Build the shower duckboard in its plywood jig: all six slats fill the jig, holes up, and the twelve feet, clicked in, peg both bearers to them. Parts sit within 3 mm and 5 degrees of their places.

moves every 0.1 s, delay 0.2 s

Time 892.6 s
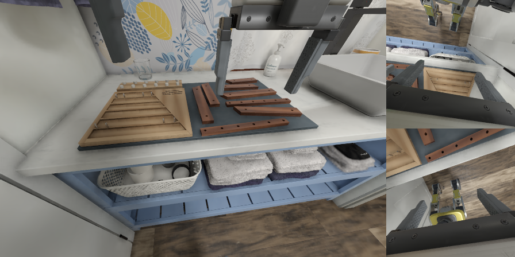C542 R521524299500600500600500505110e588483275 L464507279500600500400500495110e401473250 E497542

hold
R500497500 L500497500
R500490500e500491500 L500490500e500491500
R500482500e500482500 L500482500e500482500
R500477500e500478500 L500477500e500478500
R500476500e499478500 L500476500e501478500
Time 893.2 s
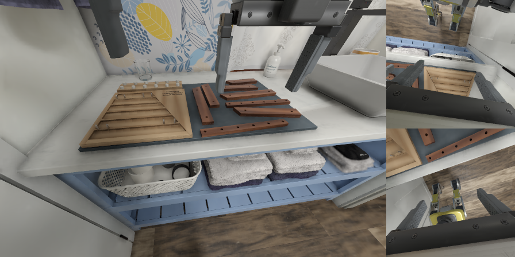C542 R521523299500600500600500505110e588482275 L464507279500600500400500495110e401473250 E497542

R500477500e499479500 L500478500e501479500
R500481500e500480500 L500482500e500480500
R500488500e501483501 L500488500e498483500
hold
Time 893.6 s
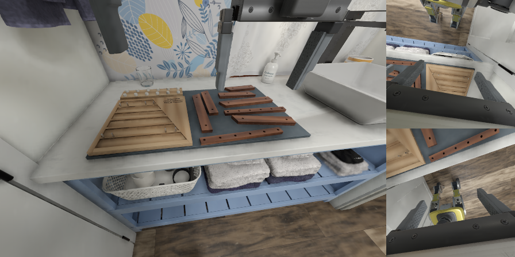C542 R521522299500600500600500505110e587483275 L464506279500600500400500495110e401473250 E497542

L500500500
hold
hold
hold
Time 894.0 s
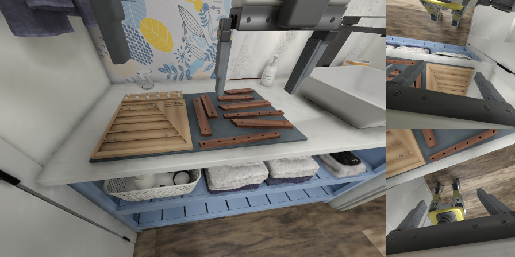C542 R521524299500600500600500505110e588483275 L464508279500600500400500495110e401473250 E497542

B500500499
B500500494
B500500487
B500500479
B500500471
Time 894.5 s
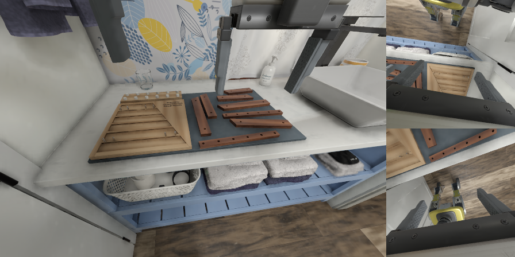C542 R521524299500600500600500505110e588483275 L464507279500600500400500495110e401473250 E497542

B500500463
R501500500 B500500456
L501500500 B500500450
B500500445
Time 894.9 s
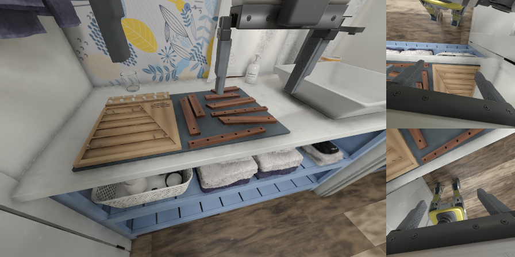C542 R521524299500600500600500505110e588483275 L464507279500600500400500495110e401473250 E497542

B500500439
R500500499 B500500434
B500500429
B500500425
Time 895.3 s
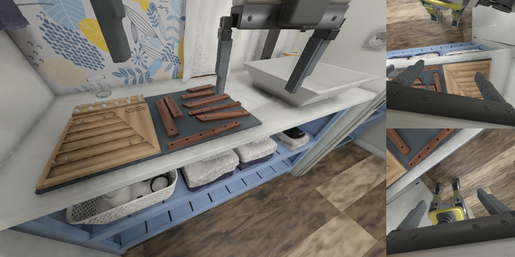C542 R521524298500600500600500505110e588483275 L464507279500600500400500495110e401473250 E497542

B500500423
B500500421
B500500419
B500500418
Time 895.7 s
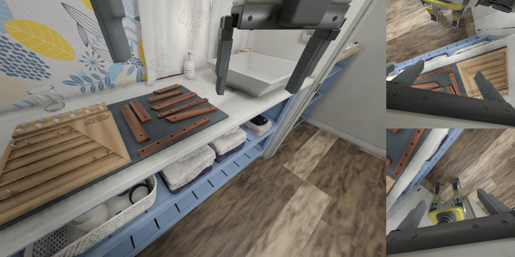C542 R521524298500600500600500505110e586483277 L464507279500600500400500495110e400473248 E497542

R501500500 B500500418
B500500419
B500500421
B500500423
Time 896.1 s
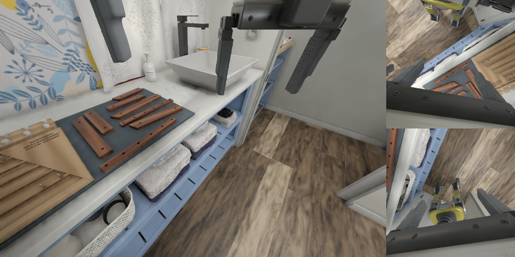C542 R521524298500600500600500505110e586483278 L464507279500600500400500495110e400473247 E497542

B500500426
B500500430
B500500435
R499500500 B500500440
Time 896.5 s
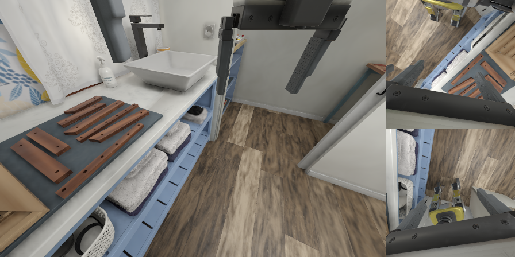C542 R521524298500600500600500505110e588483275 L464507279500600500400500495110e401473250 E497542

B500500445
B500500451
B500500458
B500500465
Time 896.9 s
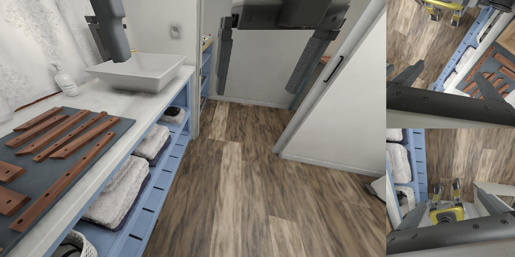C542 R521524298500600500600500505110e587483277 L464507279500600500400500495110e400473249 E497542

B500500472
B500500479
R499500500 B500500487
L499500500
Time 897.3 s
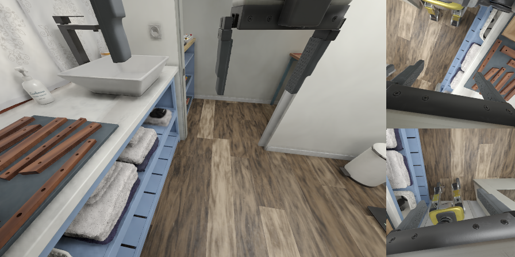C542 R521524298500600500600500505110e588483276 L464507279500600500400500495110e401473250 E497542

B507500505
B519500515
B532501525
R499501505 B543501534
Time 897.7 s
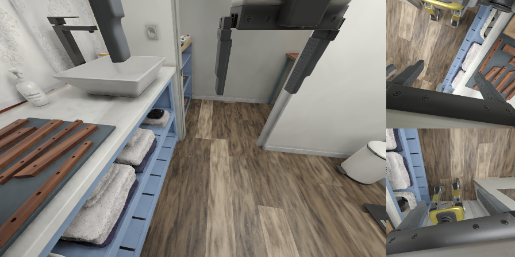C541 R521524299500600500600500505110e588483274 L464507279500600500400500495110e401473251 E497542

B552502541
B558502546
L499500501 B561503549
B562503549
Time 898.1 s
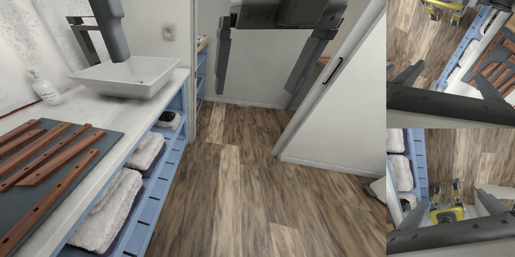C541 R521524299500600500600500505110e587483275 L464507279500600500400500495110e401473251 E497542

B560503547
B554502543
B546502537
B536501529
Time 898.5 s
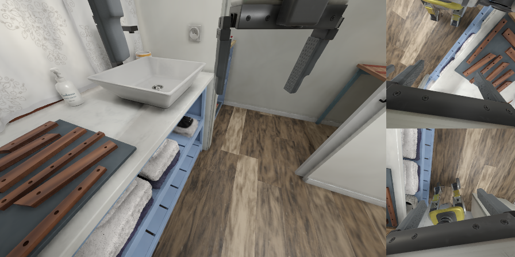C542 R521524299500600500600500505110e589483270 L464507279500600500400500495110e402473249 E497542

B524501520
B511500509
R501499497 L501499497
hold
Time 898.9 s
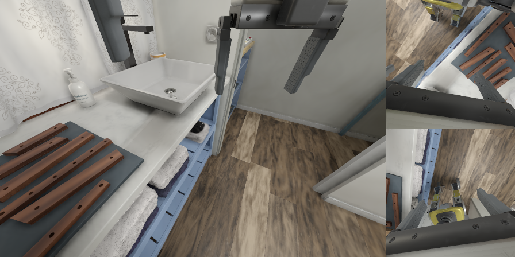C542 R521524299500600500600500505110e588483273 L464507279500600500400500495110e401473249 E497542

hold
hold
hold
hold
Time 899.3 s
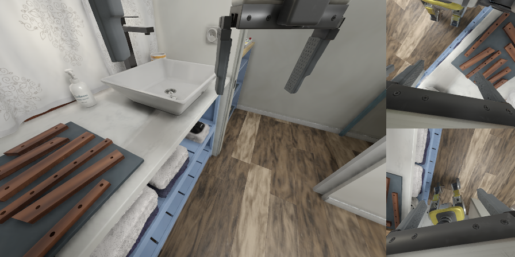C542 R521524299500600500600500505110e588483275 L464507279500600500400500495110e401473250 E497542

hold
E509500
E524500
E535500
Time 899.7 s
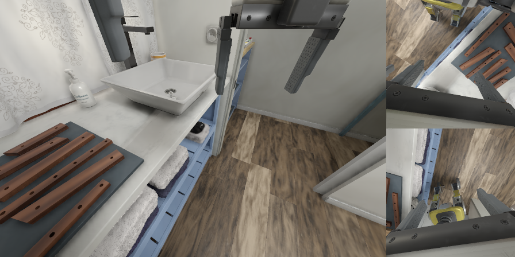C541 R521524299500600500600500505110e588483275 L464507279500600500400500495110e401473251 E498542

E531500
hold
hold
hold
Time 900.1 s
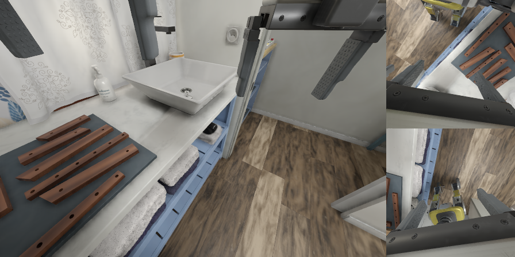C542 R530524295500600500600500492110e593483263 L471507282500600500400500507110e405473262 E505542

hold
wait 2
L497500502500497500500
L491500506500493500500
L479500514500484500500
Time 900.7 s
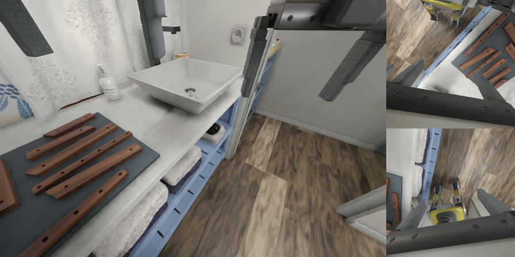C542 R531524294500600500600500491110e594483261 L472507283500600500400500509110e405473264 E506542

L467500522500475500460
L459500527500469500460e479511491
L455500530500465500460e480511489
L453503530500463501481e481513493
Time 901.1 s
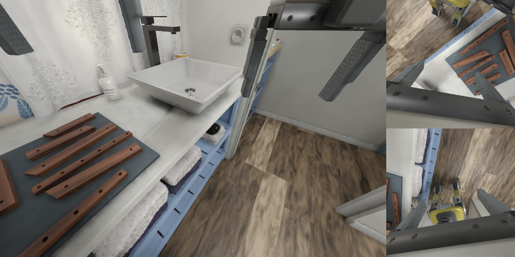C542 R531524294500600500600500491110e594483261 L463507289500600500401500486099e400476263 E506542

L453508531500463501500e480519501
L453520532501463500500
L453532532500463500500
L453538531500464501500e478530504
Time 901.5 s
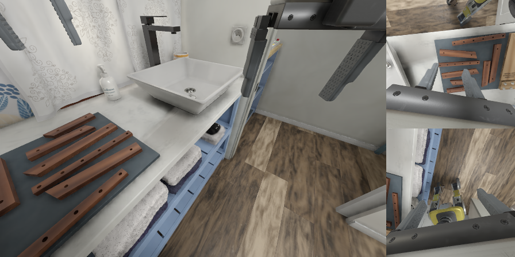C541 R531524294500600500600500491110e594483261 L443509302500600500423500436052e391482260 E506542

L453540531500464501500
L453541532501463501500
L453541532501463501500e487528504
L454540531500464500500
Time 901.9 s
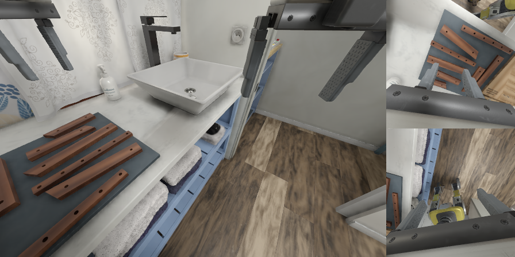C542 R531524294500600500600500491110e594483261 L422525315501600499469499405052e381495261 E506542

L453541532500464500500
L453541532501463501500
L454540532501463501500e500516514
L454540532501464501500e502519517
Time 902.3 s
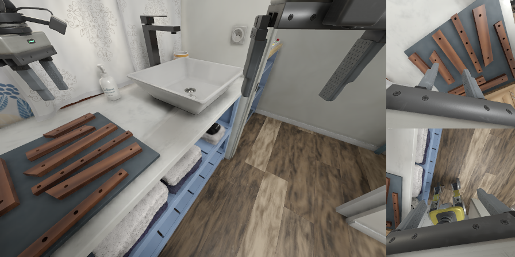C542 R531524294500600500600500491110e594483261 L401542329501600499525499403052e377505263 E506542

L455541531501465500500
L461540527501470500500
L471536522501477501500e509514521
L484526514501487501500e505514512
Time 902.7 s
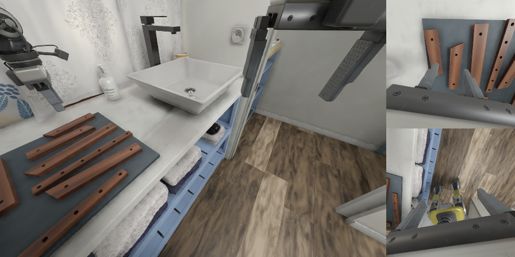C542 R531524294500600500600500491110e594483261 L378563343501600499576499435052e379513273 E506542

L494515507501495500500e502507505
L499506503
hold
hold
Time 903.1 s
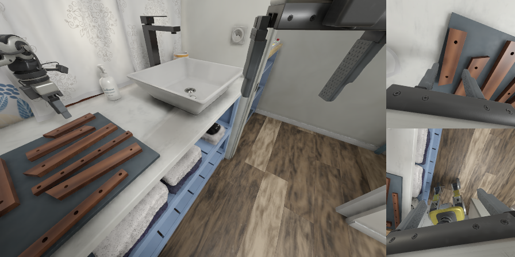C542 R531524294500600500600500491110e594483261 L372573348501600499586499450052e381517277 E506542

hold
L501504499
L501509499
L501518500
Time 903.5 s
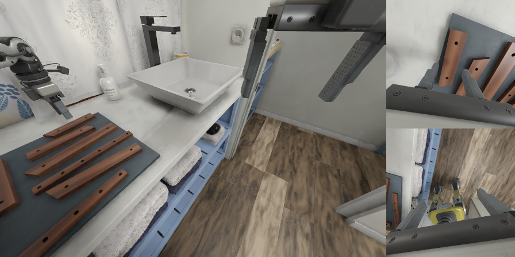C542 R531524294500600500600500491110e594483261 L372573348501600500586499449052e381517277 E506542

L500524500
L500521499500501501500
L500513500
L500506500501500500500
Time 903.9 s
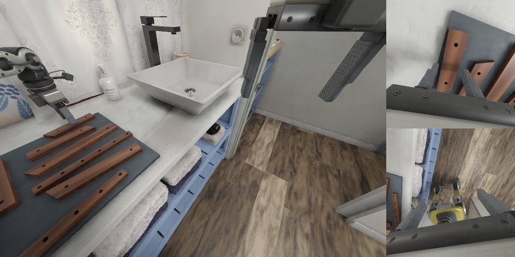C542 R531524294500600500600500491110e594483261 L372582348500600500586500449052e380520276 E506542

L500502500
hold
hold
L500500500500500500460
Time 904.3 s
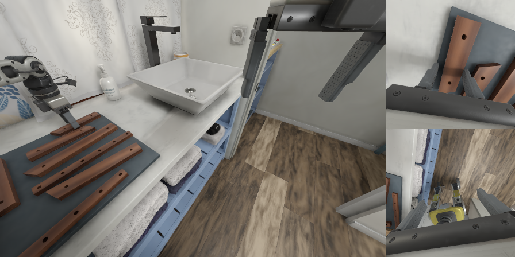C542 R531524294500600500600500491110e594483261 L372584348500600500586500449052e380521276 E506542

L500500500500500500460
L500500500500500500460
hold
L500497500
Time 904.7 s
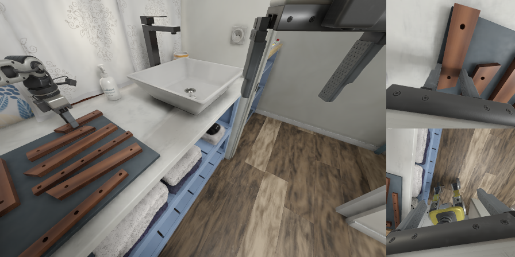C542 R531524294500600500600500491110e594483261 L372584348500600501586500449040e380521276 E506542

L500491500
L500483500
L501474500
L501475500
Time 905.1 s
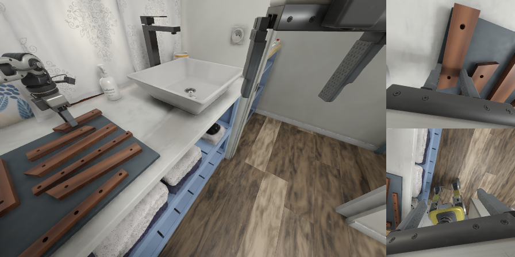C542 R531524294500600500600500491110e594483261 L372581348500600500586500449040e380521276 E506542

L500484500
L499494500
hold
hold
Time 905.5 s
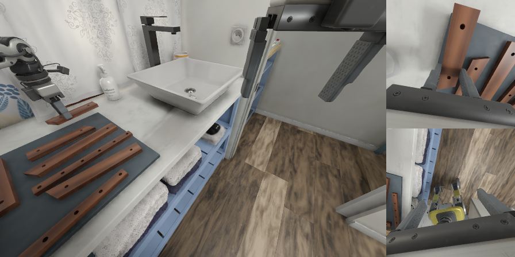C542 R531524294500600500600500491110e594483261 L372573348500600501586500449040e380518276 E506542

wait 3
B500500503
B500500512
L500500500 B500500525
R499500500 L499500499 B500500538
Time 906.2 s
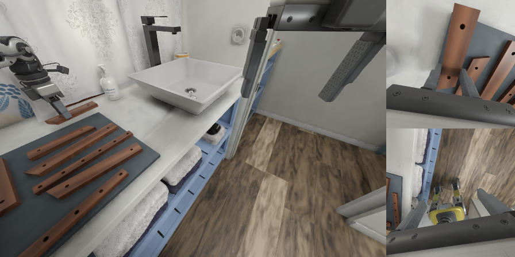C542 R531524294500600500600500491110e594483261 L372573348500600500586500449040e380518276 E506542

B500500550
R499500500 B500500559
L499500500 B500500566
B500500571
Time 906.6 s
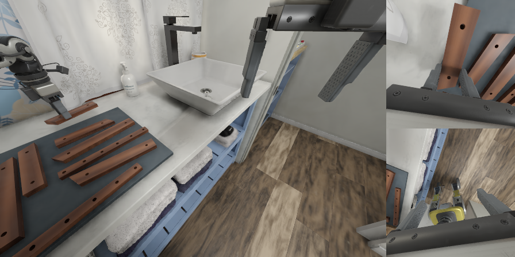C542 R531524294500600500600500491110e595483259 L372573347500600500586500449040e381518278 E506542

L499500499 B500500574
B500500573
B500500570
R500500500 B500500566
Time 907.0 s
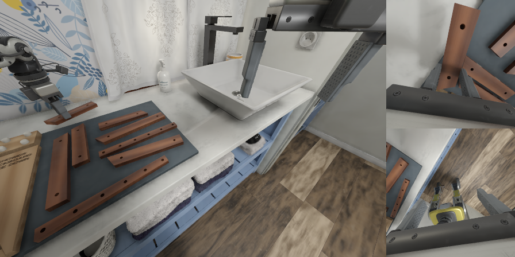C542 R531524294500600500600500491110e594483261 L372573347500600501586500449040e380518275 E506542

B500500559
B500500549
L501499501 B500500537
L502499501 B500500525
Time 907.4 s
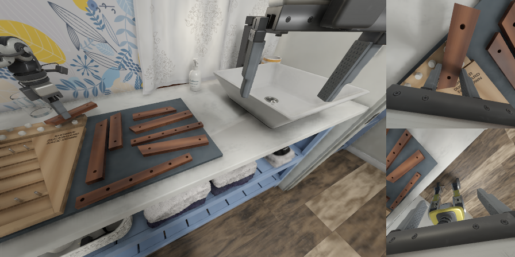C542 R531524294500600500600500491110e594483262 L372573347500600501586500449040e380518275 E506542

R501500500 L502500501 B500500512
R502500500 L502500501
L501500501
hold
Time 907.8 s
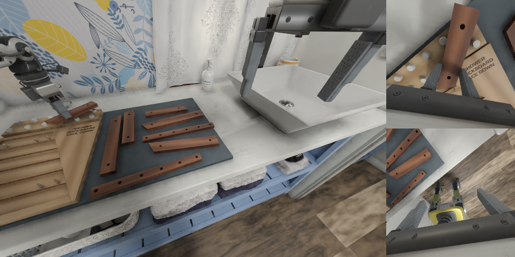C542 R531524294500600500600500491110e594483262 L372573348500600501586500449040e380518276 E506542

hold
L498500499500496500500
L497500497500490501500
L492499493500478501500
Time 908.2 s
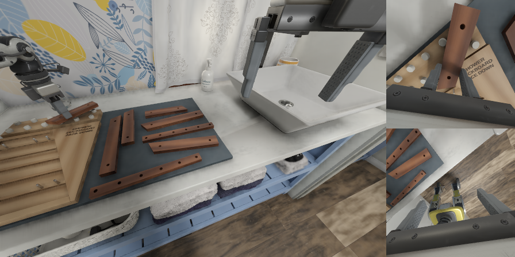C542 R531524294500600500600500491110e594483261 L372573348500600500587500451040e380518276 E506542

L488499489500467502500
L485500486500459502500
L484500485499454503500
L483500485499452503500
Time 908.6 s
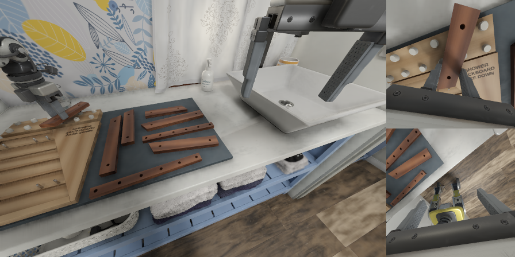C542 R531524294500600500600500491110e594483261 L368573344497600500599503486040e378518273 E506542

L483500485498452503500
L483500485498453502500e498498496
L483500485498453502500e498498497
L484500486498453501500e499499497
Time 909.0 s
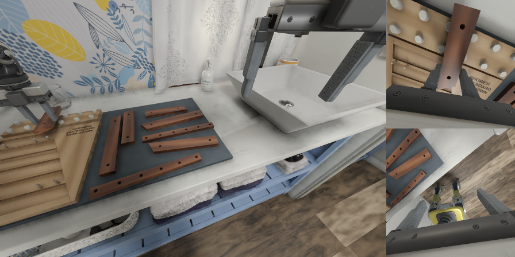C542 R531524294500600500600500491110e594483261 L361573337495600495583507555040e376519269 E506542

L484500485497452501500
L484499485497452500500
L484500486497454500500
L486500487497460500500
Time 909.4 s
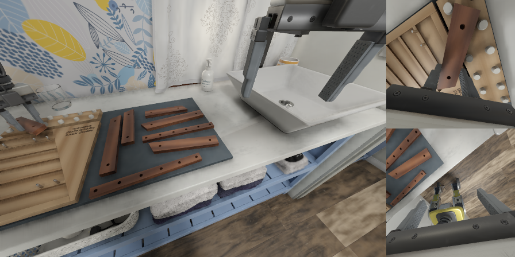C542 R531524294500600500600500491110e594483261 L353572330501599489517511598040e375519268 E506542

L489500490498468500500
L493500494499480500500
L497500497500491500500
hold
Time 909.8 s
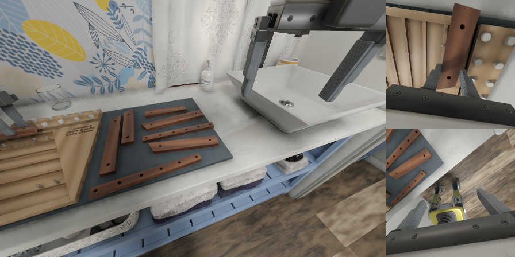C542 R531524294500600500600500491110e594483261 L348573326507599488472514595040e375520267 E506542

L500500500500500500500
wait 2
L500497500
L501493501
L503490503500498500500
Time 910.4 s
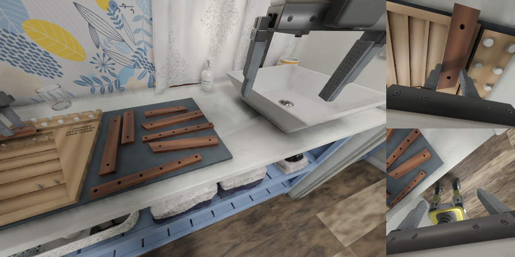C542 R531524294500600500600500491110e594483261 L348573325508599488468514594040e374520267 E506542

L506489506501495500500
L515493515502490501500
L524498524502485502500
L527500528503482503500
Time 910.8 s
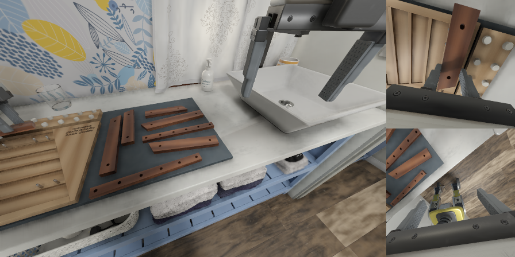C542 R531524294500600500600500491110e594483261 L349569327508599489464513592040e375519268 E506542

L526500526503482503500
L518500517502488502500
L509500509501494501500
L503500504501497500500
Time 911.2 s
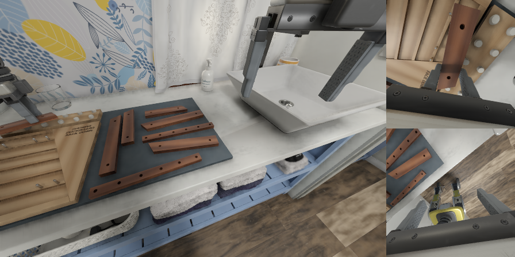C542 R531524294500600500600500491110e594483261 L361568339506600495440508580040e378517273 E506542

hold
hold
B500500499
B500500493
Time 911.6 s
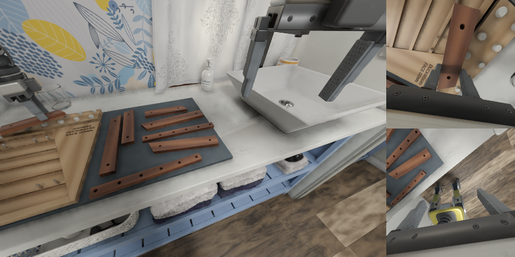C542 R531524294500600500600500491110e594483261 L362569340506600496437507577040e379517273 E506542

B500500481
R501500500 L501499500 B500500468
L502499501 B500500456
B500500445
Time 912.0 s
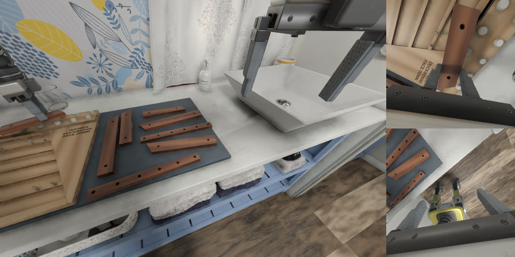C542 R531524294500600500600500491110e595483260 L362569340506600496437507577040e380517275 E506542

L501500501 B500500436
B500500430
R501500499 B500500427
B500500426
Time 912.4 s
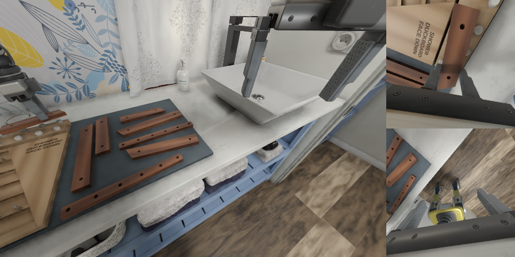C542 R531524294500600500600500491110e594483261 L362569341506600496437507577040e379517273 E506542

L500500500 B500500428
B500500432
B500500438
B500500447
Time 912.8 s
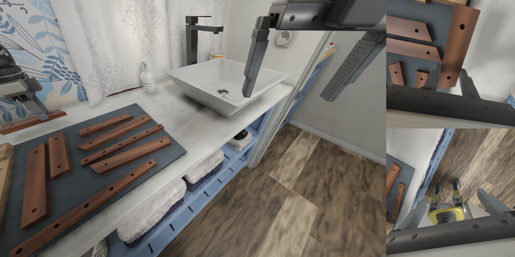C542 R531524294500600500600500491110e594483261 L362569341506600496437507578040e379517273 E506542

B500500458
R499500500 L499500499 B500500469
B500500482
R499500501 L499500499
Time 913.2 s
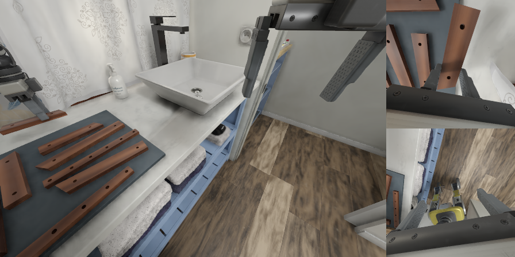C542 R531524294500600500600500491110e594483261 L362569341506600496437507577040e379517273 E506542

L498500499
R499500500 L499500499
hold
hold
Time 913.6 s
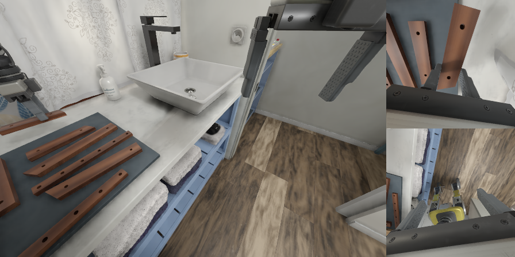C542 R531524294500600500600500491110e594483261 L362569340506600496437507577040e378517273 E506542

hold
L503500503500498500500
L508500508501494501500
L517500518501488502500
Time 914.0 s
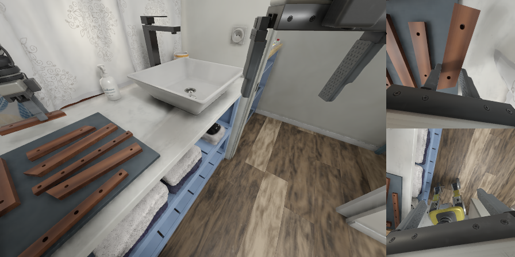C542 R531524294500600500600500491110e594483261 L362569340506600496437507577040e378517273 E506542

L526501526501482503500
L528506528502481504500
L524509524502483504500
L515508515501489502500
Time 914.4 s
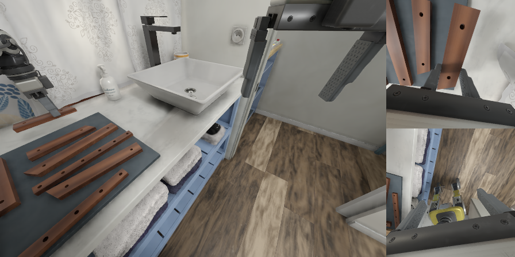C541 R531524294500600500600500491110e594483261 L369569347504600498424504565040e382516278 E506542

L506506506
L501503501500499500500
hold
hold
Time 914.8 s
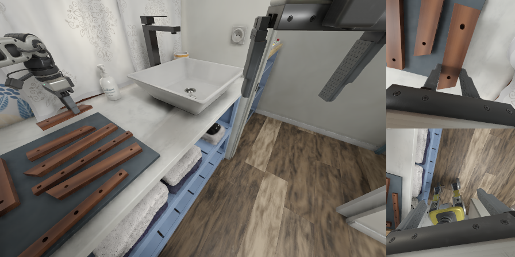C542 R531524294500600500600500491110e594483261 L376572355500600500414500552040e386516283 E506542

L500501500
L500503500
L500508500
L500512500
L500514500
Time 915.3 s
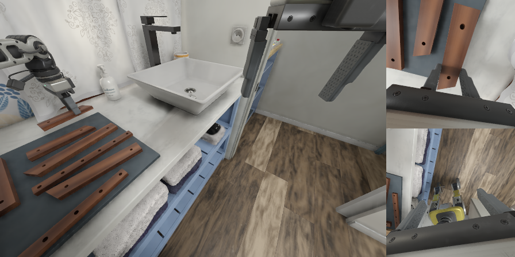C542 R531524294500600500600500491110e594483261 L376573355500600500414500551040e386517283 E506542

L500514500
L500514500
L500513500
L500509500
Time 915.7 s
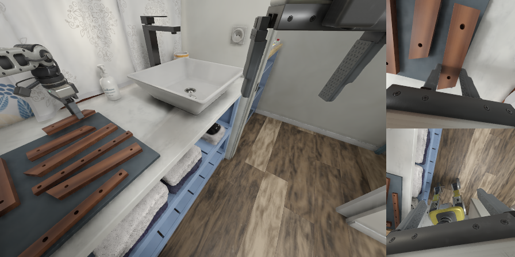C542 R531524294500600500600500491110e594483261 L376579355500600500414500551040e386519283 E506542

L500505500
hold
hold
hold
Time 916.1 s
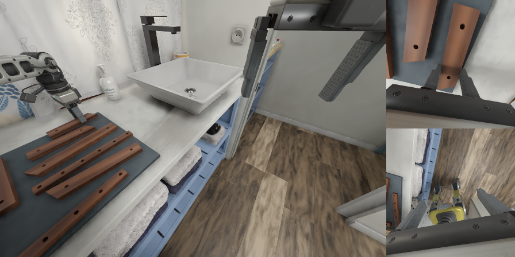C542 R531524294500600500600500491110e594483261 L376583355500600500414500551040e386521283 E506542

L500500500500500500510
L500500500500500500506
hold
hold
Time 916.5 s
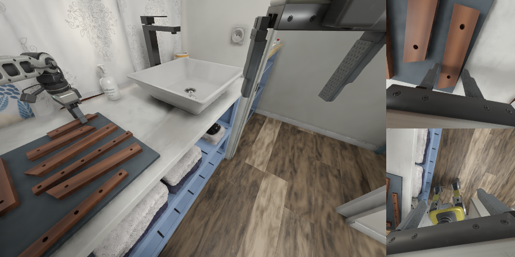C542 R531524294500600500600500491110e594483261 L376583355500600500414500551049e386521283 E506542

L500496500
L500489500
L500481499
L498474496
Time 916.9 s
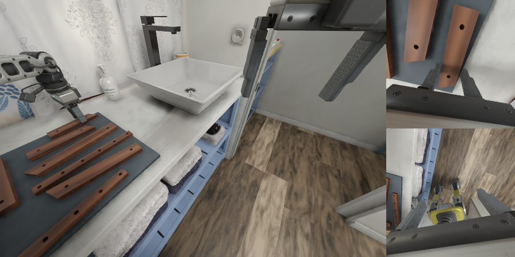C542 R531524294500600500600500491110e594483261 L376582355500600500414500551046e386520283 E506542

L495477491500500500506
L491489486
L491498485
L494500490
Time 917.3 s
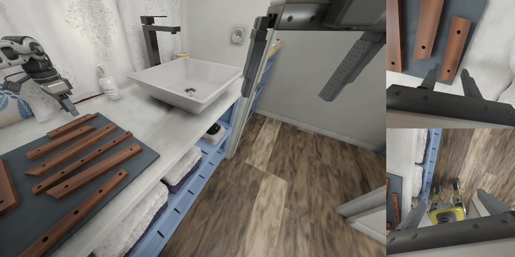C542 R531524294500600500600500491110e594483261 L375573352500600500414500552052e384517281 E506542

L497500495
L499500498
hold
hold
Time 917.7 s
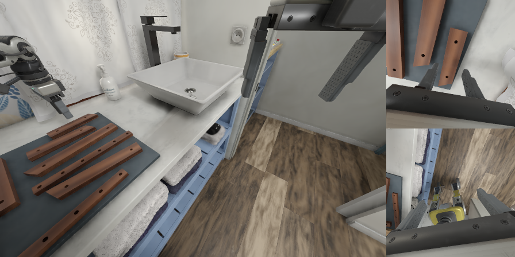C542 R531524294500600500600500491110e594483261 L372573348500600500414500552052e381517276 E506542

L500504500
L500510500
L499519500
L499525500
L500522500
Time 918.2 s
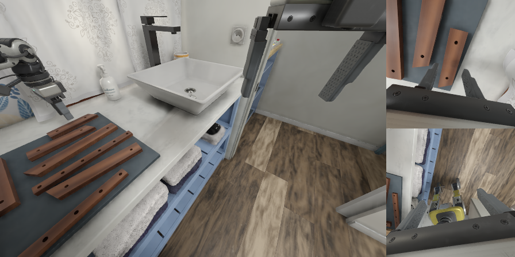C542 R531524294500600500600500491110e594483261 L372575348500600500414500552052e380518276 E506542

L500513500e501500502
L500505500e501497501
L500501500500500499460
L500501500500500500460
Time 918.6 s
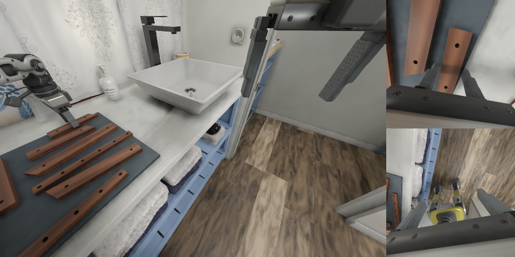C542 R531524294500600500600500491110e594483261 L372583348500600500414500551052e380520277 E506542

L500501500500500500460
hold
L500500500
L500496500
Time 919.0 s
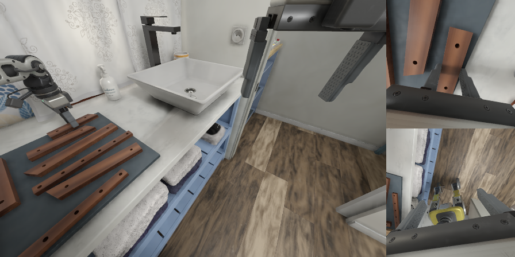C542 R531524294500600500600500491110e594483261 L372584348500600500414500551040e380520277 E506542

L500489500
L500479500
L499472499500501500500
L494478495500505499500
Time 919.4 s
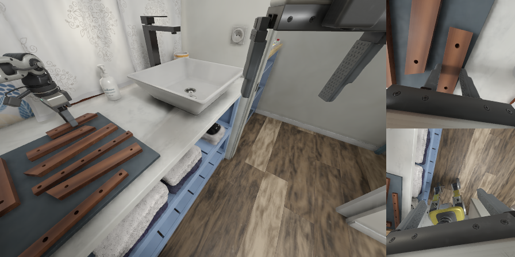C542 R531524294500600500600500491110e594483261 L372581348500600500414500551040e380518276 E506542

L488489489499510498500
L477497479498518497500
L468499472497525496500
L467500470497525495500
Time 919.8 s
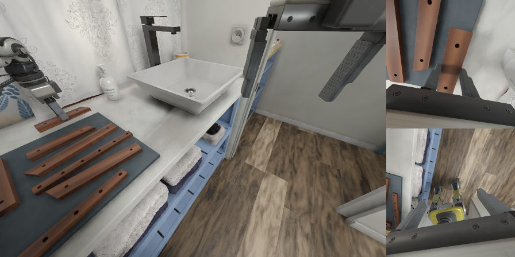C542 R531524294500600500600500491110e594483261 L368573344502600499421503561040e378518273 E506542

L471500474497523496500
L481500482498516498500
L491500491498508499500
L496500497499503500500
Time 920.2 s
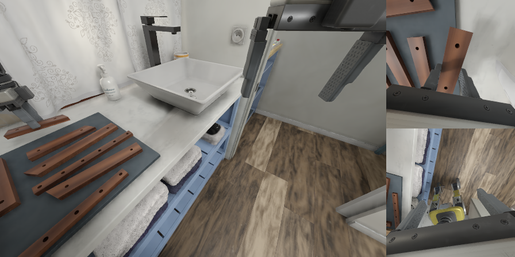C542 R531524294500600500600500491110e594483261 L355573332508599493447510584040e375520268 E506542

hold
hold
L500500500500500500500
B500500501
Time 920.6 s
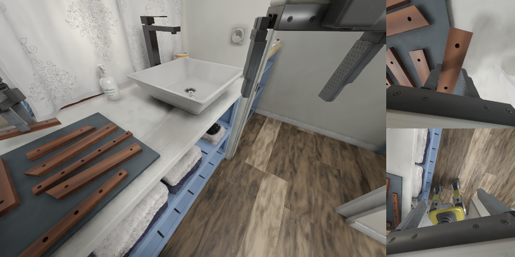C542 R531524294500600500600500491110e594483261 L353573331507599492451511587040e375520268 E506542

B500500507
B500500519
R499500500 L499500499 B500500532
B500500545
L499500499 B500500555
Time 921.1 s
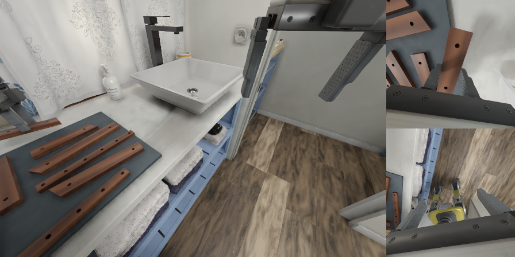C542 R531524294500600500600500491110e594483261 L353573331507599492451511587040e375520268 E506542

B500500563
L500500499 B500500569
R499500500 B500500573
B500500574
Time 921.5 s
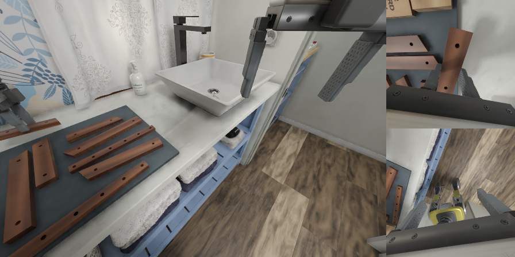C542 R531524294500600500600500491110e592483264 L353573330508599492451511587040e373520264 E506542

L500499500 B500500573
L500499500 B500500568
B500500561
R501500500 B500500552
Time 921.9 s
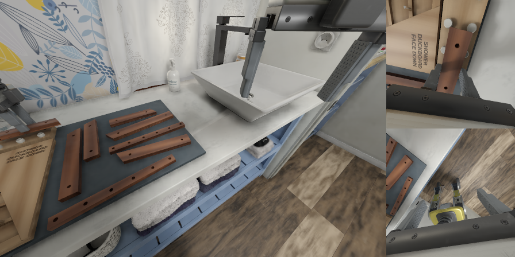C542 R531524294500600500600500491110e594483262 L353573330508599492451511587040e375520267 E506542

B500500542
L501500501 B500500530
R501500500 B500500516
L502500502
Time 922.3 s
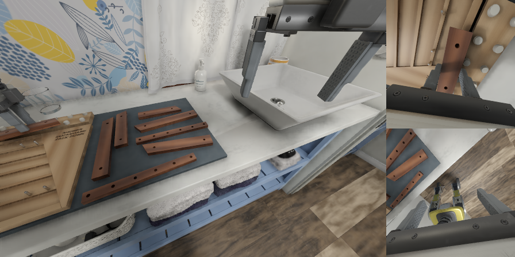C542 R531524294500600500600500491110e593483262 L353573330508599492451511587040e374520266 E506542

hold
R501500500
hold
hold
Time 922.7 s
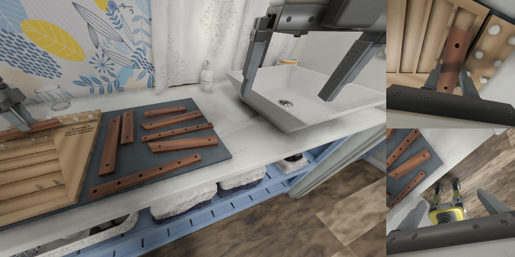C542 R531524294500600500600500491110e594483262 L354573331507599492451511587040e375520268 E506542

L499500499500501500500
L497499497500503500500
L492499492499506499500
L487500488498509499500
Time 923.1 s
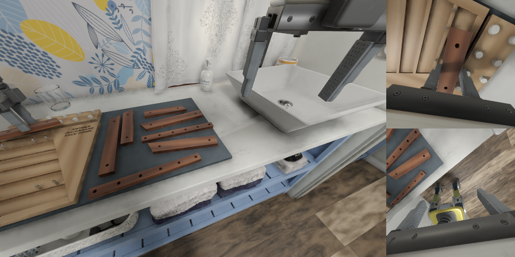C542 R531524294500600500600500491110e594483261 L353573331507599492452511587040e375520268 E506542

L486500487498509499500
L489500489499508499500
L494500494499505499500
L497500498
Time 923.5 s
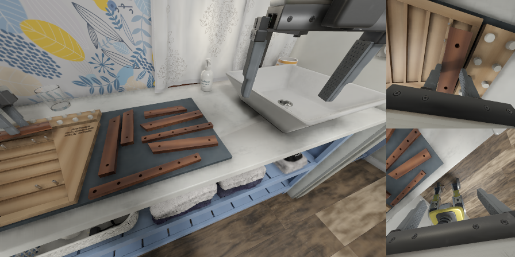C542 R531524294500600500600500491110e594483261 L349573326508599489462513592040e374521267 E506542

L499500500500501500500
hold
hold
L500503500
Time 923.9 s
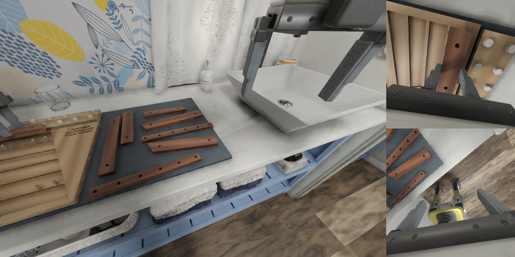C542 R531524294500600500600500491110e594483261 L347573325508599488467514593040e374521267 E506542

L501506500
L501511499
L501514499
L500512499
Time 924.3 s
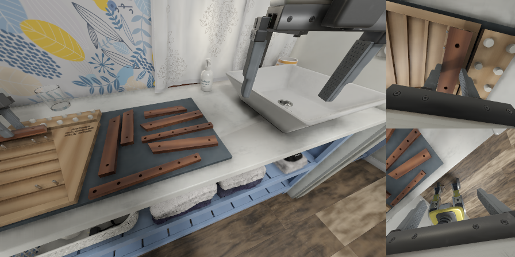C542 R531524294500600500600500491110e594483261 L347575325508599488467514593040e374522266 E506542

L499506500
L498502501
L497501502501500501500
L498502501504500503500
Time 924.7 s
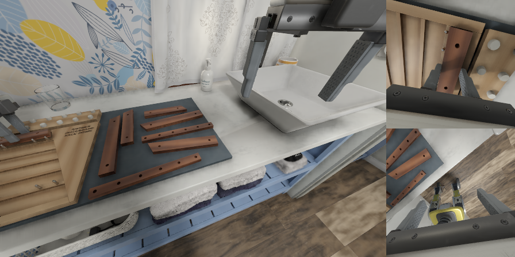C542 R531524294500600500600500491110e594483261 L347579324508599488467514593040e374523266 E506542

L499504499507500505500
L499505499508500505500
L500505499507500504500
L500503500504500502500
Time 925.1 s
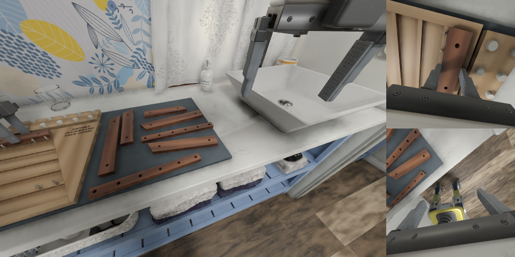C542 R531524294500600500600500491110e594483261 L346580325504600493466508594040e371524261 E506542

L500501500502500501500
hold
hold
E503501
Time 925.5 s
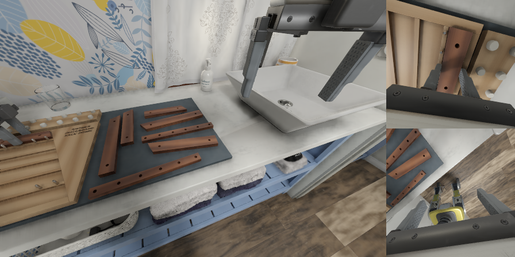C542 R531524294500600500600500491110e594483262 L347581324500600500466500594040e369526256 E506542

E517501
E540501
E558501
E558501
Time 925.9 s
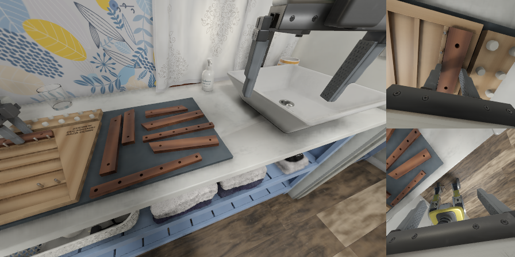C542 R532524294500600500599500489110e594483260 L348581327500600500468499595040e370526258 E507542

hold
hold
hold
hold
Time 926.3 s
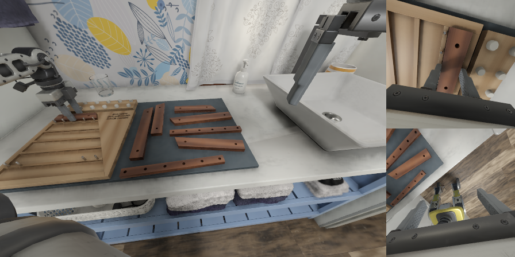C542 R546524284500600500594500467110e599483237 L375581358500600500490499600040e380526285 E520542

hold
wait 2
L500500500500500500510
L500500500500500500506
hold
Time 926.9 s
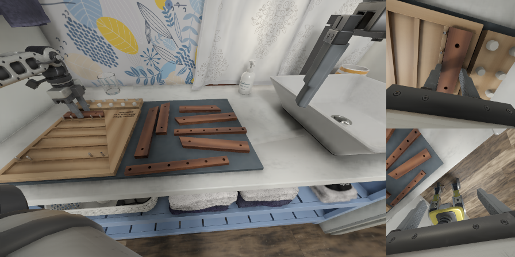C542 R548524283500600500594500465110e599483234 L378581360500600500492500600042e381526288 E521542

hold
L500498500
L500492500
L501486500500501500500
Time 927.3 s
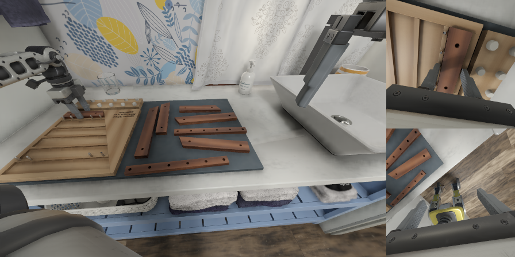C542 R548524283500600500594500465110e599483234 L378581360500600500492500600046e381526288 E521542

L505480501500504500500
L514479502500510501506
L530487504500521502500
L543496505500531503500
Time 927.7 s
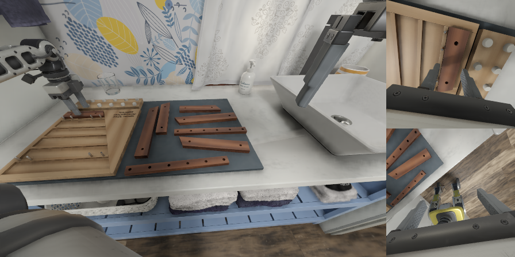C542 R548524283500600500594500465110e599483235 L379574361500600501497499600046e382524289 E521542

L551500506500537503500
L555500507501540503500e510490512
L557501507502541503500e512488513
L557500507502542502500
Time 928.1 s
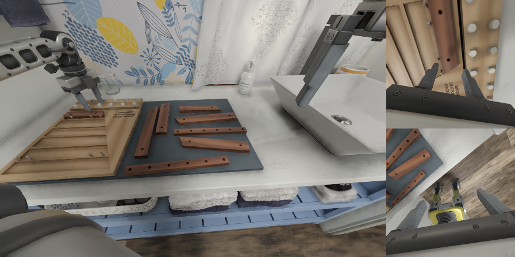C542 R548524283500600500594500465110e599483234 L396572363496600502537500593052e384523291 E521542

L556500507502542501500
L556500508503541501500
L556500507503541501500
L557500507503541500500
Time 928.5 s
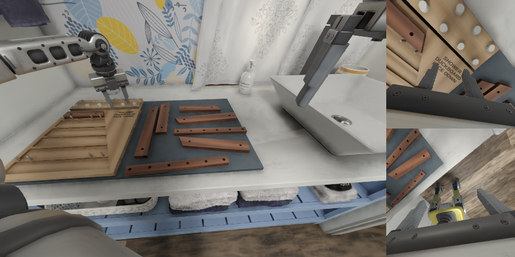C542 R548524283500600500594500465110e599483234 L424572366495600508589500545052e392517300 E521542

L557500507504541499500e523491517
L556500507504541499500
L556499507503541499500
L557500508503541498500
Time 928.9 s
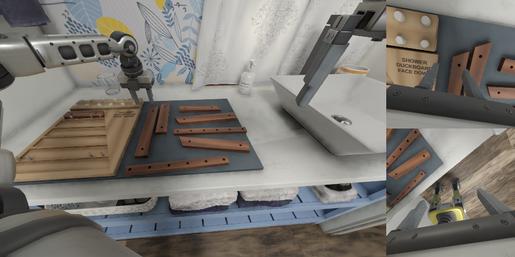C542 R548524283500600500594500465110e599483234 L449572370502599515599500484052e402514308 E521542

L557500508503542497500
L556500507503542497500
L556500507503541497500
L555500507502540497500
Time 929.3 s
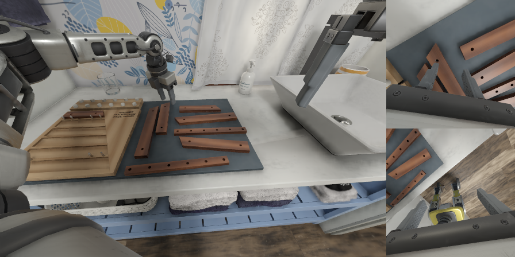C542 R548524283500600500594500465110e599483234 L474572373514598513570499429052e417515316 E521542

L551500506501538497500
L542500504501532497500
L527500503501520498500
L513500502501510499500
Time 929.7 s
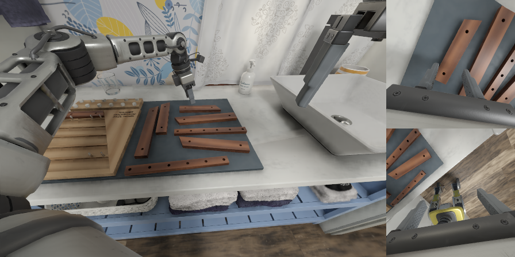C542 R548524283500600500594500465110e599483234 L495572376523597505525499403052e432518321 E521542

hold
L500499500
hold
L500500500500500500500
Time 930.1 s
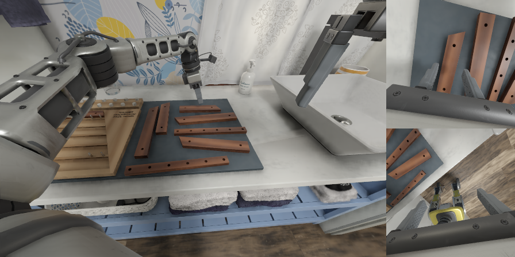C542 R548524283500600500594500465110e599483234 L503572377526597501505500400052e440520322 E521542

hold
L500501500
L500505500
L500511501
L500521501
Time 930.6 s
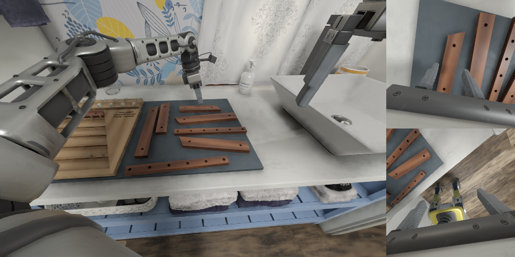C542 R548524283500600500594500465110e599483235 L503573377526597501505500400052e440521322 E521542

L500525500
L499520500
L500511500
L500505500
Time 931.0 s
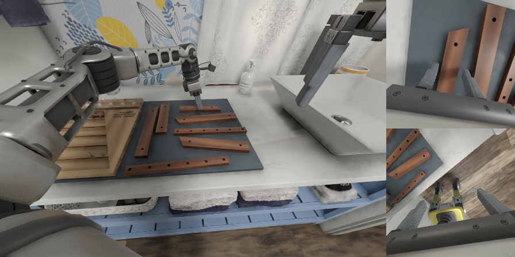C542 R548524283500600500594500465110e599483234 L503581377526597501505500400052e440524323 E521542

hold
hold
L500500500500500500460
L500500500500500500460
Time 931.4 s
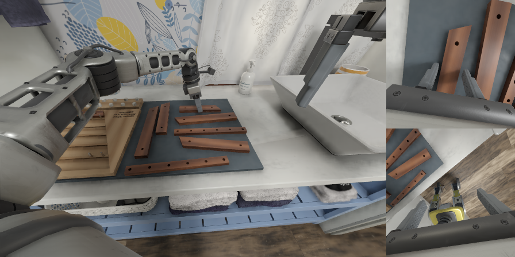C542 R548524283500600500594500465110e599483234 L502583377526597501505500400052e440525323 E521542

L500500500500500500460
L500500500500500500490
L500498500500500500490
L500492500500500500490
L500483500
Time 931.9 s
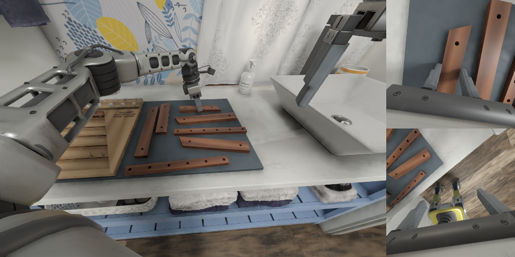C542 R548524283500600500594500465110e599483234 L502583377526597501505500400039e440525323 E521542

L499474500e500485498
L495473499
L483483499501502500500
L469494498502503500500
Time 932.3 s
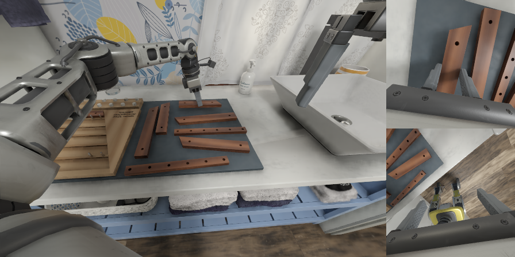C542 R548524283500600500594500465110e599483234 L502575377526597501505500400039e440522322 E521542

L459499498502503499500
L459500498502503499500
L472499498
L486500499500501500500
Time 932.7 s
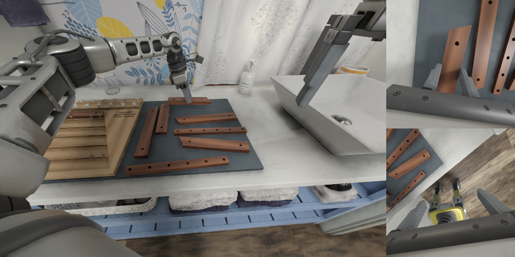C542 R548524283500600500594500465110e600483234 L486572376527596503500503400039e424520319 E521542

L495500500
hold
hold
B500500502
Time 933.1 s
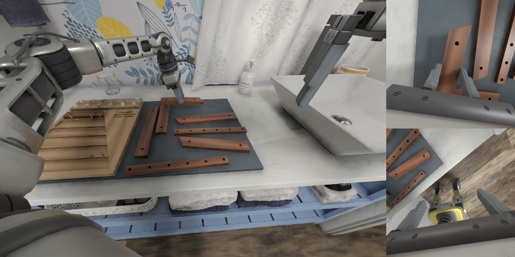C542 R548524283500600500594500465110e599483234 L482572375527596503499503400039e421520318 E521542

L500500500 B500500513
B500500530
L498500500 B500500546
R498500501 L497500500 B500500557
B500500560
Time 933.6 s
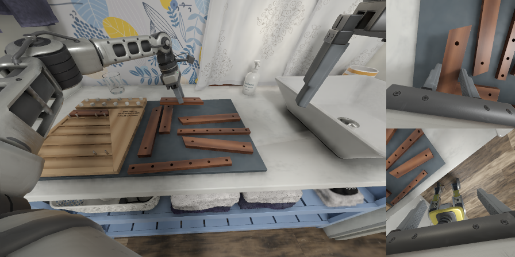C542 R548524283500600500594500465110e599483237 L482572375527596503499503400039e418520317 E521542

B500500555
B500500544
B500500527
L502500500 B500500510
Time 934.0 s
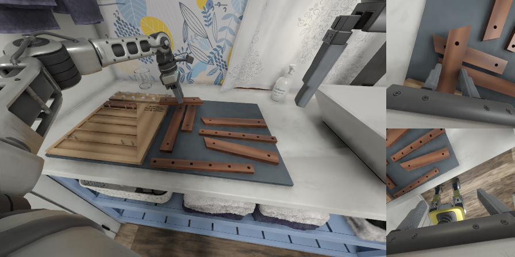C542 R547524283500600500594500465110e599483236 L482572375527596503500503400039e419520317 E521542

R502500499 L503500500
hold
hold
hold
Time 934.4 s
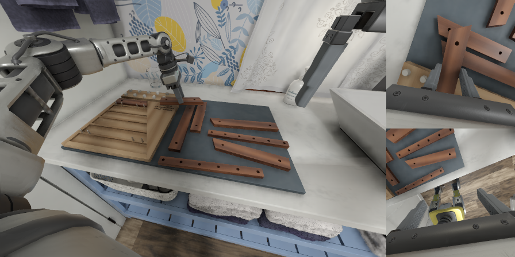C542 R548524283500600500594500465110e599483235 L482572375527596503499503400039e421520318 E521542

L495500500
L489499499501501500500
L473499498502503500500
L458499498502504499500
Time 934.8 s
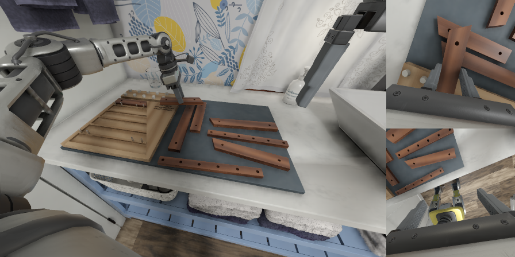C542 R548524283500600500594500465110e599483234 L481572375527596503499503400039e420520318 E521542

L447500497502504499500
L443500497502505499500
L442500497503505499500
L441500496503505500500
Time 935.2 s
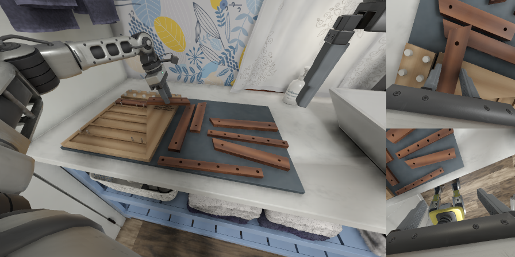C542 R548524283500600500594500465110e600483234 L465572374528596505494507400039e408521313 E521542

L441500496503505500500
L443500497502505499500
L451500497502504499500
L462500498502503500500
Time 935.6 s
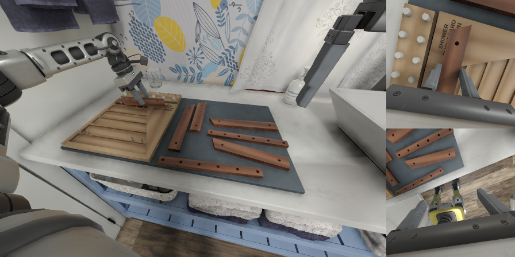C542 R548524283500600500594500465110e600483234 L436572373530595507486512402039e391525301 E521542

L477500499
L490501500500501500500
hold
hold
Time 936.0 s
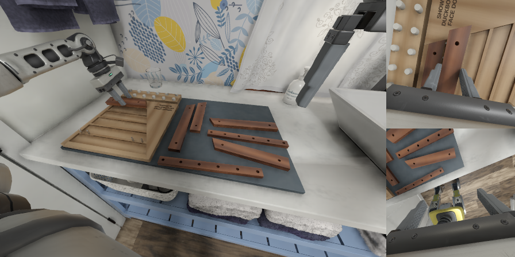C542 R548524283500600500594500465110e600483235 L422572372531595508482514403039e388526297 E521542

hold
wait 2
L501501500
L501504499
L500509499501499500500
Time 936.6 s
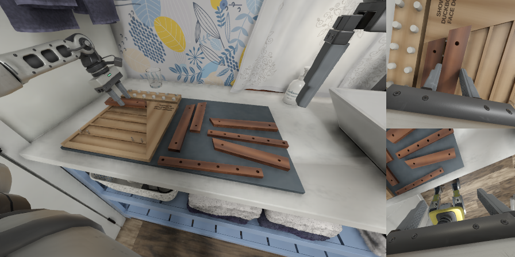C542 R548524283500600500594500465110e599483234 L421572372531595508482514403039e388526297 E521542

L500513500e498499497
L501513501
L501509501
L499505500
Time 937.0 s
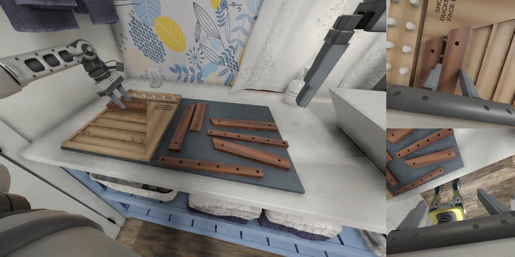C542 R548524283500600500594500465110e600483235 L421576372531595509483515403039e388527296 E521542

L498502499
L497500498
hold
L498502499498500502500
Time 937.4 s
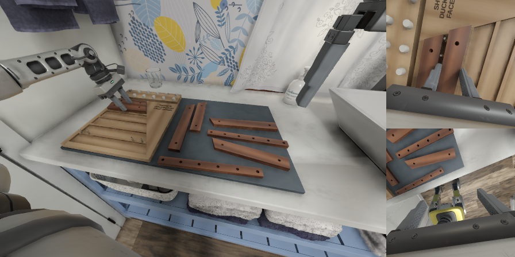C542 R548524283500600500594500465110e599483234 L421578371531595509482515403039e387527296 E521542

L499504499496500503500
L500505499496500503500
L500504499
L499502499499500501500
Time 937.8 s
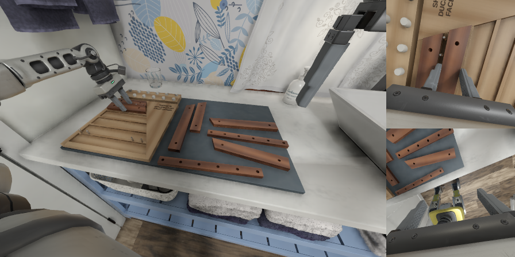C542 R548524283500600500594500465110e599483234 L421579372529596506482512402039e388527297 E521542

L499501498499500501500
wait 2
L499501498499500501510
L499501498499500501506
hold
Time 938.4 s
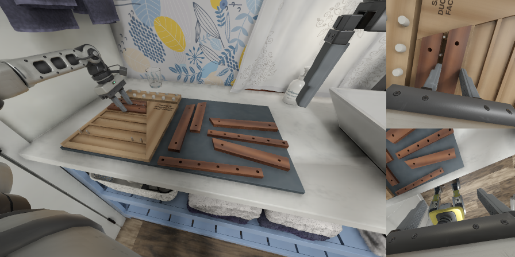C542 R548524283500600500594500465110e599483234 L421580372528596505482511402039e389527298 E521542

L501499500500500500500
L501496501
L500489501
L503484500500498500500
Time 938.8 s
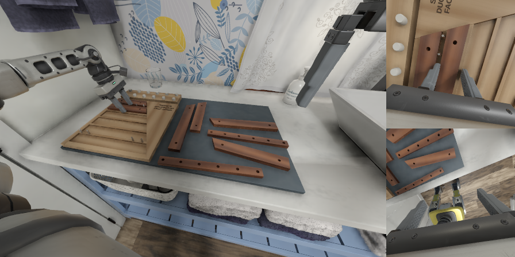C542 R548524283500600500594500465110e600483234 L421580371527596505482510402045e389527298 E521542

L510482499500495501500
L523486498499488502500
L539494497498478504500
L551499497498471505500
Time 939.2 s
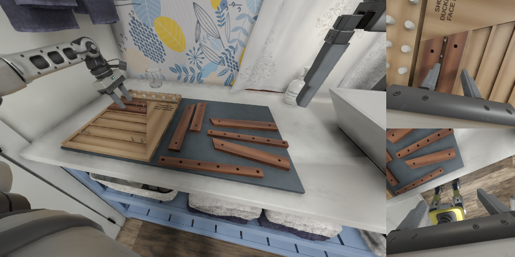C542 R548524283500600500594500465110e600483235 L424573371526596506488510401045e390525299 E521542

L558500496498467505500
L560500496497466505500
L560500496496466504500e537485526
L559501496495465503500
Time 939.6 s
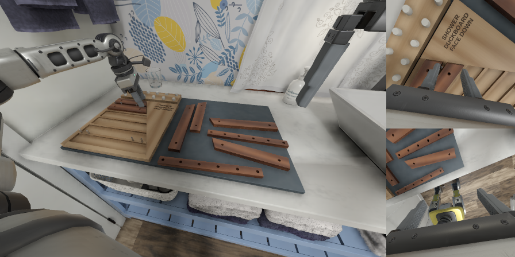C542 R548524283500600500594500465110e599483235 L443572370516598512524507403045e395523303 E521542

L559500495495465502500
L559500495494466502500
L560500496494466502500
L558500496495467501500
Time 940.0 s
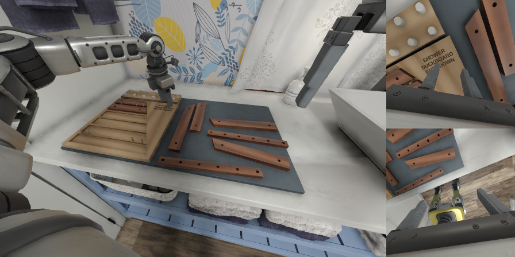C542 R548524283500600500594500465110e600483235 L473573368504599509573504432045e419517317 E521542

L554500496495470500500
L541500496496477500500
L525500498498486500500
L511500499499493499500
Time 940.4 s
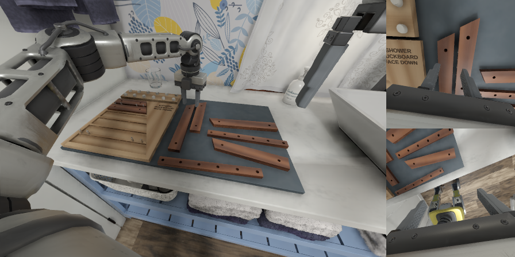C542 R548524283500600500594500465110e599483235 L497573366500600501596501472045e442516322 E521542

hold
hold
hold
hold
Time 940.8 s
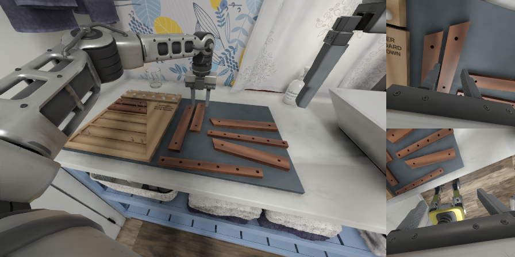C542 R548524283500600500594500465110e600483235 L502573366500600500598500482045e445517322 E521542

L501500500499500496500
L502500500498500491500
L503504500498500485500e479506501
L503509500497500482500e474511500
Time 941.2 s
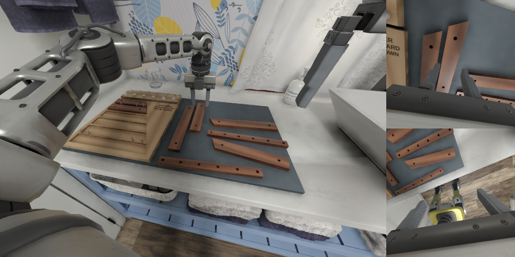C542 R548524283500600500594500465110e599483235 L502573366504600499598496482045e444517322 E521542

L502516500498500487500e480514500
L501521500499500494500e491514501
L502516500e499508501
L501508500
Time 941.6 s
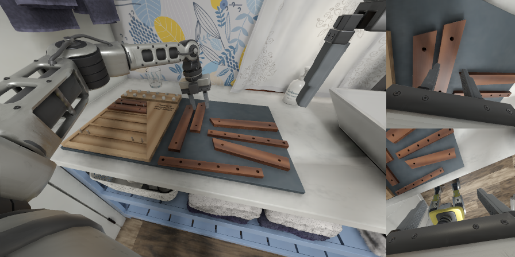C542 R548524283500600500594500465110e600483234 L504578366525597496595475482045e435521322 E521542

L504502499
L506501499
L505501499
L502499499
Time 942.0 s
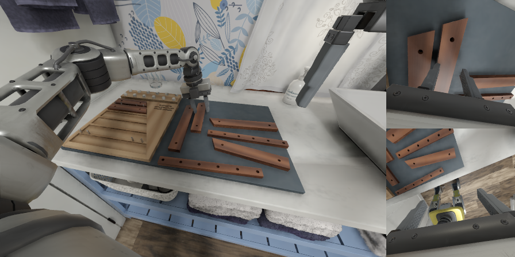C542 R548524283500600500594500465110e600483235 L505581366525597496595474482045e436523322 E521542

L500494500500500502500
L499489500501500505500
L498490500503500512500
L496493501503500517500
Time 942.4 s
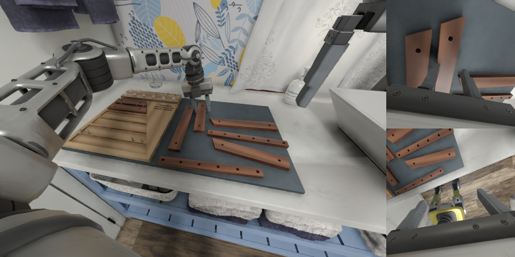C542 R548524283500600500594500465110e600483234 L505579366523597496596477482045e437523322 E521542

L497496501503500515500
L498498501502500510500
hold
hold
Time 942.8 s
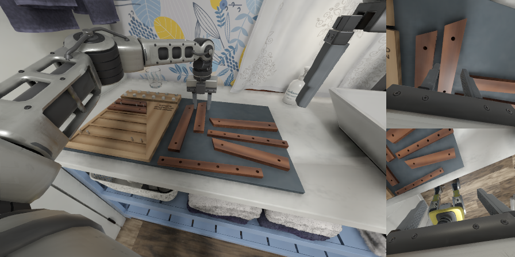C542 R548524283500600500594500465110e599483235 L504577366501600500598499481045e446518322 E521542

hold
hold
L500502500500497500503
L499504501500495500500
L499511501500495500500
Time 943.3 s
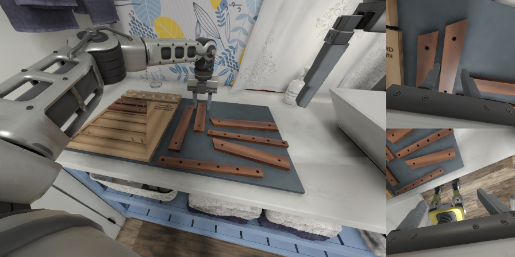C542 R548524283500600500594500465110e599483234 L504577366500600500598500482045e447518322 E521542

L500516501500496500500
L500515500
L500510500
L500505500
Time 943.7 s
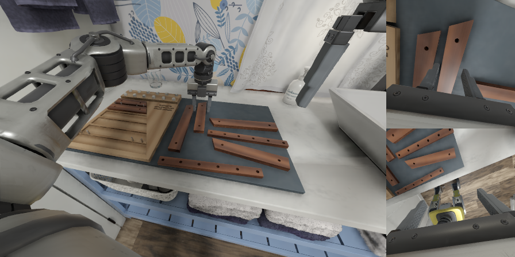C542 R548524283500600500594500465110e600483235 L504581366500600500599500488048e447520322 E521542

L500502500500500500460
L500501500500500500460
L500501499500500500461
hold
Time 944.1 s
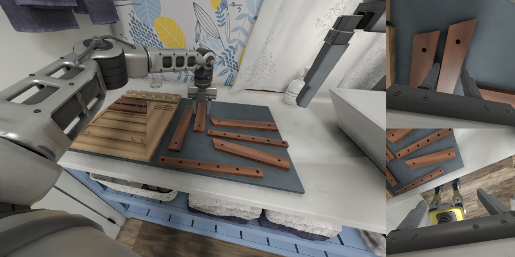C542 R548524283500600500594500465110e600483234 L504584366500600500599500489040e447521322 E521542

L500500500
L500494500
L500486500
L500476500
L497472500500502500500
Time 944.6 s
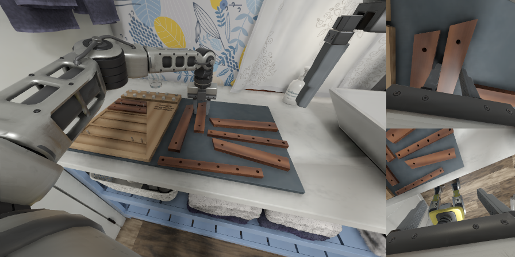C542 R548524283500600500594500465110e599483234 L504583366500600500599500489040e447521322 E521542

L486480499500508501500
L474491498501515502500
L459498497501524502500
L448499495501531502500
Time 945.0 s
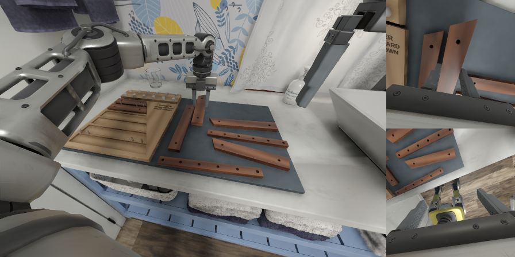C542 R548524283500600500594500465110e599483235 L499573366499600501598501480040e441516321 E521542

L442500495502534502500
L442500495502534502500e447500484
L442500495502534502500e450502481
L442500495502535502500e451505477
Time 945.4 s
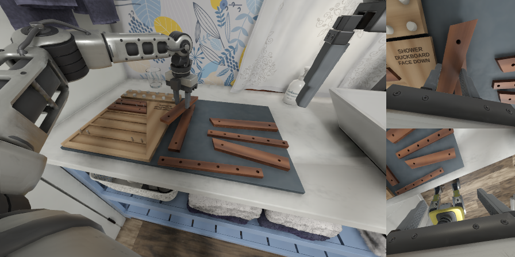C542 R548524283500600500594500465110e600483234 L480573364497600504582505443040e424516318 E521542

L442500495502535502500
L442500495503535501500
L442500495503535501500
L444500496503534501500
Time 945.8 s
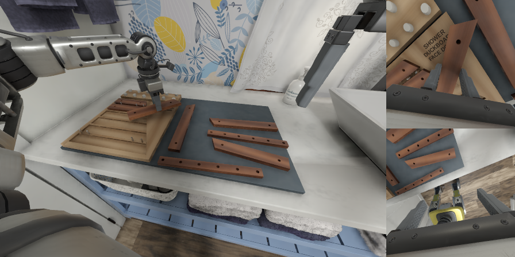C542 R548524283500600500594500465110e600483234 L454573362498600509543509410040e402518308 E521542

L452500496502529500500
L462500497502523500500
L477500498501514500500
L491500499500506500500
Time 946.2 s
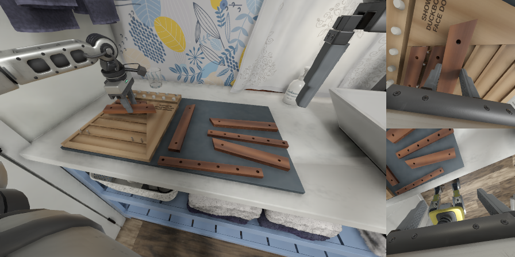C542 R548524283500600500594500465110e600483235 L430573359504599513495513401040e386524294 E521542

L498500500
hold
hold
hold
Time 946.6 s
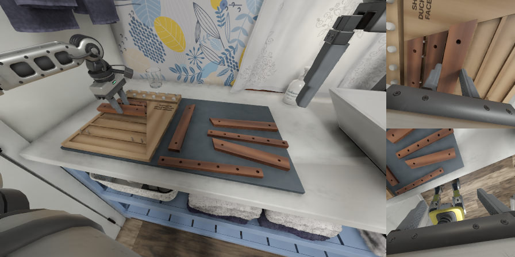C542 R548524283500600500594500465110e600483234 L424573359506599513482514403040e383526290 E521542

L501501500
L501504500
L501509500
L500513500
L500512500
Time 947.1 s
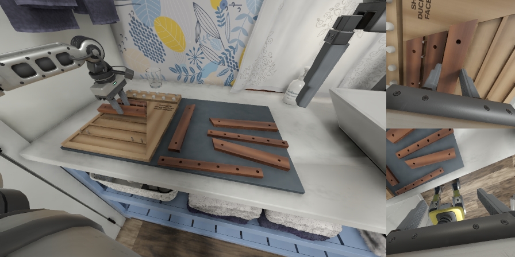C542 R548524283500600500594500465110e599483234 L424575359506599514482514403040e383526290 E521542

L500509499
L499505499
L498502499
L497500499
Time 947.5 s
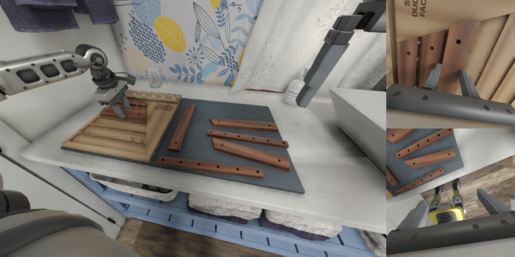C542 R548524283500600500594500465110e599483234 L424579359506599513482514403040e383527290 E521542

L498500498
L499502499499500502500
L500504500497500503500
L500505500496500503500
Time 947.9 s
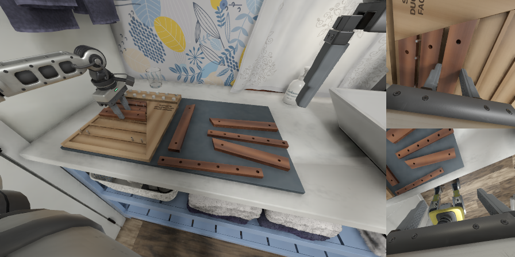C542 R548524283500600500594500465110e600483234 L423579358505599513482514403040e382527290 E521542

L500503499
L500501499499500501500
hold
hold
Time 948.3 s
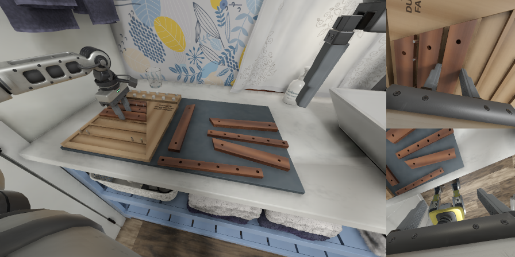C542 R548524283500600500594500465110e600483234 L424581358502599510482510402040e384527292 E521542

L499501499500500500510
L499501499500500500506
L500498500
L501492500
L502485500
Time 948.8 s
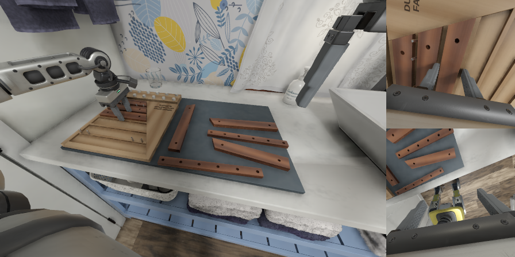C542 R548524283500600500594500465110e600483235 L423581358502600510482510402046e384527292 E521542

L506480497499501499500
L513479494499501498506
L529486489499502497500e505491505
L544495483498502496500
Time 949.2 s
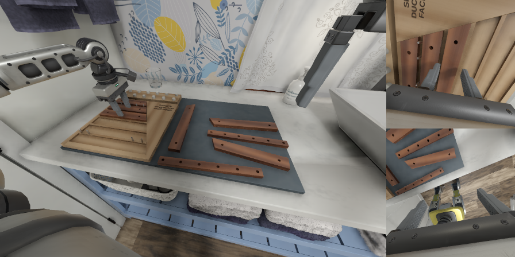C542 R548524283500600500594500465110e600483234 L425574357503600509481509402046e384526292 E521542

L553499479497502494500
L556501477497503493500
L556500477497503493500
L556500477497503493500
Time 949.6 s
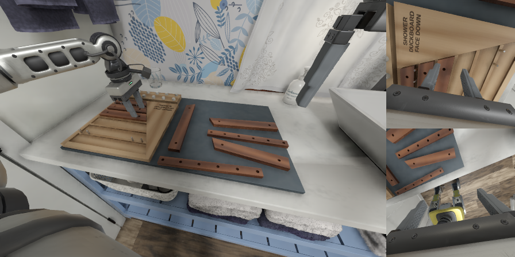C542 R548524283500600500594500465110e599483235 L445571350511599506479508403050e387523295 E521542

L557500477497503493500e519491517
L557500477497503493500
L556500477497503494500
L556500477496503494500
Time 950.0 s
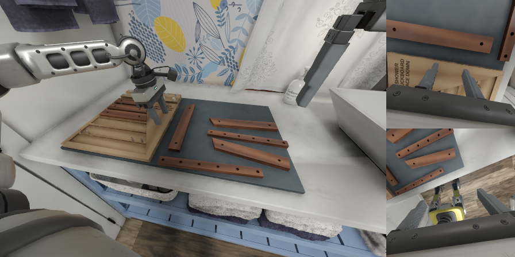C542 R548524283500600500594500465110e599483235 L473571339522598500474506404052e397519305 E521542

L556500478496503493500
L557500478497502493500e534494518
L556500477497502493500e538495517
L556499477497503493500e539497515
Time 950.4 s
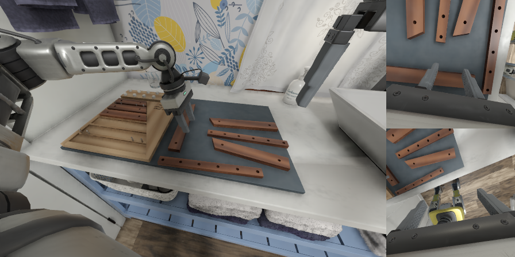C542 R548524283500600500594500465110e599483234 L498572329530595494471503404052e412517314 E521542

L556499478496503493500e541498513
L556500478496502494500e543502512
L553500479497502494500e541503509
L546500481498502494500
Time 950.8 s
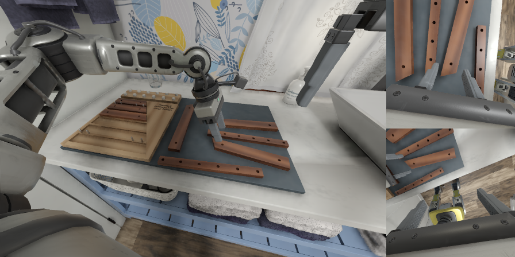C542 R548524283500600500594500465110e599483234 L523572319539591488467501405052e430516320 E521542

L531500488498502496500
L516500494499501498500
L506499498
L501499500500500499500
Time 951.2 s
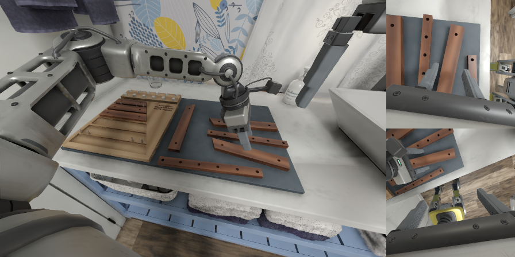C542 R548524283500600500594500465110e599483235 L537572313543589484465500406052e441518322 E521542

hold
hold
L500504500
L500510500
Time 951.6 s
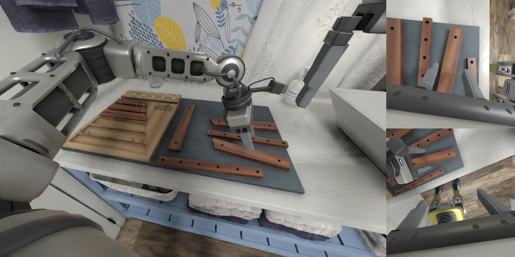C542 R548524283500600500594500465110e600483235 L538572313544588484465500406052e442518322 E521542

L500519500
L499525500
L500521500
L500513500
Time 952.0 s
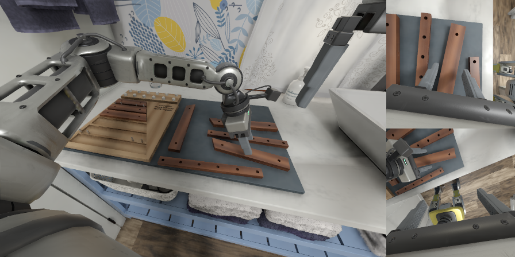C542 R548524283500600500594500465110e600483234 L538579313544588484465500406052e442521323 E521542

L500506500
L500503500500500500460
L500501500500500500460
L500500500500500500460
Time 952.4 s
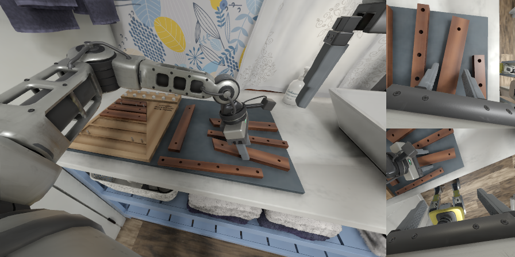C542 R548524283500600500594500465110e600483234 L538583313544588484465500406044e442523323 E521542

L500500500500500500490
L500499500500500500490
L500493500500500500490
L500485500
L499477500
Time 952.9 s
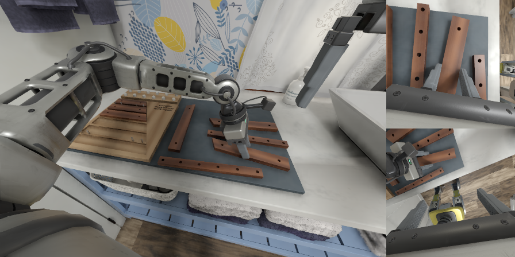C542 R548524283500600500594500465110e600483234 L538582313544588484465500406040e442523323 E521542

L496472501500497500500
L487480505499488500500e484483496
L475491508499479501500
L460498512499468501500
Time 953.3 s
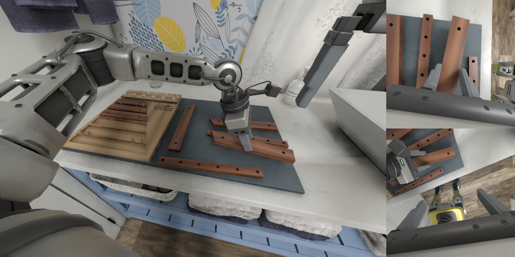C542 R548524283500600500594500465110e599483234 L537572313545588486469500405040e441519322 E521542

L449500516498458500500
L445500517497454500500
L445500517497453500500
L445500518498453500500
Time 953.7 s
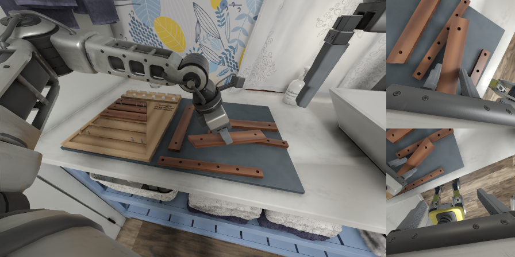C542 R548524283500600500594500465110e600483234 L518571319546588508521498402040e424512318 E521542

L444500518498453500500e467500482
L443500518498452499500e472501482
L443500518499452499500e474503483
L443500517499453499500e478504484
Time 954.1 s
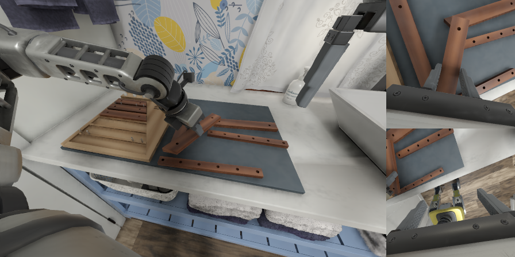C542 R548524283500600500594500465110e600483234 L490571327529588536585493448040e403511307 E521542

L443501517499453499500
L443501518499452499500
L442500518500452499500
L442500518500452499500
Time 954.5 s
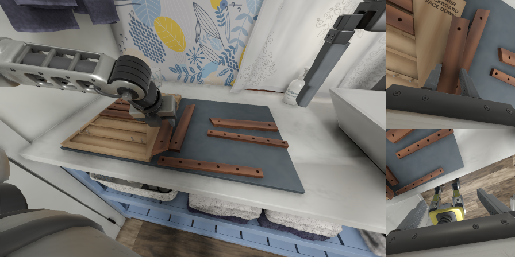C542 R548524283500600500594500465110e600483235 L469571333505589546599490507040e395513302 E521542

L442500517500452499500e489506490
L443500517501453499500e491504491
L445499516501454500500
L451499514501459500500
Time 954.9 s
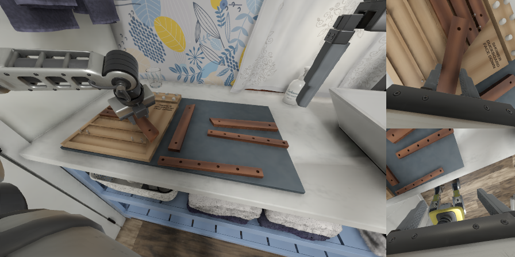C542 R548524283500600500594500465110e599483234 L441571341473589537563487576040e388518296 E521542

L461500511501468500500
L477500506500481500500
L490500503500491501500
hold
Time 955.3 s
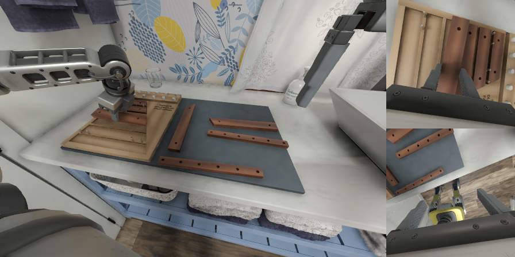C542 R548524283500600500594500465110e600483234 L425571346460589523522486596040e386520294 E521542

hold
hold
L500501500
L499504500
L499509500
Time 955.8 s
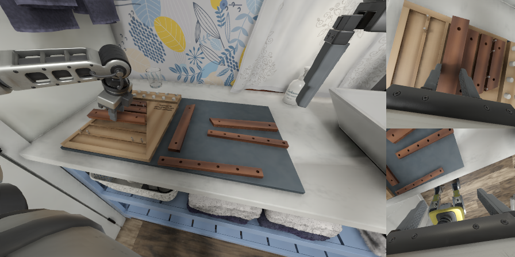C542 R548524283500600500594500465110e600483234 L423572346458588521518486597040e387520294 E521542

L499513500
L500513500
L500510500
L499506499
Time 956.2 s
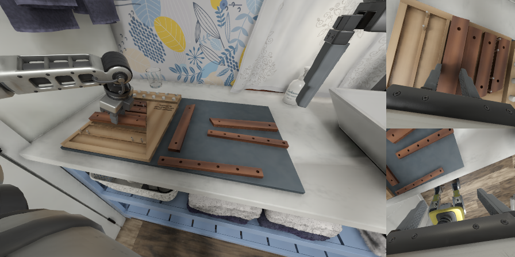C542 R548524283500600500594500465110e600483234 L423576346458588521518486597040e386521294 E521542

L498502499500500499500
L498500499
L498500499500500500500
L499502499499500502500
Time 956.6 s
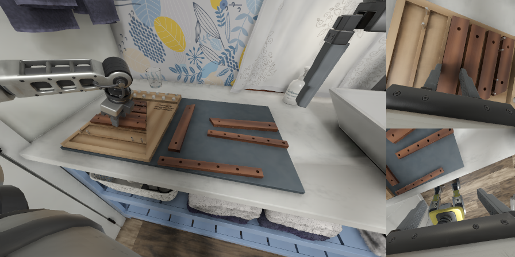C542 R548524283500600500594500465110e600483234 L422578346459589521518486597040e386522294 E521542

L500504500497500503500
L500504500496500502500
L500503500498500501500
L500502499499500501500
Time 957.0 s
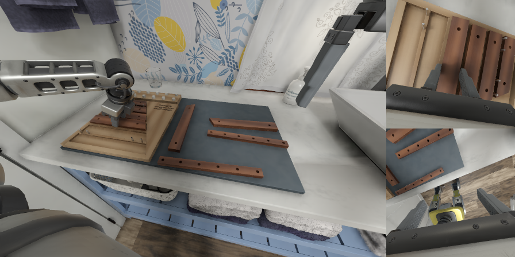C542 R548524283500600500594500465110e599483234 L422579346456588518519489598040e387522295 E521542

hold
hold
L500500499500500500510
L500500499500500500506
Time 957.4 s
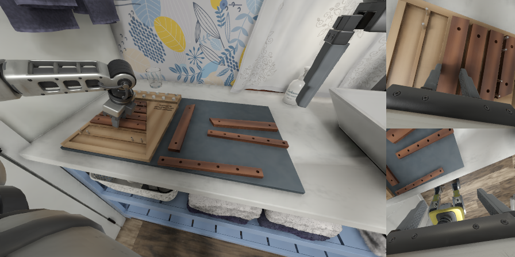C542 R548524283500600500594500465110e599483234 L422580346455588517519490598040e388522296 E521542

hold
hold
L500497500
L500491500
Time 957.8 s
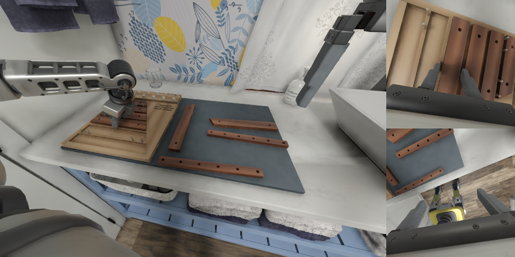C542 R548524283500600500594500465110e599483235 L422580346455588517519490598046e388522296 E521542

L502485500500502500500
L506481500499505500500e502491500
L518484501499513499506
L534492501499523498500
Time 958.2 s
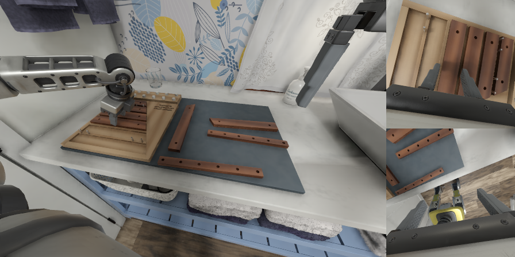C542 R548524283500600500594500465110e600483234 L423574346456588518522491597046e388520296 E521542

L546499501498532498500
L553501501497538499500
L556500502497540498500
L557500501497540498500e518489513
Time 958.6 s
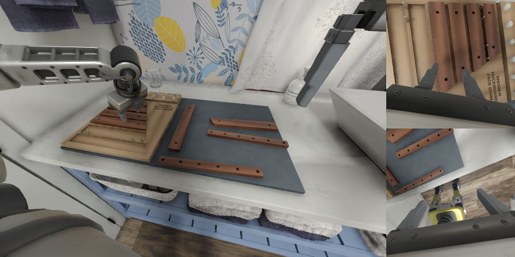C542 R548524283500600500594500465110e599483234 L439572346467589531556492582052e391517298 E521542

L557500501497541499500
L557500501497541500500
L557500501496540500500
L557500501497540500500
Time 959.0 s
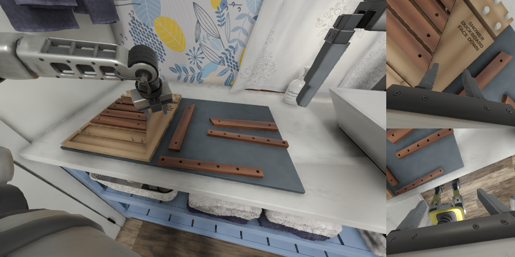C542 R548524283500600500594500465110e599483235 L464572347491591540594494534052e399513305 E521542

L557500501497541500500e529495515
L557500501497541501500e534496516
L557500501498540502500e536499516
L557500501498540502500
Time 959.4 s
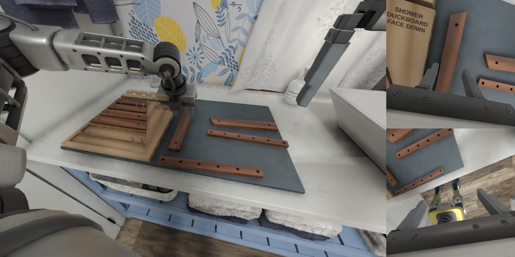C542 R548524283500600500594500465110e599483235 L492572347515594532594496467052e414511314 E521542

L557500501498540502500
L557500501499541502500
L556500501500541503500
L556500501500540503500
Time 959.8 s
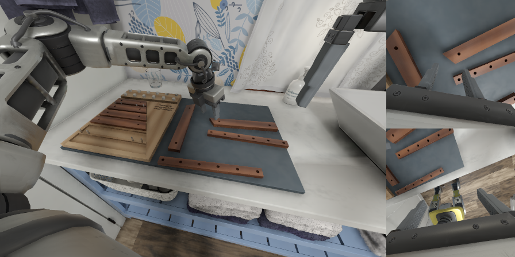C542 R548524283500600500594500465110e599483234 L514572348525595518564497423052e428512319 E521542

L553500501501538503500
L548500501501536502500
L537500500501528501500
L522500500501516501500
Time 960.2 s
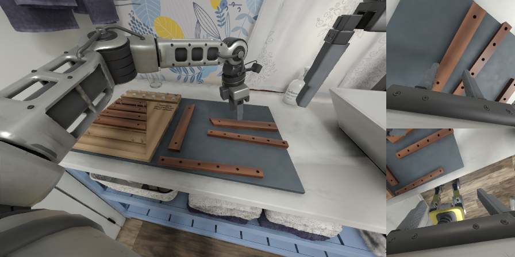C542 R548524283500600500594500465110e599483234 L541572348526596500504499400052e459519321 E521542

L509500501501507500500
hold
hold
hold
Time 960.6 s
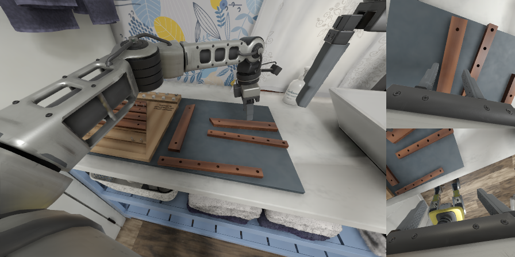C542 R548524283500600500594500465110e599483235 L547572348525597496488499401052e468521319 E521542

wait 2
L500504500
L500509500
L500519500
L500525501
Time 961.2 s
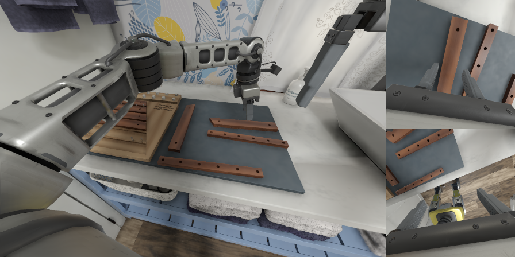C542 R548524283500600500594500465110e599483235 L547573348526597497488500401052e467521319 E521542

L500521500
L500513500
L500506500
L500502501501500500460
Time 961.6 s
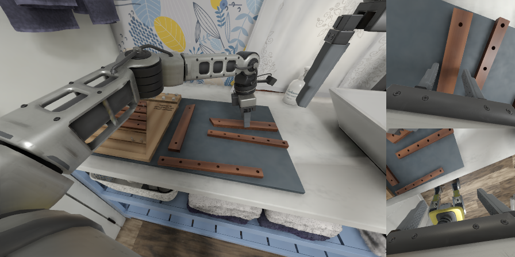C542 R548524283500600500594500465110e599483234 L547582348526597497488500401052e467526319 E521542

L500500500501500500460
L500500500500500500460
hold
L500499500
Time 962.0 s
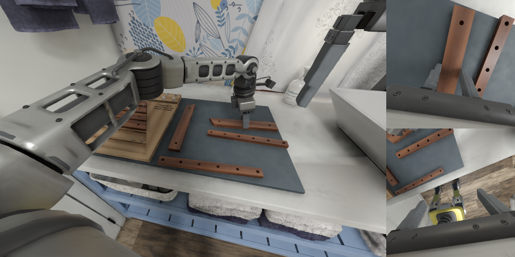C542 R548524283500600500594500465110e599483234 L547583348526597497488501401040e467526319 E521542

L500494500
L500486500
L499477500
L497472500500498500500
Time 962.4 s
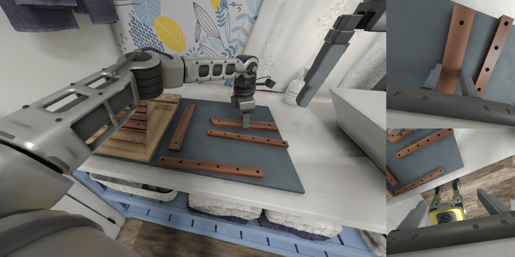C542 R548524283500600500594500465110e599483234 L547582348526597497488500401040e467526319 E521542

L488479500499491500500
L477491499499482500500
L463498499498470500500e457484506
L451499499498461500500
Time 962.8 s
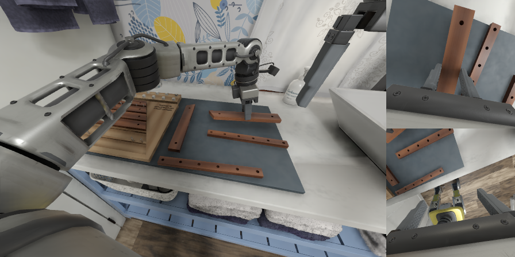C542 R548524283500600500594500465110e599483235 L544572348526597498494500400040e464520320 E521542

L445499498497457500500
L444500497497455500500
L444501498497455500500
L444500498498455499500
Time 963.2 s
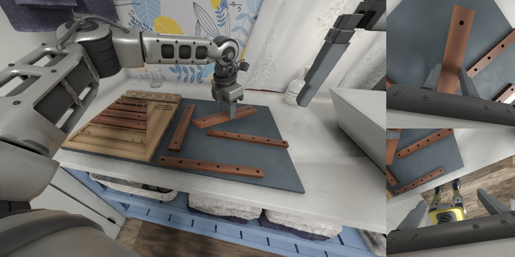C542 R548524283500600500594500465110e600483234 L525571348524597510547497412040e443513321 E521542

L444500498498454498500
L444500499498454498500
L443500499499455499500e463496484
L444500499499455499500e465497483
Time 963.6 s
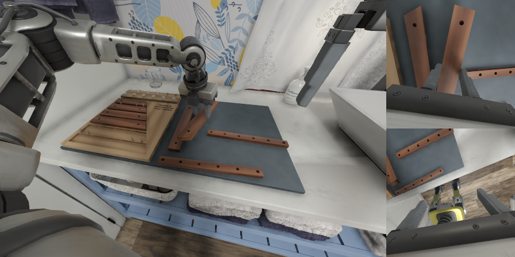C542 R548524283500600500594500465110e600483234 L497572346515597522595492470040e418509315 E521542

L444500498499455498500e466502482
L443500498500454498500e467506481
L443500499501454499500e470508481
L445500499501455499500e473509481
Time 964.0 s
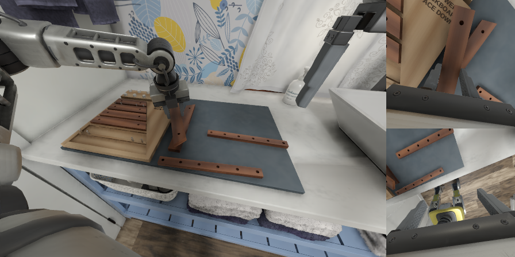C542 R548524283500600500594500465110e600483235 L475572346503597526595490529040e406509309 E521542

L449499499501459499500
L455499499501464499500
L469500499501476500500
L484500500500487500500
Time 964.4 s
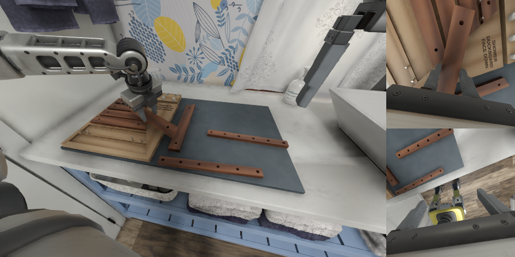C542 R548524283500600500594500465110e600483234 L451572345488596524557486581040e393514300 E521542

hold
L499499500
hold
hold
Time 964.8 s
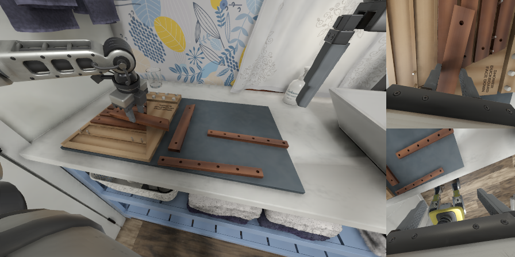C542 R548524283500600500594500465110e599483234 L442572344483596521535486593040e389516296 E521542

B500500501
B500500511
B500500528
L499500500500499500500 B500500544
L498501500 B500500551
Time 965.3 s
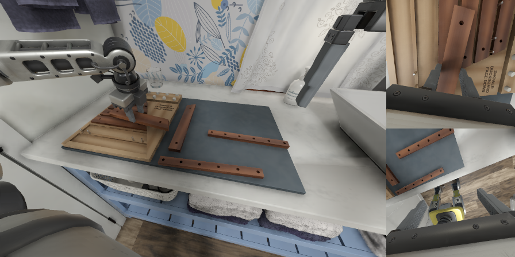C542 R548524283500600500594500465110e599483236 L442572344483596521535486592040e388516295 E521542

R499500501 B500500546
R500500500 B500500532
L501499500
L502499500
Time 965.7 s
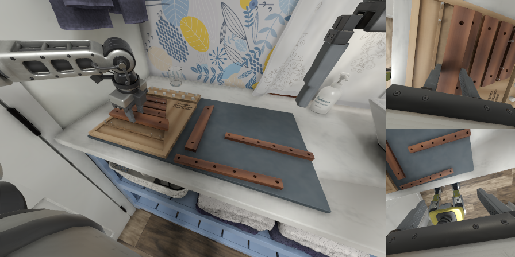C542 R548524283500600500594500465110e600483235 L442572344483596521535486593040e389516296 E521542

hold
hold
R500500500
hold
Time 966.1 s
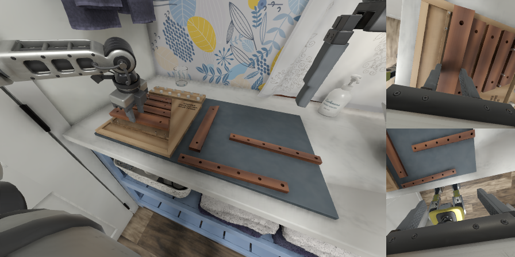C542 R548524283500600500594500465110e599483235 L442572344483596521535486593040e389516297 E521542

hold
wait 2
L500502500
L499504500
L499509500
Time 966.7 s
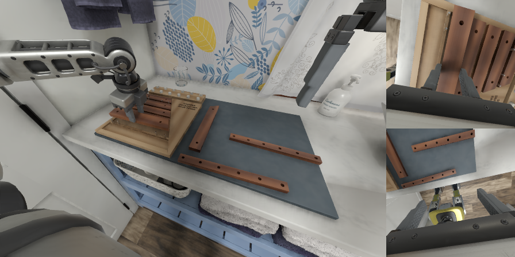C542 R548524283500600500594500465110e600483234 L442572344483596521535486593040e389516297 E521542

L499513500
L500513500
L500510500
L499505500
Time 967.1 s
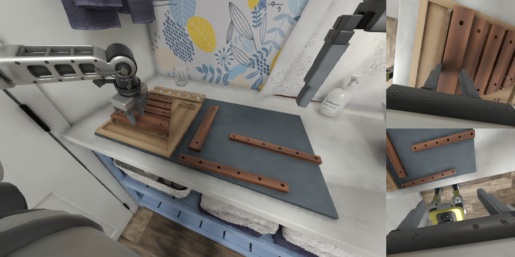C542 R548524283500600500594500465110e600483234 L442576344483596521535486593040e389518297 E521542

L498502499
L498500499
L497500499
L498502500498500501500
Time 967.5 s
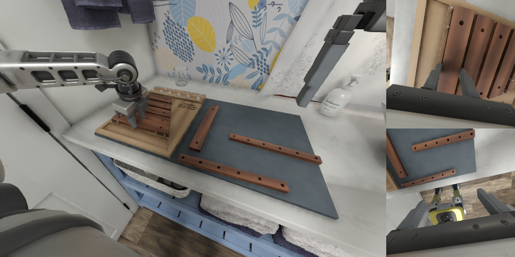C542 R548524283500600500594500465110e600483234 L442578344483596521535486593040e389518297 E521542

L499504499497500503500
L500504499497500503500
L500503499498500502500
hold
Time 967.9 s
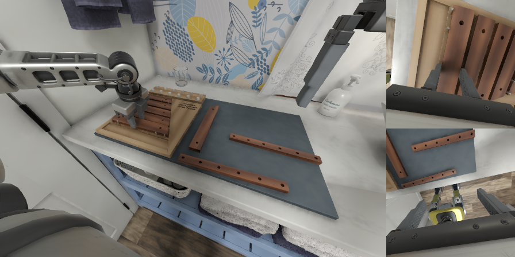C542 R548524283500600500594500465110e600483234 L441579344481596519535488593040e389518297 E521542

L500501499
hold
hold
L500501499499500501510
L500500499499500500506
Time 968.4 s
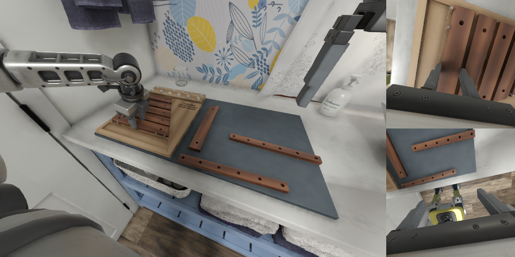C542 R548524283500600500594500465110e599483234 L441580344480596518535490593040e390518298 E521542

L500498500500500500500
L500493500
L501486500
L506482501499504499500
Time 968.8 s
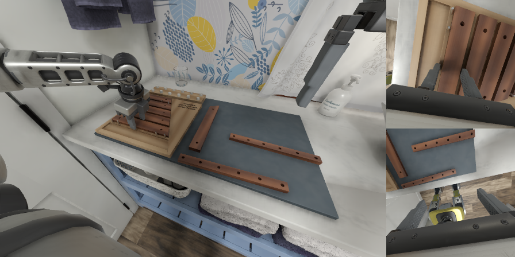C542 R548524283500600500594500465110e600483234 L441579344479596517535491593046e391518298 E521542

L515482502498510497506
L531489504496520495500
L546496505494531494500e521488516
L556500505491537494500e530488522
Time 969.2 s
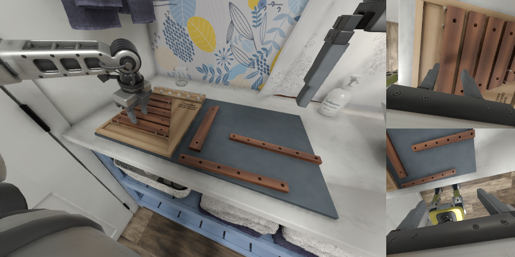C542 R548524283500600500594500465110e600483235 L446572345484597517545492589052e392516299 E521542

L560500506490539494500e536492525
L560501506489540495500e542496526
L560500506488541496500e550499526
L560500506488541498500e560502525
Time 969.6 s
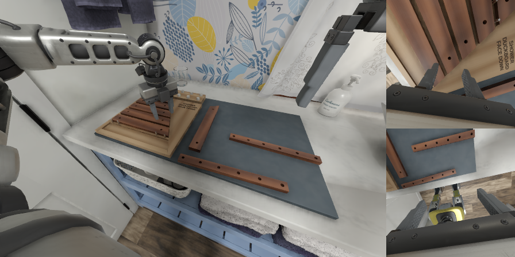C542 R548524283500600500594500465110e599483235 L471572347500600507585496552052e404511308 E521542

L559500506488540500500
L556500505489537502500
L549500504491533503500
L534500503494523502500
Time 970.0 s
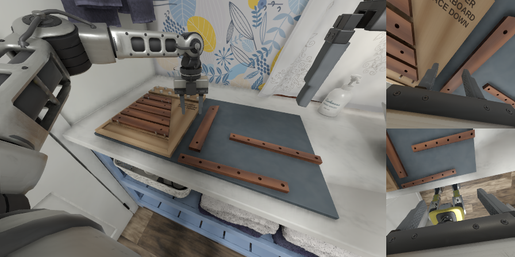C542 R548524283500600500594500465110e599483234 L497572350500599487600499494052e430512319 E521542

L518500502497512501500
L506500502500505500500
hold
hold
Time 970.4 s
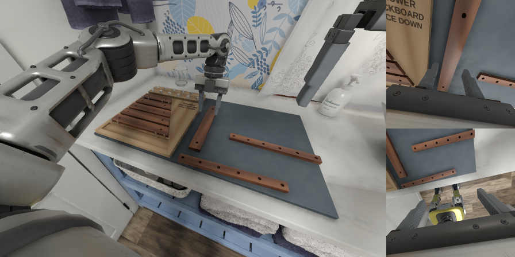C542 R548524283500600500594500465110e599483235 L509572351492598480594500465052e454516321 E521542

hold
L499504500
L499510500
L500519500
L500525500
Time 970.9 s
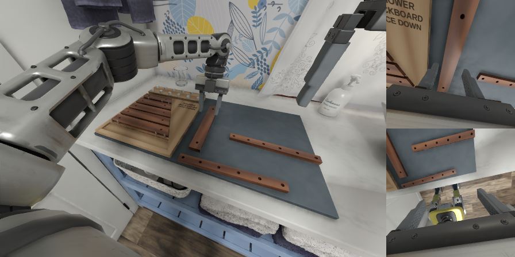C542 R548524283500600500594500465110e599483235 L509573351493598481594500465052e454517321 E521542

L500521500
L500513500
L500506500
L500502500500499500460
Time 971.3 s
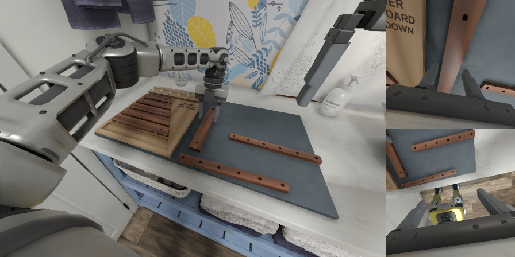C542 R548524283500600500594500465110e599483234 L509581351492598481594500465052e454520322 E521542

L500500500500499500460
L500500500500500500461
hold
L500499500
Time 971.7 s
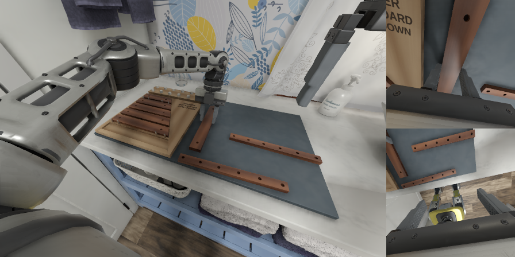C542 R548524283500600500594500465110e599483234 L509583351493598481594500466040e454521322 E521542

L500493500
L500486500
L499477500
L497472499500502500500
L487479496500510500500
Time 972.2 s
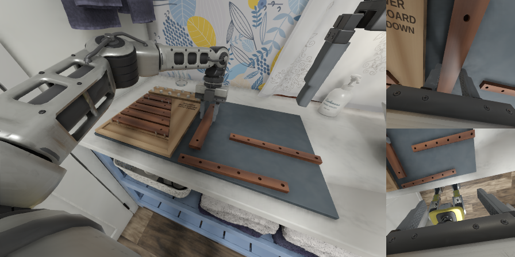C542 R548524283500600500594500465110e599483234 L509577351493598481594500465040e454518321 E521542

L474491492500518501500
L459498487501527502500
L449500483502535503500
L444500481503538502500e445492492
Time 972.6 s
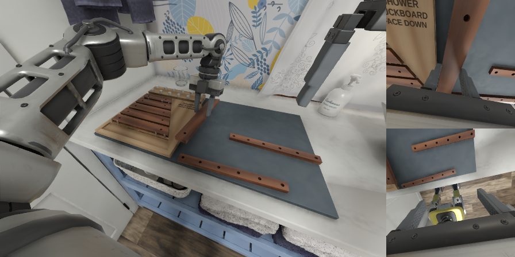C542 R548524283500600500594500465110e599483234 L501572349488598483585501447040e448515321 E521542

L443500482503539502500e444493487
L443500482503539502500e442498482
L444500482503539502500e440504476
L444499482503539501500e438510469
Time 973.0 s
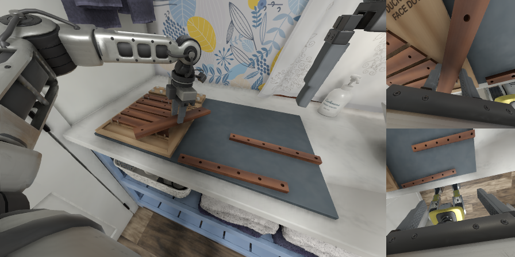C542 R548524283500600500594500465110e600483235 L477572341480598499542507410040e424512318 E521542

L445500482503538500500e437516461
L452500484503533500500
L462500487502527500500
L477500493501516500500
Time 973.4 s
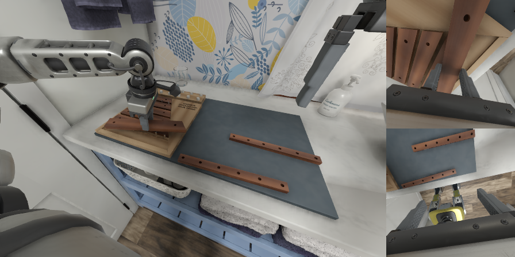C542 R548524283500600500594500465110e600483235 L453572332484597515486513402040e397516304 E521542

L490501497500507500500
hold
hold
hold
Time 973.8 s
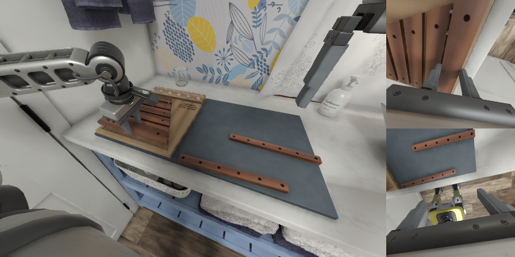C542 R548524283500600500594500465110e600483234 L445572329488597520465515407040e384523292 E521542

L500501500
L500504500
L500509501500499501500
L500513501
L501512501500500500500
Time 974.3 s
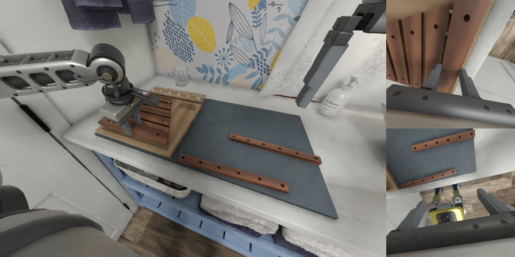C542 R548524283500600500594500465110e600483235 L445574330487597520465514407040e384523292 E521542

L500509500
L499505500
L498502499
L498500499
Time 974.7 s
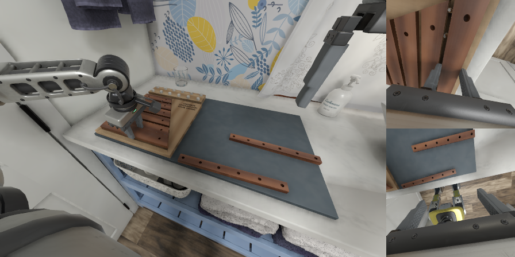C542 R548524283500600500594500465110e600483235 L444578330487597520466514407040e385524293 E521542

L498500499
L498502499498499502500
L499504500497499503500
L500505499497499503500
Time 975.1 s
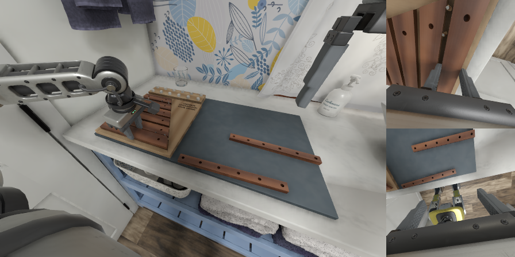C542 R548524283500600500594500465110e600483235 L444579330486597519465513407040e384524292 E521542

L500503499497499502500
hold
hold
L499501499500500500510
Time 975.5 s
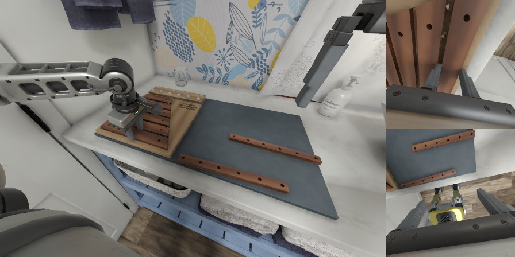C542 R548524283500600500594500465110e600483234 L444580330483597516465509407040e386524294 E521542

L499501499500500500506
hold
hold
L500499500
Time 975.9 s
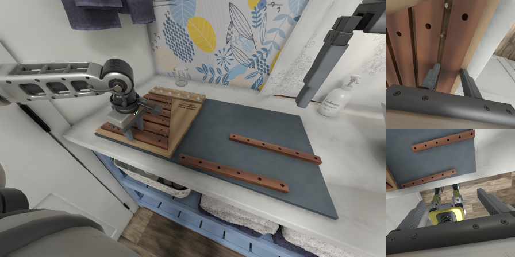C542 R548524283500600500594500465110e600483235 L444580330483597516465509407046e386524294 E521542

L500494500
L501488500500499500500
L505484499500496500500
L512485499500491500491
L526491498499479500500e524482523
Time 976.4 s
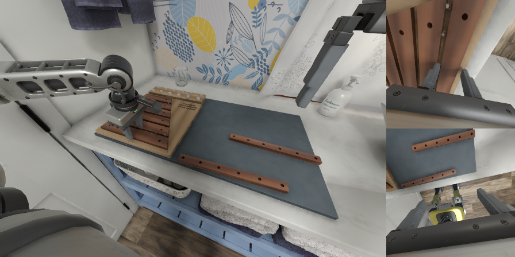C542 R548524283500600500594500465110e600483235 L444578330483597516466509407046e386523294 E521542

L539497497499468500500e540478533
L549499497499460500500e551480536
L554500496499456500500e554485533
L555500495499454499500e553489526
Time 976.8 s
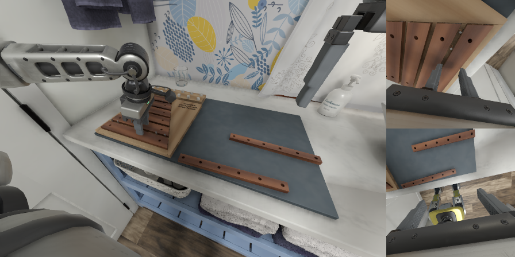C542 R548524283500600500594500465110e599483235 L457573329479597507502508400037e403514308 E521542

L555500495499454499500
L555500495499455499500
L556501495499455498500
L556501495500454498500
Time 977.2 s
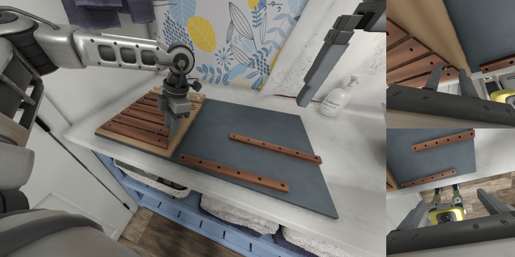C542 R548524283500600500594500465110e599483235 L482573327480597490565506425037e425511318 E521542

L555500496500454498500
L555500496500455498500e536495501
L555500496500455499500e535495499
L555499496501454499500e534497498
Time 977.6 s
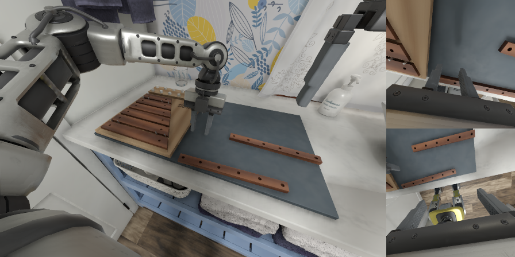C542 R548524283500600500594500465110e599483234 L503573325491598480597504475037e438511320 E521542

L555500496501454498500e533496496
L555500496501454498500
L555500496501455499500
L551500497502458499500
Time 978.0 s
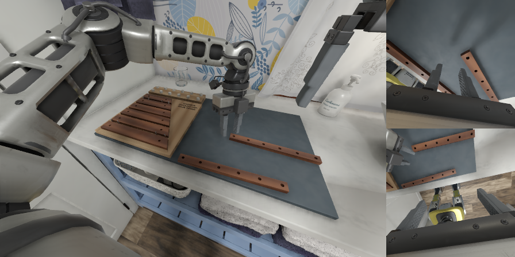C542 R548524283500600500594500465110e600483235 L528573323507598480590503543037e454509319 E521542

L543500497502464499500
L528500498501475499500
L515500500500487499500
L506499501500495499500
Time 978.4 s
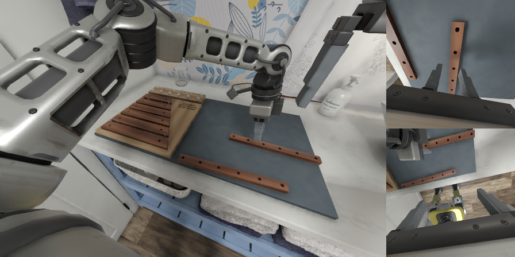C542 R548524283500600500594500465110e599483235 L550573322518598490548500588037e470507314 E521542

hold
hold
L499504500
L499510500
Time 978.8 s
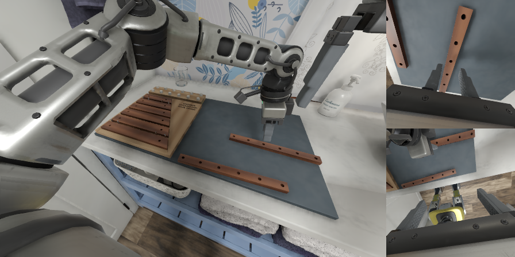C542 R548524283500600500594500465110e600483235 L554573322520598492537500593037e474506313 E521542

L499520500
L499526500
L500521500
L500513500
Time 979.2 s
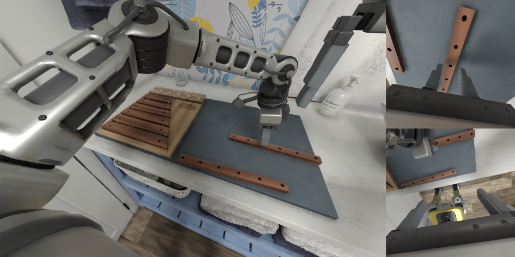C542 R548524283500600500594500465110e600483235 L554580322520598492537500593037e474508313 E521542

L500506500
L500502500500500500463
hold
hold
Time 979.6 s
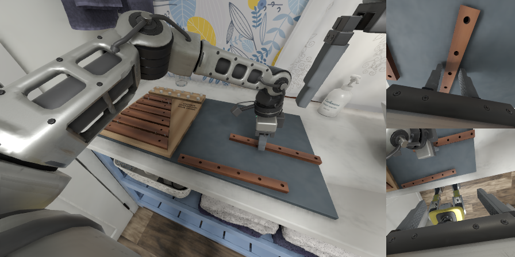C542 R548524283500600500594500465110e600483235 L554585322520598492537500593037e474512314 E521542

hold
L500499500
L500494500
L500486500
L499477500
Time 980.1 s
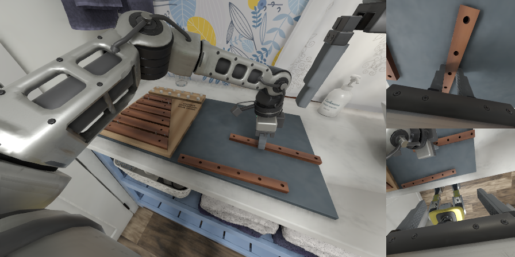C542 R548524283500600500594500465110e600483234 L554584322520598492537500593024e474511314 E521542

L497472501500501500500
L489480503500503501500
L477491507499506501500
L462498511498510501500
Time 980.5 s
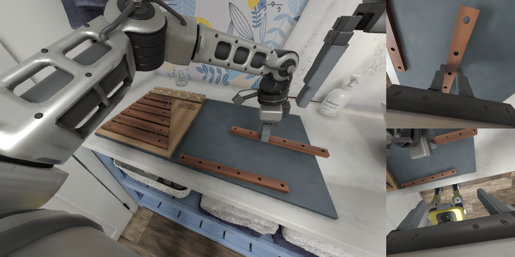C542 R548524283500600500594500465110e600483235 L553574322520598492538500592024e473507313 E521542

L452500514498513501500
L446500516498514501500
L445500516498514501500
L445500516498514502500
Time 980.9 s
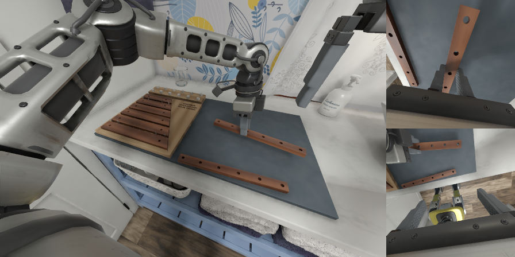C542 R548524283500600500594500465110e600483234 L532573328516598486555503584024e454506318 E521542

L445500516498515502500
L445500516499515502500
L445500516499514502500
L445500516498514502500e466502494
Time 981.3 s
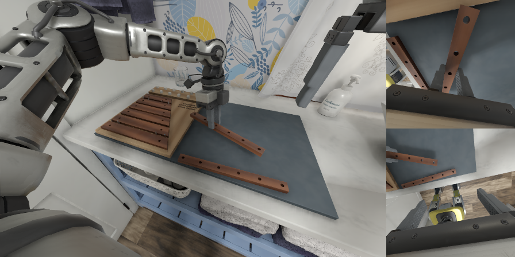C542 R548524283500600500594500465110e600483234 L507573335511598481572506569024e435509319 E521542

L445500516498514503500
L445500516499515503500
L445500516499515502500
L445500516499514502500
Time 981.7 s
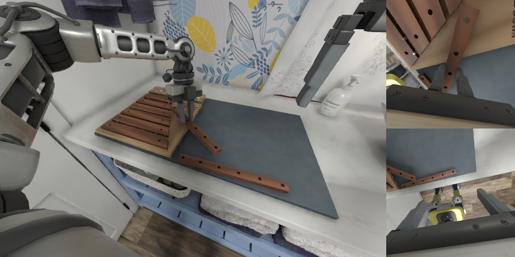C542 R548524283500600500594500465110e600483234 L486573341504597477583509554024e424509317 E521542

L445500516499514503500
L445500516500515503500
L445500516500515502500e480502490
L445500516499515502500
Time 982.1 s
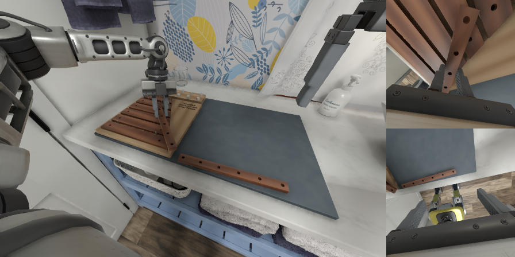C542 R548524283500600500594500465110e600483234 L461573348496597476593513535024e412512313 E521542

L445500517500514503500
L445500516500514503500
L445500516500515503500
L446500516500515503500
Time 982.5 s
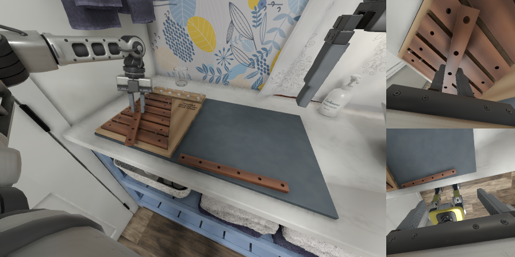C542 R548524283500600500594500465110e600483234 L437573355487597477598516513024e404514309 E521542

L446500516500515503500
L450500515500514502500
L456500513500511502500e495500495
L471500509501508502500
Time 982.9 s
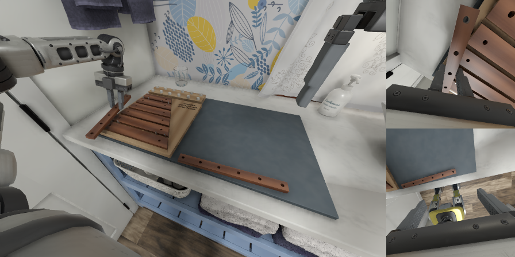C542 R548524283500600500594500465110e600483234 L413573361479596480598520491024e398517305 E521542

L486500505501505501500
L495500502
hold
hold
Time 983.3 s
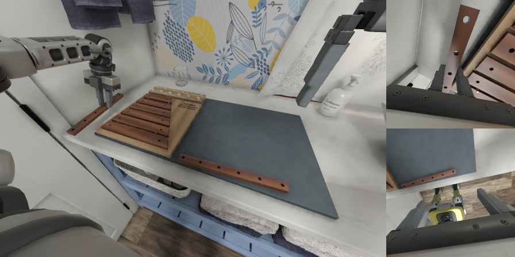C542 R548524283500600500594500465110e600483235 L402573364475596483596521481024e397517304 E521542

hold
hold
hold
L501499501
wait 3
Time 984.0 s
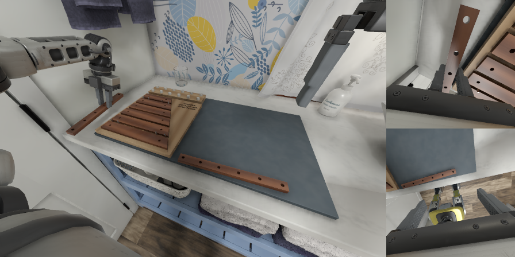C542 R548524283500600500594500465110e600483235 L402573365475596484596521481024e397517304 E521542

B500500495
B500500481
L501500500 B500500463
B500500451
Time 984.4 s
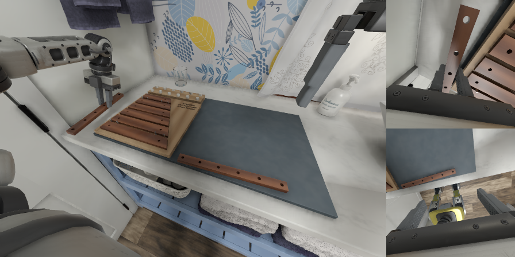C542 R548524283500600500594500465110e600483235 L402573365476596483596521482024e396517303 E521542

R502500499 L502500501 B500500450
L501500500 B500500460
R499500500 B500500478
L498500499
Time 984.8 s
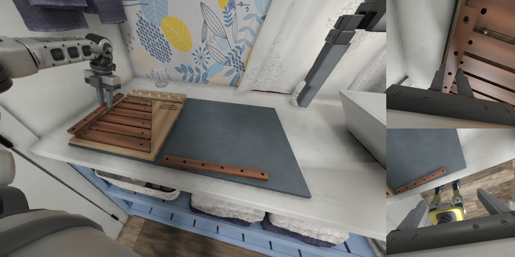C542 R548524283500600500594500465110e600483234 L402573365475595483596522481024e397517304 E521542

R498500501
hold
L500500500
hold
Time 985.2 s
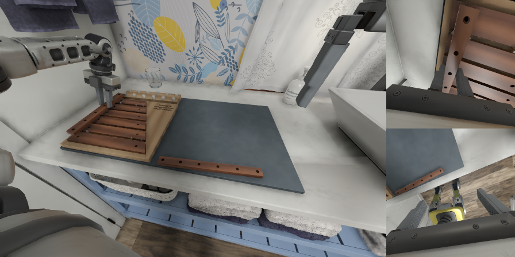C542 R548524283500600500594500465110e600483235 L402573365476596483596521482024e397517304 E521542

hold
hold
L500502500
L500504499
L500506499
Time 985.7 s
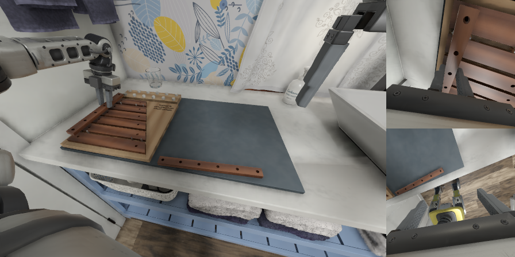C542 R548524283500600500594500465110e599483235 L402573365476596484596521481024e397517304 E521542

L500507500
L502506500
L503503499499500499500
L501502500499500494500
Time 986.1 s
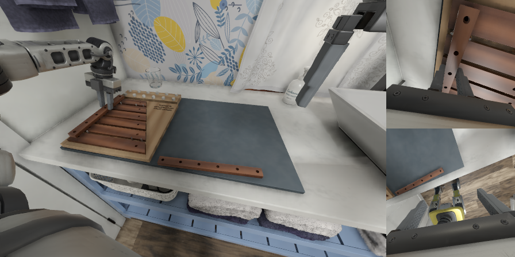C542 R548524283500600500594500465110e600483235 L402576364475596483596521482024e396518304 E521542

L500504500498500488500
L500505500497500486500
L500505500497500487500
L500503500499500492500
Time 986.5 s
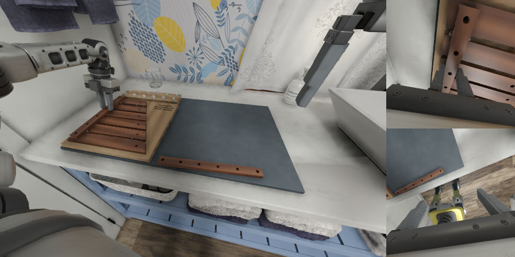C542 R548524283500600500594500465110e600483235 L402577364487597481598510481024e396519304 E521542

L500501500
hold
hold
L500500500500500500510
L500500500500500500506
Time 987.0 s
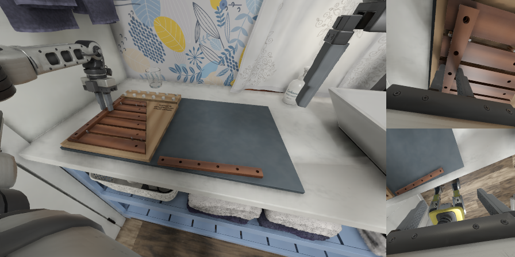C542 R548524283500600500594500465110e600483235 L402578364496598479598500481024e396520304 E521542

hold
hold
L500497500
L500492500
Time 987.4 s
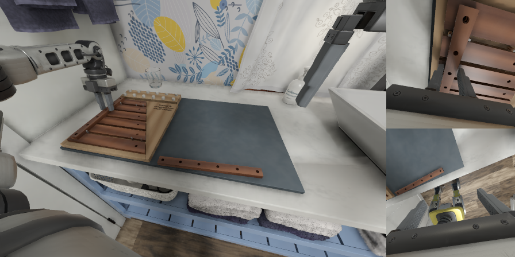C542 R548524283500600500594500465110e599483235 L402578364496598479598500481030e396520304 E521542

L502488499
L506488497500502500500
L515491491502506499506
L528496482504512499500
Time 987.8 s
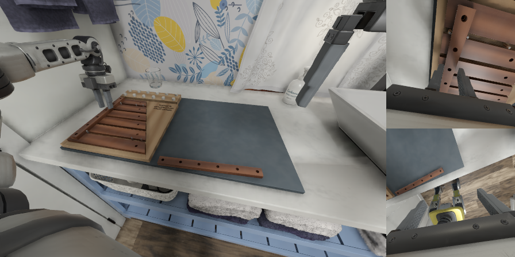C542 R548524283500600500594500465110e599483235 L403575364496598479598500481030e396520304 E521542

L539499475505517498500
L546500472505519498500
L549500470505520497500
L550500469505520496500e494500493
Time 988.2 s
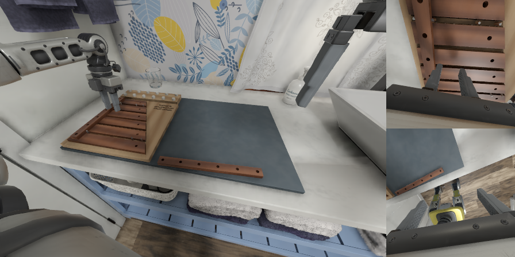C542 R548524283500600500594500465110e600483235 L419573354494599488591501458036e389520297 E521542

L550500469505520496500e498497497
L550501469504521495500e502495501
L550500469504521495500
L549500469504520495500
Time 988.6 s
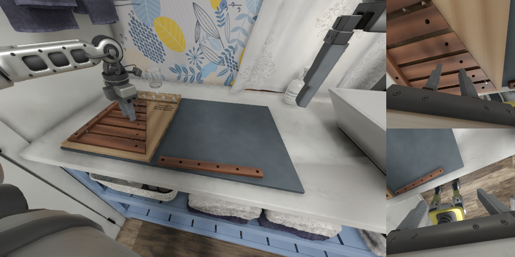C542 R548524283500600500594500465110e599483235 L441573341497600498573501432036e387519295 E521542

L550500469503520494500
L550501470502521494500
L550501470502521494500e520488516
L551500469502521493500e523487517
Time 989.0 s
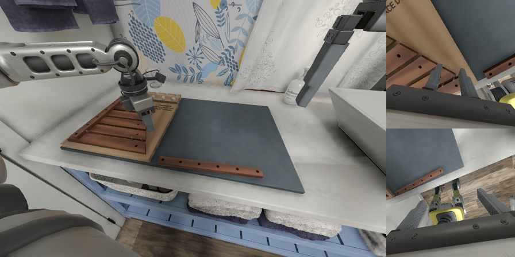C542 R548524283500600500594500465110e600483235 L460573329504600503553501415036e390517298 E521542

L551500469502520493500e527488519
L550500469501520493500e532489520
L550501469500521493500e536491520
L551500470500521493500e539492519
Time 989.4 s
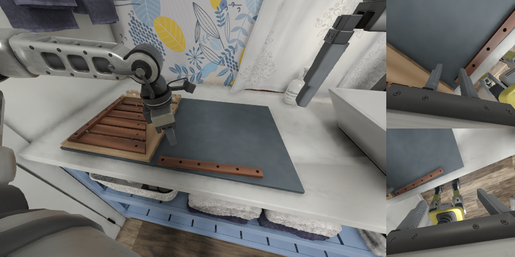C542 R548524283500600500594500465110e599483235 L481573316514599504524501403036e401512306 E521542

L546500472500519494500
L539500476500516495500
L527501484499511496500
L514501493499505497500
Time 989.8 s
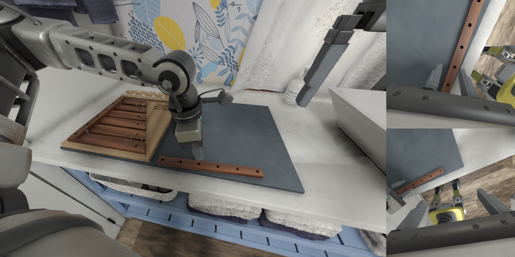C542 R548524283500600500594500465110e599483235 L504573302523597498492500400036e421508315 E521542

L505501497
L501500499
hold
hold
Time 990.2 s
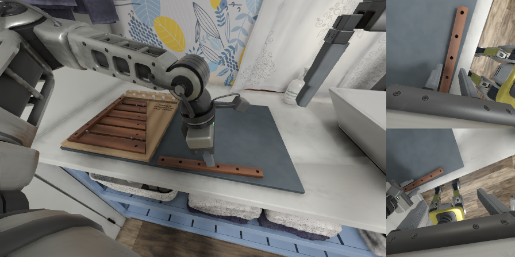C542 R548524283500600500594500465110e600483235 L507573300526597497487500401036e424509317 E521542

hold
hold
L499500500
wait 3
L500504500500501500500
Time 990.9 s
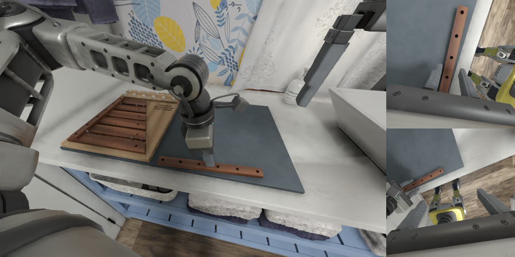C542 R548524283500600500594500465110e599483235 L507573300526597497487500401036e423509316 E521542

L500510500
L500519500
L501525500
L501521500
L500513500e503501501
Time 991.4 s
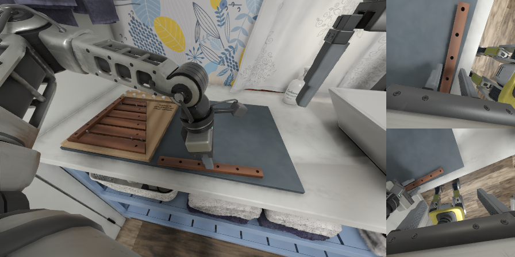C542 R548524283500600500594500465110e600483235 L507579300526597496486500401036e425512318 E521542

L500506500e502499500
L500502500501500500464
hold
hold
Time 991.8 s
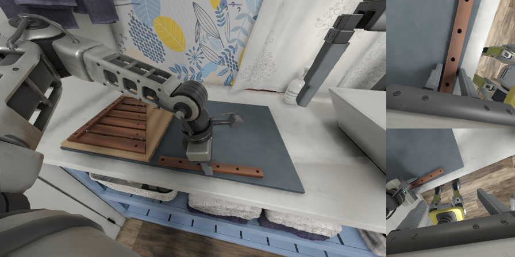C542 R548524283500600500594500465110e599483235 L507584300526597496486500401036e425513318 E521542

hold
L500499500
L500493500
L500485500
L499475501
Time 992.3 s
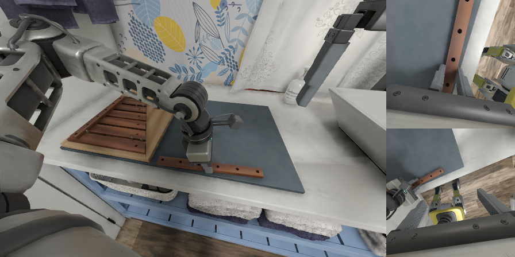C542 R548524283500600500594500465110e599483235 L507584300526597497486500401024e425513318 E521542

L497471502500501500500
L490479508500505500500
L480491515501511500500
L467498525503517499500
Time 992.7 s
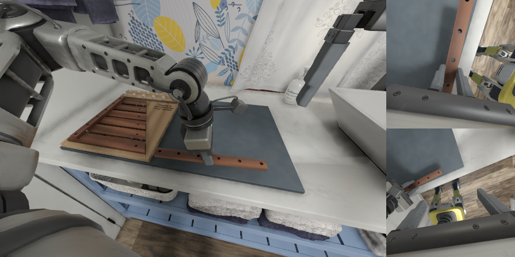C542 R548524283500600500594500465110e599483235 L506573300526597497485501401024e423509317 E521542

L456500532504522499500e453516481
L451500534504524499500e454516477
L451500535505525498500e461518476
L452501536504525498500e467516477
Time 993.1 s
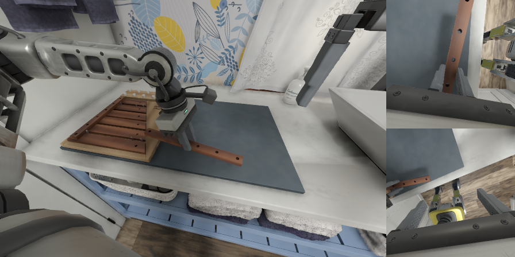C542 R548524283500600500594500465110e600483235 L490572312526596494458505409024e407514311 E521542

L451501536504525498500
L451500536504525497500
L452500536503525497500
L452500536503525497500
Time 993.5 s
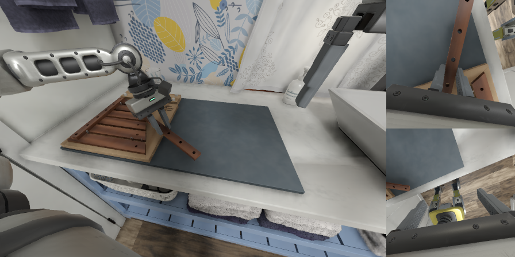C542 R548524283500600500594500465110e600483235 L466573329527596489426514435024e389523298 E521542

L453501535503525497500
L458502531503522497500
L467504525502518498500
L481505515501511499500
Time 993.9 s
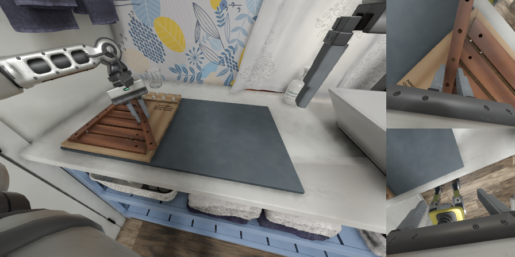C542 R548524283500600500594500465110e600483235 L448573342528595483410520462024e387525296 E521542

L493504507501505500500
L498502503
hold
hold
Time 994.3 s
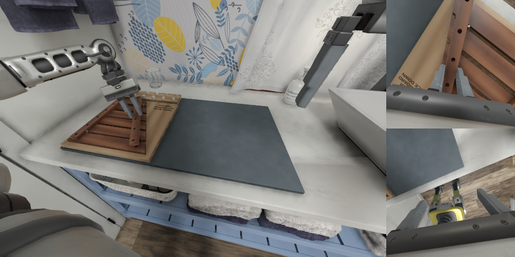C542 R548524283500600500594500465110e600483235 L440574348527594481406522475024e388526297 E521542

L501500500
hold
hold
L500501500
L500502499
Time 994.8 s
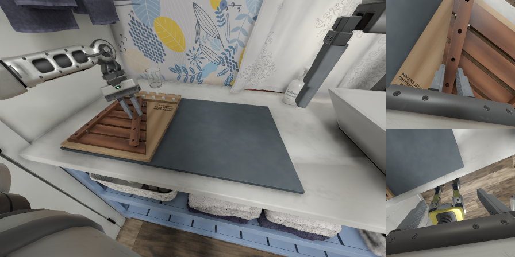C542 R548524283500600500594500465110e600483235 L440575348527594481406522475024e388526297 E521542

L500504499499500499500
L500505500
L499504500
L498502499500500501500e500495499
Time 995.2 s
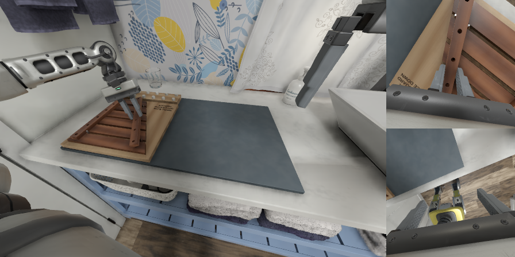C542 R548524283500600500594500465110e600483235 L440576348527594480406522475024e388527297 E521542

L499502499499500507500e505494505
L501503500497500512500
L501505500496500514500
L501504501497500512500
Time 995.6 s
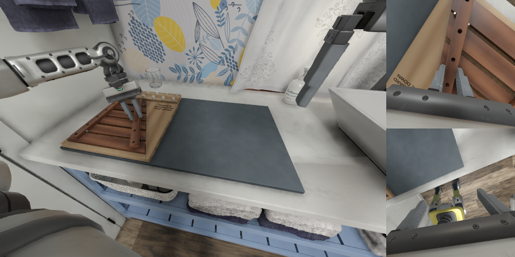C542 R548524283500600500594500465110e599483235 L440577348521595479405515475024e389525298 E521542

L501502500499500507500
L500501500
hold
hold
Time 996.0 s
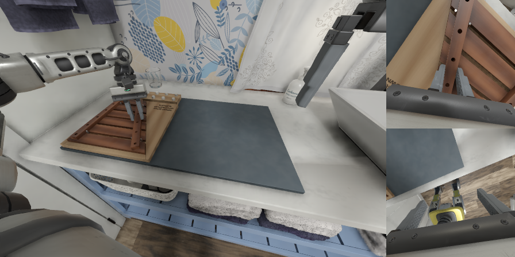C542 R548524283500600500594500465110e599483235 L440578348507597475403501474024e394524303 E521542

L500500500500500500510
L500500500500500500506
hold
hold
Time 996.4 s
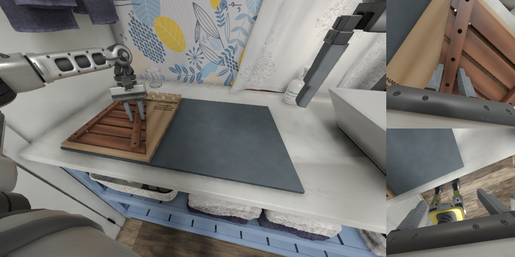C542 R548524283500600500594500465110e600483235 L440578348507597475403501474030e394524303 E521542

L500499500
L500493500
L500486501
L500482503499495500500
L499482508499488500500
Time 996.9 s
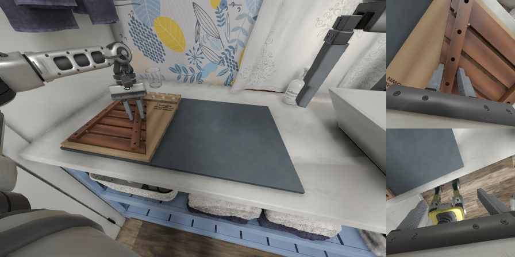C542 R548524283500600500594500465110e600483235 L440575348507597475403501474030e394523303 E521542

L498489517499476500500
L496496526499464500500
L495500532499456499500e504498503
L496500533499453499500e504497503
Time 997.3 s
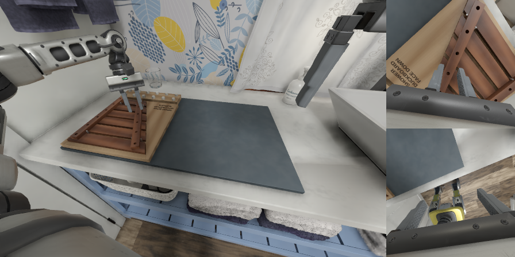C542 R548524283500600500594500465110e599483235 L439570355516596478418500442030e396522304 E521542

L495500534499452499500e503498501
L495501534500452499500
L495500534500452499500
L495500534500452498500
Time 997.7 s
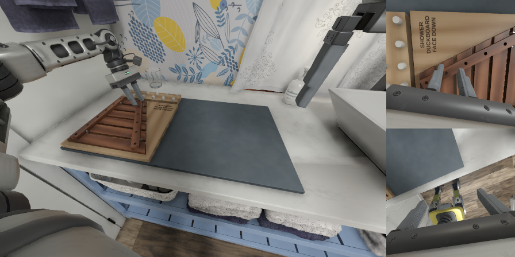C542 R548524283500600500594500465110e600483235 L437570368528596491469500405030e397521305 E521542

L495500535501452498500
L495500534501452499500
L494500534501452499500
L494501533501453499500
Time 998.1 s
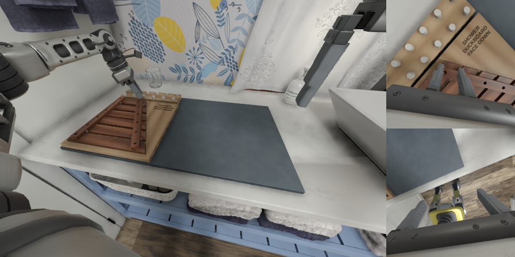C542 R548524283500600500594500465110e600483235 L434570385528595515548500412030e400521307 E521542

L495505529501459499500e515495509
L496508523502467499500e513496508
L498507514502479500500
L499506506500491500500
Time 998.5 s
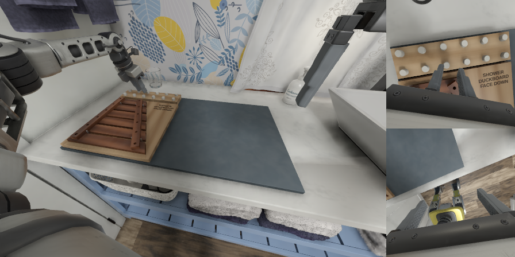C542 R548524283500600500594500465110e599483235 L432572397516594529588500452030e404520310 E521542

L500503502500497500500
hold
hold
hold
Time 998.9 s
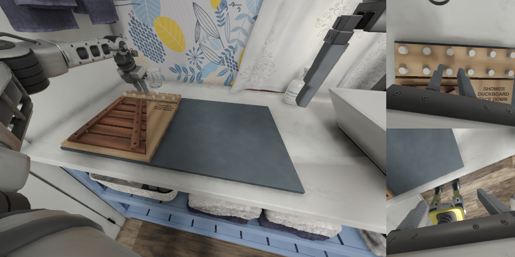C542 R548524283500600500594500465110e600483235 L432574400512594532594500465030e407520312 E521542

hold
L500505500
L500510499
L500513499
L500512500
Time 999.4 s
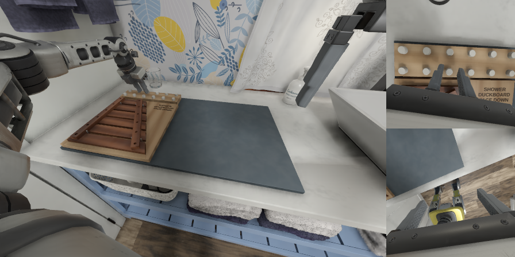C542 R548524283500600500594500465110e599483235 L432576399512594532593500464030e407520312 E521542

L500507500
L500502500500500500470
L500500500
hold
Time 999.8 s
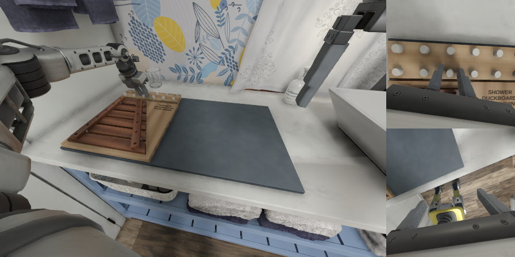C542 R548524283500600500594500465110e600483235 L432579399512594532593500464019e407522312 E521542

hold
L500499500
L500493500
L500485500
L500474499
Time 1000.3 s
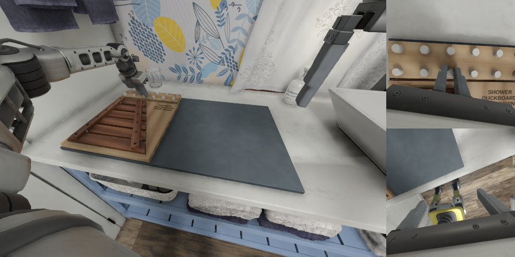C542 R548524283500600500594500465110e600483235 L432579399512594532593500464016e407522312 E521542

L501468497500499500500
L503476486500494500500
L504488474500489500500
L506496460499483500500
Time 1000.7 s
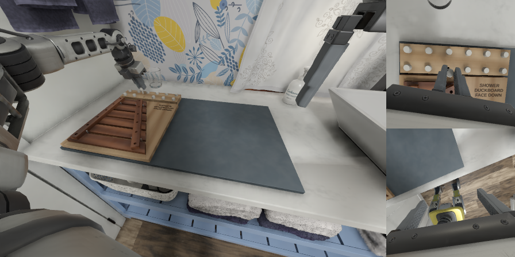C542 R548524283500600500594500465110e599483235 L432567398512594533594500466016e406518311 E521542

L508499451499478500500
L509501445500476500500
L510501441500475500500e479500479
L510501440499474500500
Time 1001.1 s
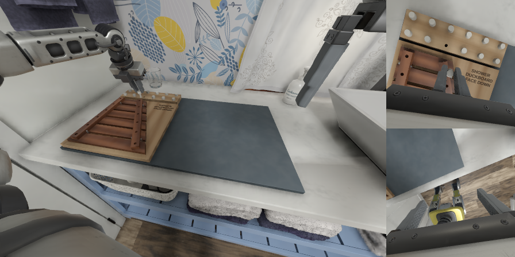C542 R548524283500600500594500465110e600483235 L435565380502594535600500493016e395516302 E521542

L511501440499473500500
L511501440499473500500
L510501440499474500500
L508504446499477499500
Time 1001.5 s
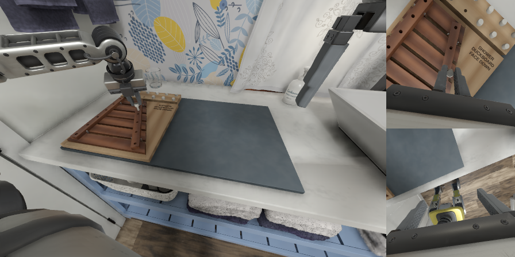C542 R548524283500600500594500465110e600483235 L440566354489593534595500532016e388517295 E521542

L507508455498480500500e501495501
L505509471498487500500
L503507487499494500500
L501505495
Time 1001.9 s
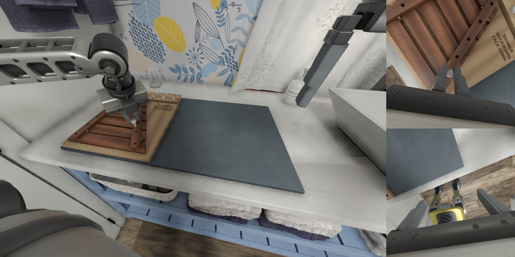C542 R548524283500600500594500465110e600483235 L444568332479594528580500560016e387517293 E521542

hold
hold
L500501501
L500503501
L500504500
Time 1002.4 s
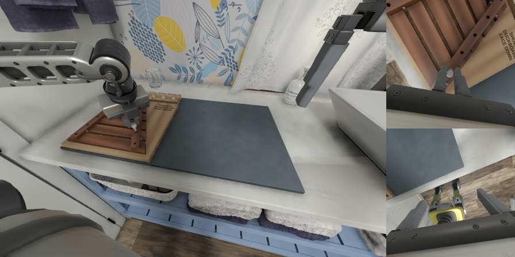C542 R548524283500600500594500465110e599483235 L444569330479594527578500563016e387516294 E521542

L500504500
L500504500
L500504500
hold
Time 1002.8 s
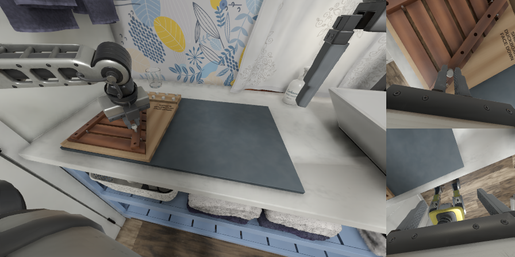C542 R548524283500600500594500465110e599483235 L444571330479594527578500563016e387517294 E521542

hold
hold
L500504500
L500508501
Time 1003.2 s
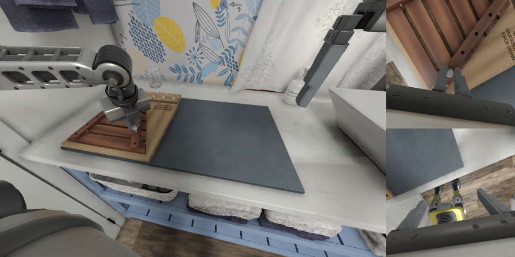C542 R548524283500600500594500465110e599483235 L444572330479594527578500563016e387517294 E521542

L500510500499500499500
L500509500
L500511500
L500513500499500500500
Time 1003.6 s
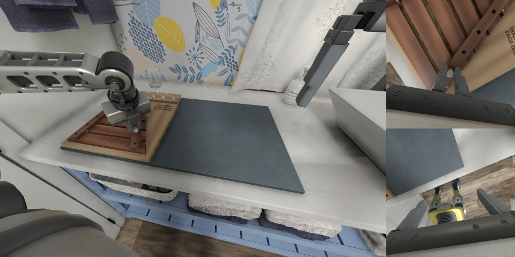C542 R548524283500600500594500465110e599483235 L444575330479594526578500563016e387518294 E521542

L500517500498500499500
L499517500
L499517500497500499500
L499516500
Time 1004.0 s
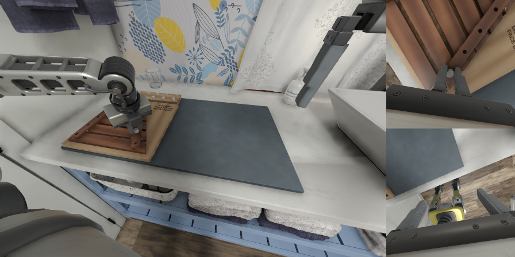C542 R548524283500600500594500465110e599483235 L444577331479594527578499563016e387519295 E521542

L499512500498500499500
L499507500499500499500
L499502500500500500500
L499498500
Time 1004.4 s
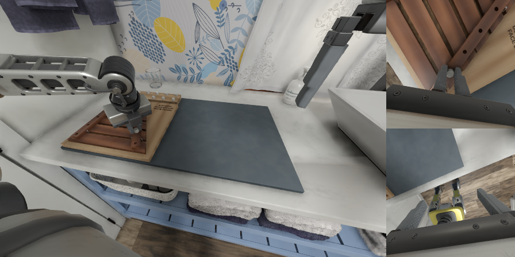C542 R548524283500600500594500465110e599483235 L444576331479594526578500563016e387519295 E521542

L500496500
L500496500
hold
hold
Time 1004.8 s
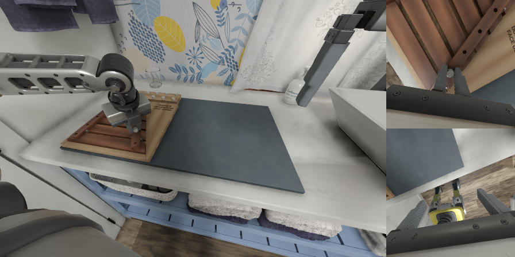C542 R548524283500600500594500465110e599483235 L444575330479594526578500563016e387519294 E521542

hold
L500499500
L500498500
hold
hold
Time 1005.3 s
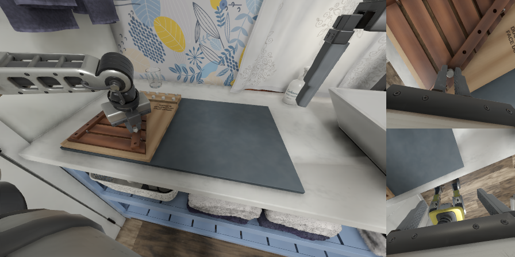C542 R548524283500600500594500465110e599483235 L444575330479594526578500563016e387519294 E521542

hold
L500501500
L500502500
L500503500
L500504500
L500509500
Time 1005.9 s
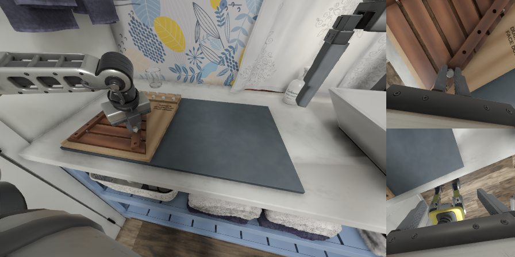C542 R548524283500600500594500465110e599483235 L444575330479594526578500563016e387519294 E521542

L500513500499500499500e502501501
L500515500498500499500
L499518500
L499519500
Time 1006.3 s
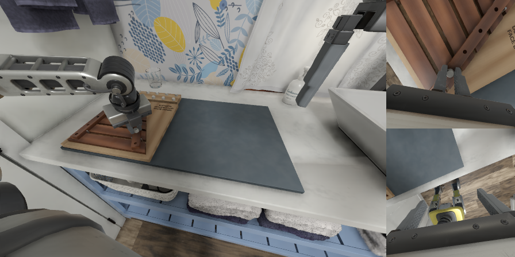C542 R548524283500600500594500465110e599483235 L444577331480594526578499563016e387519295 E521542

L499518500
L499514500
L499509500498500499500
L499503500499500500500
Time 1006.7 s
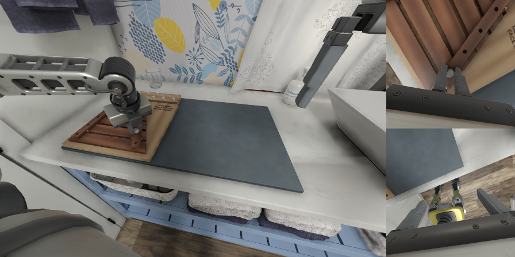C542 R548524283500600500594500465110e599483236 L444577331479594526578500563016e387518296 E521542

L499498500500500501500
L499496500
L500496500501500500500
hold
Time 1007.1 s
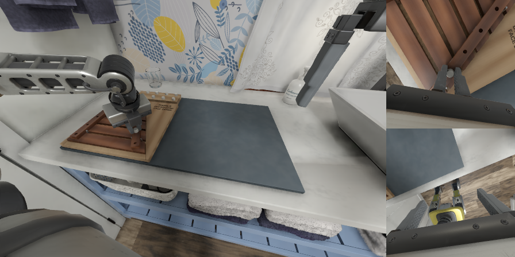C542 R548524283500600500594500465110e599483234 L444576330479594526578500563016e387518294 E521542

L500499501
hold
hold
hold
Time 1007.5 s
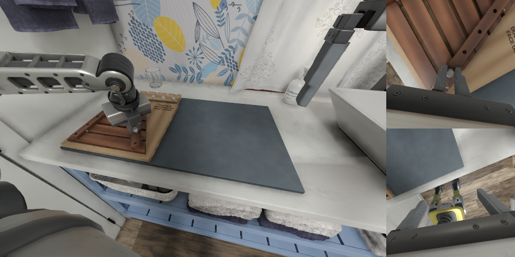C542 R548524283500600500594500465110e599483235 L444575330479594526578500563016e387518294 E521542

L500501500
hold
L500502500500500500510
L500501500500500500509
L500501500
hold
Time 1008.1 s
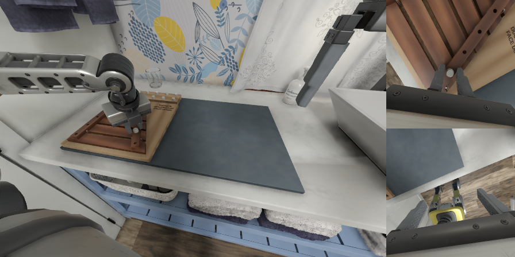C542 R548524283500600500594500465110e599483235 L444575330479594526578500563026e387518294 E521542

L500500500
L500497500
L500494500499500499500
L501494500494500495500
L501495499490500492500
L500498499489500492500
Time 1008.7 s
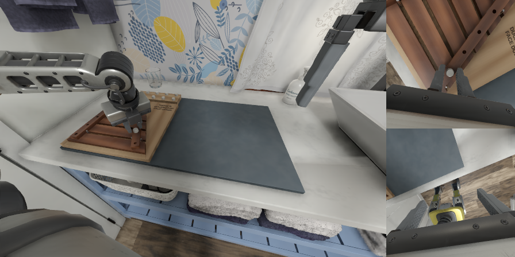C542 R548524283500600500594500465110e599483235 L444574330480595525578500563025e386518294 E521542

L500500499491500494500
L500501500495500497500
L500500500499500499500
hold
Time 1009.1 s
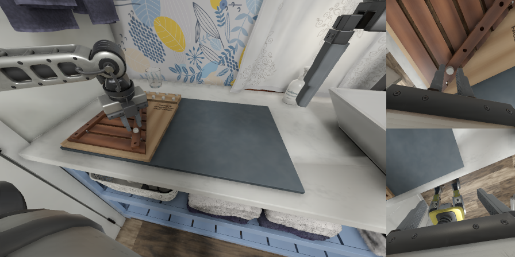C542 R548524283500600500594500465110e600483235 L444573330491599511578500563025e385520292 E521542

L500500500500500500475
hold
hold
hold
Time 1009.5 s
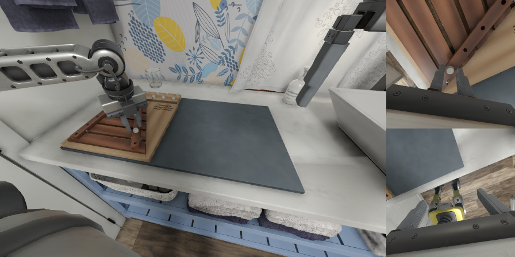C542 R548524283500600500594500465110e599483235 L444573330491599510578500563017e385520292 E521542

hold
L500501500
L500502500
L500503500
L500503500
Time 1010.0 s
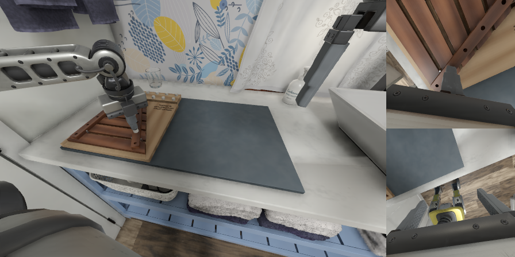C542 R548524283500600500594500465110e599483235 L444573330491599510578500563000e385520292 E521542

L500507500
L500513500499500499500
L500517500
L500520500498500499500
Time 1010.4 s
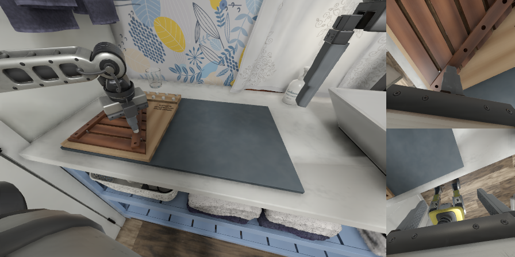C542 R548524283500600500594500465110e599483235 L444574331492599511578500563000e385521292 E521542

hold
hold
L499515500
L500510500499500501500e500498500
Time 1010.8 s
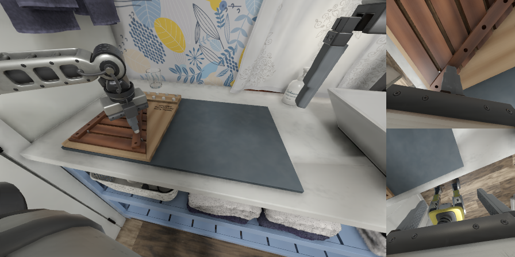C542 R548524283500600500594500465110e599483236 L445575331492599511578499563000e384521293 E521542

L500504500
L500500500500500501500
L500498500
L500497500501500500525
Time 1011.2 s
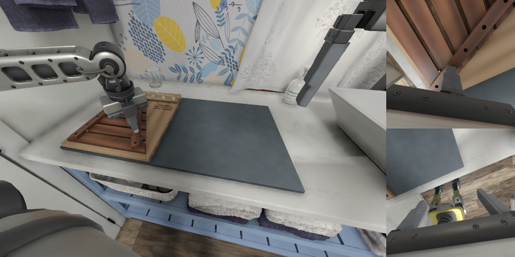C542 R548524283500600500594500465110e599483235 L444574330491599510578501563000e385519292 E521542

L500497500
hold
hold
hold
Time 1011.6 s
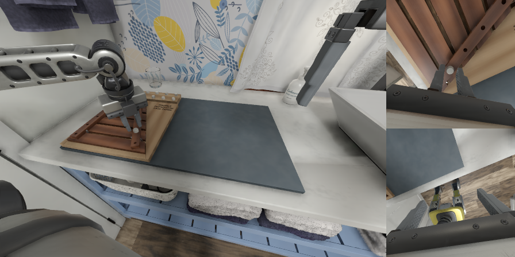C542 R548524283500600500594500465110e599483235 L444573330491599511578500563025e385519292 E521542

L500500500504500503500
L500501501509500507500
L500503501511500508500
L499505501510500508500
L499505500506500505500
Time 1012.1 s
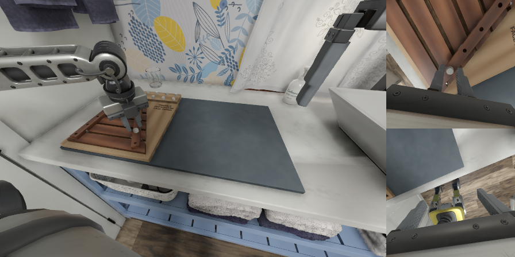C542 R548524283500600500594500465110e599483235 L445573330485597519578500563025e386518293 E521542

L500505500
L500504500
hold
hold
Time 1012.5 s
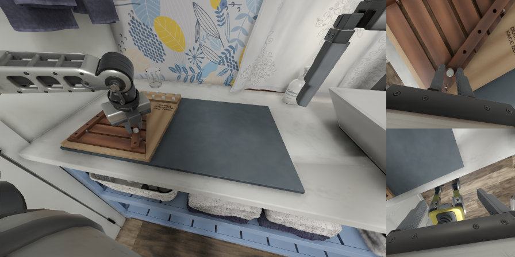C542 R548524283500600500594500465110e599483235 L444575330479594526578500563025e387518294 E521542

L500500500500500500475
hold
hold
hold
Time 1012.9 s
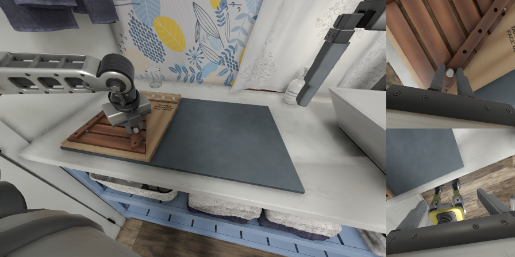C542 R548524283500600500594500465110e599483235 L444575330479594526578500563017e387518294 E521542

hold
L500499500
L500498500
L500498500
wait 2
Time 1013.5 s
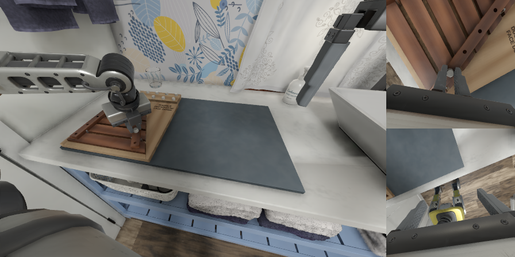C542 R548524283500600500594500465110e599483235 L444575330479594526578500563016e387518294 E521542

L500500500
L500501500
L500502500
L500502500500500500510
L500501500500500500509
hold
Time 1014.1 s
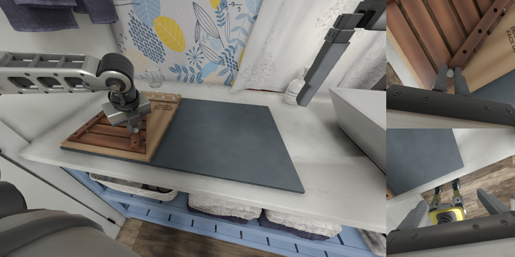C542 R548524283500600500594500465110e599483235 L444575330479594526578500563016e387518294 E521542

L500501500
hold
hold
L500499500
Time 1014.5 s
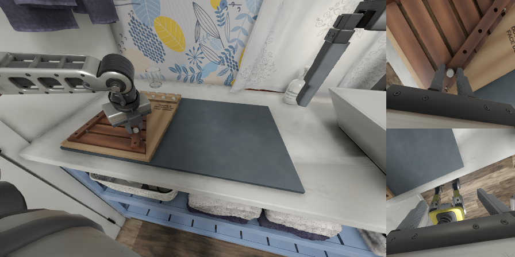C542 R548524283500600500594500465110e599483235 L444576330479594526578500563025e387518294 E521542

L500495500
L500490500
L500487502
L500487506500501500505
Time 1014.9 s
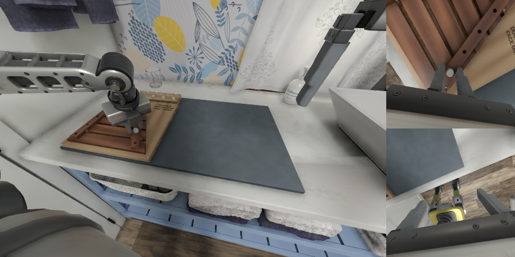C542 R548524283500600500594500465110e599483235 L444574330479594526578500563025e387518294 E521542

L500492518501502501500
L501497532502504502500e509491508
L502500545502506502500e513490512
L502500552503507502500e517492515
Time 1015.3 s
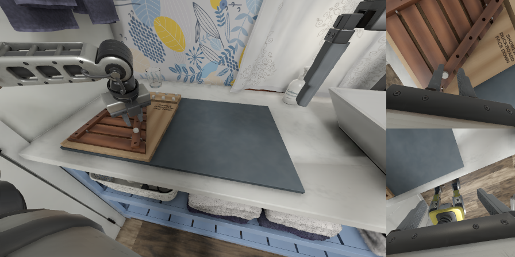C542 R548524283500600500594500465110e599483235 L444570338479594528580500560030e389515296 E521542

L501501555504507502500e517494515
L501500556504507502500
L502500556504507502500
L502500556504508502500
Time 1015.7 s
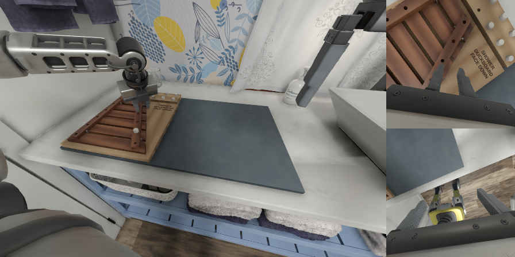C542 R548524283500600500594500465110e599483235 L445570359479592533585500553030e395513301 E521542

L502500556504508501500
L502500556504507501500
L502501555504507501500e530502518
L502501553504507501500
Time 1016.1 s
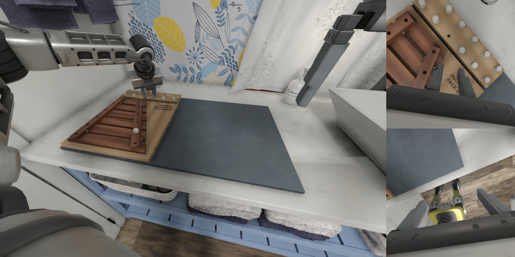C542 R548524283500600500594500465110e600483235 L445570383481590540590500543030e405513309 E521542

L502504545503506501500
L501508535503505501500
L501508521
L500505508
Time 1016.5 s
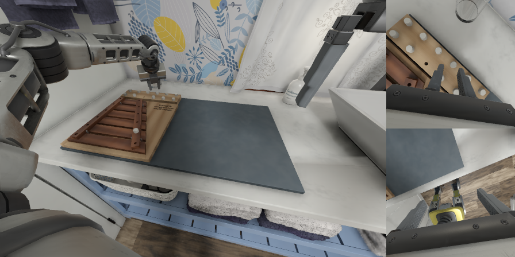C542 R548524283500600500594500465110e599483235 L446571404483588545594500535030e418515316 E521542

L501502502
hold
hold
hold
L499506500
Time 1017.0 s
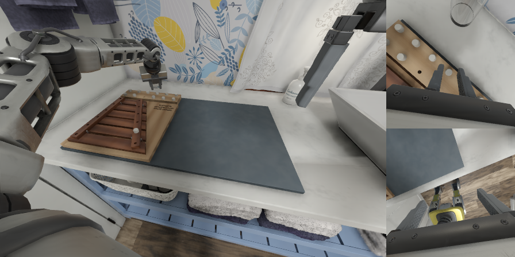C542 R548524283500600500594500465110e600483235 L446573408483587547594500533030e423518319 E521542

L499511500500501500500
L500513500
L500511500
L500507500
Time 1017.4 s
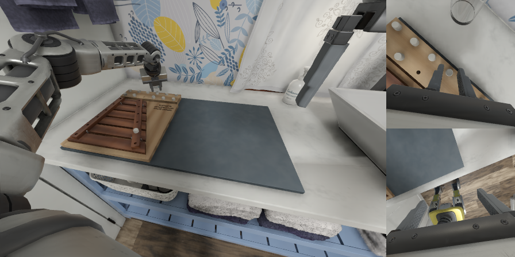C542 R548524283500600500594500465110e600483235 L446576408484587547595500533030e422519319 E521542

L500503500500500500470
hold
hold
hold
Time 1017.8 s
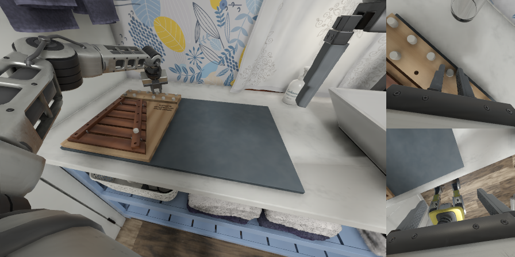C542 R548524283500600500594500465110e600483235 L446579408484587547595500532016e422520319 E521542

L500499500
L500493500
L500486500
L500476499
L500469497500499500500
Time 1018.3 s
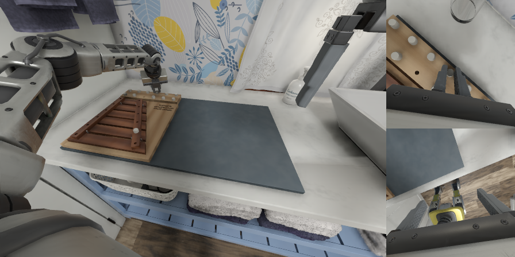C542 R548524283500600500594500465110e600483235 L446576408484587547595500532016e422519319 E521542

L499475489500498500500
L498486478500496500500
L496495463500494500500
L496499451500493500500e467488481
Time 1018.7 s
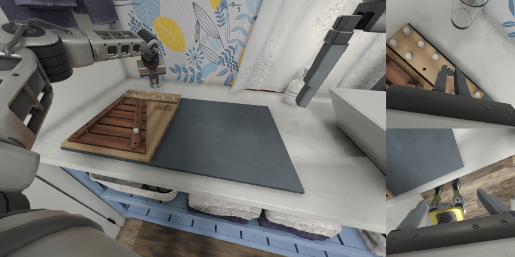C542 R548524283500600500594500465110e599483235 L446566405483587547594500534016e420515317 E521542

L495500444499491500500
L495500442499491500500
L495501442499491500500
L494501442499490500500
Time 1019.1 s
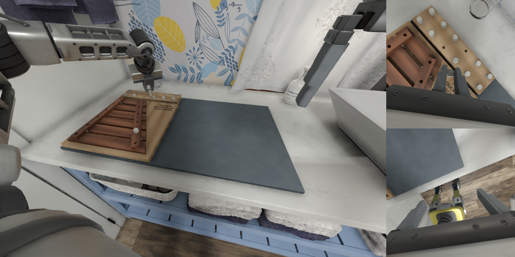C542 R548524283500600500594500465110e599483235 L444565380477586545589499546016e403510307 E521542

L494501442499490500500e479502483
L495502443499491500500e483502485
L496505451499492501500
L496509462499494501500
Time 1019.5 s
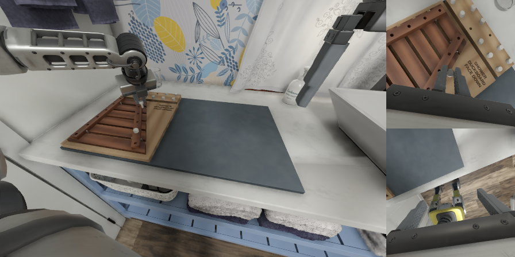C542 R548524283500600500594500465110e599483235 L442565355471586542581499558016e393512299 E521542

L498509478499496500500
L499507490
hold
hold
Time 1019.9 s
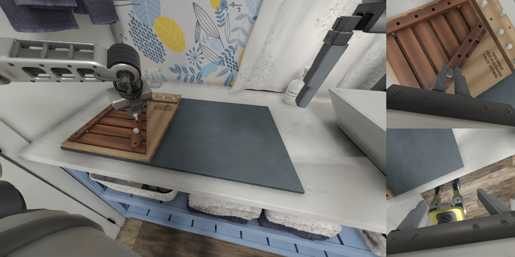C542 R548524283500600500594500465110e600483235 L441568344469586539578500563016e391514297 E521542

hold
L500501501
L500503501
L500504501
L500504501
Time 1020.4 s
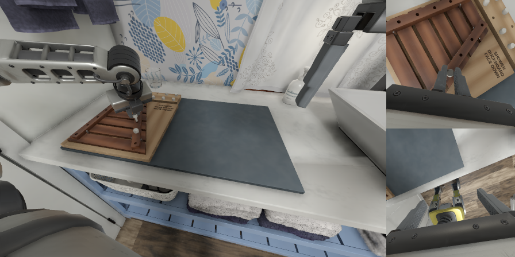C542 R548524283500600500594500465110e600483235 L441569344468587539578500563016e391514297 E521542

L500504500
L500504500
hold
hold
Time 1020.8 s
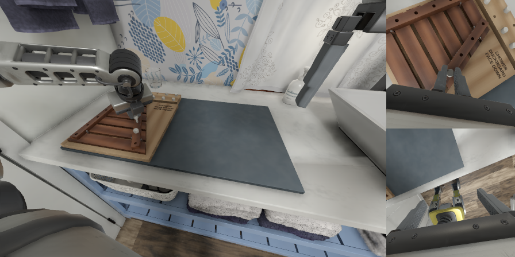C542 R548524283500600500594500465110e600483235 L441571344468587539578500563016e391515298 E521542

hold
L500504500
L500508500
L500510500
L500510500
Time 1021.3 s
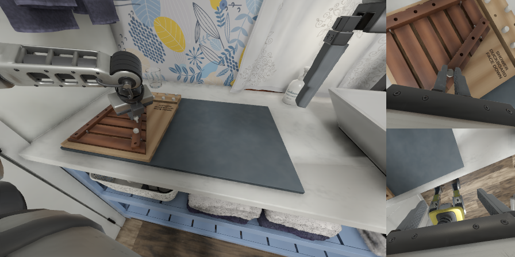C542 R548524283500600500594500465110e600483235 L441572344468587539578500563016e391515298 E521542

L500512500499500499500e499508501
L501515500498500498500
L500519500497500498500
L500521500496500498500
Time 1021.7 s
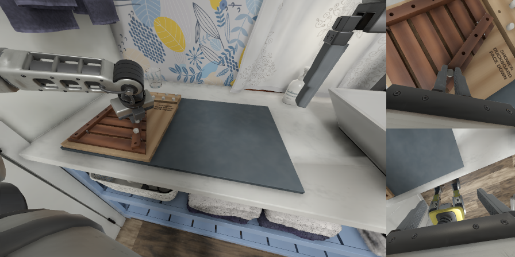C542 R548524283500600500594500465110e599483235 L441575344468586539578500563016e391517299 E521542

L500521500
hold
L500516500497501498500
L500510500498501499500
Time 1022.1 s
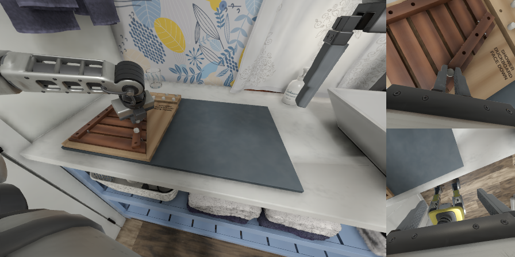C542 R548524283500600501594500465110e599483236 L441576345469587539577500564016e391517300 E521542

L500504500499500500500
L500498500500500500500
L500496500
L500495500
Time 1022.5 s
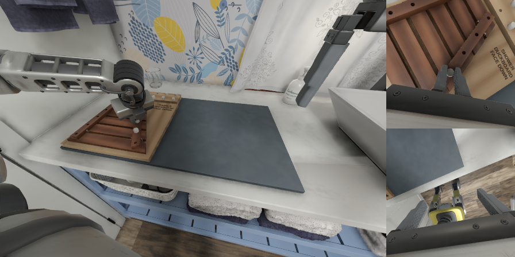C542 R548524283500600500594500465110e600483235 L441576344468587539577500563016e391517299 E521542

L500496500
hold
hold
hold
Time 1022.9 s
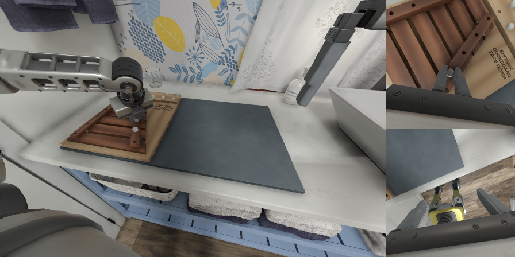C542 R548524283500600500594500465110e599483235 L441574344469587539577500563016e391517298 E521542

L500501500
L500502500
L500503500
L500503500500500501510
L500502500500500500509
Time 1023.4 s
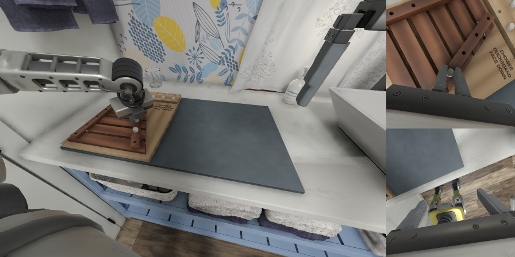C542 R548524283500600500594500465110e599483235 L441575344469587539577500563016e391517298 E521542

L500501500
hold
L500500500
L500495500
L500489500
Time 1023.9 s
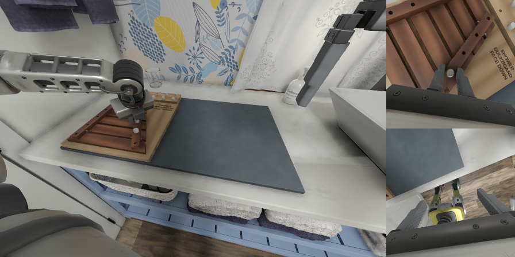C542 R548524283500600500594500465110e599483235 L441576344469587539577500563026e391518298 E521542

L501487501500501500500
L503488505500501500505
L508493516500502500500
L515498528500505500500
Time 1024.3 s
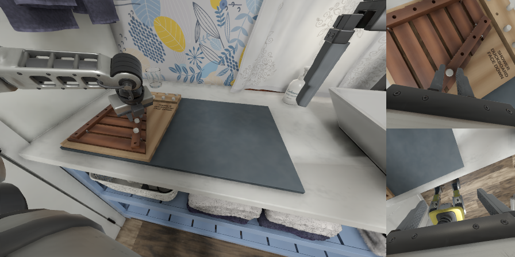C542 R548524283500600500594500465110e599483235 L441572344469587539578500563025e390517298 E521542

L521500539500507500500e525489519
L525500547500508500500e530488521
L527500550500509500500
L527500550500509500500
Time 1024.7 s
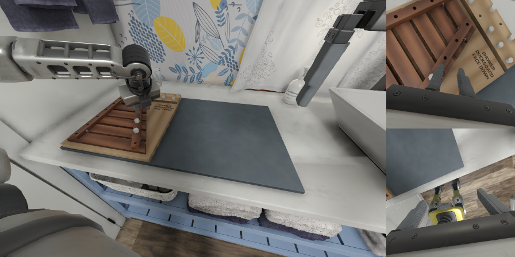C542 R548524283500600500594500465110e600483235 L447570355471587540582500558030e397513303 E521542

L527500550501509500500
L527500550501509500500
L528500550501508500500
L526501549501508500500e543507516
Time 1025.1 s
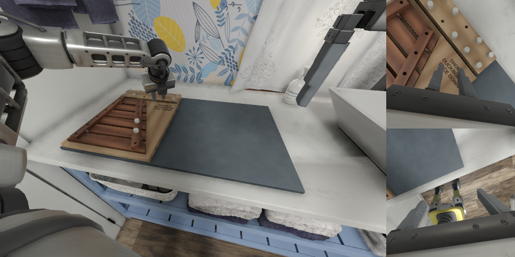C542 R548524283500600500594500465110e599483235 L458570377477587543588500547030e412512313 E521542

L522504542501508500500e539508512
L517507533501506500500
L510507519
L504505508501502499500
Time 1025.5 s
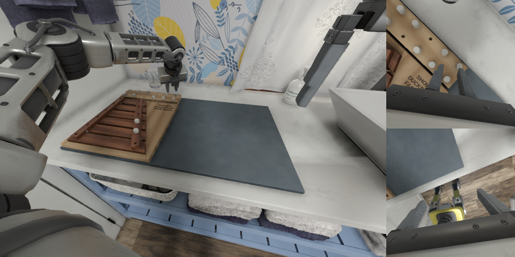C542 R548524283500600500594500465110e599483235 L470571400482587546594501535030e434516321 E521542

L501502503
L500501501500500500500
hold
hold
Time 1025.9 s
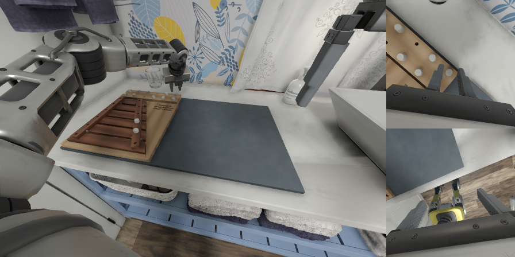C542 R548524283500600500594500465110e600483235 L472573403484587547595500533030e436518322 E521542

L499505499
L499510499
L500513500
L500512500
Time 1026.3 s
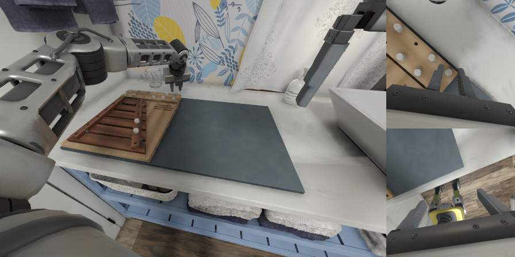C542 R548524283500600500594500465110e599483235 L472574403484587547594500533030e436518322 E521542

L500507500
L500502500500500500470
hold
hold
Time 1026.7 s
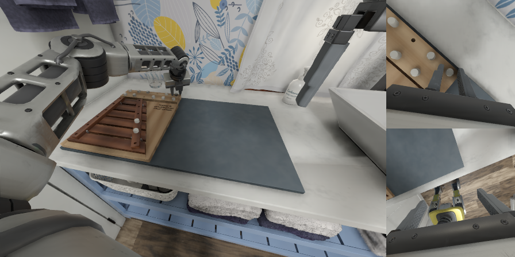C542 R548524283500600500594500465110e599483235 L472579403484587547594500533030e436520322 E521542

hold
L500499500
L500494500
L500485500
L499474500
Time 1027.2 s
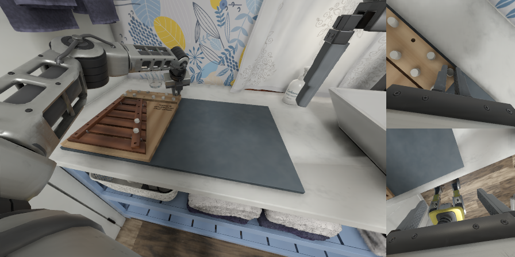C542 R548524283500600500594500465110e599483235 L472578403483587547594500533016e436520322 E521542

L497468499500499500500
L489476493500495500500
L478488487500491500500
L463496481500485500500
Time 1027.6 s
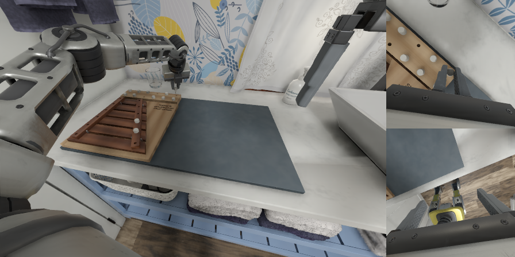C542 R548524283500600500594500465110e599483235 L472568403483587547594500533016e436516321 E521542

L452499475500480500500
L448500472500478500500
L447500471499478500500e464495485
L447500471499478500500e466496484
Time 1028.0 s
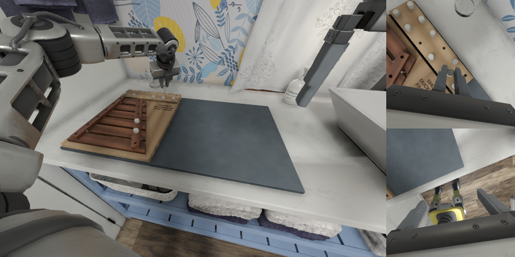C542 R548524283500600500594500465110e599483235 L457565395474586543585500553016e423512317 E521542

L447501471499478500500
L447501471499477501500
L447500471500477501500
L447500471500478500500
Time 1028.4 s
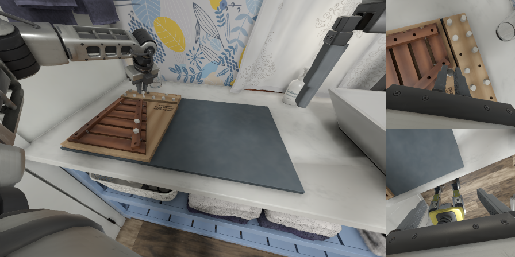C542 R548524283500600500594500465110e600483235 L431566380460587530560499580016e404512308 E521542

L449501471499479500500
L455505475499481501500
L464508481500485501500
L479508488500491500500
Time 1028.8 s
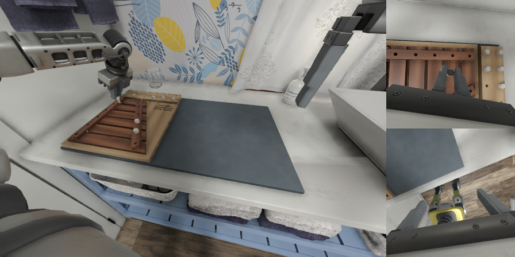C542 R548524283500600500594500465110e600483235 L411566369453587517534500594016e394515301 E521542

L491505495500496500500
L498503499
hold
hold
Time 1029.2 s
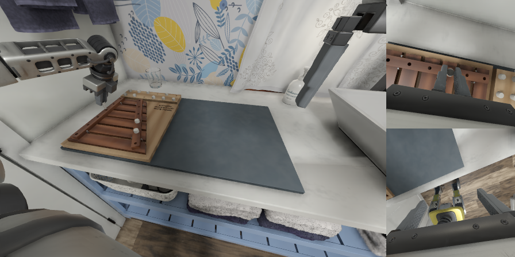C542 R548524283500600500594500465110e600483235 L400569363451587510519500598016e389519297 E521542

hold
L501501500
L501502501
L500503501
L500504500
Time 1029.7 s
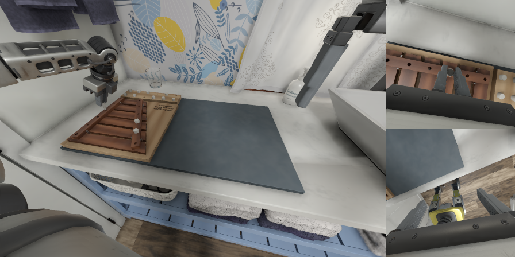C542 R548524283500600500594500465110e600483235 L400569363451587510519500598016e389519297 E521542

L500504500
L500504500
hold
hold
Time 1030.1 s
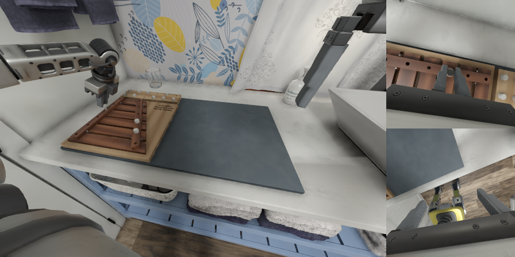C542 R548524283500600500594500465110e600483235 L400571363451587510519500598016e389519297 E521542

hold
L500504500
L500508500
L500510500
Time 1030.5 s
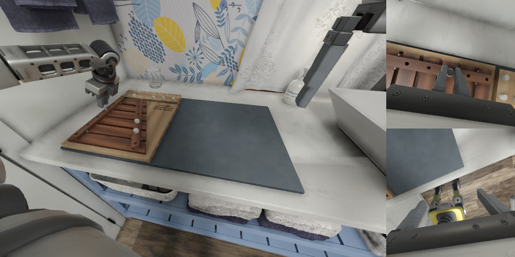C542 R548524283500600500594500465110e600483235 L400572363451587510519500598016e389520297 E521542

L500510500
L500513500499500498500
L500517500499500497500
L500522500499500497500
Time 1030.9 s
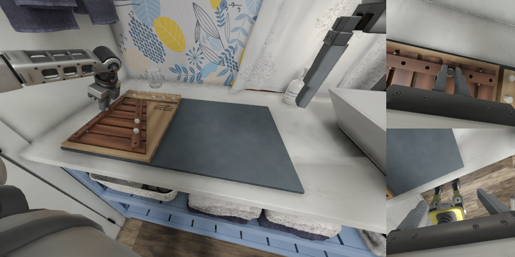C542 R548524283500600500594500465110e599483235 L400575363451587510519500598016e389520297 E521542

L499524500498500497500
L499524500
L499523500
L499518500
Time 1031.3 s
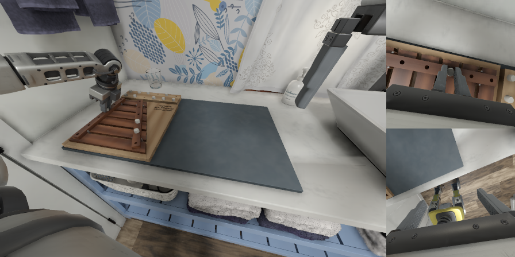C542 R548524283500600501594500465110e599483236 L400577365452587510519499598016e389521299 E521542

L499511500499500499500
L499504500499500500500
L499498500499500501500
L499496500
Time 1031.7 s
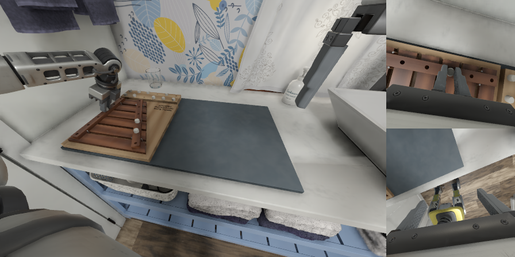C542 R548524283500600500594500465110e600483235 L400576364451587510519500598016e389521298 E521542

L500495500
hold
hold
hold
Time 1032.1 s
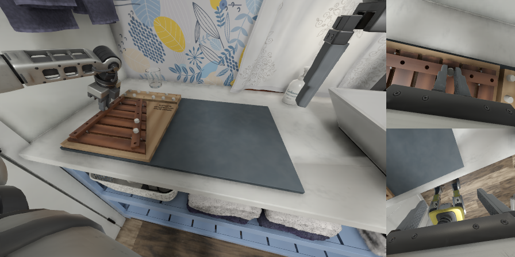C542 R548524283500600500594500465110e599483235 L400575363451587509519501598016e389521297 E521542

L500501500
L500503500
L500504500
L500503500500500500510
L500502500500500500509
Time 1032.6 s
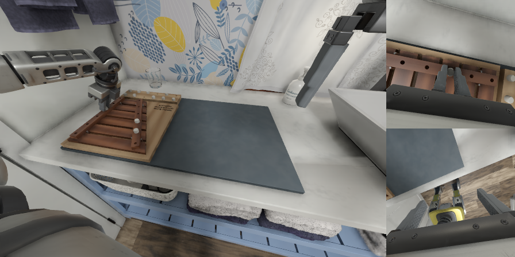C542 R548524283500600500594500465110e600483235 L400576363451587509519500598016e389521298 E521542

hold
hold
L500500500
L500495500
L500490500
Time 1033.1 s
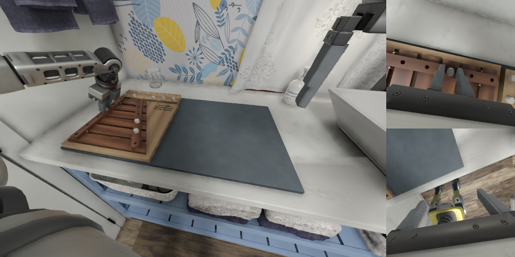C542 R548524283500600500594500465110e599483235 L400576363451587509519500598025e389521298 E521542

L500487502500501500500
L502487505500503501505
L507492516501508502500
L511497529501514503500
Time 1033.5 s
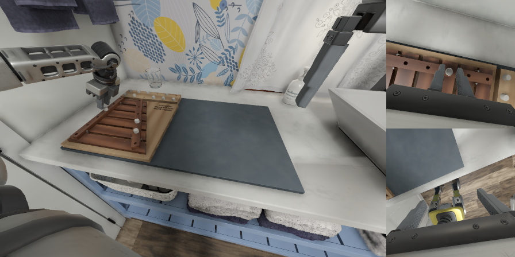C542 R548524283500600500594500465110e600483235 L400572364451587510520500598026e389520297 E521542

L516500541501521504500
L519500549502525504500
L520500552503526504500
L521500553504527504500e524496517
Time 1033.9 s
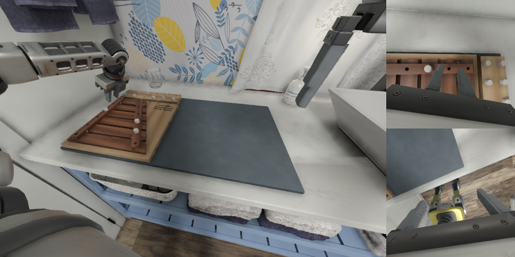C542 R548524283500600500594500465110e600483235 L406570378451584523543501590030e395518303 E521542

L521500553504527504500
L521500551505526503500
L518504543504522502500
L513507533503517502500
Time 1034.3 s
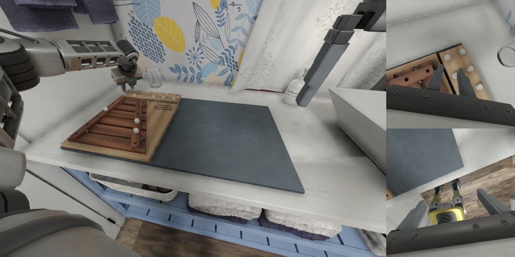C542 R548524283500600500594500465110e599483235 L415570401459580545575501566030e405517311 E521542

L507506519503510501500
L503505508502504500500
hold
L501501501500501500500
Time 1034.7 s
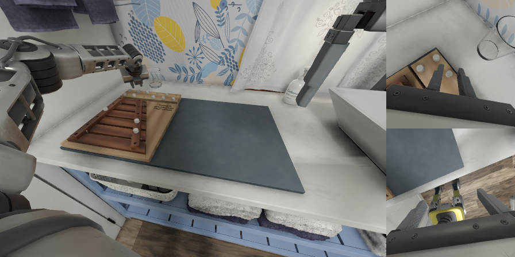C542 R548524283500600500594500465110e599483234 L419572413468577556587500549030e412520315 E521542

hold
L500500500
hold
L499504500
L500509499
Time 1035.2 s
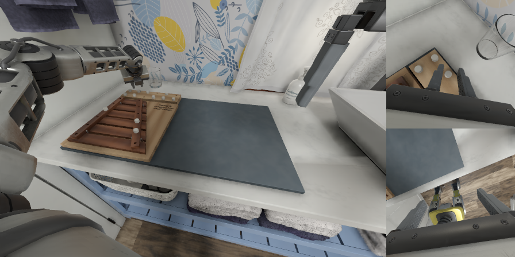C542 R548524283500600500594500465110e599483235 L420573413469577556587500548030e413521315 E521542

L500512499
L500512500
L500508500
L500503500500500500470
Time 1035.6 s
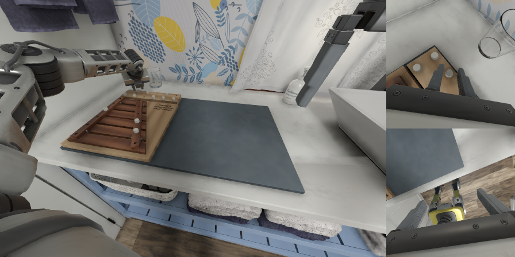C542 R548524283500600500594500465110e599483235 L420577413469577556587500549030e413522315 E521542

hold
hold
hold
L500499500
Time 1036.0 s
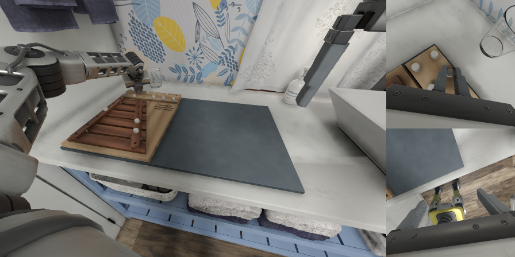C542 R548524283500600500594500465110e599483235 L420578413469577556587500549016e413523316 E521542

L500493500
L500484500
L501473499
L501468496
L504476486
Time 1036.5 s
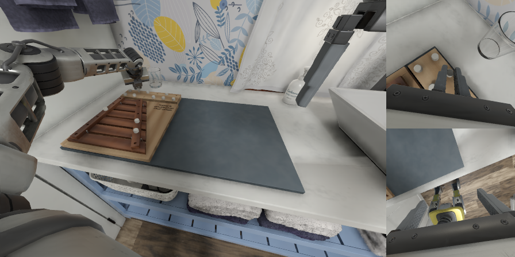C542 R548524283500600500594500465110e600483235 L420573413469577556587500549016e412522315 E521542

L508489473
L513497458
L516499447e469493477
L518500442
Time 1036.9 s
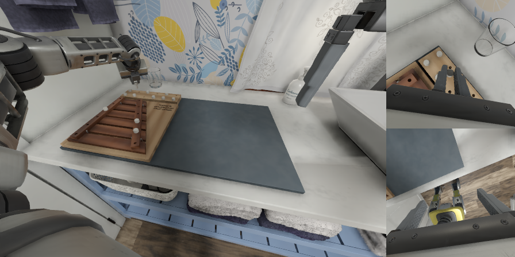C542 R548524283500600500594500465110e599483235 L423565404469577556587500548016e407517311 E521542

L518501441
L518502441
L518502442
L516505448
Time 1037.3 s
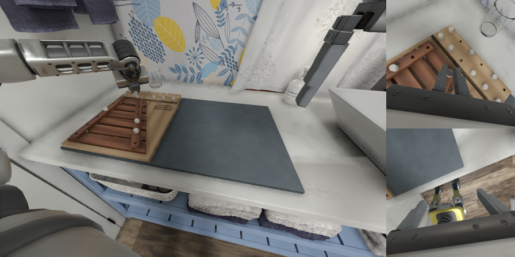C542 R548524283500600500594500465110e599483235 L431565379469576557588500548016e394516302 E521542

L513508458
L507509475
L503507489
L501504497
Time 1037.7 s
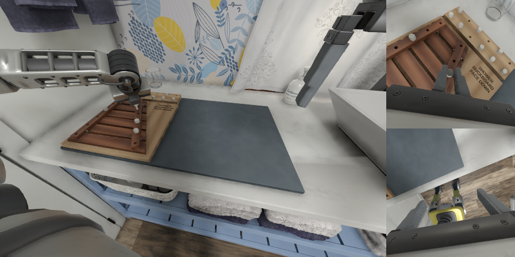C542 R548524283500600500594500465110e599483235 L437567359469576556588500548016e389519297 E521542

hold
L500501500
hold
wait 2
L500501500
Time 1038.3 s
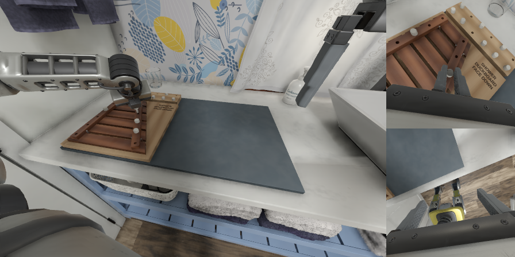C542 R548524283500600500594500465110e599483235 L437568357469577556587500549016e389519297 E521542

L500503500501500500500
L500504500
L500504500
L500504501e500498500
L500504500e501496500
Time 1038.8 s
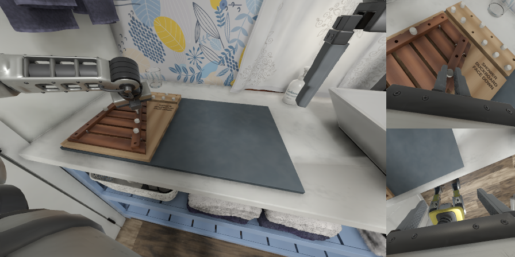C542 R548524283500600500594500465110e600483235 L437569357469576557587500549016e389520297 E521542

L500502500e500498500
hold
hold
hold
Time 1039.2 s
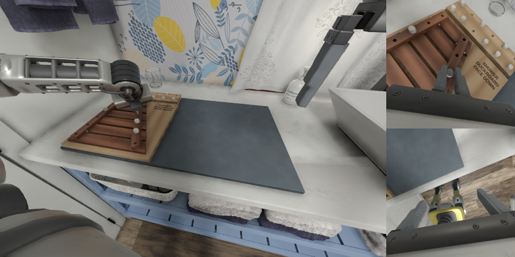C542 R548524283500600500594500465110e600483235 L437571357469576557587500548016e389519297 E521542

L500504500
L500508500
L500510500
L501511500
L501513500499500499500
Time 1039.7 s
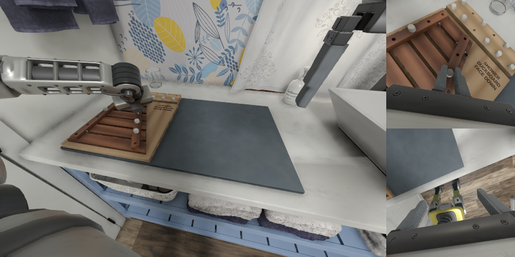C542 R548524283500600500594500465110e600483235 L437573357469576557587500549016e389520297 E521542

L500517499497500498500
L500522500495500497500
L500523500
L500524500495501498500
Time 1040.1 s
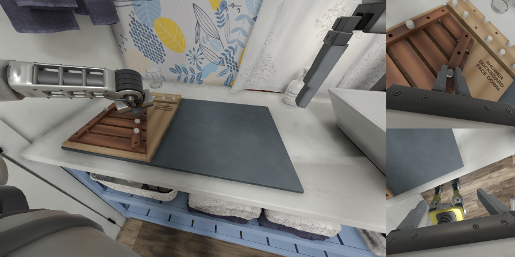C542 R548524283500600500594500465110e600483235 L437576358469576557587499549017e390521299 E521542

L500523500
L500517500496500498500
L500511500497500499500
L500504500498501499500
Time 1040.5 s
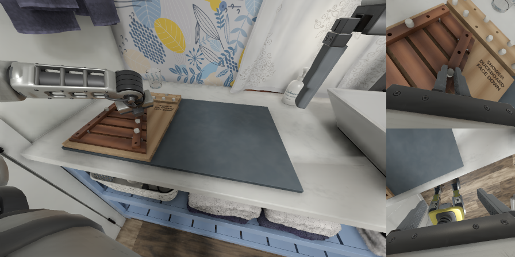C542 R548524283500600500594500465110e599483236 L437576358469576557587499549016e390521299 E521542

L500498500500501500500
L500496500
L501495500
hold
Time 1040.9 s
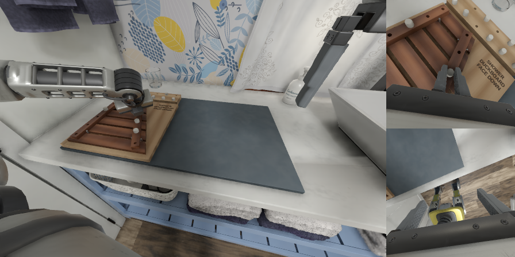C542 R548524283500600500594500465110e600483235 L437575357469577556587500549016e389521298 E521542

hold
hold
L500500500
L500502500
L500503500
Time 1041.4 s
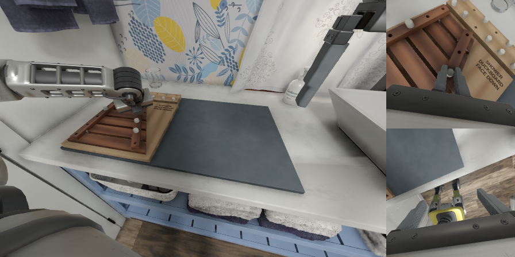C542 R548524283500600500594500465110e600483235 L437575357469577556587500548016e389521298 E521542

L500503500500500500510
L500502500500500500509
hold
hold
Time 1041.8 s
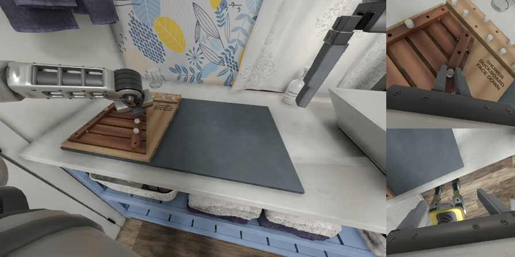C542 R548524283500600500594500465110e600483235 L437576357469576557588500548026e389521298 E521542

L500500500
L500495500
L500489500
L499487501
L496488505500500500505
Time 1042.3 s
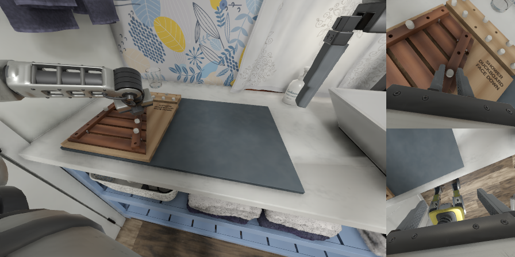C542 R548524283500600500594500465110e600483235 L437574357469576556588500548025e389521298 E521542

L488493517498499499500e498497497
L480498529497500498500e498499497
L474501539497500498500e498500498
L469501545496500498500
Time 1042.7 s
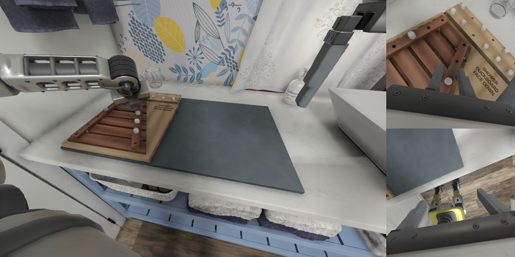C542 R548524283500600500594500465110e599483235 L434570363469578555587500549030e389520297 E521542

L467500547496500498500
L467500548496500498500
L468500548496500498500
L468501547496500498500
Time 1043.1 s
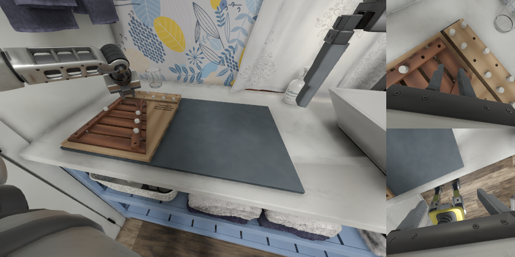C542 R548524283500600500594500465110e600483235 L418570385472583549587500549030e391519299 E521542

L473504541497501498500
L479507532498501498500
L487507519499500499500
L495505508499500500500
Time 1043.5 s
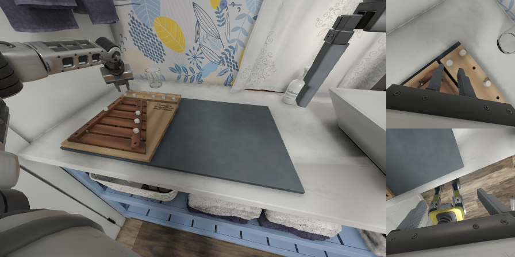C542 R548524283500600500594500465110e600483234 L407571401475586545587500549030e398519306 E521542

L500503502
hold
L500501500
hold
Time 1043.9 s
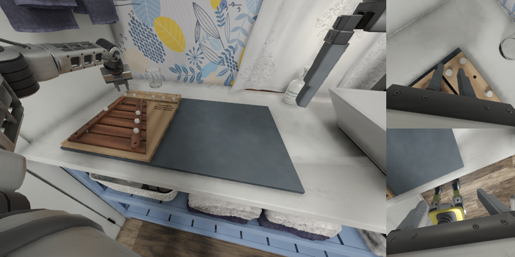C542 R548524283500600500594500465110e599483235 L405573404476587544587500549030e403521310 E521542

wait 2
L500505500
L500510500
L500512500
L500511500
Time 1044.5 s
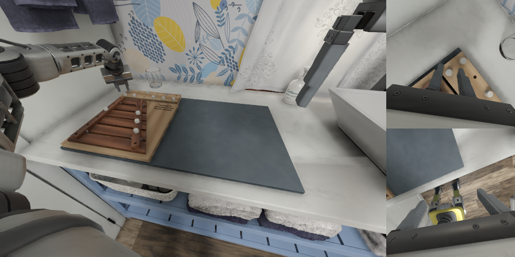C542 R548524283500600500594500465110e599483235 L405574404476587544587500549030e403521310 E521542

L500507499
L500503500500500500470
hold
L501500500
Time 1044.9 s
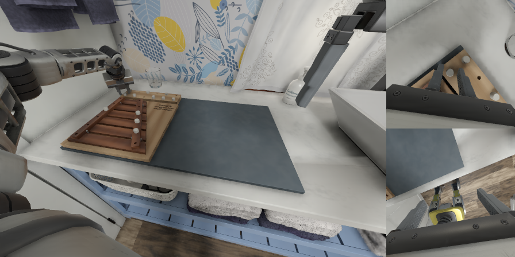C542 R548524283500600500594500465110e599483235 L404579404476587544587500549030e403523310 E521542

hold
L500498500e501496500
L500493500
L500486500
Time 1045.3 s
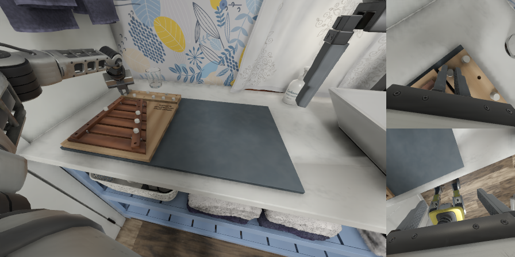C542 R548524283500600500594500465110e599483235 L405579404476587544587500549016e403523310 E521542

L500475499
L499469497500498500500
L499475488500493500500
L498487476500487500500
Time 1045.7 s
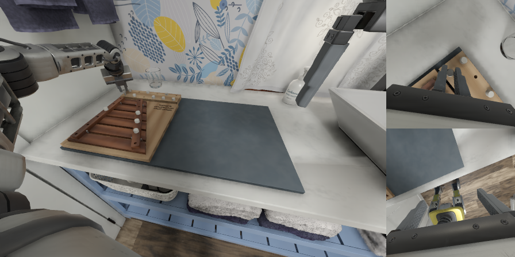C542 R548524283500600500594500465110e600483235 L405572404476587544587500549016e403520309 E521542

L497495461500479500500
L495500450500473500500
L496505451500474500500
L497509460499478500500e488500488
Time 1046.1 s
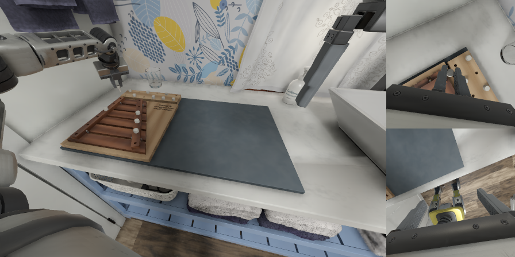C542 R548524283500600500594500465110e600483235 L404565391466586537573499569016e395517302 E521542

L498509476499486500500
L499506489499494500500
L499504497
hold
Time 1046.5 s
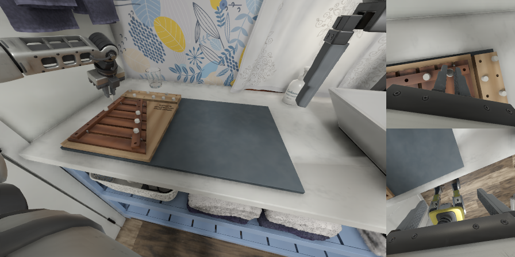C542 R548524283500600500594500465110e599483235 L403568377457586527552499585016e391517299 E521542

hold
hold
L501501500
L501503500
L501504500
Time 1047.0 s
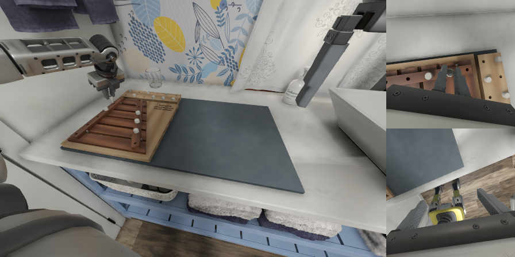C542 R548524283500600500594500465110e599483235 L402569376457586526551500586016e391518299 E521542

L501504500
L500504500
L500504500
hold
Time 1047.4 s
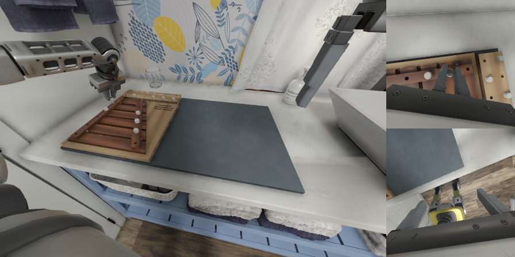C542 R548524283500600500594500465110e600483235 L403570376457586526551500586016e391518299 E521542

hold
L500500500
hold
L500501500
L500504500
L500508500
L500510500
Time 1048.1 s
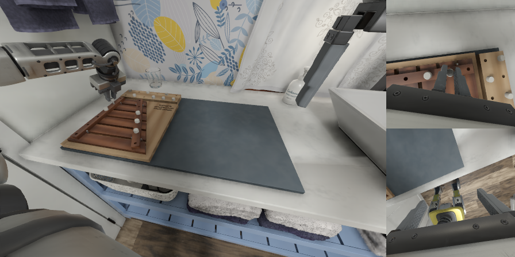C542 R548524283500600500594500465110e600483235 L403571376457586526551500586016e391518299 E521542

L500511500
L500513500499500498500e499509501
L500517499498500497500
L500523499497500497500
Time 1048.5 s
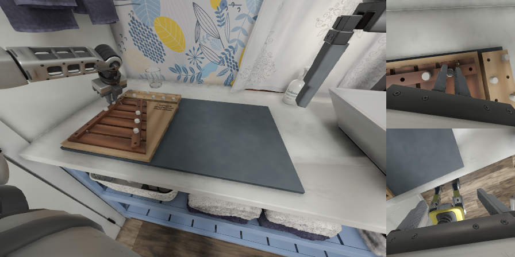C542 R548524283500600500594500465110e600483235 L403575376457586526551500586016e391519299 E521542

L500524500497500497500
hold
hold
L499518500498500498500
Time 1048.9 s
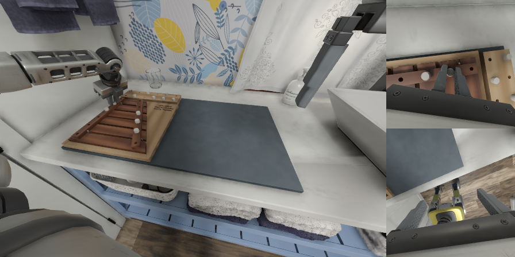C542 R548524283500600501594500465110e599483236 L403576377458587526551499586016e391521301 E521542

L500511500498500499500
L500504500499500500500
L500498500
L500496500500500500500
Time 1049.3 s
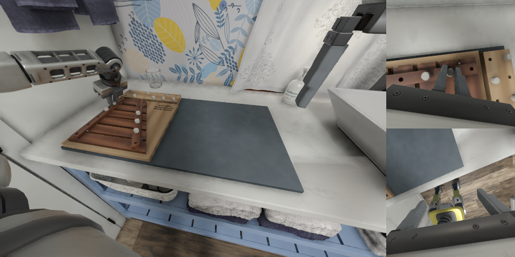C542 R548524283500600500594500465110e599483235 L403576377458587526551500586016e391521300 E521542

L500495500
hold
hold
hold
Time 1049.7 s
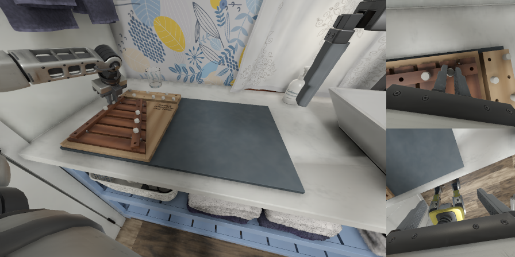C542 R548524283500600500594500465110e599483235 L403575376457587525551500586016e391521299 E521542

L500501500
L500502500
L500503500
L500503500500500500510
L500502500500500500509
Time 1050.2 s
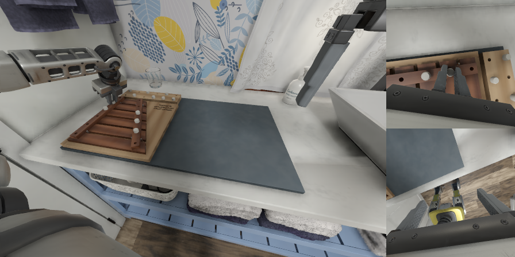C542 R548524283500600500594500465110e599483235 L403575376457587526551500586016e391521299 E521542

hold
hold
L500500500
L500495500
L500490500
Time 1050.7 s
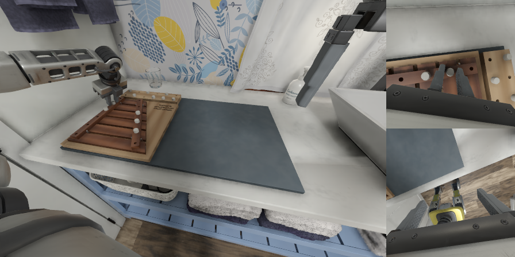C542 R548524283500600500594500465110e599483235 L403576376457587526551500586025e391521299 E521542

L500487502500501501500
L501487505500503501505
L502491517501508502500
L503497530503514503500
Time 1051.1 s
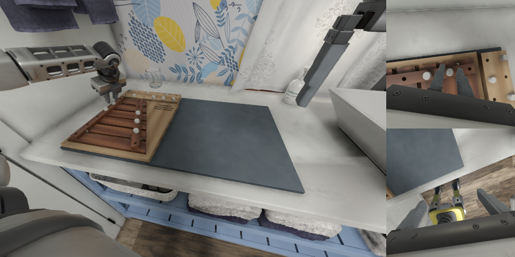C542 R548524283500600500594500465110e600483235 L403572376457587526552500586025e391520299 E521542

L505500542504521504500
L506500550505526504500e515498513
L506500554506528504500e518499516
L506501553506527504500
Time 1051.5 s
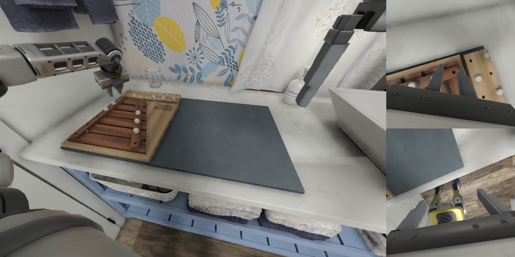C542 R548524283500600500594500465110e599483235 L404570388460584537568500573030e395520303 E521542

L505504545505523503500
L504507535505518502500
L502506520504511501500
L501504508
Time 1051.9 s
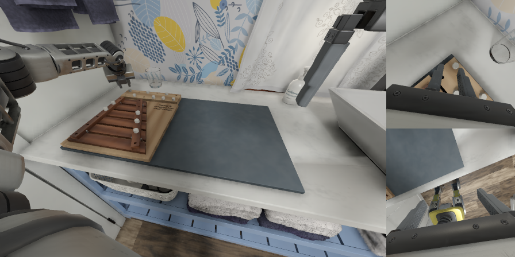C542 R548524283500600500594500465110e599483235 L406571410474579556591500542030e403521310 E521542

L501502502
L500502501500501500500
hold
hold
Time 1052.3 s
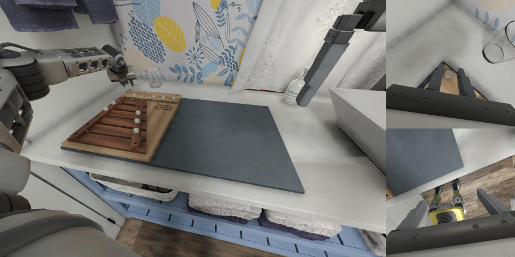C542 R548524283500600500594500465110e600483235 L407573416479577561594500533030e406523312 E521542

L500505499
L500510499
L500512500500499500500
L500511500
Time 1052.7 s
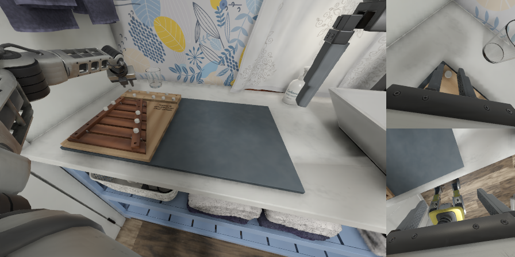C542 R548524283500600500594500465110e599483235 L407574416479577561595500532030e405524312 E521542

L500507500
L500503500500500500470
hold
hold
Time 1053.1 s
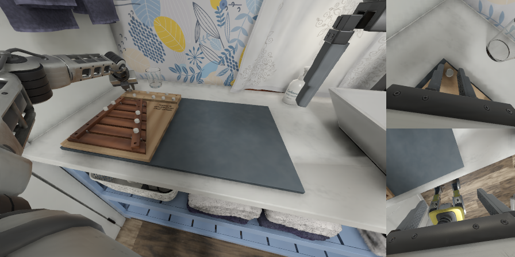C542 R548524283500600500594500465110e599483235 L407578416479577561594500533029e406525312 E521542

hold
L500499500
L500494500
L500486500
L500475500
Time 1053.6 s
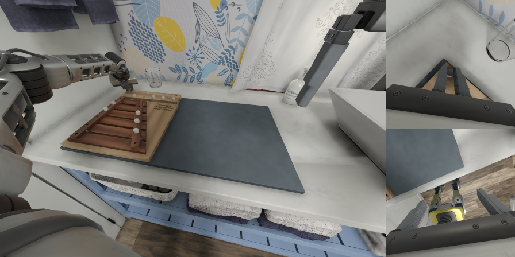C542 R548524283500600500594500465110e600483235 L407578416479577561594500533016e406525312 E521542

L501469498
L506475490500499500500
L511486481500498500500
L519494468500496500500
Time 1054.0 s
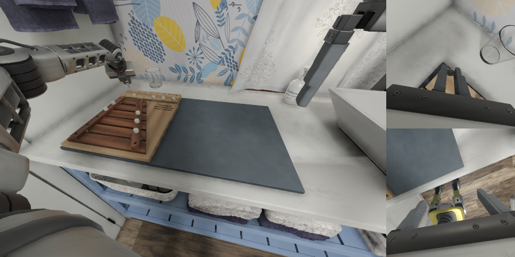C542 R548524283500600500594500465110e599483235 L407567415479577561594500533016e405522311 E521542

L525499457500495500500
L528500452500495500500e481494483
L529501450499495500500
L530501450499494500500
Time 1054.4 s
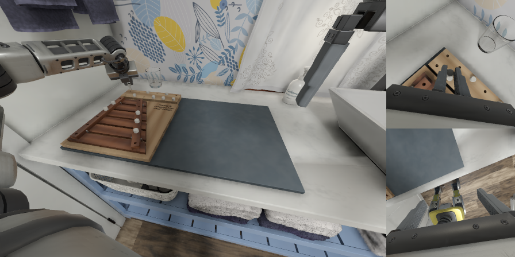C542 R548524283500600500594500465110e599483235 L417565399475576560592500539016e397519305 E521542

L529502451499494500500
L525505458499495500500
L519509467499496500500
L512510480
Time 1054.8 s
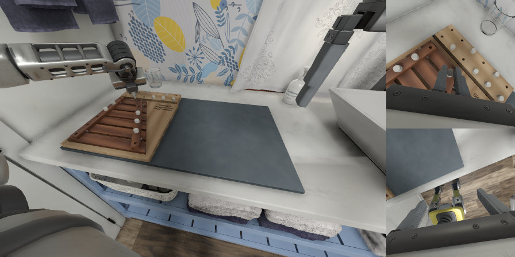C542 R548524283500600500594500465110e599483235 L430565378470576558589500546016e392518300 E521542

L506507492
L502504498
hold
hold
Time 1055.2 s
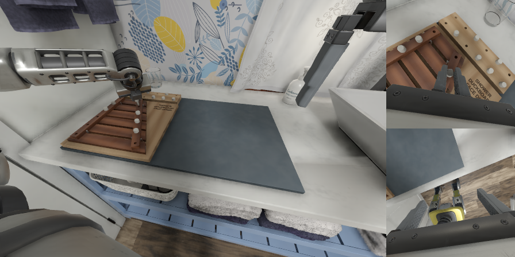C542 R548524283500600500594500465110e599483235 L434568371469576556587500549016e392519300 E521542

hold
L499501500
L499503500
L500504499
L500504500
L500504500
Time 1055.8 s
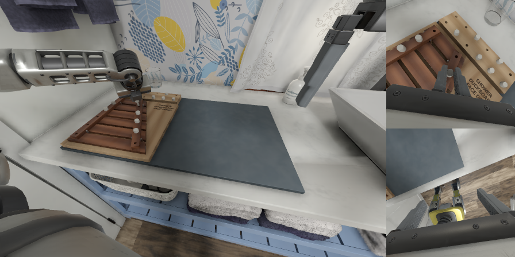C542 R548524283500600500594500465110e600483235 L434569371469577556587500549016e392519300 E521542

L500504500
hold
hold
hold
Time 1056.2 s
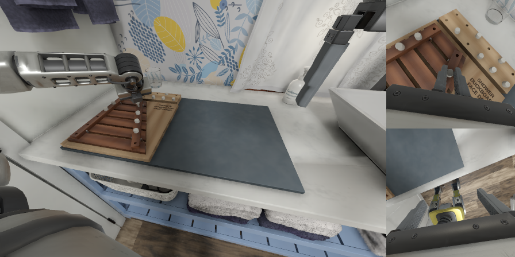C542 R548524283500600500594500465110e599483235 L434571371469577556587500549016e392520300 E521542

L500504500
L500508500
L500510500
L500510500500499499500
L500513500499499499500
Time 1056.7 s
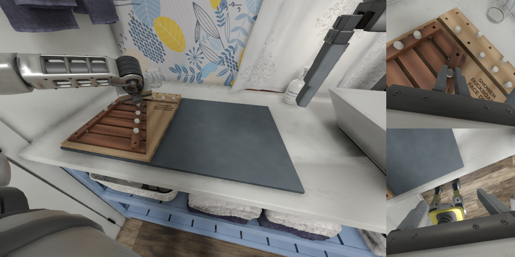C542 R548524283500600500594500465110e599483235 L434573371469577556587500548016e392520300 E521542

L500517500497500498500
L500523500e502501502
L500524500495501498500
L500525500
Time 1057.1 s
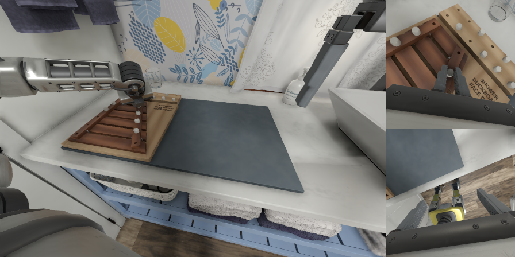C542 R548524283500600500594500465110e599483235 L434576372469577556587499549017e392521302 E521542

L500524500
L500518500497500499500
L500511500498500499500
L500504500498501499500
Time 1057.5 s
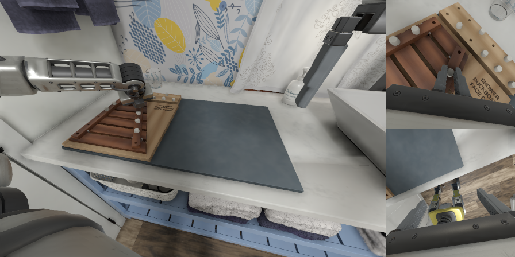C542 R548524283500600501594500465110e599483236 L434576372469577556587499549016e392520302 E521542

L500499500500501500500
L500497500
L500496500
hold
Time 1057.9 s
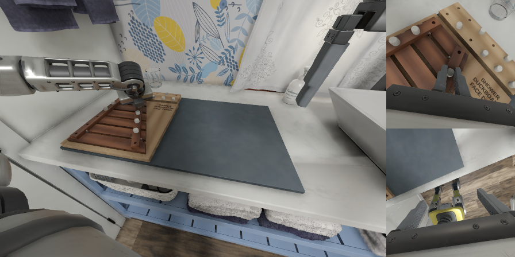C542 R548524283500600500594500465110e599483234 L434575370469577556587500549016e392520300 E521542

hold
hold
L500500500
L500501500
L500502500
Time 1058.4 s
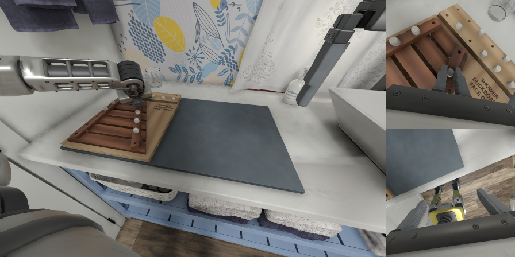C542 R548524283500600500594500465110e599483235 L434575371469577556587499549016e392520300 E521542

L500502500500500500510
L500502500500500500509
hold
hold
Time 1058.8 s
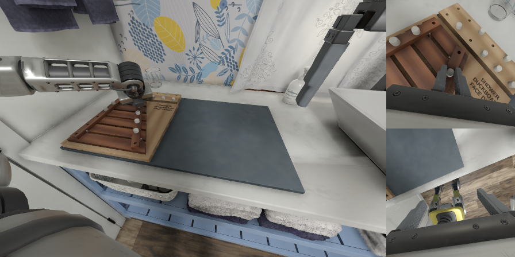C542 R548524283500600500594500465110e599483235 L434575371469577556587499549026e392520300 E521542

L500500500
L500495500
L500490500
L501487501
L504488505499501500505
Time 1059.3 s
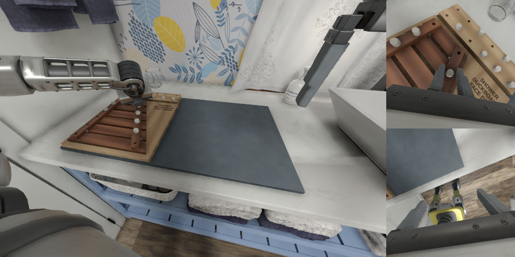C542 R548524283500600500594500465110e599483235 L434574371469577556587499549025e392520300 E521542

L512493516498502499500
L520498527497504498500
L527500537495505498500e533489524
L532500544494506498500
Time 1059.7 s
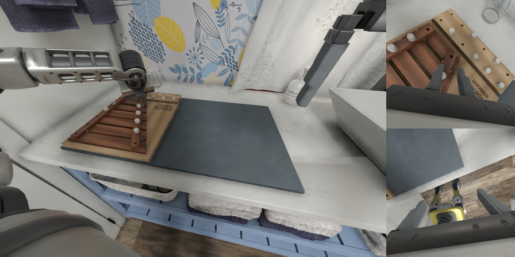C542 R548524283500600500594500465110e600483235 L437570376471578555588499547030e394518302 E521542

L534500546494507497500
L533501544494507497500
L528504538495506498500
L522508530497505498500
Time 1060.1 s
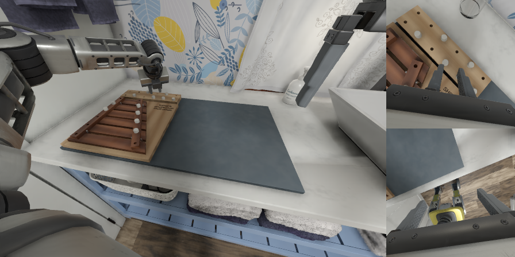C542 R548524283500600500594500465110e599483235 L453570397480585549593500538030e416516316 E521542

L513508518
L505505507500501500500
L501502502
L499501501500500500500
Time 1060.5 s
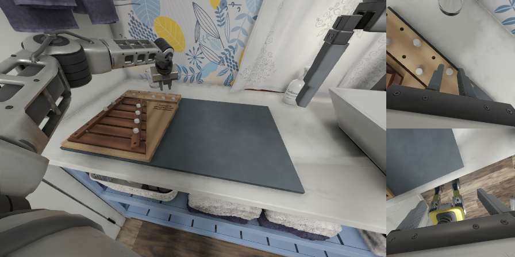C542 R548524283500600500594500465110e599483234 L459573405483587547594500533030e427519320 E521542

hold
hold
L500505499
L500510499
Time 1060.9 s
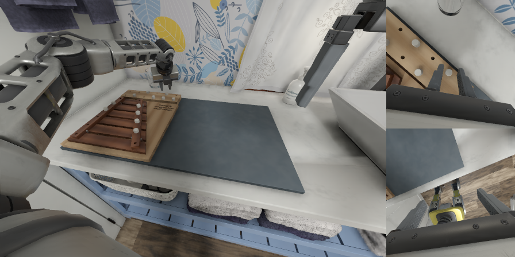C542 R548524283500600500594500465110e599483235 L459573406484587547594500533030e428520320 E521542

L499513500
L499512500
L500508500
L500503500500500500470
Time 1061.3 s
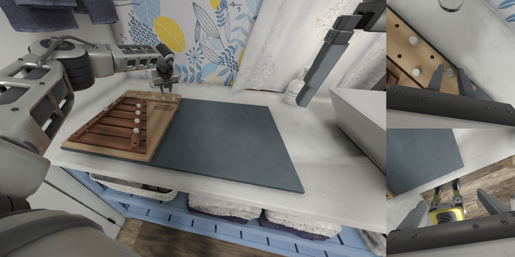C542 R548524283500600500594500465110e599483235 L459577406483587547594500533030e427521320 E521542

hold
hold
hold
L500498500
L500492500
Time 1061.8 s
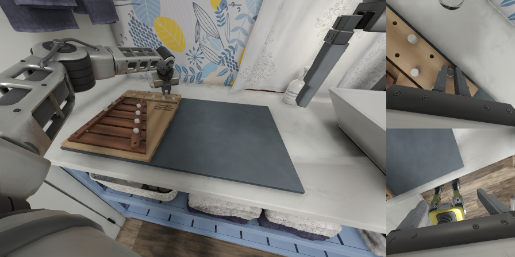C542 R548524283500600500594500465110e600483235 L459579406483587547594500533016e428522321 E521542

L500485500
L500475500
L497469499
L488475496500499500500
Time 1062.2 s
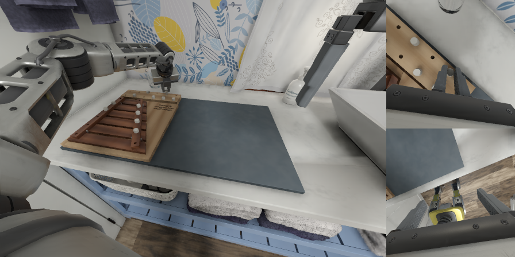C542 R548524283500600500594500465110e600483235 L459572406483587547594500533016e427519320 E521542

L475487492500498500500
L460496488500496500500e466494487
L448499485500495500500e459496483
L444500483500495500500e457502480
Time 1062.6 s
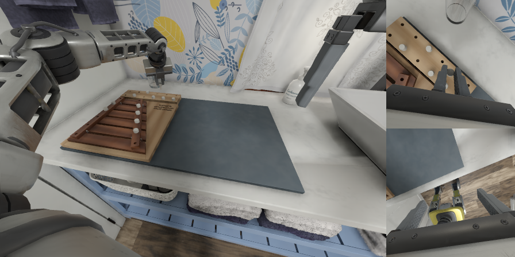C542 R548524283500600500594500465110e599483235 L451565403482586547594500535016e422516318 E521542

L443500482500495500500e459504478
L443501482499495500500e462504475
L444501483499494500500
L451505485500495500500
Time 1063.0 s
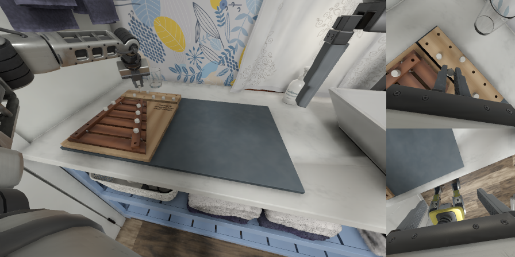C542 R548524283500600500594500465110e600483235 L423565394479586545590499543016e400517306 E521542

L461508488500496500500
L476508493
L490506497
hold
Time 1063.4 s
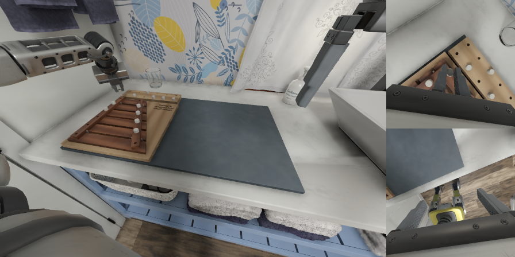C542 R548524283500600500594500465110e600483235 L406568389476587544587499549016e390520299 E521542

L500501500
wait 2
L500501500
L500502500
L500503501
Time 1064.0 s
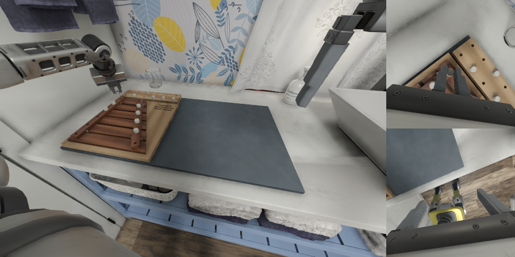C542 R548524283500600500594500465110e600483235 L406569389476587544587500549016e390521298 E521542

L500504501
L501504500
L500504500
hold
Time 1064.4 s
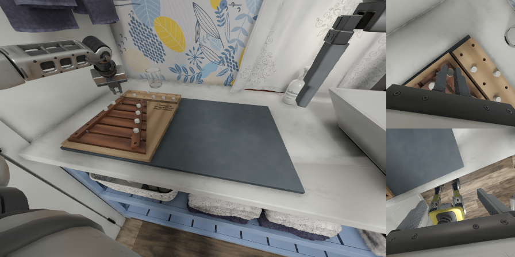C542 R548524283500600500594500465110e599483235 L406570389476587544587500549016e390521299 E521542

hold
hold
L500504499
L500508500
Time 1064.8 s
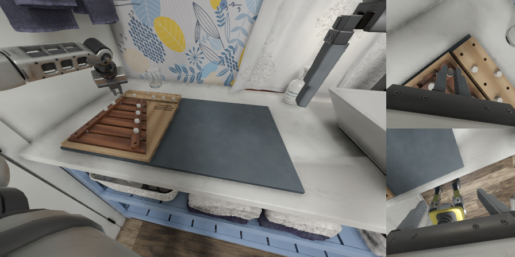C542 R548524283500600500594500465110e600483235 L406571389476587544587500549016e390521299 E521542

L500510500
L501511500
L500514500499500500500
L500516500497500499500
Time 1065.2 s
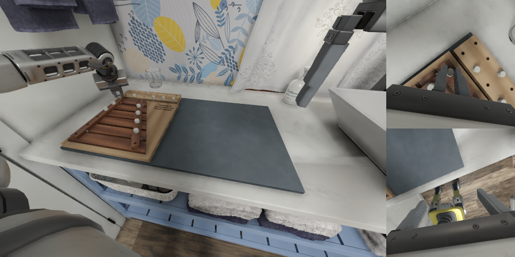C542 R548524283500600500594500465110e599483235 L406575389476587544587500549016e390522299 E521542

L500522500496500498500
L500524500496500498500
L500524499
L500523499
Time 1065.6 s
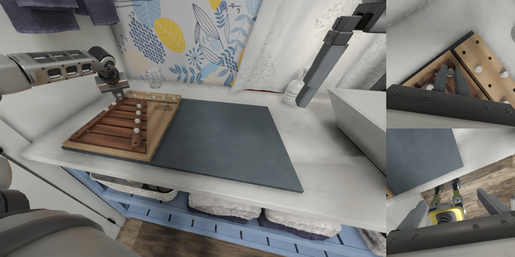C542 R548524283500600501594500465110e599483236 L405576390477587544587499549016e390523301 E521542

L500518500497500499500
L500511500498500500500
L500504500499500500500
L500498500500500500500
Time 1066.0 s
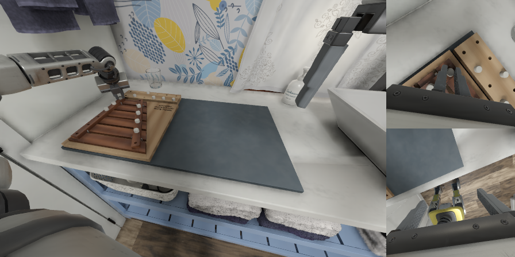C542 R548524283500600500594500465110e599483235 L405576389476587544587500549016e390523300 E521542

L500496500
hold
hold
hold
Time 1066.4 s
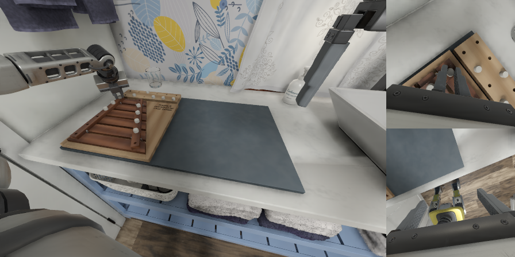C542 R548524283500600500594500465110e599483235 L405575389476587543587500549016e390523299 E521542

hold
L500500500
hold
L500501500500500500510
L500501500500500500509
hold
L500501500
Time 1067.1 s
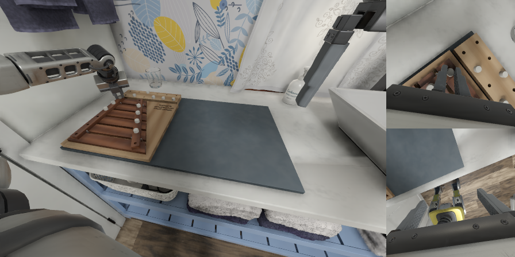C542 R548524283500600500594500465110e599483235 L406575389476587543587500549026e390523299 E521542

L500500500
L500494500
L501489500
L503488502500501500500
L507489506500503500505
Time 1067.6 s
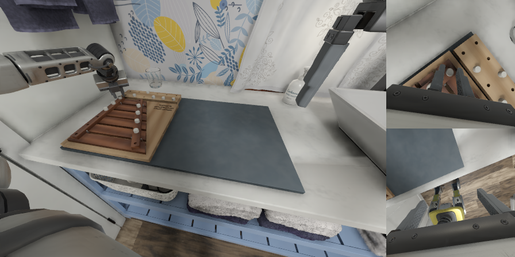C542 R548524283500600500594500465110e600483235 L406574389476587543587500549025e390523299 E521542

L519494516500507500500e514492512
L532498525500512500500e523492520
L542500532500515500500e532494526
L545501535500516500500
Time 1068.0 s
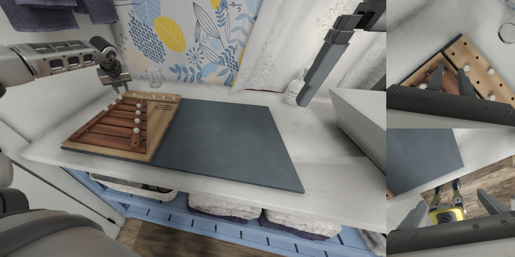C542 R548524283500600500594500465110e600483235 L412570394479587545591500542030e393520302 E521542

L540504532501515500500
L533507525501512500500
L519508515501507500500
L508506507500503500500
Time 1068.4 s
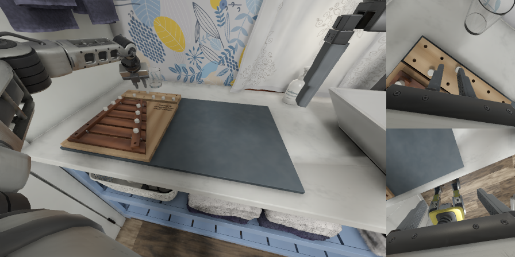C542 R548524283500600500594500465110e599483235 L429571408490587549598500521030e408519313 E521542

L502502502500501500500
hold
hold
hold
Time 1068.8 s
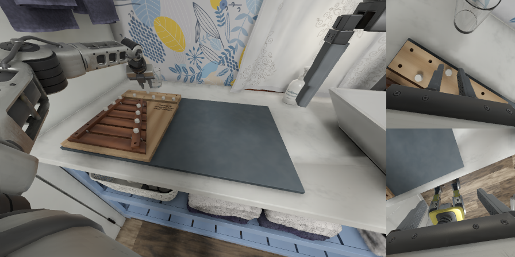C542 R548524283500600500594500465110e599483235 L433573411492587549599500516030e414521316 E521542

L499501500
hold
L499501499
hold
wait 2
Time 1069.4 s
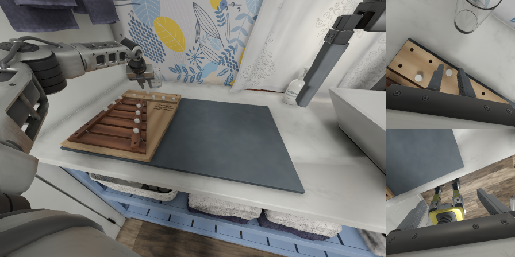C542 R548524283500600500594500465110e599483235 L433573411492587549599500516030e413521316 E521542

L500505501
L500510500
L501512500
L500511500
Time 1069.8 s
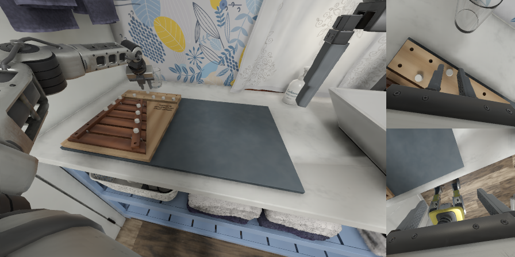C542 R548524283500600500594500465110e599483235 L433576411492587549599500516030e413522316 E521542

L500507500
L500503500
hold
L500500500500500500470
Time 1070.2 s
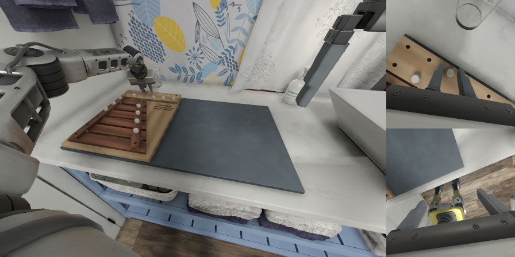C542 R548524283500600500594500465110e599483235 L433579411492587549599500516030e413523316 E521542

hold
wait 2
L500499500
L500493500
L500486500
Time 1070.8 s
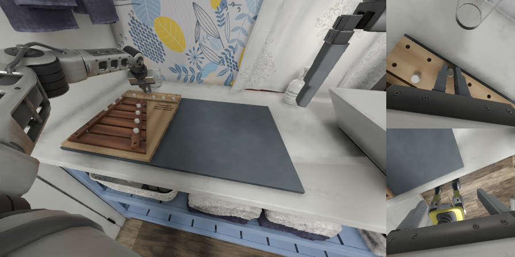C542 R548524283500600500594500465110e599483235 L433579411492587549599500516016e413523316 E521542

L500476500
L500469498
L499475489
L498486478
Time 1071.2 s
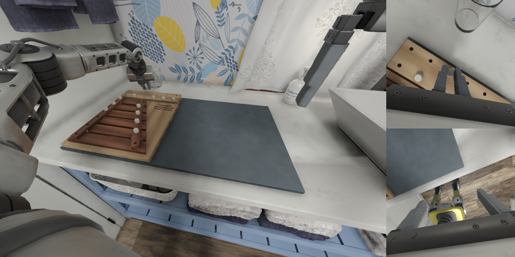C542 R548524283500600500594500465110e600483235 L433573411492587549599500516016e413521316 E521542

L496495463
L495500452
L495505453e464503473
L496508462e474504478
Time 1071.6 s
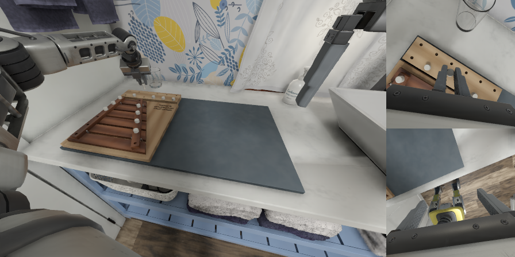C542 R548524283500600500594500465110e599483234 L432565401492586550599500516016e404518309 E521542

L498509477e485505487
L499507491e494504495
L500504498e499500499
hold
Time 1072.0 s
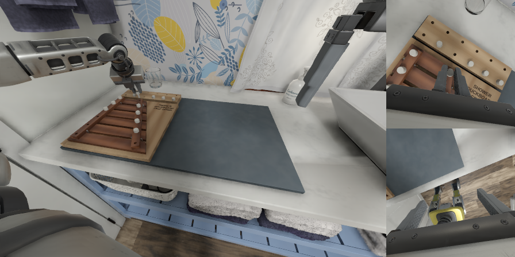C542 R548524283500600500594500465110e600483235 L431568385492586550599500516016e392520300 E521542

hold
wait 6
L501501500
L501502500
L500503500
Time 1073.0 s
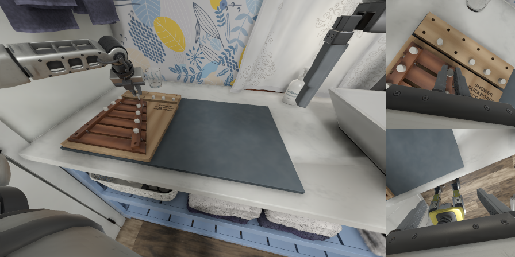C542 R548524283500600500594500465110e600483235 L431569384492587549599500516016e391520300 E521542

L500504500
L500504500
L500504500
hold
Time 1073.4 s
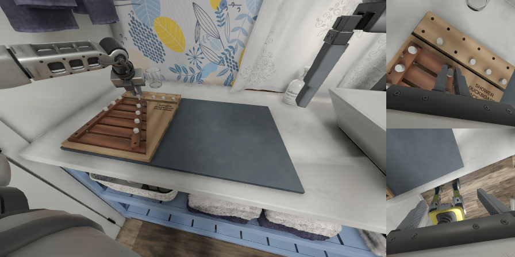C542 R548524283500600500594500465110e600483235 L431570384492587549599500516016e392520300 E521542

hold
hold
L500504500
L500508500
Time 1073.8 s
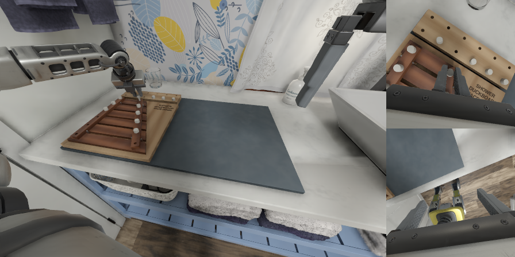C542 R548524283500600500594500465110e600483235 L431571384492587549599500516016e392520300 E521542

L500510500
L500511500
L500514500499500500500
L500516500498500500500
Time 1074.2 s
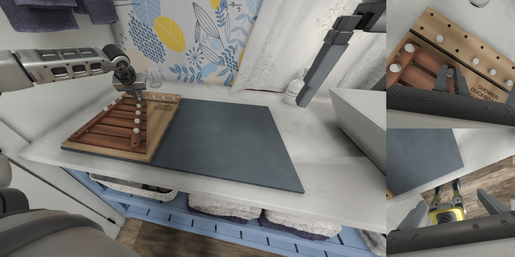C542 R548524283500600500594500465110e600483235 L431575384492587549599500516016e392521300 E521542

L500522500496500499500
L500524500495500499500
L500524500
L500523500
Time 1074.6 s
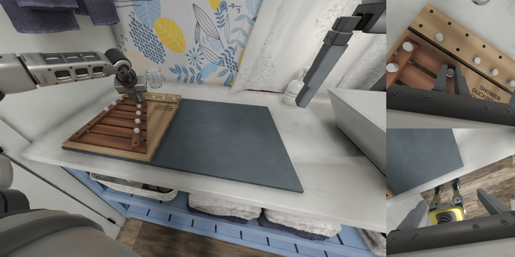C542 R548524283500600500594500465110e599483236 L431576385492587549599499516016e392522302 E521542

L500517500497501500500
L500511500498501500500
L500504500499500500500
L500498500500500500500
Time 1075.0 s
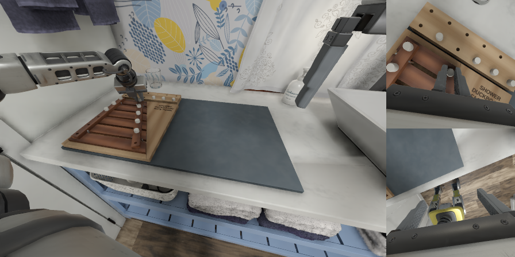C542 R548524283500600500594500465110e600483235 L431576385492587549599500516016e392522301 E521542

L501496500
L501495500
hold
hold
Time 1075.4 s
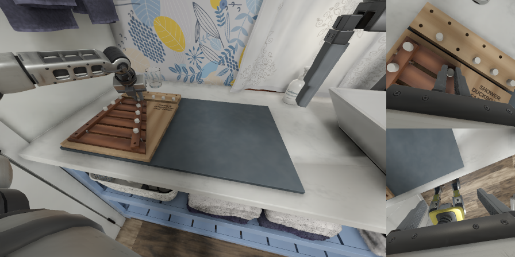C542 R548524283500600500594500465110e600483234 L431575384492587549599500516016e392522300 E521542

hold
L500499501
L500500501
L500501501
L500502501501500500510
L500502500501500500509
hold
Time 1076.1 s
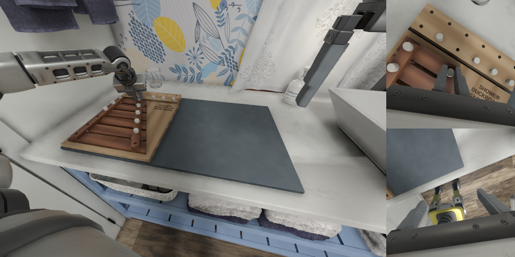C542 R548524283500600500594500465110e600483235 L431575384492587549599500516016e392522300 E521542

L500502500
L500500500
L500495500
L500489500
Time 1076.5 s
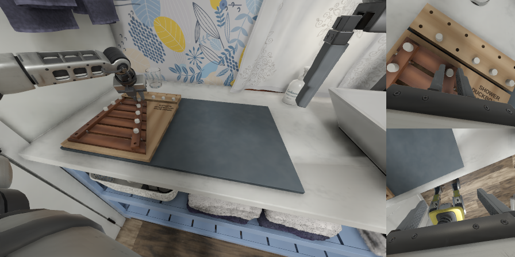C542 R548524283500600500594500465110e600483235 L431576384492587550599500516025e391522300 E521542

L503487500
L508488501500501500505e505491503
L521493504500503500500e512489509
L535498506500504500500e520491516
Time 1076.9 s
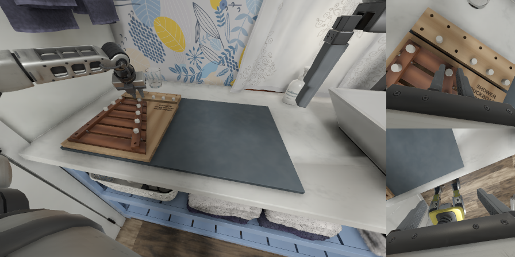C542 R548524283500600500594500465110e600483235 L432572384492587550599500516025e392521300 E521542

L547501508500505501500e528494522
L555500509500505500500e534494524
L557500510500506500500e538494523
L557500510500506500500e541495521
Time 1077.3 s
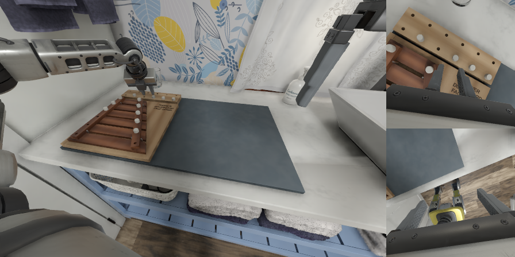C542 R548524283500600500594500465110e600483235 L446570387494586550599500511030e400517307 E521542

L557500510500506500500e543497519
L557500509500506500500e544499516
L557500509500506500500e546501513
L556500510501506500500e549503511
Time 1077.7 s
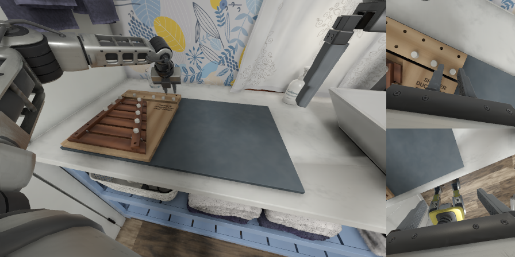C542 R548524283500600500594500465110e599483235 L471570392499587550600500502030e418515316 E521542

L552500509501505499500
L546500507500505499500
L531500505500504500500
L515500503
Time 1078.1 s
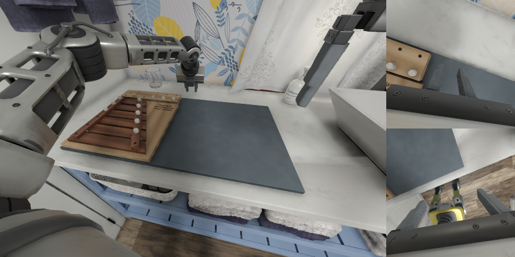C542 R548524283500600500594500465110e599483235 L498570396504587550600500493030e444517322 E521542

L505499502
hold
L500500500
hold
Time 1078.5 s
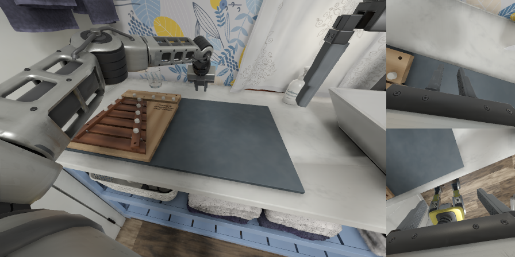C542 R548524283500600500594500465110e599483235 L504570397505587550599500490030e448518322 E521542

B500500501
B500500511
B500500527
L498500501 B500500544
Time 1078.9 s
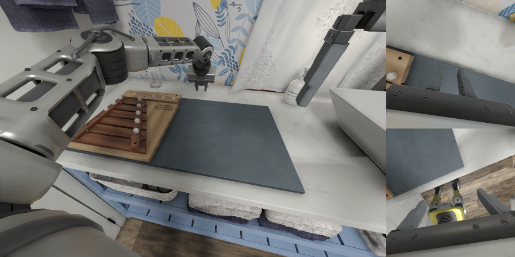C542 R548524283500600500594500465110e599483234 L504570397505587550599500490030e448518322 E521542

R498500501 L497500501 B500500556
B500500560
B500500556
B500500546
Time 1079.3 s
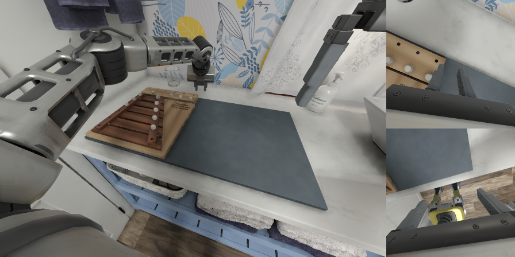C542 R548524283500600500594500465110e600483232 L504570398505587550600500490030e450518323 E521542

B500500530
L501500499 B500500512
R502500499 L502500499
hold
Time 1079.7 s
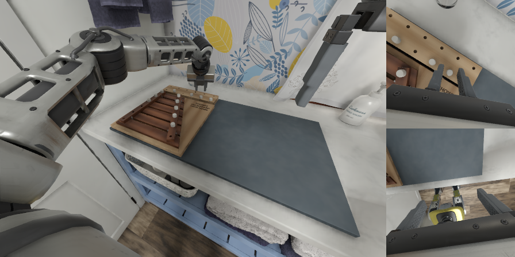C542 R548524283500600500594500465110e600483235 L504570397505587550599500490030e448518322 E521542

L501500500
hold
hold
hold
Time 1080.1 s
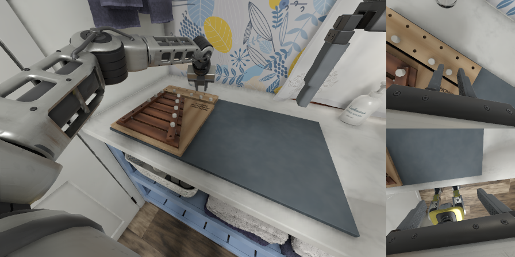C542 R548524283500600500594500465110e600483235 L504570397505587550599500490030e448518322 E521542

L501503500
L501508500
L501515500
L501520500
L500517500
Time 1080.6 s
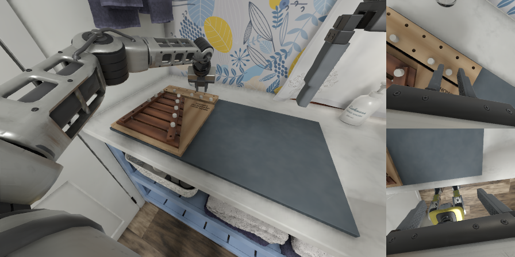C542 R548524283500600500594500465110e600483235 L505572397505587550600500490030e448518322 E521542

L500510500
hold
L500502500500501500470
hold
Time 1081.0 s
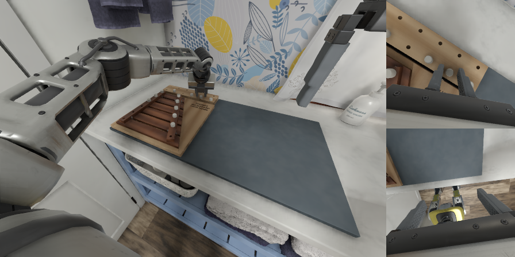C542 R548524283500600500594500465110e600483235 L505578397505587550600500490030e449522322 E521542

hold
hold
L500500500
L500495500
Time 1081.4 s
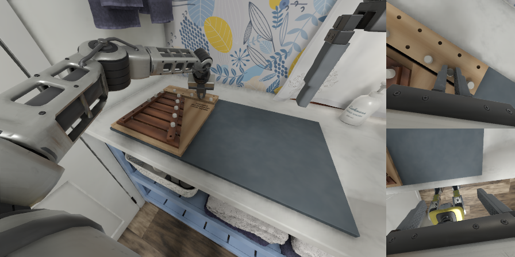C542 R548524283500600500594500465110e600483235 L505578397505586550599500489016e448522323 E521542

L500487500
L499474500
L497468499500499500500
L490475494500496500500
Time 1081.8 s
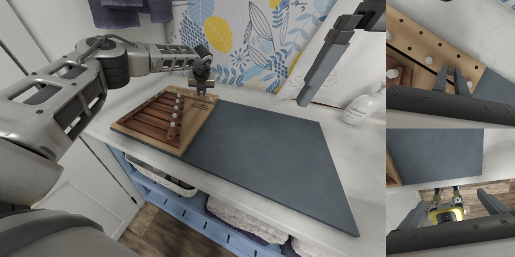C542 R548524283500600500594500465110e600483235 L505575397505587550599500489016e448520322 E521542

L480486488500492500500
L466494480500487500500
L456499473499483500500
L451500470499481500500
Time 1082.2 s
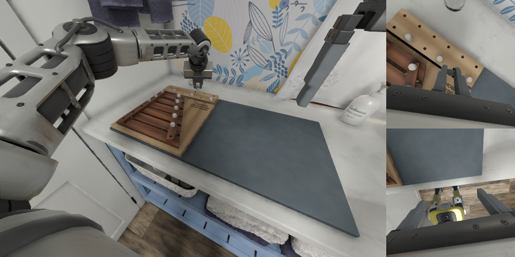C542 R548524283500600500594500465110e599483235 L498565393501586550600500498016e443514321 E521542

L449500470500481500500
L449501469500481500500e460492486
L449501469499480500500
L449500469499480501500
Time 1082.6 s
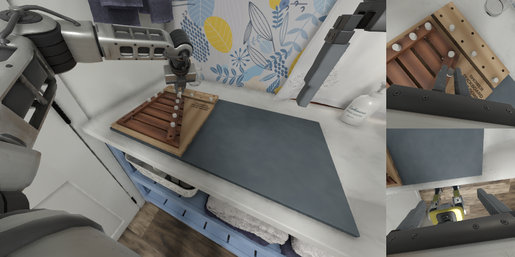C542 R548524283500600500594500465110e600483235 L474565379486586549596499529016e420510316 E521542

L448501469499480501500
L448501469499480500500
L449501469499481500500
L449501469500481501500
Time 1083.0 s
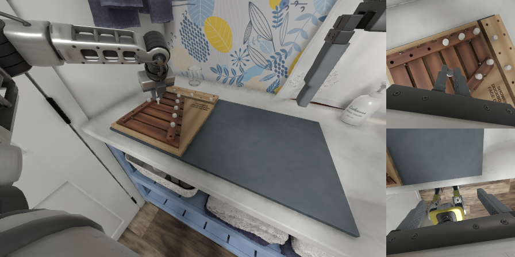C542 R548524283500600500594500465110e600483235 L455565367474586543585499553016e408510310 E521542

L450501470500481501500e470510476
L457505474499483500500
L466508480499486500500
L479508488499492501500
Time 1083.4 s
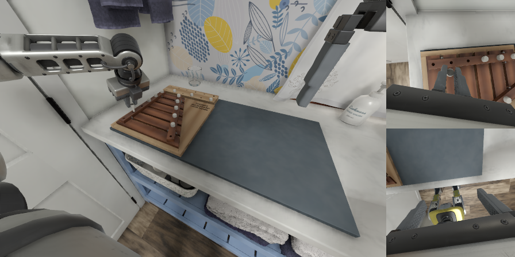C542 R548524283500600500594500465110e600483235 L431566352462587533565499576016e390516297 E521542

L491506495500497501500
L498504498500499500500
hold
L500500500
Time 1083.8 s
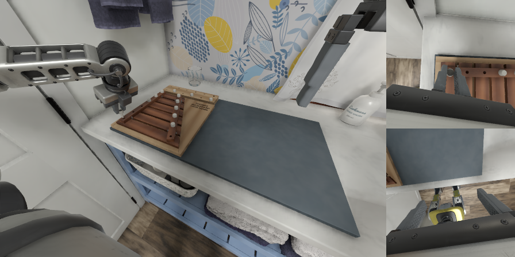C542 R548524283500600500594500465110e600483235 L425569348460586530559500581016e386519294 E521542

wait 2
L500500501
L500501501
L500503500
L500504500
L500504500
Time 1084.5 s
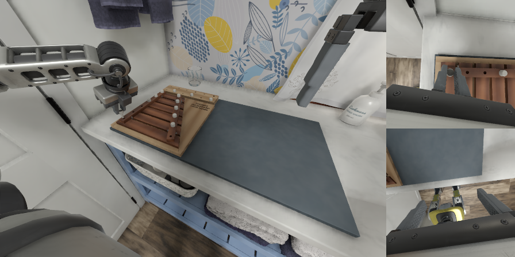C542 R548524283500600500594500465110e600483235 L425569349460587530559500581016e387519294 E521542

L500504500
hold
L500504500499500500500
hold
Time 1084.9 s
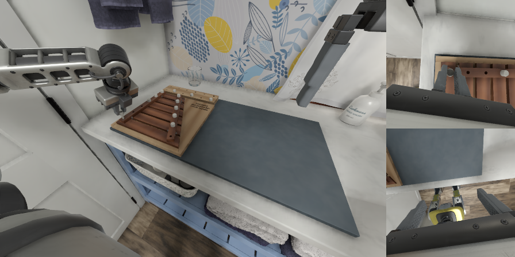C542 R548524283500600500594500465110e599483235 L425570349459586530559499581016e386519294 E521542

hold
L499502500
L499500500
L500498500
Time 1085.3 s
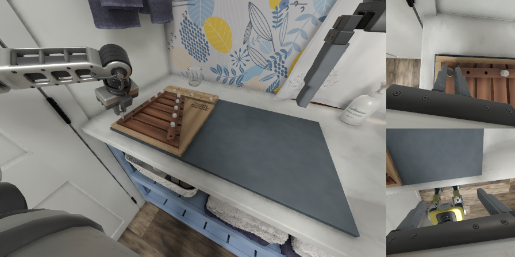C542 R548524283500600500594500465110e599483235 L425570349459586530559500581016e387519294 E521542

L500496500
hold
hold
hold
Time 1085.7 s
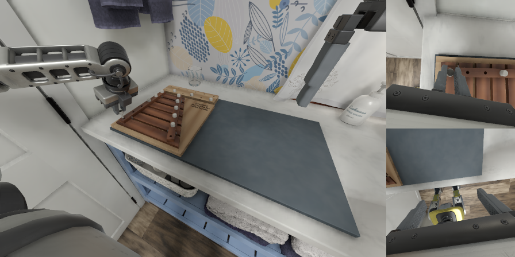C542 R548524283500600500594500465110e600483235 L425569349460587529559500581016e387519294 E521542

hold
L500501500
L500502500
L500504500
L500504500
L500504500
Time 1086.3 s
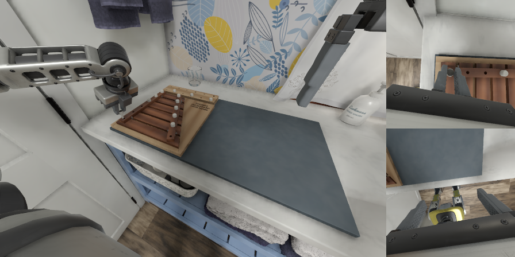C542 R548524283500600500594500465110e600483235 L425569349459587529559500581016e387519294 E521542

hold
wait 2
L500501500
L500499500
L500497500
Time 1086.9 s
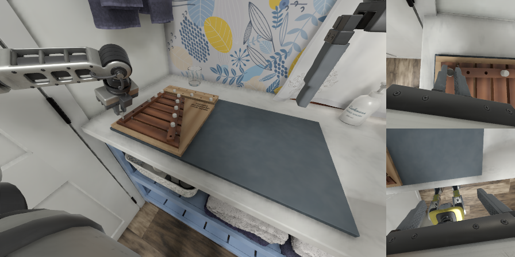C542 R548524283500600500594500465110e600483235 L425570349459586530559500581016e387519294 E521542

L500496500
L500497500
hold
hold
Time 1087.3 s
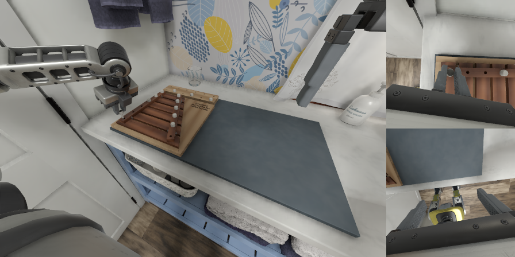C542 R548524283500600500594500465110e600483235 L425569349459587529559500581016e387519294 E521542

hold
L499501501
hold
L499503500
L500504500
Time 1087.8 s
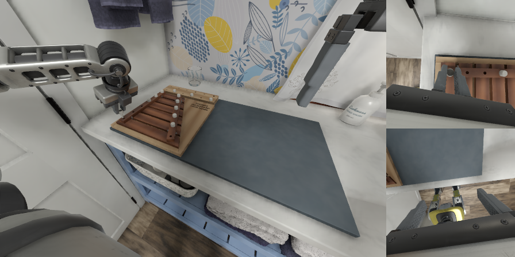C542 R548524283500600500594500465110e600483235 L425569349459587529559500581016e387519294 E521542

L500504500
L500503500501500499500
L500502500
L500501500500500500500
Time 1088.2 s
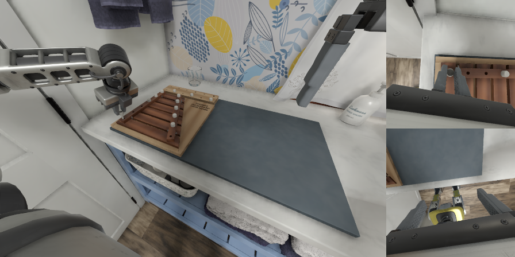C542 R548524283500600500594500465110e600483235 L425570349460587529559500581016e387520294 E521542

L500501500
hold
L500501500
L500504500
L500508500
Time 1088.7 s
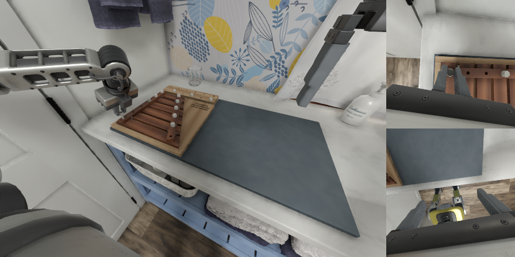C542 R548524283500600500594500465110e600483235 L425571349460587530559499581016e386520294 E521542

L500510500
L500510500
L500513500499500499500
L500515500498500498500
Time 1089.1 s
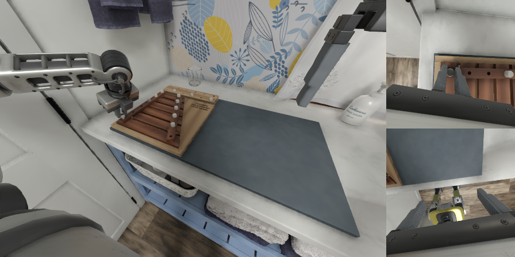C542 R548524283500600500594500465110e600483235 L425573349460587530559499581016e386521294 E521542

L500519500498500497500
L499521500497500497500
L499520500
hold
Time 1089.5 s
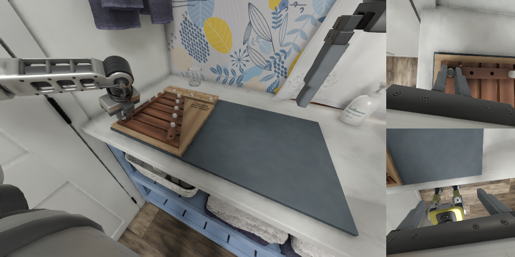C542 R548524283500600500594500465110e599483235 L425576350461587530558499581017e386522295 E521542

L499514501498501499500
L499508500e500498499
L499502501499500500500
L499497501500500501500
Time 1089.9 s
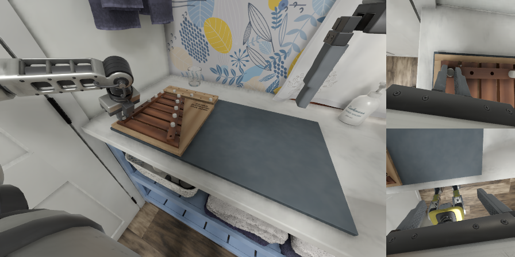C542 R548524283500600500594500465110e599483235 L425576350461587530559499581016e386522295 E521542

L499495501501500501500
L500494501
hold
hold
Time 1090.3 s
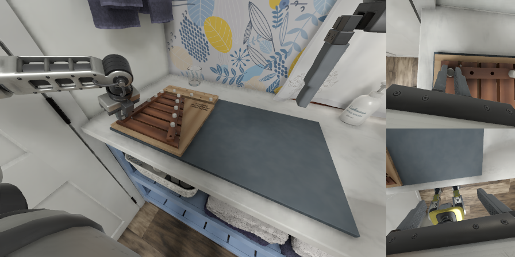C542 R548524283500600500594500465110e599483235 L425575349460587529559500581016e386520294 E521542

hold
L499499500
L499501500
L499502500
L499502501500500500510
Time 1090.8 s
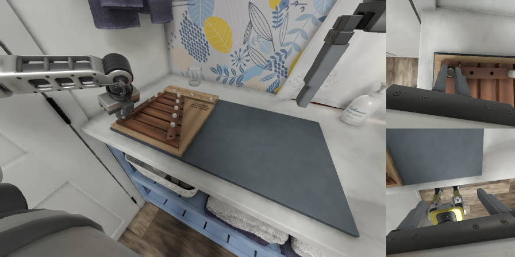C542 R548524283500600500594500465110e599483235 L425575349460587529559500581016e386520294 E521542

L499501501500500500509
hold
hold
L500499500
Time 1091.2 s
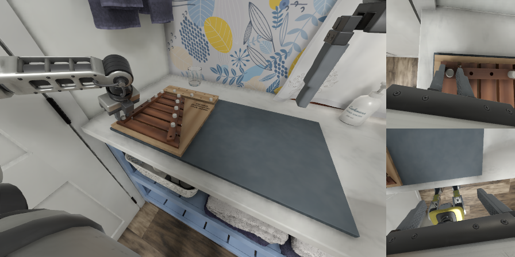C542 R548524283500600500594500465110e600483235 L425576349460587529559500581025e386521294 E521542

L500494500
L501489500
L503487501500501500500
L508489503500503500505
L521494510500507500500
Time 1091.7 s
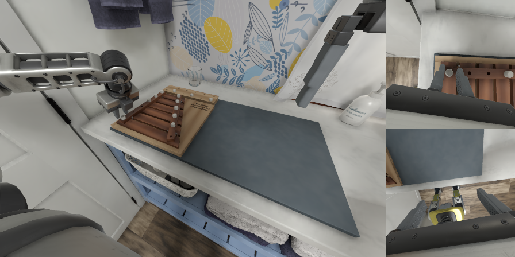C542 R548524283500600500594500465110e600483235 L425572349460587529559500581025e386520294 E521542

L535498517500511500500
L546500521500515500500
L553500524500517500500e535484526
L555500525500518500500e538487525
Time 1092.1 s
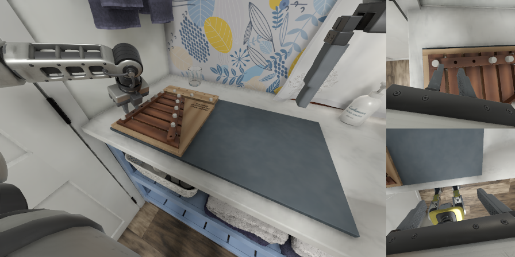C542 R548524283500600500594500465110e600483235 L437570354464587534569500573030e392516299 E521542

L555501525500518500500e538491522
L555501525501518500500e539494520
L555500525501518499500e538496517
L555499525500519499500
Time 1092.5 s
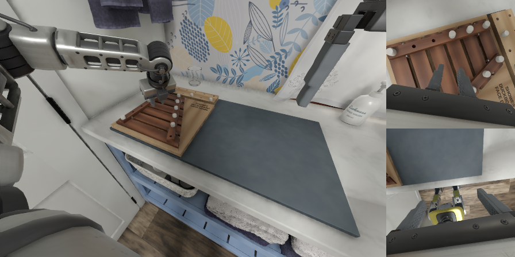C542 R548524283500600500594500465110e600483235 L461570366474587542586500552030e408511310 E521542

L554500525500519500500
L554500526501518500500
L555500526501518499500
L555499526500518499500
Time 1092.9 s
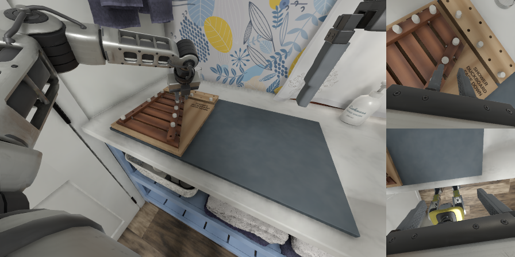C542 R548524283500600500594500465110e599483235 L485570377487587548597500526030e426510318 E521542

L553500525500518500500
L546504522501516500500
L537507518501513500500
L522507511501508499500
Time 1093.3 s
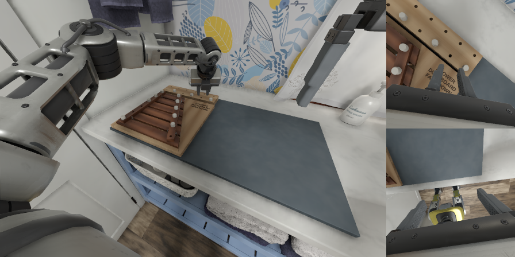C542 R548524283500600500594500465110e599483235 L511571389501587549600500497030e450516321 E521542

L508505505
L500503503
L499501501500500500500
hold
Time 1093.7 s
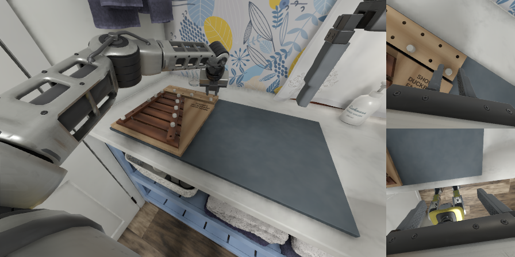C542 R548524283500600500594500465110e600483235 L517573391506587550599499490030e456519321 E521542

hold
L500505500
L500510500
L500512500
L500511500
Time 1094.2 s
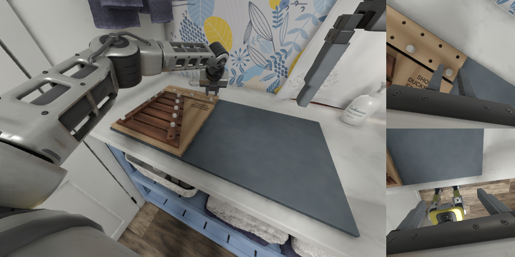C542 R548524283500600500594500465110e600483235 L517574392506587550599499490030e456520321 E521542

L500508500
L500503500500500501470
hold
hold
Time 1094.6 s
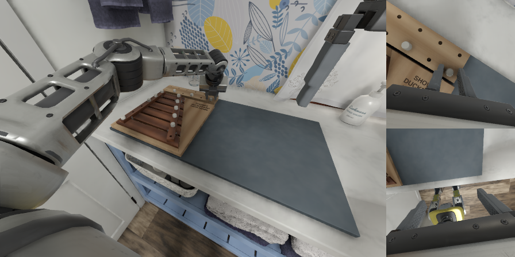C542 R548524283500600500594500465110e600483235 L517578392505587550599500490030e456522322 E521542

hold
L500499500
L500493500
L500486500
L500476500
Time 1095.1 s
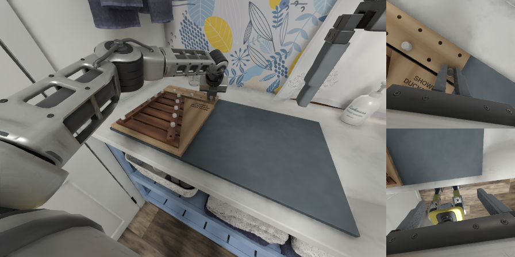C542 R548524283500600500594500465110e600483235 L517578392505587550599500490016e457522322 E521542

L499469498
L494474491500498500500
L487486481500496500500
L479495469500493500500e469481498
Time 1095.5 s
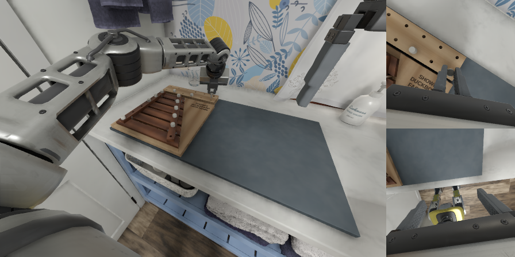C542 R548524283500600500594500465110e600483235 L517569391505587550599500490016e456517321 E521542

L473498458500490500500
L470500452499489500500
L469501450499489500500
L469501450499488500500
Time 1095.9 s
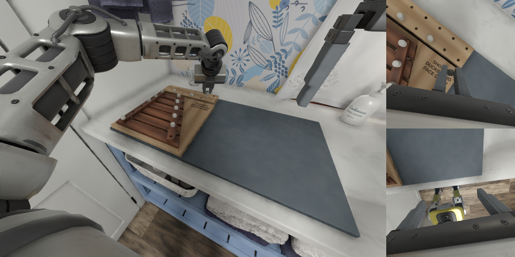C542 R548524283500600500594500465110e600483235 L507564376499586551600500502016e439508319 E521542

L469501450499488500500
L468501450499488501500e476490491
L468501450499488501500
L469501450499488501500
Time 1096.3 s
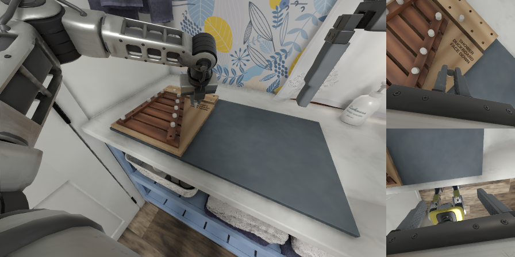C542 R548524283500600500594500465110e600483235 L493565354491586550598499519016e427504316 E521542

L470502452499489500500
L474505459499490500500
L479508467499492500500e493497495
L488508480499495501500e498497498
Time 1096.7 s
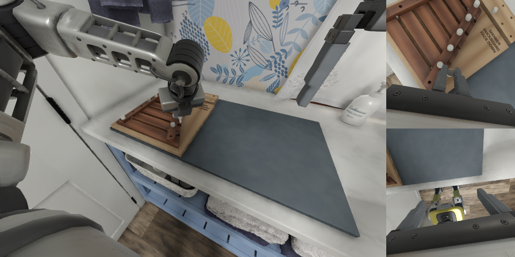C542 R548524283500600500594500465110e600483235 L482565335484586548594499533016e420503313 E521542

L495506492
L499504498500499500500
hold
hold
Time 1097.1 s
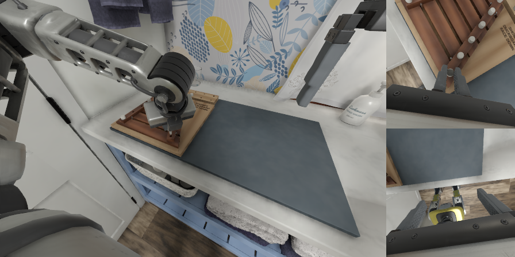C542 R548524283500600500594500465110e600483235 L476568325480587546591500540016e418502312 E521542

hold
L500502500
L501503500
L501504500
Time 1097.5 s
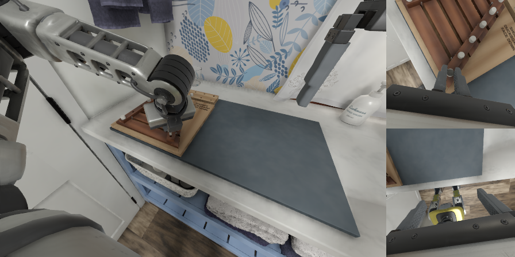C542 R548524283500600500594500465110e600483235 L476568325480587546591500541016e418502312 E521542

L500504500
L500504500
L500504500
hold
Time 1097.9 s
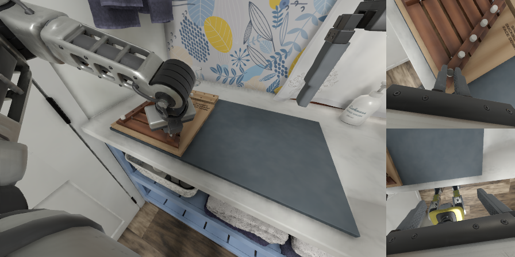C542 R548524283500600500594500465110e599483235 L476570325480587546591500541016e419503313 E521542

hold
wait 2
L500504500
L500508500
L500510500
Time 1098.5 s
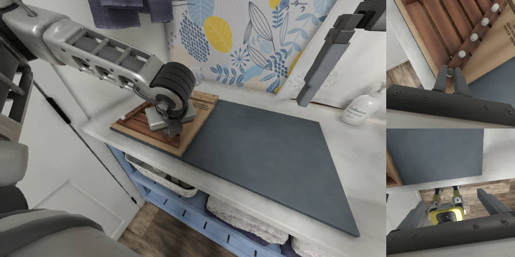C542 R548524283500600500594500465110e600483235 L476571325480587546591500541016e419503313 E521542

L500511500
L500513499499500500500
L500513500498500500500
L500517500497500499500
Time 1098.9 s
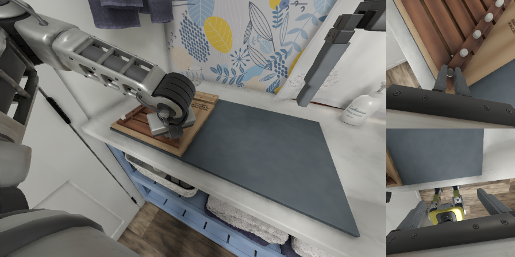C542 R548524283500600500594500465110e600483235 L476575325480586546591500541016e420506314 E521542

L500518500496500499500
L500519500
L500518500
L500513500497501499500
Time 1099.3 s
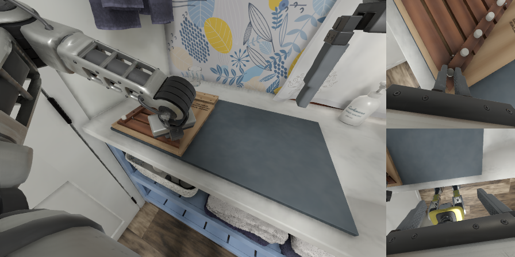C542 R548524283500600500594500465110e600483235 L476576326479586546591500541016e420507316 E521542

L500508500498501500500
L500502500499500500500
L500498500500500500500
L500496500
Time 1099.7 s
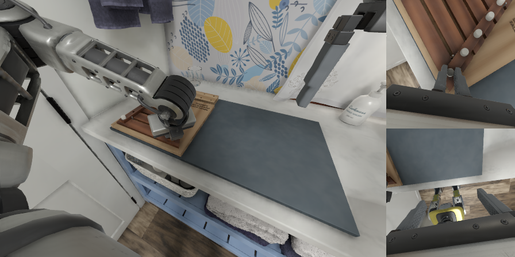C542 R548524283500600500594500465110e600483235 L476576325479587546591500541016e420506315 E521542

L500495500
hold
hold
hold
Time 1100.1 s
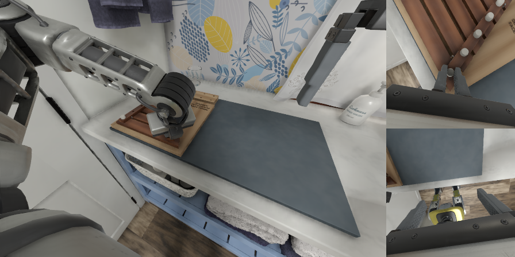C542 R548524283500600500594500465110e600483235 L476575325480587546591500541016e419506314 E521542

L500500500
L500502500
L500503500
L500502500500500500510
L500501500500500500509
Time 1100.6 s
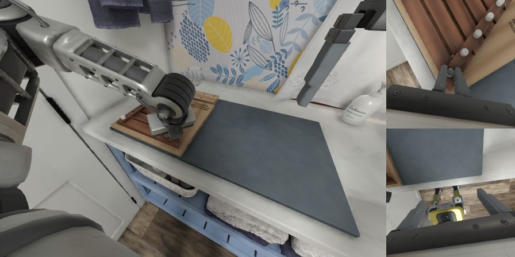C542 R548524283500600500594500465110e599483235 L476575325480587546591500541016e419506314 E521542

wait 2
L500500500
L500495500e501494498
L500489500
L501487502500501500500
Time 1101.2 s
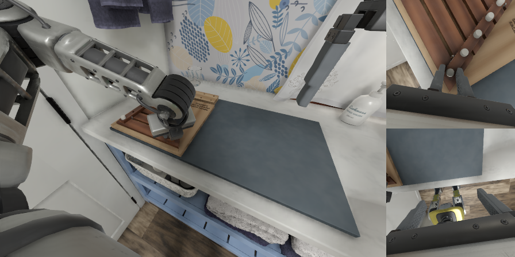C542 R548524283500600500594500465110e600483235 L476576325480587546591500541025e420506314 E521542

L502488506500501500505
L504492519500504500500
L507497533500506500500
L510500545500508500500
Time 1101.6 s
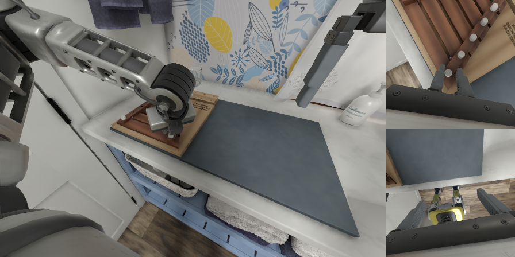C542 R548524283500600500594500465110e600483235 L476570327480587546592500539030e418504313 E521542

L512501552500510500500e502505502
L512500555500511500500e505504503
L513499556501511500500e507506505
L513500556501511500500e511507507
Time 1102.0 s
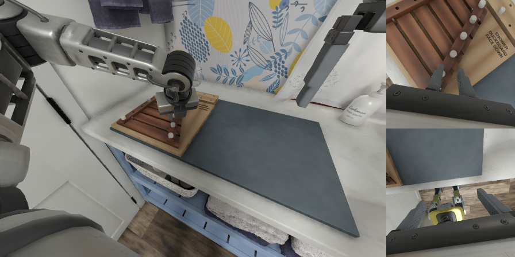C542 R548524283500600500594500465110e600483234 L480570344485587547596500529030e418506314 E521542

L513500555501511500500e513507507
L513500555500511499500
L513500555500511499500
L513500555501511500500
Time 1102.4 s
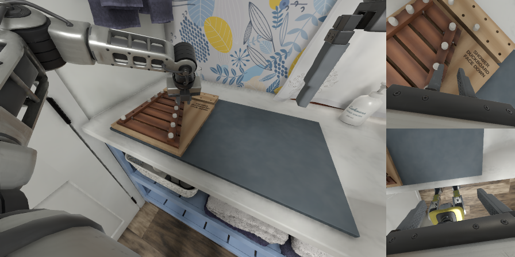C542 R548524283500600500594500465110e600483235 L485570369493587549599501513030e423509316 E521542

L513501553501511500500
L511505545501509500500
L509508535501507499500
L506507521501505499500
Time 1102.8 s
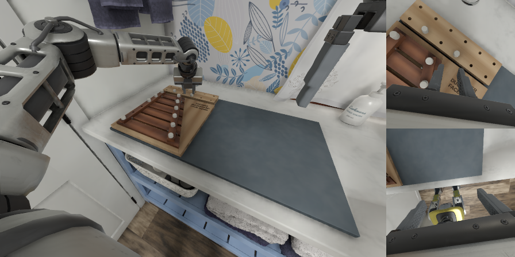C542 R548524283500600500594500465110e600483235 L490570393501587549600501497030e434515321 E521542

L503505509
hold
L501501500500500500500
hold
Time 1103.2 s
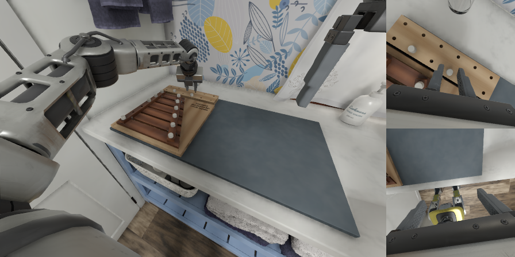C542 R548524283500600500594500465110e600483235 L493573403505587550599500489030e442520322 E521542

hold
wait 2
L500505500
L501510500
L500513500
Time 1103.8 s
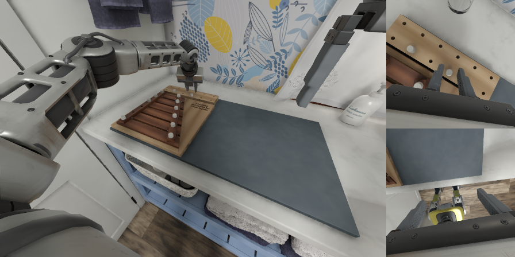C542 R548524283500600500594500465110e600483235 L493573403505586550599500489030e442520322 E521542

L500512500
L500508500
hold
hold
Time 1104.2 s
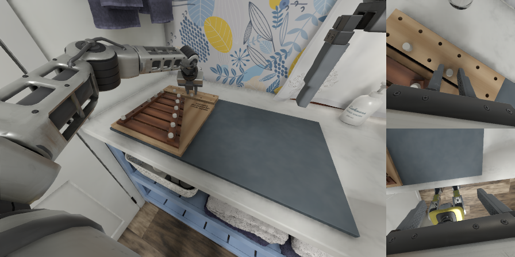C542 R548524283500600500594500465110e600483235 L493579403505587550599500489030e442523323 E521542

L500500500500500500470
hold
hold
hold
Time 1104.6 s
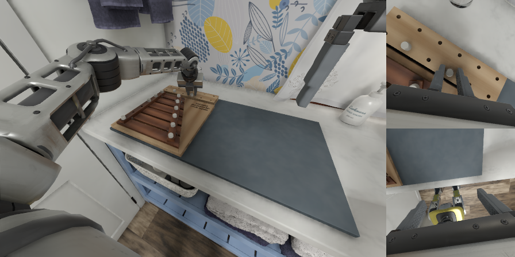C542 R548524283500600500594500465110e600483235 L493579403505587550599500489016e442523323 E521542

L500499500
L500493500
L500486500
L500476500
L498470499
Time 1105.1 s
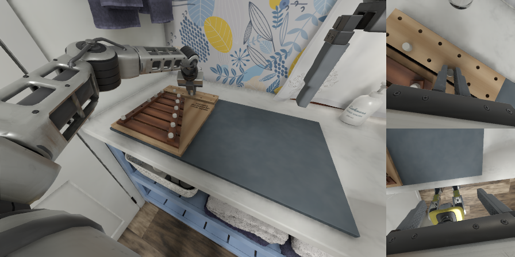C542 R548524283500600500594500465110e600483234 L493577403505587550599500489016e442522323 E521542

L492474494500497500500
L483485488500493500500
L471494481500488500500e470485493
L461498474499484500500
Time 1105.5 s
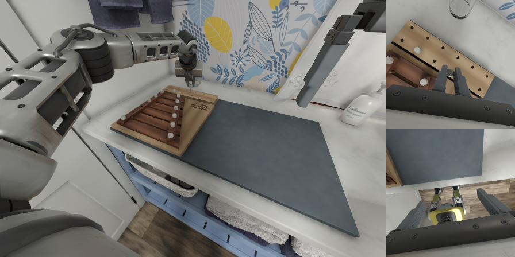C542 R548524283500600500594500465110e599483235 L490566401503586550600500493016e440517322 E521542

L455500469499482500500
L453501467499481500500
L452501467499480500500
L452500468499480500500
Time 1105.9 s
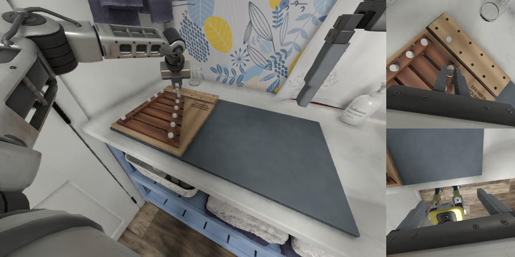C542 R548524283500600500594500465110e600483235 L473565390492586550599500517016e425511318 E521542

L452500468500481500500
L452501467500481501500e466501480
L453501467499481501500e469503480
L455502469499481500500e470507479
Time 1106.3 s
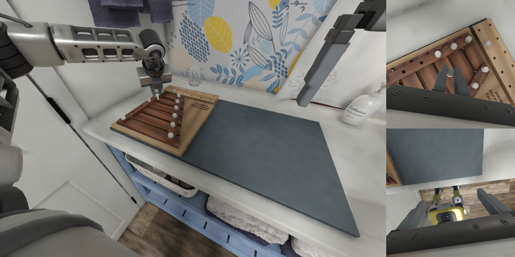C542 R548524283500600500594500465110e600483235 L453565375479586546590499544016e407511310 E521542

L461505474499483500500
L469508479499487501500
L482508488500493501500
L492506495500497500500
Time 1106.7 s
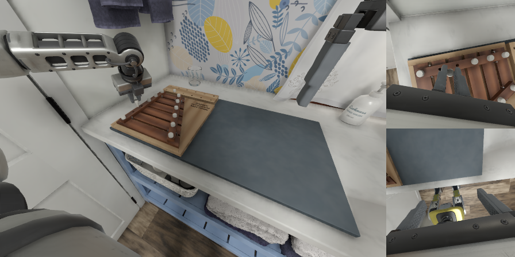C542 R548524283500600500594500465110e600483235 L435566362468587538575500566016e395513301 E521542

hold
hold
hold
L500502500
L500503500
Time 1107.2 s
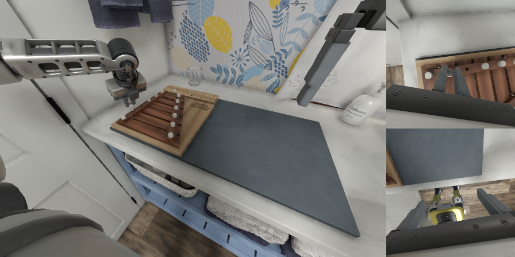C542 R548524283500600500594500465110e600483235 L431568360466587536572500569016e391516299 E521542

L500504500
L500504500
L500504500
L500504500
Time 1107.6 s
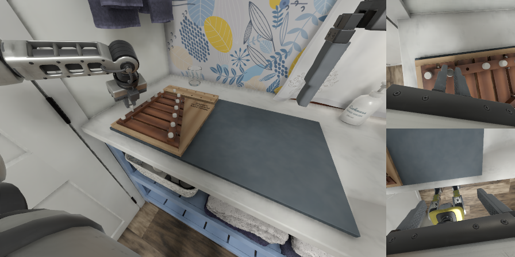C542 R548524283500600500594500465110e599483235 L431569360466587536572500569016e391516299 E521542

hold
hold
hold
L500504500
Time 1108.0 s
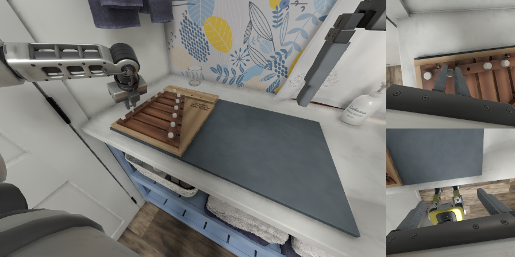C542 R548524283500600500594500465110e599483235 L431571360466587536572500569016e391517299 E521542

L500508500
L500510500
L500511500
L500514500499500499500
L500516500498500498500
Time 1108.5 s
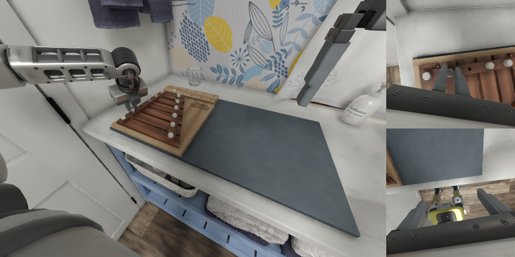C542 R548524283500600500594500465110e599483235 L431574360466587536572500569016e391518299 E521542

L500522500496500498500
L500524500496500498500
hold
hold
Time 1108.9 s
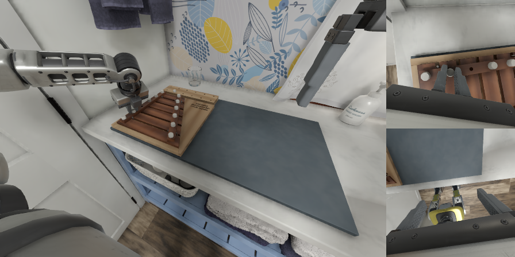C542 R548524283500600500594500465110e599483236 L431576361466587536572499570017e392518301 E521542

L499517500
L499511500498501499500
L499504500499500500500
L499498500500500500500
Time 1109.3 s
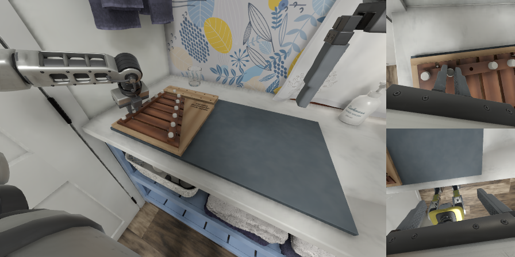C542 R548524283500600500594500465110e599483236 L431576361466587536572500570016e392518301 E521542

L500496500
L500496500
hold
hold
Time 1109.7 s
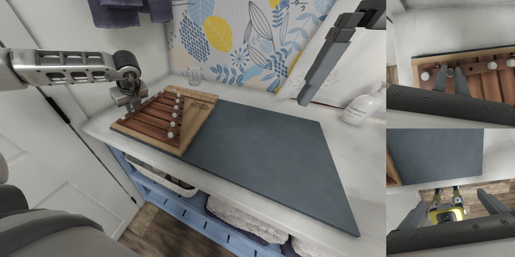C542 R548524283500600500594500465110e599483234 L431575360466587536572500569016e391518299 E521542

hold
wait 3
L500501500500500501510
L500501500500500501509
L500500500500500500500
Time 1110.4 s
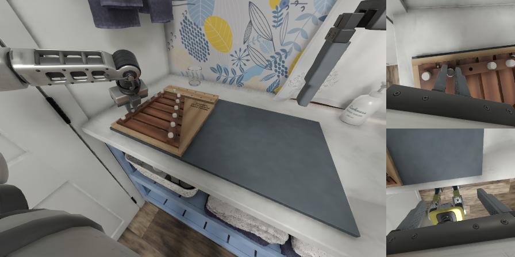C542 R548524283500600500594500465110e599483235 L431575360466587536572500569016e391518299 E521542

L500500500
hold
L500497500
L500494500498500498500
L500495500490500491500
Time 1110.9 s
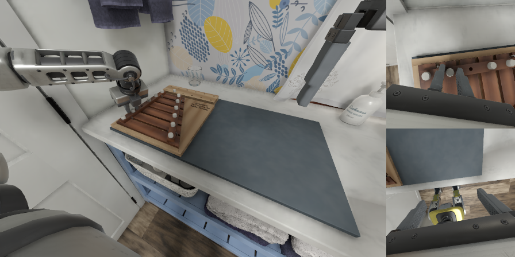C542 R548524283500600500594500465110e599483235 L431575360465587536572500569025e391518299 E521542

L500497500483500484500
L500498500482500483500
L500500500486500486475
L500501500492500492500
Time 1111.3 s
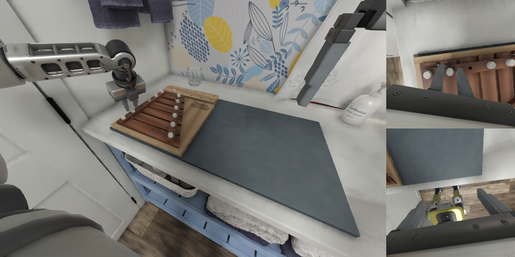C542 R548524283500600500594500465110e599483235 L431573360477595523572500569025e391518299 E521542

L500500500
hold
hold
L500501500
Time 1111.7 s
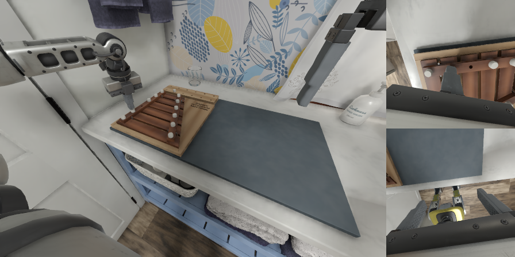C542 R548524283500600500594500465110e600483235 L431573360491599510572500569000e391519299 E521542

L500502500
L500503500
L500504500
L500510500
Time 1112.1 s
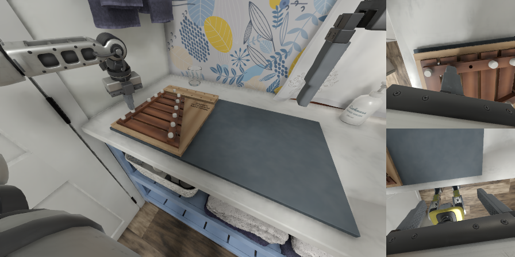C542 R548524283500600500594500465110e600483235 L431573360490599510572500569000e391519299 E521542

L500515500499500499500
L499521500498500499500
L499524500497500499500
L499525499
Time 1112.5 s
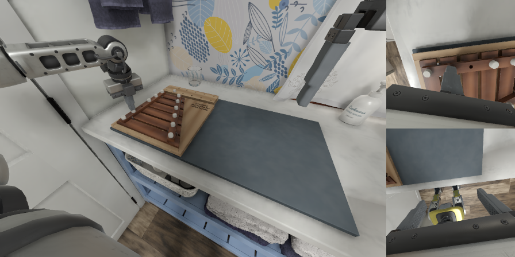C542 R548524283500600500594500465110e599483235 L431574361491599511572499569000e391519300 E521542

L499524499
L499519499498500501500
L499512500499500501500
L499505500499500501500
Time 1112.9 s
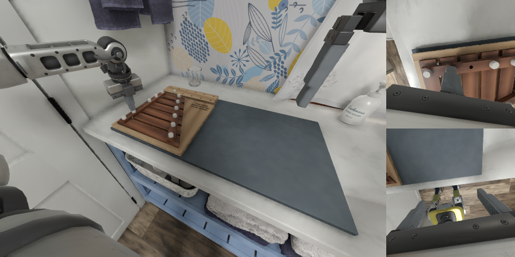C542 R548524283500600500594500465110e599483236 L431574361492599510572499569000e391520300 E521542

L499500500500500501500
L500497500
L500496500501500501525
hold
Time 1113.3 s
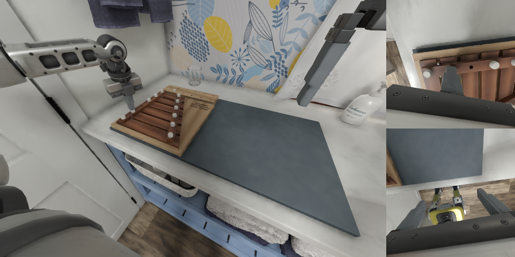C542 R548524283500600500594500465110e599483234 L431573360491599510572500569000e391519299 E521542

L500499500500500500500
hold
hold
L500501500503500503500
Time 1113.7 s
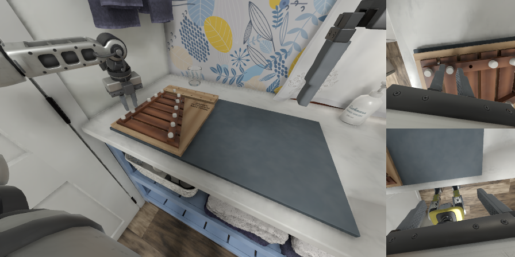C542 R548524283500600500594500465110e599483235 L431573360490599510572500569025e391519299 E521542

L500501500507500507500
L500500500513500512500
L499500500517500516500
L500502500515500514500
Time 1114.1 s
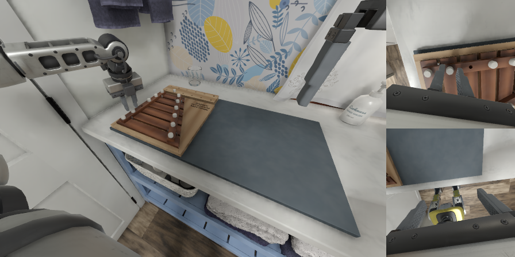C542 R548524283500600500594500465110e599483235 L431573360485598515572500569025e391519299 E521542

L501504500510500509500
L500506500505500505500
L500505500
L500503500
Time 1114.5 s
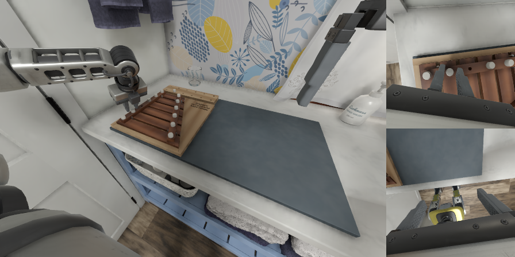C542 R548524283500600500594500465110e599483235 L431574360466587535572500569025e391519299 E521542

L500501500500500500475
hold
hold
hold
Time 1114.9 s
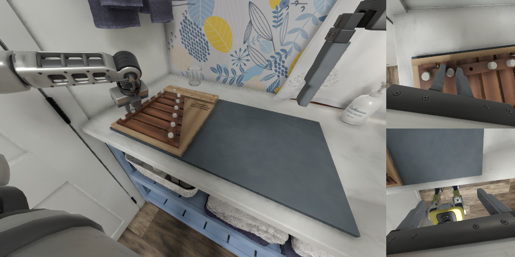C542 R548524283500600500594500465110e599483235 L431575360465587536572500569016e391520299 E521542

hold
L500498500
L500496500
hold
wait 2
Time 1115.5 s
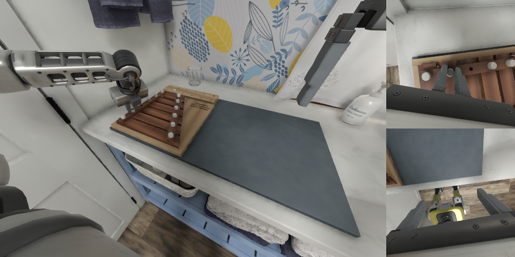C542 R548524283500600500594500465110e599483234 L431574360465587536572500569016e391519299 E521542

L500500500
L500501500
L500502500
L500502500500500499510
L500501500500500500509
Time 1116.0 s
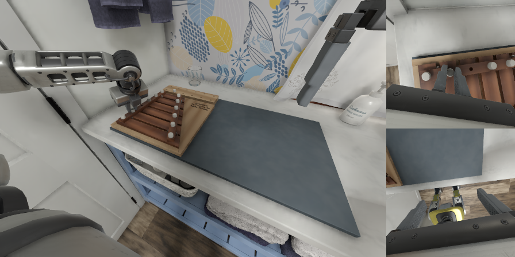C542 R548524283500600500594500465110e600483235 L431575360465587536572500569016e391520299 E521542

L501500500500500500500
hold
L500500500
L500496500e500495499
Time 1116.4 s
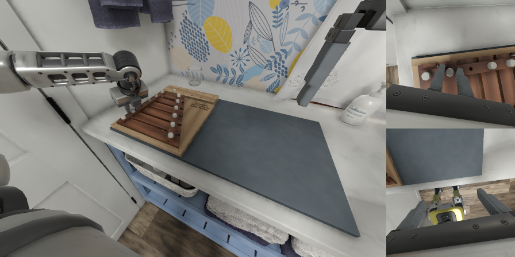C542 R548524283500600500594500465110e599483235 L431575360466587536572500569025e391520299 E521542

L500491500
L501488501
L503488504500502500505
L509493514501505501500
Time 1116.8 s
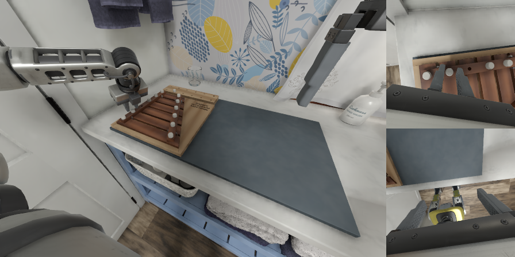C542 R548524283500600500594500465110e599483235 L431572360466587536572500569025e391518299 E521542

L517498525502509502500
L525501536502513502500
L530500543503516502500
L532500546504517502500e530494520
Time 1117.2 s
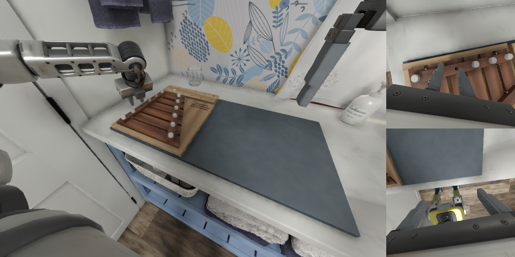C542 R548524283500600500594500465110e600483235 L437570368468586541579500562030e395516302 E521542

L533500547505517502500
L533499547505518502500
L532500547505518502500
L532500547505517501500
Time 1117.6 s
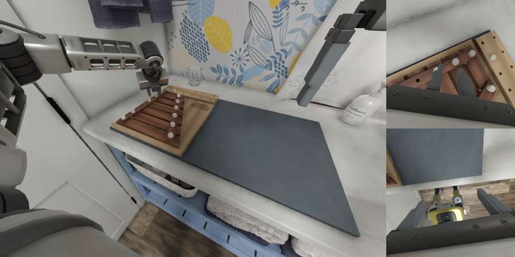C542 R548524283500600500594500465110e599483235 L451570388477582552592500540030e408514311 E521542

L532500545505517500500
L527504538504515500500
L520507530503511500500
L512506518503507500500
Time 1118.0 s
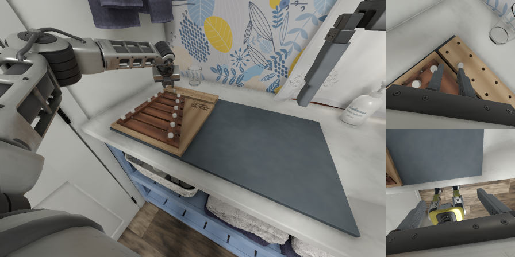C542 R548524283500600500594500465110e599483235 L464570408490578561599500515030e422518319 E521542

L505504508
hold
L500501500500500500500
hold
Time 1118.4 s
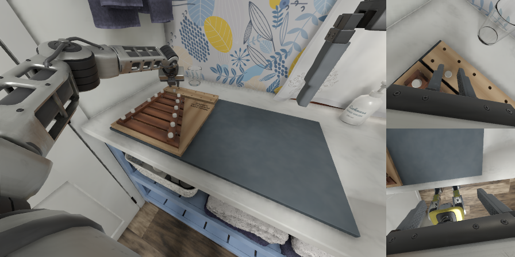C542 R548524283500600500594500465110e599483235 L469573415495577564600500507030e430522321 E521542

hold
L499505500
L499510500
L500512500
L500511500e502502501
L500507500e501500500
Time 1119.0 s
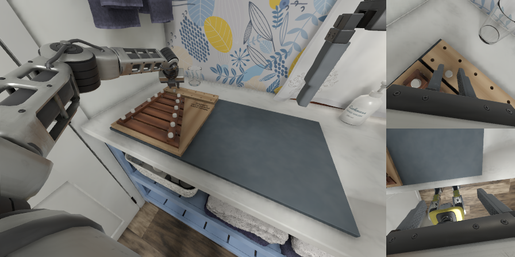C542 R548524283500600500594500465110e600483235 L469575415495577564600500507030e430523321 E521542

L500502500500500500470e501499500
L500501500
hold
hold
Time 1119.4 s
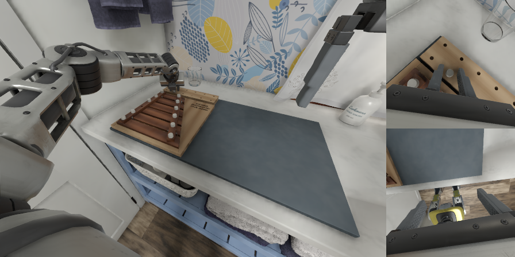C542 R548524283500600500594500465110e600483235 L469578415495577564600500507019e431524321 E521542

L500499500
L500493500
L500485500
L500475499
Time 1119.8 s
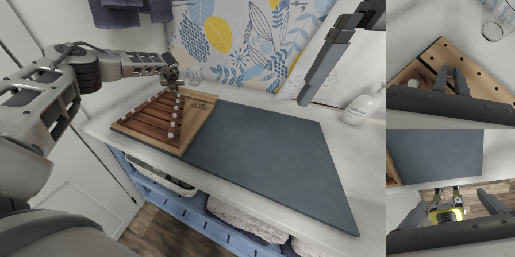C542 R548524283500600500594500465110e600483235 L469578415495577564600500507016e431523321 E521542

L499469498
L493475491500498500500
L485486481500495500500
L476495469500493500500
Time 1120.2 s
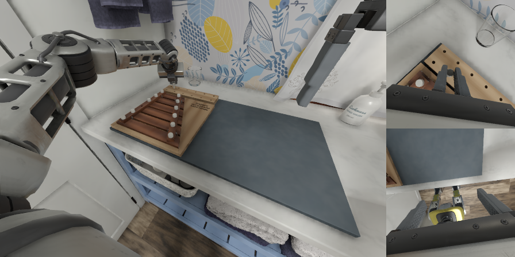C542 R548524283500600500594500465110e599483235 L468567414495577564600500507016e430519321 E521542

L469499459500491500500
L465500454500489500500
L464501453499488500500e460496478
L464502453499488500500e462499476
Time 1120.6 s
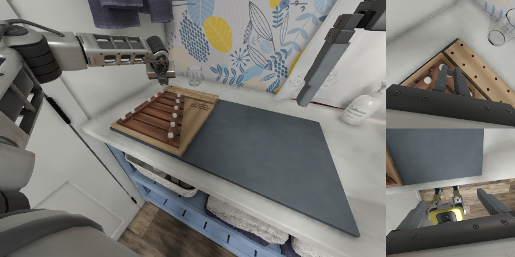C542 R548524283500600500594500465110e600483235 L455564397487576563598500521016e410515313 E521542

L466502454499489500500e465504476
L470505460499490500500e470508478
L475509468499492500500e479508483
L485509481500495501500e488506490
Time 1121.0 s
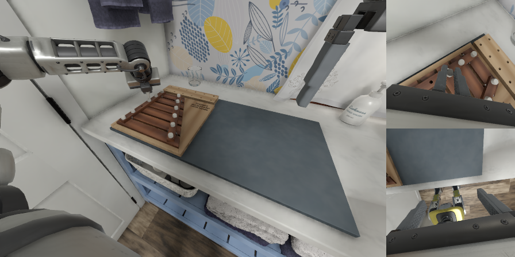C542 R548524283500600500594500465110e600483235 L441565377477576560593499536016e395516302 E521542

L494507492
hold
L499501500499500500500
hold
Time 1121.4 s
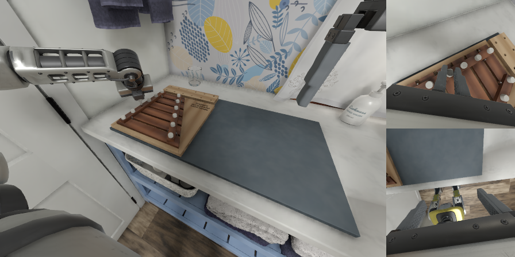C542 R548524283500600500594500465110e600483235 L437568372474576559591500540016e392518300 E521542

hold
L500501500
L500503500
L500504500
L500504500
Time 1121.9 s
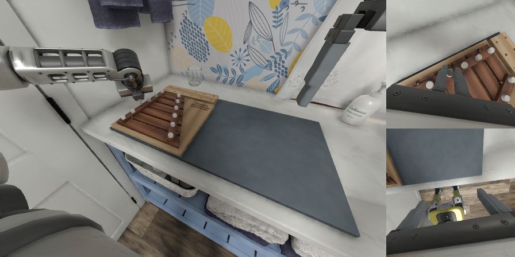C542 R548524283500600500594500465110e600483235 L437568372474577559591500540016e392518300 E521542

L501504500
L501504500
hold
hold
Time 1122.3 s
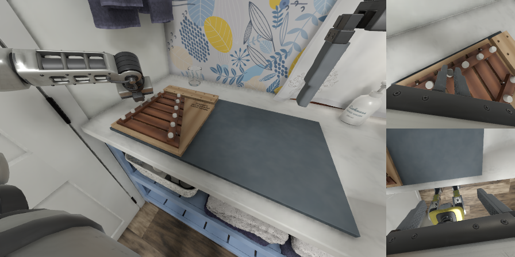C542 R548524283500600500594500465110e600483235 L437570372474577559591500540016e392518300 E521542

hold
L500504500
L500508500
L499510500
L500511500
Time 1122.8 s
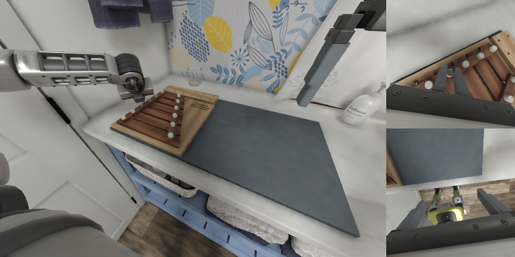C542 R548524283500600500594500465110e600483235 L437571372474577559591500540016e392519300 E521542

L500514500499500499500
L500516500498500499500
L500521500496500498500
L500524500495500498500
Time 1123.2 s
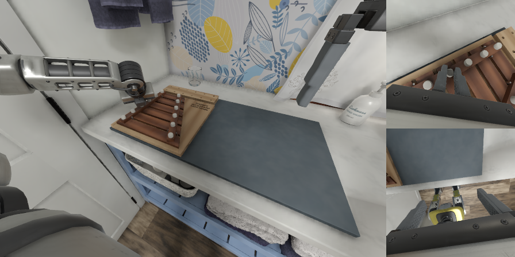C542 R548524283500600500594500465110e599483235 L437575372474576559591500540016e392520301 E521542

L499524500
L499523500
L499517500
L499511500497500500500
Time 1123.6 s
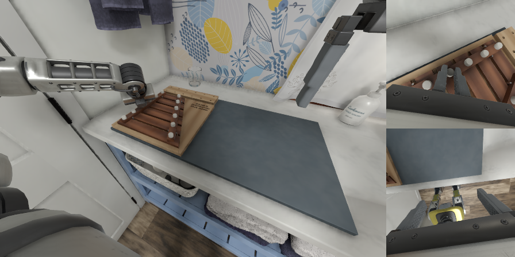C542 R548524283500600501594500465110e599483236 L437576373474576559591499541016e392521302 E521542

L499504500499500500500
L499498500500500500500
L500496500
L500495500
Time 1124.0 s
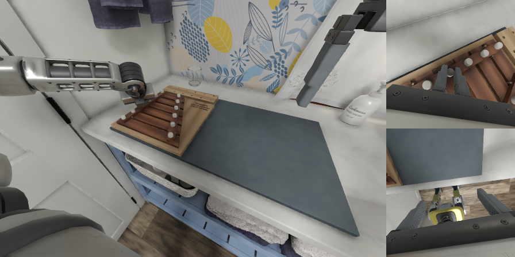C542 R548524283500600500594500465110e599483235 L437575372474577559591500541016e392520301 E521542

hold
hold
L500498500501500500500
hold
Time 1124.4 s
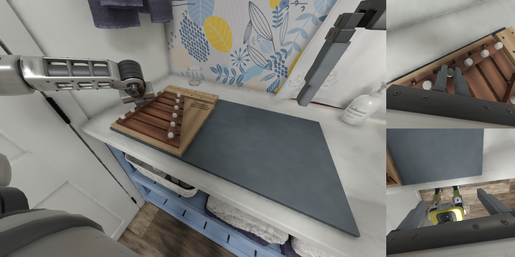C542 R548524283500600500594500465110e599483234 L437574372474577558591500541016e392520300 E521542

L500499500
hold
L500501500
L500502500
L500502500
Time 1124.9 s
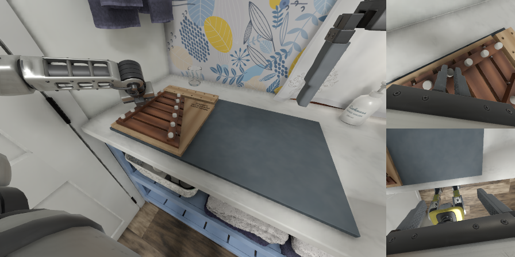C542 R548524283500600500594500465110e599483234 L437574372474577559591500541016e392520300 E521542

L500502500500500500510
L500501500500500500509
hold
hold
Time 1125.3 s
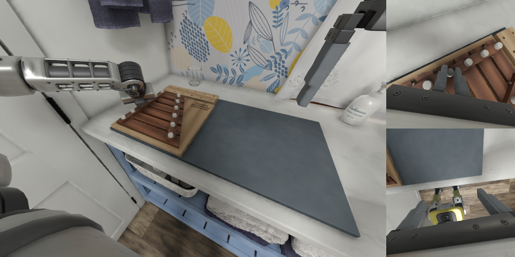C542 R548524283500600500594500465110e600483235 L437575372474577559591500541026e392520300 E521542

L500500499
L500496499
L500490500
L500480499e500492498
L501470496500500500535e499489496
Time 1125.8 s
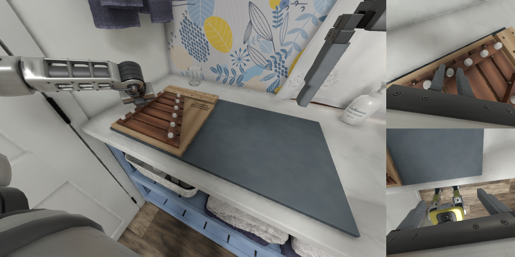C542 R548524283500600500594500465110e600483235 L437574372474577559591500541025e392520300 E521542

L505464488498500499500
L508464478496500499500
L511467468496500499500
L513472462495500498500
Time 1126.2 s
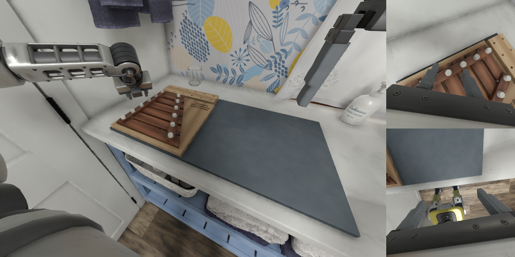C542 R548524283500600500594500465110e600483235 L438562369474577558591500541060e391517299 E521542

L514483459494500497500
L515494459494500497500
L514499463494500498500
L512501468495500498500e502492499
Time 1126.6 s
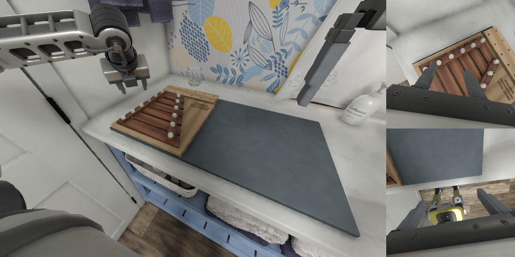C542 R548524283500600500594500465110e599483235 L443550354477582552591500540060e390513296 E521542

L508501478496500499500
L504501488
hold
L500501499
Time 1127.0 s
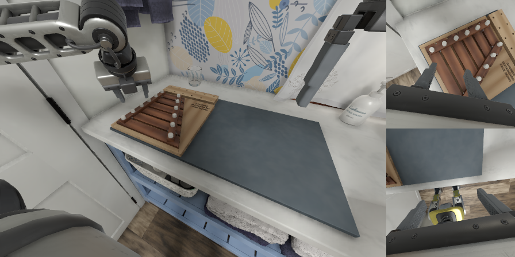C542 R548524283500600500594500465110e600483235 L449550339479586546592500540060e390511296 E521542

hold
L500500500
hold
hold
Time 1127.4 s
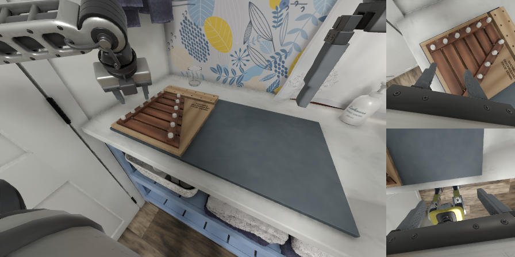C542 R548524283500600500594500465110e600483235 L449551339479586546592500540060e390511296 E521542

hold
hold
hold
hold
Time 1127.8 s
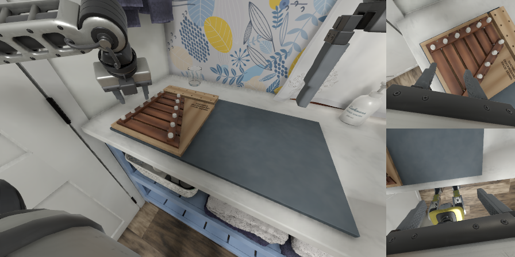C542 R548524283500600500594500465110e600483235 L449551339479586546592500540060e391511296 E521542

done
